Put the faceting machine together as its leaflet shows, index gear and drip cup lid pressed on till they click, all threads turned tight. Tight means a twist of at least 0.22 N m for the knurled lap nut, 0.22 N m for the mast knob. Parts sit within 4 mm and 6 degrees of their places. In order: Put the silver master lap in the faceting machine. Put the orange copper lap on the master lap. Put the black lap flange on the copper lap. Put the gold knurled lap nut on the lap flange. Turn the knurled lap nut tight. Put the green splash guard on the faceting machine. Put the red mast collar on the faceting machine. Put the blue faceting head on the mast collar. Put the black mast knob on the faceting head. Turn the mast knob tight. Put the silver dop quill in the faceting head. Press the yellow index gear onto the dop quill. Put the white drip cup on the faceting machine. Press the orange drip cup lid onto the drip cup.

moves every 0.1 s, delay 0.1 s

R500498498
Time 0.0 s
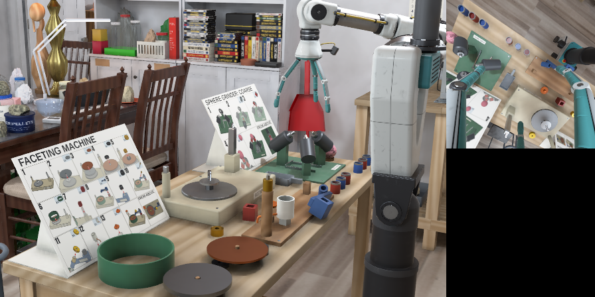C515 R568590726500600500456500410175t500404700i583548700m417548700e656534708

R500499498
R498500497
R494502496499501501500
R490504494497501502500
R484506492496502503500
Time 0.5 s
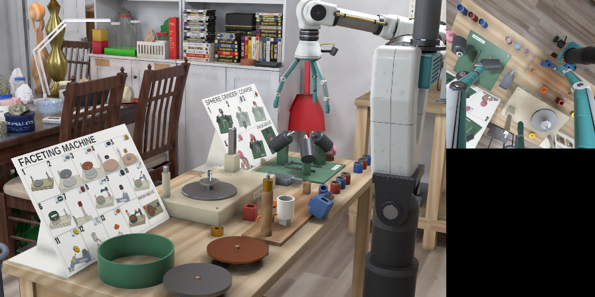C515 R567591726500600499456499410175t500404700i583548700m417548700e656535708

R479509489495503504500
R474511486494503504500
R468512482492503505500e482524509
R462512479491503505500e477526510
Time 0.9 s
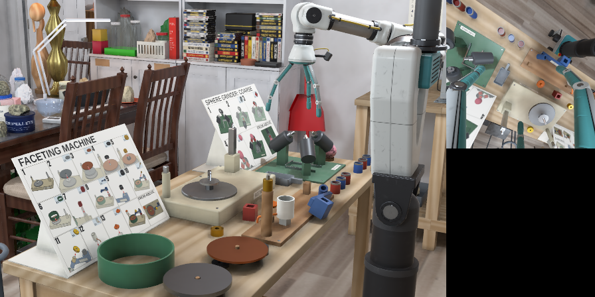C515 R560594722496600493453492412175t500404700i583548700m417548700e652540710

R456512475490504506500e473527509
R451511470490504505500e465527510
R446510465489503505500e461529509
R441507460489502504500e455529508
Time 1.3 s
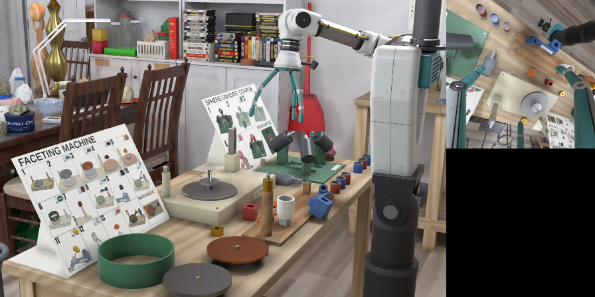C515 R545599713490598482450479416175t500404700i583548700m417548700e642550713

R437504454488501504500e448527507
R434500448488501503500e442524505
R432496442489500503500e437522502
R431491436490499502500e431519498
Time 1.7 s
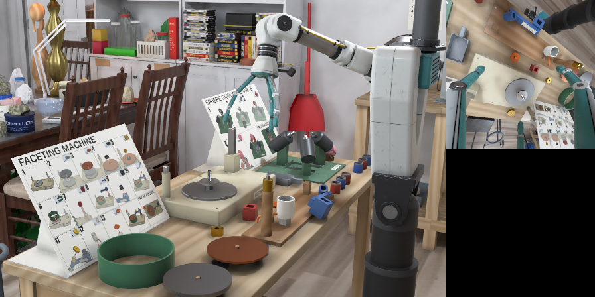C515 R525600696487594469450466420175t500404700i583548700m417548700e624560715

R431487429491498501500e428512495
R433483423492498499500e424505491
R435479417493497498500e422500486
R440475412495496498500e421495481
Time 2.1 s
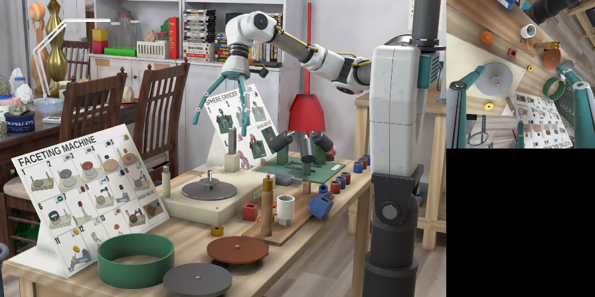C515 R503596671488590459451459423175t500404700i583548700m417548700e599565712

R445472408497496497500e421488476
R452471406499495497500e423482471
R459470404501495496500e425476466
R466470403503495496500e430471462
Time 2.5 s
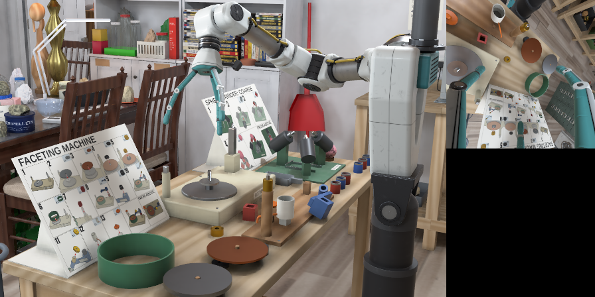C515 R486587641494589456453458422175t500404700i583548700m417548700e571561703

R474472403505496496500e435469458
R481474405506497496500e440466454
R487477408508497497500e446463452
R493480411509497497500
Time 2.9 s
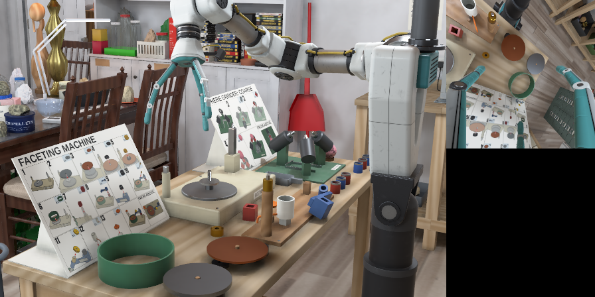C515 R479579609501592461455466417175t500404700i583548700m417548700e548551688

R498484416511498498500e457462447
R503487421512498499500e464463447
R506490427512499500500e470463448
R509495433512500500500e476468450
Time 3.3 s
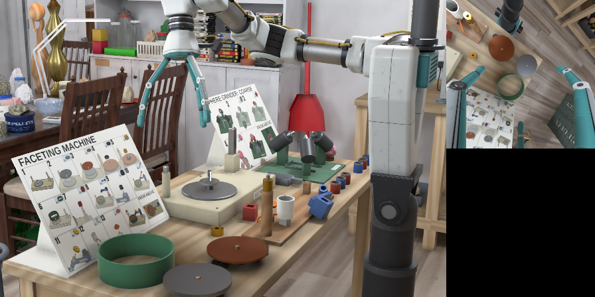C515 R479574583504596473457478412175t500404700i583548700m417548700e534537669

R509496440511500500500e480471451
R510499447511500501500e484472453
R511501453511500501500e487476455
R511502459510501502500e491480461
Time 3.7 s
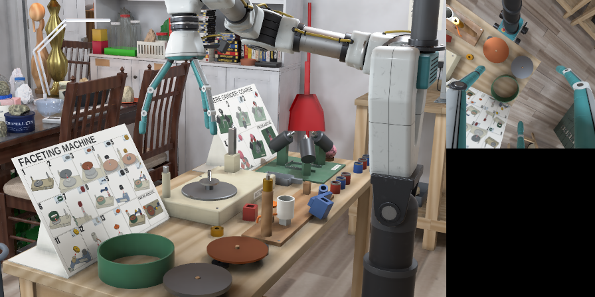C515 R483573564504599486457489410175t500404700i583548700m417548700e527527652

R511503465509501502500e493483465
R509503472507501502500e495487471
R508503478506501501500e497490477
R506502483504501501500e498493483
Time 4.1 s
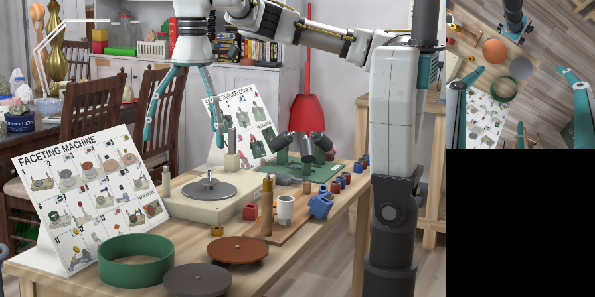C515 R487574554501600497457497410175t500404700i583548700m417548700e524520639

R504502488
R503500493501500501500
hold
R501499499
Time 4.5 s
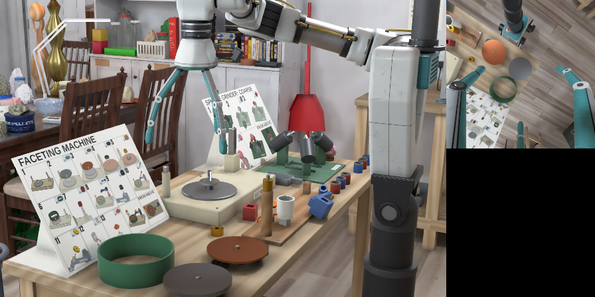C515 R488575551500600500456500410175t500404700i583548700m417548700e524518634

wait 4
R502499499
R502499498
hold
hold
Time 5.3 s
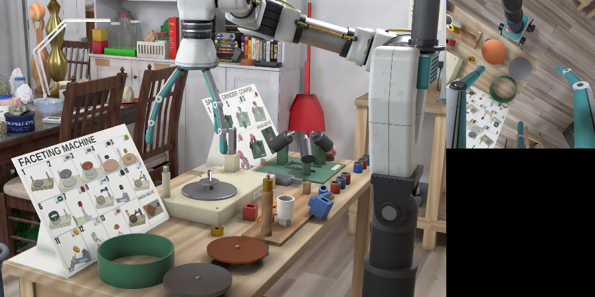C515 R488575551500600499456500410175t500404700i583548700m417548700e524518634

hold
R501510499
R501523499t500506502i493496503m507496503
R501540499t500502500i499499500m501499500
R500552499t500505501i493496502m507496502
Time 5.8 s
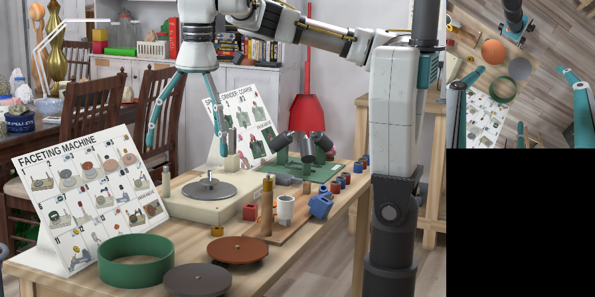C515 R488578550500600499456500410175t500405700i582547700m418547700e524520634

R501559499t500511503i485491504m515491504
R501562499t500498499i503502498m497502498e496529504
R501562500i508505497m492505497e497529504
R501562499
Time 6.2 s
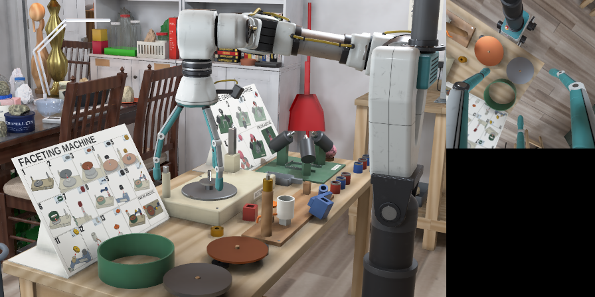C515 R488596550500600500456500410155t500413702i571541703m429541703e522529636

R501563499
R501563499
R501563499
R501561499
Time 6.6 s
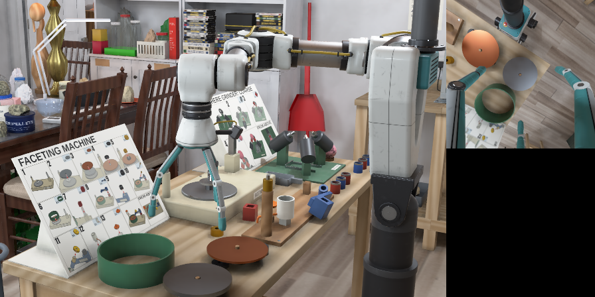C515 R488617550500600500456500410175t500406699i581547700m419547700e521540636

R501553499
R501542499
R501529499
R501518499e500507498
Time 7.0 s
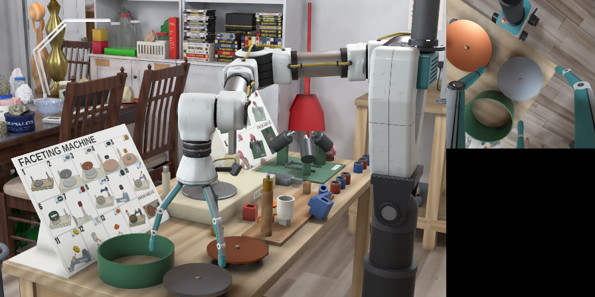C515 R488636550500600500456500410175t500406699i581547700m419547700e522550635

hold
R501503499
hold
hold
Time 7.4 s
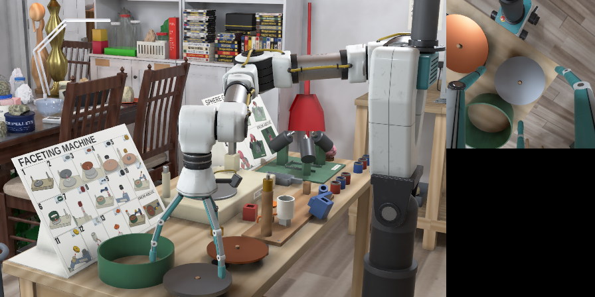C515 R488641550500600500456500410175t500406699i581547700m419547700e522552635

hold
R501508500501500500500
R501518501
R501526501
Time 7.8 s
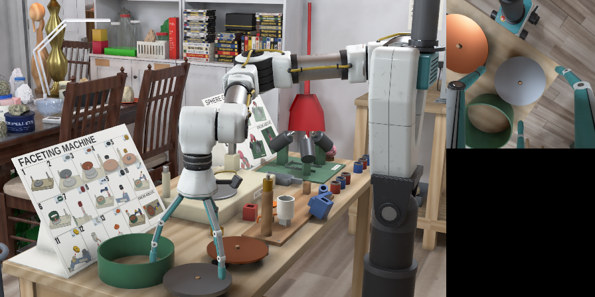C515 R488642551500600500456500410175t500406699i581547700m419547700e522552635

R501527500
R501524500
R501520499
R501514499
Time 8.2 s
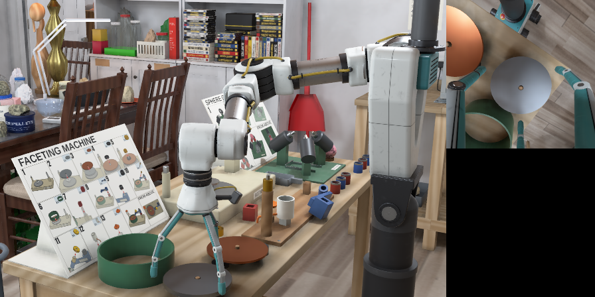C515 R488651551500600500456500410175t500406699i581547700m419547700e522557634

R500509499
hold
hold
R501500499
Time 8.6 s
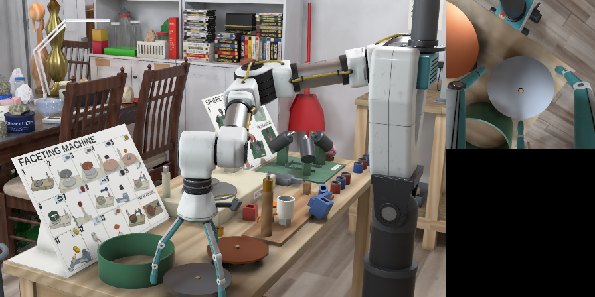C515 R488654551500600500456500410175t500406699i581547700m419547700e522560633

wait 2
Rt500506500i496498500m504498500
Rt500511500i491495500m509495500
Rt500512500i491494500m509494500
Rt500512500i491495500m509495500
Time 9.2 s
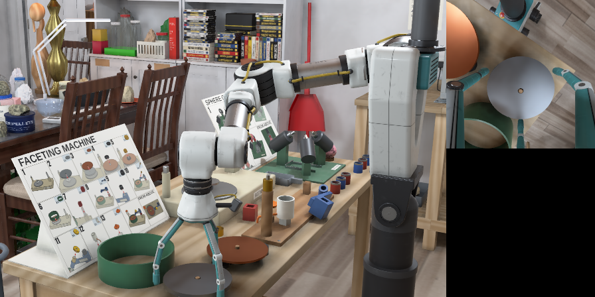C515 R488654551500600500456500410158t500415700i574543700m426543700e522560633

Rt500505500i492495500m508495500
Rt500499500i497498499m503498499
Rt500510502i490494502m509495502
Rt500531501i466481502m534481502
R501499500t500549499i443467497m557467497
Rt500553497i436462493m564462493
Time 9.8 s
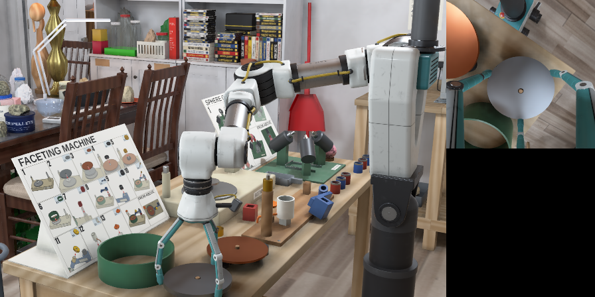C515 R488654551500600500456500410143t500423700i568540700m433539700e522560633

Rt500546499i442463495m558464495
Rt500540499i448465497m552468497
Rt500536500i454468499m547471499
Rt500532501i458471500m543473500
Rt500530502i461473501m539476501
Rt500528501i464475501m536477501
R501498499t500527502i466476502m535478502
R501491499
R501484500t500526502
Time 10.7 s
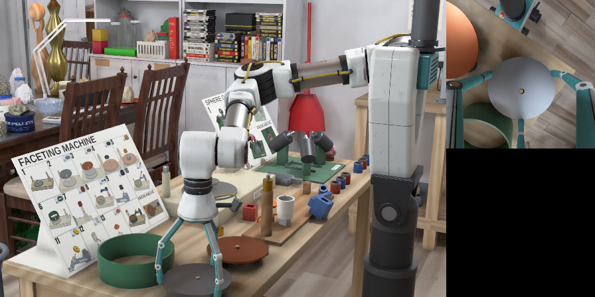C515 R488654551500600500456500410142t500425699i567541700m433540700e522560634

R501476502t500529502i462474501m537477501
R501471508t500533501i457472500m541475500
R502467525t500535501i455471500m543473499e503480525
R503466544i454471499e508476541
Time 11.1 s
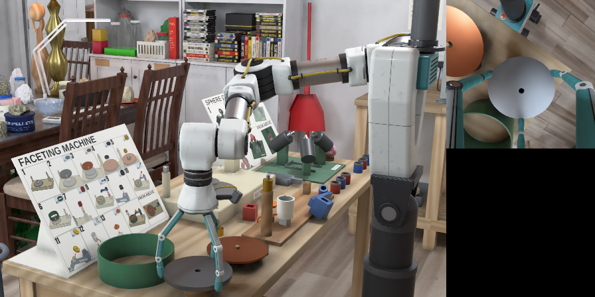C515 R488649552500600500456500410142t500424699i568540700m434540700e522557635

R505470559t500534501i455471500e515479555
R506476566i457472500m542474499e520483559
R507482569e524487559
R507484570e527486557
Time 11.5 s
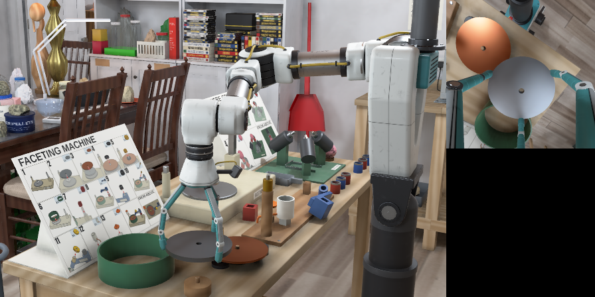C515 R488639568500600500456500410141t500424699i568540700m434540700e526550651

R507486570t500533501m541474500e530486555
R506486569e532488551
R505487568e534490548
R505487568e536491545
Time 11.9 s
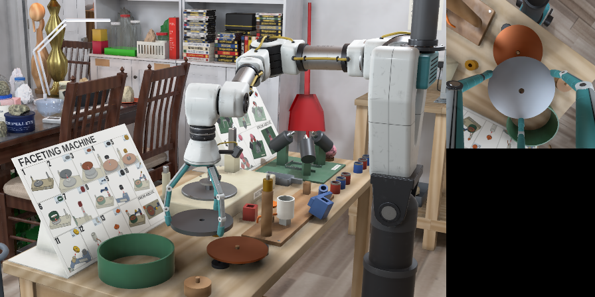C515 R489635592500600500456500410141t500424699i568540700m434540700e534546671

R505487569e537489543
R506487569e540489541
R506487569e542490539
R506486568e540491534
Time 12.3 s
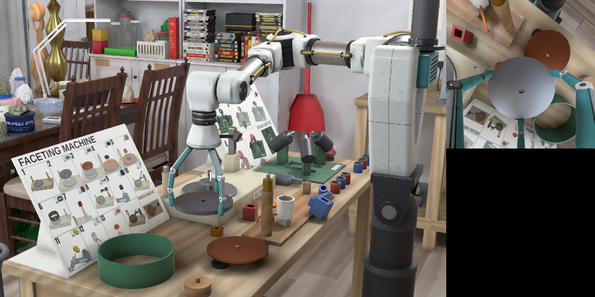C515 R490632615500600500456500410141t500424699i568540700m434540700e546543686

R505486568e541492531
R506487568e539493527
R505486569e541494526
R506486569e538493522
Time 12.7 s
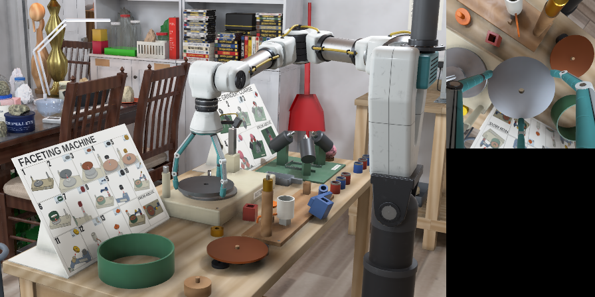C515 R490628639500600500456500410141t500424699i568540700m434540700e559540698

R506487569e536494519
R506489569e535495517
R505492568
R505496566
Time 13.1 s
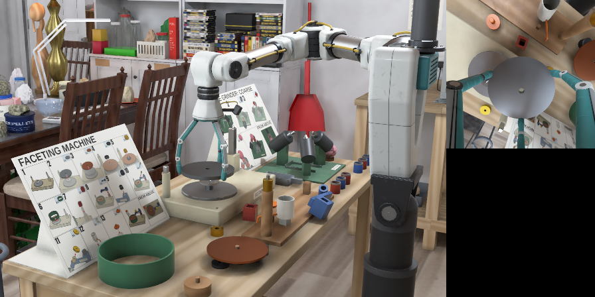C515 R491625662500600500456500410141t500424699i568540700m434540700e571538705

R504503554
R504510539
R502512521t501533501i456472500m540474500
R501510508
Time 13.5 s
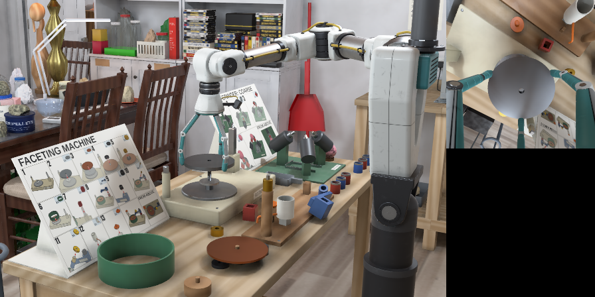C515 R491626682500600500456500410141t500424699i568540700m434540700e579539709

R501505500
R501501498
hold
hold
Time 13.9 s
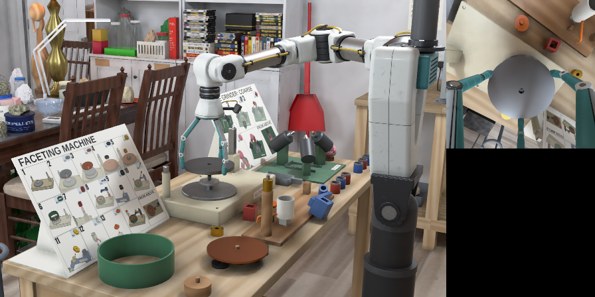C515 R492629685500600500456500410141t500424699i567540700m434539700e579541709

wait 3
R500496498
hold
hold
R501499497499500501500t501534501i457471500
R501501497
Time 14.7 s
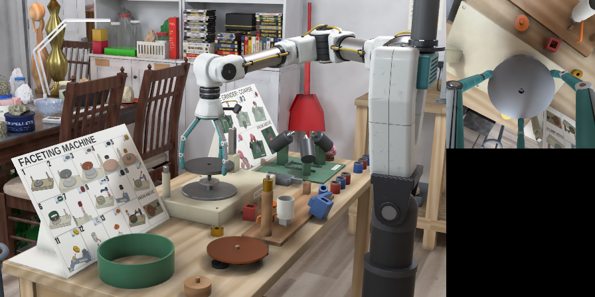C515 R491629684500600500456500410141t500424699i567540700m434539700e579541709

R501503497
R501504498
R501504498
R501504498
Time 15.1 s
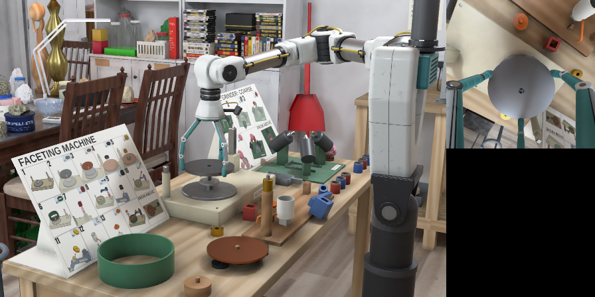C515 R492630684499600499456499410141t500424699i568540700m434539700e579542709

hold
hold
hold
hold
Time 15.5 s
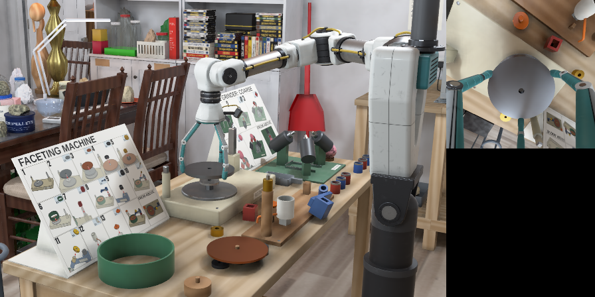C515 R492632684499600499456499410141t500424699i568540700m434539700e579543709

R500507498e497502499
R500517498e498506499
R501520498
R501514499
R501506498
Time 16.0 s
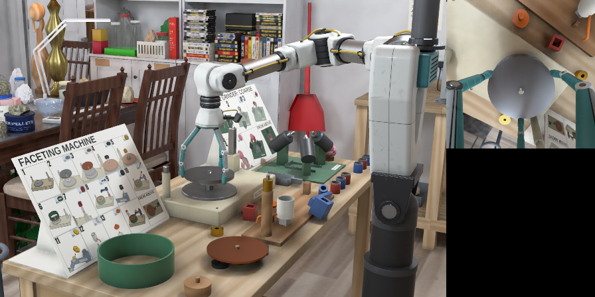C515 R492637684500600499456499410141t500424699i568540700m434539700e579544709

Rt501534501i457470499m541475499
hold
hold
R500499498t501526502i468478502m531481501
Rt500509501i489493502m510494502
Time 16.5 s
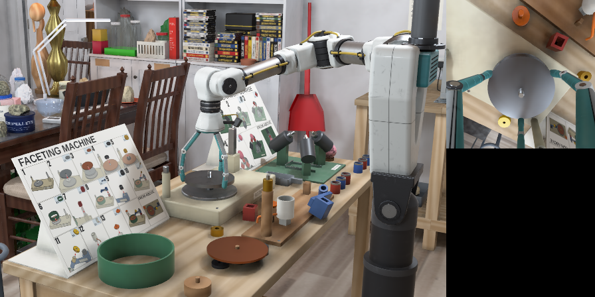C515 R492639684499600499456499410141t500424699i568540700m434539700e579545709

Rt500499500i500501500m499500500
Rt500499500i501501500m499500500
Rt500499500i501501500m499501500
R501498499t500499500i502501500m498501500
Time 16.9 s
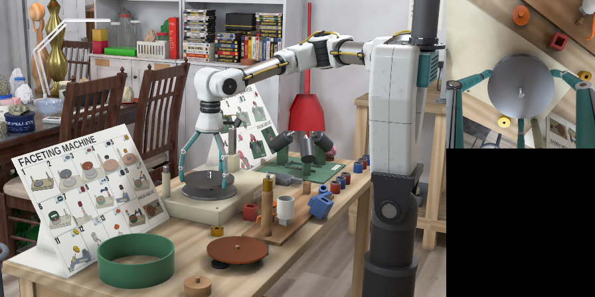C515 R491639684499600499456499410146t500422699i569541700m432540700e578545709

Rt500494500i504502500m495503500
Rt500487500i509505500m490505500
Rt500486501i511506500m488506500
Ri507503500m493503500
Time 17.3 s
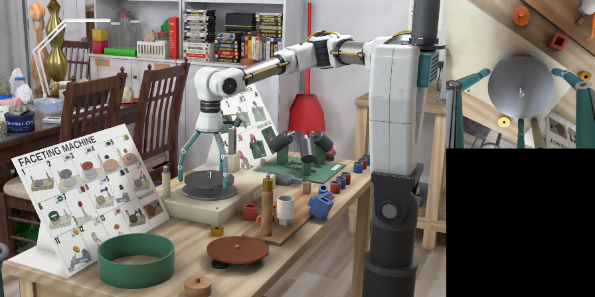C515 R492639684499600499456499410161t500413699i575544700m425544700e578545709

Rt500498500i502500500
hold
hold
Rm500500499
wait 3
R501491498t500501500i499500500m501500500
R501483496
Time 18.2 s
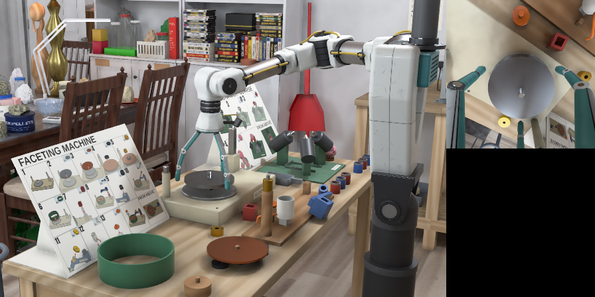C515 R492639684499600499456499410175t500406699i582547700m418547699e578545709

R503474482
R506472466
R508476448e493489498
R510483438e489492497
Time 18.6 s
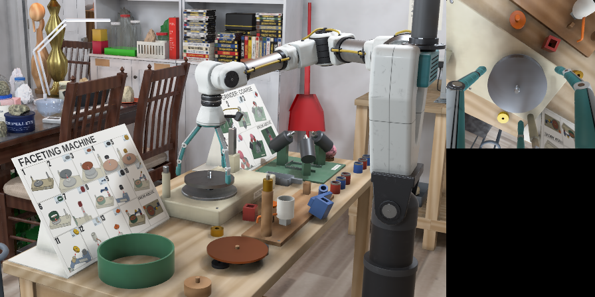C515 R492633680499600499456499410174t500407699i581547700m419547699e579543709

R511491432e484496494
R511498430e480499492
R511502430
R511505430
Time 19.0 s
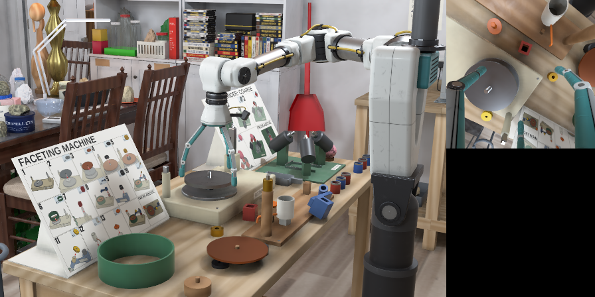C515 R497629659499600500456499410174t500407699i581547700m419547699e574540707

R511507430500500499500
R511508431
R512509431
R512509431e466507478
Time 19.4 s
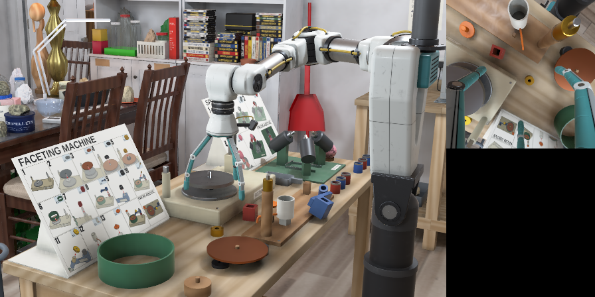C515 R501631637500600500456500410174t500407699i581547700m419547699e564542701

R512509431
R511509431
R511510431
R511511433
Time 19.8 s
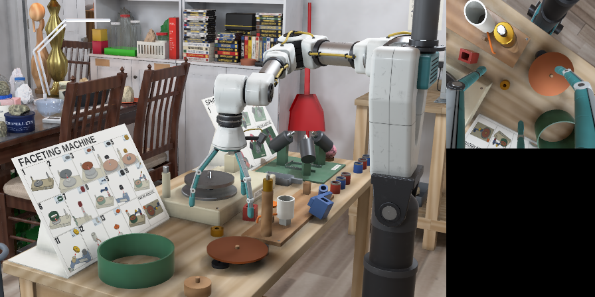C515 R506634615500600500456500410174t500407699i581547700m419547699e552545692

R510512442
R508513455
R505512473
R503510487
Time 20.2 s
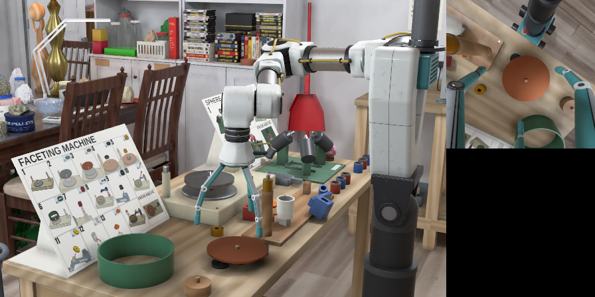C515 R510639595500600500456500410174t500407699i581547700m419547699e541550679

R501507496
hold
hold
R500499499
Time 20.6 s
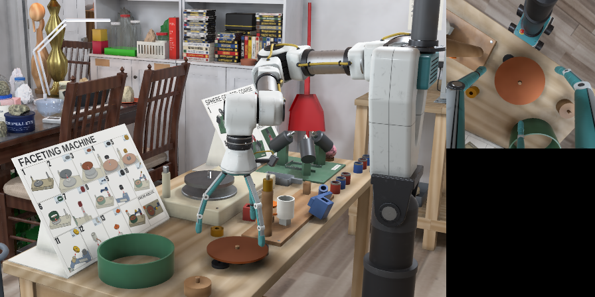C515 R511642592500600500456500410174t500407699i581547700m419547699e539552677

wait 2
R500507500
R500516501
R500524501
R501526500
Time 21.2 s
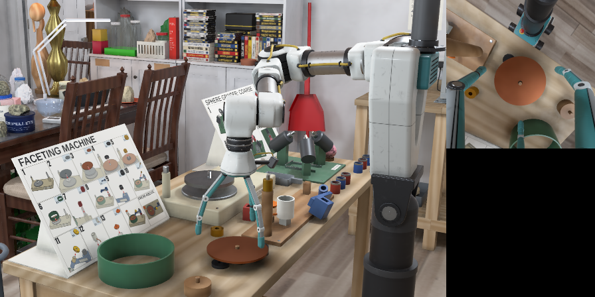C515 R510644593500600500456500410174t500407699i581547700m419547699e540553678

R501523498e501510499
R501520498e500509497
R500514498
R501509499
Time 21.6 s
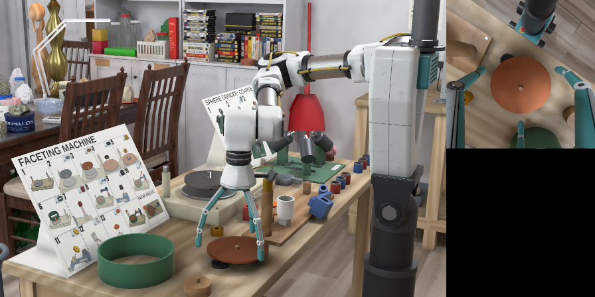C515 R510652593500600500456500410174t500407699i581547700m419547699e540557677

R500504499500500500500
hold
hold
hold
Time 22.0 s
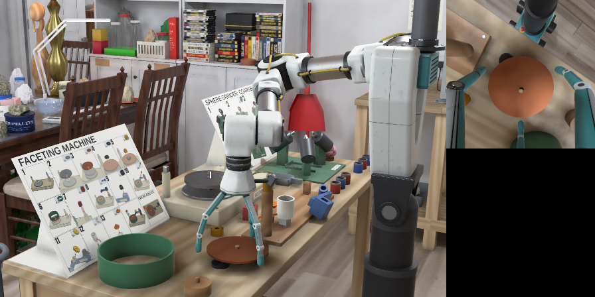C515 R510654593500600500456500410174t500407699i581547700m419547699e540559676

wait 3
R500500499
hold
hold
Rt500506500i496497500m505496500
Rt500512500i491495500m510494500
Rt500512500i490494500m510494500
Rt500512500i491495500m510494500
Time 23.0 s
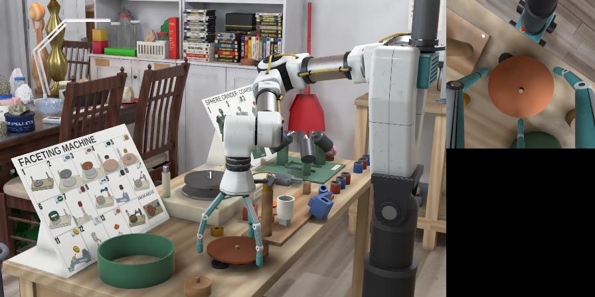C515 R510655593500600500456500410160t500414699i576544700m426543700e540559676

Rt500505500i492496500m504497500
Rt500500501i501501500m504498500
Rt500519502i478487503m522487502
Rt500538501i455473501m545474500
Rt500553497i435462493m563463492
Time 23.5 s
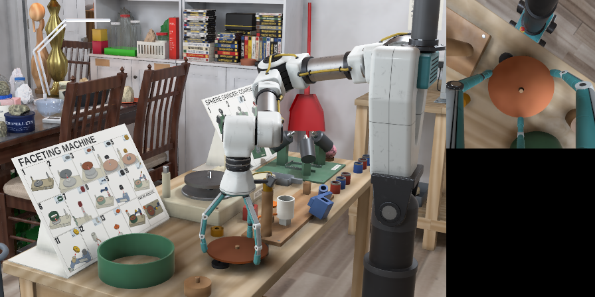C515 R510655593500600500456500410142t500423700i569540700m434538699e540559676

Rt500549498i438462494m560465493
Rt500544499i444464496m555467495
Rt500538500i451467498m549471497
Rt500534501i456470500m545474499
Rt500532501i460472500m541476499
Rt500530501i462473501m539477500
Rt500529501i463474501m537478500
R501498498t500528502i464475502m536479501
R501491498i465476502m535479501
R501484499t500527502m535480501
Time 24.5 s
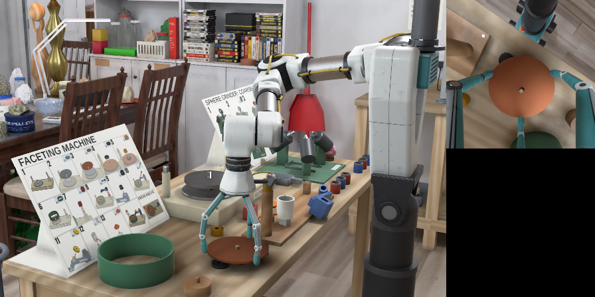C515 R510655593500600500456500410141t500424699i569541700m435539700e540559677

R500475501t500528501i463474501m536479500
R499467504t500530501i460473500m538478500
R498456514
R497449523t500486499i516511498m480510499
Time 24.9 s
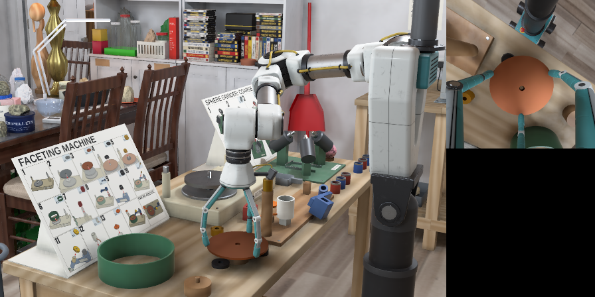C515 R510648593500600500456500410096t500441700i547525702m456527701e540556678

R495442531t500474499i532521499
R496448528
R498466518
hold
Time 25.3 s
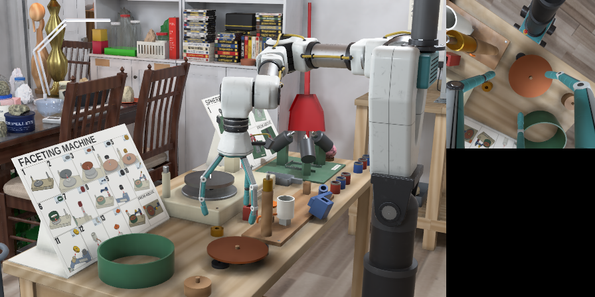C515 R508631602500600500456499410131t500427699i562536700m438536700e545544685

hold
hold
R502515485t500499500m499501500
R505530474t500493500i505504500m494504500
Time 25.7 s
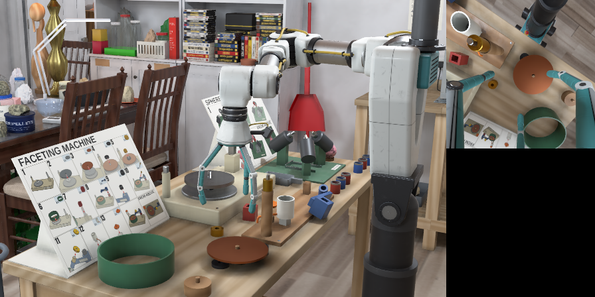C515 R508627604500600500456500410134t500427699i564536699m437536700e546542686

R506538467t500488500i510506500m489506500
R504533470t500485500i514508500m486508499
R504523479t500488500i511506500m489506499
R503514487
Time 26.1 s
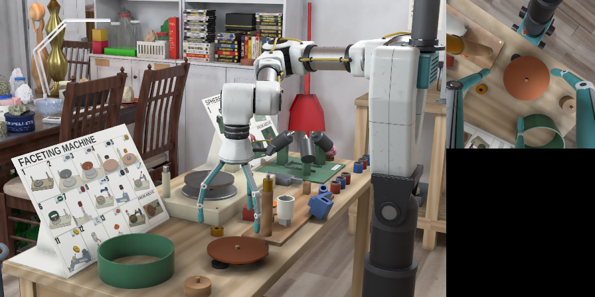C515 R510638596501600500456500410160t500413699i575543700m425543700e541549680

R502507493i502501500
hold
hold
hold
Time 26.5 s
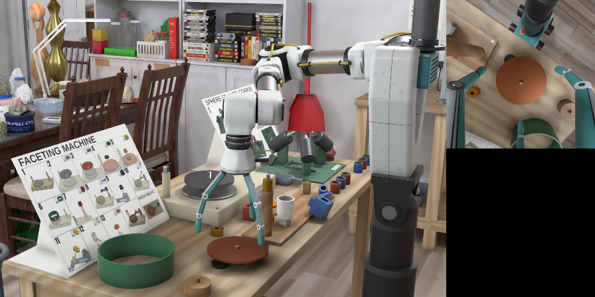C515 R510642593500600500456500410174t500407699i581547699m419546699e540552678

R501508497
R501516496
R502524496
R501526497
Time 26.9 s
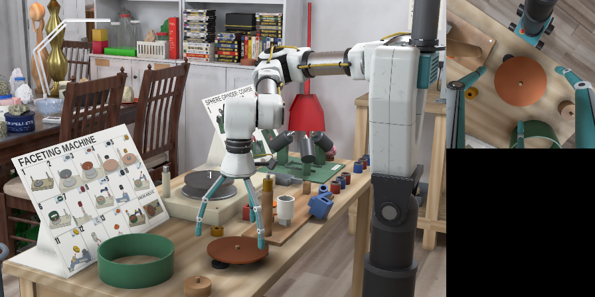C515 R511645592500600500456500410174t500407699i581547699m419546699e540554677

R501524498
R501520498
R500514499
R500509499
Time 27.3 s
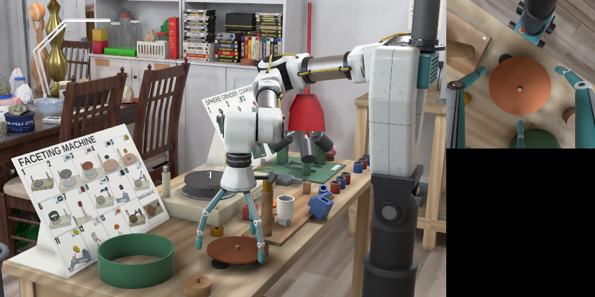C515 R511653592500600500456500410174t500407699i581547699m419546699e540559676

hold
hold
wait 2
Rt500506500i495497500m506497500
Rt500511500i490494500m511494500
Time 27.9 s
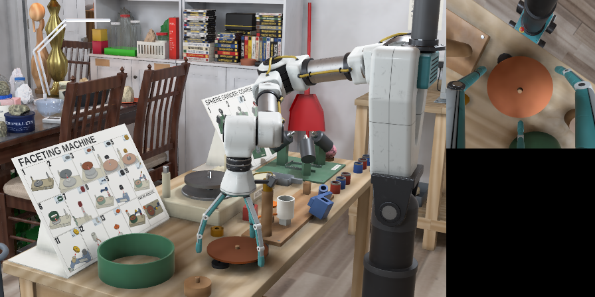C515 R511654592500600500456500410174t500407699i581547699m419546699e540561676

Rt500512500i490494500m511494500
Rt500512500i490494500m510494500
Rt500505500i496498500m505497500
Rt500499500i499500500m500499500
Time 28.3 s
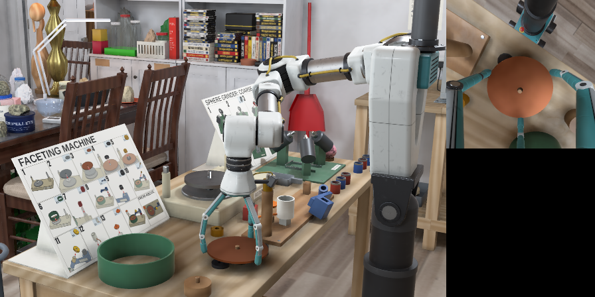C515 R511654592500600500456500410146t500420699i569539700m432539699e540561676

Rt500518502i478487502m523486502
Rt500538502i455474500m546473500
Rt500551499i440465495m561465494
R501499498t500546500i445467496m557467495
Rt500542500i449468497m552470496
Rt500537501i455470499m547472498
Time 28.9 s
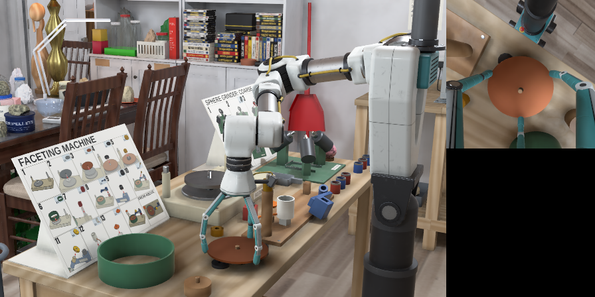C515 R511654592500600500456500410141t500423699i566540699m434539699e540561676

Rt500534501i459473499m543474499
Rt500531502i462474500m540476500
Rt500530502i464476501m538478500
Rt500528502i466477501m536479501
R501498498
R501492498i467477501m535479501
R500484498e499488502
R500475500e499482503
R499466503i466476501m536478500
R498456513
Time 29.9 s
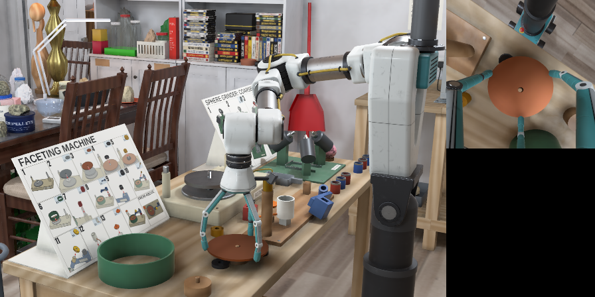C515 R511652592500600500456500410141t500423699i567539700m434539699e540558676

R496444524
R495436532
R495434534
R495437536t500529502i464476501
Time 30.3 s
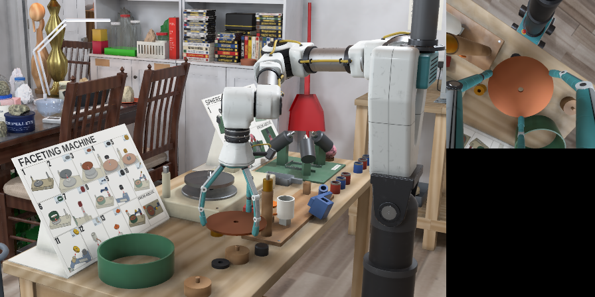C515 R509636599500600500456500410141t500423699i567539700m435539699e543548683

R494442541e529464525
R492453549e534472527
R491466557e537480527
R490483563e540491528
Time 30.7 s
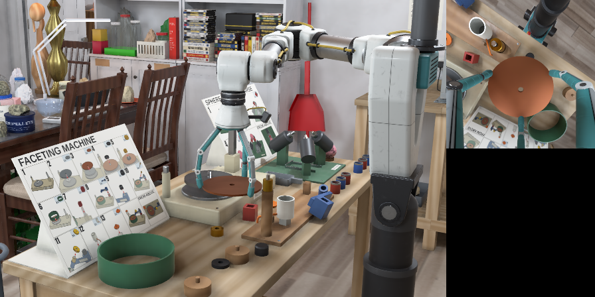C515 R506617612500600500456500410141t500423699i567539700m435539699e552536692

R489495566e539500526
R489503568e537505523
R489506568e533508519
R489508568e533508518
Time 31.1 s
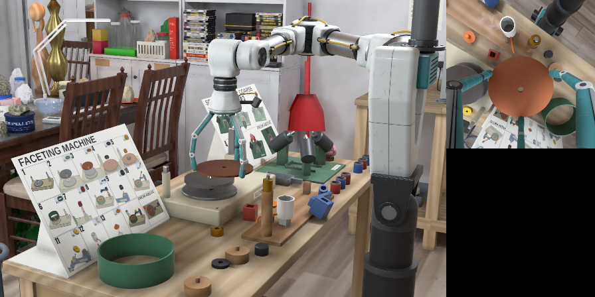C515 R502614634500600499456499410141t500423699i567539700m435539699e564535701

R489509567e528507514
R489509567e525507512
R489509567e522508510
R489509566e519507508
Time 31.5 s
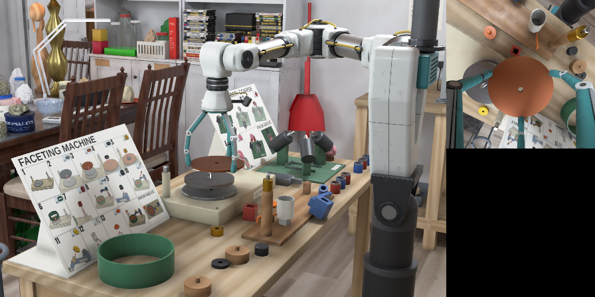C515 R497619657501600499456500410141t500423699i567539700m435539699e574538706

R490512564e514507506
R493516551e510508504
R495518536e505510502
R498516518e503509501
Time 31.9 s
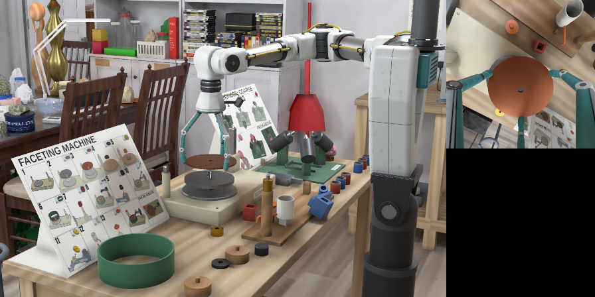C515 R492624678501600499456499410141t500423699i567539700m435539699e578540709

R499511507e500507500
Re500504500
R500500498
hold
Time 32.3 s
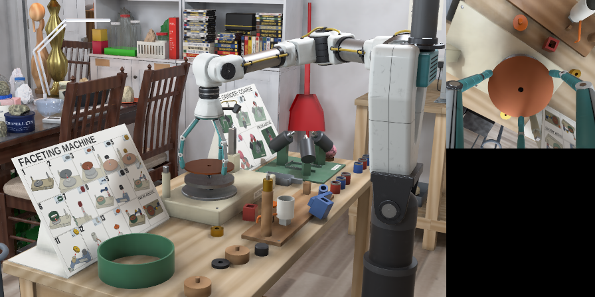C515 R491629684500600500456500410141t500423699i567539700m435539699e579543709

hold
hold
Ri464475501m535476500
hold
R501495498
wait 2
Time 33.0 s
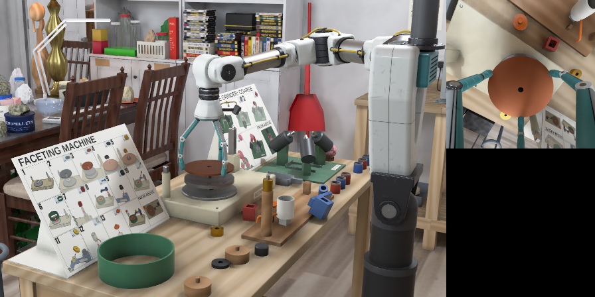C515 R491630683500600500456500410141t500423699i567539700m434539699e579543709

R502497499
R502500500500500501500
R502502500
R502502499
R501502498
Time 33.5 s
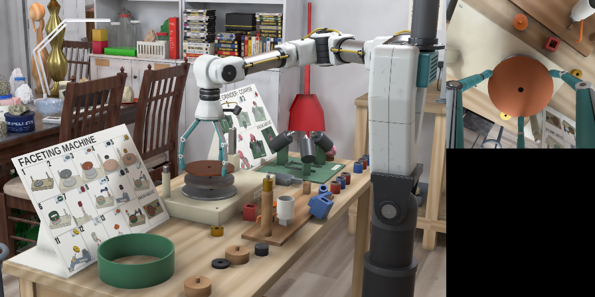C515 R492630684500600500456500410141t500423699i567539700m434539699e579544709

R500501498500500500500
R500500498
hold
hold
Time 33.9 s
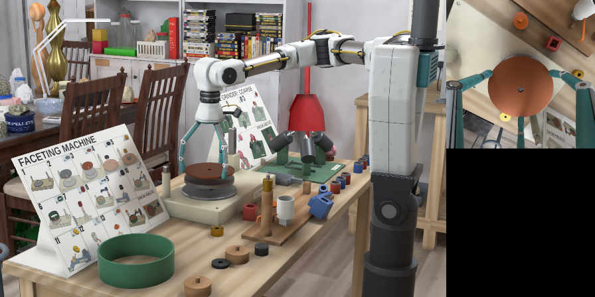C515 R491632684500600499456499410141t500423699i567539700m434539699e579544709

hold
R501502498
R501508498
R501510498
R501508498
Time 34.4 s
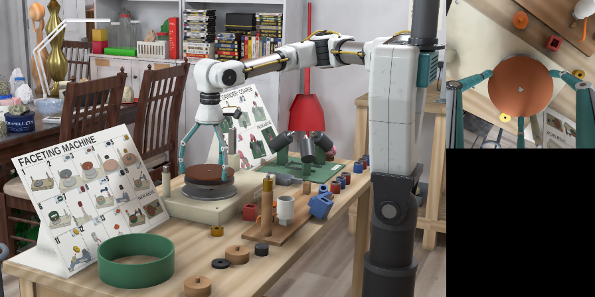C515 R491634684500600499456499410141t500423699i567539700m434539699e579545709

hold
hold
hold
hold
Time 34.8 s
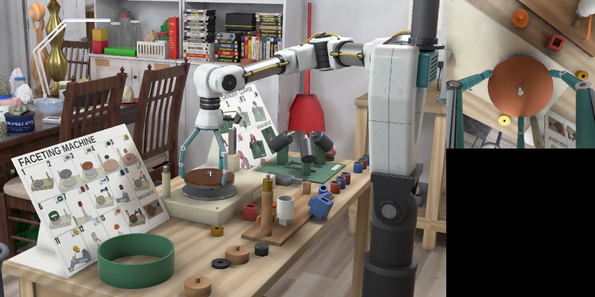C515 R492637684500600499456499410141t500422699i567539700m434539699e579547709

R501498499t500515502i482487502m518489502
Rt500501500i501500500m501500500
Rt500499500m499500500
Rt500498500i501501500m499500500
Rt500498500i501500500m498500500
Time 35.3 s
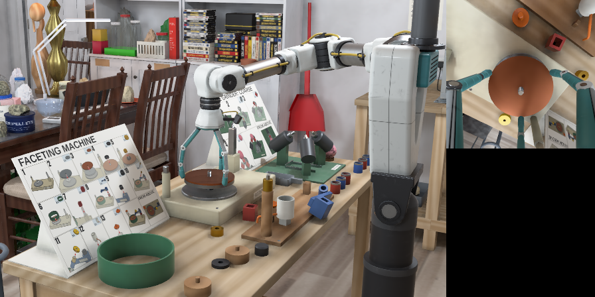C515 R492636684499600499456499410146t500421699i569540699m433540699e579547709

Rt500498500i501501500m498501500
Rt500493500i506504500m493504500
Rt500488500i511506500m489506500
Rm490505500
R500499498
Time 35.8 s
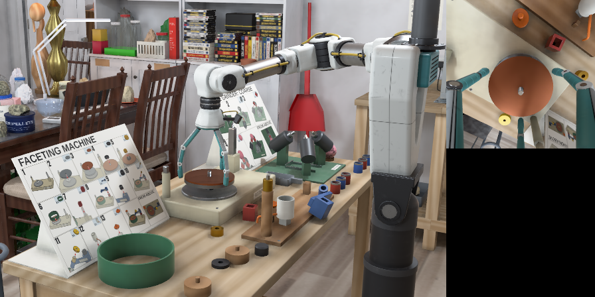C515 R492636684500600499456499410164t500411699i577545699m424544699e579547709

hold
hold
R501493498
R501482498e501490501
R501477499t500500501
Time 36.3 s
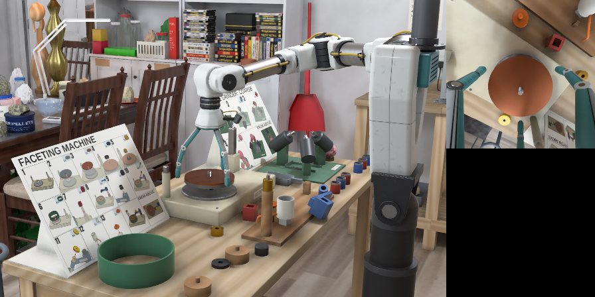C515 R492636684500600499456499410174t500407699i581547699m419547699e579547709

R501482499
hold
hold
R500498498
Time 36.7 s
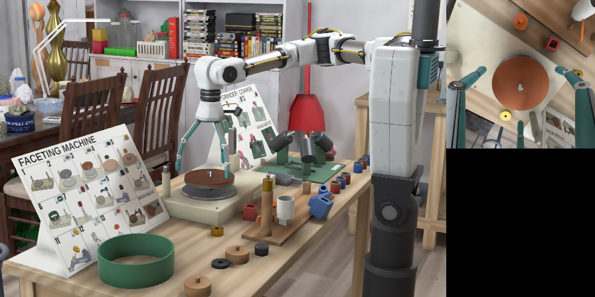C515 R492631684500600499456499410174t500407700i581547699m419547699e579543709

hold
R500497496t500502500i497498500m503498500
R501494488500498500500t500508500i492496500m508496500
R501489476500496500500t500511500i490494500m511494500
R502487458500494500500t500511500i490494500m510494500
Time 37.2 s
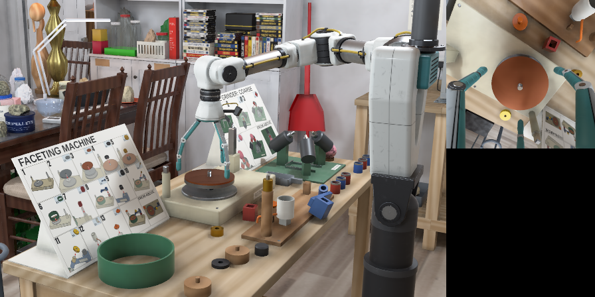C515 R492630683500600499456499410165t500411700i577544700m423544699e579543709

R502488444500492500500t500511500i490494500m510494500
R503493434500490500500t500511500i490494500m510494500
R503497431500490500500t500511500i490494500m511494500e477499490
R504501431500490500500t500511500i490494500m511494500e474499488
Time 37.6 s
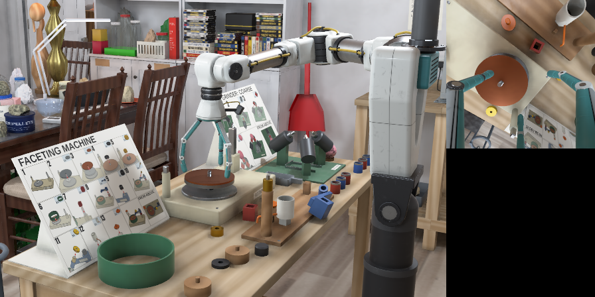C515 R493627667499600499464499407132t500427700i563536700m438536699e575542707

R504504431500490500500t500511500i490494500m511494500
R504507431500489500500t500511500i489494500m511494500
R504510432500489499500t500511500i489494500m511494500
R503513432500490499500t500511499i489494500m510494500
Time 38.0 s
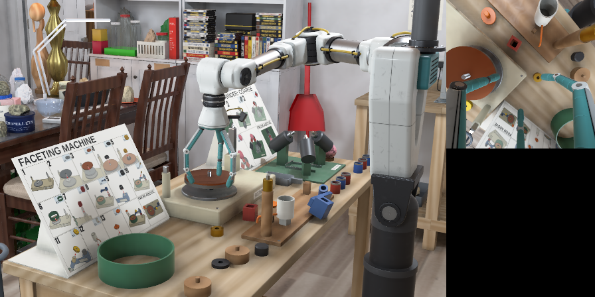C515 R495628645499600500475500403101t500442700i549528699m452528699e566542702

R503515433500490500500t500511499i490494500m510494500
R503516433500490500500t500512500i491495500m504497500e465512473
R504516433499490500500t500505500i496497500m504497500e466511472
R504516433499490500500t500505500i497498500m503498500
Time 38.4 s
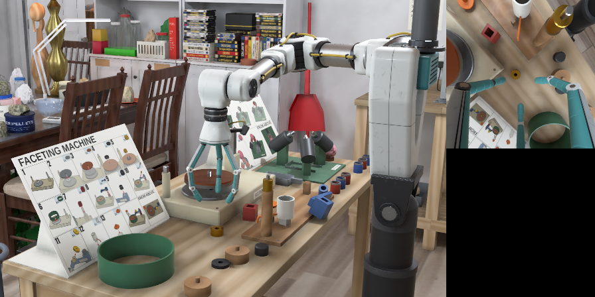C515 R497633623500600500487500401072t500457699i536521699m464521699e554546693

R504517433500490500500t500507499i491495499m510494499
R503517433500490500500t500502500i499500500m501499500
R503517435500490501500m499501500
R503518445500492501500
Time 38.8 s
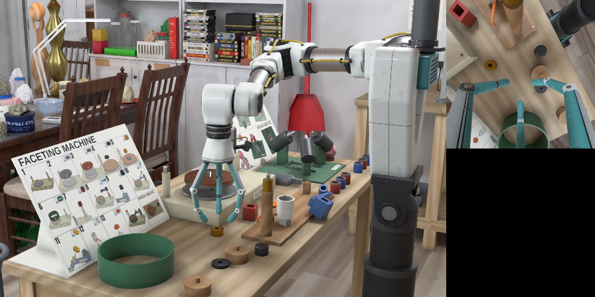C515 R499639602500600500499500400057t500464699i530517699m470517699e541550680

R503517458500494501500
R502515475
R501512488499498500500
R500507496
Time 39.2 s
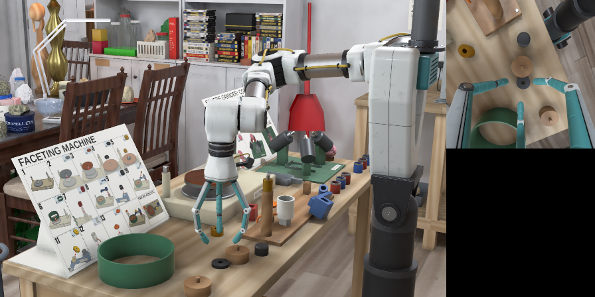C515 R500645586500600501507501400064t500462699i533519699m467519699e534555669

hold
hold
hold
hold
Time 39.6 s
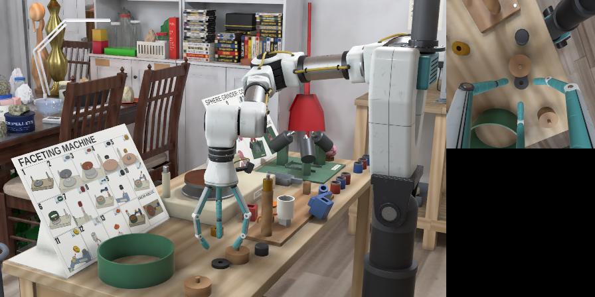C515 R500647585500600500507500400064t500462699i533519699m467519699e534557669

hold
R501500499
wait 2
R500508498
R501516497501501500500
R501524497
R501526497
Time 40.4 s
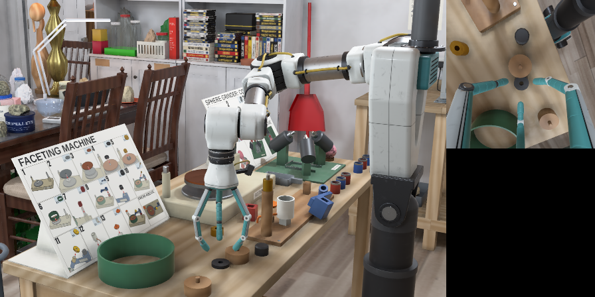C515 R500649585500600500507500400064t500462699i533519699m467519699e534558668

R500524498e501511497
R501520498
R500514499
R500509499
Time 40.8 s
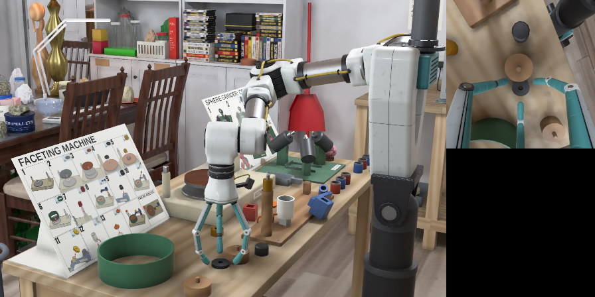C515 R501657585500600501506501400064t500462699i533519699m467519699e534562667

hold
hold
hold
Rt500505500i495497500m504497500
Rt500511500i491494500m509495500
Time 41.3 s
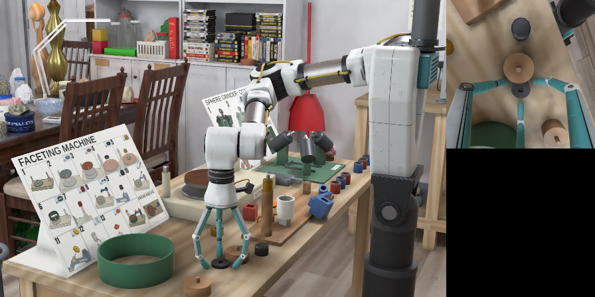C515 R500659585500600500506500400064t500462699i534520699m467519699e535564666

Rt500512500i490494500m510494500
Rt500505500i490494500m509495500
Rt500504499i493496499m506496499
Rt500512497i485492496m514492496
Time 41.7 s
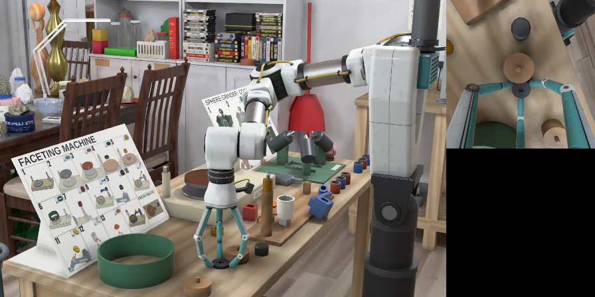C515 R500659585500600500506500400042t500473699i525514699m477513699e535564666

Rt500519495i477487492m523487492
Ri476486491m524487491
R501500499t500517495
hold
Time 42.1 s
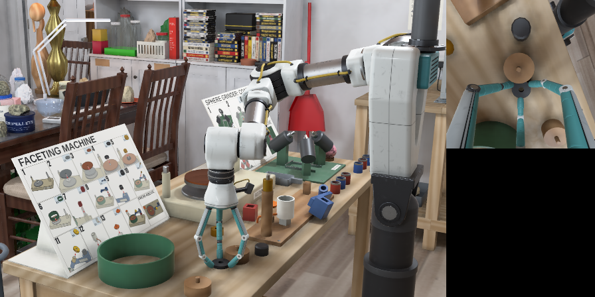C515 R500660585500600500506500400038t500476699i523514699m478513699e535564666

hold
R501493499
R501484502
R500471515
R499463530
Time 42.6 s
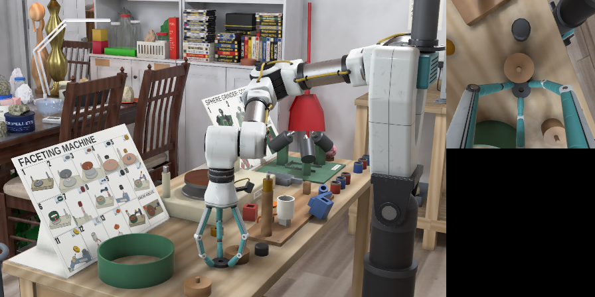C515 R500658585500600500506500400038t500476699i523514699m478513699e535563667

R499462546i478484492m524487492
R501466557t500513496i482487493m524487492
R498471561t500485505i516510507m484510507
R497476561e533478538
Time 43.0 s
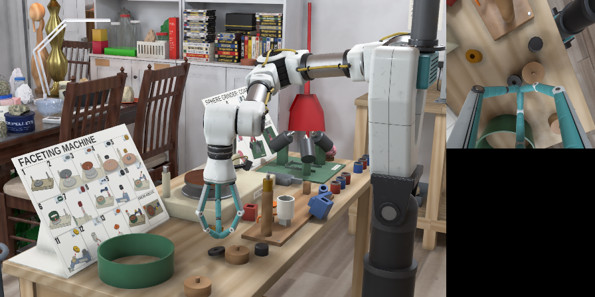C515 R499647598500600500506500400000t500492694i505501692m496501693e540555678

R497484544t500488504
hold
hold
hold
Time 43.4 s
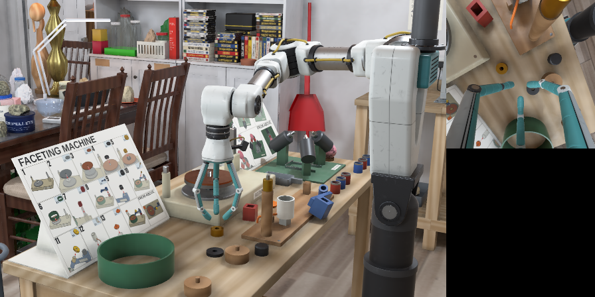C515 R498641614500600500506500400034t500477699i520511699m480512699e548549688

R499501495500496500500t500499500i501501500m499501500
R500503492500492500500t500493500i506504500m494503500
R499505488500486500500t500488500i511506500m489506500
R499507485500482500500t500488500i511506500m489506500
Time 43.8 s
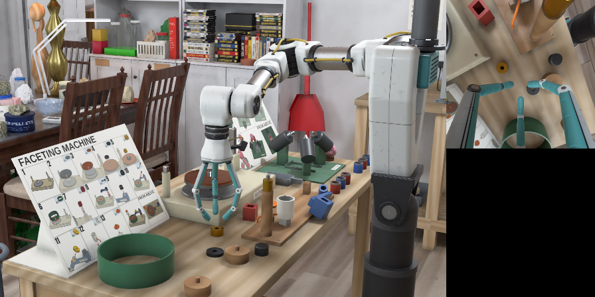C515 R497641613500600500510500400039t500474699i522513699m478513700e548549687

R498508483500480500500
R498509482500479500500t500497500
R498509482500479500500
R498508483500479500500
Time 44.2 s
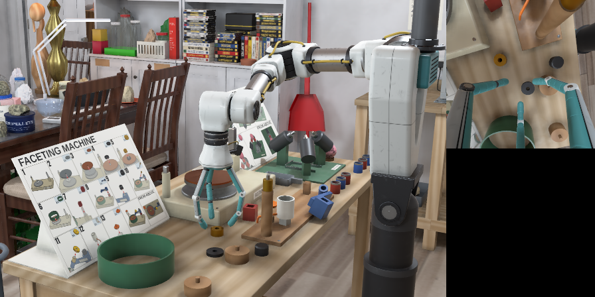C515 R497644609500600500531500405063t500462699i533519699m467519700e545551684

R498507485500481500500
R498505488500485501500
R499504491500490501500
R500502494500494501500
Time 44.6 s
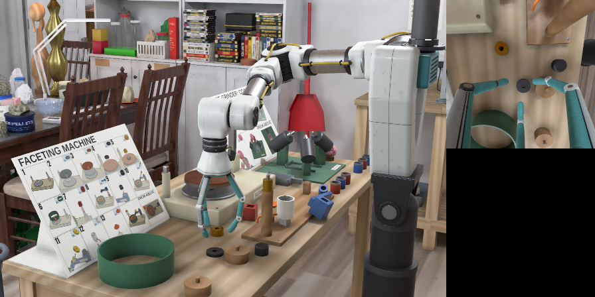C515 R496647604500600500551500414063t500462699i533519699m467519700e542552680

R500501496500497500500
hold
hold
hold
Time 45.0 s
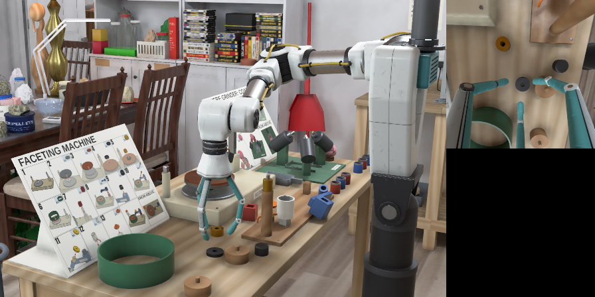C515 R496647603500600500556500417063t500462699i533519699m467519700e541553679

R502503495
R503508491501500500500
R503518491
R502525494
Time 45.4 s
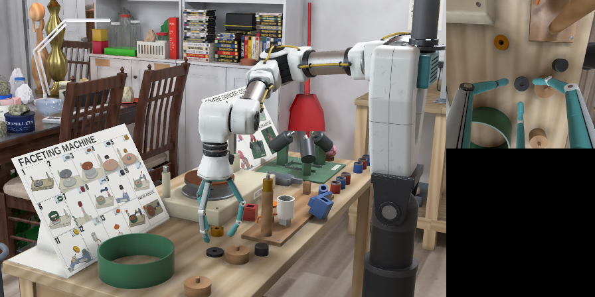C515 R497649601500600500556500417063t500462699i533519699m467519700e541553679

R501527497e499513496
R500523499
R500516499
R500510499
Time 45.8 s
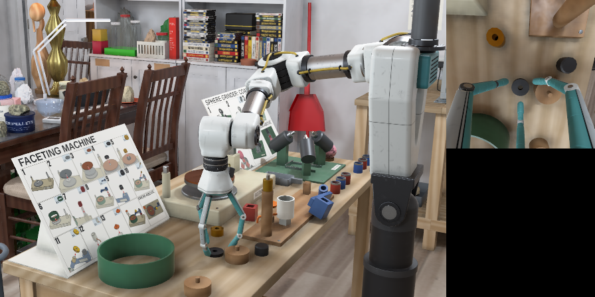C515 R497658601500600501556500417063t500462699i533519699m467519700e540558677

hold
R501502498
hold
hold
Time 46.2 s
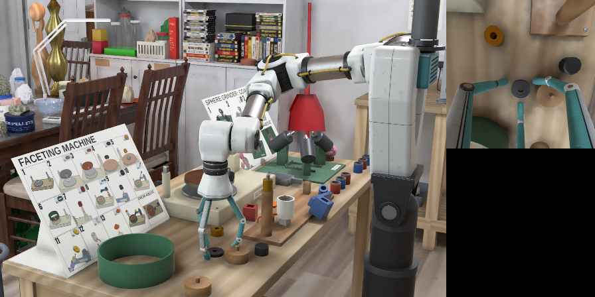C515 R497659601500600501556500417063t500462699i533518699m467519699e540559676

Ri500501500
Rm499501500
Rt500505500i495498500m505498500
Rt500511500i490495500m510495500
Rt500512500i490495500m510495500
Rt500501500i499500500m501500500
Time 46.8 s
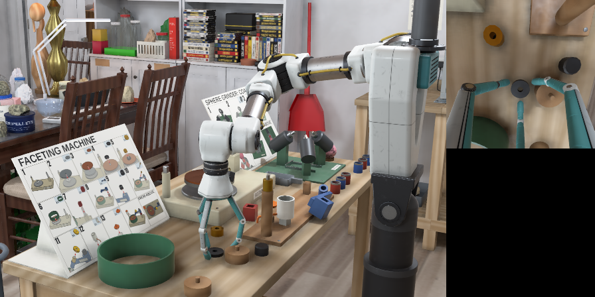C515 R497659600500600500556500417053t500468699i529516699m471517699e540559676

Rt500506498i492496498m508496498
Rt500514496i483491495m517490495
Rt500521494i475486492m525485492
R500499499
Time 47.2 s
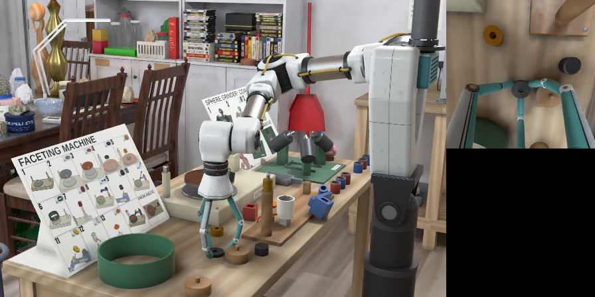C515 R497660600500600500556500417039t500475698i523513699m477514699e540559676

Rm524486492
hold
hold
R500492500t500517495
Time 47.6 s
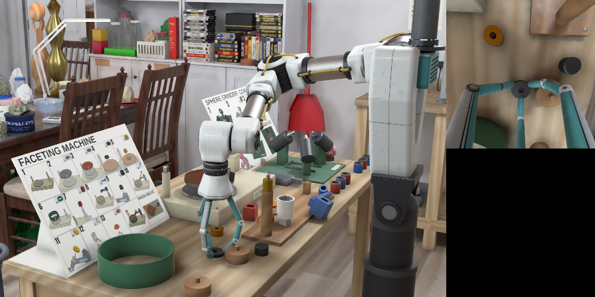C515 R497660601500600500556500417038t500476698i522513698m478514698e540559676

R500483504
R500473520500503500500
R500466539500507500500
R500464555500511500500
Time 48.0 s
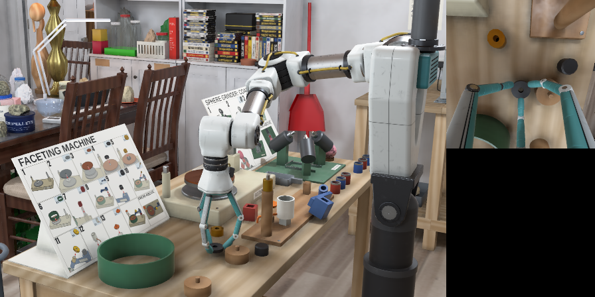C515 R497656602500600501555500417038t500476698i522513698m478514698e541557678

R500465563500512500500
R499466564500512500500
R499467564500512499500e538477532
R499466564501512499500e538476529
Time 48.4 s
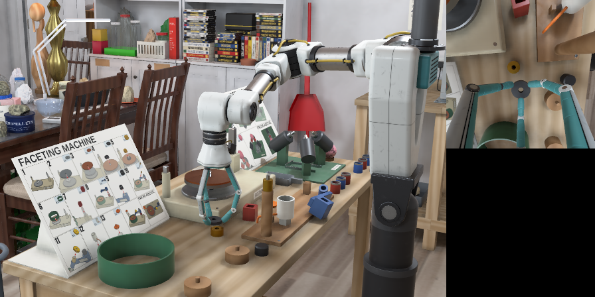C515 R496644622500600500544500410038t500476698i522513698m478514698e552549691

R499467565501512499500m523485492e536477525
R499468565501512500500e536481523
R499469565500512500500
R499471566500512500500
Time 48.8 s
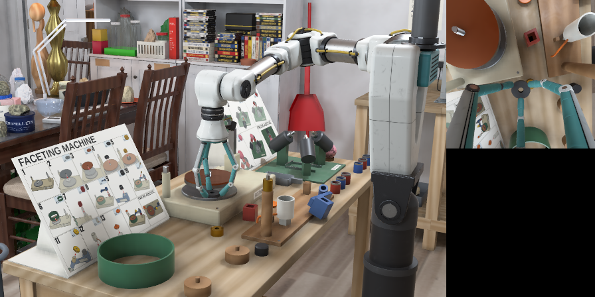C515 R494634644500600500532500405038t500476698i522513698m478514698e563542701

R499475568501513500500
R498480569501513500500e527492512
R499487568501513500500e524495510
R499496556501511500500e518497507
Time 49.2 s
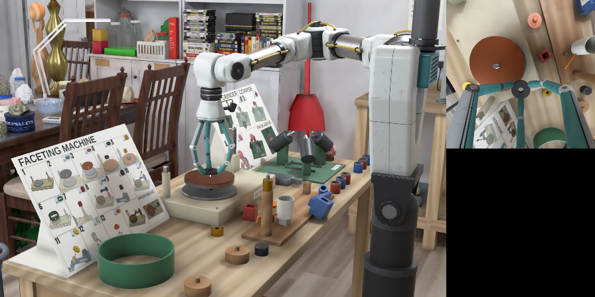C515 R493625666500600500518500402038t500476698i522513698m478513698e574538707

R500505541501508500500
R500510522
R500510509
R500507502
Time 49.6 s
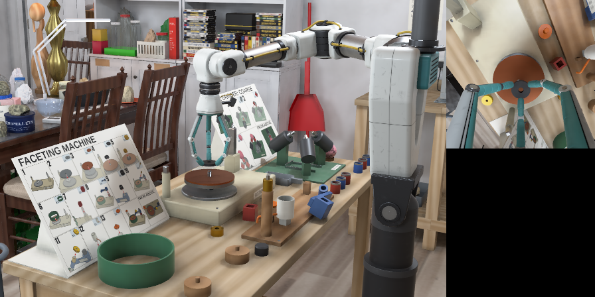C515 R491626683500600500507500400038t500476698i522513698m478513698e578538709

hold
R501500498
hold
Rt500517496i477488492m523484492
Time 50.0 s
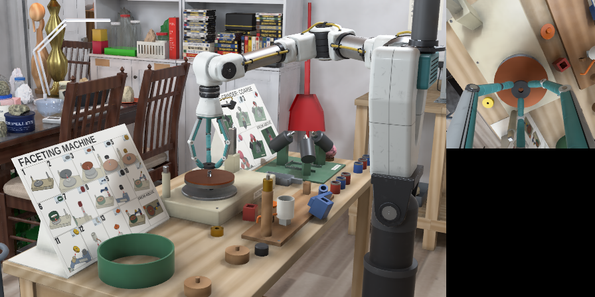C515 R491628684500600501507501400038t500476698i522513698m478513698e578539709

hold
hold
R501502499499500500500
R501505500
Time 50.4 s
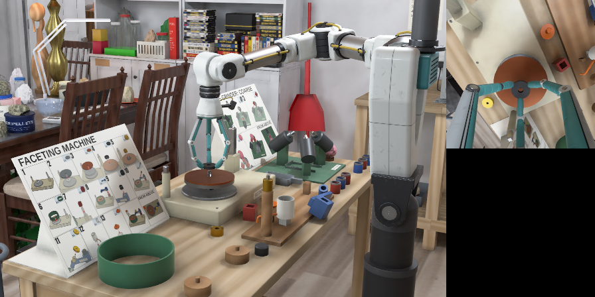C515 R492628684500600501507501400038t500475698i521513698m477513699e578539709

R501507500
R501506500m525486491
R501506499
R501506498
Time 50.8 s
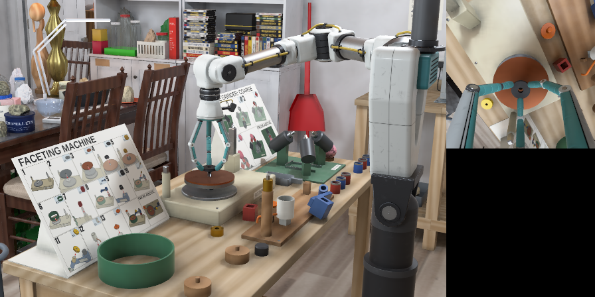C515 R492630684500600500507500400038t500475698i521513698m477513699e579540709

hold
hold
hold
hold
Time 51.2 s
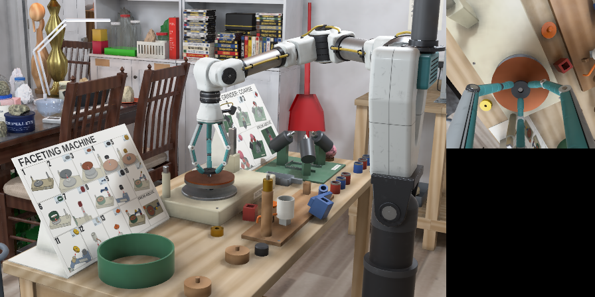C515 R492632684500600500507500400038t500476699i521513698m477513699e578541709

R500503499
R500506499i478486492
R501508499
R501506499
R501504498
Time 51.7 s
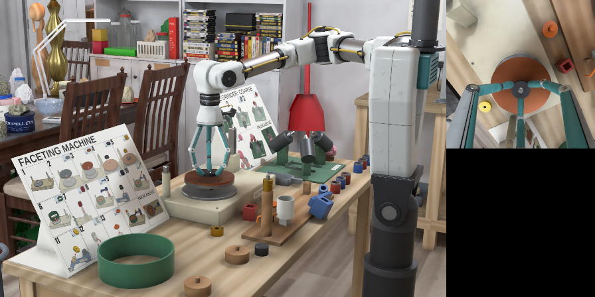C515 R492634684500600500507500400038t500475699i522512698m477513699e578542709

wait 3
Rt500509498i488494497m512493497
Rt500501500i500500501m500500501
Rt500499500i501500500m499500500
Rt500499500i501501500m499501500
Rt500498500i501501500m499501500
Rt500498500i502501500m498501500
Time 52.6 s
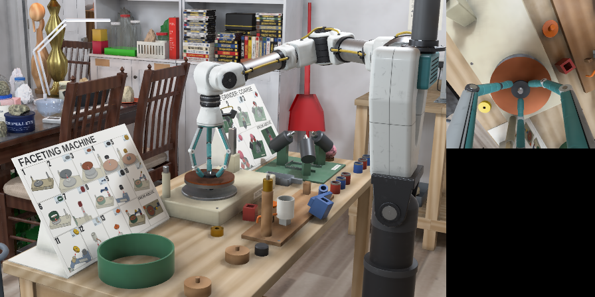C515 R492635684500600500507500400042t500473699i524513699m476514699e578542709

Rt500490500i509505500m491505500
Rt500487500i512507500m488507500
Rt500488501i511507501m488507501
Rt500492501i508505501m492504501
R500494499t500498501i503502501m498501501
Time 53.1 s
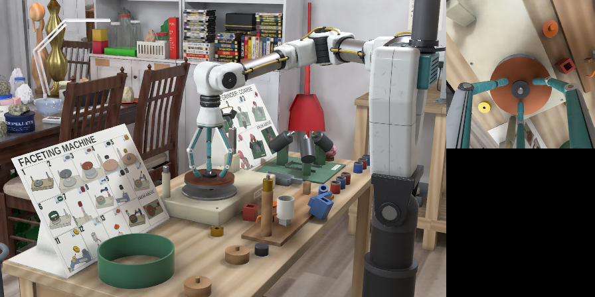C515 R492635684500600500507500400066t500460699i534519699m465520699e578542709

R500484499t500507499i492496499m509495499
R500479499t500516497i480489496m519489496
R501482498t500521495i473485493m526485493
Rt500495501i506504502m494503502
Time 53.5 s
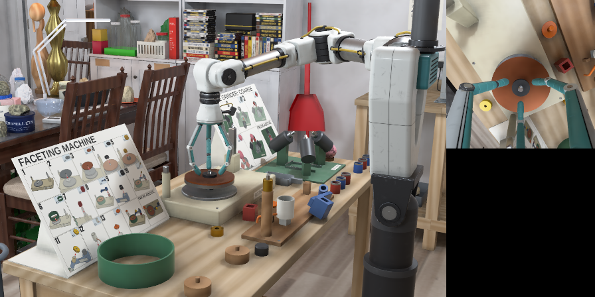C515 R492632684500600500507500400051t500467698i527516698m473516698e579541709

Ri516509504m485509504
R500498499
hold
hold
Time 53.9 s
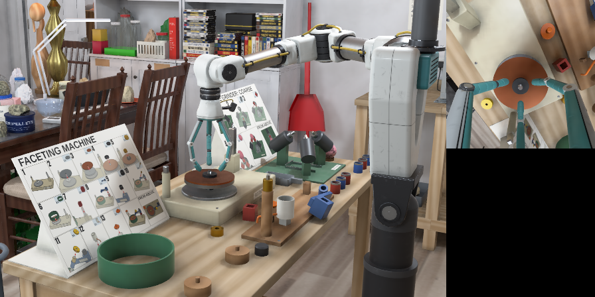C515 R492630684500600500507500400062t500462699i532518699m468519699e579540709

hold
R501494487500494500500t500501500i499499500m501499500
R502490474500486500500t500506499i493496499m507495499e495495498
R503489455500476500500t500502500i498499500m502499500e490494496
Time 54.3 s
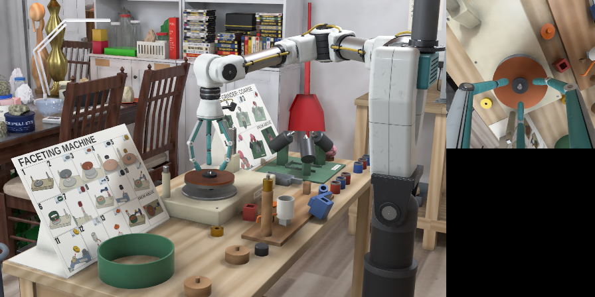C515 R492629682500600500510500400062t500462699i532518699m468519699e579540709

R504493441500468500500t500504499i495497499m505497499e486494494
R505502433500463500500t500500501i501501501m499501501
R505510431500462500500
R505518433500463500500
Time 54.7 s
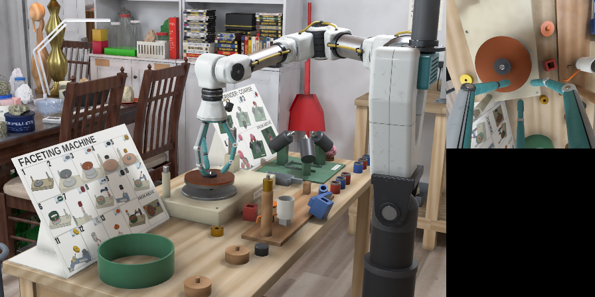C515 R494628664500600500544500410054t500466699i529517699m471516699e574538707

R505524434500464500500
R505530436500465500500
R505532439500466500500e471518483
R504531449500472500500e476516485
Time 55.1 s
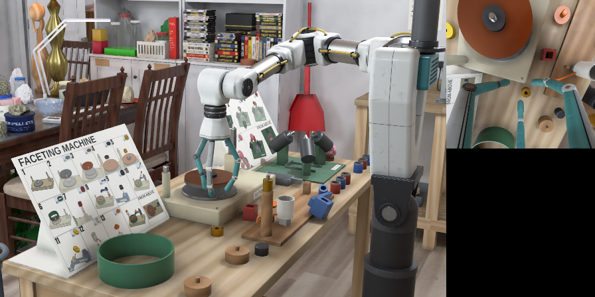C515 R496636643500600501577500436055t500466700i529517700m471517700e565542702

R503527461500479500500e481514487
R502522477499488500500e489511492
R501515489e495509496
R501508496
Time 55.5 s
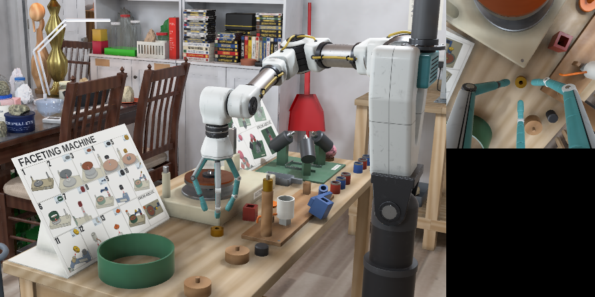C515 R498645631501600500590500455055t500466700i529517700m471517700e557547696

hold
R501500499500500501500
hold
hold
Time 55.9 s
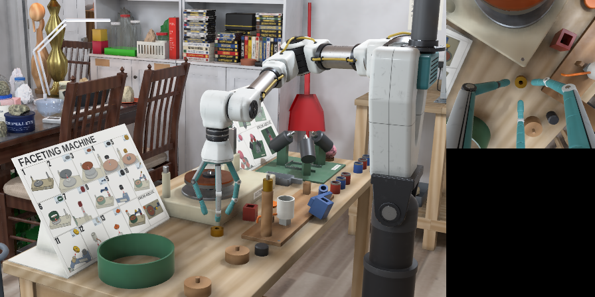C515 R498646631500600500590500456055t500466700i529517700m471517700e557548696

hold
R500506500
R500514501501500500500
R500522501
R500525500
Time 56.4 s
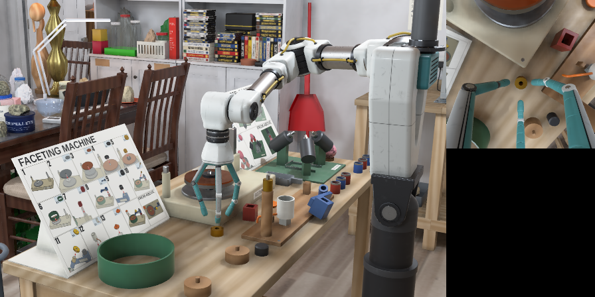C515 R498648631500600500590500456055t500466700i529517700m471517700e557550696

R501524499
R501520499
R501514499500500500500
R500509499
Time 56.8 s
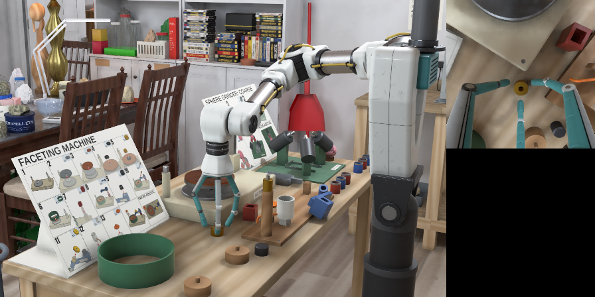C515 R498656631500600501590500456055t500466700i529517700m471517700e557554695

hold
hold
hold
hold
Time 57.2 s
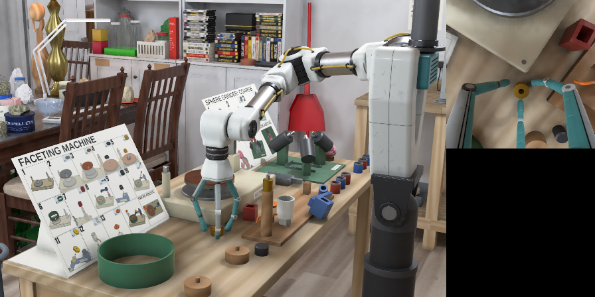C515 R498659631500600500590500456055t500466700i529517700m471517700e556556694

Rt500506500i495497500m505497500
Rt500512500i490494500m510494500
Rt500513500i489494500m511494500
Rt500504499i495497499m505497499
Rt500509497i488493496m512493496
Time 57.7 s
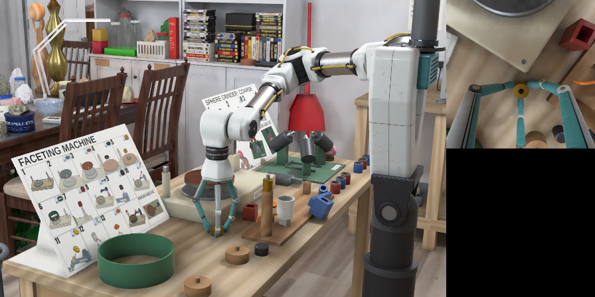C515 R498659631500600500590500456033t500478700i520512700m480512700e556556694

Rt500516494i480488492m520488492
Rt500519494i476486491m525486491
hold
Ri476486491m524486491
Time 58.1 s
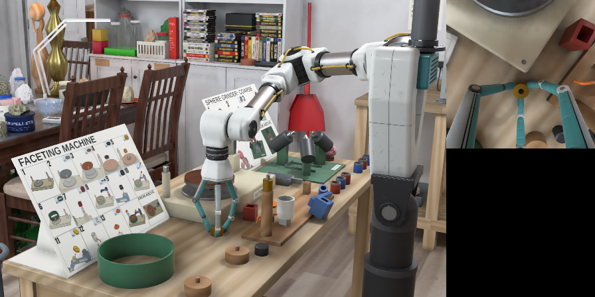C515 R498659631500600500590500456029t500480698i519511699m482511699e556556694

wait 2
R501491499
R500481501
R499464511
R498451522
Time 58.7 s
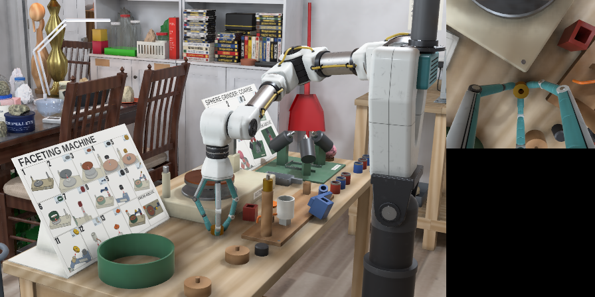C515 R498657632500600500590500456029t500480698i519511699m482511699e557555695

R498444535e522465517
R498445543
R497448551
R496453555
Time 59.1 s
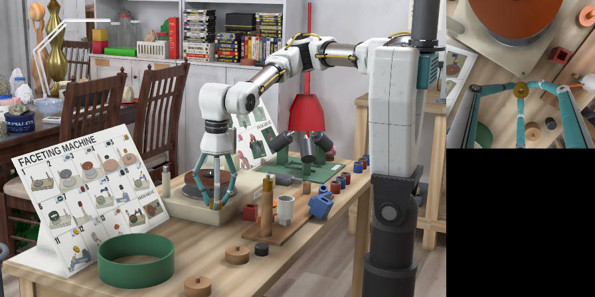C515 R496641641500600500590500456029t500480698i519511699m482511699e563545700

R495459560
R495466562t500517495i476487491
R495475566e524488510
R495483566
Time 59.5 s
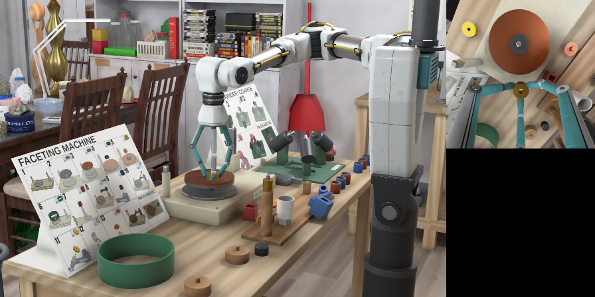C515 R494627661500600500590500456029t500480698i519511699m482511699e572538706

R496495556
R497504541
R499510522
R499510509
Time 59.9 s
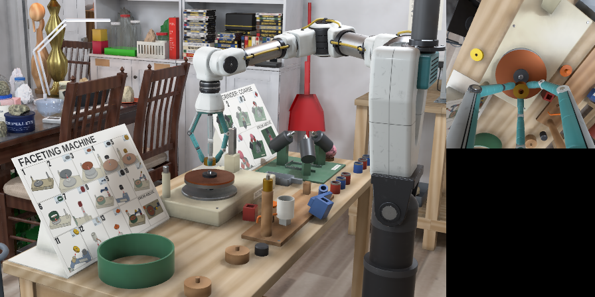C515 R492624681500600500590500456029t500480698i519511699m482511699e578536708

R500506501
hold
hold
hold
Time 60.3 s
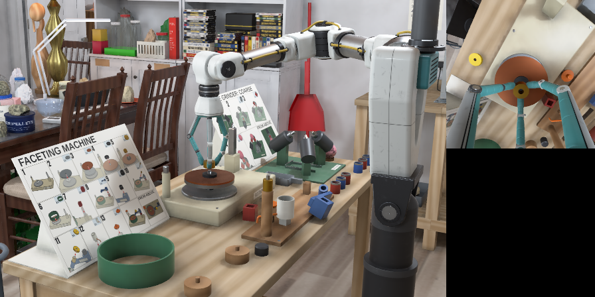C515 R491627683500600500590500456029t500480698i519511699m482511699e578538708

hold
R501501499i475488490
R501504500
R501506500
R501506500
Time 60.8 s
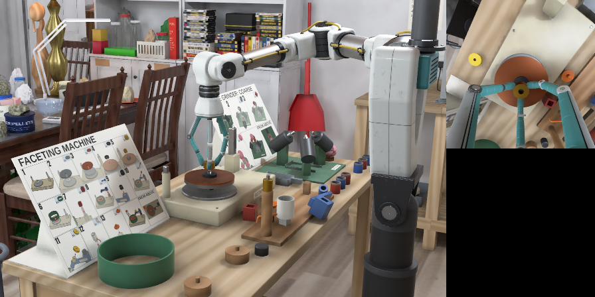C515 R491628683500600500590500456029t500480698i518511699m481510699e578538708

R501506499
R501505499
Rt500516495i476486491m525487490
R500501498
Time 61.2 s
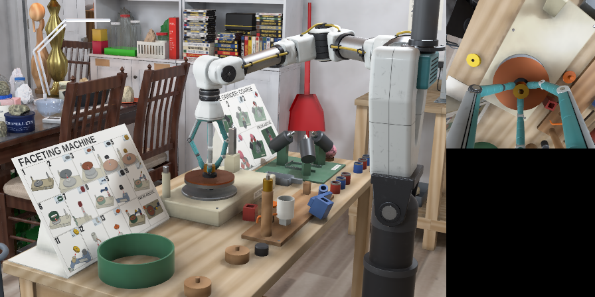C515 R491631684500600500590500456029t500480698i518511699m481510699e578540708

hold
hold
R500500498500523500500e500500500
R501500499500546500500
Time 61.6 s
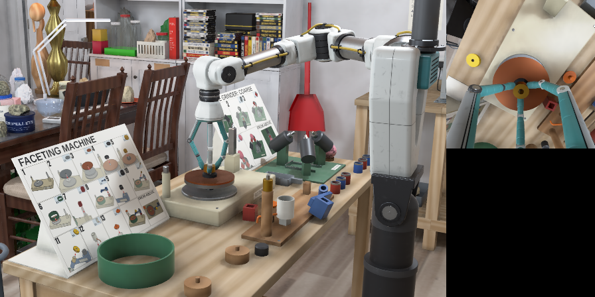C515 R491631684500600500590500456029t500480698i518511699m482510699e578540708

R501500499500565500500e500501500
R501500499500571500500
R501500499501573500500e501500500
R501500499501574500500i475489490m523486490
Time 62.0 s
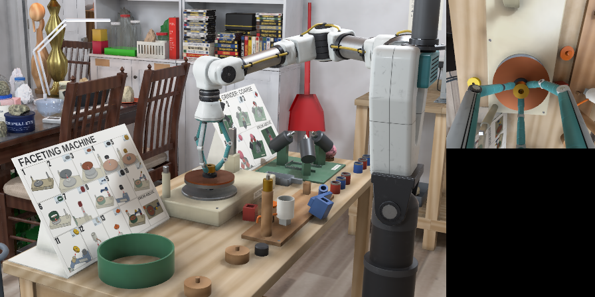C515 R491631684500600500550500413029t500480698i519510699m482511699e578540708

R501500498500574500500
R501500498500574500500e501501501
R501500498500573500500
R501500498500573500500
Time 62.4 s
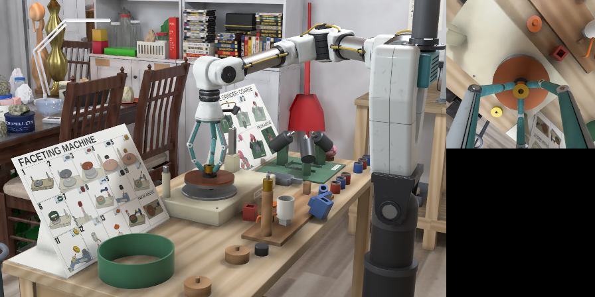C515 R492631684500600500468500405029t500480698i519510699m482511699e578540709

R501500498500573500500e501501501
R501500498500573500500
R501500498500573500500e502499501
R501500497500573500500
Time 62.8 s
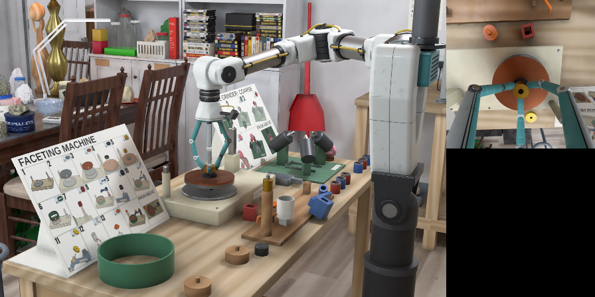C515 R492631684501600500409500460029t500480698i519511699m482511699e578540709

R500500497500573500500
R500500498500573500500e501501501
R500499498500573500500
R500499498500573500500
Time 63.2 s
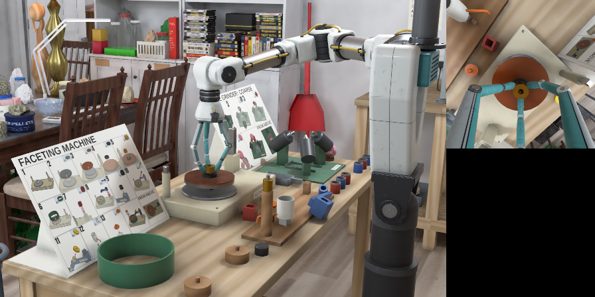C515 R492631684500600500409501540029t500480698i518511698m482511699e578540709

R500499498500573500500e501501501
R500499498500573500500
R500499498500574500500e501500501
R500499498500574500500
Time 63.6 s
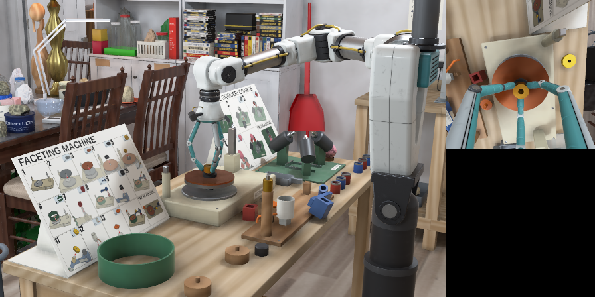C515 R492631684500600499468501595029t500480698i518511699m482511699e578540709

R500499498500573501500e501501501
R500499498500569500500
R500499498501550500500
hold
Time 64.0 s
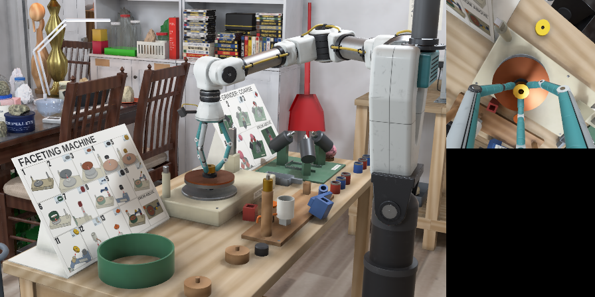C515 R491631684500600500549501587029t500480698i519511699m482511699e578540709

R500499498500510500500
hold
hold
Ri475489491m523485491
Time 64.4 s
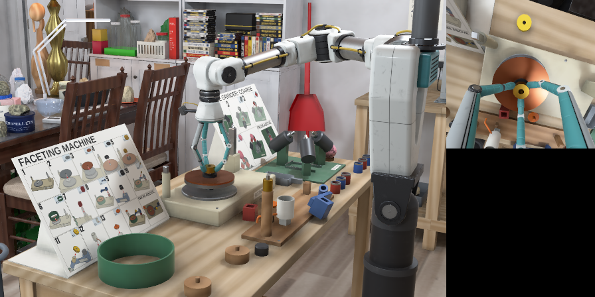C515 R491631684500600500568500573029t500480698i519511699m482511699e578541709

Rt500508498i487494496m512492496
Rt500499500i500499500m501500500
R500499499501496500500i501500500m499501500
R501499499501490500500t500498500i501500500m499501500
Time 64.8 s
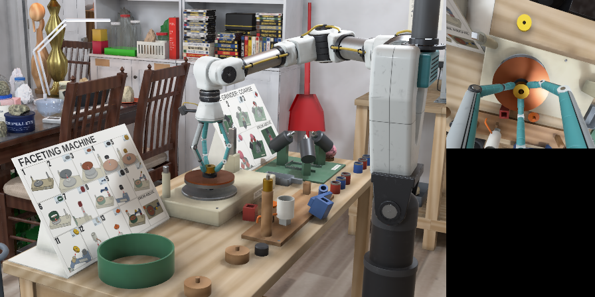C515 R491631683500600500568500573031t500480698i519512699m481512699e578541709

R501500499501476500500t500498500i501501500m499501500e501499501
R501499499500458500500t500498500i502501500m499501500
R501499499500443500500t500493500i506503500m494503500
R500498499500435500500t500493501e501499501
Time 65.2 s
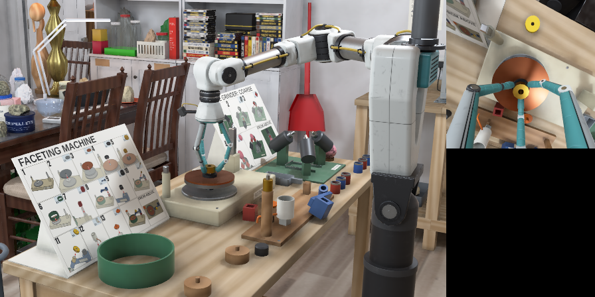C515 R491631684500600500550500586036t500477698i521513699m479513699e578540709

R501499499500432500500
R500499499500431500500t500498501
R500499498500431500500m499500500
R500499499501431500500t500499500
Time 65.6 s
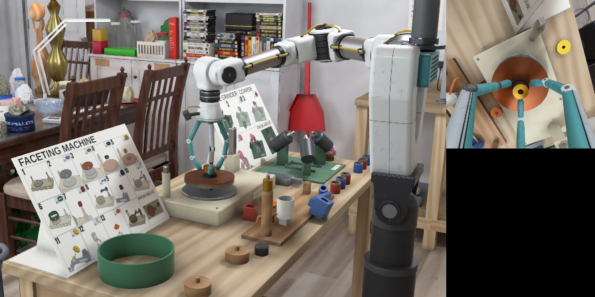C515 R491631684500600500477500597048t500470699i527515699m474516699e578540709

R501499498501431500500
R501499498501431500500
R501498498500432500500
R500498499500432500500
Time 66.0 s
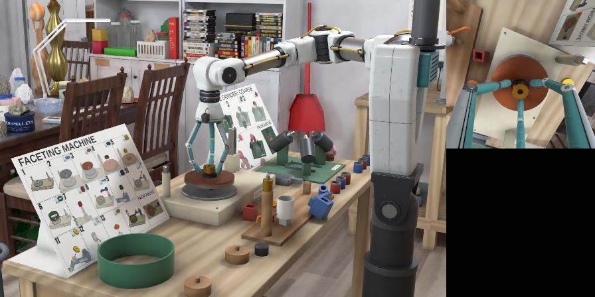C515 R491631684500600500415500552049t500469699i527515699m473516699e579542709

R500498499500432500500
R500499499500431500500
R501499498501431500500
R501499498501431500500e498489500
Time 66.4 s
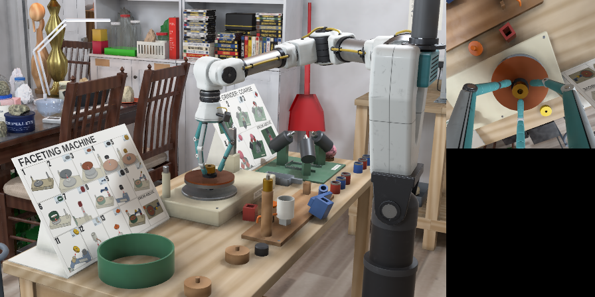C515 R491631684500600500403500477049t500469699i527515699m473516699e579543709

R501499498501431500500
R500498499501431500500
R501499498500431499500e499497500
R501499499500431500500
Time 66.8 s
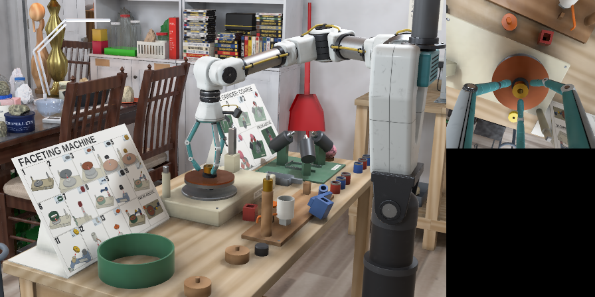C515 R491631684500600500448500415049t500469699i527515699m473516699e578540709

R500498499500432500500
R500498499500432500500
R500498498501432500500
R501499498501431500500
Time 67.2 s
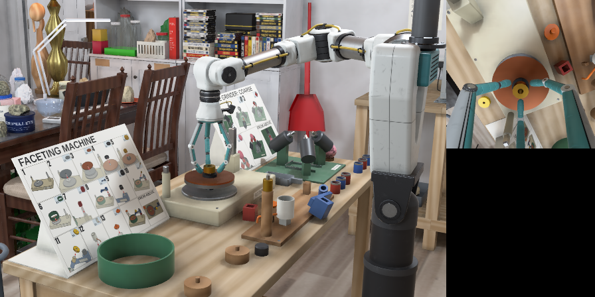C515 R491631684500600500523500403049t500469699i527515699m473516699e578540709

R501499498501431500500
R501499498500431500500
R500499499500431500500
R500499499500431500500
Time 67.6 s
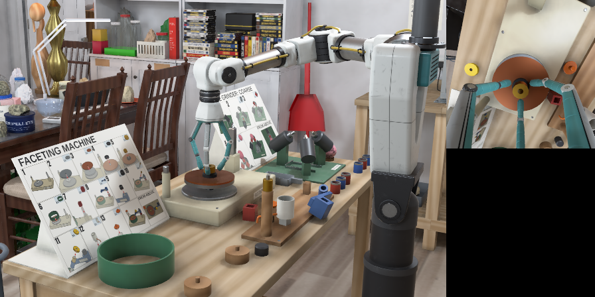C515 R492631684500600500585500448049t500469699i527515699m473516699e578541709

R500499499500443500500
R501498499500464500500
hold
hold
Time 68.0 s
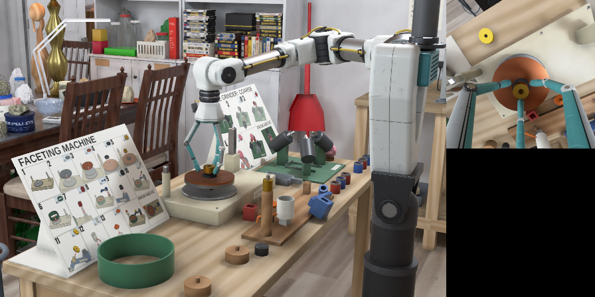C515 R491631684500600500599500512049t500469699i527515699m473516699e578542709

R500499498
R500499498
Rt500503500i498499500m502499500
Rt500508500i494496500m507496500
Rt500511500i490494500m510494500
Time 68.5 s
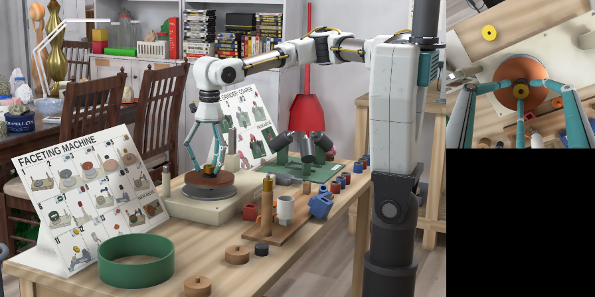C515 R491631684500600500599500516048t500469699i526515699m473515699e578542709

Rt500510498i487493497m513492497
Rt500501500i500501500m501500500
Rt500511496i486492495m514492495
Rt500525491i470483487m530483487
Rt500537484i455474476m545474476
R501498499500504500500
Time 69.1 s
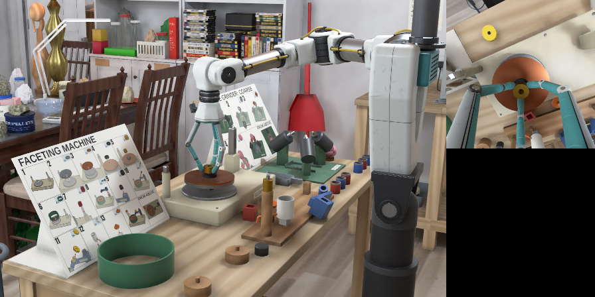C515 R491631684500600500599500516029t500480698i519511698m482511699e578542709

R501498499500522500500t500534486i455475476
R501498499500544500500m543473476
R501498499501560500500
R501498499501567500500
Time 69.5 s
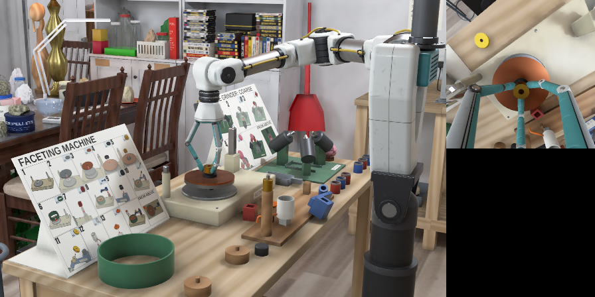C515 R491632684500600500599500487028t500481698i519510698m483511698e578543709

R501498498501569500500
R501498498500570501500
R501498498500570501500
R501498498500570501500
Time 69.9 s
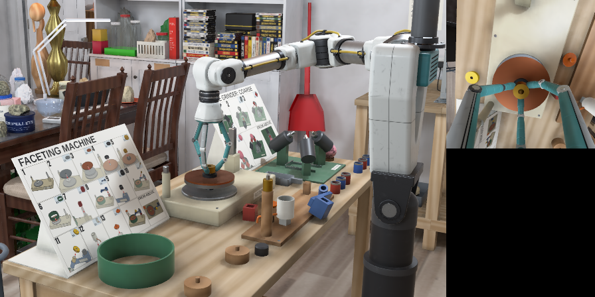C515 R491632684500600500561500421028t500481698i519510698m483511698e579545709

R501497498500570500500
R501497498500570500500
R501498497500570500500
R500497497500570500500
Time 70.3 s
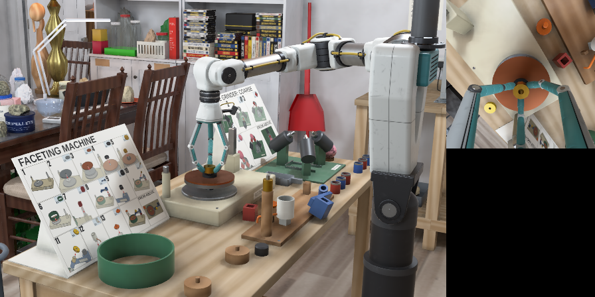C515 R491632684500600500486500401028t500481698i519510698m483511698e579547709

R500497497500570500500
R500497497500570500500e495469500
R500497497500570500500e495466500
R500497498500570500500
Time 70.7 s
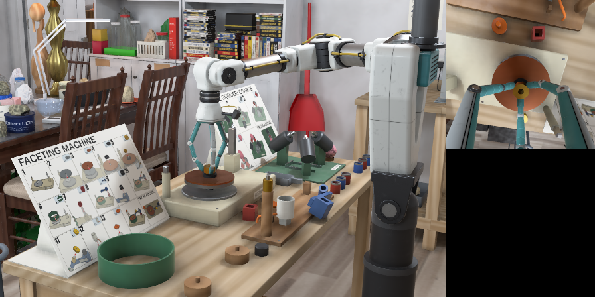C515 R492632684500600500419500441028t500480698i518510698m482510698e579547709

R500497498500570500500e499491500
R500497498500570500500
R499497498500570500500
R499497498500570500500e501500501
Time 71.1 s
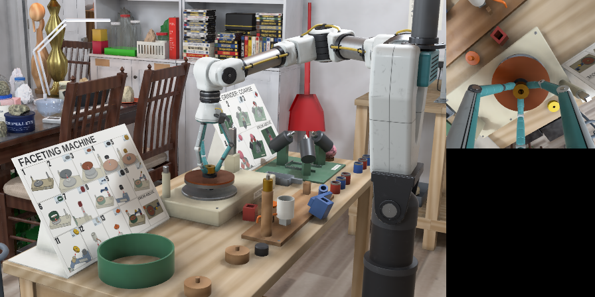C515 R492632684500600500401500517028t500480698i518511698m482510698e578540709

R499497498500570500500t500534487i456476477
R500497498500570500500
R500497498500570500500e501500501
R500497499500570501500t500533487i457475477m543475477
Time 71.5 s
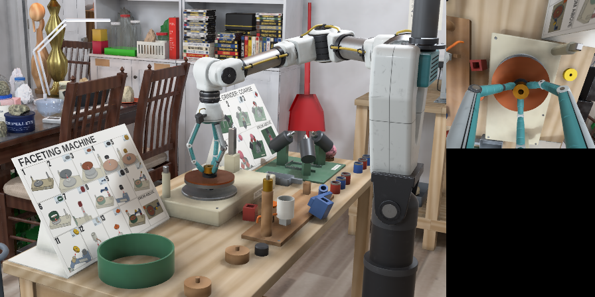C515 R492632684500600500443500582028t500481698i518511698m482510699e578540708

R500497499500570500500
R500497499500570500500t500532488i458476478e501500501
R500497499500570500500
R500497499501566500500
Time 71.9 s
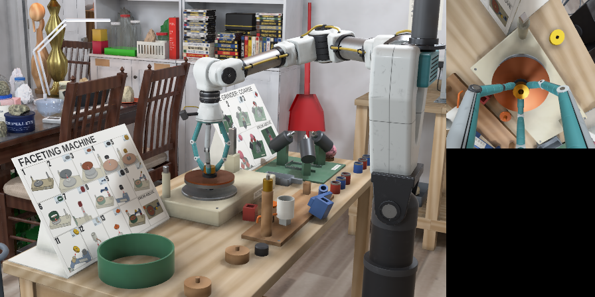C515 R492632684500600500519500598028t500480698i518511698m482511699e578541709

R500497499501548500500
hold
hold
hold
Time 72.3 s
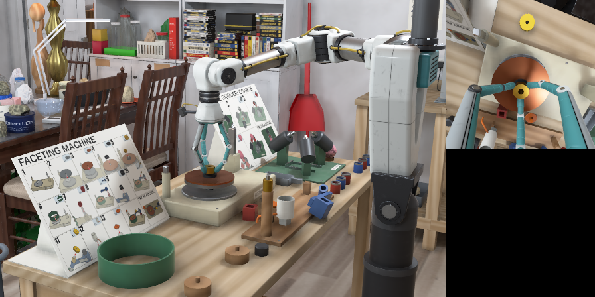C515 R491632684500600500565499576028t500480698i518511698m482511699e578541708

hold
Rt500524492i468482485m532481485
R501497499500499501500t500508498i489494497m512493497
R501497499500493501500t500499500i501500500m499500500e501497501
R501498499500484500500t500499500i501501500m499501500
R501499498500467500500t500499500i501501500
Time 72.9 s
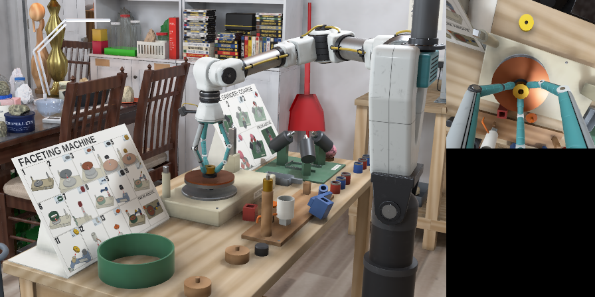C515 R491632684500600500564500577031t500479698i519511699m480511699e578541709

R501500498500450500500t500499500i502501500m500501500
R501500498500439500500t500495500i505502500m495503500e501501501
R501499499500434500500t500491500i507503500m493505500
R500499498500432500500t500493501
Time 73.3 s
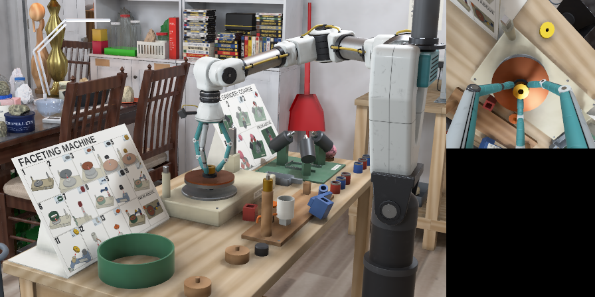C515 R491632684500600500522500598037t500476699i522513699m478512699e578541709

R500499498500432500500m498501500e499500500
R500499499501432500500
R501499499501432500500
R500498498501431500500e499500500
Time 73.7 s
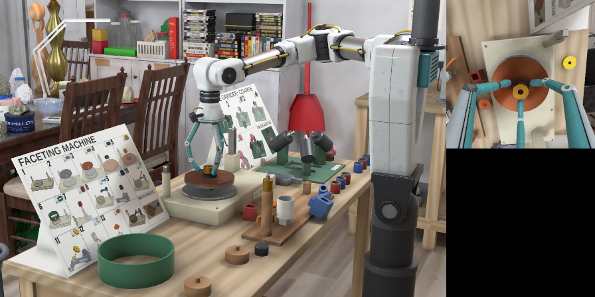C515 R491632684500600500448500585050t500468699i527516699m472516699e578540709

R501499498500431500500
R501499498500432500500
R501499499500432500500
R500499499501432500500e499498500
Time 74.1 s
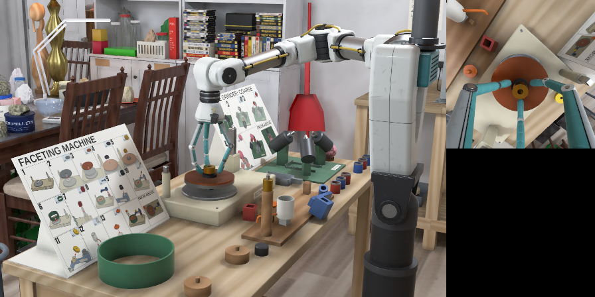C515 R491632684500600500403500523050t500468700i527516699m473516699e578540709

R500499499501432500500
R500498498501432500500
R500498498500432500500
R501498498500431499500e499500500
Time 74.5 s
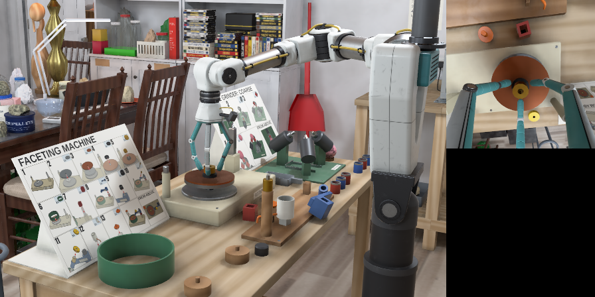C515 R491632684500600500414500448050t500468700i527516699m473516699e578540709

R501499499500431499500
R501499498501431500500
R500499498501432500500e501499501
R501498499501432500500
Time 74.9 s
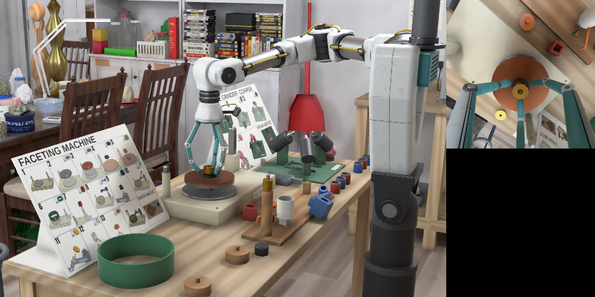C515 R491632684500600500476500403050t500468700i527516699m473516699e578540709

R500498499500432500500
R500498498500432500500
R500499498500432500500e501500501
R501499499500432500500
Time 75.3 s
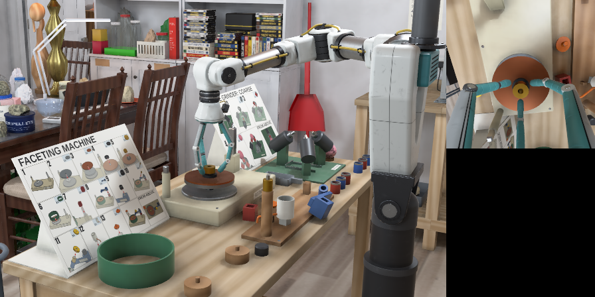C515 R491632684500600500551500414050t500468700i527516699m473516699e578540709

R501499499500432500500
R500498499500432500500
R500499499500435500500
R500499498501453500500e501498501
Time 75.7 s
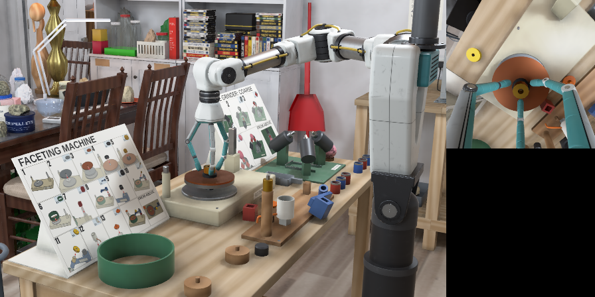C515 R491632684500600500597500475050t500468700i527516699m473516699e578540709

R501499498500474500500
hold
hold
hold
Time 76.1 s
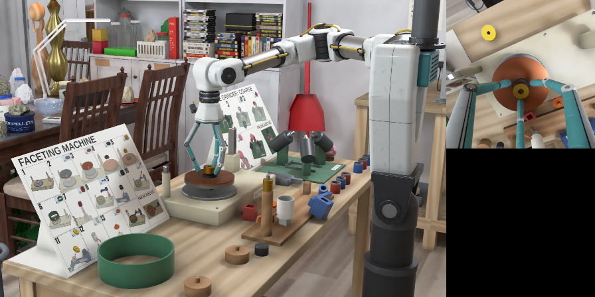C515 R492632684500600500599500516050t500468700i527516699m473516699e578540708

hold
Rt500506500i496498500m505498500
Rt500511500i491495500m510495500
Rt500510500i491495500m509495500
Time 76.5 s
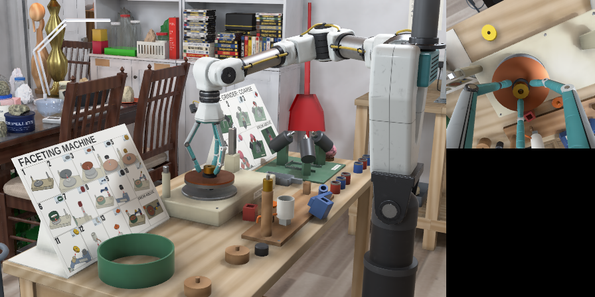C515 R492632684500600500599500516044t500473700i525514699m476514699e578540708

Ri497498500m504497500
Rt500506498i494496498m507496498
Rt500519494i478487492m523487491
Rt500530488i464479483m536479482
Rt500530488i463479483m537478482
R501498499501512500500m536480483
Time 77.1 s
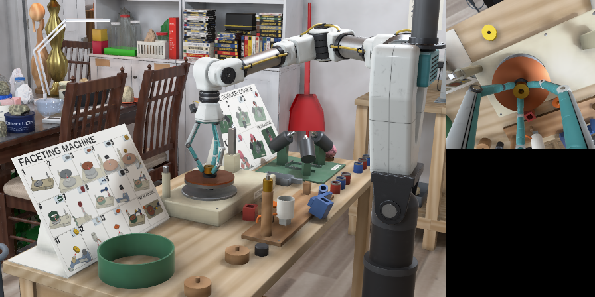C515 R491632684500600500599500516029t500480699i520511699m482510699e578540708

R501498499501533500500i462479482
R501498499500553500500m537480482e501500501
R501498499500565501500
R502498499500569501500
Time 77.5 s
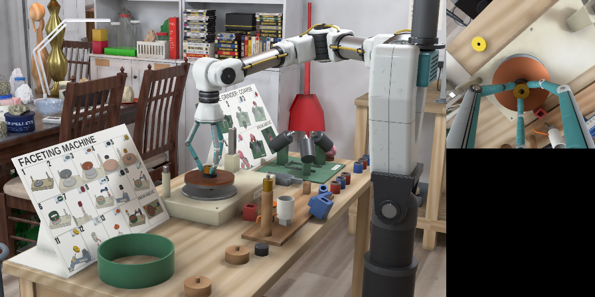C515 R491632684500600500598500479029t500480698i520511699m482510699e578540708

R502498498500570500500t500529489i461479481m538479482
R502498498500570500500
R501498498500570500500
R502498498500570500500
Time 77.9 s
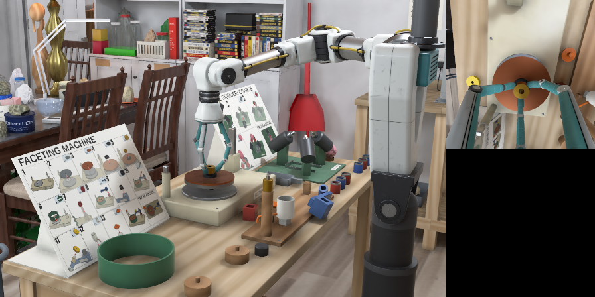C515 R491632684500600500553500415029t500480698i520511699m482510699e578541709

R501498497500570500500m538480482e499495500
R501498497500570500500
R501498497500570500500e499493500
R501498497500570500500
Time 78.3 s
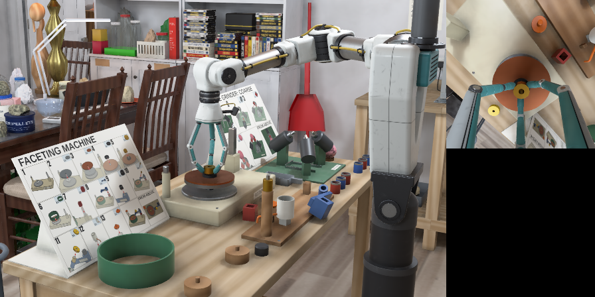C515 R491632684500600500476500403029t500480698i520511699m482510699e578540709

R501498497500570500500
R500497497500570500500e501500501
R500497497500570500500
R500497497500570500500t500528489i461480481m538481482
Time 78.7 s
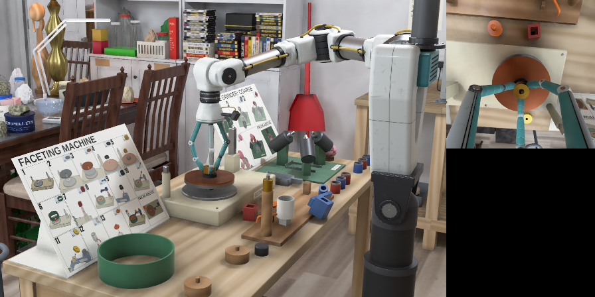C515 R492632684500600500414500449029t500481698i520511699m482510699e578540709

R499497497500570500500e501500501
R499497497500570501500
R499497497500570501500t500529489i460480481m539481481e501499501
R499497497500570501500
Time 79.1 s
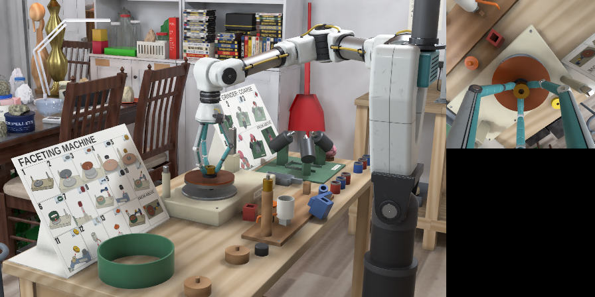C515 R492632684500600500404500527029t500480698i519511699m482510699e578540709

R499497498500570500500e499500500
R498497498500570500500
R498497499500570500500e499500500
R499497499500570501500
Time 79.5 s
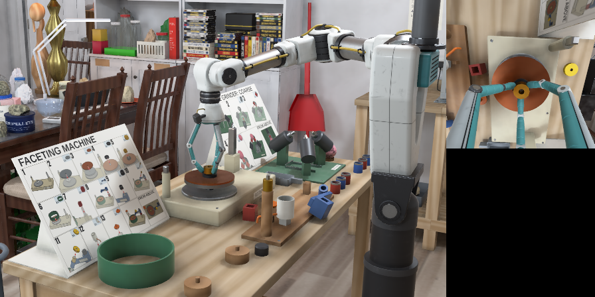C515 R492632684501600500452500588029t500481698i519511699m482511699e578540709

R499497499500570501500e501500501
R499497499500570501500
R499497500500570500500t500528489m540482481
R499497500500558500500e501500501
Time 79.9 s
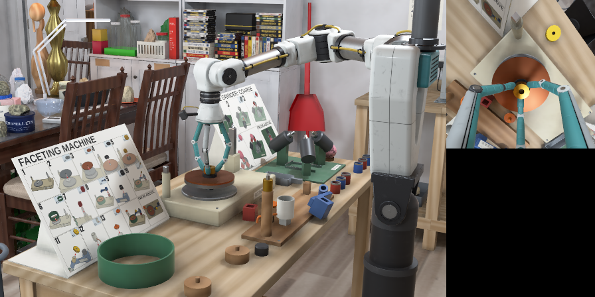C515 R492632683500600500529500596029t500481698i519511699m482511699e578540709

R500497500500537500500
hold
Ri459479480m540481481
hold
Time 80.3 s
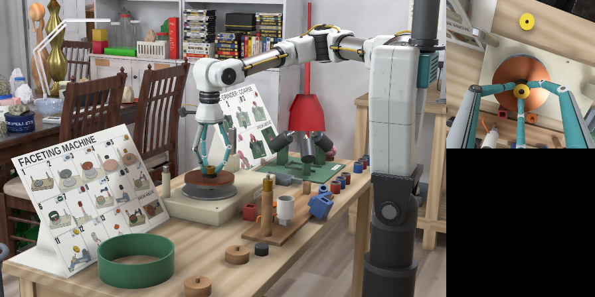C515 R491632683500600500566500575029t500481698i520511699m482511699e578540709

hold
Rt500522493i468484487m531486487
R500497500501498500500t500507498i489494497m511495497
R500497500501492500500t500499500i501500500m499500500
R500498500500484500500t500499500i501501500m499501500
R501499499500467500500t500499500i502501500m499501500
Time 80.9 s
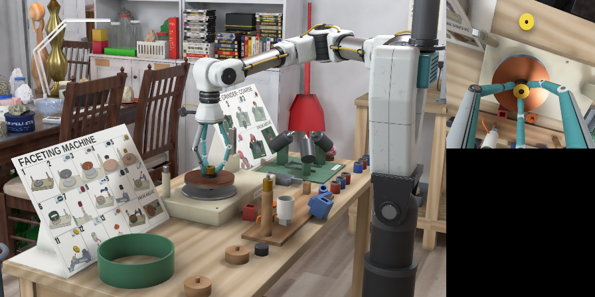C515 R491632683500600500564500577032t500479699i520512699m481511699e578540708

R501500499500450500500t500499500i502501500m500501500e501500501
R501500499500438500500t500494500i505503500m496503500
R501499499500433500500t500491500i505503500m494503500
R500499498500432500500e502500501
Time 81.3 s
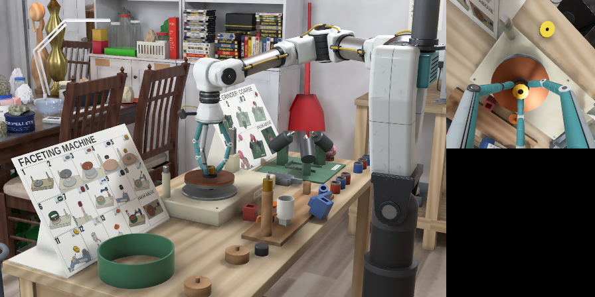C515 R491632684500600500522500598038t500476699i523513699m478513699e578540709

R501499498500432500500
R500499498500432500500
R500498498500432500500t500500501e501500501
R500498499500432500500
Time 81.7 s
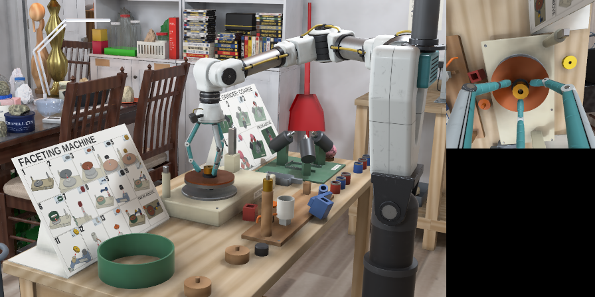C515 R492632684500600500447500585049t500468699i527516699m473515699e578540709

R501498499500431500500e500499501
R501499498501431500500
R501499498501431500500e501499501
R500499498500432500500
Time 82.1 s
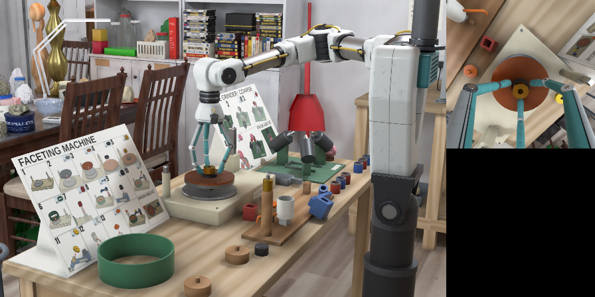C515 R492632684500600500403500523049t500468700i527516699m473515699e578540709

R500499498500432500500
R500499498500432500500
R500499499501432500500e501499501
R501498499501432500500
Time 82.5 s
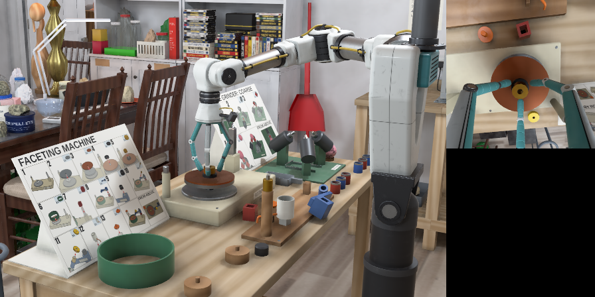C515 R491632684500600500415500448049t500468700i527516699m473515699e578541709

R501498499501432500500
R500498498500431500500
R501499498500431500500
R501499498500432500500
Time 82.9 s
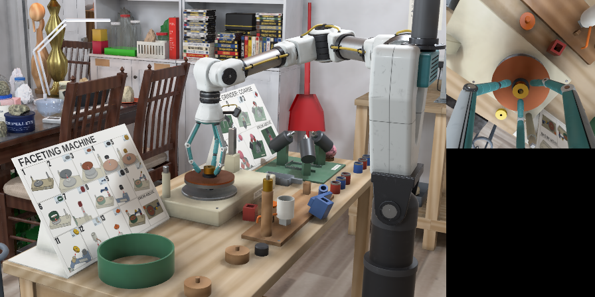C515 R491632684500600500476500403049t500468700i527516699m473515699e578540709

R501499499501432500500
R501499499501432500500
R500499499501431500500
R500499498500432500500
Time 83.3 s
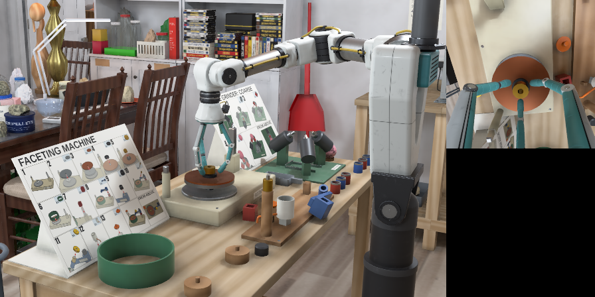C515 R492632684500600500551500414049t500468700i527516699m473515699e579542709

R500498498500432500500
R500498498500432500500
R501499499501435500500
R501499499501453500500
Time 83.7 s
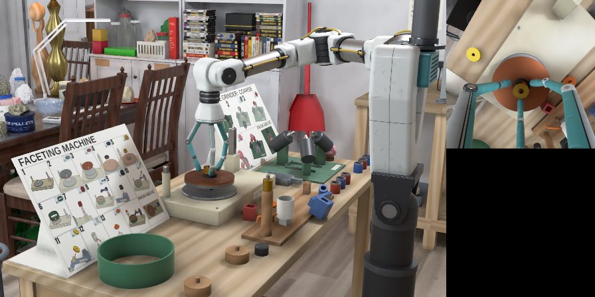C515 R491632684500600500597500475049t500468700i527516699m473515699e579543709

hold
R500498498500491500500
Re499485500
hold
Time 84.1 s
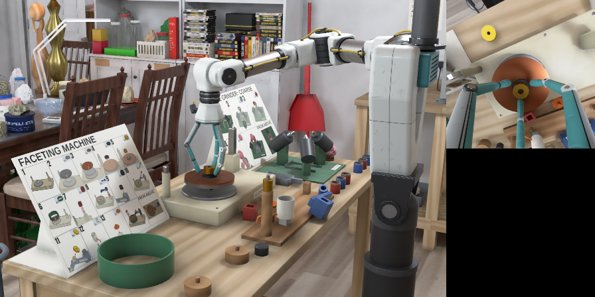C515 R491632684500600500599500516049t500468700i527516699m473515699e579543709

R501499499
Rt500506500i496498500m505497500
R501499499t500512500i491495500m510495500
Rt500502500i499500500m501500500
Rt500512496i486492496m514492495
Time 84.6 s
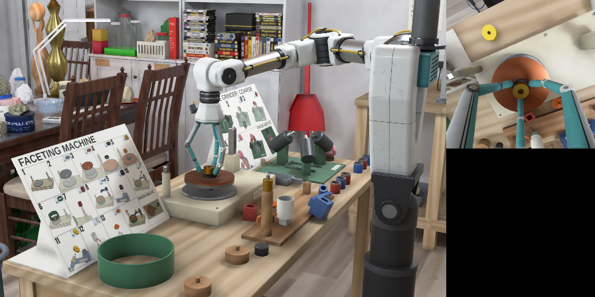C515 R492632684500600500599500516038t500475700i523513699m478513699e579543709

Rt500526491i469482488m531482487
Rt500538484i455473476m546473476
Rt500542481i450470471m551471470
Rt500540482i452471472m550472471
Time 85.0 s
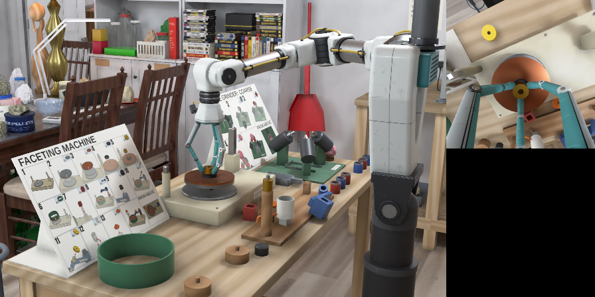C515 R491632684500600500599500516028t500480698i518511698m482510698e579543709

R501498498500512500500t500539483m549472472
R501498498500533500500e498486500
R501498499500553500500i452472473m548472473
R501498499500565500500
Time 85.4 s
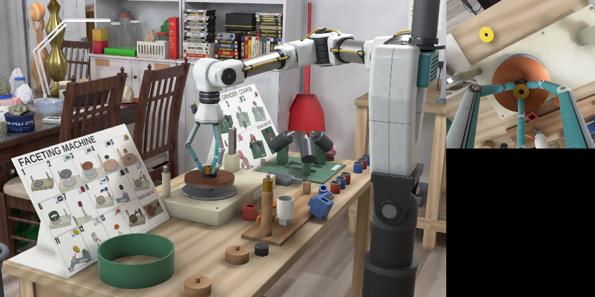C515 R491632684500600500600500504028t500480698i519510698m484511698e578543709

R501498499500569500500t500538483i451474473m546471473
R501498499500570500500e501499501
R501498499500570500500t500538484m545471474
R501498498500570500500
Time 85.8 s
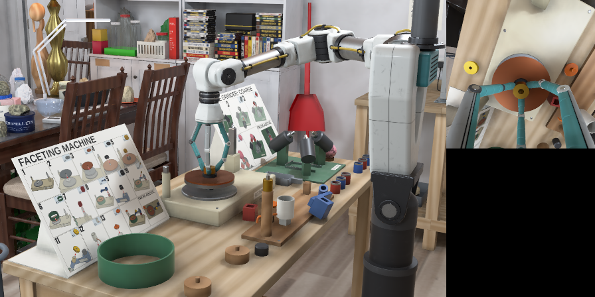C515 R491632684500600500576500435028t500480698i519510698m484511698e578541709

R501498498500570500500e501499501
R501498498500570500500
R501498498500570500500
R501498497500570500500e501500501
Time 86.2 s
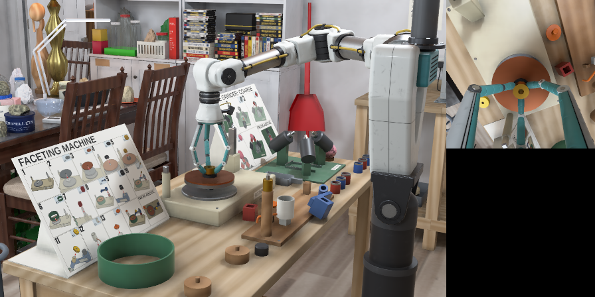C515 R491632684500600500506500400028t500480698i518510698m483511698e578540709

R501498497500569500500
R500497497500569500500t500537484i452475473
R500497497500570500500
R500497497500570500500
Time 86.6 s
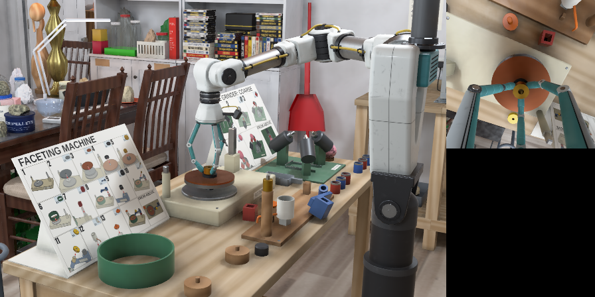C515 R492632684500600500433500426028t500480698i518511698m483511698e578540709

R500497497500570500500t500538484i451474473m546470473
R500497497500570500500e499497500
R500497498500570500500
R500497498500570500500e499495500
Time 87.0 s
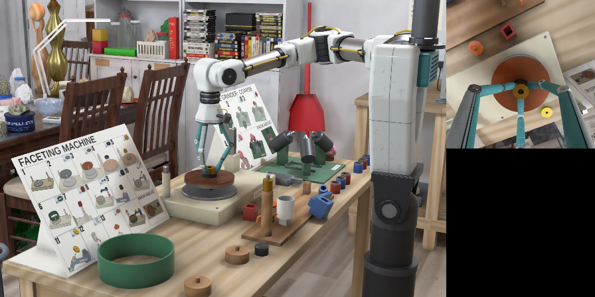C515 R492632684500600500400500496028t500480698i518511698m483510698e578542709

R500497498500570500500
R499497498500570500500
R499497498500570500500t500537485i452474474m546472474e501500501
R500497498500570500500
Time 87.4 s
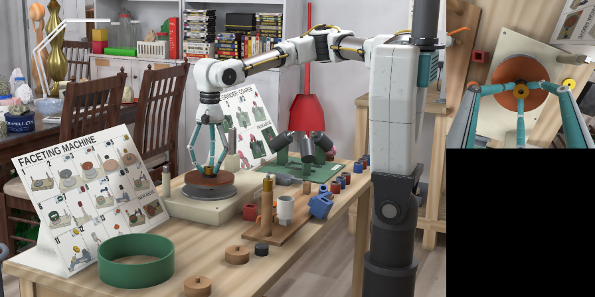C515 R492632684500600500428500569028t500480698i518511698m482510698e578541709

R500497498500570500500
R500497499500570500500e501500501
R500497499500570500500t500536485i454474474m545472474
R500497499500570500500
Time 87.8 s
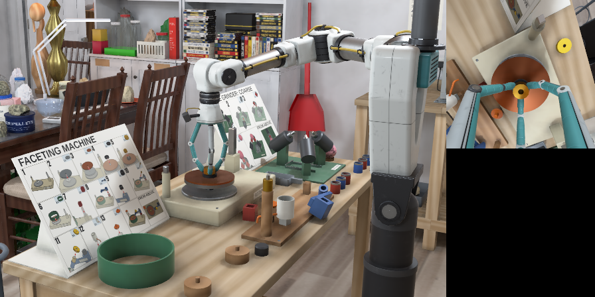C515 R492632684500600500499500600028t500480698i518511698m482511698e578541709

R500497499501558500500e501499501
R500497499501537500500
hold
Ri453474474m546472474
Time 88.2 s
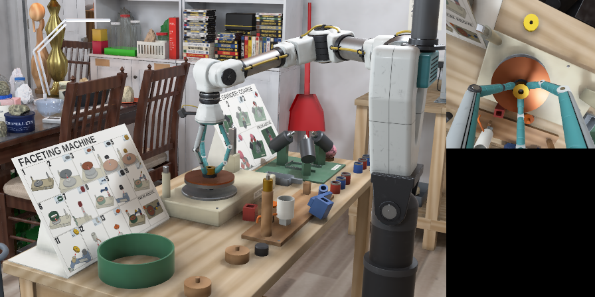C515 R491633684500600500562500578028t500480698i518511698m482510698e578540708

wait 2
Rt500528490i463480483m536478483
R501497499500498501500t500510497i487493496m513492496
R501498499500493501500t500499500i501500500m499500500
R501499499500484500500t500499500i501500500m499500500
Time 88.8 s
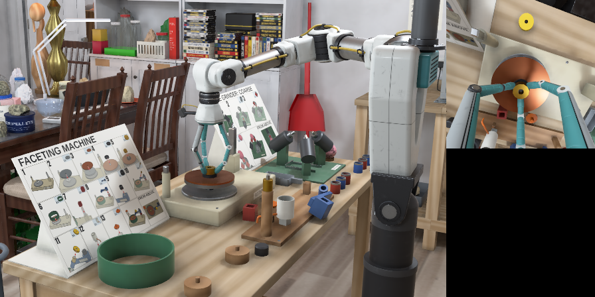C515 R491632684500600500565499576029t500480698i518511698m482511699e578540708

R500499498500467500500t500499500i501501500m499501500
R501500498500451500500t500499500i502501500
R501500498500439500500t500495500i505503500m496504500e500500501
R501499499500434500500t500492501i506503501m495504500
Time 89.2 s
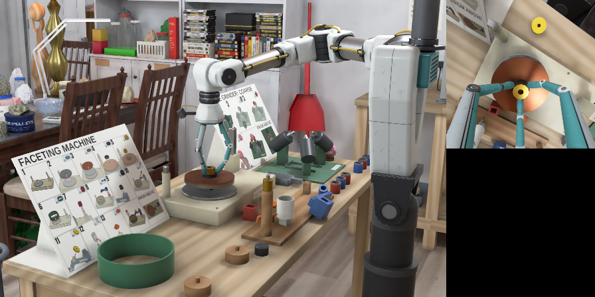C515 R491632684500600500539500592035t500477698i520513699m478512699e578541709

R501499498500432500500t500494501i505502501m495503500
R500498498500431500500e500500501
R501499498500431500500t500499500
R501499499501432500500i501500500
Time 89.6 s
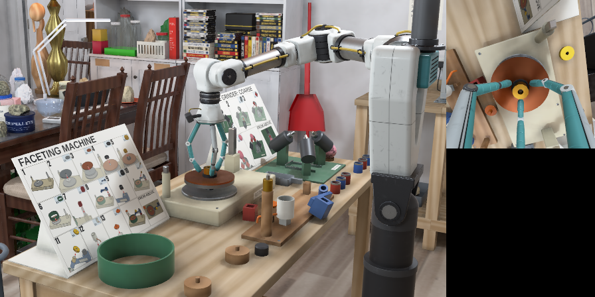C515 R491632684500600500465500594048t500470699i526515700m473516699e578541709

R500499498501432500500e499500500
R500499499501432500500
R500498498500432500500
R501499498500432499500e499499500
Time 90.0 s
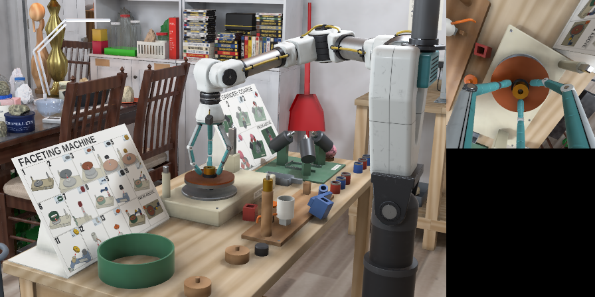C515 R491632684500600500409500541049t500469699i527515700m473516699e578540709

R501499498500432499500
R500499499501431500500
R500498499500431500500e501500501
R501498499500431500500
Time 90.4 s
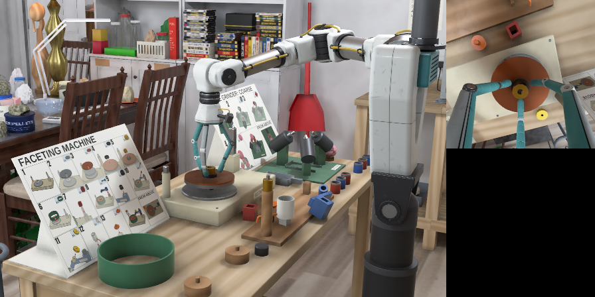C515 R491633684500600500406500465049t500469699i527515700m473516699e578540708

R501498498500432500500
R500499498501432500500e501500501
R500499498501432500500
R500499499501432500500e499498500
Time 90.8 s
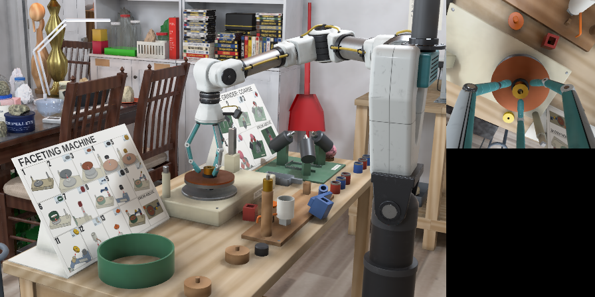C515 R492632684500600500458500409049t500469699i527515700m473516699e578540709

R500499498500432500500
R501499499500432500500
R501499498500432500500e501500501
R501498499500432500500
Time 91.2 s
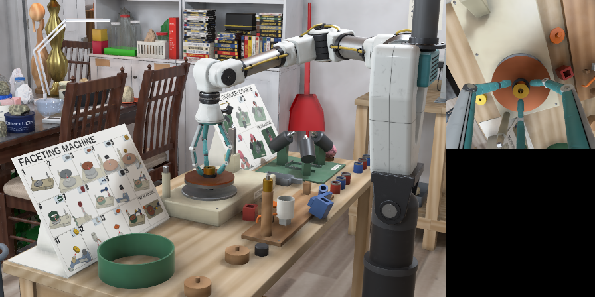C515 R491633684500600500534500406049t500469699i527515700m473516699e578540708

R500498498500431500500
R500498498500431500500e501500501
R500499499501431500500
R501499499501436500500
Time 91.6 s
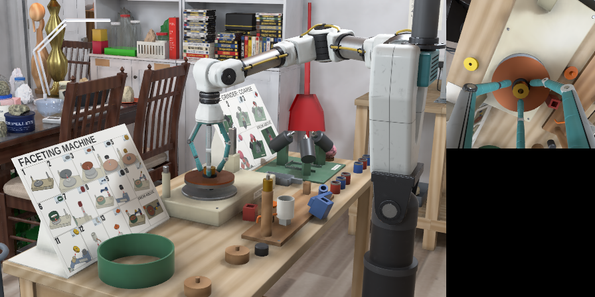C515 R491632684500600500590500457049t500469699i527515700m473516699e578540708

R501499499500454500500
R501499498500475500500
hold
hold
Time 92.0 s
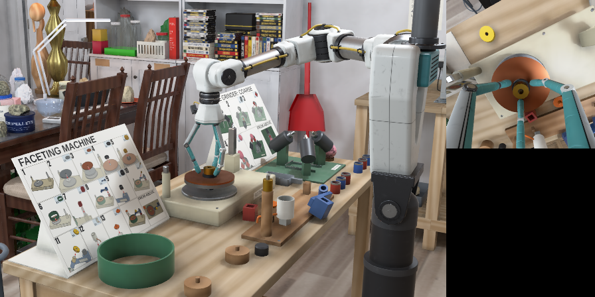C515 R492633684500600500599500514049t500469699i527515700m473516699e578540708

hold
Rt500502500i497499500m502499500
Rt500507500i493496500m507496500
Rt500511500i491494500m510494500
Rt500510498i487492496m512493497
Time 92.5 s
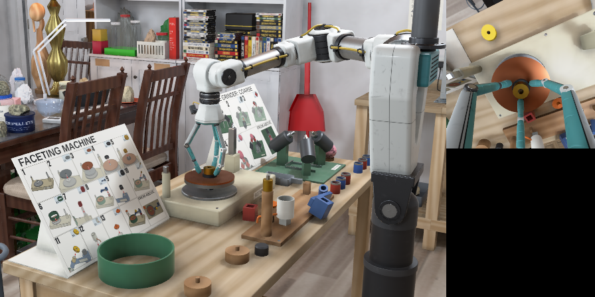C515 R492633684500600500599500516043t500472699i524514700m476514699e578540708

Rt500500501i499500500m500500501
Rt500511497i484491495m514492495
Rt500525491i468482486m531482486
Rt500528489i464479483m535480483
R500498499500503500500t500523491i469482486m529482487e501498501
R501498499500522500500t500522492e501497499
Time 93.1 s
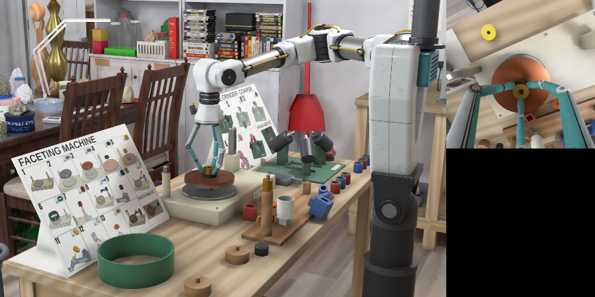C515 R491633684500600500599500516028t500480698i519511699m483511698e578540708

R501498499500544500500i468482486
R501498498500561500500t500524492i467482485m531481486
R501498498500568500500t500525491i466481484m532480485e502502501
R501498498500570500500
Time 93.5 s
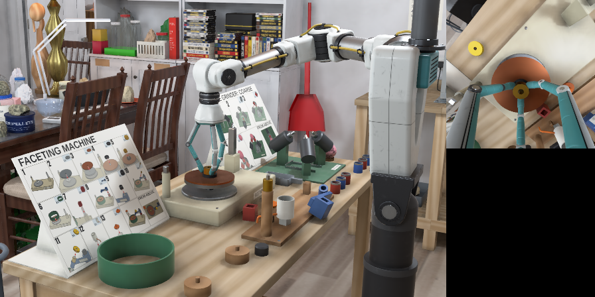C515 R491633684500600500595500469029t500480698i519510699m482511699e578540708

R501498498500570500500t500526490i465480483m533480484e501499501
R501497498500570500500t500528490i462479482m536478483
R500497498500570500500t500532487i458477478m540476479
R500497498501570500500t500533487m541476479e501501501
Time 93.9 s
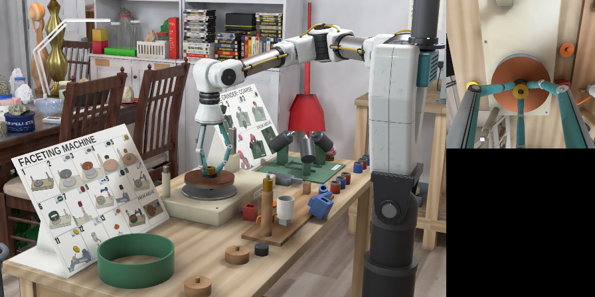C515 R491633684500600500544500410028t500480698i518510699m482510698e578540708

R500497498501570500500t500532487
R500497498501571500500e501499501
R500497498500571500500
R500497498500571501500e501499501
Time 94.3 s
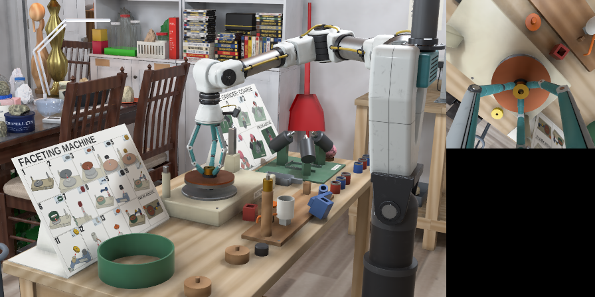C515 R491633684500600500466500406028t500480698i518510699m483511698e578540708

R500497498500570500500
R500497498500570500500
R500497498500570500500e501500501
R500497498500570500500
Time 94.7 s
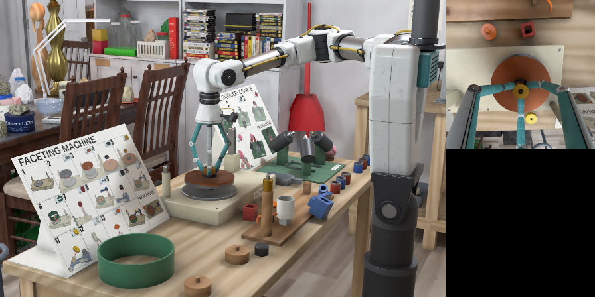C515 R492633684500600500409500459028t500480698i518510699m483511698e578540708

R500497498500571500500
R500497498500571500500m539475479e501500501
R500497498500567500500
R500497497501548500500
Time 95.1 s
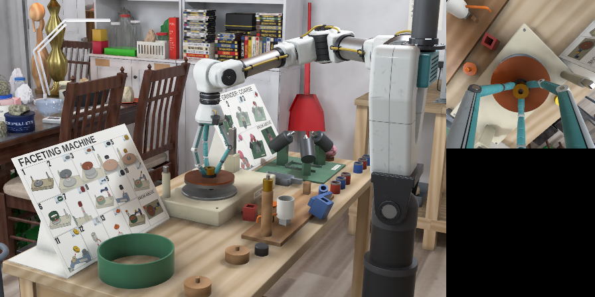C515 R492633684500600500407500537028t500480698i520508699m484512698e578541709

R499497497501527500500i454482478m536472479
Ri452486478m532469480
R499497498500503500500t500531488i454488480m532466480
R500497499t500530489i455490481m532465480
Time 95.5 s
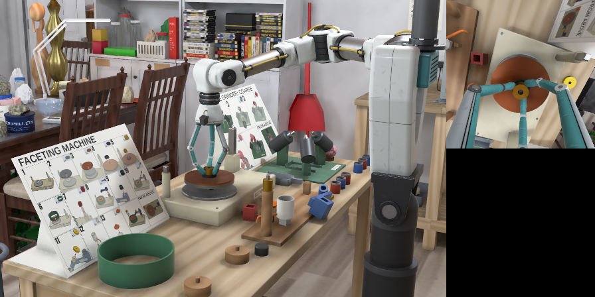C515 R492633684500600500424500565028t500480698i519505698m486516698e578541708

Ri456491481m531464480
R501497499500508500500t500529489i457493482m530464481
R501497499500522500500t500528489i457494482m529464481
R501497499500535500500t500528490i457495483m528463481e501499501
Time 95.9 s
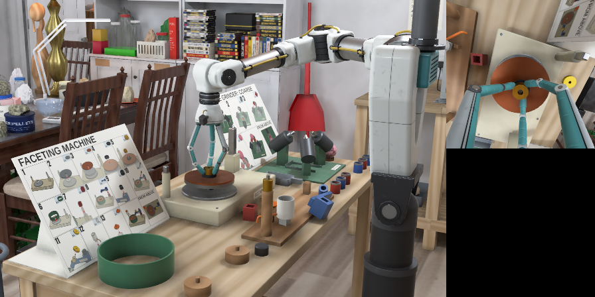C515 R491633683500600500426500568028t500480698i519505699m485516699e578541708

R501497499500543500500i457497483m527461481
R501497499500538500500t501527490i458498483m526460481
R501497500500525500500i458502484m523457481
R502497500501513500500t501526491i460505486m521455482
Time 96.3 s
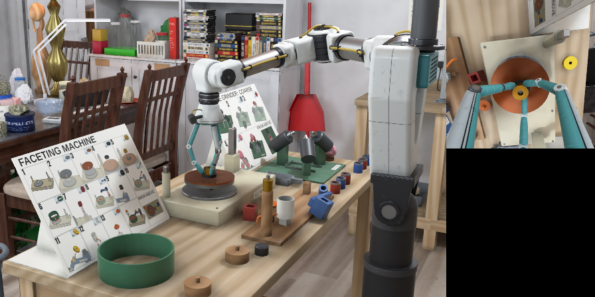C515 R491633683500600500461500592028t500480698i518503698m486518699e578541708

Rt501526491i461507486
Rt501525491i463508487m522456482
R504497500500501500500t501523492i464508488m521457483
R504497500500502500500t501522492i466508488m520459484
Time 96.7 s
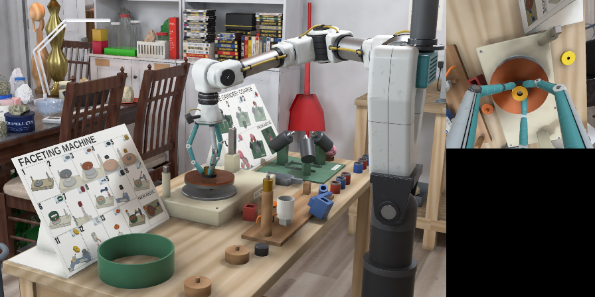C515 R490633683500600500466500594027t500481698i516503698m485518699e578541708

R505498499500509500500t501523492i471498489m521460484
R505498498500518500500t500526491i499484498m523461483
R505498497500525499500i514484504m522462483e500499501
R503499497500526500500t500525492i502479498m526473485e499499500
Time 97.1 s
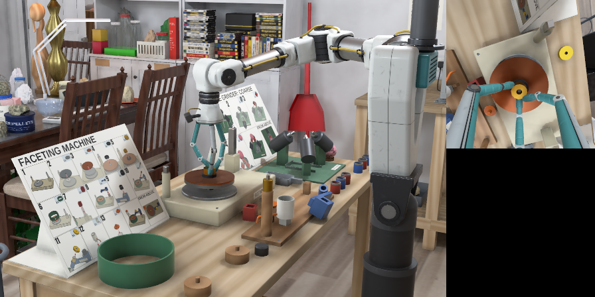C515 R491632684499600500478500598030t500477698i491517692m479507699e578541709

R500499497500519500500i494476493m526489490
R498500499t500519494i498476495m511517502
Rt500514496i503479499m506520505
Rt500511497i507481500m502521506
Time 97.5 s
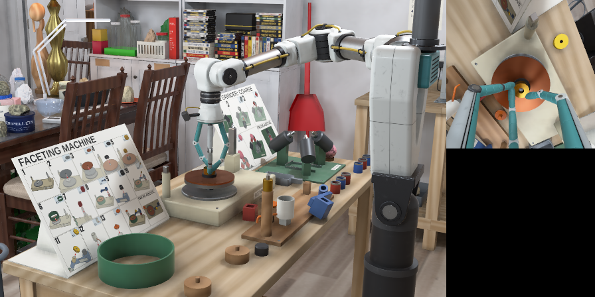C515 R492632684500600500499500600028t500480698i497521694m493482689e578540709

Rt500508498i509482501m500522507
Rt500505499i511483502m497523507
Rt500504499i508490501m492517507
Rt500497500i513494503m486520508
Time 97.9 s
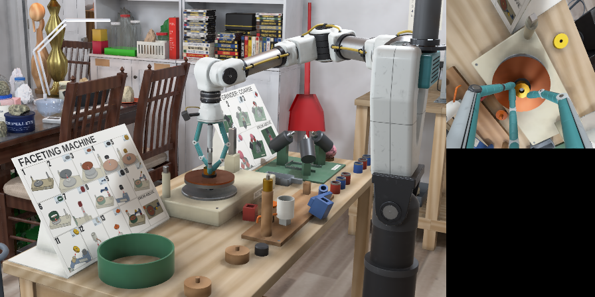C515 R492632683500600500500500600028t500480698i499523695m492483690e578540709

Rt500490501i521498504m479524509
Rt500488501i522499504m477526509
Rt500492501i515501501m477528509
Ri510495501m476531509
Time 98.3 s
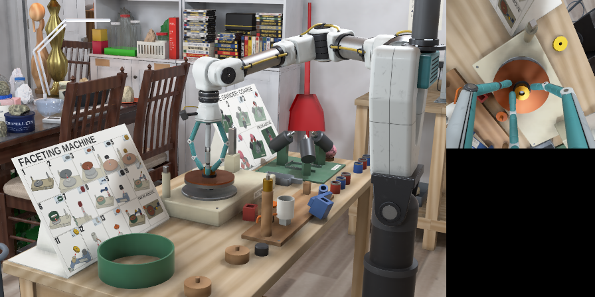C515 R491631682500600500499500600043t500469699i521522699m480491694e578540708

Ri505494500m494523502
Rm505506500
Rm508497499
hold
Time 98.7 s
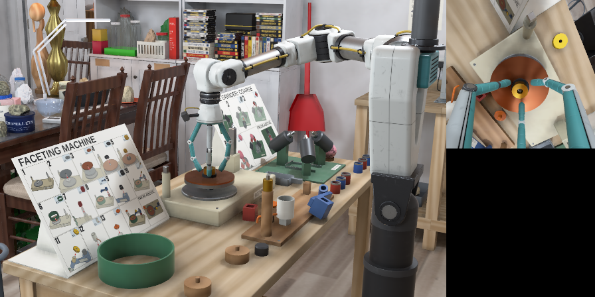C515 R492633684500600500499500600056t500468699i528516699m468521700e578540709

hold
hold
hold
R501499498500478500500
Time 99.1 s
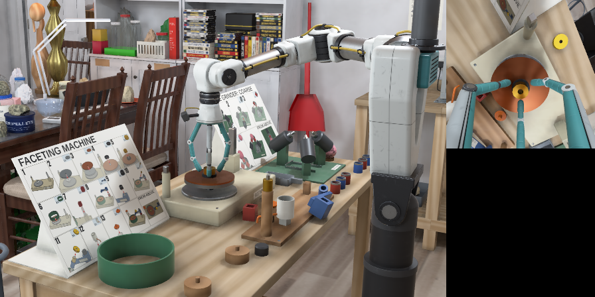C515 R491633684500600500499500600053t500468699i528516699m471517700e578540709

R501499498500456500500
R501499498500439500500e500501501
R500498499500437500500
R500498499500454500500
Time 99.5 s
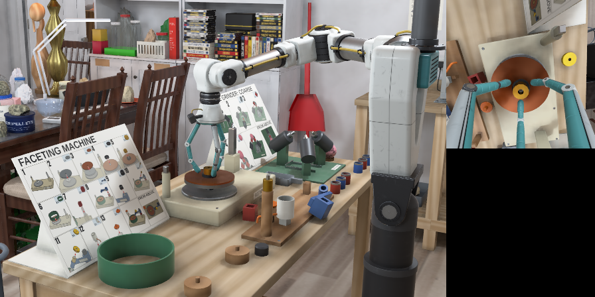C515 R492633684500600500454500589053t500468699i528516699m471517700e578541709

R500498499500474500500
hold
hold
hold
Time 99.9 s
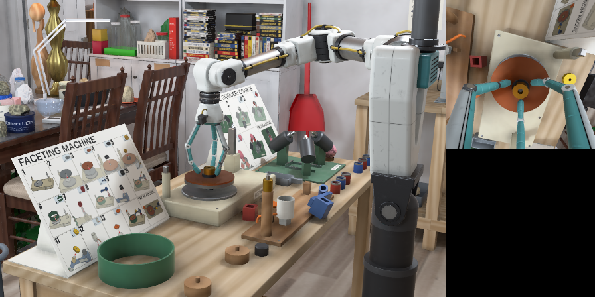C515 R491632684500600500428500570053t500468699i528516699m471517700e578541709

hold
Rt500506500i495497500m505497500
Rt500511500i490495500m510494500
Rt500511500i490494500m511494500
Rt500506498i493496498m507496498
Rt500517494i480488492m521488492
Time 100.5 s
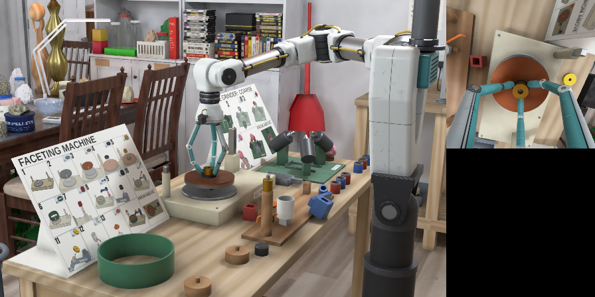C515 R491632684500600500428500570033t500477700i520511699m480512700e578541709

Rt500527489i468481485m533480484
R500498498501507500500t500524492i471483488m530482487
R500498498501520500500t500525491i469483486m531481486
R500498498500525500500e499499500
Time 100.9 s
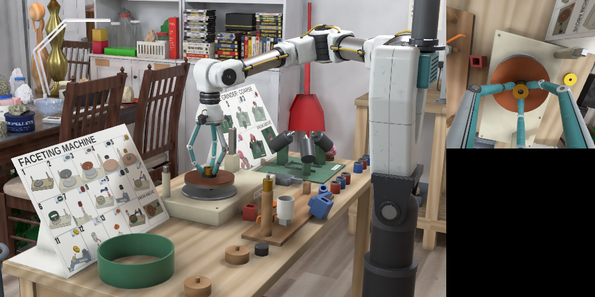C515 R492633684500600500429500571029t500480698i518510698m482511699e578541709

R500498498500520500500
hold
Rt500528489i464481483m535477482
Rt500532487i459478479m539474479
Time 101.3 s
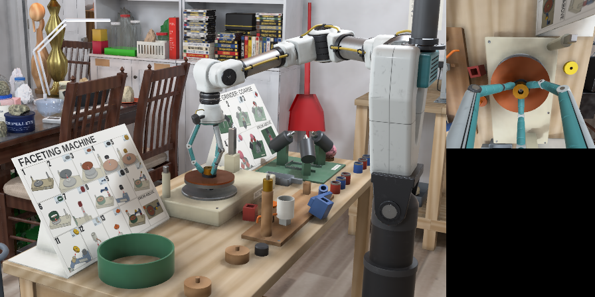C515 R492633684500600500447500585029t500480698i518510698m482512699e578540708

Rt500535485i455476476m543472475
R500498499500502500500
R500498499500510500500m543471475
R500498499500518500500
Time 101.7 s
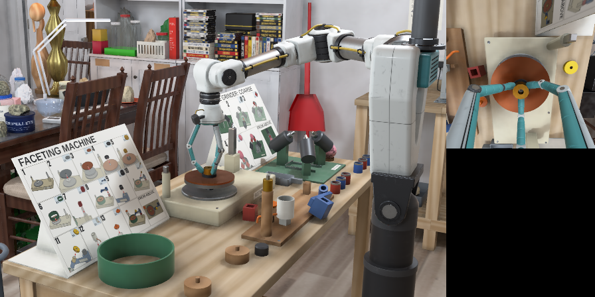C515 R492633684500600500448500585028t500480697i518510698m483512698e578540708

R500498499500517500500
hold
hold
hold
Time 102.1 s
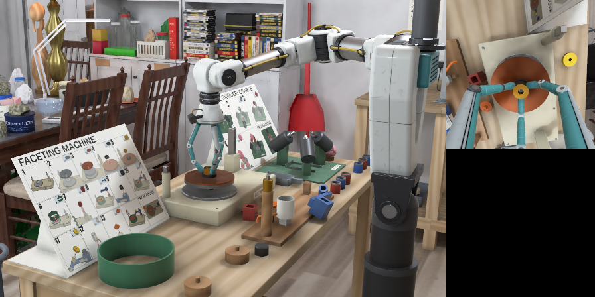C515 R492633684500600500462500593028t500480698i518510698m483512698e578541709

hold
R500498499500510500500
R500498499500518500500i454477476m543470475
R500498499500518500500
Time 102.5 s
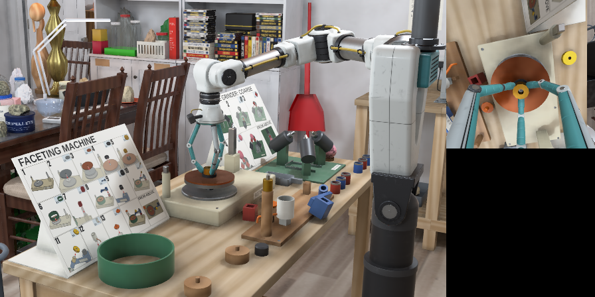C515 R492633684500600500467500594028t500480698i518510698m483512698e578541709

hold
hold
hold
Rt500535486i453478475m541469475
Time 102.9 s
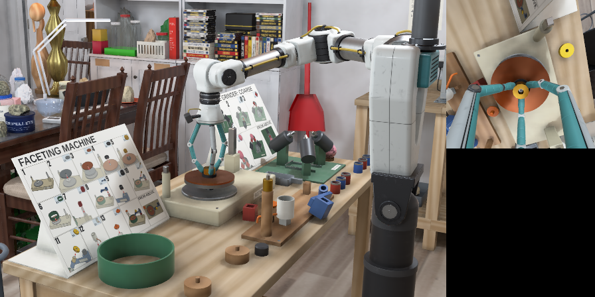C515 R492633684500600500479500598028t500480698i518509698m483512698e578541709

R500498499500501500500
R500498499500506500500
R500498499500516500500e501497501
R500498499500519500500t500534486i453479475m541468475
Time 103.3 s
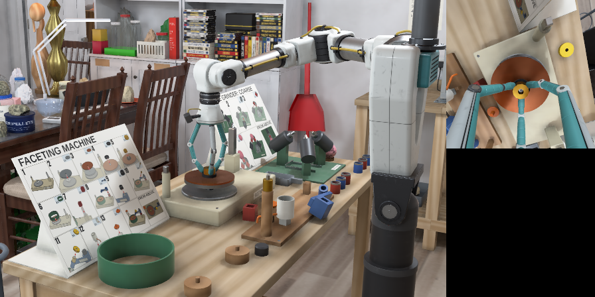C515 R492633684500600500482500598028t500480698i518509698m483512698e578541709

R500497499500515500500
hold
hold
Ri451481475m539467475
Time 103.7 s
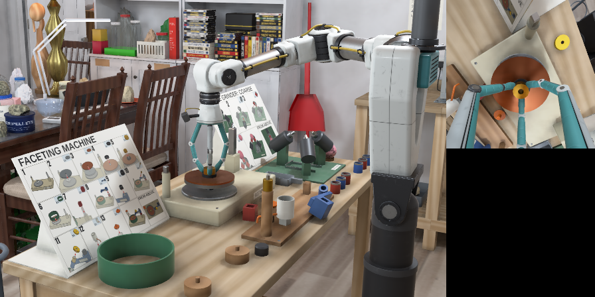C515 R492633684500600500496500600028t500480698i519509698m484512698e578540708

hold
R500498499500503500500
R500498499500512500500m539466475
R500498499500522500500
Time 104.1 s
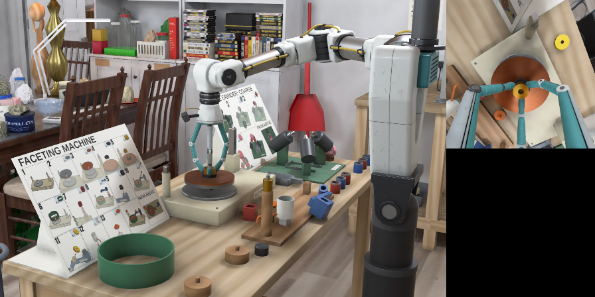C515 R492633684500600500497500600028t500480698i519509698m484512698e578540708

R500497499500521500500
Ri450483475m538465475
hold
Ri449484474m537462475
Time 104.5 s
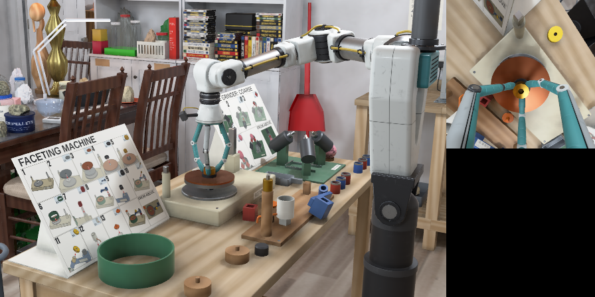C515 R492633684500600500516500599028t500480698i520508698m484513698e578541709

hold
Ri448485474
Rt500518494i473490490m521482490
Rt500501500i500500501m501500500
Rt500499500i501500500m499500500
Rt500499500i501501500m498500500
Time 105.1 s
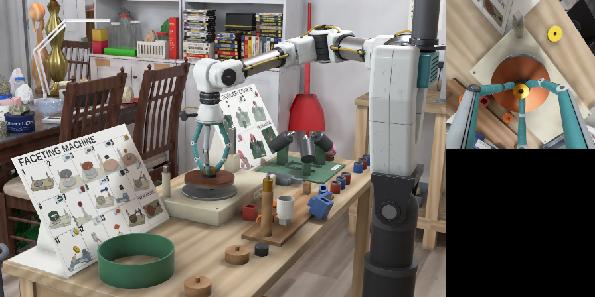C515 R492633684500600500517500599030t500479698i521508699m484514698e578541709

Rt500499499i501501499m499500499
R500499498t500499500i502502500m499500500
Rt500491500i507506500m490503500
Rt500488501i507507501m489503501
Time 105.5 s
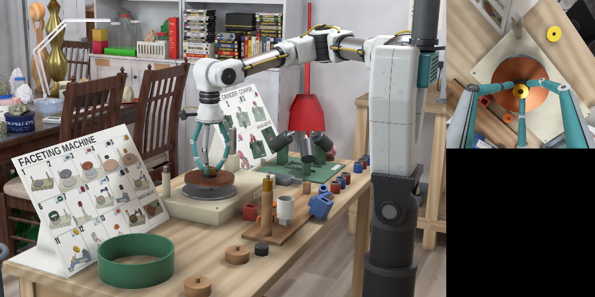C515 R491632684500600500518500598035t500476698i523509698m481515699e578541709

Rt500492501
Rt500498501m497500500
R501494499i501501500
R501484498
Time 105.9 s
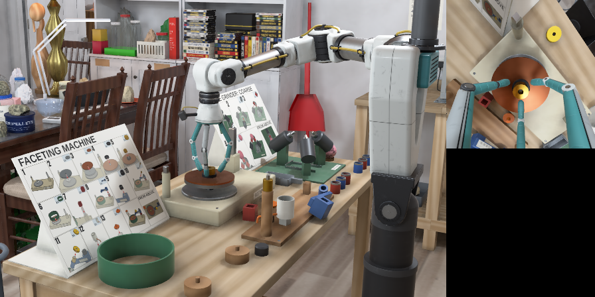C515 R491632684500600500518500598055t500466699i529516699m471518699e578541708

R501474499
R501469498i500501500
R501471498
R501475498e502488500
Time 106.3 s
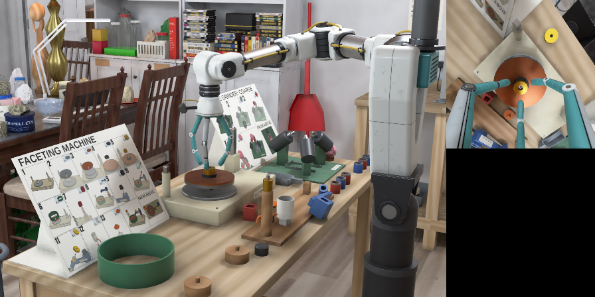C515 R491626684500600500518500598055t500466699i530517699m471517699e579538709

R500481499
R501487499
hold
R501496498
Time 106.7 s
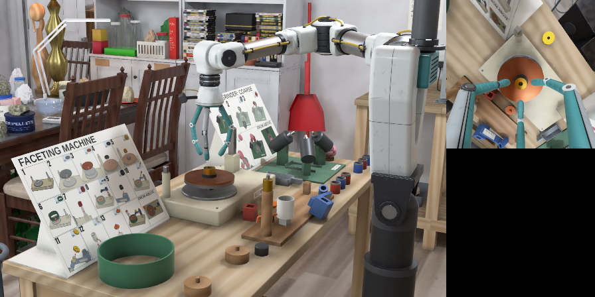C515 R491619684500600500518500598055t500466699i530517699m471517699e579535709

hold
R500498498
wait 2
Rt500499500i501500500m499500500
Rt500486502i512507502m488507502
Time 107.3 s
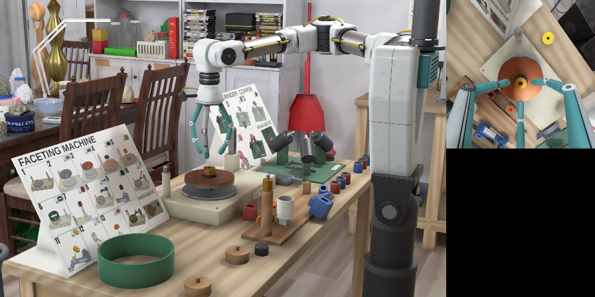C515 R491619684500600500518500598055t500466699i530517699m471517699e579534709

Rt500456500i538522500m462522500
Rt500435492i561535490m439535490
Rt500435483i560535481m439535481
Rt500456484i538522483m461522483
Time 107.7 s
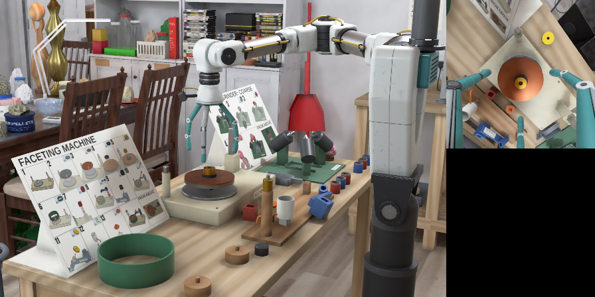C515 R491619684500600500518500598175t500406696i581547696m419547696e579534709

hold
Rt500494497i505503497
hold
R500499497t500504501i497498501m503499501
R496498487501499500500t500510504i492495505m508496505
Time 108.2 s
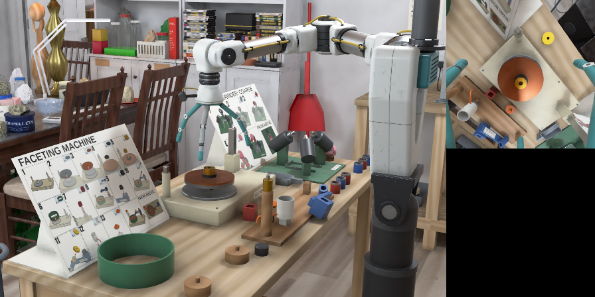C515 R491619684500600500518500598175t500376683i608562682m392562682e579534709

R490497474501498500500t500513508i489494508m511494508
R483496457500496500500t500512509i490495508m509494508
R477495445500494500500t500505504i495497505m506496505e467498485
R474497437500493500500t500502501i498499501m502499501e460497480
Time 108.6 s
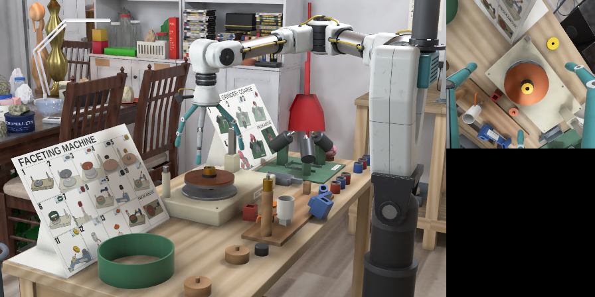C515 R488618675500600500515500599175t500391692i596556691m404555691e575534707

R473498434500492500500t500508503i492495504m509495504e458498477
R473502434500492500500t500502501i497498502m503499502e457500474
R473505434500493501500t500504502i493496503m506497503
R473508435500493501500t500510503i486492505m514492505
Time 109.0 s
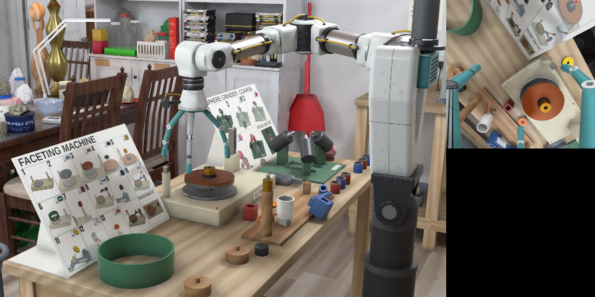C515 R480618654501600500506500600175t500395694i590552694m410552694e561533699

R473510435500493501500t500498499i502501499m498501499
R473511435500493500500t500494498e458509463
R474512435500492500500e459507460
R474513435500492500500i503502499
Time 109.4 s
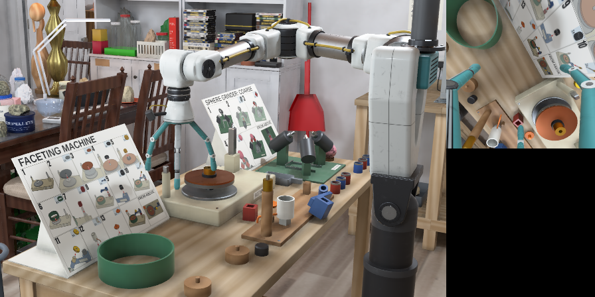C515 R472622632500600500498500600175t500394694i590552694m409552694e547535687

R474513435500493501500
R473513435500493501500
R473513435499493501500
R473512435499493501500e469511446
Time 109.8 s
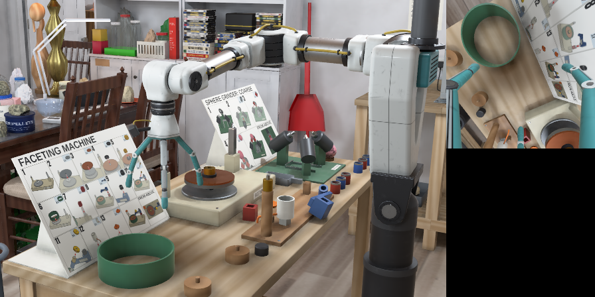C515 R464627611501600501490499599175t500394694i592553694m408553693e534539671

R474513436500493501500
R474513436500492501500
R475515437500492501500
R478515446500494501500
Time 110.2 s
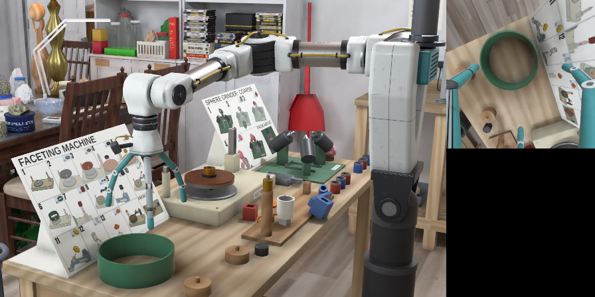C515 R456631589501600500481500598175t500394694i592553694m408553693e525542651

R483514459500496501500
R491513475
R496511488500499501500
R500507496
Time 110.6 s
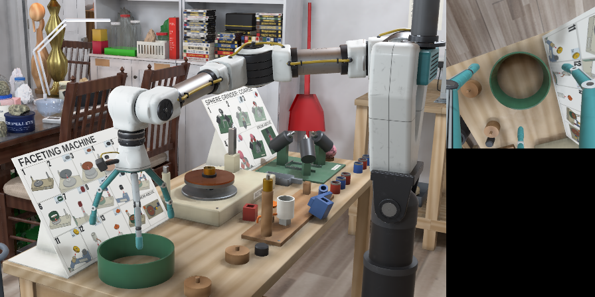C515 R451636576501600500477500597175t500394694i592553694m408553693e521548634

hold
hold
R501499500
hold
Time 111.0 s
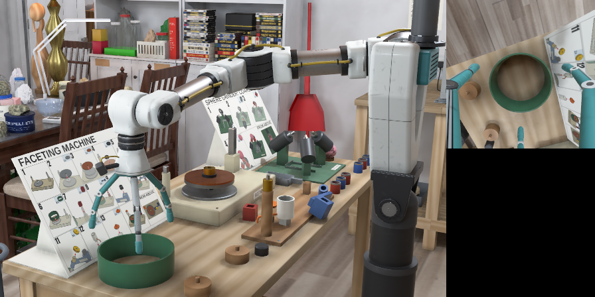C515 R451638575500600500476500597175t500394694i592553694m408553693e521549633

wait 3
R501499500
hold
hold
R503506501500499500500
R504514502
R504522502
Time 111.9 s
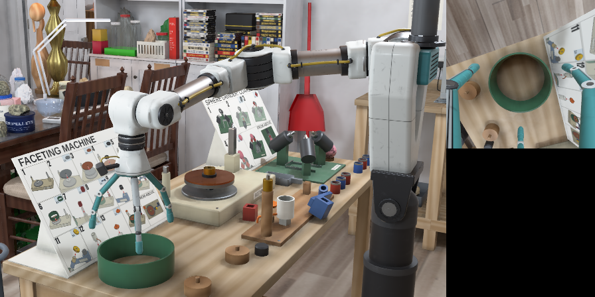C515 R451639576500600500476500597175t500394694i592553694m408553693e521549633

R503525500
R502524499
R501520499
R501514499
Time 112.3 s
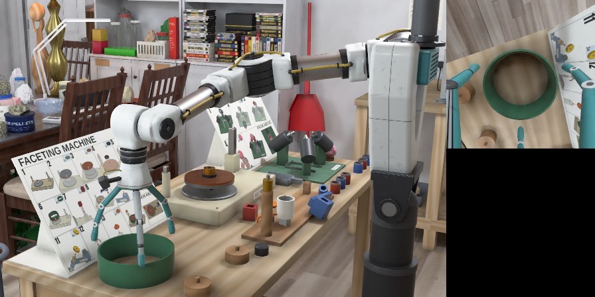C515 R452647577500600500475500597175t500394694i592553694m408553693e522554633

R501508499
hold
R501501499
hold
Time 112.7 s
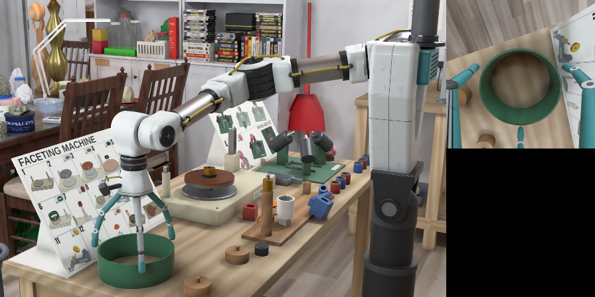C515 R452650576500600500475500597175t500394694i592553694m408553693e522556632

hold
Rt500506504i495497504m503498503
Rt500511506i491494506m508495506
Rt500512505i489494505m510494506
Rt500512502i489494502m511494503
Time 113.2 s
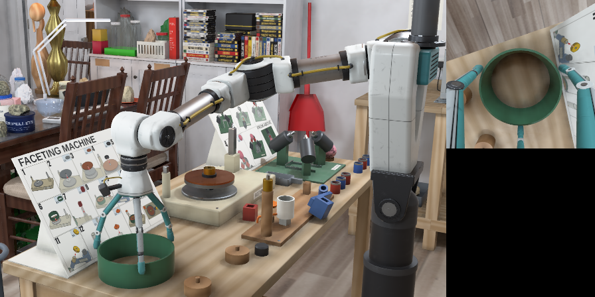C515 R452650576500600500475500597175t500402699i585549698m414550698e522556632

Rt500502501i497498501m504498501
Rt500519506i475484508m525485507
Rt500538507i450469508m549471507
Rt500549506i436462504m563464504
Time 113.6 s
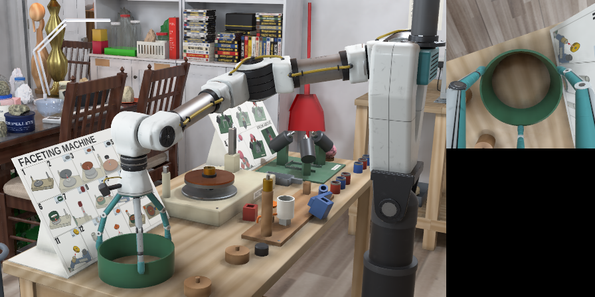C515 R451650576500600500476500597174t500407700i581547700m419547700e522556632

Rt500549505i435461503m564463503
Ri435460503m564462503
Rm564461503
Rt500546506i437461504m563462504
Rt500545506i438461504m561462504
Rt500544506i439462504m561463504
R501498500e499504501
R501492501
R503484504500499500500
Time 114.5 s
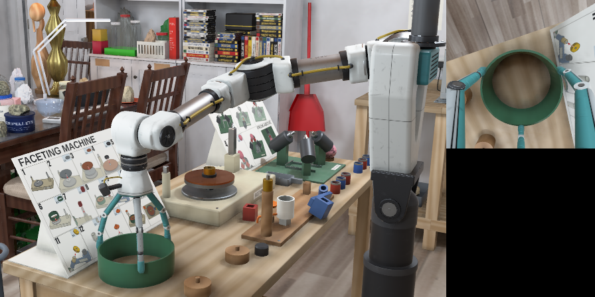C515 R452650576500600500475500597172t500409700i580548700m420548700e522557633

R508474516500493500500i440463504m560463504
R515468531500486500500
R521467545500480500500e513478553
R524467553500477500500e518477558
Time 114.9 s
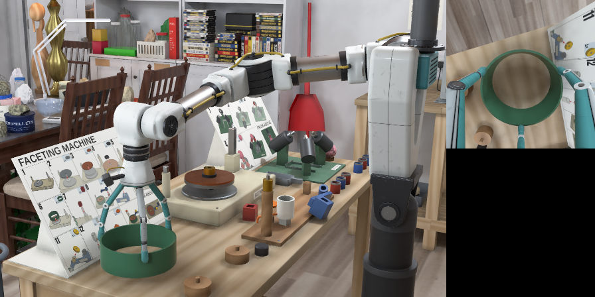C515 R453644581500600500469500595172t500409700i580548700m420548700e523554640

R525468556500476500500e522477558
R526469557500476500500e525479556
R526469557500476499500
R526469556500475499500
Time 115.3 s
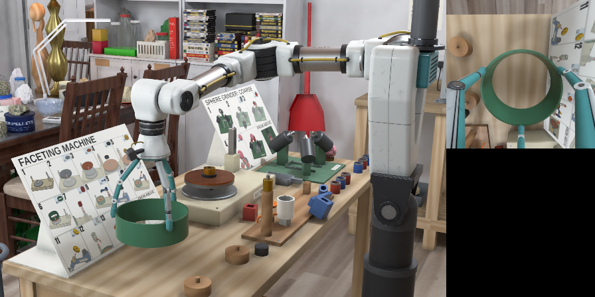C515 R460633599499600500445500584172t500409700i580548700m420548700e529546660

R525469555501475499500
R525470555501475499500
R525470555501476499500
R525470555500476499500e536484538
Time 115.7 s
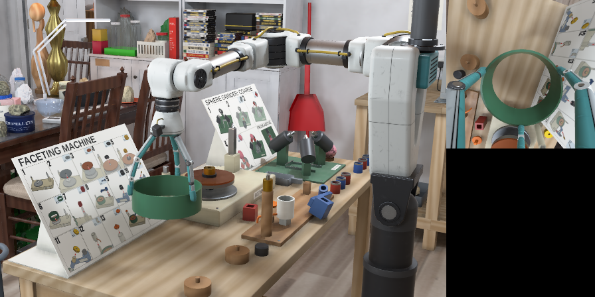C515 R467624619499600500424499565172t500409700i580548700m420548700e539540677

R525469555500476499500e538484536
R525469555500476499500e540483534
R525472555501476500500t501543506i441463505m560464505e538487530
R525475556501476500500e540491529
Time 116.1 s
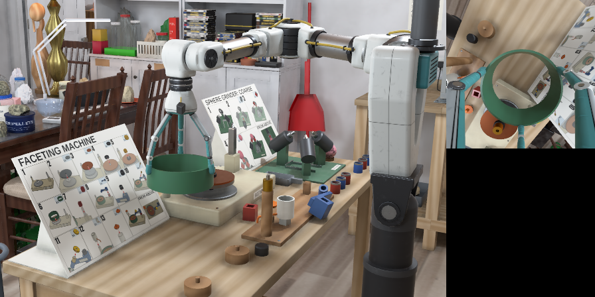C515 R475614638500600500409500541172t500409700i580548700m420548700e551535690

R525482555501476500500i440462504e539494526
R524487555500476499500t501543506i439462504m561463504
R524496555500476499500
R524504555500475499500
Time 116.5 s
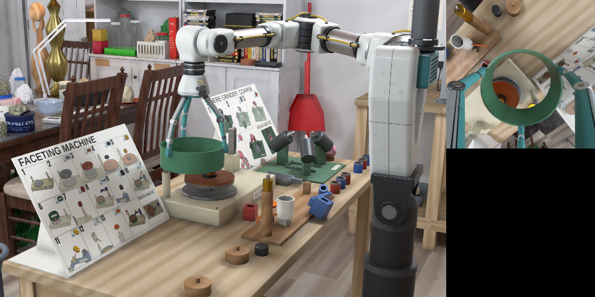C515 R482607658499600500401499514172t500409700i581548700m420548700e564532700

R524513553501475500500t501543506i440463504
R523522549501477500500
R518535539501482500500e524516511
R513547527501488500500
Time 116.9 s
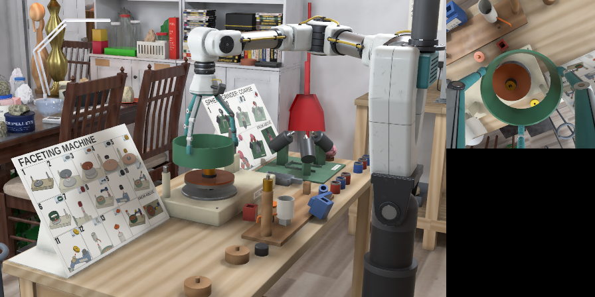C515 R489611676500600500401500486172t500409700i581548699m420548700e576536707

R507549515
R504543506
R501530500500500500500
R501519498
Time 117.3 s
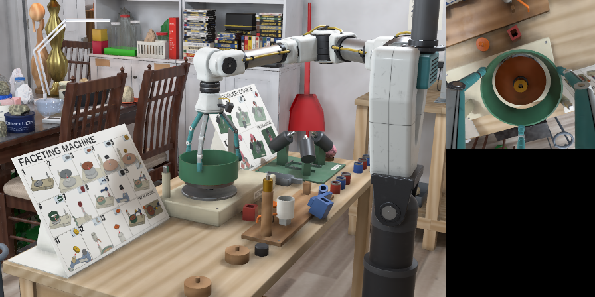C515 R492626684500600500403500475172t500409700i581548699m420548700e580542709

R500509498
hold
hold
hold
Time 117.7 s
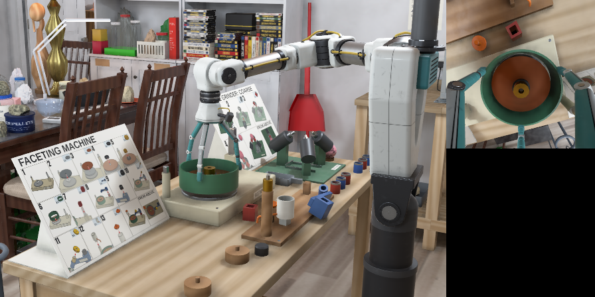C515 R492632684500600500403500476172t500409700i581548699m420548700e579545709

hold
hold
hold
R500497497
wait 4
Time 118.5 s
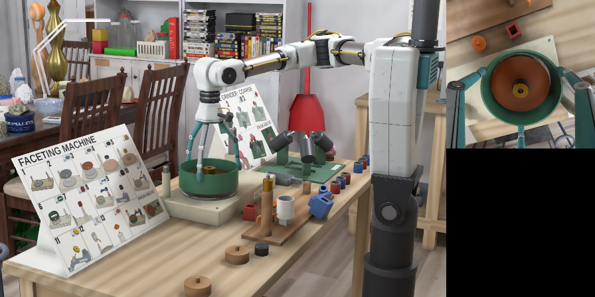C515 R492632684500600500403500476172t500409700i581548699m420548700e579545709

R502501498t501543506i440463505m561464504
R502505498t501543506
R503507498t501543506
R502507499t501543506m561463504
R501506499t501543506
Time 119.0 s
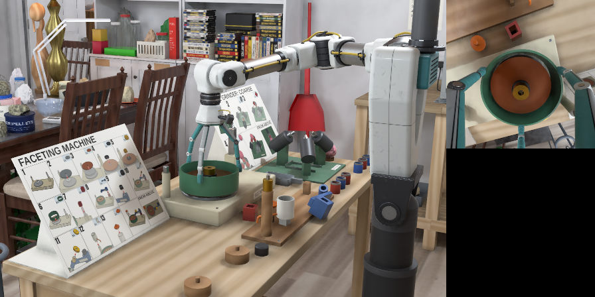C515 R492634684500600500403500476172t500409700i581548700m420548700e579546709

R501506499t501543506
R501506498t501543506
R501505498t501543506
R500503498t501543506
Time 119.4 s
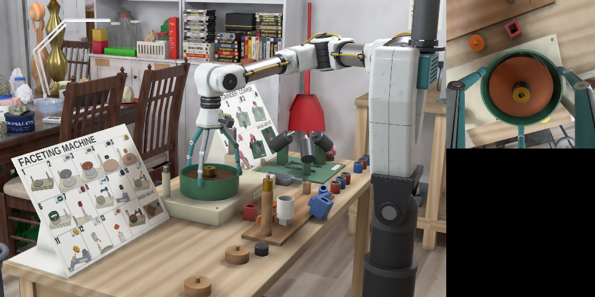C515 R492636684500600500403500476172t500409700i581548700m420548700e579547709

Rt502543506i439463504
Rt502543506m562463504
Rt502543506
Rt502543506i440463505
Rt502543506
Rt502543506
Rt502543506i439463504
Rt501521505i469481507m531482507
Rt500499500i500500501m500500501
Ri501500500m499500500
Rt500499500i501500500m499501500
R501499499t500499500i501500500m499500500
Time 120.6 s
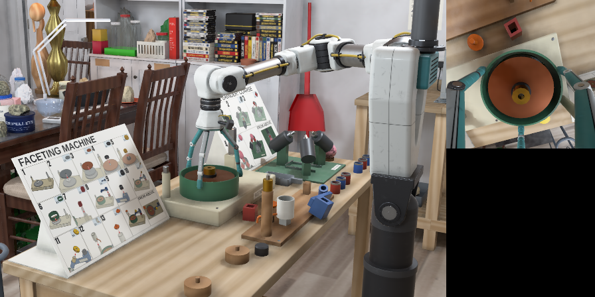C515 R492637684500600500403500476175t500406699i583549699m417549699e579548709

Rt500498501i501501500m499501500
R501499499t500491497i507503496m493503496
Rt500488494i509505494m491504494
Ri507503495
Ri503501498m497501498
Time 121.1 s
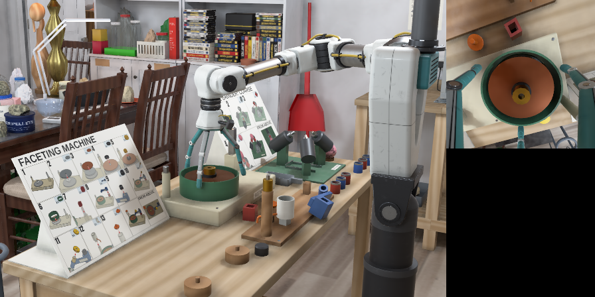C515 R492637684500600500403500476175t500395695i591553695m410553695e579548709

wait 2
R501494498
R501486498e499493500
R500478498e502489501
R500474499e502488501
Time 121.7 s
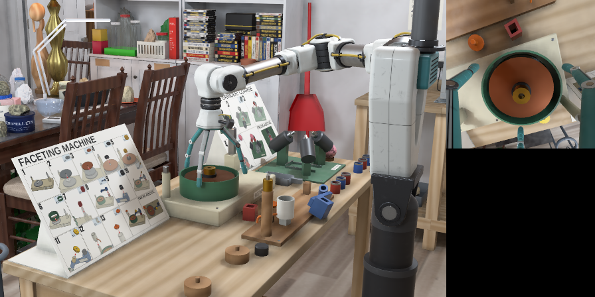C515 R492636684500600500403500476175t500393694i592553694m408553694e579547709

R501478498e502492501
Re500494500
hold
hold
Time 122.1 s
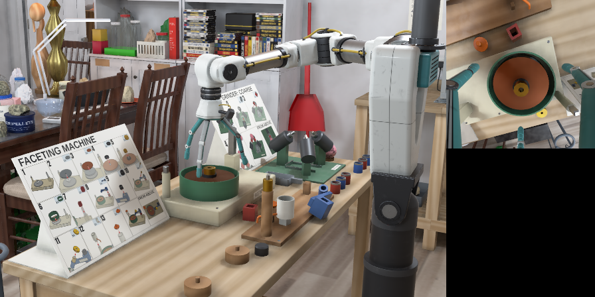C515 R492629684500600500403500476175t500393694i592553694m408553694e580543709

hold
R506491494500503500500t500506504i495497504m504497504
R514484487500507500500t500512506i490494506m509495506
R523481479500513500500t500513505i489493505m511494505
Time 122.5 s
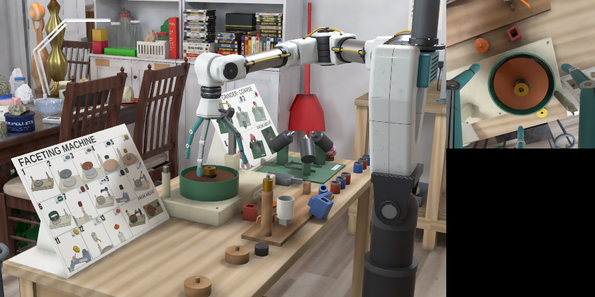C515 R493628683500600500403500477175t500397696i590552696m410552696e580543709

R530484472500517500500t500512502i489494502m512493502
R534491469500520500500t500511500i491495500m510494500
R536499467500521500500t500511500i490494500m510494500e522499507
R537508467499522500500t500512500i489494500m511494500
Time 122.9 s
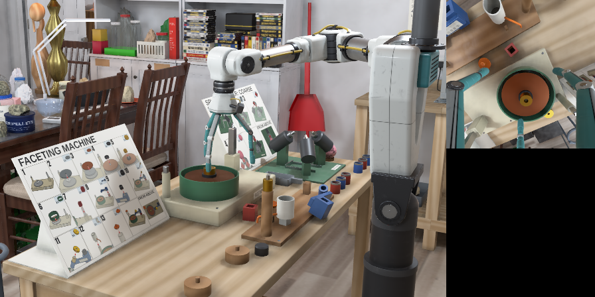C515 R503623675499600500400499496158t500415700i575543699m426543699e586541712

R537515467499522500500t500512500i489494500m511494500
R536522468499522500500t500511500i489494500m511494500
R534527469499520500500t500512500i489494500m511494500
R527530475500516500500t500512500i489493500m511493500
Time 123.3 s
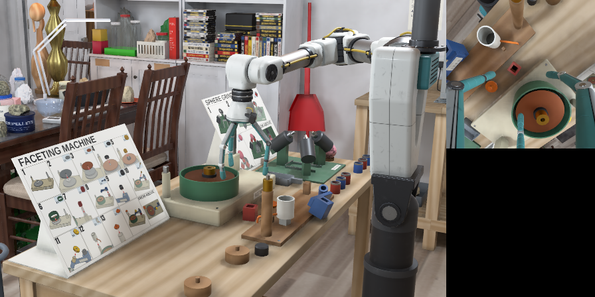C515 R515629665499600500402499521126t500431700i560535699m440535699e592543713

R520530482500511500500t500512500i489493500m511494500
R511523489t500512500i489494500m511494500
R505516494t500512500i489494500m511494500
R502508497t500512500i489494500m510494500
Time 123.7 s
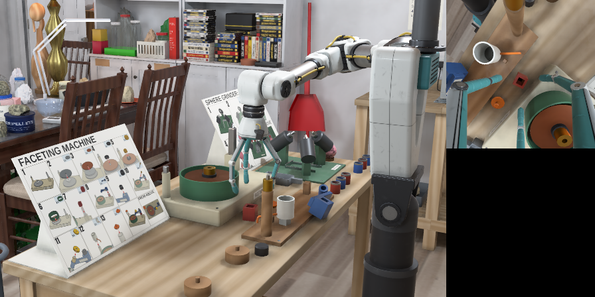C515 R522638660499600500406499533092t500447700i545526699m455526699e595549714

Rt500512500i490494500m510494500
R500500499t500512500i490494500m510494500
Rt500511498i487492498m513492498
Rt500501500i499499500m501499500
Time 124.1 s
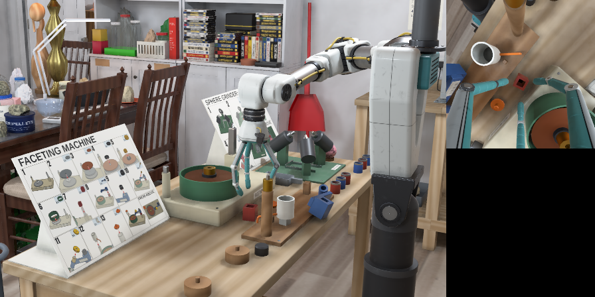C515 R522640660499600500406499533061t500464700i532519699m468519699e595550714

Rt500503500i497498500m503498500
Rt500499501i502501501m498501501
hold
R500503498
R500511498500501500500
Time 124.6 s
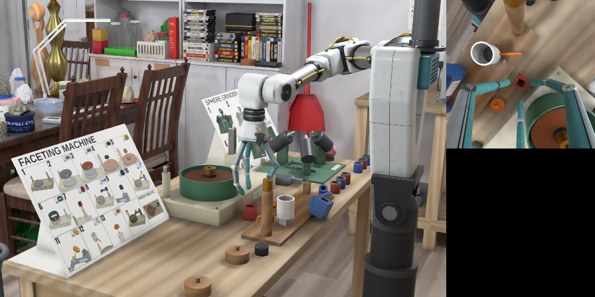C515 R522640660499600500406499533055t500466700i529517699m471517699e595550714

R501519498e502506500
R501524499
R500524499
R501522498
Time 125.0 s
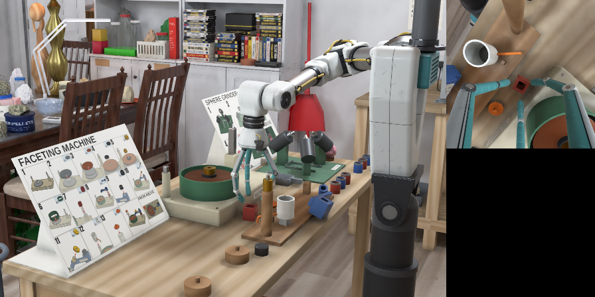C515 R522646660499600500406499534055t500466700i529517699m471517699e594552713

R500517498
R500511499
R500506499
hold
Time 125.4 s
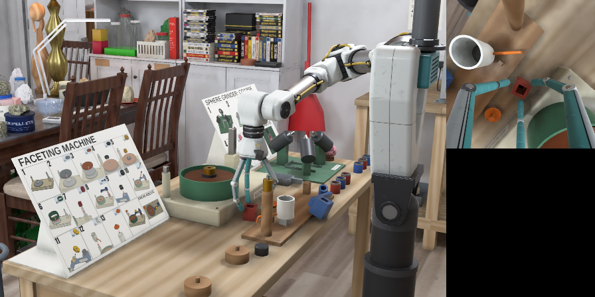C515 R522652660499600500406499534055t500466700i529517699m471517699e593555713

hold
hold
Rt500503500i498499500m502499500
Rt500509500i493496500m507496500
Rt500512500i490494500m510494500
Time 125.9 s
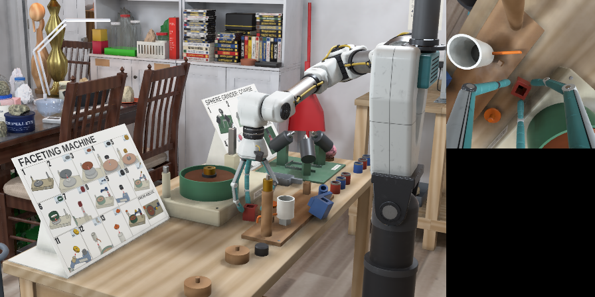C515 R522652660499600500406499534052t500468700i528516699m472516699e593555713

Rt500510500i491495500m510495500
Rt500503499i495498499m505498499
R501499498t500506497i488494496m512494496
Rt500513495i480490493m519489493
Ri480490493m520490493
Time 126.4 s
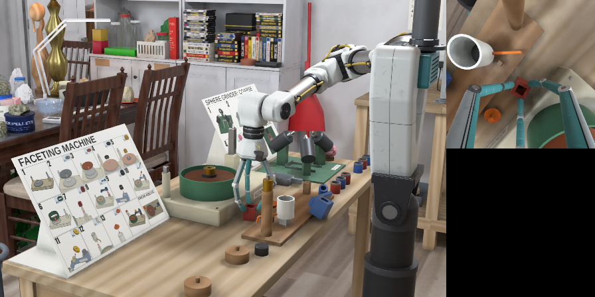C515 R522652660499600500406499534036t500477699i522512699m478512699e593555713

hold
Rt500509497i480492493m521492493
hold
hold
R500491499t500508498
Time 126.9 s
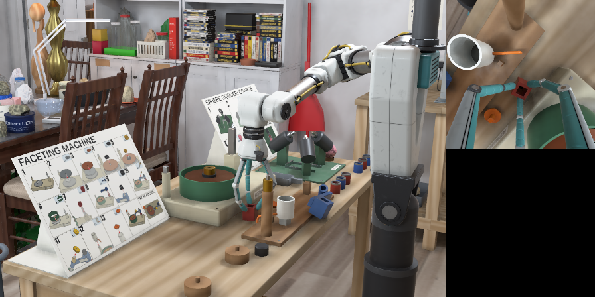C515 R522652660499600500406499534032t500481697i521510699m478511699e593555713

R500481501
R499463508500496500500
R499448515500492500500i479494494m522492493
R498437522500488500500e518468505
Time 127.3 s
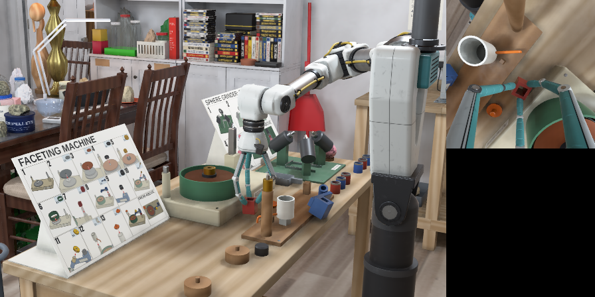C515 R522646661499600500405499532032t500481697i521510699m478511699e594553713

R498433526500486500500
R497435532500483500500
R496439539500480499500
R495449549500475499500i479494493m523493492
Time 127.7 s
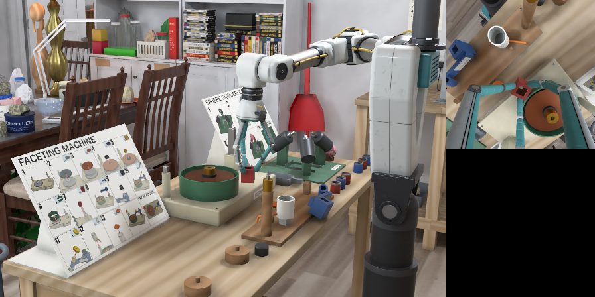C515 R520624671498600499401498516032t500481697i521511699m478511699e600543715

R493457557501470499500e517482501
R493465562501466500500
R493468565501465500500
R493470566501465500500
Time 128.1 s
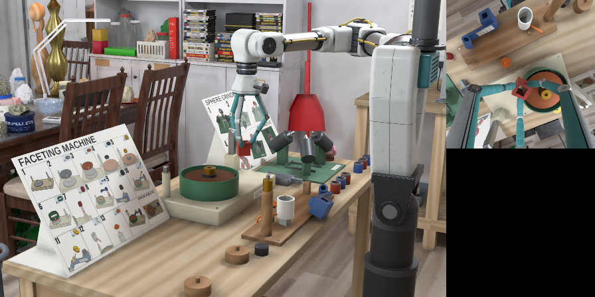C515 R517611690499600499402499482032t500481697i521511699m478511699e606537716

R493470566501465500500t500507499i477494493
R492470566501465500500
R493471565501465500500t500506498m523493492
R493474566501464500500m523494493e486492498
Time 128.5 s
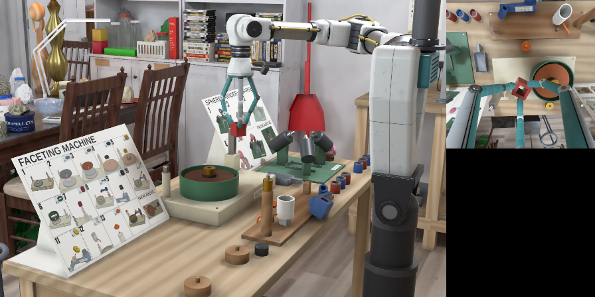C515 R513601712500600498416499445032t500481698i521511699m478511699e606535716

R493480565501464500500i477494493
R494491554502470500500
R496502540502478500500
R498509522t500505499i477495493
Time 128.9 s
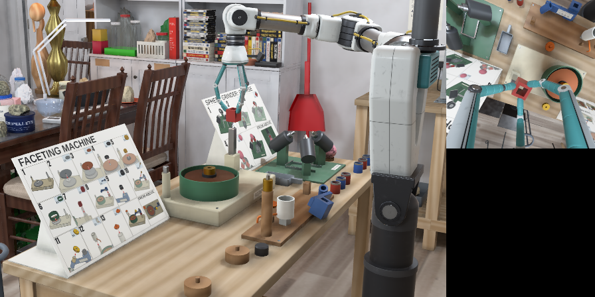C515 R510596733500600498442498418032t500481697i521511699m478512699e601532715

R500509509
R500506501
hold
hold
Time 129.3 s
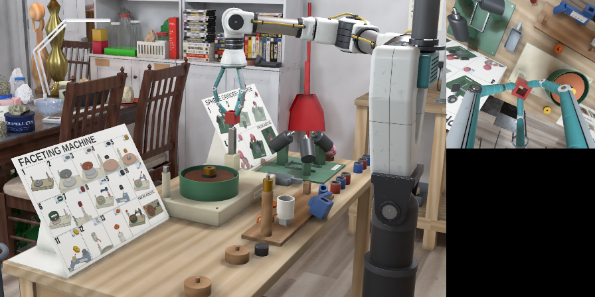C515 R510599737501600499448499414032t500481698i521511699m478512699e599534714

hold
Rt500505499m523494492
hold
hold
R501501498499499501500t500504499i476495492m524494492
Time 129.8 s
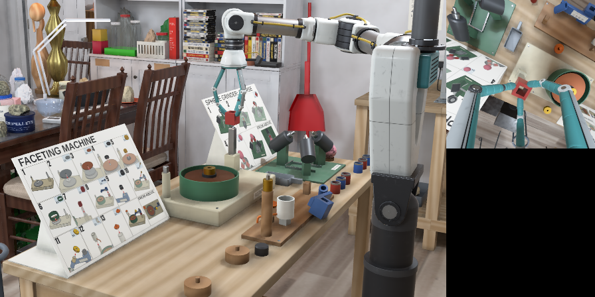C515 R510599737500600499448499414032t500481698i521511699m478512699e599534715

R502503499498499502500
R502505499497499502500i477496493m523495493
R502505500497499502500
R502505499
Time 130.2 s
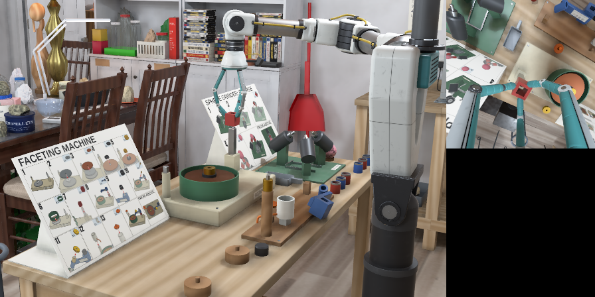C515 R510601737499600497449497414032t500481698i521511699m478512699e600535715

R501505498
R501504498
R501504498
Rt500503499m524495492
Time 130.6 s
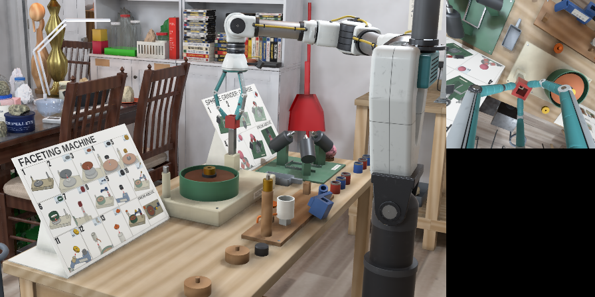C515 R510603737498600495450495414033t500481698i521511699m478512699e600536715

Ri476496492
hold
hold
R500508498i477496493
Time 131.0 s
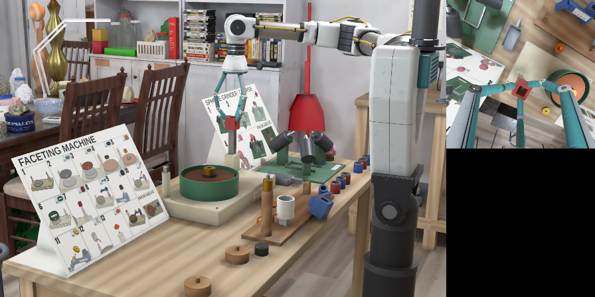C515 R510604737498600495450495414033t500481698i521512699m478512699e600536715

R500518498
R501526498
R500528498m524496493e500509500
R501529498e500508500
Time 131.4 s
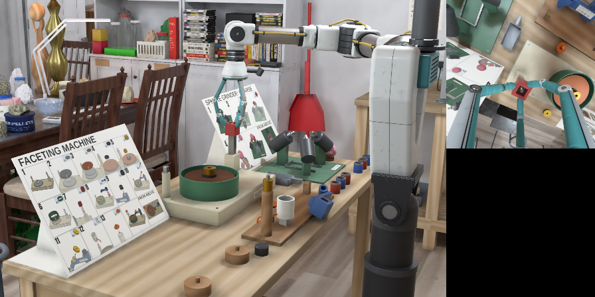C515 R510610737498600495450495414033t500481698i521511699m478512699e600538715

R501528498t500502500
R501528498
R501527498
R500521498
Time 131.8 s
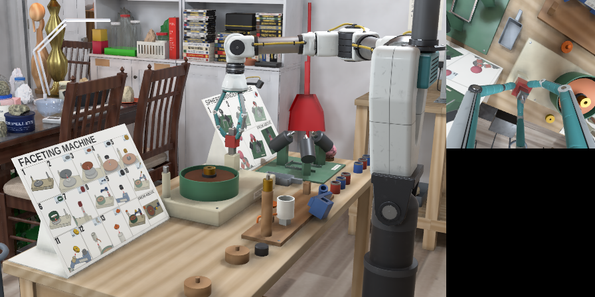C515 R510620737498600495450495414033t500480698i521511699m478512699e600541715

R500514498
hold
R501501498
hold
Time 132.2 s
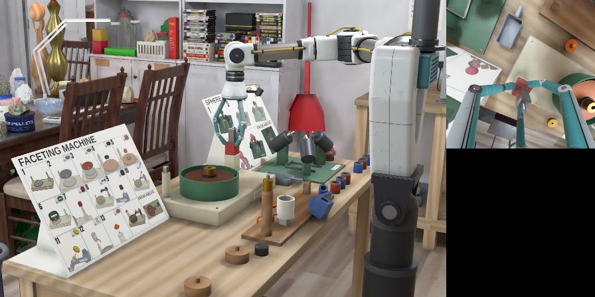C515 R510625737498600495450495414033t500480698i521511699m478512699e600543715

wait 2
Ri483496495m518495495
Rt500501500i494499499m506499499
Rt500499500i501500500m500501500
Rt500498500i501501500m499501500
Rt500498500i501501500m499501500
Rt500497500i501502500m499501500
Rt500493500i505503500m496503500
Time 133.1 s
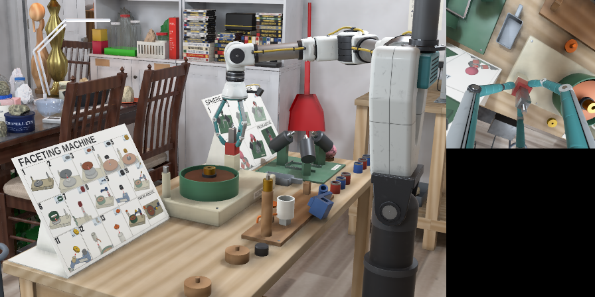C515 R510625737498600495450495414038t500478698i523512699m475513699e600543715

Rt500490501i507505500m493505500
Rt500491501i505503500m495503500
Rm499501500
R500497498
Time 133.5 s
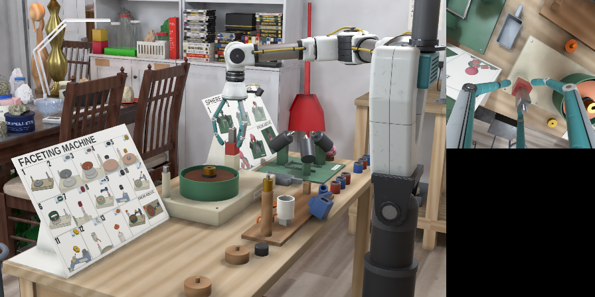C515 R510625737498600495450495414055t500467699i530517699m469517699e600543715

R500487498t500499500
R500475498
R501462498
R501454498
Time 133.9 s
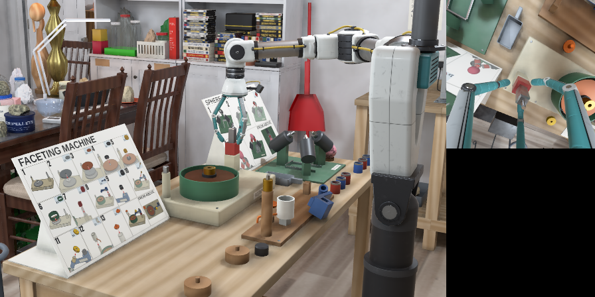C515 R510621737498600495450495414055t500466699i530517699m470517699e600542715

R501448498e499482499
R500445498e495481499
R500450498e496481498
R500459498
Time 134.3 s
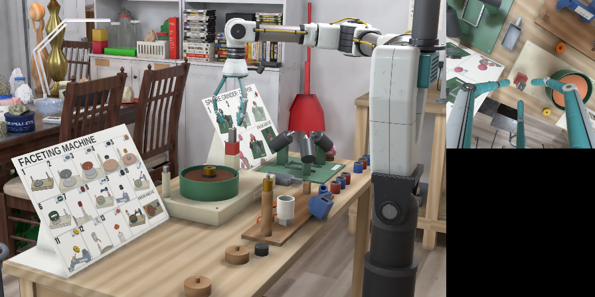C515 R510604737498600496450495414055t500466699i530517699m470517699e601537715

R501472498
R501481499
R501489498
hold
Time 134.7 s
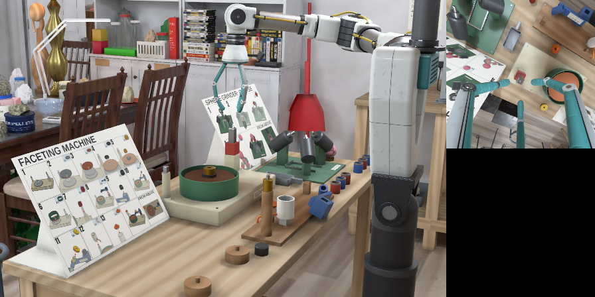C515 R510595737498600495450495414055t500466699i530517699m470517699e600533715

hold
hold
hold
B499496500
B498489500
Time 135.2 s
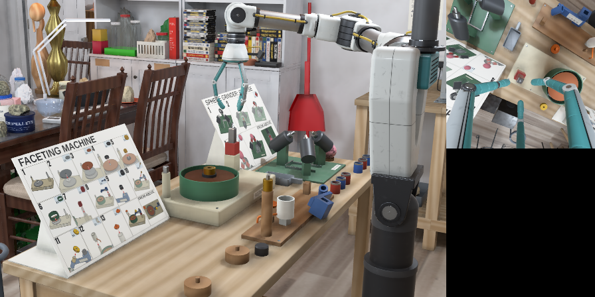C515 R510595737498600495450495414055t500466699i530517699m470517699e600532715

B496480500
B495472500
B493464501
B492457501
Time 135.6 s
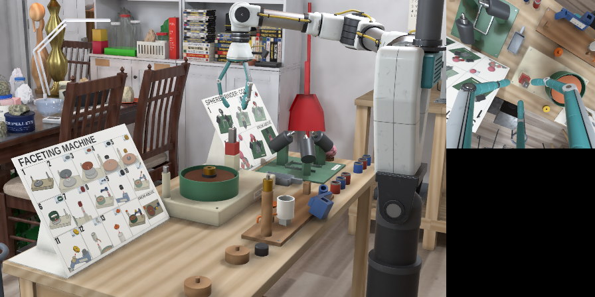C515 R515594744498600496450495414055t500466699i530517699m470517699e604533720

B490451501
B489446500
B488441500
B488438500
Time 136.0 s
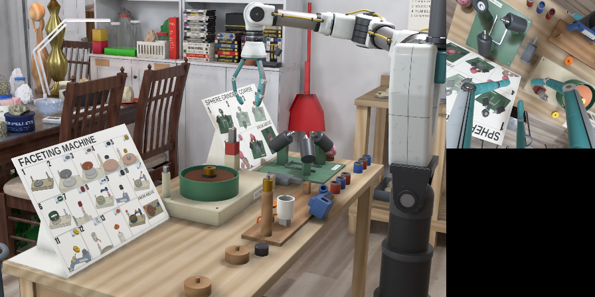C515 R528595761498600495450495414055t500466699i530517699m470517699e616533736

B487436501
B487434501
B487433501
B487434500
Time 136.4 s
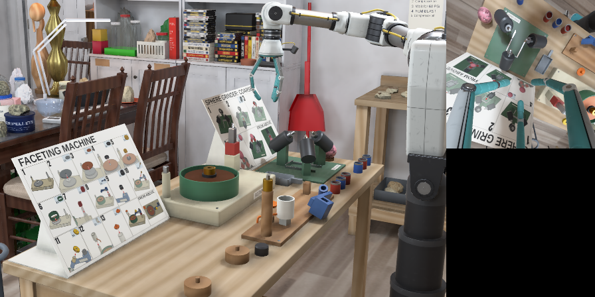C515 R544595782498600495450495414055t500466699i530517699m470517699e632533757

B487436500
B488439500
B489443501
R499498497 B490448501
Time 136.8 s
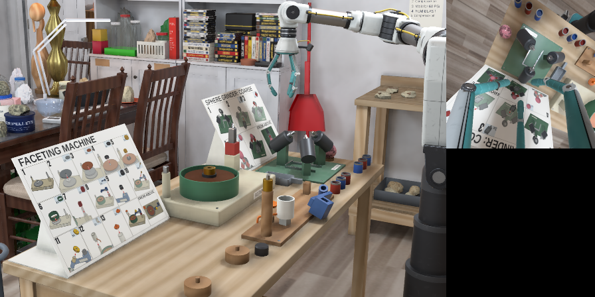C515 R560595804498600495450495414055t500466699i530517699m470517699e648532779

B491453500
B492460500
B493467500
B495475500
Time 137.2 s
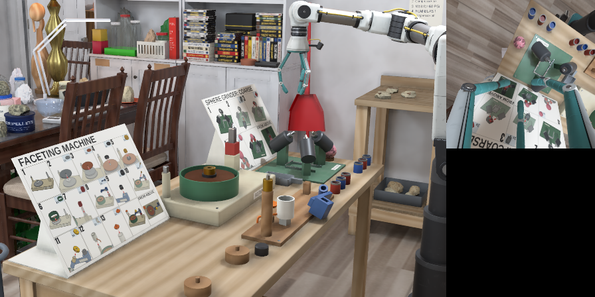C515 R571595819498600495450495413055t500466699i530517699m470517699e659532795

B497483500
B498492500
hold
hold
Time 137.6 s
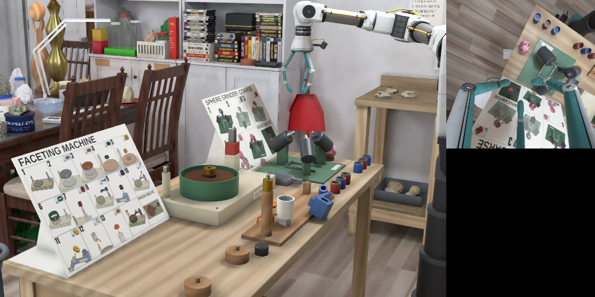C515 R574595824498600495450495413055t500466699i530517699m470517699e664532801

hold
hold
hold
hold
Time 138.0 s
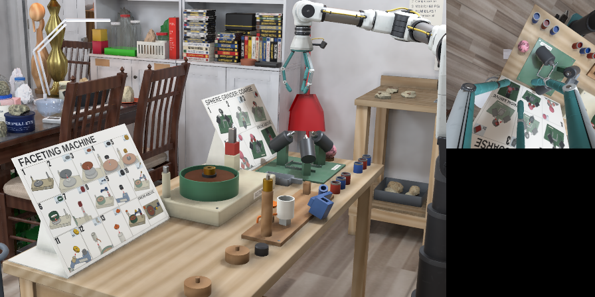C515 R574595822498600496450495413055t500466699i530517699m470517699e664532801

hold
hold
hold
R500501486501497500500t500498500i501501500m499501500
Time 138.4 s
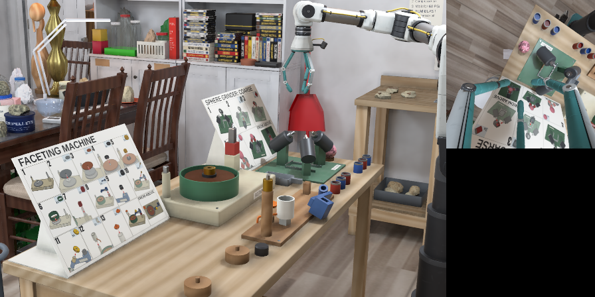C515 R574595823498600495450495413055t500466699i530517699m470517699e664532801

R499505472502493500500t500493500i506504500m494504500
R499510453504488500500t500491500i508505500m492505500
R498512440505484500500
R497514432505482500500
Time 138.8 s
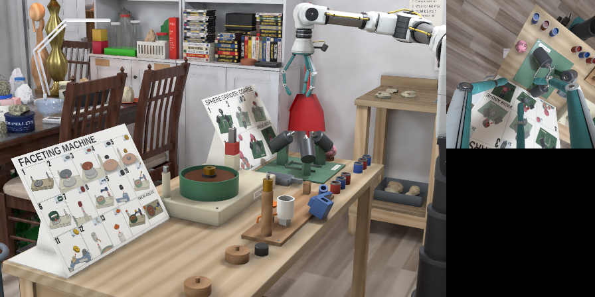C515 R574597814498600498458497409071t500458699i536521699m464521699e666533801

R497515430505481500500e500502500
R497516430504481500500
R498516430504481500500
R498515429504481500500
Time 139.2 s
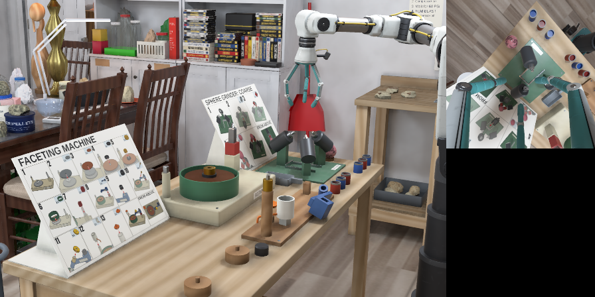C515 R574603792498600504478503402074t500457699i538522699m463522699e667534801

R498516429504481501500
R498516429505481501500
R498517430505481502500e479505497
R498516429504481502500e474502495
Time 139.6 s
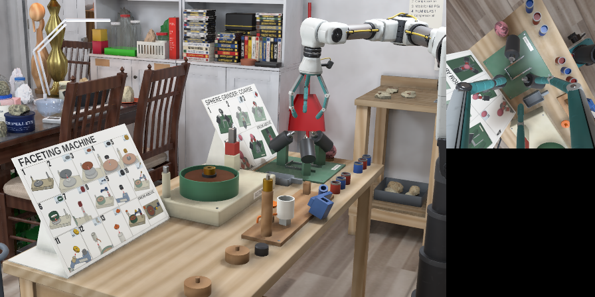C515 R574608770496599509500509400074t500457699i538522699m463522699e662536801

R498516430504481502500
R499517430504481502500
R499516430504481502500
R499516430504481503500
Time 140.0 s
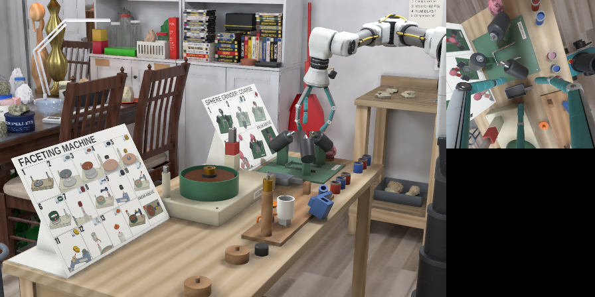C515 R574614747491599513521515403074t500457699i538522699m463522699e651537798

R499516430503481503500
R499517430503481504500
R499516431503481504500e454511477
R499517431503481504500e451511472
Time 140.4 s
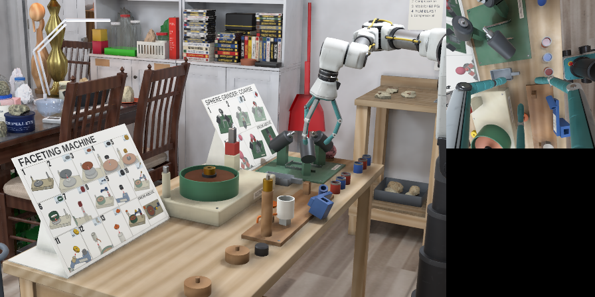C515 R574620724484598514541520411074t500457699i538522699m463522699e636540792

R499516431503481504500
R499517431503481504500
R499516431502481504500
R499516431502481505500
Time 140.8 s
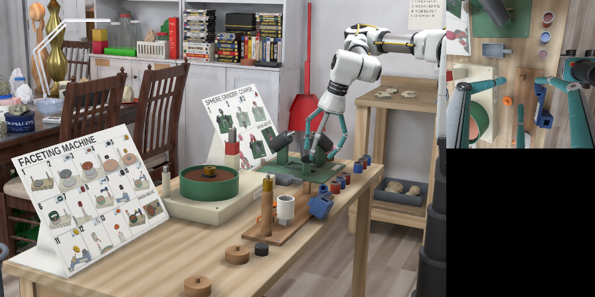C515 R574625702476596514558525423074t500457699i538522699m463522699e619544780

R499517431502481505500
R499517432502481505500
R499518434501481505500
R498518444501484504500
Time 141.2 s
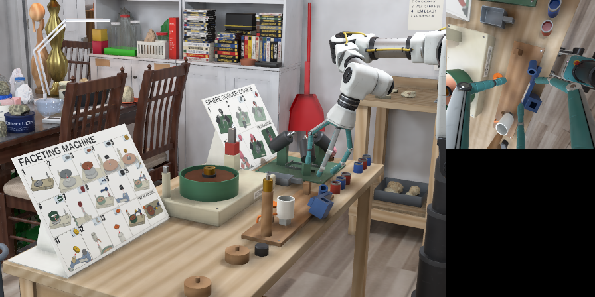C515 R574631679469594510572530437074t500457699i538522699m463522699e604550764

R497517457500488503500
R497514474500493502500
R497511488
hold
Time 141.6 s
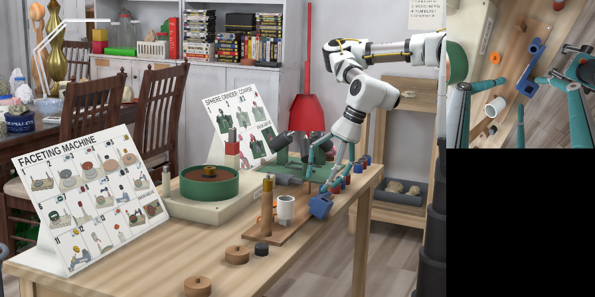C515 R573637666465593506578533448074t500457699i538522699m463522699e597554751

R499503499
hold
hold
hold
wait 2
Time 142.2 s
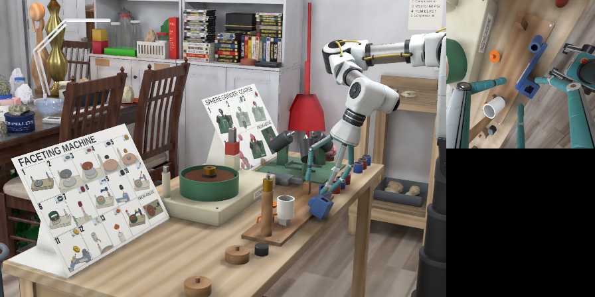C515 R572638665464593506579533448074t500457699i538522699m463522699e597556751

hold
R501500499
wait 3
R497506500
R494513502501500501500
R491520503
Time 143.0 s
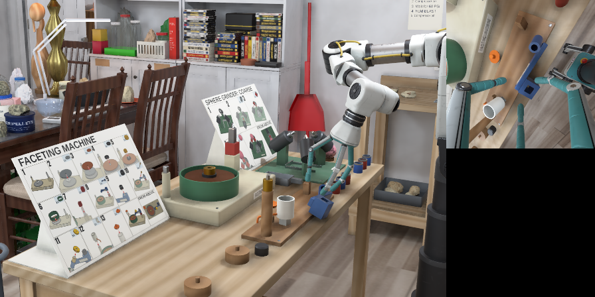C515 R572639666464593506579533448074t500457699i538522699m463522699e597556751

R491523502
R492521501
R494518500
R495512500
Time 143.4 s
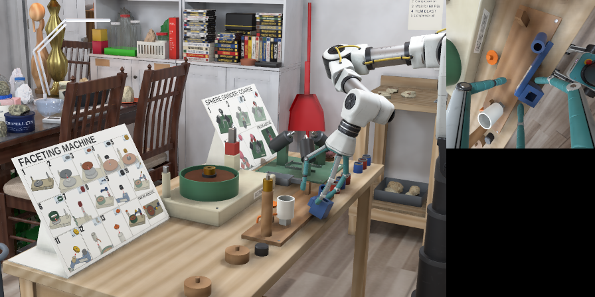C515 R569646667464593507578534448074t500457699i538522699m463522699e597560751

R497508499
R498504499
hold
hold
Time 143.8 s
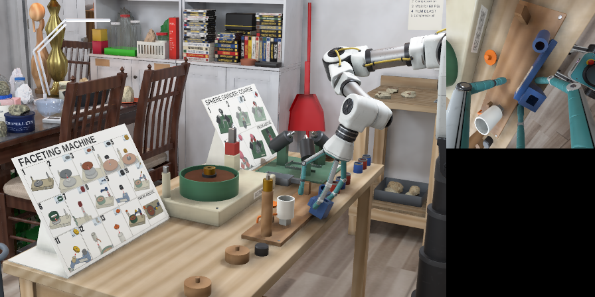C515 R568649667464593507578534448074t500457699i538522699m463522699e598562751

hold
Rt500503500i498499500m502499500
Rt500508500i493496500m507496500
Rt500512500i490494500m510494500
Rt500512500i490494500m510494500
Rt500510500i490495500m509494500
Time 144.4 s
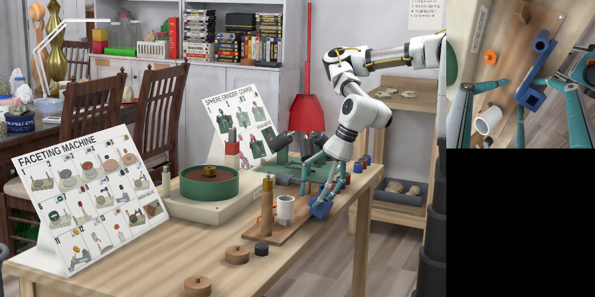C515 R568649667464593506578534448059t500465699i531518699m469518699e598562751

Rt500509498i488493497m513493497
Rt500521493i470483489m531483489
Rt500533486i454474477m548474477
Rt500523490i457479480m544480480
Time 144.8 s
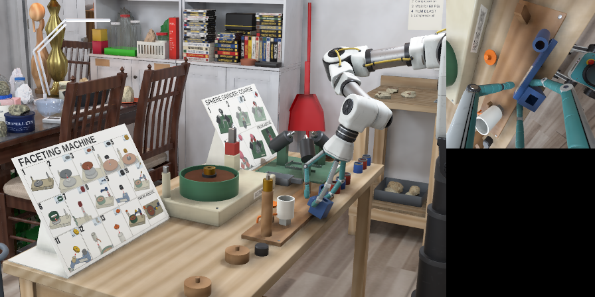C515 R568650667464593506578534448036t500482696i526511699m474510699e598562751

Rt500511496i465485486m534487487
Rt500501500i475491492m524495493
Rt500495502i483495495m517500496
Rt500497502
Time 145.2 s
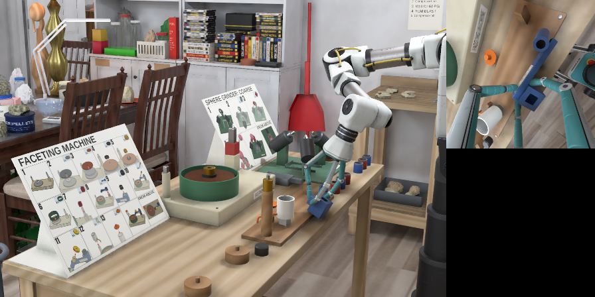C515 R568650667464593506578534448032t500486694i526510698m475507698e598562751

Rt500501500i479493494m520500495
Rt500505499i476491493m522495494
Ri477492493
Rt500502499i479493493m520496494
R501495499t500499500i480494495m518497496
R501488499i482494495m517498496
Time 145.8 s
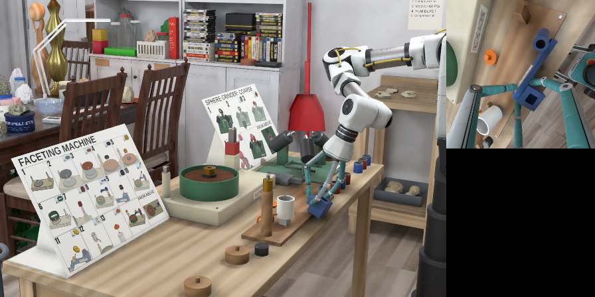C515 R568650667464593506578534448033t500485695i526510698m475507698e598562751

R500481499
R500476498i481494495m518498496
R500474498i480493494
R501474498m518497495
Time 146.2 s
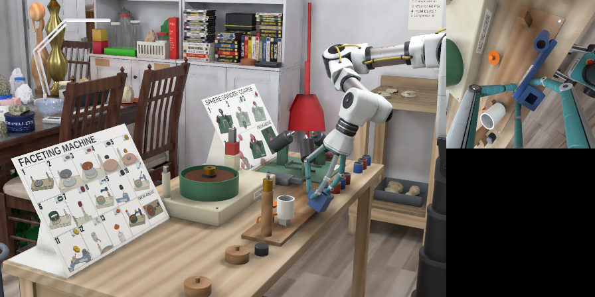C515 R568644667463593506578534448034t500484695i527511699m476506698e598559752

R496474505500509498500i480493494
R487474515499523496500m517498496
R477474525498536495500
R472474531497544494500
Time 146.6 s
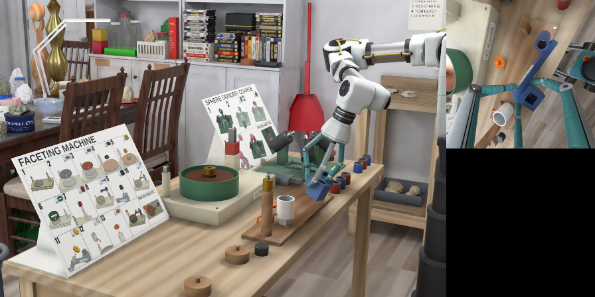C515 R565636670467594510571532437034t500484696i527511699m476506697e597555752

R471474533497546494500
R471473534496547494500
R471473535496546495500e503491506
R471473536495546496500e504490508
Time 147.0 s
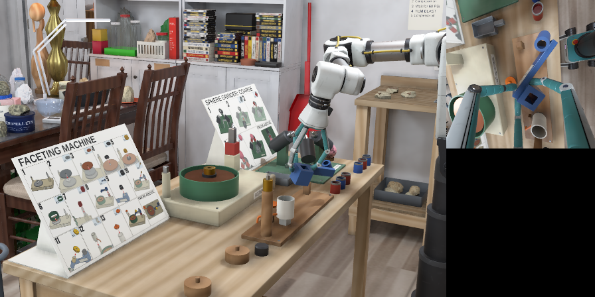C515 R556628681482596520532525408034t500484696i527511699m476506698e598553753

R471473536495546497500e505490509
R472473536494547498500e505489509
R472473536494547498500m517499496e505478509
R472474537493546499500e506476510
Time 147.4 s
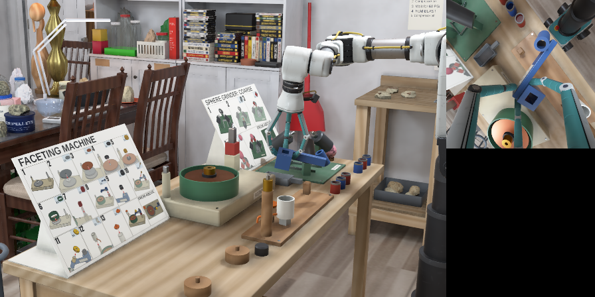C515 R547620693496598520481519404034t500484696i527511699m476506698e599550756

R472473537493546501500e507480511
R473473537493546502500e507487511
R474474538494546502500e508490511
R474473538493546503500
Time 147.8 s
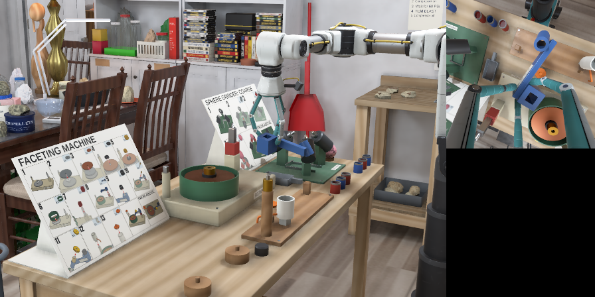C515 R538612705505599511434512426034t500484696i527511699m476506697e601543760

R474472537494546504500
R474473537494546505500
R475474536495546505500
R475474536496547506500e507492508
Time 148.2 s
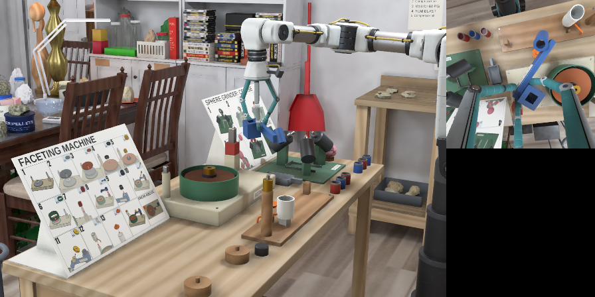C515 R528604717504600501405504469034t500484696i527510699m476506697e603540763

R476477536497547506500e507490507
R477482534498546507500i480494494e507493507
R481493529498540506500e506498506
R485502522499530505500
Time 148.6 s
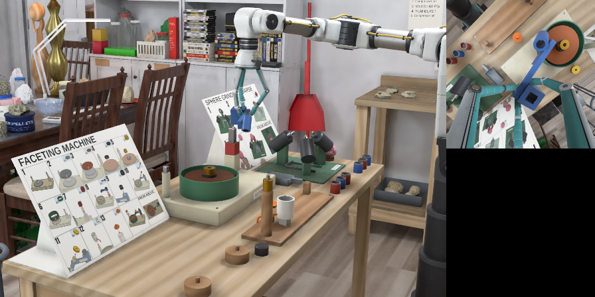C515 R519598729497600497402498522034t500484696i527510699m476506698e605537766

R490509514500518504500
R495511506500509502500
R498508501
hold
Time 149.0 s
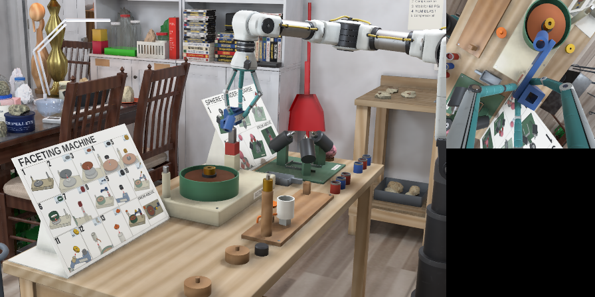C515 R515601734493600497410495543034t500484696i527510699m476506698e606539767

hold
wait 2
R501498498500500501500i479495494
hold
hold
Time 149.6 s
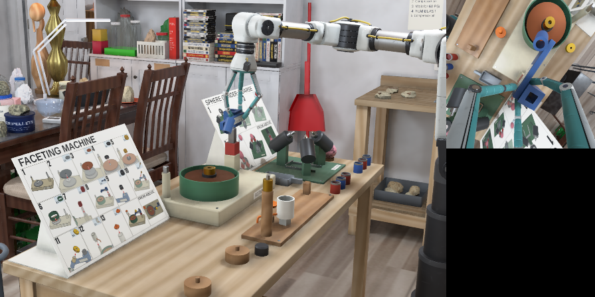C515 R515602734493600497410495543034t500484696i527510699m476506698e606539767

hold
R502497499498499503500
R503496501497497505500
hold
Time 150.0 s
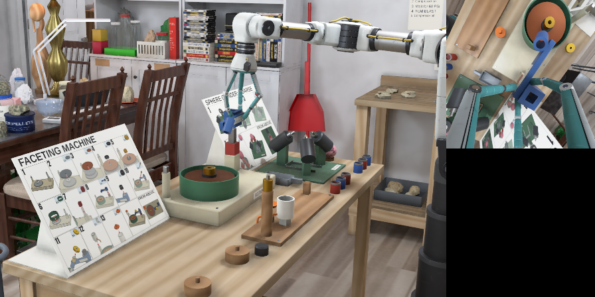C515 R515602734492600497410494543034t500484696i527510699m476506698e607540767

hold
hold
R500497497499500501500
hold
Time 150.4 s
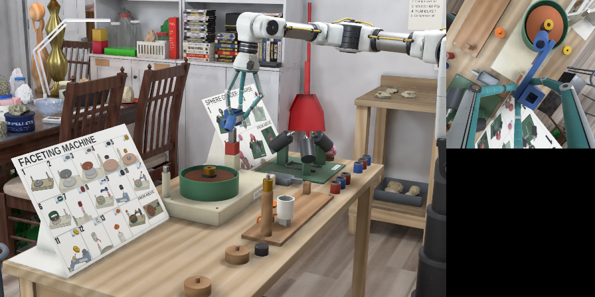C515 R515602734489599494409492541034t500484696i527510699m476506698e609540770

hold
hold
hold
R501501499
R501503499m516498496
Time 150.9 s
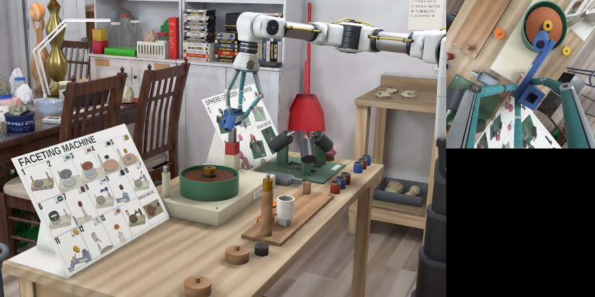C515 R515602734488599494409492541034t500484696i527510699m476506698e609541770

R501505499t500501499
R500505498
R501504498m517499496
R501504498t500504499i475493492m521497494
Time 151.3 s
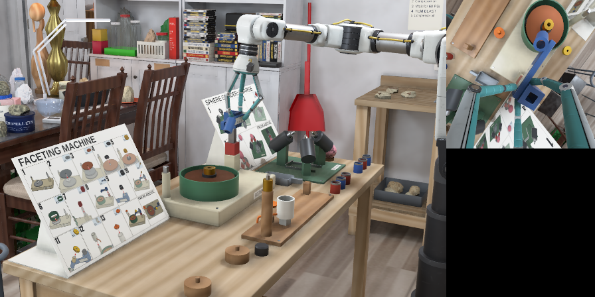C515 R515604734489599494409492541034t500484695i527510699m475506697e609542771

Rt500506498i473491491m523495493
Ri472491491m524495493
Rt500505499i473492491m523495493
R501498498t500504500i474492492m523496494
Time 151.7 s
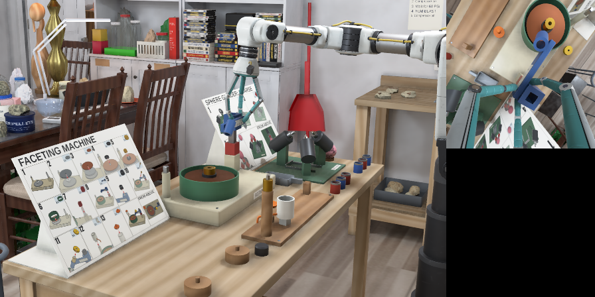C515 R515605734488599494409492541033t500485695i527510699m476506697e609543771

Rt500503499m522496494
Rt500502500i476493493m520497495
Rt500500499i478495494m518499496
Rt500499500i480496494m517500496
R501503498i481496495m516500497
R501512498t500502500i478494493m519498495
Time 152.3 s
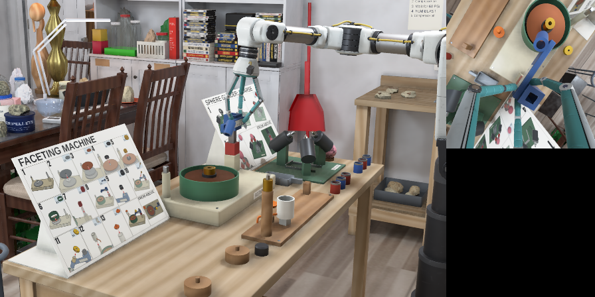C515 R515605734488599494409492541034t500484695i527511699m475506698e609543771

R501521498t500505499i476491492m522495494
R500526498
R500524498t500502499i477492493m521496494
R501518498t500501500i479493494m519498495
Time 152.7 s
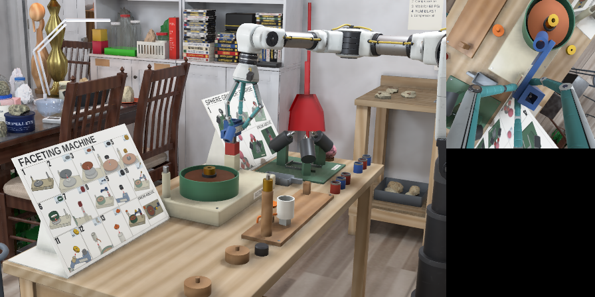C515 R515611734489599494409492541033t500485695i526510699m475506698e609546771

R501509498t500499501i481495495m517499496
R501503498t500499500i482495495
Ri483496495m516500496
Rt500499500i484496495m515500497
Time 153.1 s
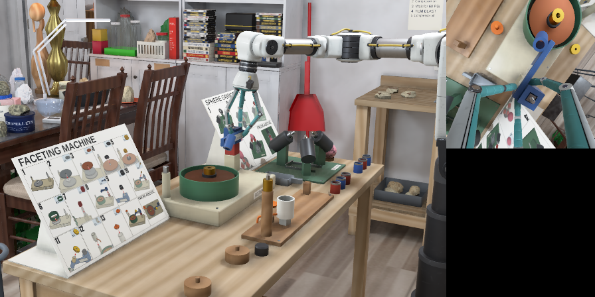C515 R515617734488599494409492541034t500484696i526510699m475506698e610549771

Rt500501500i481494495m517499496
Rt500504499i477492493m522496494
R501499498501500500500m521494494
Rt500496501i485496496m513499497
Rt500482503i500505499m498507500
R501499499t500474504i510511501m487513502
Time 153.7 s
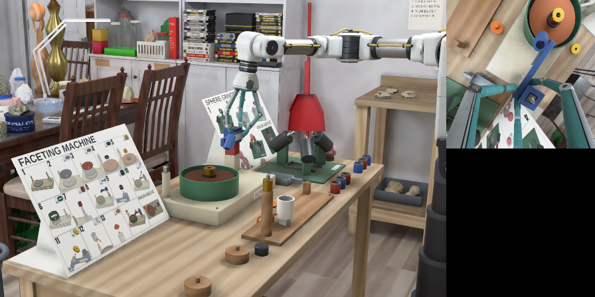C515 R515617734488599494409492541034t500484695i526510699m475506697e609549771

Rt500479503i512512501m486514502
Rt500490501i511508501m490511502
Ri504502500m498505500
Rm501501500
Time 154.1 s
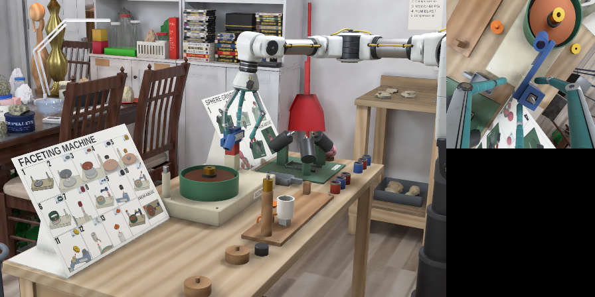C515 R515617734488599495409492541074t500457700i538522700m461521700e610549771

R501497498i499499500
R501487498
R501474498e499484500
R500462498
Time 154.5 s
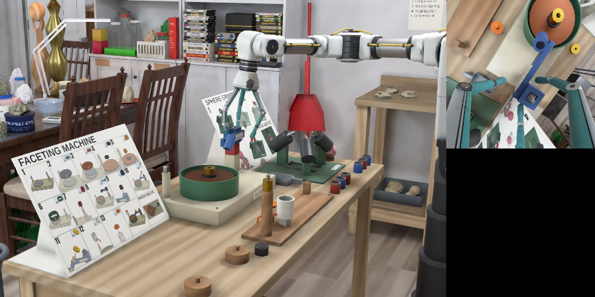C515 R515615734488599494409492541075t500456700i538522700m462522700e610549771

R500455499
R500456498
R501461499
R501471498
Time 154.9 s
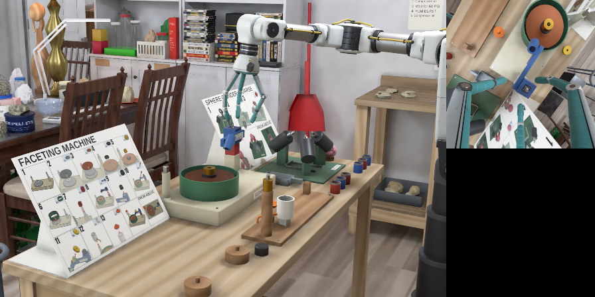C515 R515602734488599494409491541075t500456700i538522700m462522700e609541770

R501481498
R501489498
hold
hold
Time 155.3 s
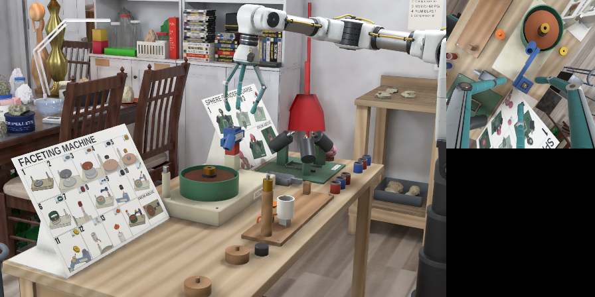C515 R515595734488599494409492541075t500456700i538522700m462522700e609538770

hold
R500499498
B504505502
B510515506
B518528510
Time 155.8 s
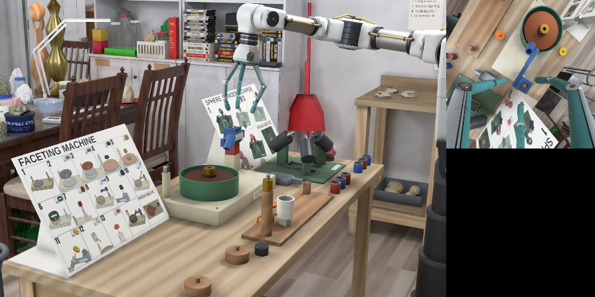C515 R514595734488599494409491541075t500456700i538522700m462522700e608538769

B524539513
B530547516
B533553519
B535556520
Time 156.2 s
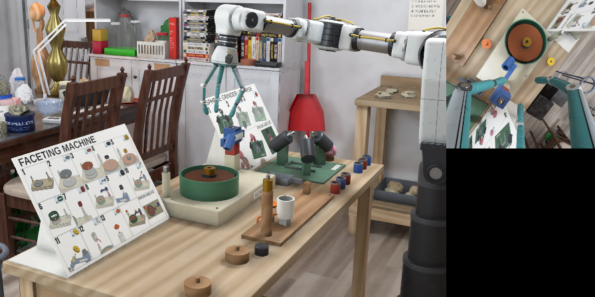C515 R494595716488599494407492537075t500456700i538522700m462522700e589537757

B536556520
B535553520
B531549518
B527542516
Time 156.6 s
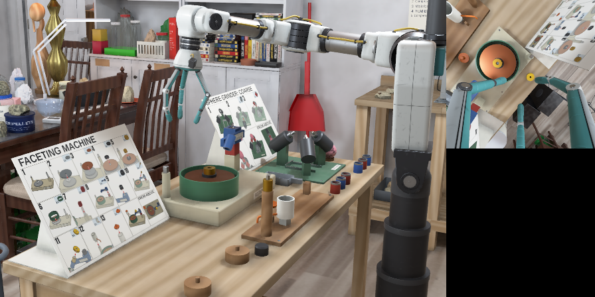C515 R468595691489599494405492532075t500456700i538522700m462522700e561537738

B521533512
B515522509
B507511504
hold
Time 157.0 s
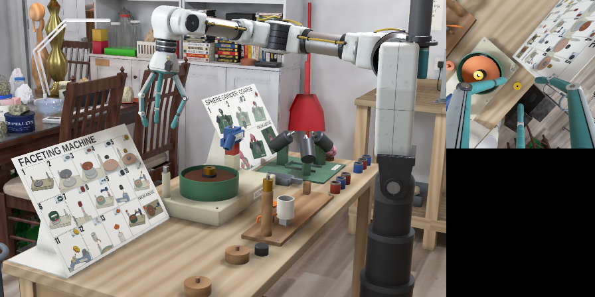C515 R454595677490599494405492529075t500456700i538522700m462522700e545538727

hold
hold
hold
hold
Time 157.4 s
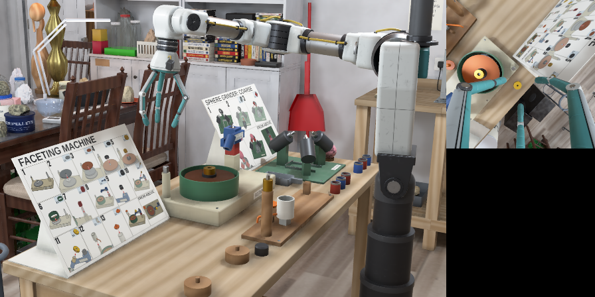C515 R455595679489599493405492529075t500456700i538522700m462522700e544538727

hold
hold
hold
hold
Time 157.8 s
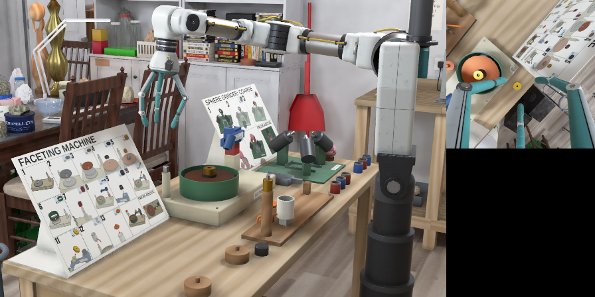C515 R455595678489599493405492529075t500456700i538522700m462522700e543538726

hold
R509502489500498500500t500505500i496498500m504498500e500498502
R518505478501496499500
R530509463501493499500t500505500i495497500m505497500
R539512453501491498500t500505500i495497500m505497500
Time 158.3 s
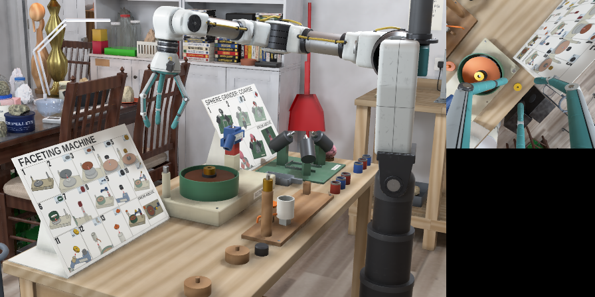C515 R457596676490599493404492527068t500460700i535520700m465520700e544537726

R544514446501490498500t500501500i499499500m501499500
R546515444502490498500t500510498i488493497m512493497
R547515443502490498500t500502500i498499500m502499500e495505494
R547515443502490497500t500508499i491495498m509495498
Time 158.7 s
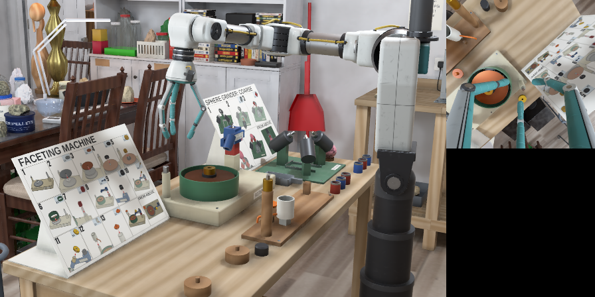C515 R471601661492599494402493517055t500466699i529517699m471517699e544540727

R547514443501489497500t500496501i505503501m496503501
R546514443501489497500i504502501
R546515444501489498500
R546515444502490498500t500499500
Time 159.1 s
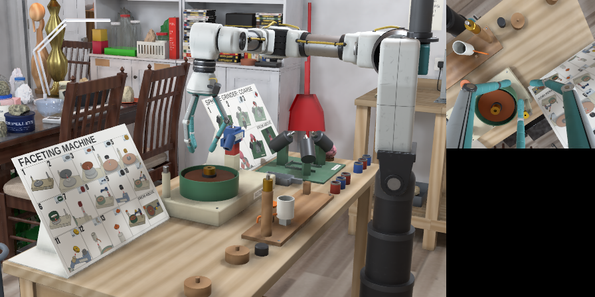C515 R487606643495600495400495505053t500467699i528516699m472516699e541541723

R546515444502490498500e484506472
R546516443502490498500e483505469
R545521445501490498500
R543528448501490498500
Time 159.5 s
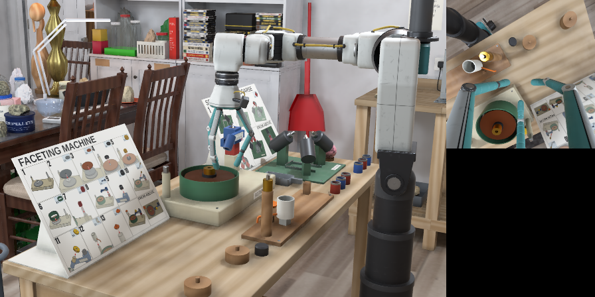C515 R503611626497600497400497493055t500466699i529517700m471517699e536543713

R538538454501491498500
R533549460501492498500
R529557465501494499500
R526559469501494499500
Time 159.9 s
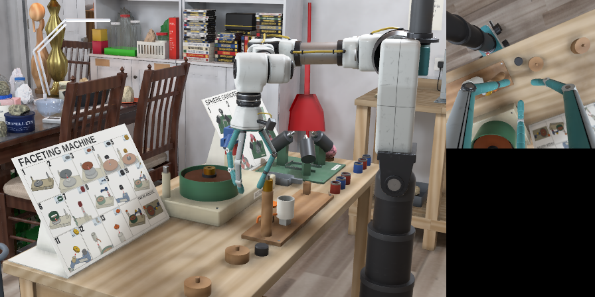C515 R517623611499600499402499482055t500466699i529517700m471517699e532550702

R521553474
R516544480500496500500
R509530488
R505519495
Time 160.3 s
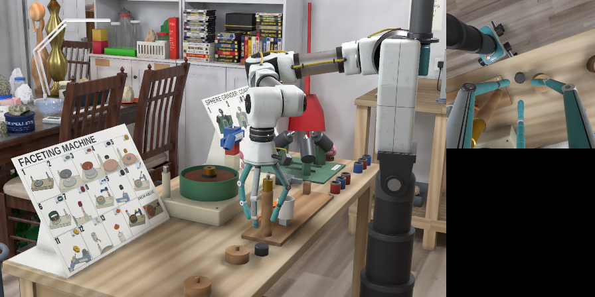C515 R525641602500600500403500477055t500466699i529517700m471517699e531561693

R502509498500500500500
R501504499
hold
hold
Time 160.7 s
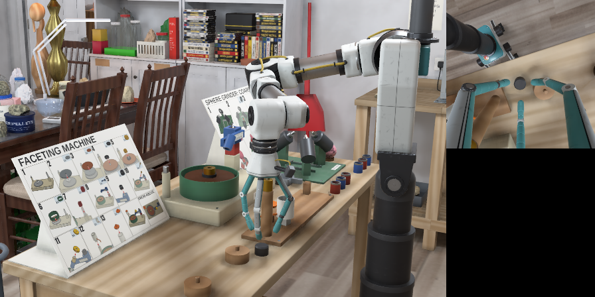C515 R526646601500600500403500476055t500466699i529517700m471517699e532564692

hold
hold
hold
hold
R500499498
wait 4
R501507501
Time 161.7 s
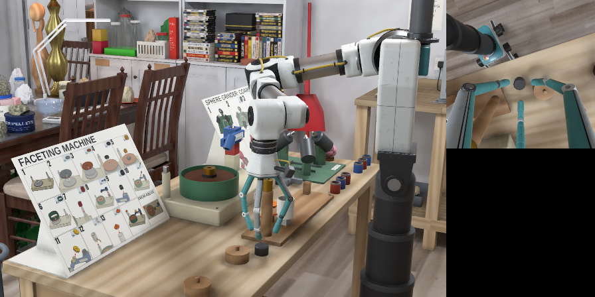C515 R526646601500600500403500476055t500466699i529517700m471517699e532564692

R501515502e502505502
R501523502
R501526500
R501525499
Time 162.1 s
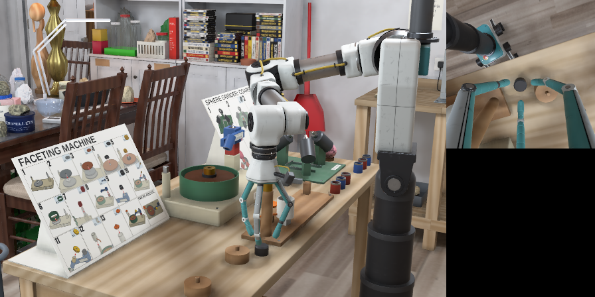C515 R526651602500600500403500476055t500466699i529517700m471517699e532565692

R501521499
R500514499
R500509499
hold
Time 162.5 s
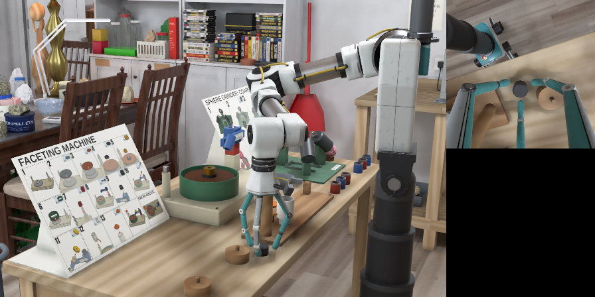C515 R526658602500600500403500476055t500466699i529517700m471517699e533569692

hold
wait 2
Rt500506500i495497500m504497500
Rt500511500i490494500m509494500
Rt500512500i489494500m510494500
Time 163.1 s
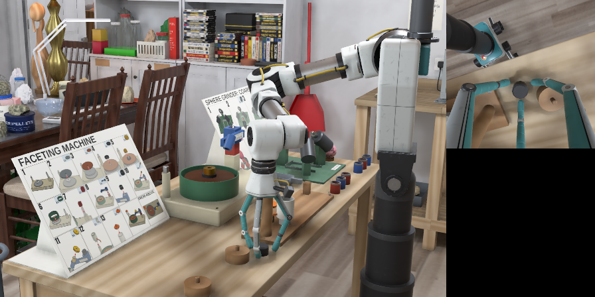C515 R526659602500600500403500476053t500467699i528516700m472517699e533570692

Rt500501500i498499500m501499500
Rt500505498i493496497m506496498
Rt500512496i485492494m514492495
Rt500518495i479488492m521488493
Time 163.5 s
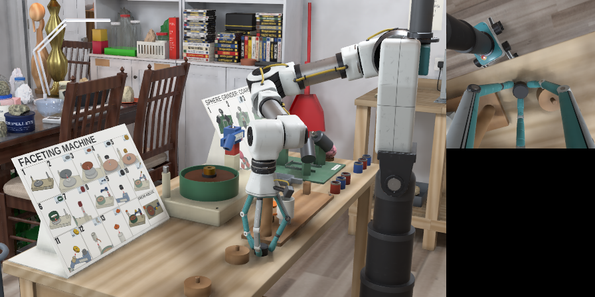C515 R526659602500600500403500476034t500476699i520511699m479512699e533570692

hold
Rt500515496m521488493
Ri481487493
Rm520489493
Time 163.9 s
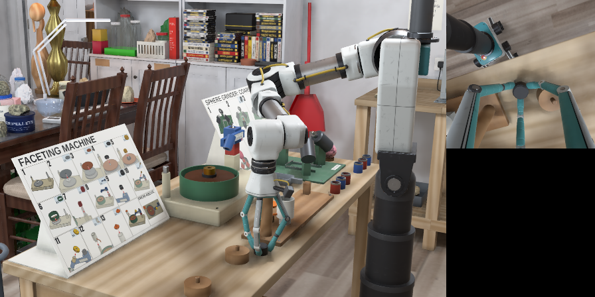C515 R526659602500600500403500476030t500479698i518511698m480511699e533570692

hold
hold
R501492499
R501482500
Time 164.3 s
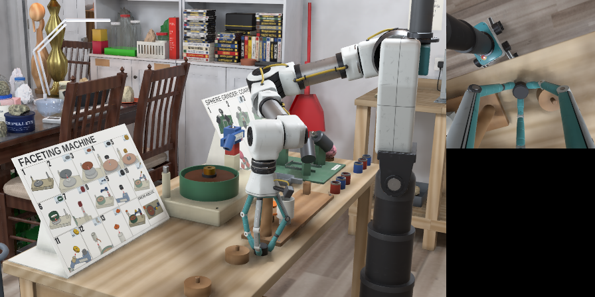C515 R526659602500600500403500476030t500479698i518511698m481511699e533570692

R500464505500497501500
R500449511500494500500
R500438515500491500500e497460520
R500433518501490500500
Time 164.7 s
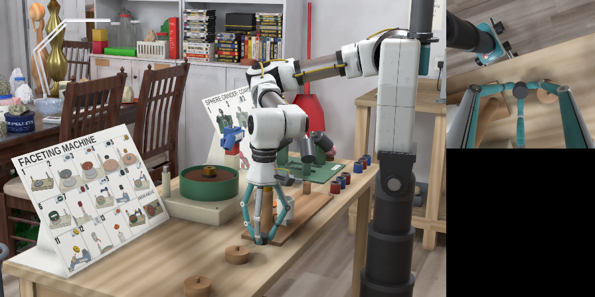C515 R526649603499600500404499473030t500479698i518511698m481511699e532565694

R499432519501489500500
R499431520501489500500
R499433523501488499500
R499436528501486499500
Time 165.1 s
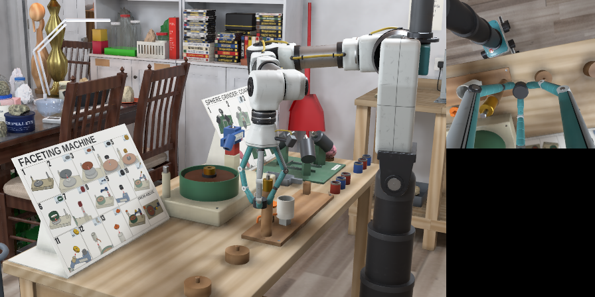C515 R525627610499600500407499462030t500479698i518511698m481511699e532551701

R498446539501480499500
R497458549500473499500
R496472560500467499500
R495483566501465500500
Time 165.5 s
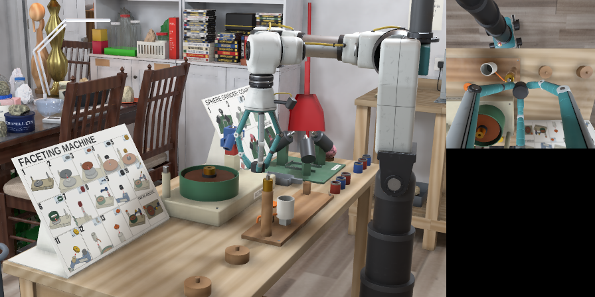C515 R524609622499600500417499444030t500479698i518511698m481511699e536540713

R495490569501464500500
R495493569501463500500
R495493568501463500500
R495493568501463500500
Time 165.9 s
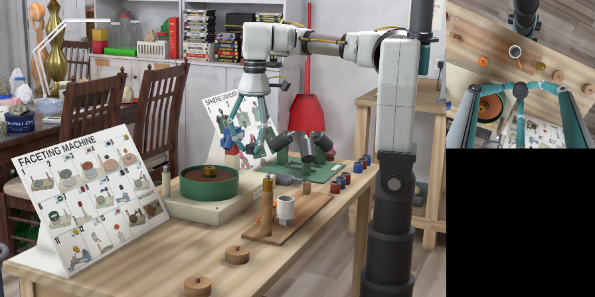C515 R521604644499600499447499415030t500479698i518511698m481511699e548540732

R495492568501463500500e546500542
R495493569501463500500i481488494m521490493e547499538
R495493569502463500500
R496493569501463500500
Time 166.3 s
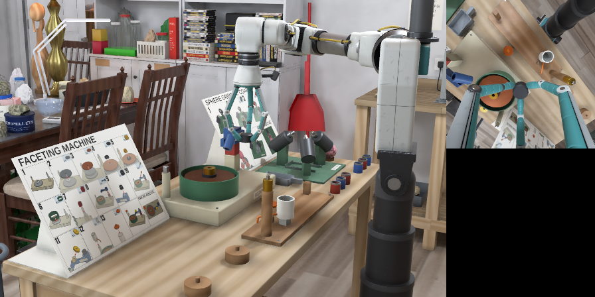C515 R518602667500600499486499401030t500479698i518511699m481511699e562540747

R496492569501463500500
R495493569501463500500
R495493569501463500500
R495493569501463500500t500514496i479488492m520488493
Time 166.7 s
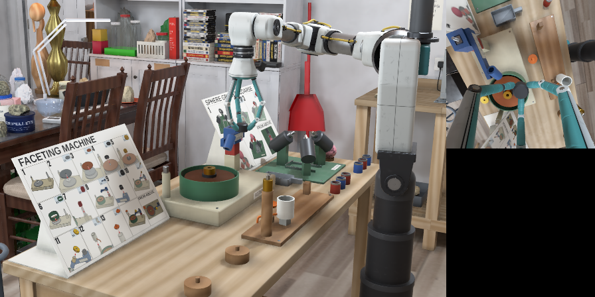C515 R515600691500600499528499404030t500479698i518511699m481512699e577541757

R495492569501463501500e536499514
R495493569501463501500e533498512
R495494569501462501500
R496497566501462500500
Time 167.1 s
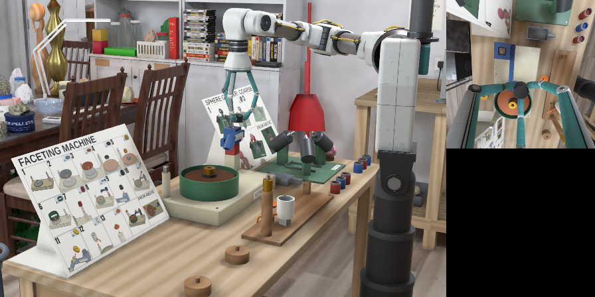C515 R512598714500600499565499424030t500479698i518511699m481511699e588541762

R497504554501469500500
R498510539501479500500
R499512521501489501500
R500511508
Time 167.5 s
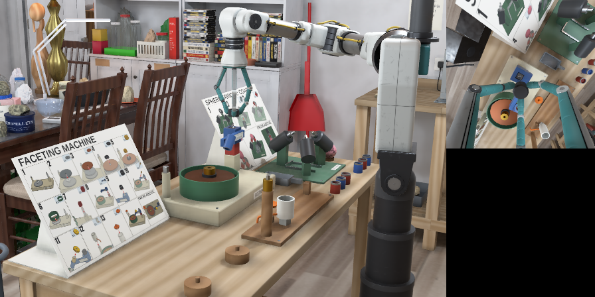C515 R510599734500600499588499452030t500479698i518511699m481511699e594542765

R500507501
hold
R500500498501500500500
hold
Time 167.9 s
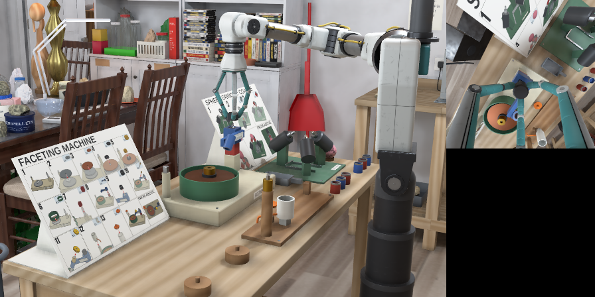C515 R509602737500600500590500456030t500479698i518511699m481511699e595544765

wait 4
R501498498
hold
hold
R501501499
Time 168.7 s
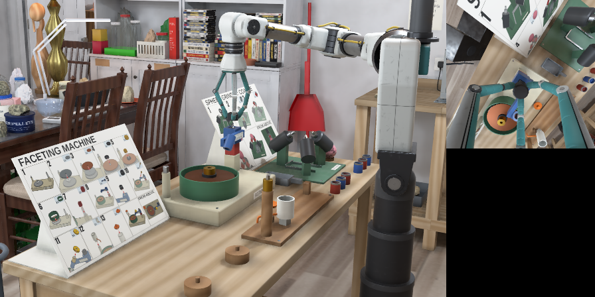C515 R509602736500600500590500456030t500479698i518511699m481511699e595544765

R500503499
R500505499
R500505499
R501505498
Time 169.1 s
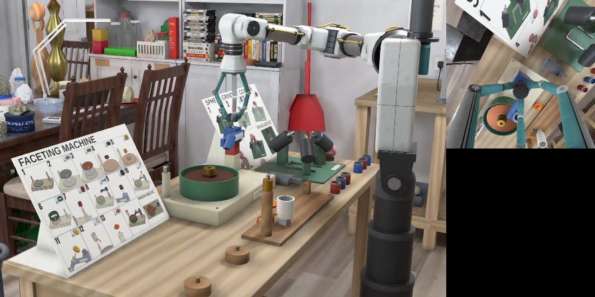C515 R509604737500600500590500456030t500479698i518511699m481511699e595544765

R501505498
R501505498
R501504499
hold
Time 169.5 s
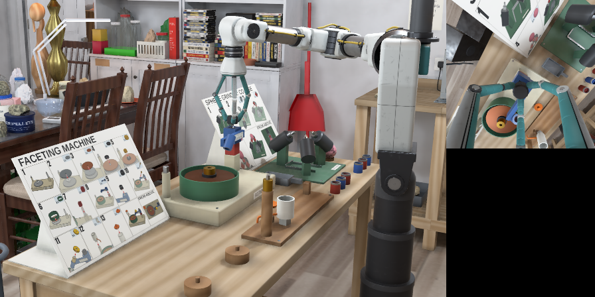C515 R509605736500600500590500456030t500479698i518511699m481511699e595545765

R500503499
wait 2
R501502500
R502501501
R501500501
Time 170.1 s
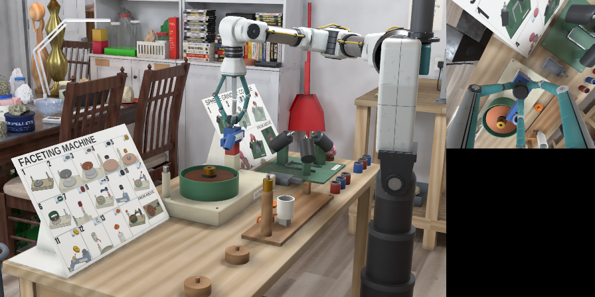C515 R509605736500600500590501456030t500479698i518511699m481511699e595545765

R499500501
R498501499
R498500497
R499498495
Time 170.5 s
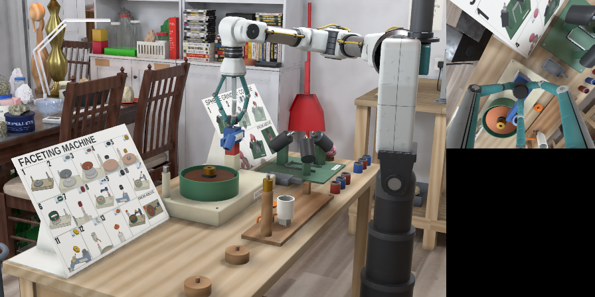C515 R509606737500600500590500456030t500479698i518511699m481512699e595545765

R500498494
R502498495
R503498495
R503498497
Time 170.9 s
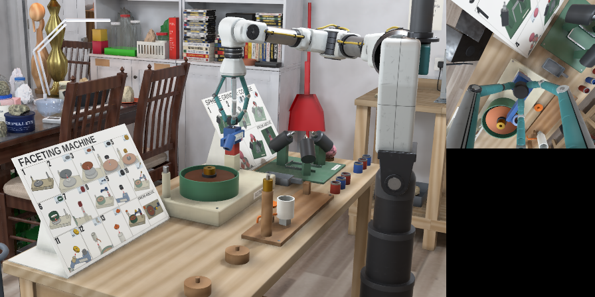C515 R509606737500600500590500456030t500479698i519510699m482512699e595545765

R503498499
R502498500
R501498500
R500499499
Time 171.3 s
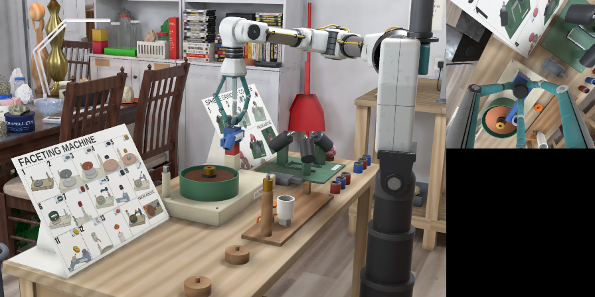C515 R509606737500600500590500456030t500479698i518510699m481511699e596545765

R499501498
R499501497
hold
hold
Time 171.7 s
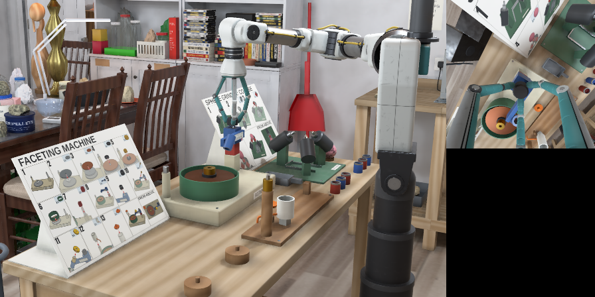C515 R509606737500600500590500456030t500479698i518511699m481511699e596546765

hold
R501500498
R501501498t500514496i478489492
R501503498
R501503499499504500500
R501502499499523500500e504499501
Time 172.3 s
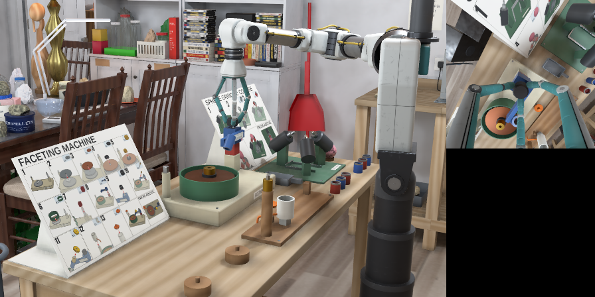C515 R509607737500600500590500456030t500479698i518511699m481511699e596546765

R501500498500545501500
R501499498500562500500
R501499498500570500500
R501499498500572500500e503500501
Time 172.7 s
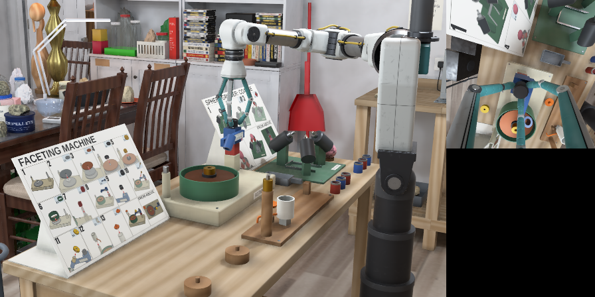C515 R509608737499600500566500425030t500479698i518510699m482511699e596546765

R501499497500573500500
R501499497500572500500i478490492m519488492
R501499497500572500500
R500499497500572500500e500498500
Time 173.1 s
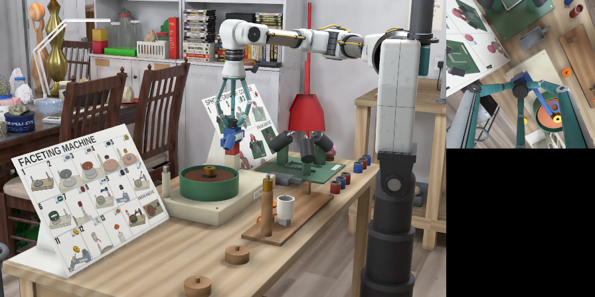C515 R509608737499600500490500401030t500479699i518510699m481511699e596546765

R500499497500573500500
R500499498500573500500
R500499498500573500500
R500499498500572500500
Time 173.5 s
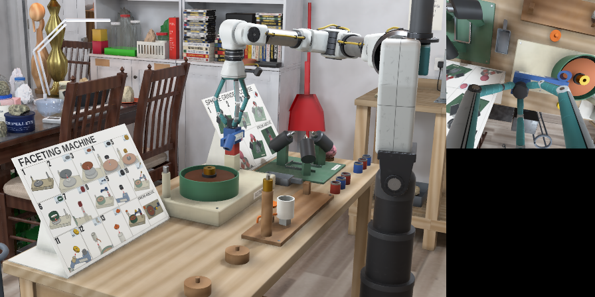C515 R509608737500600501420500440030t500479698i517511699m480511699e596545765

R500499498500572501500t500508498i487492495m515492495e501500500
R500499498500572501500
R500499498500573501500
R501499498499573500500
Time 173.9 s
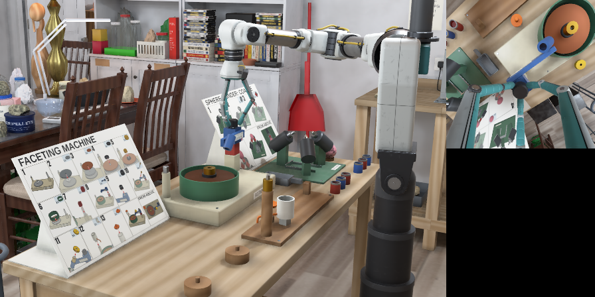C515 R509608736500600501402500518030t500478699i518510699m481511699e595546765

R500499498499573500500e503499501
R500499498500573500500t500511497i484492494m517490494
R500499498500572500500t500512497i481491494m519488493
R500499497500572500500t500514496i479490492m521487492
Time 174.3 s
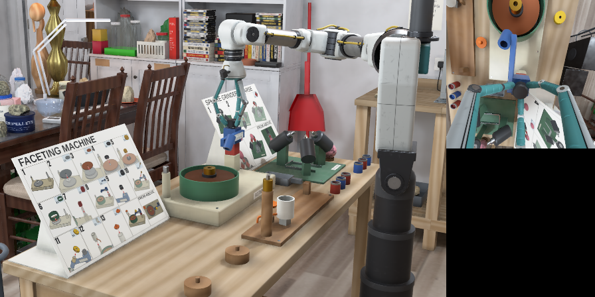C515 R509608737500600500447500585030t500478699i518510699m481512699e595545765

R500499498500572500500
R501499498500573500500e504500501
R501498498500569500500i480488492
R501498498500550501500
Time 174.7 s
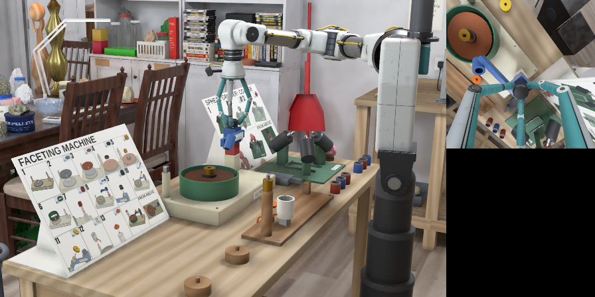C515 R509608737501600500526500596030t500479698i518511699m481512699e595546765

hold
hold
R500499497500502500500
hold
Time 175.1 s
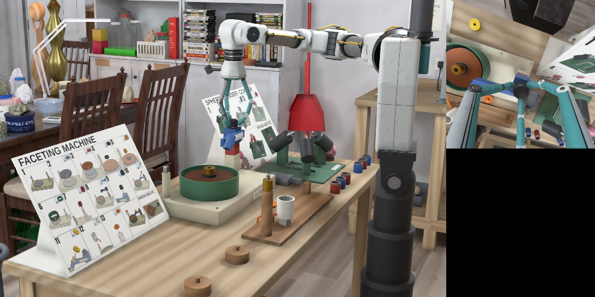C515 R509608737500600500565500576030t500479698i518511699m481512698e596546765

hold
Rt500506499i489494497m510493497
R500498498500498500500t500499500i499500500m500499500
R501498498500493500500i501500500m499500500
R501498498501484500500t500498500i501500500m499501500
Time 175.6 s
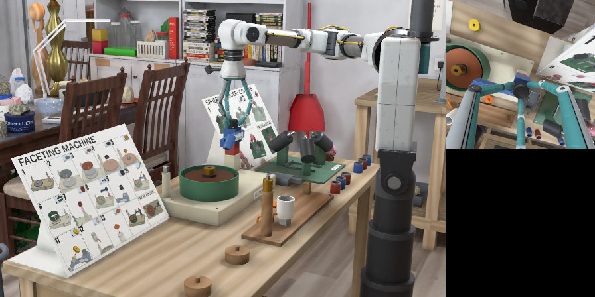C515 R509608737500600500565500576032t500479699i519512699m481512699e595546765

R501498498501466500500t500498500i501500500m499501500
R501498498501449500500t500497500i502501500m498501500
R501498498500437500500t500494500i506503500m495502500e503498501
R501499498500433500500t500494500m495502500
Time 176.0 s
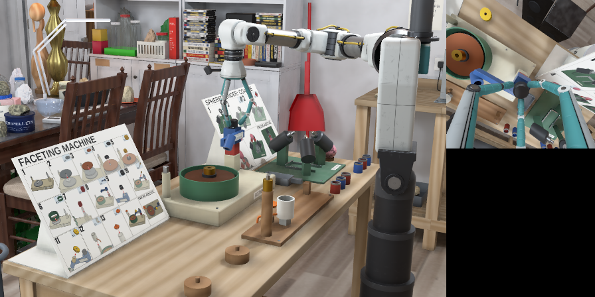C515 R509608736500600500538500592037t500476699i521513699m479513699e595546765

R501499499500432500500i504502500
R501499499500431500500t500498501
R501499499500431500500m499500501
R501498499500431500500e504500501
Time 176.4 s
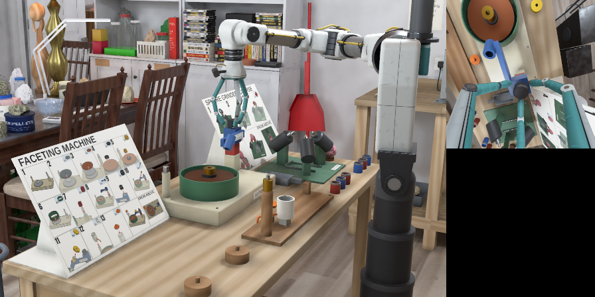C515 R509608736500600500463500593048t500470699i527515699m474515699e596546765

R501498499500431500500
R500498498500430500500
R500499498500430500500
R500499498500430500500e503499501
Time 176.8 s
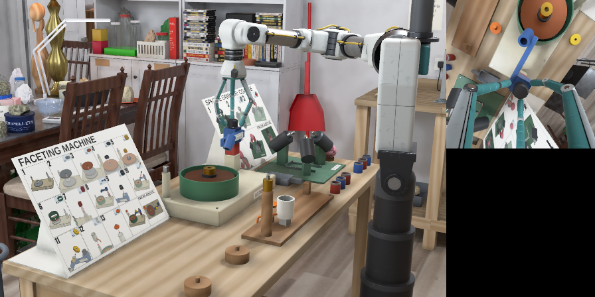C515 R509608736500600500408500539049t500469700i527516699m473515700e596546765

R501499499501431500500
R501499499501431500500
R501498499501431500500
R501499498500431500500e501501500
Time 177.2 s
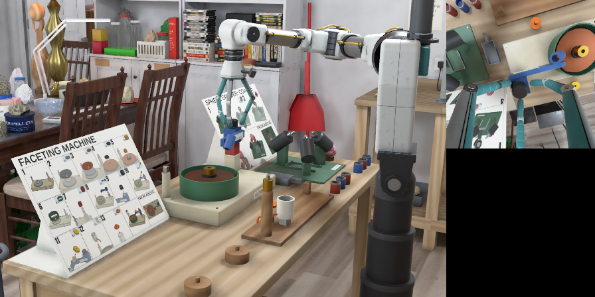C515 R509608736500600500408500462049t500469700i527516699m473515700e596546765

R501499498500431500500
R500498498500431500500
R501499498500431500500e503499501
R500499498501430500500
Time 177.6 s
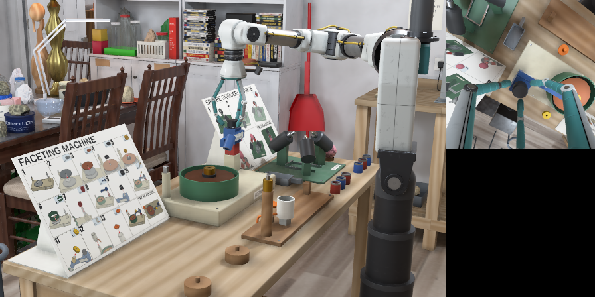C515 R509608736500600500462500407049t500469700i527516699m473515700e596546765

R501499499501430500500
R501498499501430500500
R501498498500431500500
R500498498500431500500e501500500
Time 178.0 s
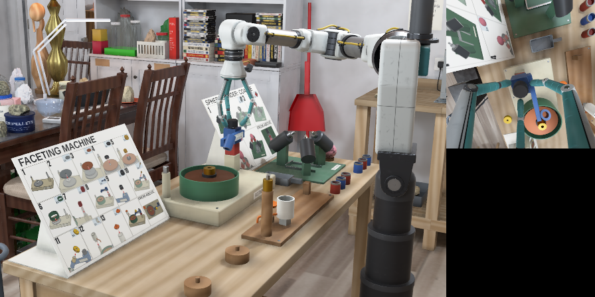C515 R509608737500600500540500408049t500469700i527516699m473515700e596546765

R500498498500431500500
R500498499500431500500
R501500498500431500500e503498501
R501499499500434500500
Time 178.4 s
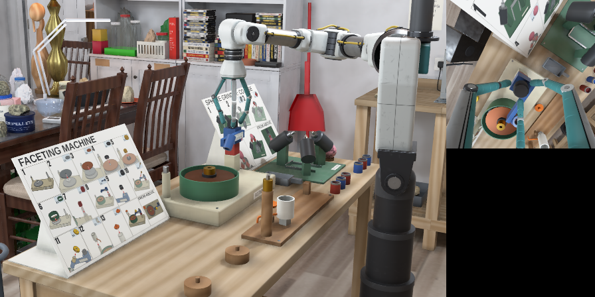C515 R509607736500600500593500464049t500469700i527516699m473515700e595546765

R501499498500453501500
R501498498500474501500
hold
hold
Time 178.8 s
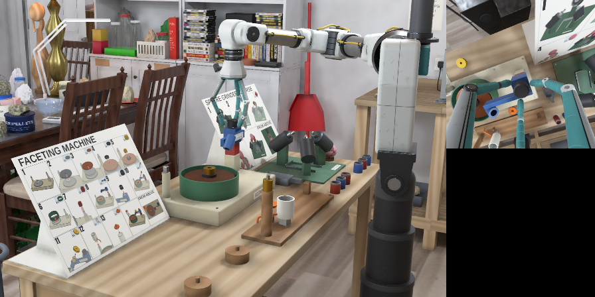C515 R509608736500600500597500523049t500469700i527516699m473515700e596545765

hold
hold
Rt500506500i496497500m506497500
Rt500512500i491494500m510494500
Rt500506499i493496499m508496498
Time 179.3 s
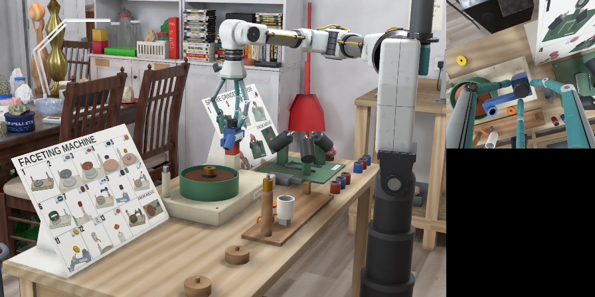C515 R509608736500600500597500525046t500471700i526515699m474515700e596545765

Rt500519494i476486492m524486491
Rt500524491i468482487m530483487
Ri468482486m530483487
R501498499501512500500m529484487
R501498499500533500500t500522492i469481486
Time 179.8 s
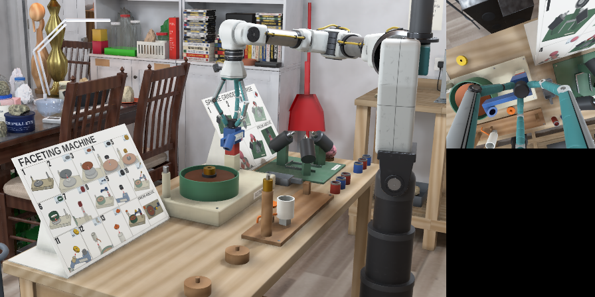C515 R509608736500600500597500525029t500480698i520512699m483509698e596545765

R501498499500554500500
R501498499500565500500t500524491i467479485m531484486
R501498499500569500500t500523492i468480486m530485487e500498500
R501498499500570500500t500527490i463477482m534482484
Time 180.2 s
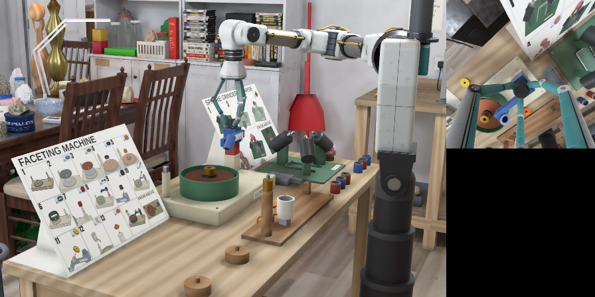C515 R509608736500600500597500477029t500480698i520512699m483509698e596546765

R501497499500571500500t500531488i459475479m538479481
R502497498500571500500t500534485i455473475m542477477
R502497498500571500500t500534486i455473476m542478478
R502497498500571500500t500533486i456473476e503499501
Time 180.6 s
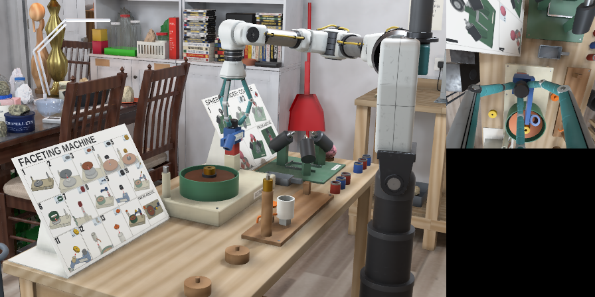C515 R509608737500600500551500414028t500480698i520511699m483509698e596546765

R502497497500570500500t500534486i455472475m542478477
R502497497500570500500
R502497496500570500500
R502497496500571500500
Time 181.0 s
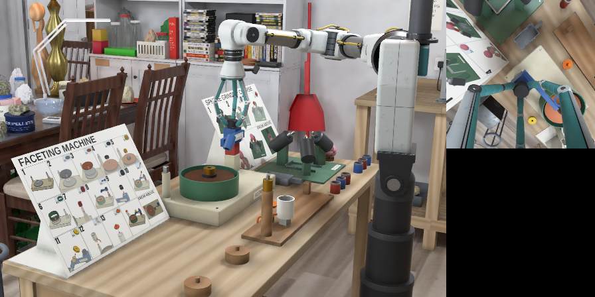C515 R509608737500600500473500404028t500480698i520512699m483509698e596546765

R502497496500571500500e501500500
R501497496500571500500t500533486i456471475m543478477e501499500
R501497495500570501500e501498500
R500497495500570501500e503498501
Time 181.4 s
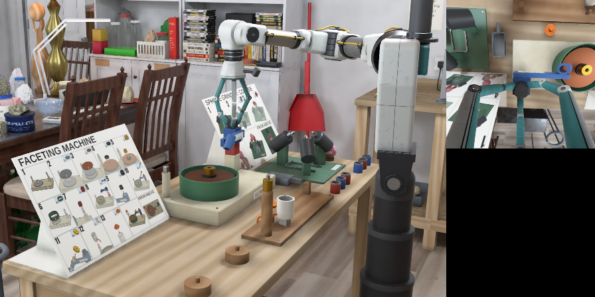C515 R509608737500600500412501453028t500480698i520512699m483509698e596546765

R500497495500570501500
R500497495499570500500t500534486i455470474m543478477
R499497495499570500500
R499497496499570500500
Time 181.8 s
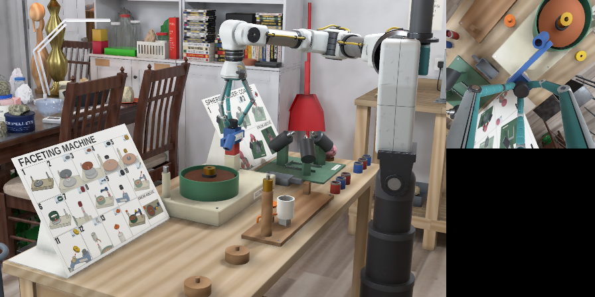C515 R510608737500600500405500531028t500480698i520511699m483509698e596545765

R499497496500571501500e501500500
R498497496500571501500e501499500
R498497496500571501500e501499500
R498497497500570501500e500500500
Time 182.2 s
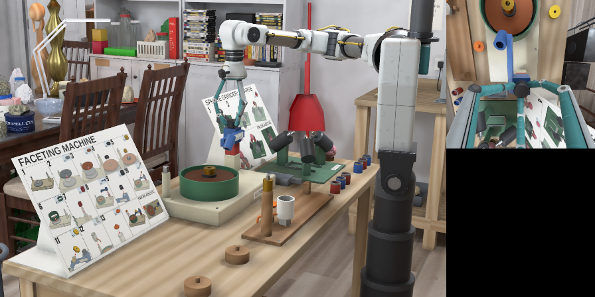C515 R510608737500600500456500590028t500480698i520511699m484510698e596546765

R498497498500570500500
R498496498500570500500
R498496498500559501500
R499497499500537501500e504499501
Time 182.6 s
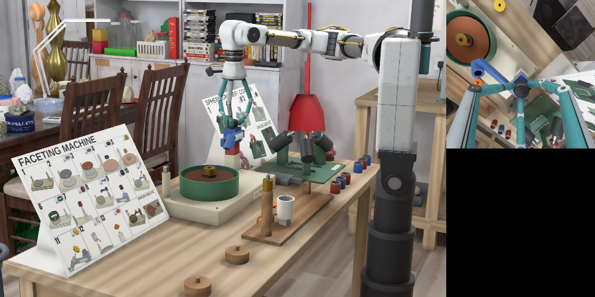C515 R510608736501600500534500594028t500480698i520511699m484510698e595546765

R499497499500517501500
Rt500533487
hold
hold
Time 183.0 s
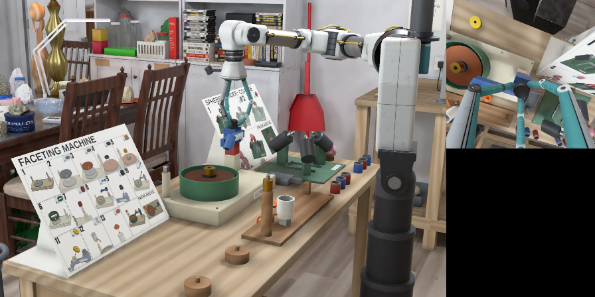C515 R510608736500600500563500578028t500480698i520511699m484510698e596546765

Rt500525491i465476483m533483485
R499496499500498501500t500509497i488491496m512494496
R499497499500493501500t500499500i501500500m499500500
R499498499500484500500t500499500i501501500m499501500
R500498499500466500500t500499500i501501500m499501500
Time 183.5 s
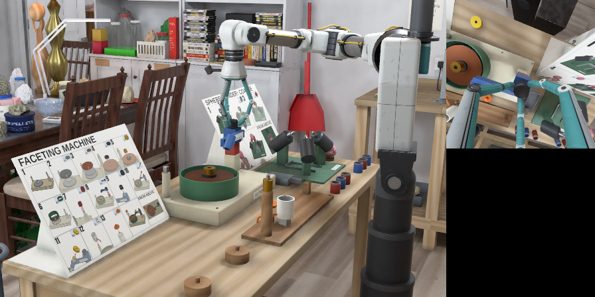C515 R509608736500600500560500580033t500478698i522512699m481511699e596546765

R500498499500449500500t500498500i502501500
R500499499500437500500t500494500i505502500m496504500e503498501
R501499499500432500500t500493501i504502500m493505500
R501499498500431500500t500494501i503502500m493504500
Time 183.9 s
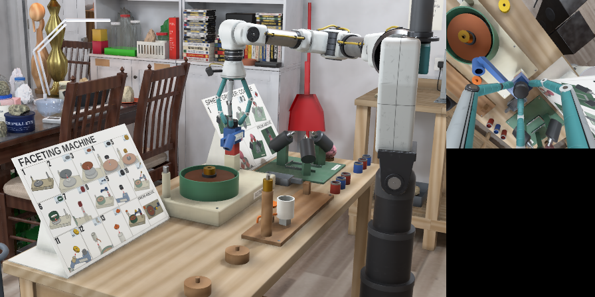C515 R509608737500600500509500600041t500474698i525514699m477513699e596546765

R501498498500431500500m497501500
R501498498500431500500
R500499498501431500500
R500499498501431500500e503499501
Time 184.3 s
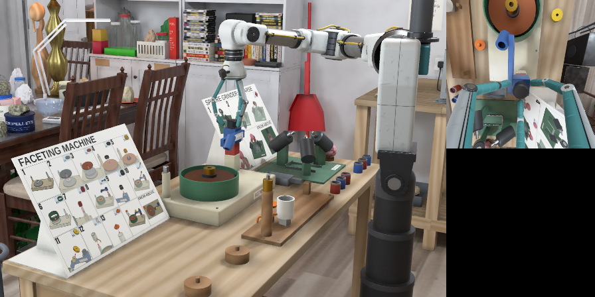C515 R509608736500600500435500576049t500469699i527515699m473516699e596546765

R500499498500431500500
R501498498500431500500
R501498499500431500500
R501499499500431500500e501501500
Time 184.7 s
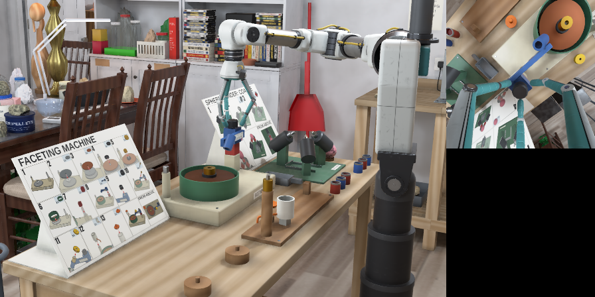C515 R509608736500600500400500508049t500469699i527515699m473516699e596546765

R501499499500431500500
R500498498500431500500
R501499498501431500500e503499501
R501499498501431500500
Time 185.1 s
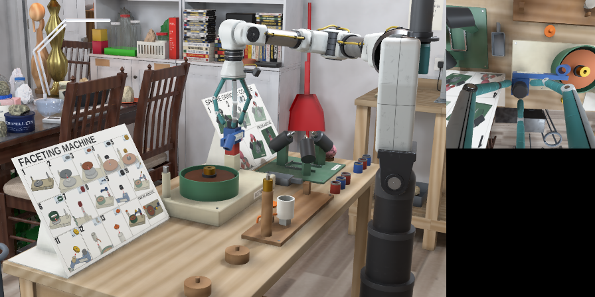C515 R509608736500600500424500435049t500469699i527515699m473516699e596546765

R501499498501431500500
R501498498500431500500
R500498498500431500500
R500499499500431500500e501500500
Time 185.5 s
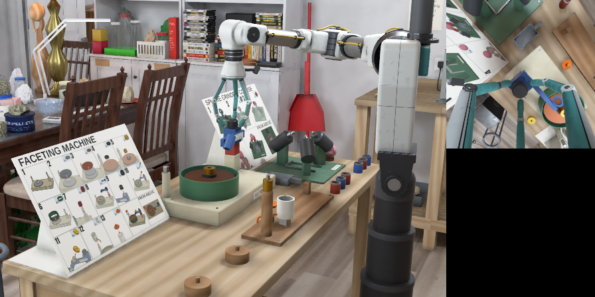C515 R509608736500600500493500400049t500469699i527515699m473516699e596546765

R500499499500431500500
R501498499501431500500
R501499498501431500500
R501499498500431500500e503499501
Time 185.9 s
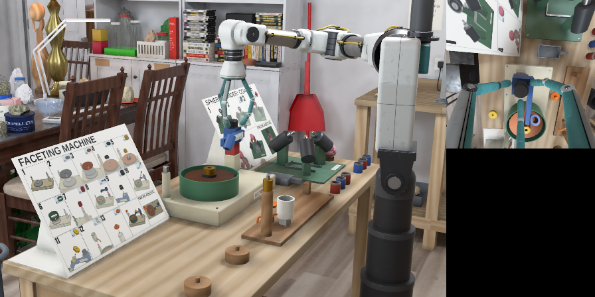C515 R509608736500600500566500425049t500469699i527515699m473516699e596546765

R501499498500431500500
R501498498500431500500
R501498498500435501500
R500498499500453500500
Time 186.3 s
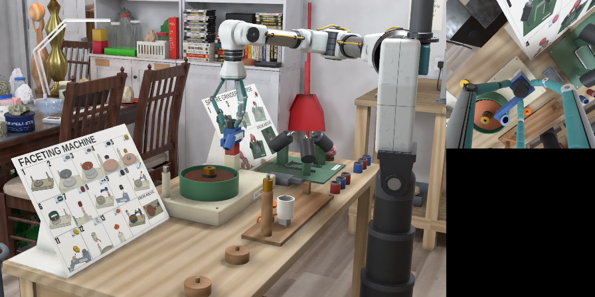C515 R509608736500600500600500494049t500469699i527515699m473516699e596546765

R500499499500474500500
hold
hold
hold
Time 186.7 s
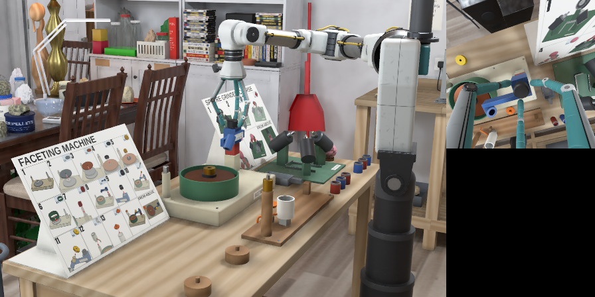C515 R509608736500600500597500526049t500469699i527515699m473516699e595546765

hold
Rt500504500i496498500m504498500
Rt500510500i491495500m509495500
Rt500510500i491495500m510495500
Rt500509498i487493497m513493497
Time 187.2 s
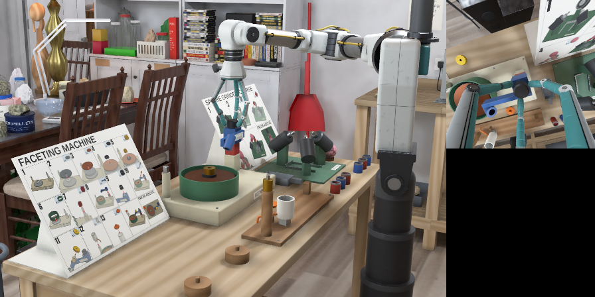C515 R509608736500600500597500526035t500477699i521512699m479512699e595546765

Rt500521492i471483487m528484488
Rt500525490i466480484m532482485
R501498498500512500500t500523492i469482486m530483487
R501498498500533500500i469481486m530483486e503496501
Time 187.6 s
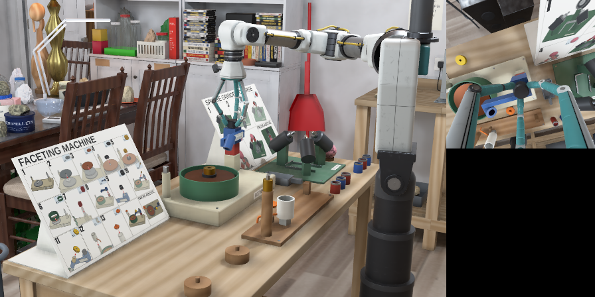C515 R509608737500600500597500525029t500480698i519511699m482510698e596546765

R501498498500554501500
R501497498500566501500i467482486
R501497498500570500500
R501498498500570500500
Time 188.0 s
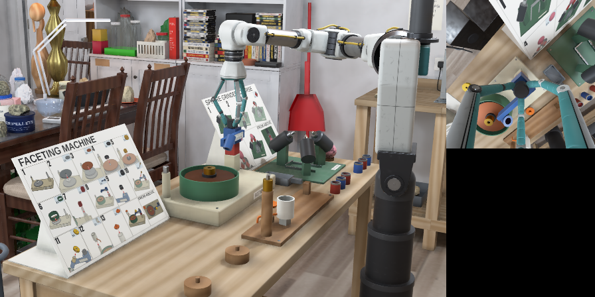C515 R509608736500600500595500468029t500480698i520510699m483511698e596545765

R501498498500570500500
R501497498500570500500t500525491i464482484m530480485e501500500
R501497498500571500500t500527490i462481482m532479484
R501497497500571500500t500531487i458479479m537476480
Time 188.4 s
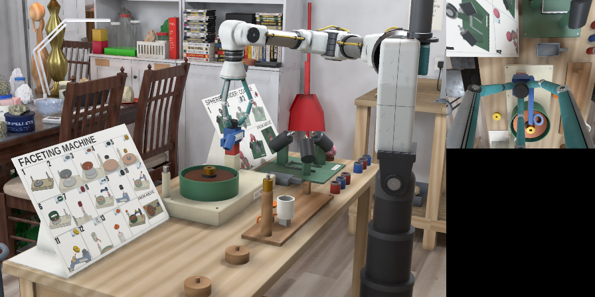C515 R509608737500600500543500410028t500480698i519510699m483510698e596546765

R501497497500571500500t500534486i454476476m542474477e503498501
R501497497500570500500
R501497497500570500500t500534485
R501497497500570500500i455475476
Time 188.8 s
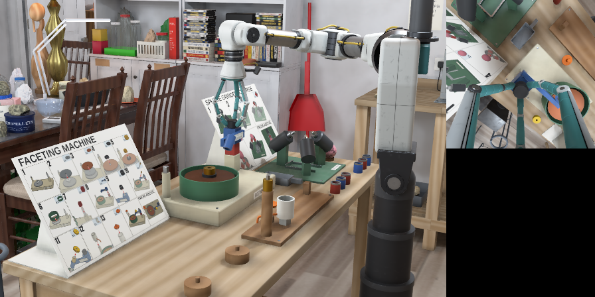C515 R509608737500600500464500407028t500480698i518510699m482510698e596546765

R500497497500571501500
R500497497500571501500e503498501
R500497497500571501500t500535485i454474474m544474475
R500497497500570500500t500536485i453474474m545474475
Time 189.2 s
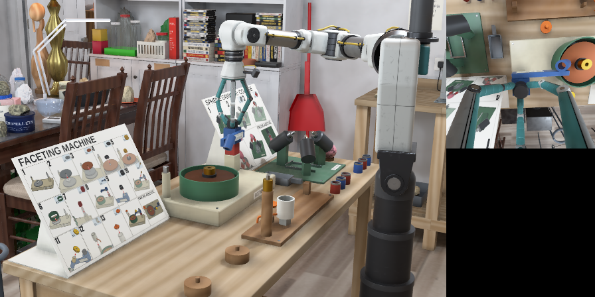C515 R509608737500600500408500461028t500480697i518510698m482510698e596546765

R500497497500570500500i453474473m545474474
R500497497500571500500
R500497497500571500500e501500500
R500497497500571501500
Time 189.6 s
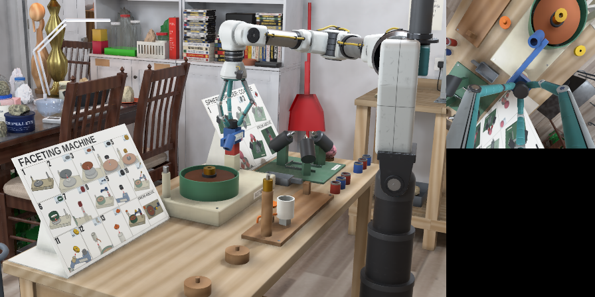C515 R509608737500600500408500540028t500480697i518510698m482510698e596546765

R499497497500570501500
R500497497500570501500e503498501
R500497498500570500500
R499496498499571500500
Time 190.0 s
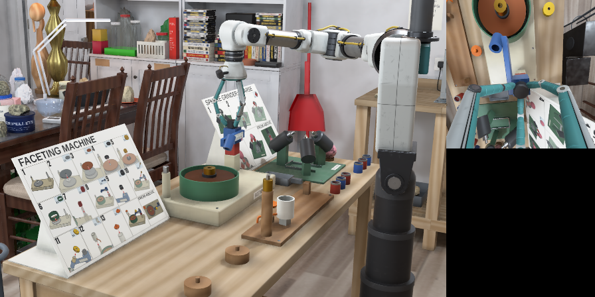C515 R509609737500600500465500594028t500481697i518511698m482510698e596546765

R500496498500571500500
R500496498500571501500t500528489i461478480m537478481
R500496498500559501500t500527490i462478481m536478482
R500497498500537501500t500523492i466481484m531481485
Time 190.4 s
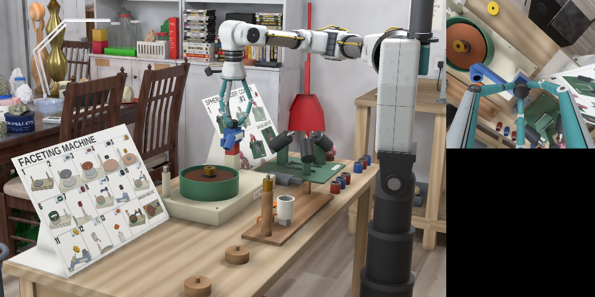C515 R509608736500600500543500590028t500480697i519511699m482510698e596546765

R500497498500517500500
Rt500528490i461478481m536478482
Rt500532488i457476477m541475478
Rt500528489i461478480m537478481
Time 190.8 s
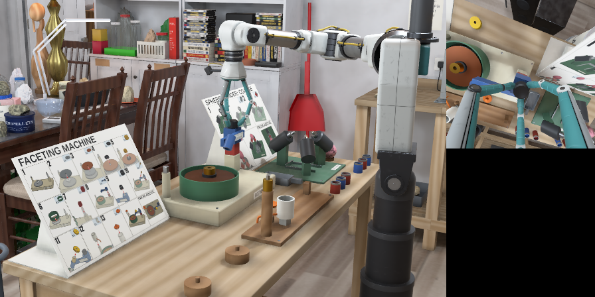C515 R509608736500600500563500578028t500480697i519511699m482510698e596546765

Rt500522492i468482485m530482486
Rt500508498i489494497m510494497
R500496498500498500500t500499500i501500500m499500500
R501497498500493500500t500499500i501500500m499500500e504498501
R501498499500484500500t500498500i501500500m499500500
R501500499500467500500t500498500i501500500m499500500
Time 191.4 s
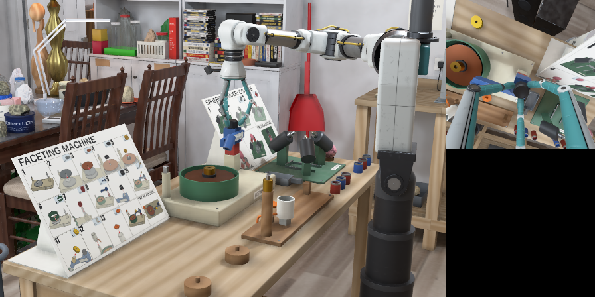C515 R509608736500600500559500581033t500478698i521512699m480512699e595546765

R501500498500450500500t500494500i505503500m495503500
R501500498500438500500t500493501i507504500m494505500e503498501
R501499498500433500500i505503500m495504500
R501499499500431500500t500497501
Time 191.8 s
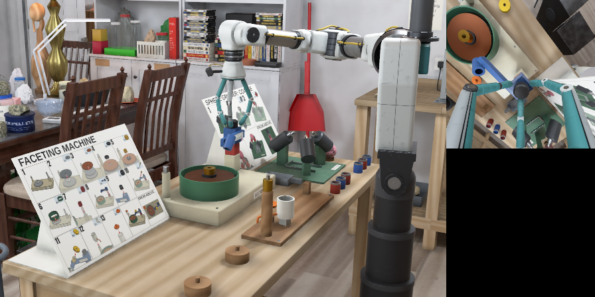C515 R509608736500600500508500600047t500471698i527515699m474515699e596546765

R501498499500431500500t500498501
R501499499500431500500
R501499499501431500500
R501499498501431500500e501500500
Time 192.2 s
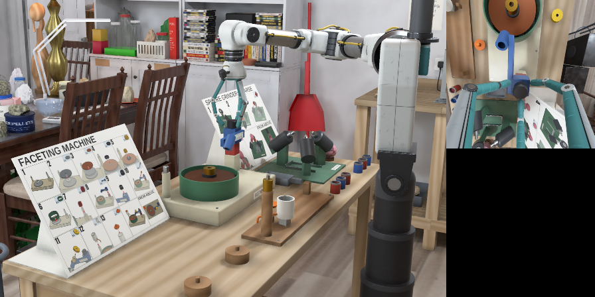C515 R509608736500600500435500576050t500469700i527516699m473516699e596546765

R501498498500431500500
R500498498500431500500
R500499499500431500500
R500499499501431500500e503500501
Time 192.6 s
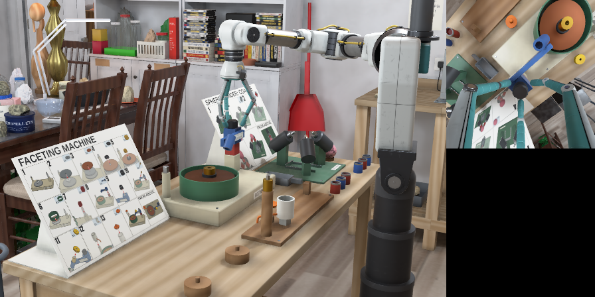C515 R509608736500600500400500507050t500469700i527516699m473516699e596546765

R501499499501431500500
R501498498501431500500
R501498498500431500500
R501498498500431500500e500498500
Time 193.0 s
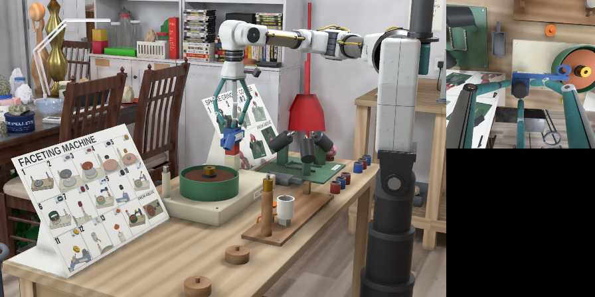C515 R509608736500600500425500434050t500469700i527516699m473516699e596546765

R501499498500431500500
R501499498501431500500
R501499499501431500500
R501499499501431500500
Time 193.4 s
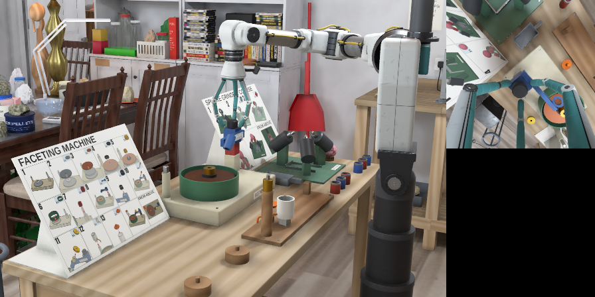C515 R509608736500600500493500400050t500469700i527516699m473516699e596546765

R500499499500431500500e500499500
R500498498500431500500
R500498498500431500500
R501498498501431500500
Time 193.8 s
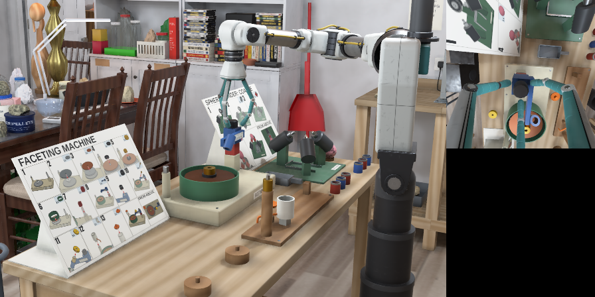C515 R509608736500600500566500425050t500469700i527516699m473516699e596546765

R501499498501431500500
R501499498500431500500e503498501
R501499498500435500500
R501498499500453500500
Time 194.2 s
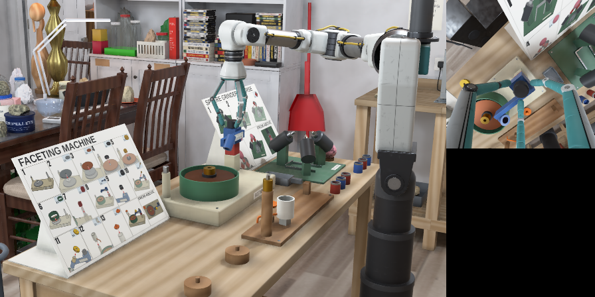C515 R509608736500600500600500494050t500469700i527516699m473516699e596546765

R501498499
hold
hold
hold
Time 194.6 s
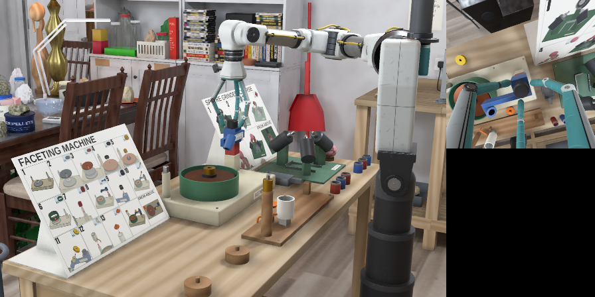C515 R509608736500600500597500525050t500469700i527516699m473516699e596545765

Rt500503500i498499500m501499500
Rt500508500i493496500m506496500
Rt500511500i490494500m509494500
Rt500505500i496498500m509495500
Rt500504500m503498500
Rt500507498i492495497m506497498
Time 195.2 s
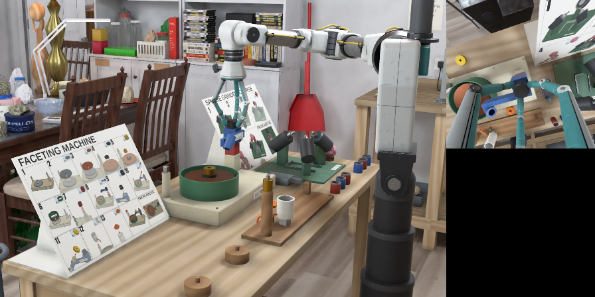C515 R509608736500600500597500525033t500478700i521512700m481511699e596545765

Rt500518494i478487492m519489493
Rt500524491i470483488m527484489
R501498498500503500500t500521492i473484489m525485489
R501498498500522500500t500520493i474485490m524486490
R501498498500544500500t500519494m523486491
R501498498500561500500
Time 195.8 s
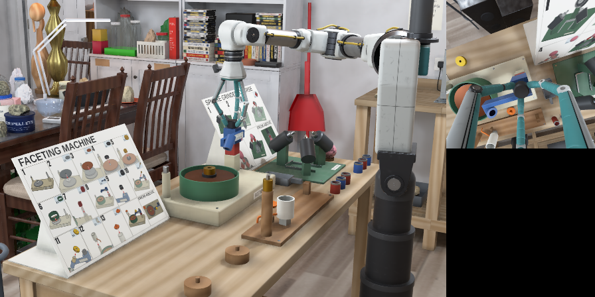C515 R509608736500600500598500520029t500480699i520511699m483511698e596546765

R501498498500568500500e501500500
R501498498500570500500t500521493i472484489m524484490
R501498498500571500500t500524492i468483487m528483488
R501498498500571500500t500527490i465481485m531481486
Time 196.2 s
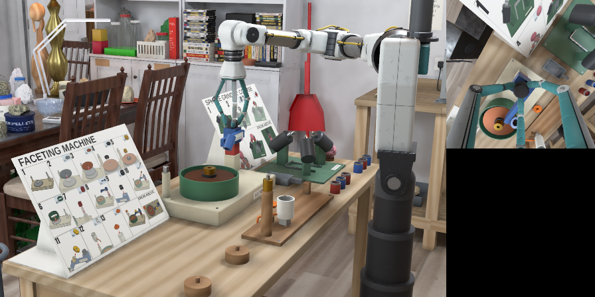C515 R509608737500600500587500450029t500480699i519511699m483510699e596546765

R501498498500570500500t500528490i464480484m532480485e503499501
R501498497500570500500m532481485
R501498497500570500500t500527490i466481485
R501498497500571500500
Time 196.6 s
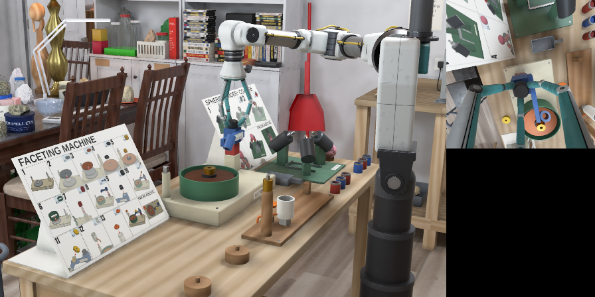C515 R509608737500600500524500403028t500480699i519511699m483510698e596546765

R501498497500571500500
R501498497500571500500e503498501
R501498496500570500500
R501498496500570500500
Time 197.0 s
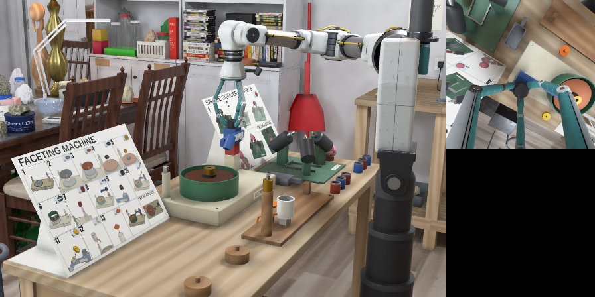C515 R509608737500600500446500416028t500480699i519511699m482510698e596546765

R500498496500570500500
R500498497500571500500
R500498497500571501500e501501500
R500498497500571501500
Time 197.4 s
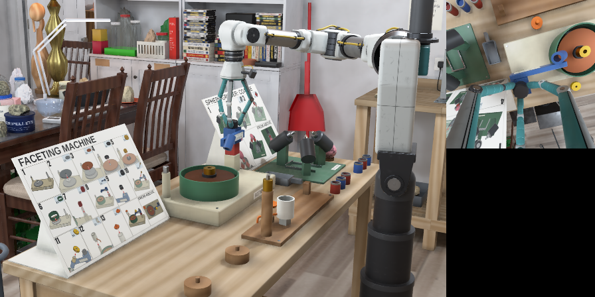C515 R509609737500600500402500480028t500480699i518511699m482510699e596546765

R500497497500570501500t500526490i468480485m532482485
R500498497500570500500e503498501
R499497497500570500500
R499497497500571500500t500527490i466480484m533481484
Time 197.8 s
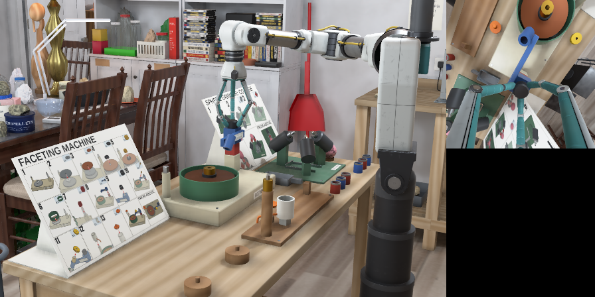C515 R510609737500600500418500557028t500480698i519511699m482510698e596546765

R499497497500571501500
R499497498500571501500
R500497498500570501500e504499501
R500497498500570500500
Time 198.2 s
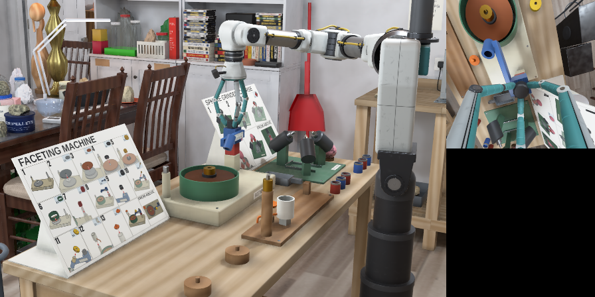C515 R509609736500600500484500599028t500481698i518511699m482511698e596546765

R500497498500567500500t500523492i470481487m530482487
R500497498500549500500t500520493i473483489m526484489
Rt500518494i476485490m523486490
hold
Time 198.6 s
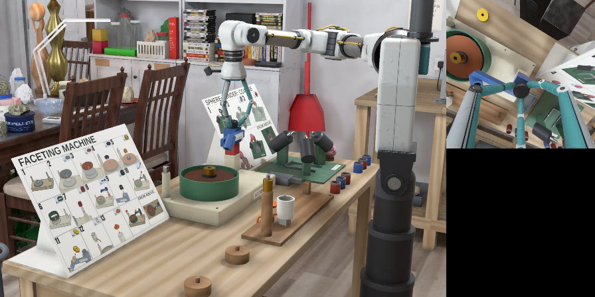C515 R509609736500600500555500583029t500480698i519511699m482511699e595546765

hold
hold
Rt500514496i481488493m518489493
R500497499500499501500t500505499i493496498m506496498
R500498499500493500500t500499500i501500500m499500500
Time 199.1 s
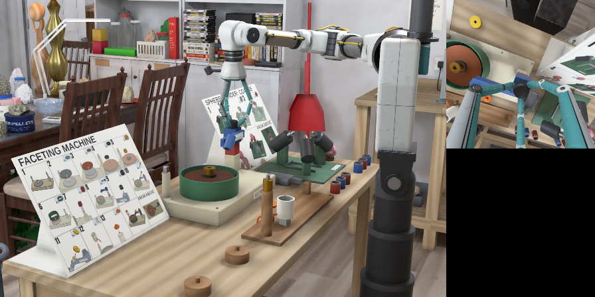C515 R509609736500600500562500579029t500480699i519511699m482511699e596546765

R501499499500484500500t500499500i501500500m499501500
R501499498500467500500t500498500i502500500m499501500
R501499498500450500500t500498500i502501500m499501500e504500501
R501499498500438500500t500494500i505503500m496503500
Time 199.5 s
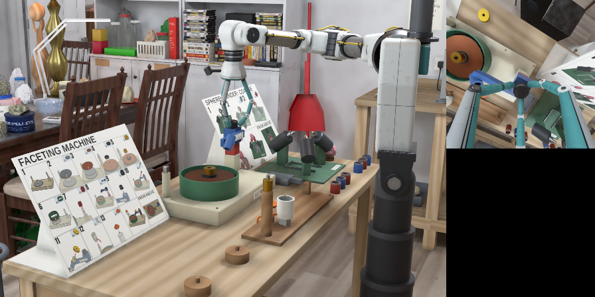C515 R509608736500600500543500590035t500478699i521512699m479512699e596546765

R501499499500433500500t500493500i505503500m493504500
R501499499500432500500t500494500m495503500
R501499499500431500500i502501500e503498501
R501499499501431500500
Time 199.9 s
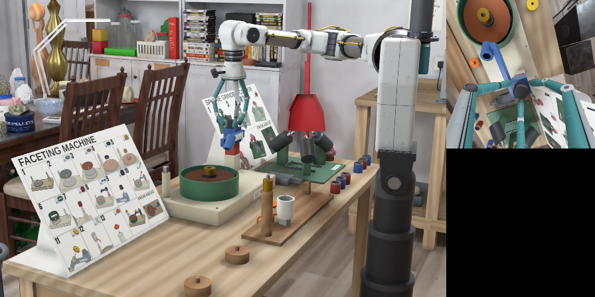C515 R509608736500600500469500595049t500470699i527515699m473516699e596546765

R500499498501431500500t500499500
R501499498501431500500
R500498498500431500500
R501498499500431500500e501500500
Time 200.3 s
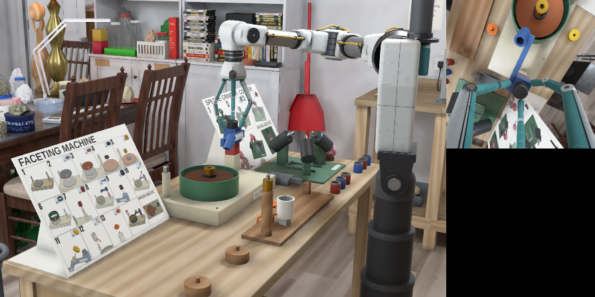C515 R509609736500600500411500545050t500469699i527516699m473516699e596546765

R501498499500431500500
R501499498500431500500
R501500498501431500500
R501499498501431500500e500500500
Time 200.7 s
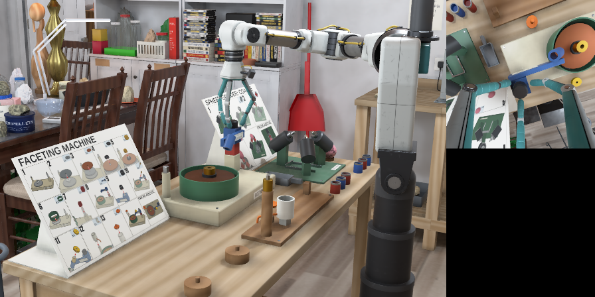C515 R509609736500600500405500468050t500469699i527516699m473516699e596546765

R500498498501431500500
R500498498500431500500
R500498499500431500500
R501499499500431500500e503498501
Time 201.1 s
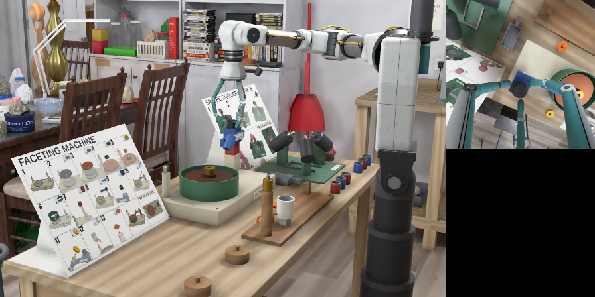C515 R509608736500600500456500410050t500469699i527516699m473516699e596546765

R501499499501431500500
R501499498501431500500
R501498498501431500500
R500498498500431500500
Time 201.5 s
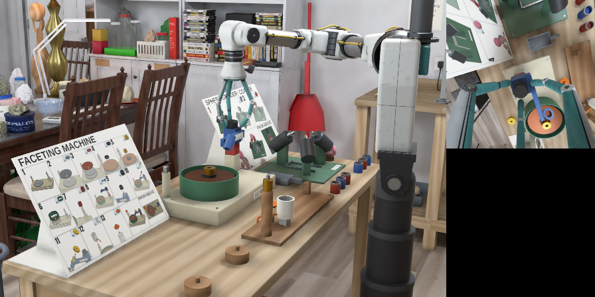C515 R509609736500600500532500405050t500469699i527516699m473516699e596546765

R501499498500431500500e501500500
R501499498500431500500
R501499498500431500500
R501499499500431500500
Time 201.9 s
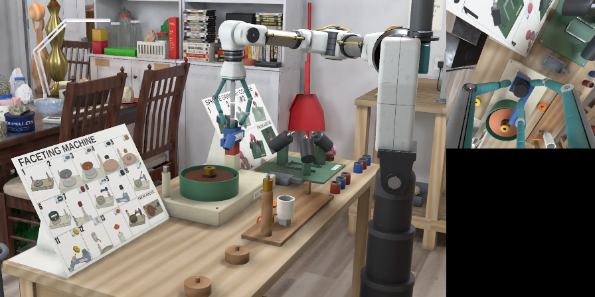C515 R509608736500600500590500456050t500469699i527516699m473516699e596546765

R500499499501435500500e503500501
R500498499501453501500
hold
R501498498500491500500
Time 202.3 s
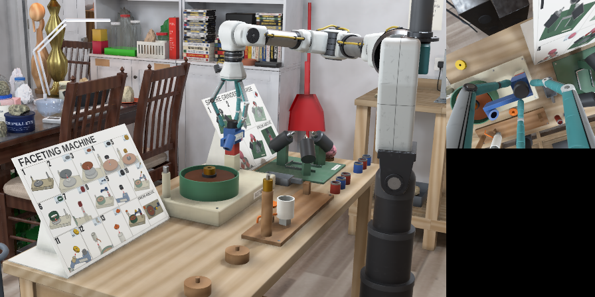C515 R509609736500600500598500522050t500469699i527516699m473516699e596546765

hold
hold
hold
Rt500505500i495497500m504497500
Rt500510500i490494500m509494500
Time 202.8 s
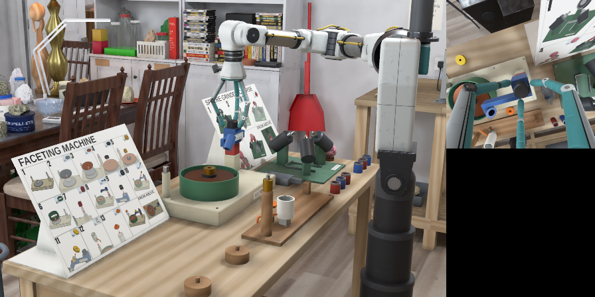C515 R509609736500600500597500526050t500469699i527516699m473516699e596546765

Rt500511500m509494500
Rt500510497i487492496m513493496
Rt500520492i471483487m527485488
Rt500522491i468482485m529483486
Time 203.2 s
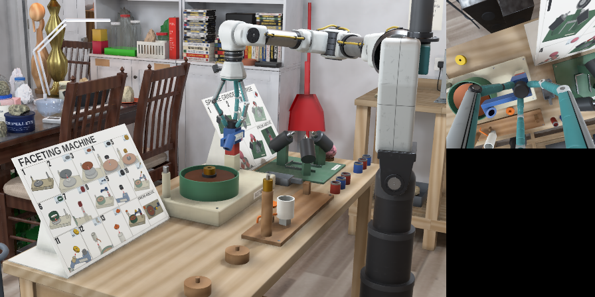C515 R509609736500600500597500526032t500479699i520512700m481511699e596546765

R501498498500512500500t500522492i468483485m529483487
R501498498500534500500t500524491i465481484m532481485
R501498498500555500500t500525491i464480483m533480484
R501498498500566501500e504500501
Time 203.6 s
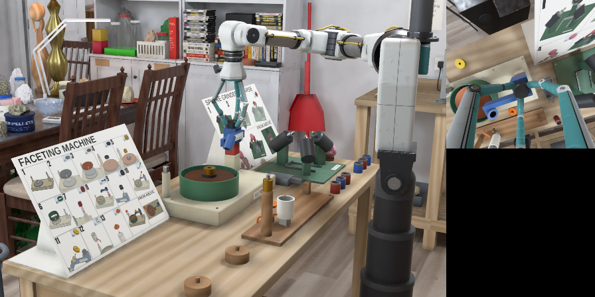C515 R509609736500600500599500514029t500480697i519511699m482510698e596546765

R501497498500570501500
R501497498500571500500t500527490i461479481m535479483
R501498498500571500500t500531487i457476477m540477479
R501498498500571500500t500535485i453474474m545474475e500500500
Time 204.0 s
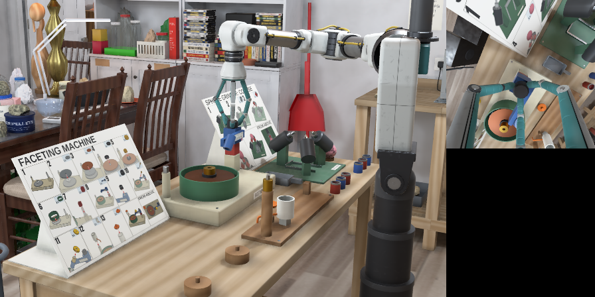C515 R509609737500600500581500441029t500480698i519510699m482510698e596546765

R501497497500571500500t500537484i451473472m547473473
R501497497500572500500i450473471
R501497497500572500500i451473471e503497501
R501497497500571500500
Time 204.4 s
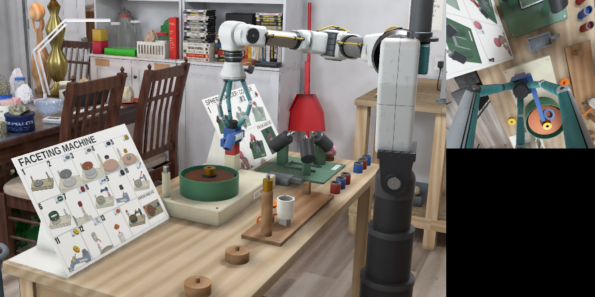C515 R509609737500600500513500401028t500480697i518511699m482510698e596546765

R501497497500571501500
R501497497500571500500
R500497497500572500500
R500497497500571500500
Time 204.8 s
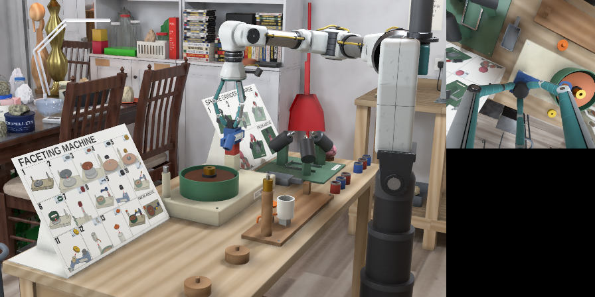C515 R509609737500600500436500423028t500480697i518511698m482509698e596546765

R500497497500571500500i453471472m548474472e501500500
R500497497500571501500
R500497497500572501500
R500497497500572501500e503499501
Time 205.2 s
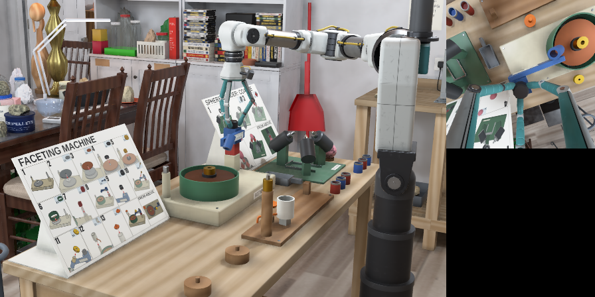C515 R509609737500600500400500493028t500480697i518511698m482510698e596546765

R500497497500559500500
R499497497500537500500
hold
hold
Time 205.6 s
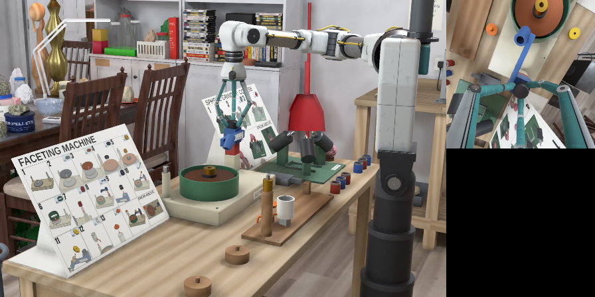C515 R509609737500600500419500559028t500480697i519510698m482510698e596546765

hold
hold
R500497497500515501500
R500497497500529501500
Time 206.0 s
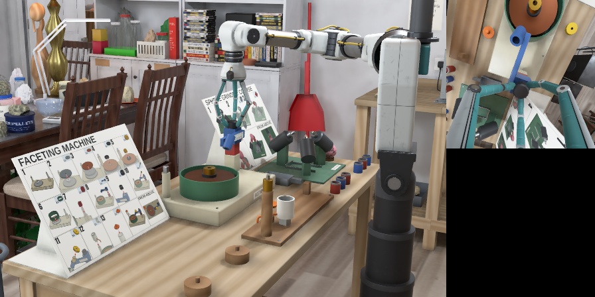C515 R509609737500600500422500562028t500480697i519510698m482510698e596546765

R499497497500541500500i451472471
R499497497500542500500
R499497497500531500500
Ri449474471m546470472
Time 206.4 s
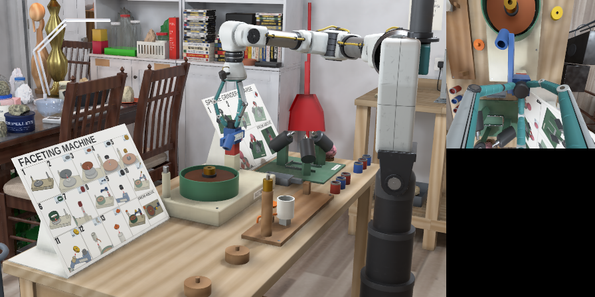C515 R510609737500600500450500586028t500480697i520509698m484512698e596546765

R499496498500507501500i448476471m545468472
hold
Ri446477471m543467472
hold
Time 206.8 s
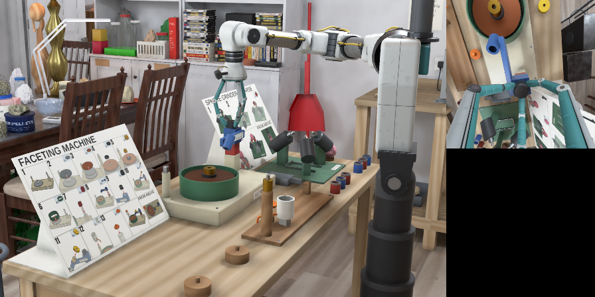C515 R510609737500600500463500593028t500480697i521508698m485513698e596547765

R498497497500508500500e503495501
R498497497500522500500i446478470m543467472
R499496498500535500500
R499496498500543501500
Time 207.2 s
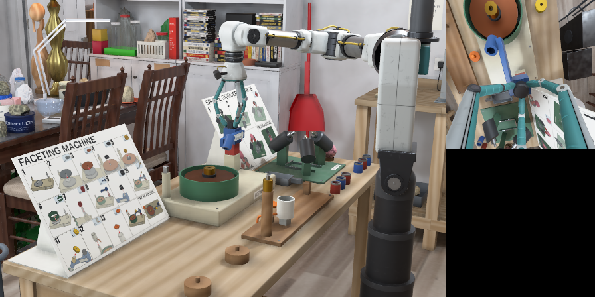C515 R510609737500600500471500596028t500480697i520509698m484512698e596546765

R499496498500538501500i446479470m543465471
R499496498500525501500
Ri443481470m543466472
hold
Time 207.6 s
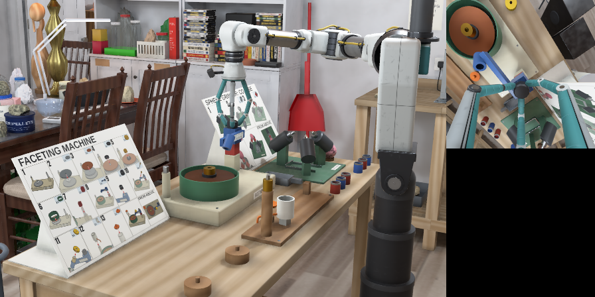C515 R509609736500600500511500599028t500481697i521506698m483512698e596546765

Ri443484470m543463471
Ri442485470
R500497499500503500500
R500497499500512500500t501534485i442487470m543462471
R500497499500523500500
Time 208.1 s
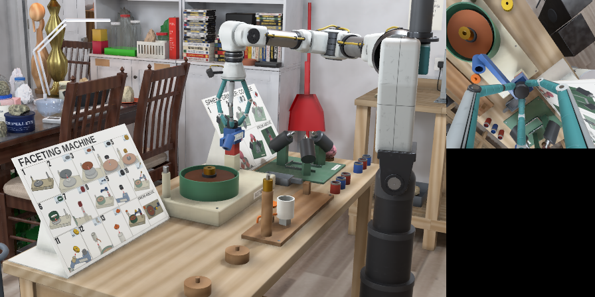C515 R509609736500600500514500599028t500481697i521506698m483512698e596546765

R500497499500532500500i442489470m542461471
R500497499500534500500
R501497499500526500500t501534486i440493470m539456470
Rt501533486i440496470m537453470
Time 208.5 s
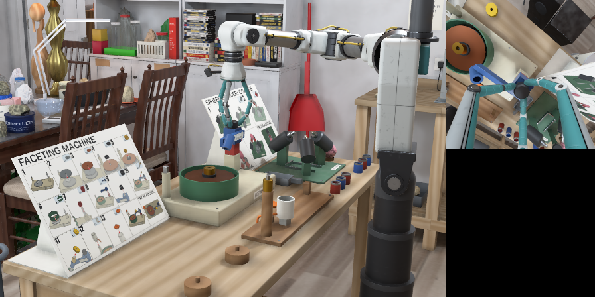C515 R509609736500600500541500591028t500482696i521503698m486516698e595546765

Rt501533486i440500471m535451470
Rt501532487i440502472m533450471
Rt501532487m533449470
Rt501532487m533448469
Rt501516495i467495488m524476487
Rt500501500i499500500m500500501
Rt500499500i501500500m499500500
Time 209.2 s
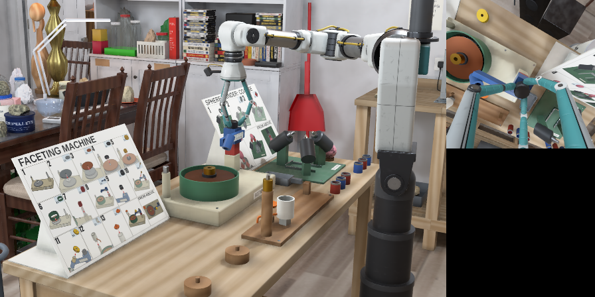C515 R509609736500600500551500586028t500482696i522501698m487517697e596546765

R500497500t500499500i501501500m498500500
Rt500499499i501502499m498500499
Rt500499500i501502500m498500500
Rt500490501i507509501m489502501
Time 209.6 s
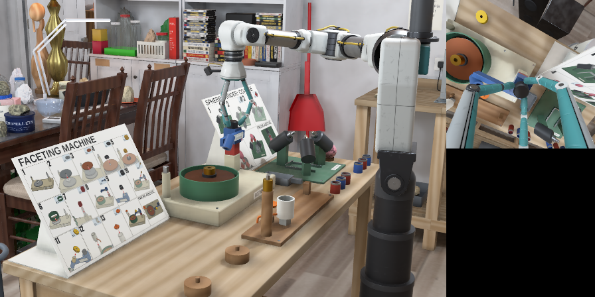C515 R509608736500600500552500585034t500478697i524501698m485519698e596546765

Rt500486502i506512501m488500501
Rt500490502i504511501m490499501
Rt500498501i501507501
R501495498m498499501
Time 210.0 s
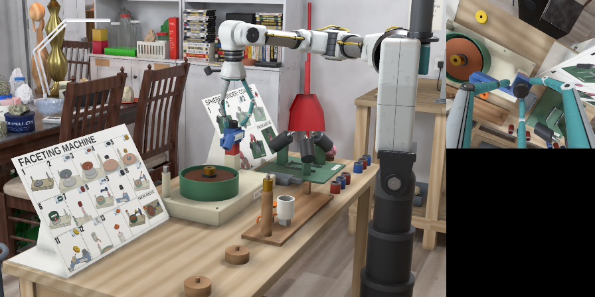C515 R509608737500600500553500585054t500465699i530513699m473519699e596546765

R501487498t500501500i500502500
R501479498m499499500
R501474498
R501477498
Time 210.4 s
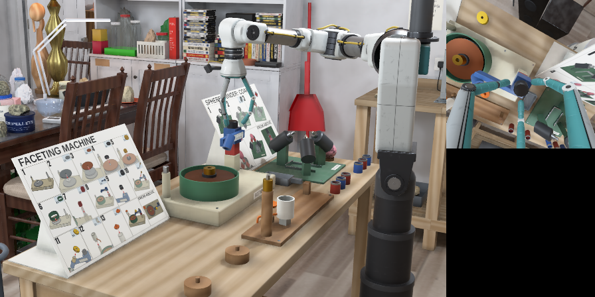C515 R509606736500600500553500585056t500466699i530517699m471518700e595545765

hold
hold
R500497499
hold
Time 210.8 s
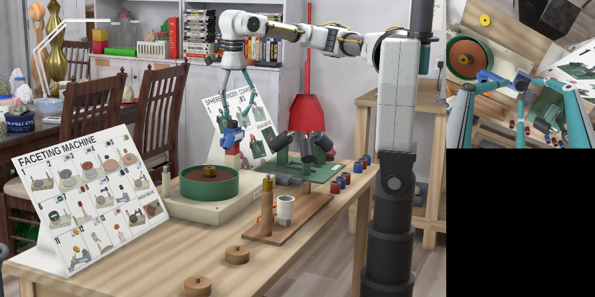C515 R509600736500600500553500585056t500466699i530517699m471517699e595543765

hold
R502497487500493501500t500502500i498499500m502499500
R505495473500485501500t500504500i495497499m505497499e499495500
R507494454500474500500t500516496i479488494m520488494
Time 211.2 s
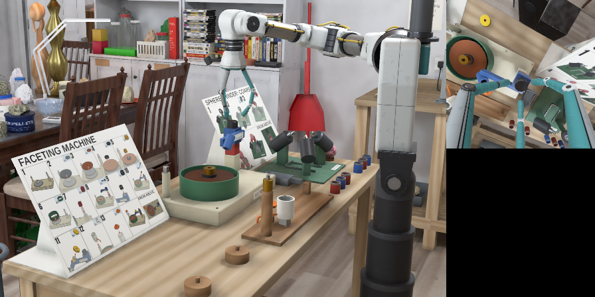C515 R509600736500600500552500586055t500467699i530517699m471517699e595543765

R509495441501466500500t500501500i499500500m501499500
R510498433501461500500i505503502m495503502
R511500431500459500500
R511502431500459499500
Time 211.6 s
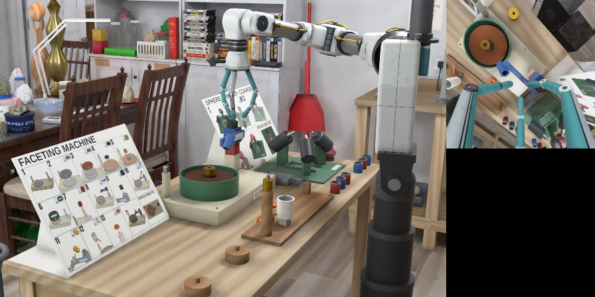C515 R512599719499600501520500598043t500471699i524514699m477513699e591542763

R511503430499459499500
R510504430500459499500
R511504430499459500500
R511504431500459500500e465503483
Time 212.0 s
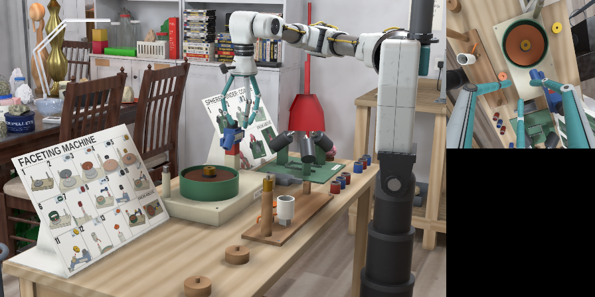C515 R517600697500600501473499596048t500469699i526515699m474515699e581543759

R511504431499459500500e463502479
R511505431500459500500e459502474
R510505430499459500500e459503472
R511506430500459500500
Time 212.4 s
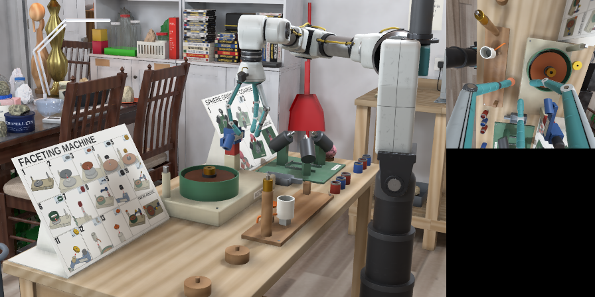C515 R521602675500600501432499573048t500469699i526515699m474515699e567544751

R511505431499459499500
R511505431500459499500
R511505431500459500500
R511505431500459500500
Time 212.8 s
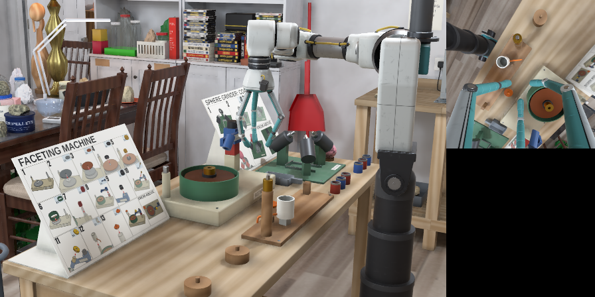C515 R525604652500600500406500534048t500469699i526515699m474515699e552545738

R511506432499460500500
R509508442499466500500
R507510455499474500500
R505511473500485500500
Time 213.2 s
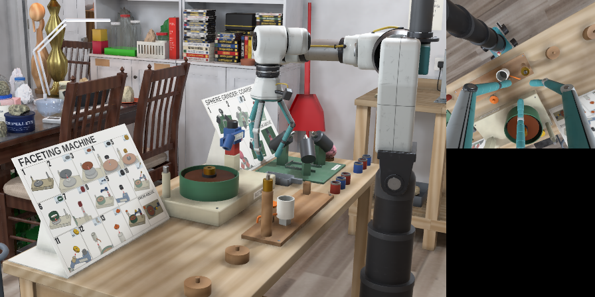C515 R529606631500600501401500489048t500469699i526515699m474515699e540546720

R503510487
hold
R501503499
hold
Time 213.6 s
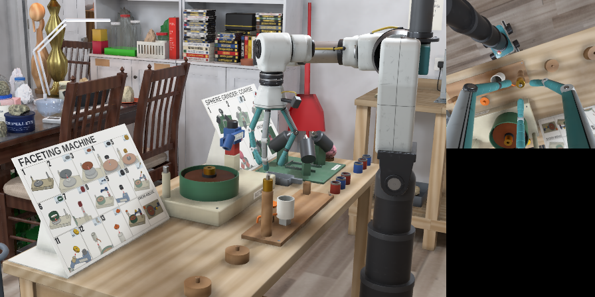C515 R531610624500600501403500476048t500469699i526515699m474515699e537548714

hold
hold
R500507499
R500515500499500500500
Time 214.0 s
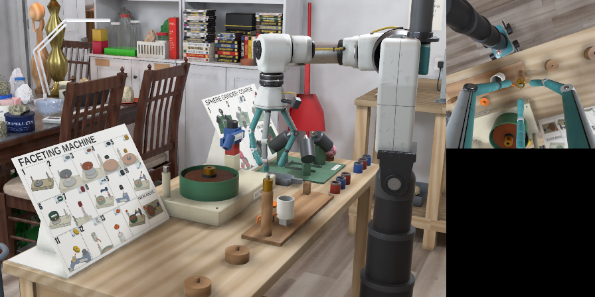C515 R531610624500600500403500476048t500469699i526515699m474515699e537549714

R500523500
R500525500
R501524499
R501520499
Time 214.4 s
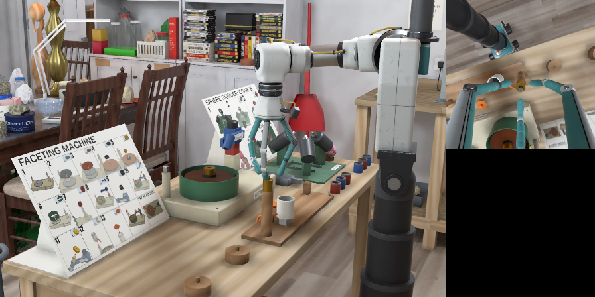C515 R531617625500600500403500476048t500469699i526515699m474515699e538553715

R501514498
R500509498
hold
hold
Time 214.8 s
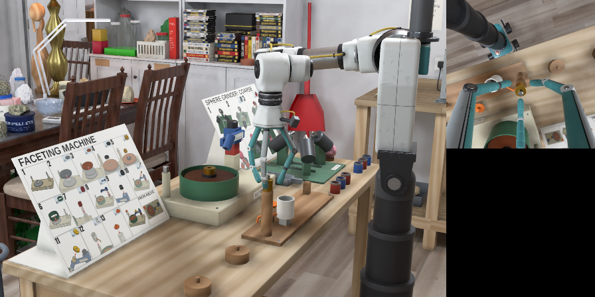C515 R531622624500600499403500476048t500469699i526515699m474515699e538556716

R501500499
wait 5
R501500499
hold
hold
Rt500505500i495497500m505497500
Rt500510500i490495500m509495500
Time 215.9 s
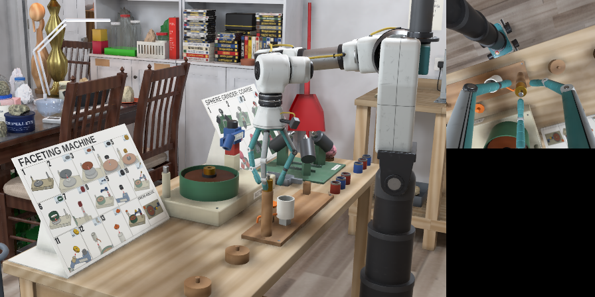C515 R531623625500600499403500476047t500470699i526515699m474515699e539557716

Rt500511500i490494500m510494500
Rt500511500i491495500m509495500
Rt500504499i494496498m506496498
Rt500509497i486492495m514492495
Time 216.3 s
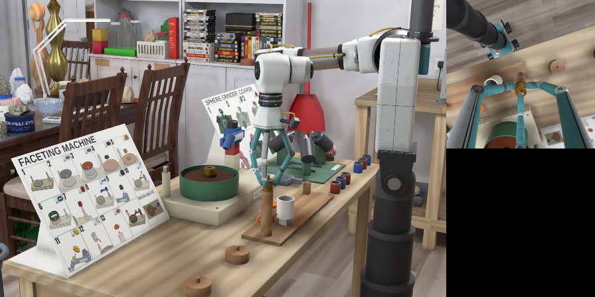C515 R531623625500600499403500476023t500482699i516509699m485508699e539557716

Rt500516494i478487490m522487490
Rt500517494i477487490m523488490
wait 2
R500489499
R500479499
R500465499
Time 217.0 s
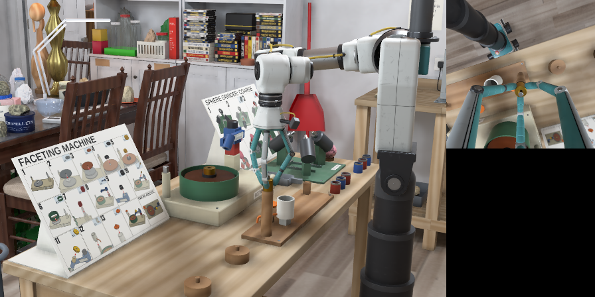C515 R531622625500600499403500476020t500484698i515508699m486508699e539557716

R501455498
R501449498
R501447498e498455501
R501447499e501449502
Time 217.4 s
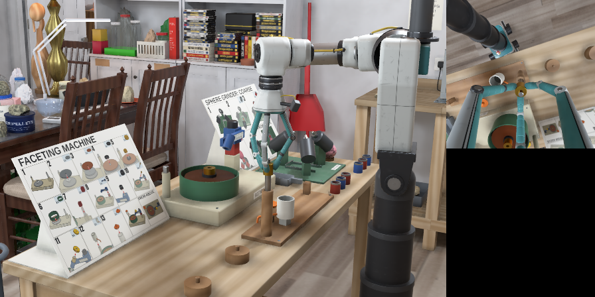C515 R530610625500600499403500476020t500484698i515508699m486508699e538549715

R501448502e504450504
R501451514499499502500
R501456529496497504500
R501468549494495507500
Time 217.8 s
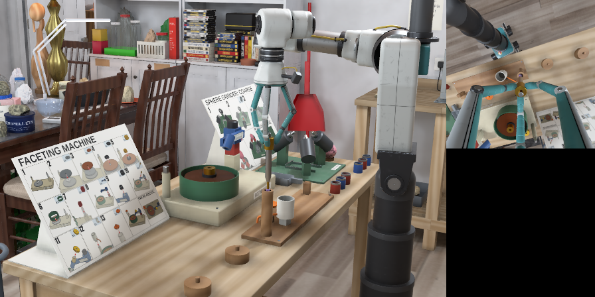C515 R530593626499600499403499476020t500484698i515508699m486508699e538534717

R502479563492494509500
R502488572491494510500
R501492571491494510500
R501494554493495508500
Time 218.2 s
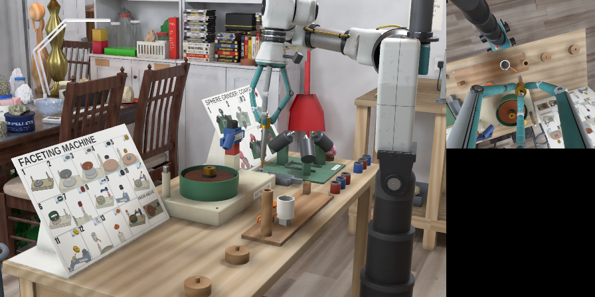C515 R529585644491599490405488470020t500484698i515508699m486508699e554534738

R501496532
R500497515499498503500
R499497508499499502500
R499497508e521500512
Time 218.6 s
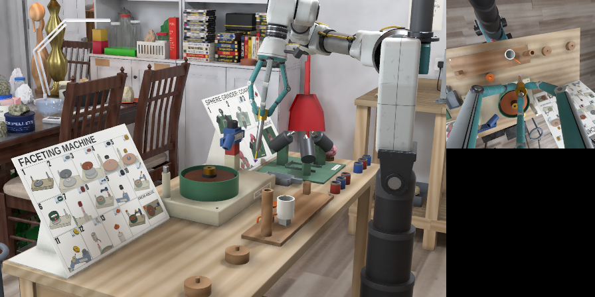C515 R528583659485597482408479467020t500484698i515508699m486508699e569539753

R500497510499499501500e521500512
R501498508500498501500e525480513
R502499507500497501500e532454511
R502499508499498501500e544431510
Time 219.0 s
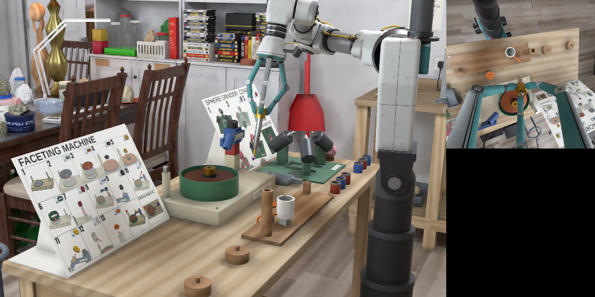C515 R528583662484597481409478466020t500484698i515508699m486508699e574538756

R501496512498500502500e551428507
R500495514497501502500e548445505
R500495513497501502500e539464503
R500496515497500502500e535481505
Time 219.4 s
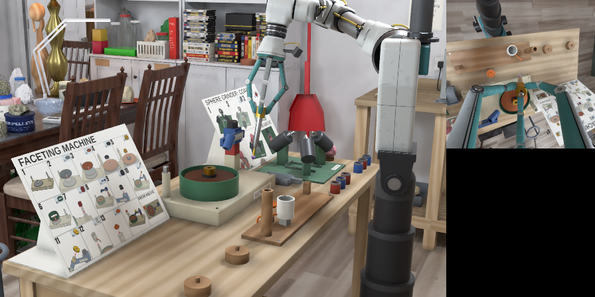C515 R527583665482596479410476465020t500484698i515508699m486508699e588516758

R500495531495497505500
R500494550493495507500
R501494567490494509500
R501493575489494510500
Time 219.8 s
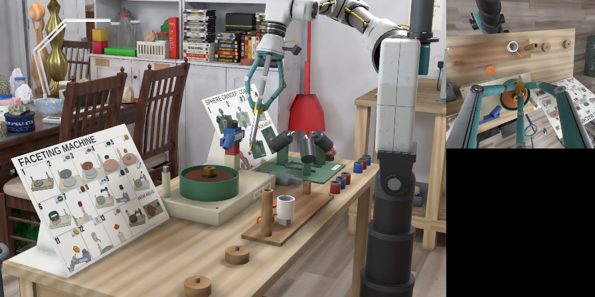C515 R526582674479594473411470465020t500484698i515508699m486508699e602515763

R500493576489494510500
R500493575490494509500
R499494573490493509500
R499495573489493508500
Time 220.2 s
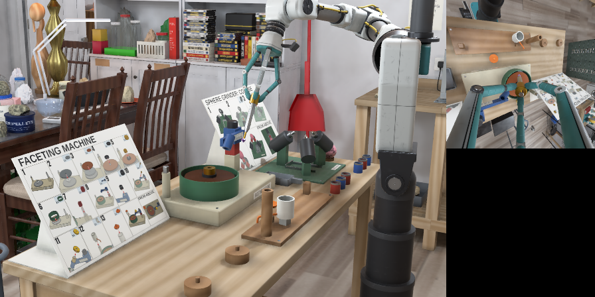C515 R525579699472587459418456464020t500484698i515508699m486508699e626530769

R498499573488493509500
R498503571488493509500
R496509556491494507500
R495514537494496505500
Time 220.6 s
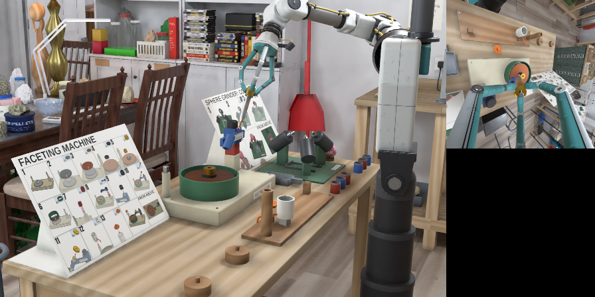C515 R523579722469577444425444465020t500484698i515508699m486508699e636536768

R494514515e496499500
R495510502
R498504496
R500501496
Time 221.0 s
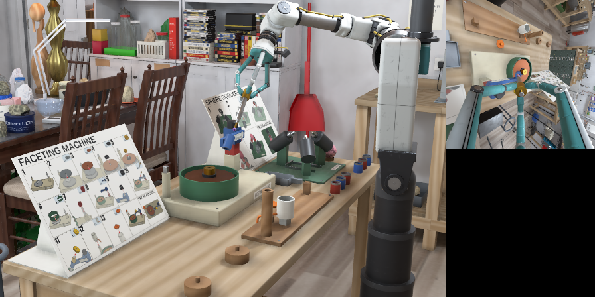C515 R520583732468572439429439465020t500484698i515508699m486508699e635537768

hold
hold
hold
R501498498499500500500
hold
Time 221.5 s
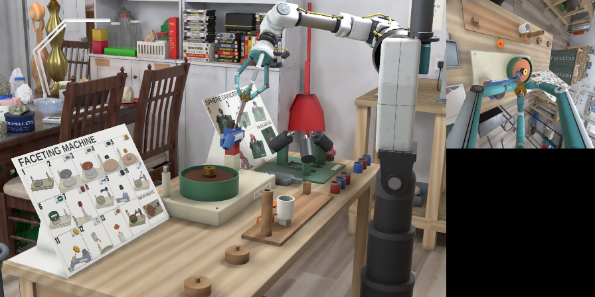C515 R520584731468573439429439465020t500484698i515508699m486508699e635537768

R499502496499500501500
R497505494
R496510491
R495511489
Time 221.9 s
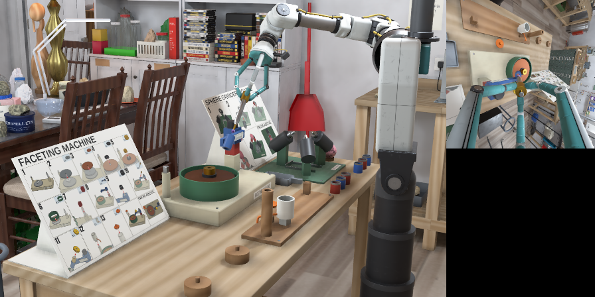C515 R519585730467572439429438466020t500484698i515508699m486508699e635537769

R494513488
R494512488
R495512488500501501500t500515495i477487490m522489491
R496511489
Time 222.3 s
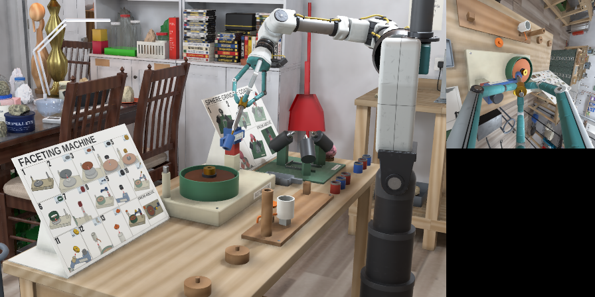C515 R517589727467572439429438466020t500484698i515508699m486508699e633537769

R497508491
R498505493
R498504494
R498504495
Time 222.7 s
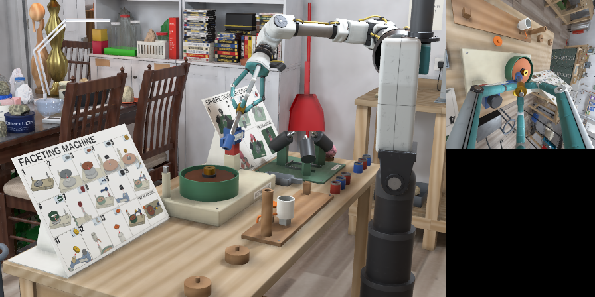C515 R516593724466572439429438466020t500484698i515508699m486508699e632538769

R499502496
R500500497
hold
hold
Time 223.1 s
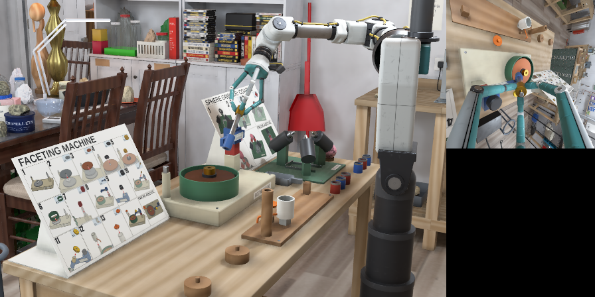C515 R515595724466572439429438466020t500484698i515508699m486508699e631538769

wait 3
R501497498
hold
hold
R499503494
R496508490
R494513487
R493514486
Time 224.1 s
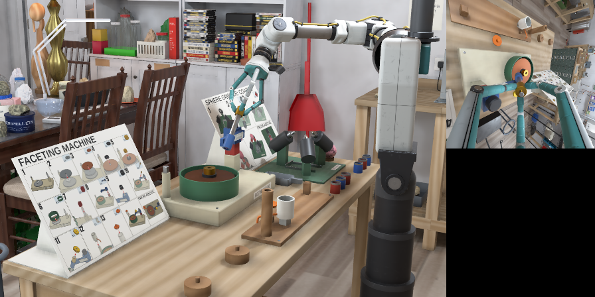C515 R515596722466572439429438466020t500484698i515508699m486508699e631538769

R494515487
R495514487
R494514487
R494514487
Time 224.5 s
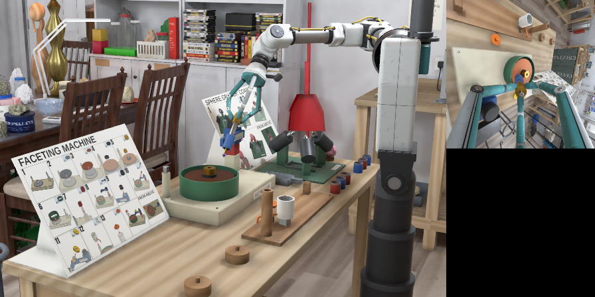C515 R513601718466572439429438466020t500484698i515508699m486508699e628538769

R494514486t500514495i476488489e491499500
R494513487
R495511489
R496507491
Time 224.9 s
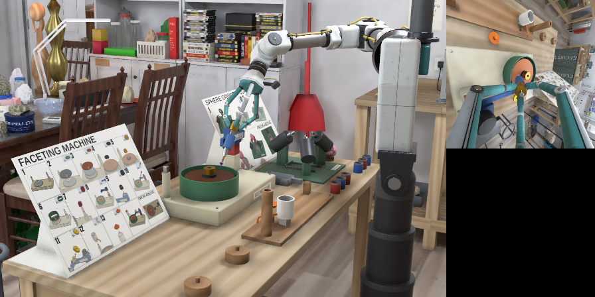C515 R511606714467572439429438466020t500484698i514508699m486508699e625538769

hold
R500500496
R501499498
hold
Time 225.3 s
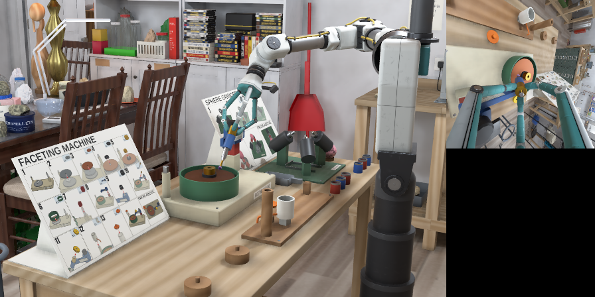C515 R509609713466572439429438466020t500484698i514508699m486508699e623538769

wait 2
Rt500507498i488493495m512495496
Rt500499500i500500501m500500501
Ri501501500m499500500
Rt500499500i501501500m499501500
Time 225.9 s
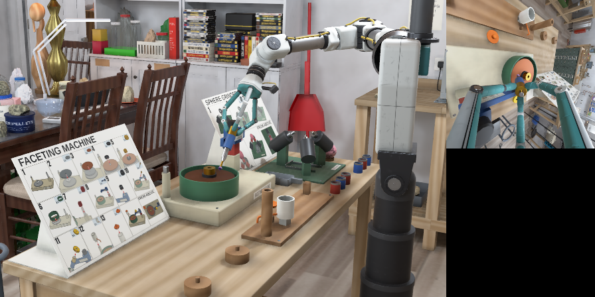C515 R509609713466572439429438466022t500482698i515508699m485508699e623538769

Rt500499500i501501499m499501499
Rt500498500i502501500m498501500
Rt500490500i508505500m491505500
Rt500487501i509505500m491506500
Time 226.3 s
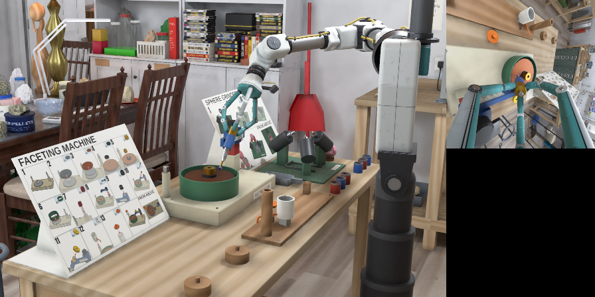C515 R509609713466571439429438466027t500480698i517510699m483509699e623538769

Rt500492501
Rt500499501
hold
hold
hold
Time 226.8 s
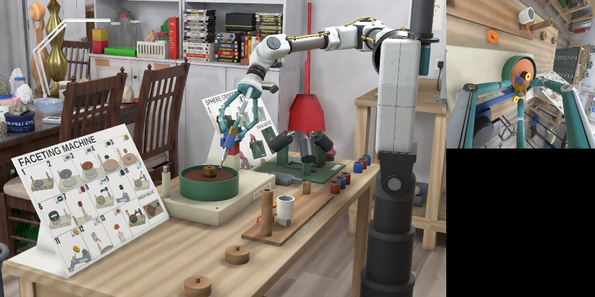C515 R510609713466571439429438466047t500470699i526515699m474515699e623538769

R503493502t500497500i503502500m497502500
R505486507t500491500i508505500m492504500
R504473511501500499500t500490500i508505500m491505500
R497464510503500498500t500494500
R480459502508502494500
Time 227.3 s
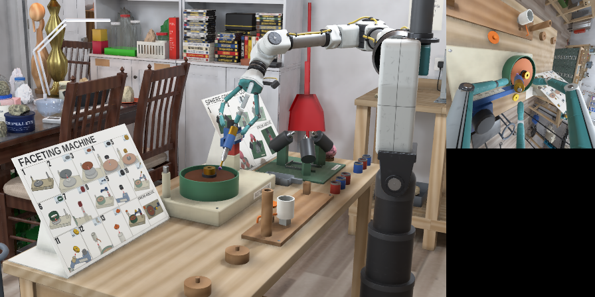C515 R510604715466572439429438466065t500460699i534520699m466519699e625538769

R462461492512503491500
R447479483516504489500e430469493
R440500478517504488500e421470487
R441522477516504489500e418477481
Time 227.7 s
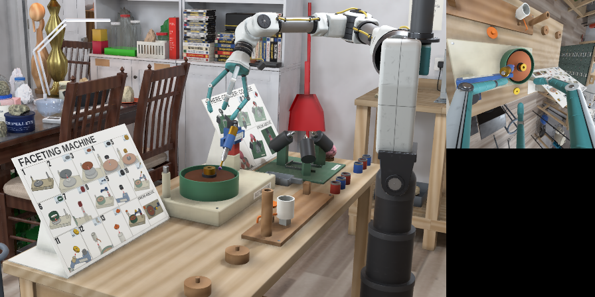C515 R499594714472582450423450461068t500460699i534520699m465520699e612531768

R445537479515504490500
R449545481514504491500
R451548482514504491500
R451549481514504491500e427505462
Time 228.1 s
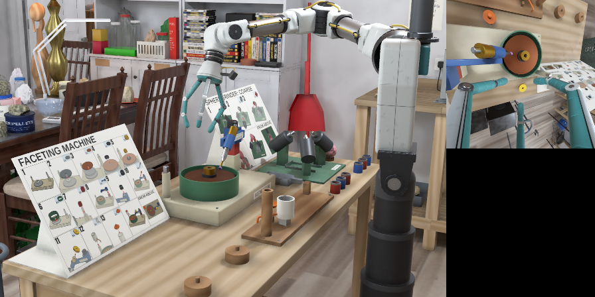C515 R481607708481592467416467457068t500460699i534520699m465520699e585525759

R451549481514504492500e427509456
R450550481514504492500e428515449
R451550481514504492500e428524442
R450550481514504491500e432532433
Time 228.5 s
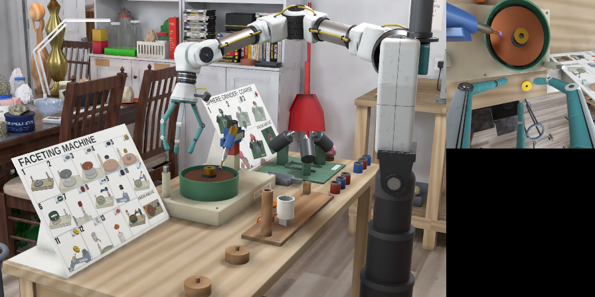C515 R465624702490598482412483456068t500460699i534520699m465520699e560527744

R452549482513504492500e436538427
R460544484511503493500e449538430
R471537487509502495500
R484526492
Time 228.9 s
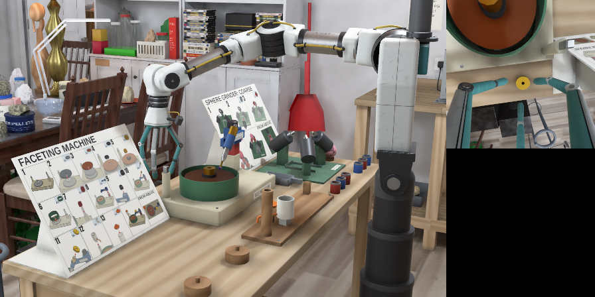C515 R450641697499600496409498459068t500460699i534520699m465520699e540538720

R494517496
R499508500
hold
hold
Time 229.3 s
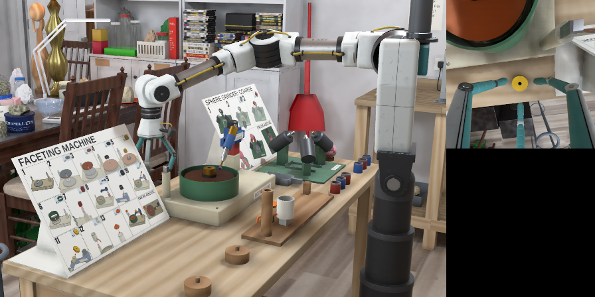C515 R448647696500600500409500459068t500460699i534520699m465520699e535545710

hold
hold
R501507500
R501515501501501500500
R501524501
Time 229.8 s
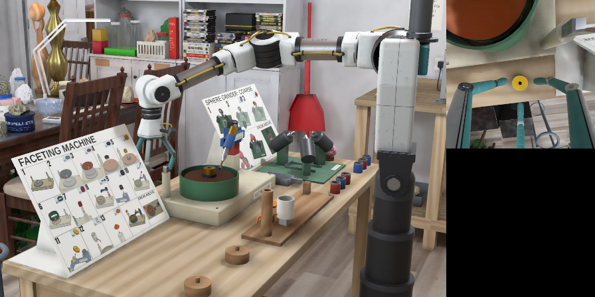C515 R447647696500600500409500459068t500460699i534520699m465520699e535545710

R501526500
R501523499
R501519498
R501513498
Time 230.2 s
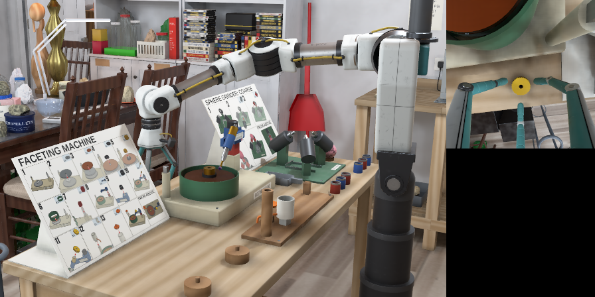C515 R448656697501600500408501460068t500460699i534520699m465520699e534551707

R501509498
R501503499500500501500
hold
R502499499
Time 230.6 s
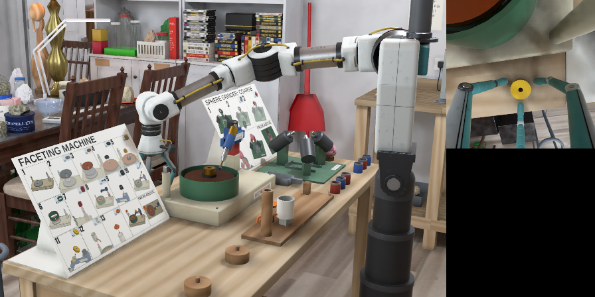C515 R447660697500600500409500460068t500460699i534520699m465520699e534554706

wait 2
Rt500499500
hold
Ri501500501
R502500499
hold
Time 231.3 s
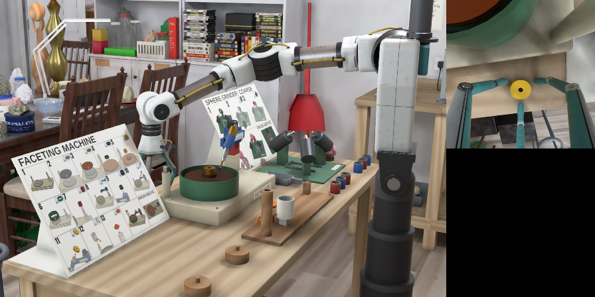C515 R447660697500600500408500460068t500459699i535520699m465520699e534554707

R502500499
hold
hold
Rt500505500i495497500m504497500
Rt500511500i490494500m509495500
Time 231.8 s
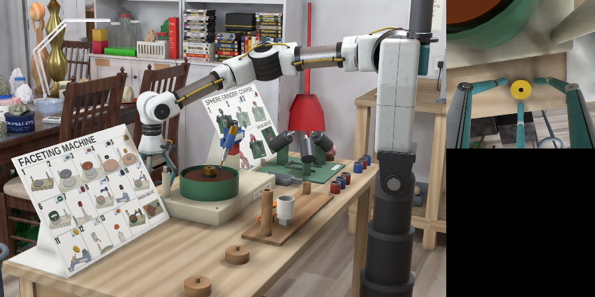C515 R447659697499600500408499460068t500459699i535521700m465520699e534554707

Rt500512500m510494500
Rt500505500i490494500m509495500
Rt500507498i491494498m509495498
Rt500515496i482489494m517490495
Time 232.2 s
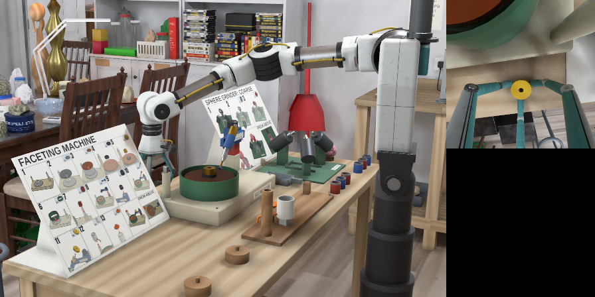C515 R447659697499600500408499460045t500471699i526515700m476514699e534554707

Rt500520494i475486491m523487492
Ri476486492m523487492
Rt500518495
hold
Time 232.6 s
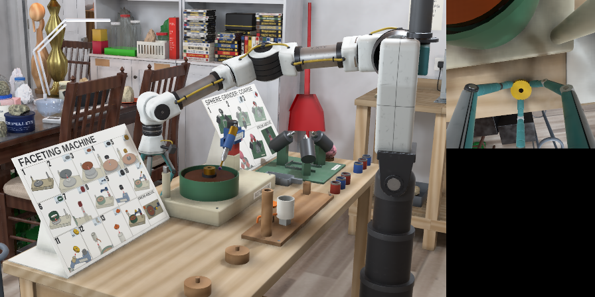C515 R448660697500600500408500460041t500474698i524514699m477513699e534554707

hold
R502492499e499494499
R504482500
R512465503498500502500
R523451507495500503500
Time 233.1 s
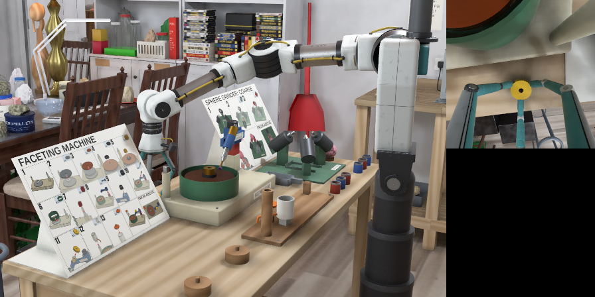C515 R448657697499600500409500460041t500474698i524515699m477513699e534552708

R533442512492500505500
R539439513490500505500e546454563
R542439513490500506500
R544440513489500506500
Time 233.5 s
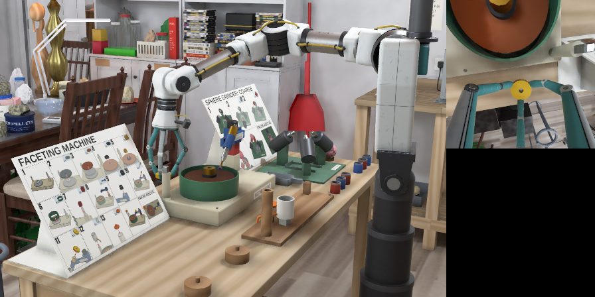C515 R457639701494599492409491460041t500474698i524515699m477513699e544538727

R546442514489500506500
R548445515488499506500e565481549
R550447516487499506500e568484544
R551448516487499506500
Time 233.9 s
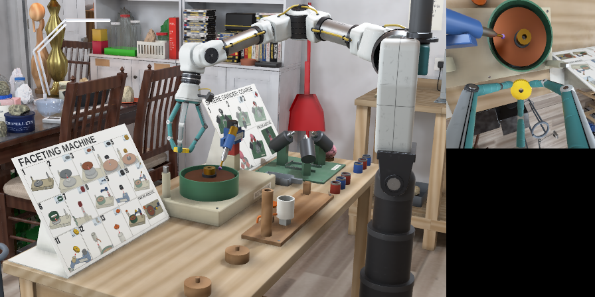C515 R472620706487597479410480462041t500474698i524515699m477513699e564527747

R551449516487500507500
R552451516487500507500
R555456518487500507500
R559463519486499508500
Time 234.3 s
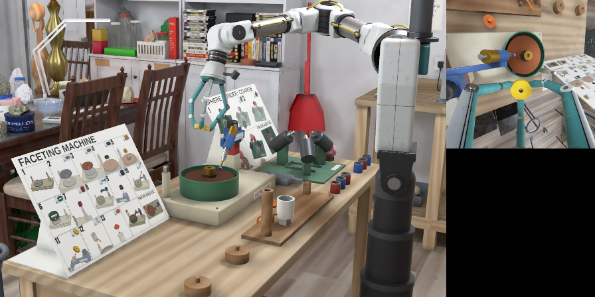C515 R488604712479591465412467466041t500474698i524515699m477513699e588524760

R563477520484499509500
R564492519483499509500
R552507513485499508500
R536515505490499505500t500517496i476487492m524488492
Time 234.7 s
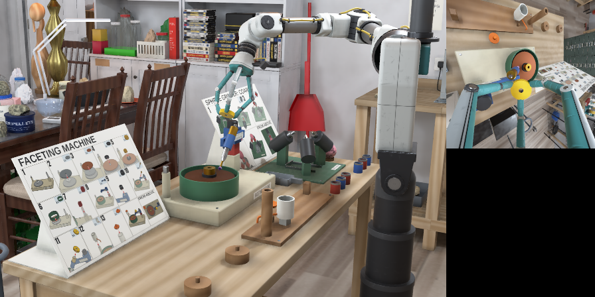C515 R507596719471581449416453473041t500474698i524515699m477513699e616531768

R517516497
R505512493498500501500
R500506494499500500500
hold
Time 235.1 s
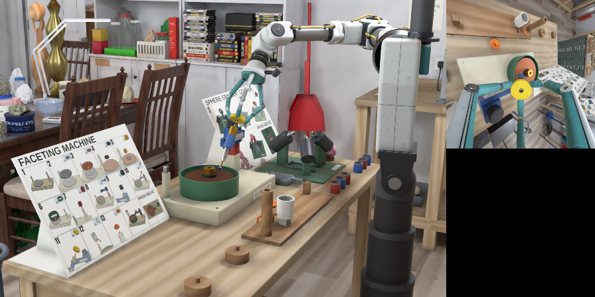C515 R513601719469576444418448476041t500474698i524515699m477514699e627537769

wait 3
R501499498
hold
R500499498
R500499498
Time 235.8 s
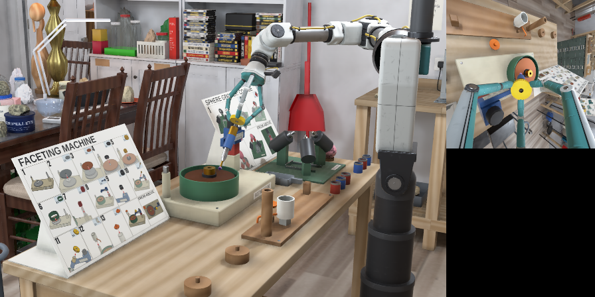C515 R513601719469576443418448476041t500474698i524515699m477514699e627537769

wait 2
R500501497e500498500
R499503495501501501500e499499500
R499505494e499499500
R499505494
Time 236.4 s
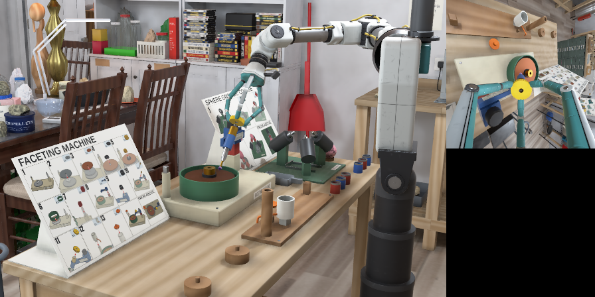C515 R513602718468576444418448476041t500474698i524515699m477514699e626536769

R499504494
R498503495
hold
hold
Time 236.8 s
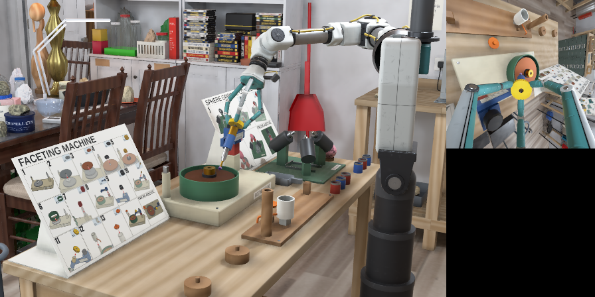C515 R512604717468576444418448476041t500474698i524515699m477514699e626536769

hold
R501499498
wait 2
R500500497t500525492i465481486m535481485
R499502495t500528491i462479484m538479483
R498504494
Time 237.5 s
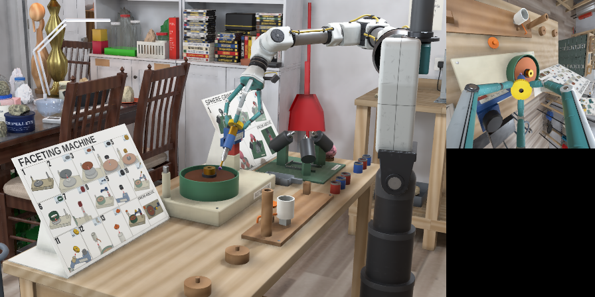C515 R512604716468576444418448476040t500475698i523515699m477514698e626536769

R498505494m539479483
R498505494
R498506494
R497507492
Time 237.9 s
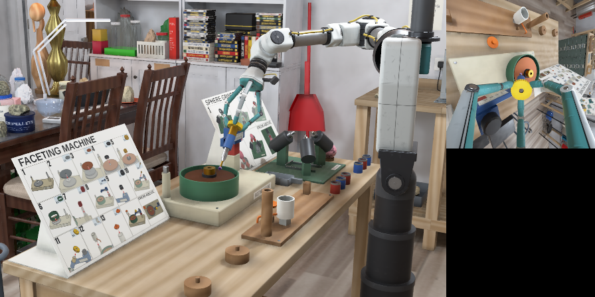C515 R511606716467576444418447476040t500475698i523515698m478514698e625536769

R496509491
R496510490t500529490i462476484m536478484
R495511489i462476483m537478483
Rt500530489i460475482m538477483
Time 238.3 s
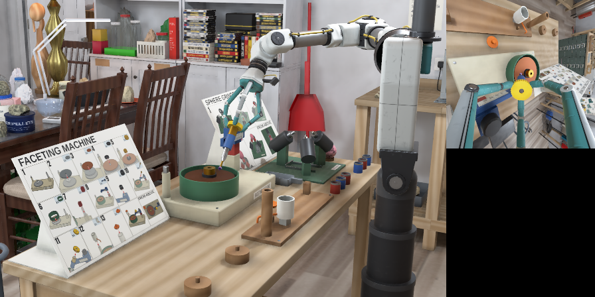C515 R511606715467576444418447477040t500475697i524515698m478514698e624536769

Rt500532489i459475481m540476482
Rt500535488i456473479m543475480
Rt500537486i453472477m545473477
Rm546473477
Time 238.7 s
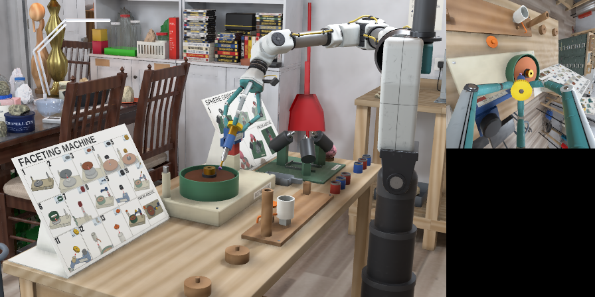C515 R511606715466576444419447477039t500475697i523515698m478513698e623536769

Ri453471477
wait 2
R497506493
R498503495
R500500497
R501497499
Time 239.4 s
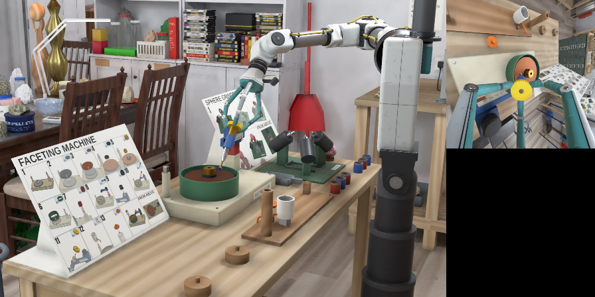C515 R511606715467576444418447476039t500475697i523515698m478513698e623536769

R502494501
R504492503
hold
R504494503
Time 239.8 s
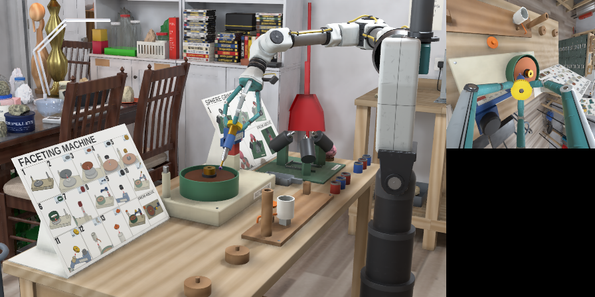C515 R511605716468576444418448476039t500475697i523515698m478514698e624537769

Rt500536487i454472477m545473478
hold
hold
hold
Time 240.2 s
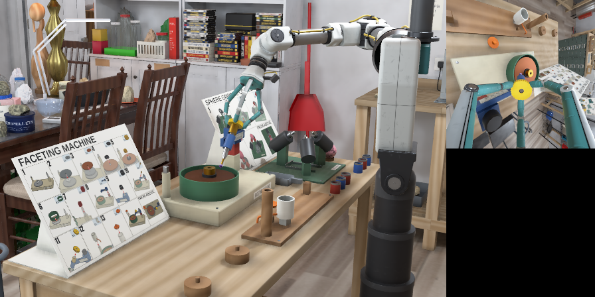C515 R512604717467576444418448476039t500475697i523515698m478514698e626537769

R501500497t500534487i455473478m544474478
R500502496
R499503495
R499503495
hold
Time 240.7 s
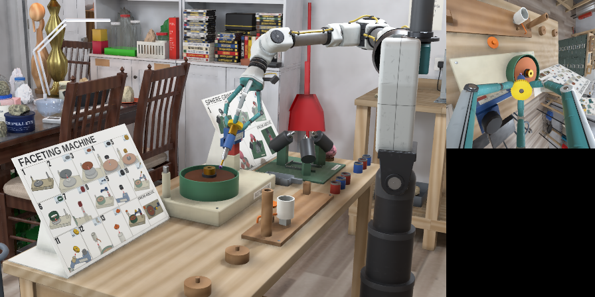C515 R511605716467576444418448476039t500475697i523515698m478514698e625537769

Rt500535487i455472477m545473477
R501499498
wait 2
Rt500518495i476485492m524486492
Rt500501500i500500501m500500501
Rt500499500i501500500m499500500
Rt500499500i501501500m499500500
Rt500499499i501500499m499500499
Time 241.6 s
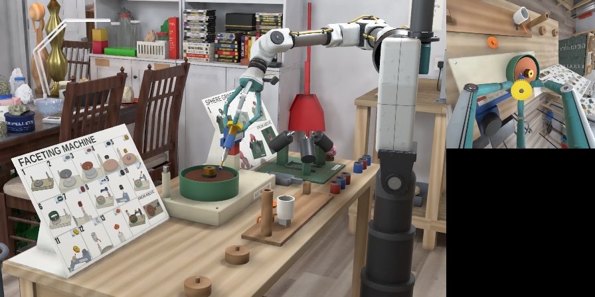C515 R511606715467576444418448476044t500473698i525516699m476515699e625537769

Rt500498500i502501500m499501500
Rt500490501i507504500m491505500
Rt500488502i508504501m491505501
hold
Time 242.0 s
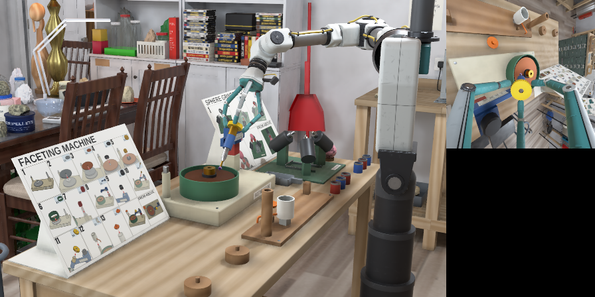C515 R511606715468576444418448476057t500466698i530519699m470518699e625537769

hold
Ri502500500
Rm499500500
R502493501
R506483506
R507473510
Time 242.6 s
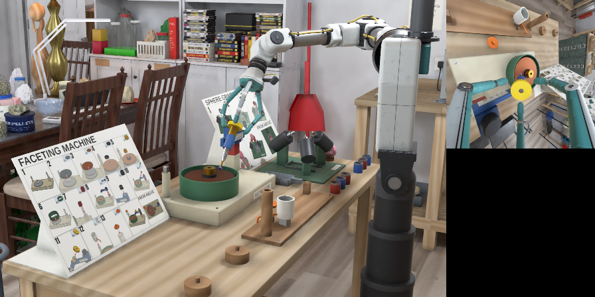C515 R511605715468576444418448476067t500460699i535520700m466520699e625537769

R507468509
R505470505
R503477501
R501485500
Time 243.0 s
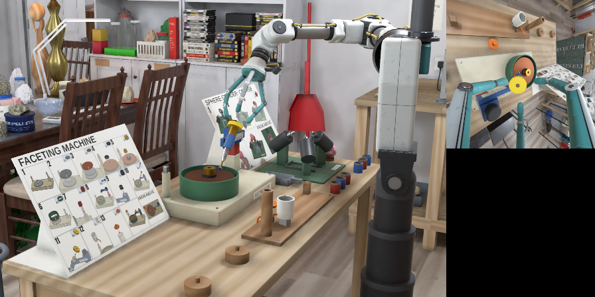C515 R513597719467576444418448476067t500460699i535521700m465520699e628536769

hold
hold
hold
B499501500
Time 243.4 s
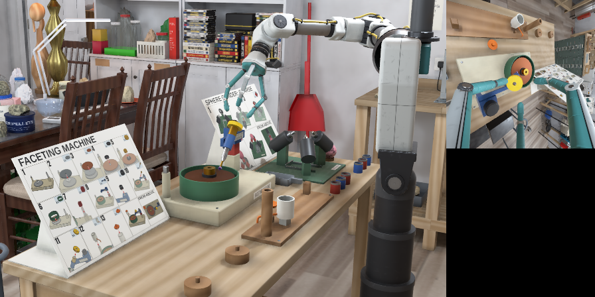C515 R513593719468576444418448476067t500460699i535521700m465520699e628536769

B491503500
B476507500
B463511499
R505496494 B458512499
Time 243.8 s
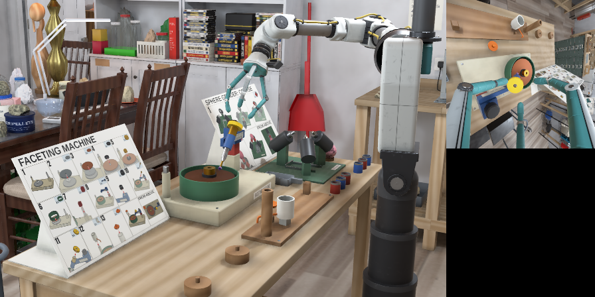C515 R516594718468576444418448476067t500460699i535521700m465520699e632535767

B464510499
B477506500
hold
hold
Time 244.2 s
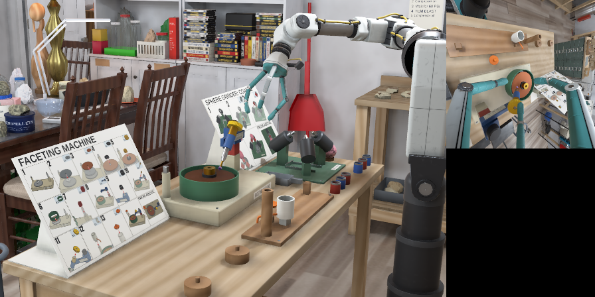C515 R530592707467576445418448476067t500460699i535521700m465520699e644535758

hold
hold
hold
hold
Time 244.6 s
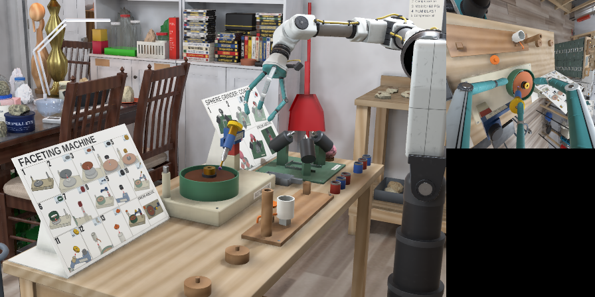C515 R529593709467576444418448477067t500460699i535521700m465520699e644536758

hold
hold
hold
hold
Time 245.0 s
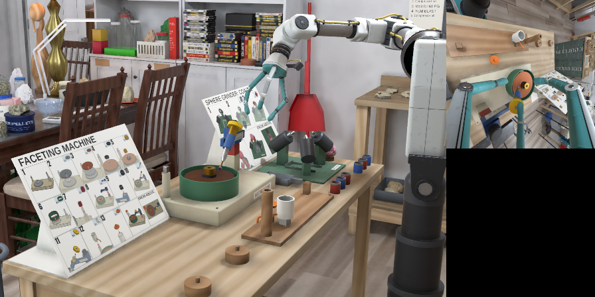C515 R529593709467576444418448476067t500460699i535521700m465520699e644536758

R501499497501499500500
R501502491502492500500
R501506483505483499500
R501511473508471498500
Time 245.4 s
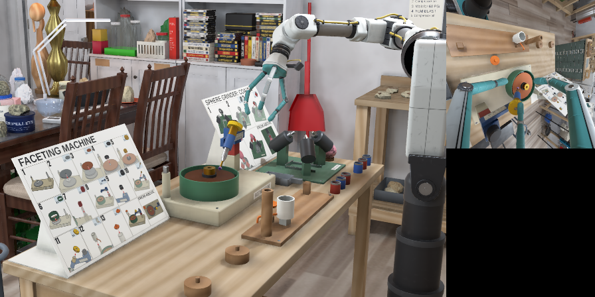C515 R530594707470577444419448472067t500460699i535521700m465520699e643535758

R501515465510463497500
R501517459512457497500e436487495
R502519457512455497500e433487491
R503518456513454499500e436489488
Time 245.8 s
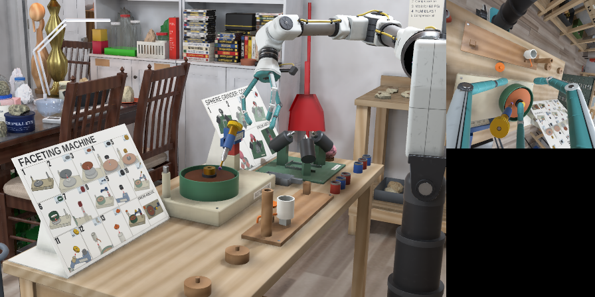C515 R532599697495584446437455436067t500460699i535520700m465520699e628532757

R504519455512455501500e439492485
R505518455512455504500e444495483
R506519454511455505500e449497482
R507519454511454507500e451498480
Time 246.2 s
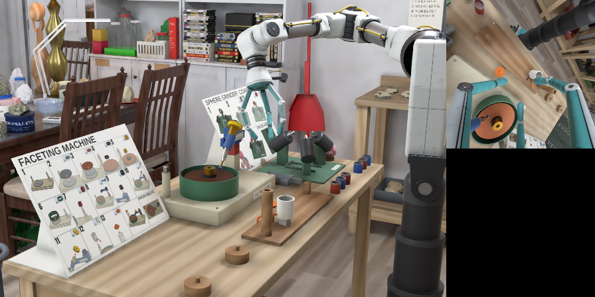C515 R535606684518591462480465408067t500460699i535520700m465520699e606529752

R507519454510454507500e453497478
R508519454509455509500
R509519455508455510500
R510519455505455511500
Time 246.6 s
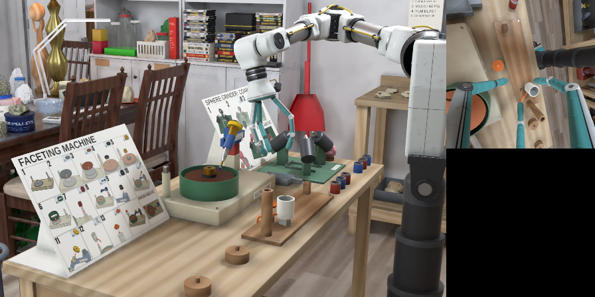C515 R538614670524596484532476408067t500460699i535520700m465520699e590527743

R510519456504455512500e470506481
R510519456502455512500e474506483
R511519457501455513500e475507481
R511520457500455513500
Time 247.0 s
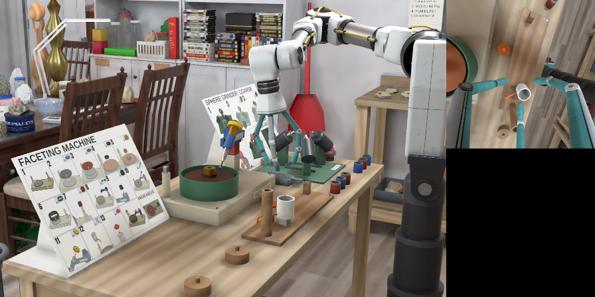C515 R541620658516599498576487437067t500460699i535521700m465520699e578529735

R511521460499456512500
R509520466498463510500
R507519474498472507500
R504515484498484505500
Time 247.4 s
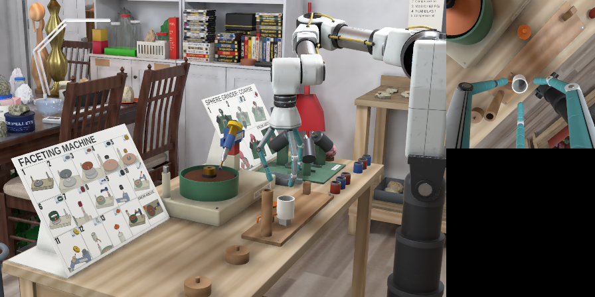C515 R544628646503600502598498480068t500460699i535521700m465520699e571533729

R503513492
hold
hold
R500500499500500500500
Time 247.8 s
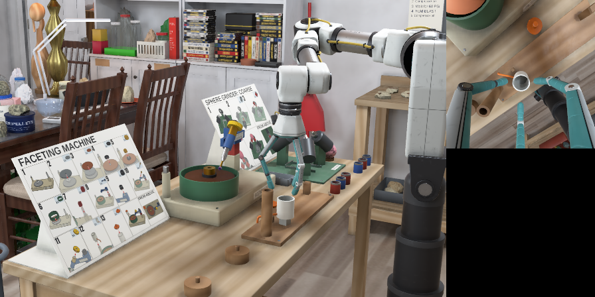C515 R545632643500600500599500490068t500460699i535521700m465520699e569537728

hold
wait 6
R500507502
R500516503
R501524503
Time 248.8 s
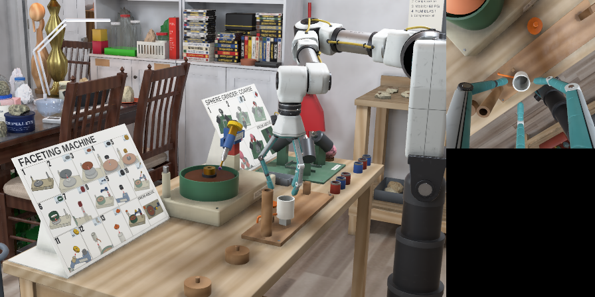C515 R545632643500600500599500490068t500460699i535521700m465520699e569537728

R501526501
R501523500
R501520499e500509500
R500514499e500505500
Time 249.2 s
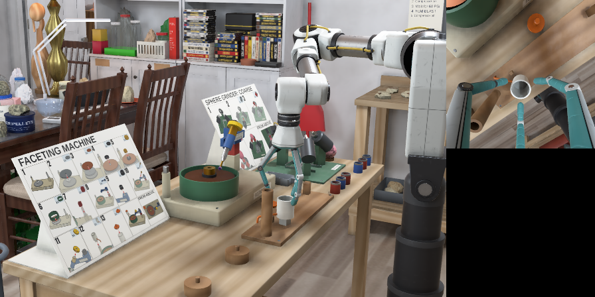C515 R545640644500600500599500490067t500460699i535521700m465520699e570543728

R501509499e500505499
hold
hold
hold
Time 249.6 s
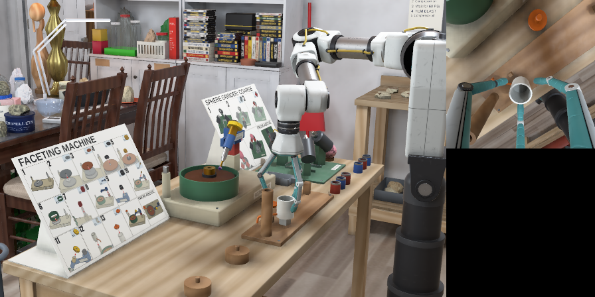C515 R545644644500600500599500490068t500460699i535521700m465520699e569544728

hold
Rt500505500i495497500m505497500
Rt500511500i490494500m510495500
Rt500511500i490494500m510494500
Rt500501500i498498499m503499499
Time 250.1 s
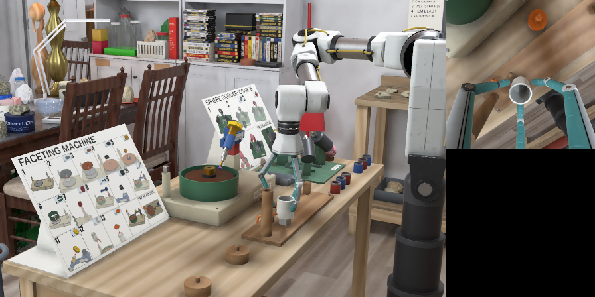C515 R545645644500600500599500490051t500468699i528516700m472516700e569545728

Rt500507498i490494497m510494497
Rt500515496i481489494m519489494
Rt500520495i475486492m524486492
hold
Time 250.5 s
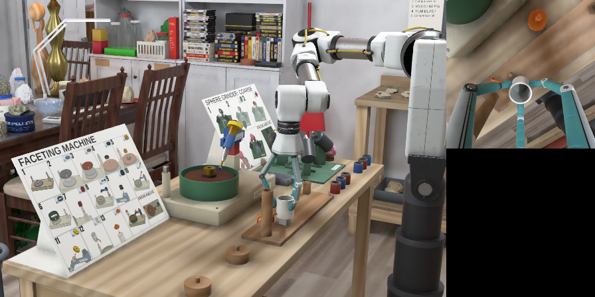C515 R545645644500600500599500490042t500472698i524514699m477514698e569545728

Rm524487492
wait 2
R500491498
R500483498
R498476499500502500500
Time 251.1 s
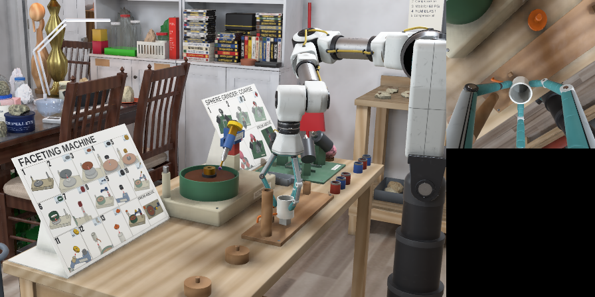C515 R545644644500600500599500490042t500473698i524514698m477514698e569544728

R495473501500506500500
R482467506500519500500
R468460511500533500500
R457456515500544500500
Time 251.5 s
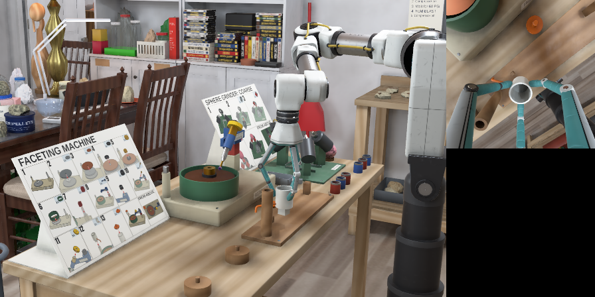C515 R543636645500600500599500483042t500473698i524514698m477514698e570539729

R453455516500549499500e502474499
R453457516501550499500e499476496
R453461515501550500500e497479494
R453470515501550500500e495484492
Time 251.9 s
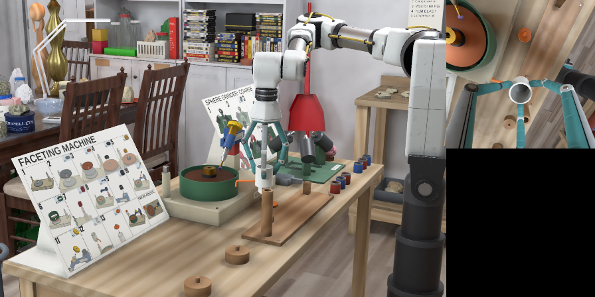C515 R528622650500600500576500436042t500473698i524514698m477514698e571531729

R452478516500550501500e493490491
R452484516500550501500e491492489
R453488516500549501500e490494488
R453489516501549500500
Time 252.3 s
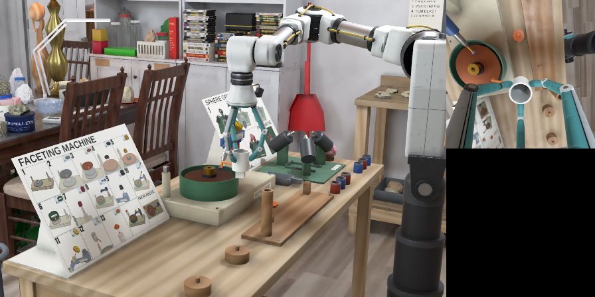C515 R512613655500600500529500404042t500473698i524514698m477514698e568527725

R453490516500549500500i475488492
R452489516500550501500
R453489516500550501500
R453489516501550501500e483497477
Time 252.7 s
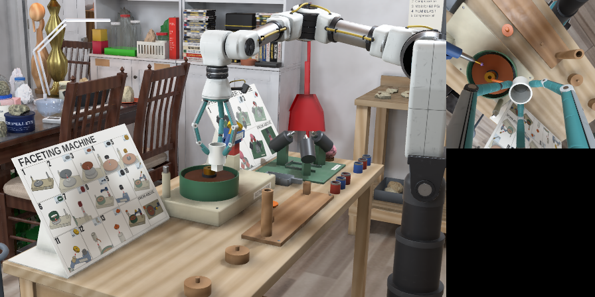C515 R495610660501600500473500404042t500473698i524514698m476514698e564526719

R453489517501550501500e481497474
R453490516501550501500i476486492m525488492e479498470
R453490516500550501500e479501468
R454492516500549501500
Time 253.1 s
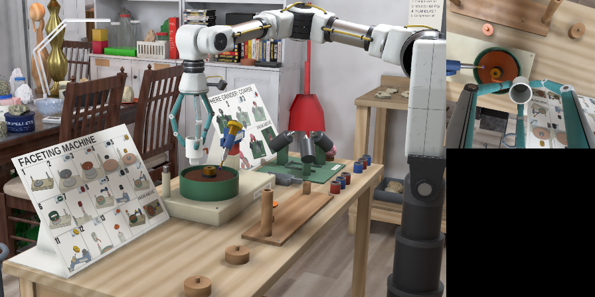C515 R479607665501600500425501434042t500473698i524514698m477514698e558525711

R457494515500548501500
R465501512501538501500
R475508508501527501500
R486512504501514501500
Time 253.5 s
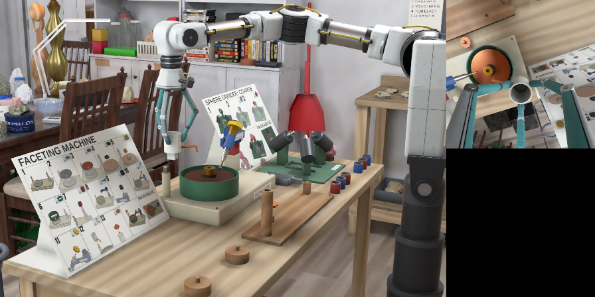C515 R464606670501600499401501483042t500473698i524514699m477514698e552527698

R495511501
hold
R501502499
hold
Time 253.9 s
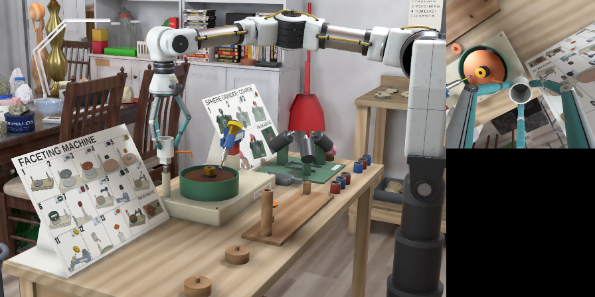C515 R460610671500600500400500495042t500473698i524514699m477514698e550530695

hold
Rt500516496i475488492
hold
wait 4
R502498498
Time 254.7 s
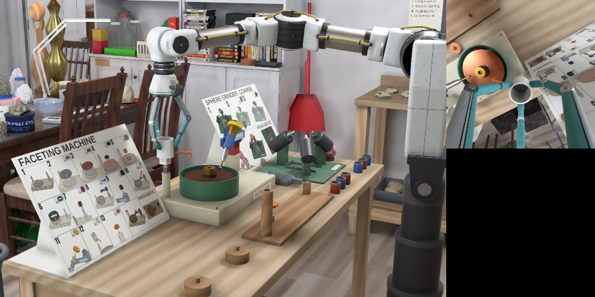C515 R460610671500600500400500495042t500473698i523515699m477514698e550530695

hold
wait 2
R501502499499500499500i476486492
R501506500
R502508500499500498500
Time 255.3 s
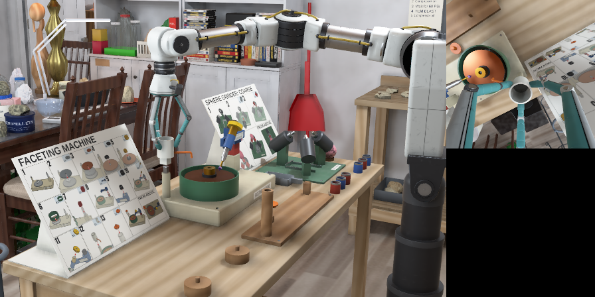C515 R460610671500600500400500495042t500473698i523515699m477514698e550530695

R501507500
R502506499
R501506498
hold
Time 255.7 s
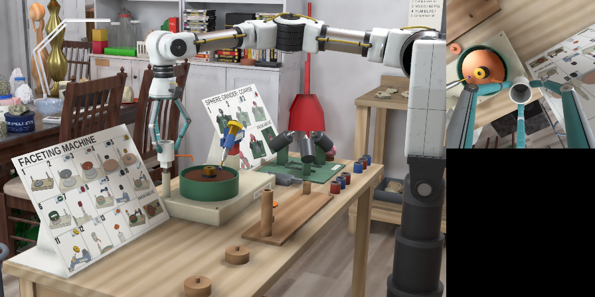C515 R461613671502600499400502495042t500473698i524515699m477514698e549532694

R501502499
hold
hold
hold
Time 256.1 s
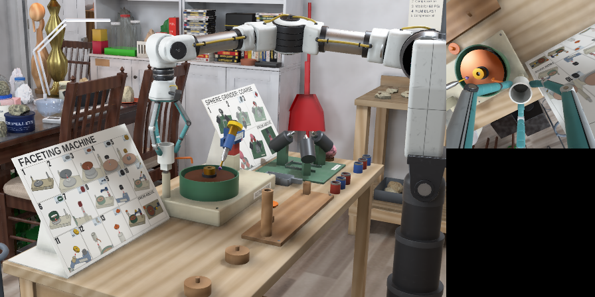C515 R460614671502600499400502495042t500473698i524515699m477514698e549533694

R501502499
R501505499e499501496
R502507498e499502497
R502505498
R502503498
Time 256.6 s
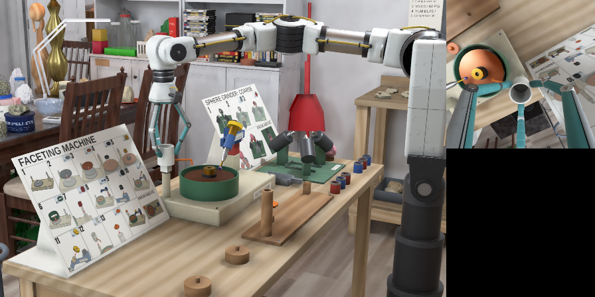C515 R460616671502600499400502495042t500473698i524515699m477514698e549533694

R501501499
hold
hold
Ri476485492m525488492
hold
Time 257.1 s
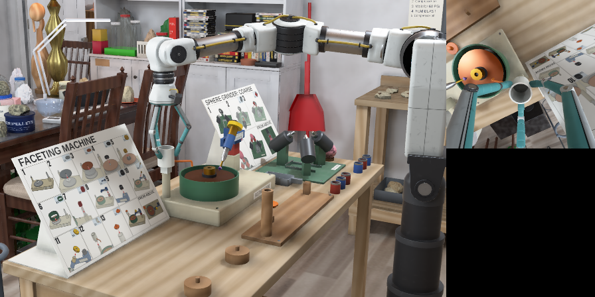C515 R461617671502600499400502495042t500473698i524515699m477514698e549533694

Rt500508499i487492497m512494497
Rt500501500i499501500m499500500
Rt500499500i500501500
Rt500499500i500501500m499500500
Rt500498500i501501500m499501500
Rt500497500i501501500m498501500
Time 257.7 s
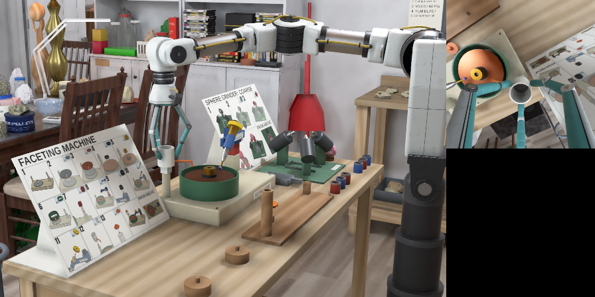C515 R461617671502600499400502495046t500471699i526516699m476515699e549533694

Rt500491500i508505500m491504500
Rt500491500m491504500
Rt500494501m493503501
Rt500497501
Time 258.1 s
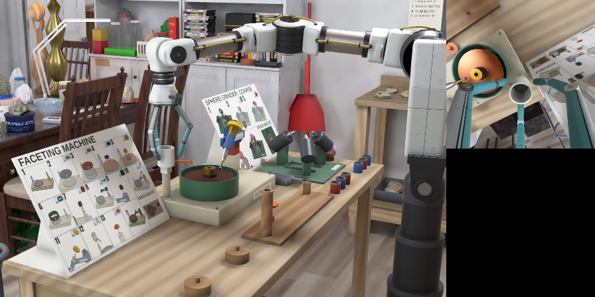C515 R461617671502600499400502495064t500461699i533520699m467519699e549534694

R501493498i501500500
R501484498
R501474498
R502469499
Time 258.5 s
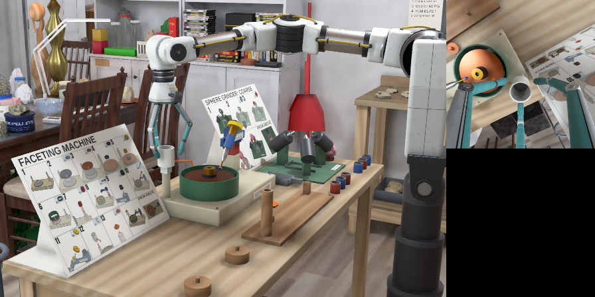C515 R460614671502600499400502495067t500460700i534520699m465520700e549533694

R502473499
hold
hold
hold
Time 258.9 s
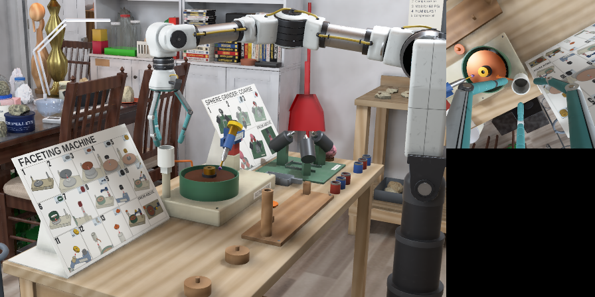C515 R461607671502600499400502495067t500460700i534520699m465520700e549529694

hold
R511496499500496500500t500506500i496497501m505497500
R521495501500491500500t500511500i491494501m510494500
R536495504500485501500t500512500i490494500m510494500e523487543
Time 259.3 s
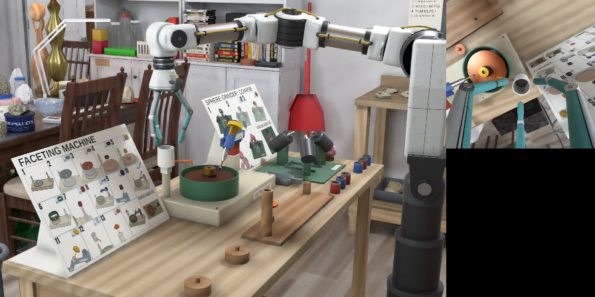C515 R462606671502600499400502493061t500463700i532519700m468518700e550529694

R546499506500480501500t500503499i497498499m503498499e529487549
R553505507500477500500t500509498i489494497m511494497
R556511507500475500500t500501500i499500500m501500500
R555515507500475499500t500507499i492495499m508495499
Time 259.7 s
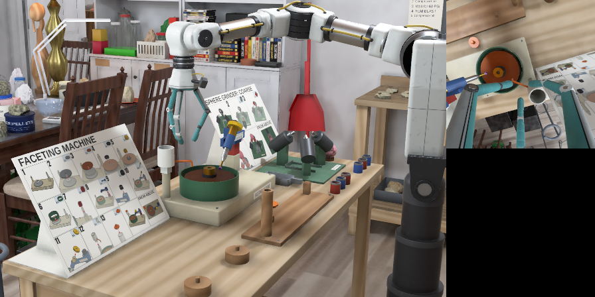C515 R476607674501600500404501471035t500475698i521512698m480512698e558524710

R555518507500475499500t500499501i502501501m498501501
R555520506500475499500t500505499i493496499m506496499e533506537
R555520506500476500500t500498501i503502501m497502501e534506535
R554520506500476500500m497502501e535506533
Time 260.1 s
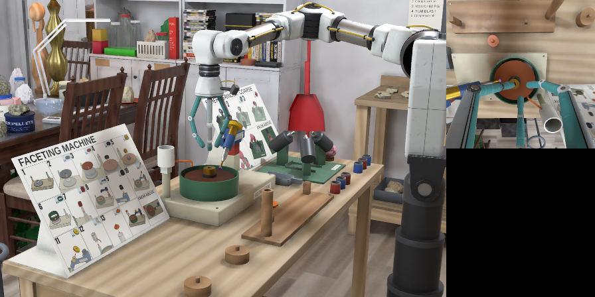C515 R494613678501600500416501445029t500478698i517510698m483510698e569525725

R554520506500476500500e535509531
R554520506500475499500e535510529
R554522506500475499500e535513527
R553525506500475499500e535513525
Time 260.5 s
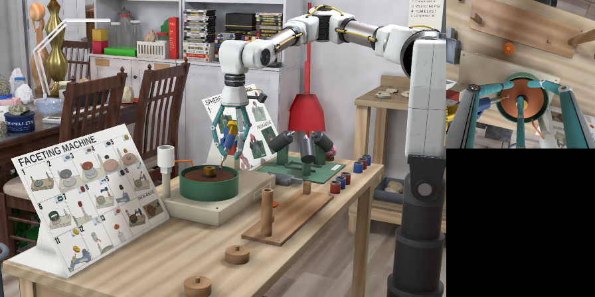C515 R512620681500600501435500424037t500475699i522512699m479512699e580527736

R552530506500476500500e536516524
R551538507500477500500e534520521
R548544506500478500500e532524519
R540544504500482499500e524523514
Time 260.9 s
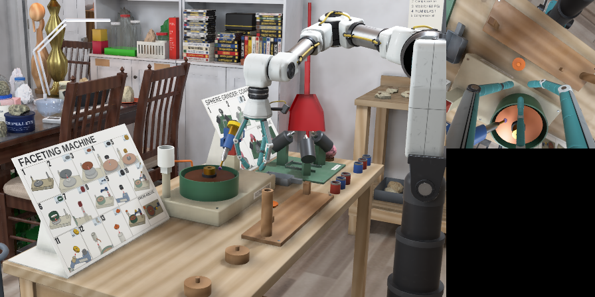C515 R528631685500600500458500409037t500475699i522512699m478513699e591532745

R530538502500487500500
R518527501500493500500
R509518499
R503509499
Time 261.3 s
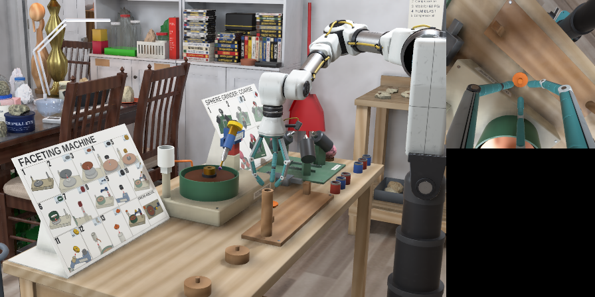C515 R538643687500600500472500404037t500475699i522512699m478513699e597539749

hold
hold
hold
R500507500
R500515501
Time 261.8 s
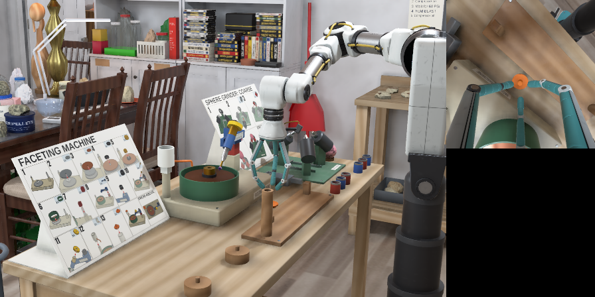C515 R538645687500600500472500404037t500475699i522512699m478513699e597540749

R500523501
R500525500
R501523499500500500500
R501520499
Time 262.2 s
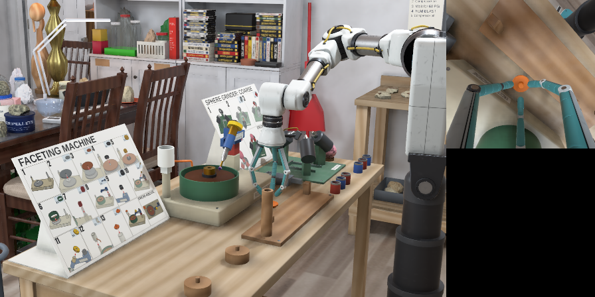C515 R538651687500600500472500404037t500475699i522512699m478513699e596544748

R501514499
R500509499
hold
hold
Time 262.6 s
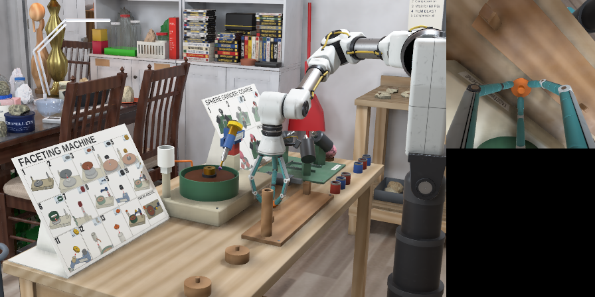C515 R538657687500600500472500404037t500475699i522512699m478513699e596547748

hold
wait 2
Rt500505500m504498500
hold
Rt500505500m499500500
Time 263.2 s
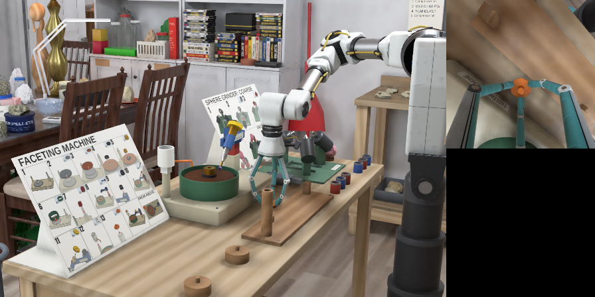C515 R538657687500600500472500404036t500477700i522513699m479513700e595547748

Rt500504499i495497499m505496499
Rt500507498i491495498m509494497
hold
hold
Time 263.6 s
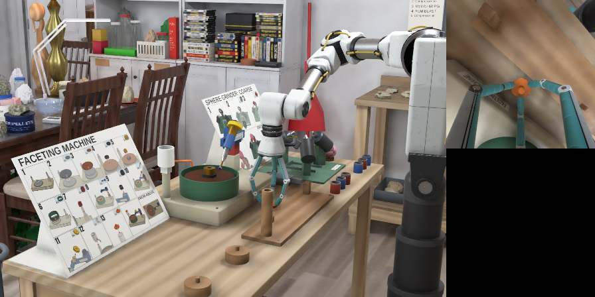C515 R538657687500600500472500404033t500479699i521512699m480512699e595547748

Rt500505498i493496498m507496498
Rt500506499i494496498m506497499
Rt500506499i493496498m507496499
Rt500507499i492496498m508496498
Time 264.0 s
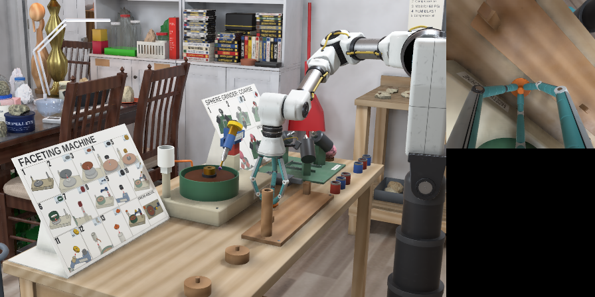C515 R538657687500600500472500404013t500487697i511507697m490506697e595548748

Rt500508498i490494497m510494497
Rt500510497i489493496m511493496
Rt500510497i487492495m513492495
Ri488493496m512493495
R500500499
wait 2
R500492499t500512496i484491494m515491494
R498482498t500514495i482489492m518489492e502487502
R489464497t500512496i485491494m516491494
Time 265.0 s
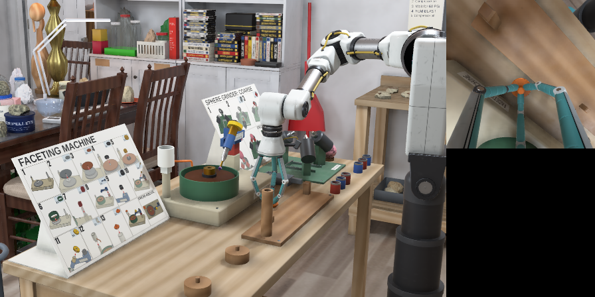C515 R538657687500600500472500404011t500489698i511507698m490506697e595547748

R480450495500501500500t500509497i488493495m512493495
R472439494500502500500
R467436493
R463437492500502500500
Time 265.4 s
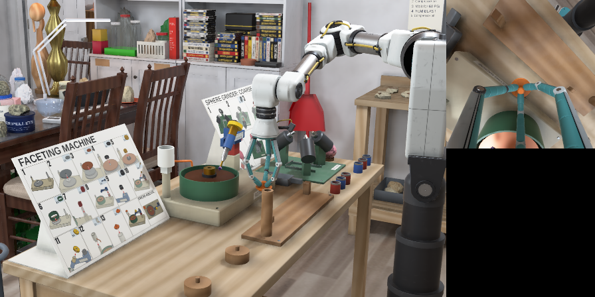C515 R531641686500600500471500404011t500488698i511507698m490506697e594540747

R458441491500503500500e477469484
R451448490
R444456489501504499500
R439462488501504499500
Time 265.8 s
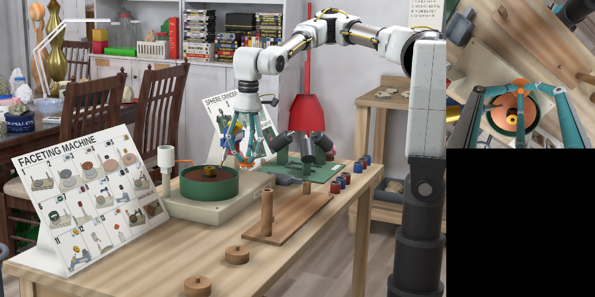C515 R517622683500600500468500405011t500488698i511507698m490506697e587530742

R436466488501505500500
R435467487500504501500e459490463
R436468487500504501500e460491460
R436469488500504501500e459492455
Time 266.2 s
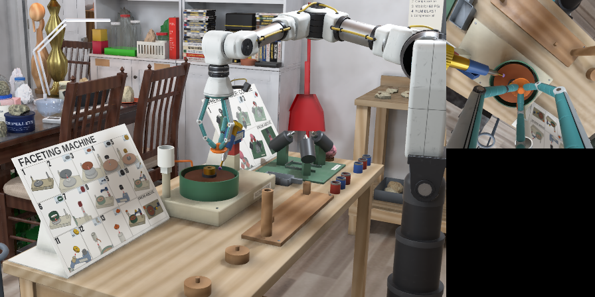C515 R496611678501600500464500407011t500488698i511507698m490506697e573525730

R435471487500504501500
R433475488501505501500
R434482487501505501500
R445493489t500511496i486491494m515492494
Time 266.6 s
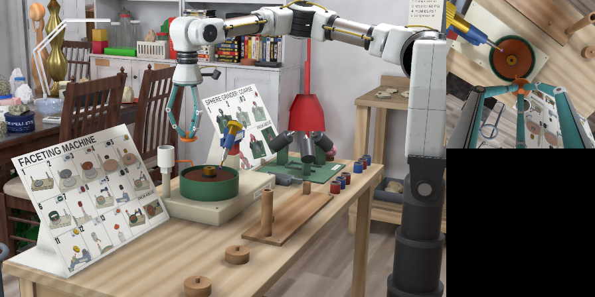C515 R474602674501600500459500409011t500488698i511507698m490506697e560523712

R460504492501503501500t500513496i483490493m517491493
R478509496t500515495i481489492m520489491
R490510499t500512496i485491493m516491493
R498506500t500508497i488493495m512493495
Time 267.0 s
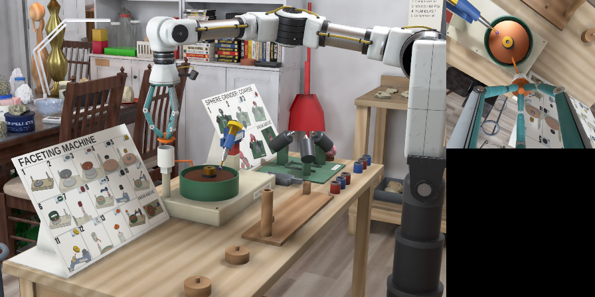C515 R460603670501600500456501410010t500489698i511507698m491506697e550528695

hold
R502500499500500501500m513493495
Rt500509497
R501499498
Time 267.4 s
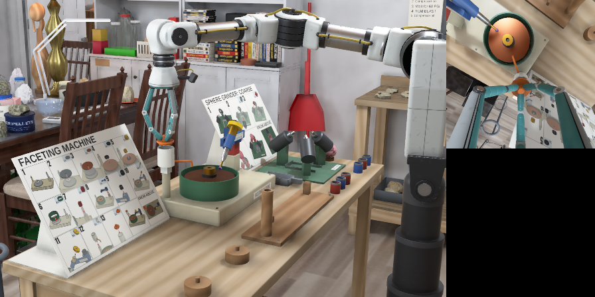C515 R460605671500600500456500410011t500488698i511507698m490506697e550529694

hold
hold
R501502498500500499500
R502505498
R502508498
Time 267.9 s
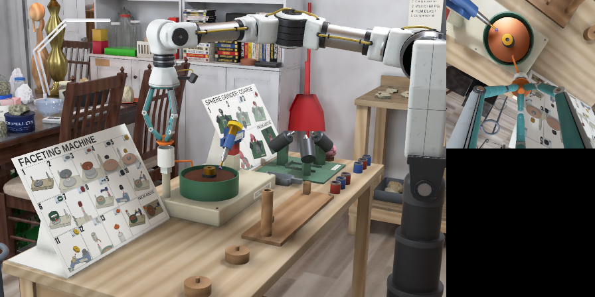C515 R460605671500600500456500410011t500488698i511507698m490506697e550529694

R501507498500500499500
R501507499e497504494
R501506499
hold
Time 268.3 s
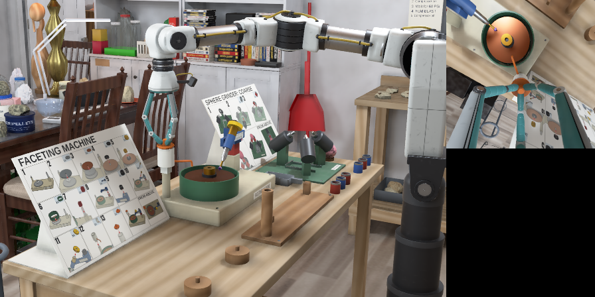C515 R460608671501600500456501410011t500488698i511507698m490506697e549531693

hold
Rt500510497i487492495m514493494
R501500498t500509497i488493495m513494494
hold
Rt500511496i486492494m515492493
Rt500513496i483490493m517491493
Rt500514495i481489492m520490492
R501501498t500525489i468481483m532482483
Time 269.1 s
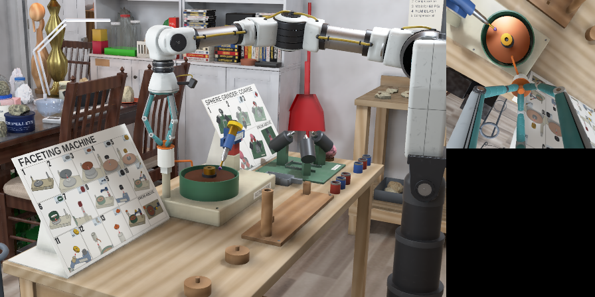C515 R460609671501600500456501410010t500489698i511507698m491506697e549531693

R501503498t500537481i455474470m545474470
R501505498t500537481i454473469m546474469
R501507499i454473469
R501509499
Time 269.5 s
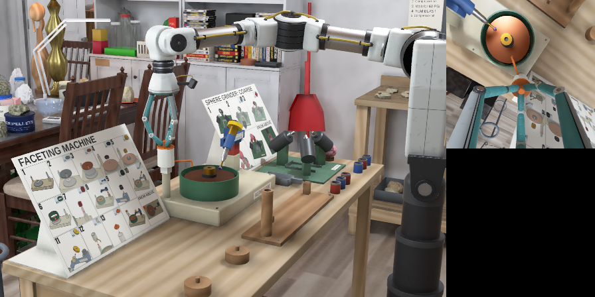C515 R460609671501600500456500410009t500490696i510507697m491506697e549531693

R501511499
R501511498
hold
Ri455473471m545473471
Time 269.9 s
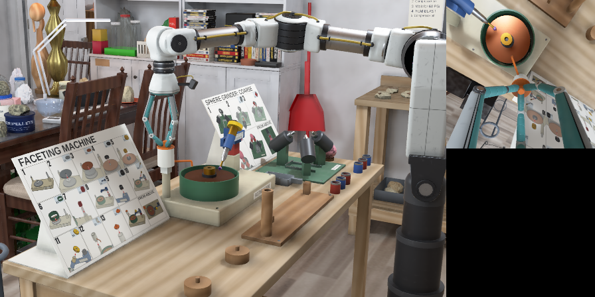C515 R460609671501600500456500410009t500490696i510507697m491506696e549531693

R500511498
hold
hold
hold
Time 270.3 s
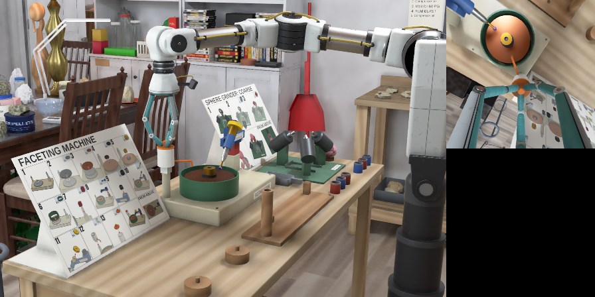C515 R460609671501600500456500410009t500490696i510507697m491506696e549532693

R501508498
R501505498
R501501498
R501498498
R501494498
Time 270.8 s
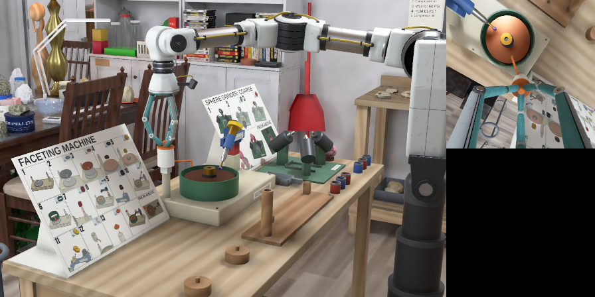C515 R460609671501600500456500410009t500490696i510507697m491506696e549532693

R502492498
R502491498t500534483i458474473m542475473
Rt500527488i466479481m534480481
Rt500525490i468480483m532481483
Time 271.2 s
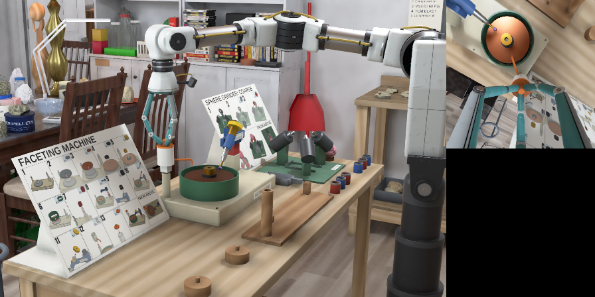C515 R460608671502600500456501410009t500490696i510507697m491506697e549531693

R501498499
hold
hold
hold
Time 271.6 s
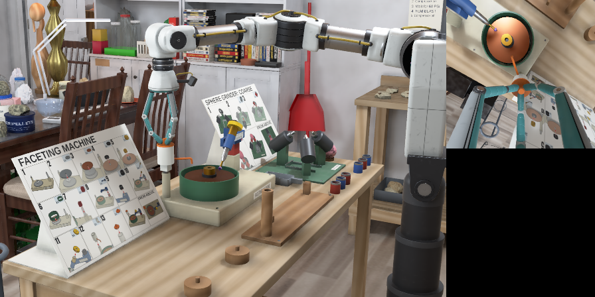C515 R460607671501600500456500410009t500490697i510507697m491506697e549530693

hold
hold
R502498498
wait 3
R502501499
R502503499
R502505499
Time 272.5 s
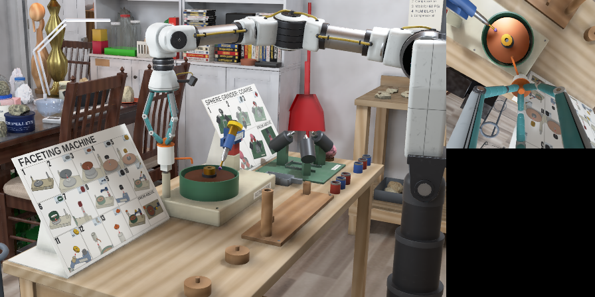C515 R460607671501600500456500410009t500490697i510507697m491506697e549530694

R501505498
hold
R501501498
hold
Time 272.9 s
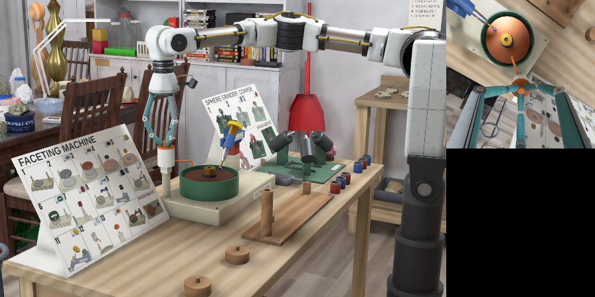C515 R460609671501600500456501410009t500490697i510507697m491506697e549531694

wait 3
R501501499
hold
hold
Rt500530486i463478478m537479479
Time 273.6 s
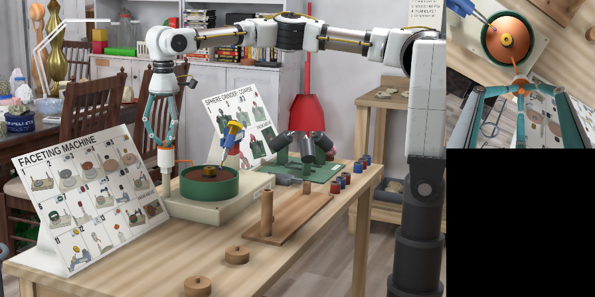C515 R460609671501600500456500410009t500490697i510507697m491506697e549531694

Rt500534484i458475474m541476475
Rt500537481i454473469m545474470
hold
Rt500519492i475485488m525486488
Rt500499500i500500501m500500501
Rt500499500i501500500m499500500
Rt500499500i501501500m499501500
R501501498t500499500i501501500m499501500
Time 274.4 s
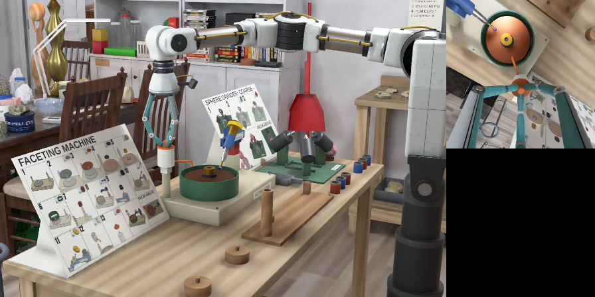C515 R460609671501600500456500410013t500487697i512507697m490506697e549531694

Rt500498500i502501500m498501500
Rt500491501i508505501m491505501
Rt500487502i511506502m488507502
Rt500487503i512506503m487508503
Rt500489503i510505503m489506503
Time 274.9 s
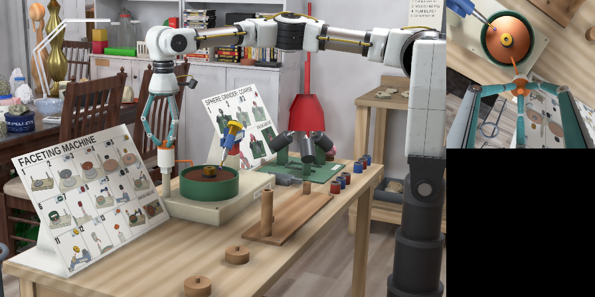C515 R460609671501600500456500410027t500480698i517511698m483510697e549531694

R501498499t500496501i508504502m491505503
R501492499t500503499i497498499m502499500
R504482497t500514496i483490495m514492496e501490499
R509471493t500523493i471483490m529483490e506482505
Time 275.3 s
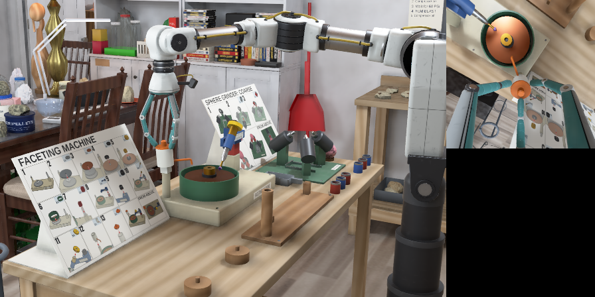C515 R460608671501600500456500410045t500471700i526515700m475515700e549531694

R518463488t500525491i469482487m531482487e510475512
R527458484t500489504i513508505m487507505e515472519
R534457480e517470521
R537457478
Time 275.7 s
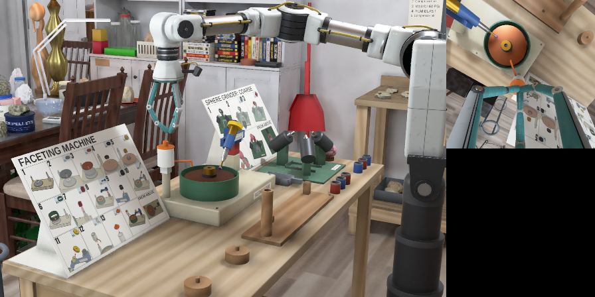C515 R465598668501600500456501410002t500490695i505502694m494502694e552524698

R539457476
R540458475
R537462477
R531468480
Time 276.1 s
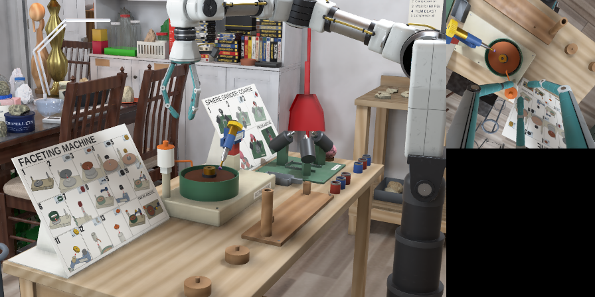C515 R477584662501600500456501410037t500475700i521513700m478512700e558514705

R523476485
R515484490e506490502
R509490493
hold
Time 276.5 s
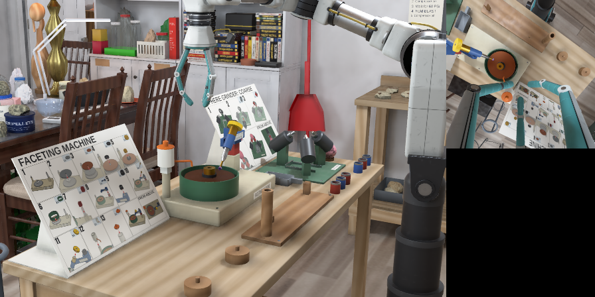C515 R486575657501600500456500410037t500475700i521513700m478512700e562508708

hold
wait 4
R500499498
hold
hold
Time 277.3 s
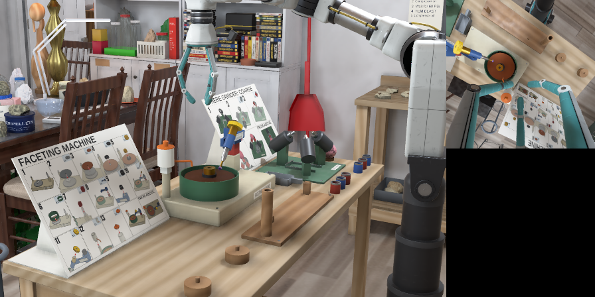C515 R487574656501600500456501410037t500475700i521513700m478512700e562507708

hold
hold
hold
hold
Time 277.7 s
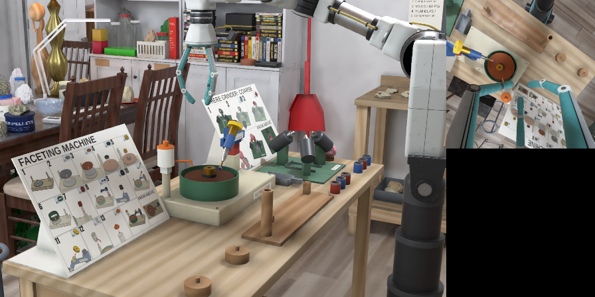C515 R487574656501600500456501410037t500475700i521513700m478512700e562507708

hold
hold
hold
hold
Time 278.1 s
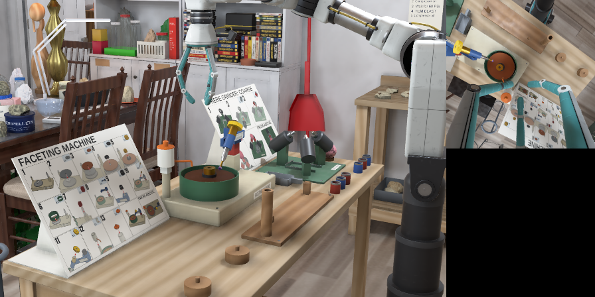C515 R487574656501600500456501410037t500475700i521513700m478512700e562507708

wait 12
R501498498
done
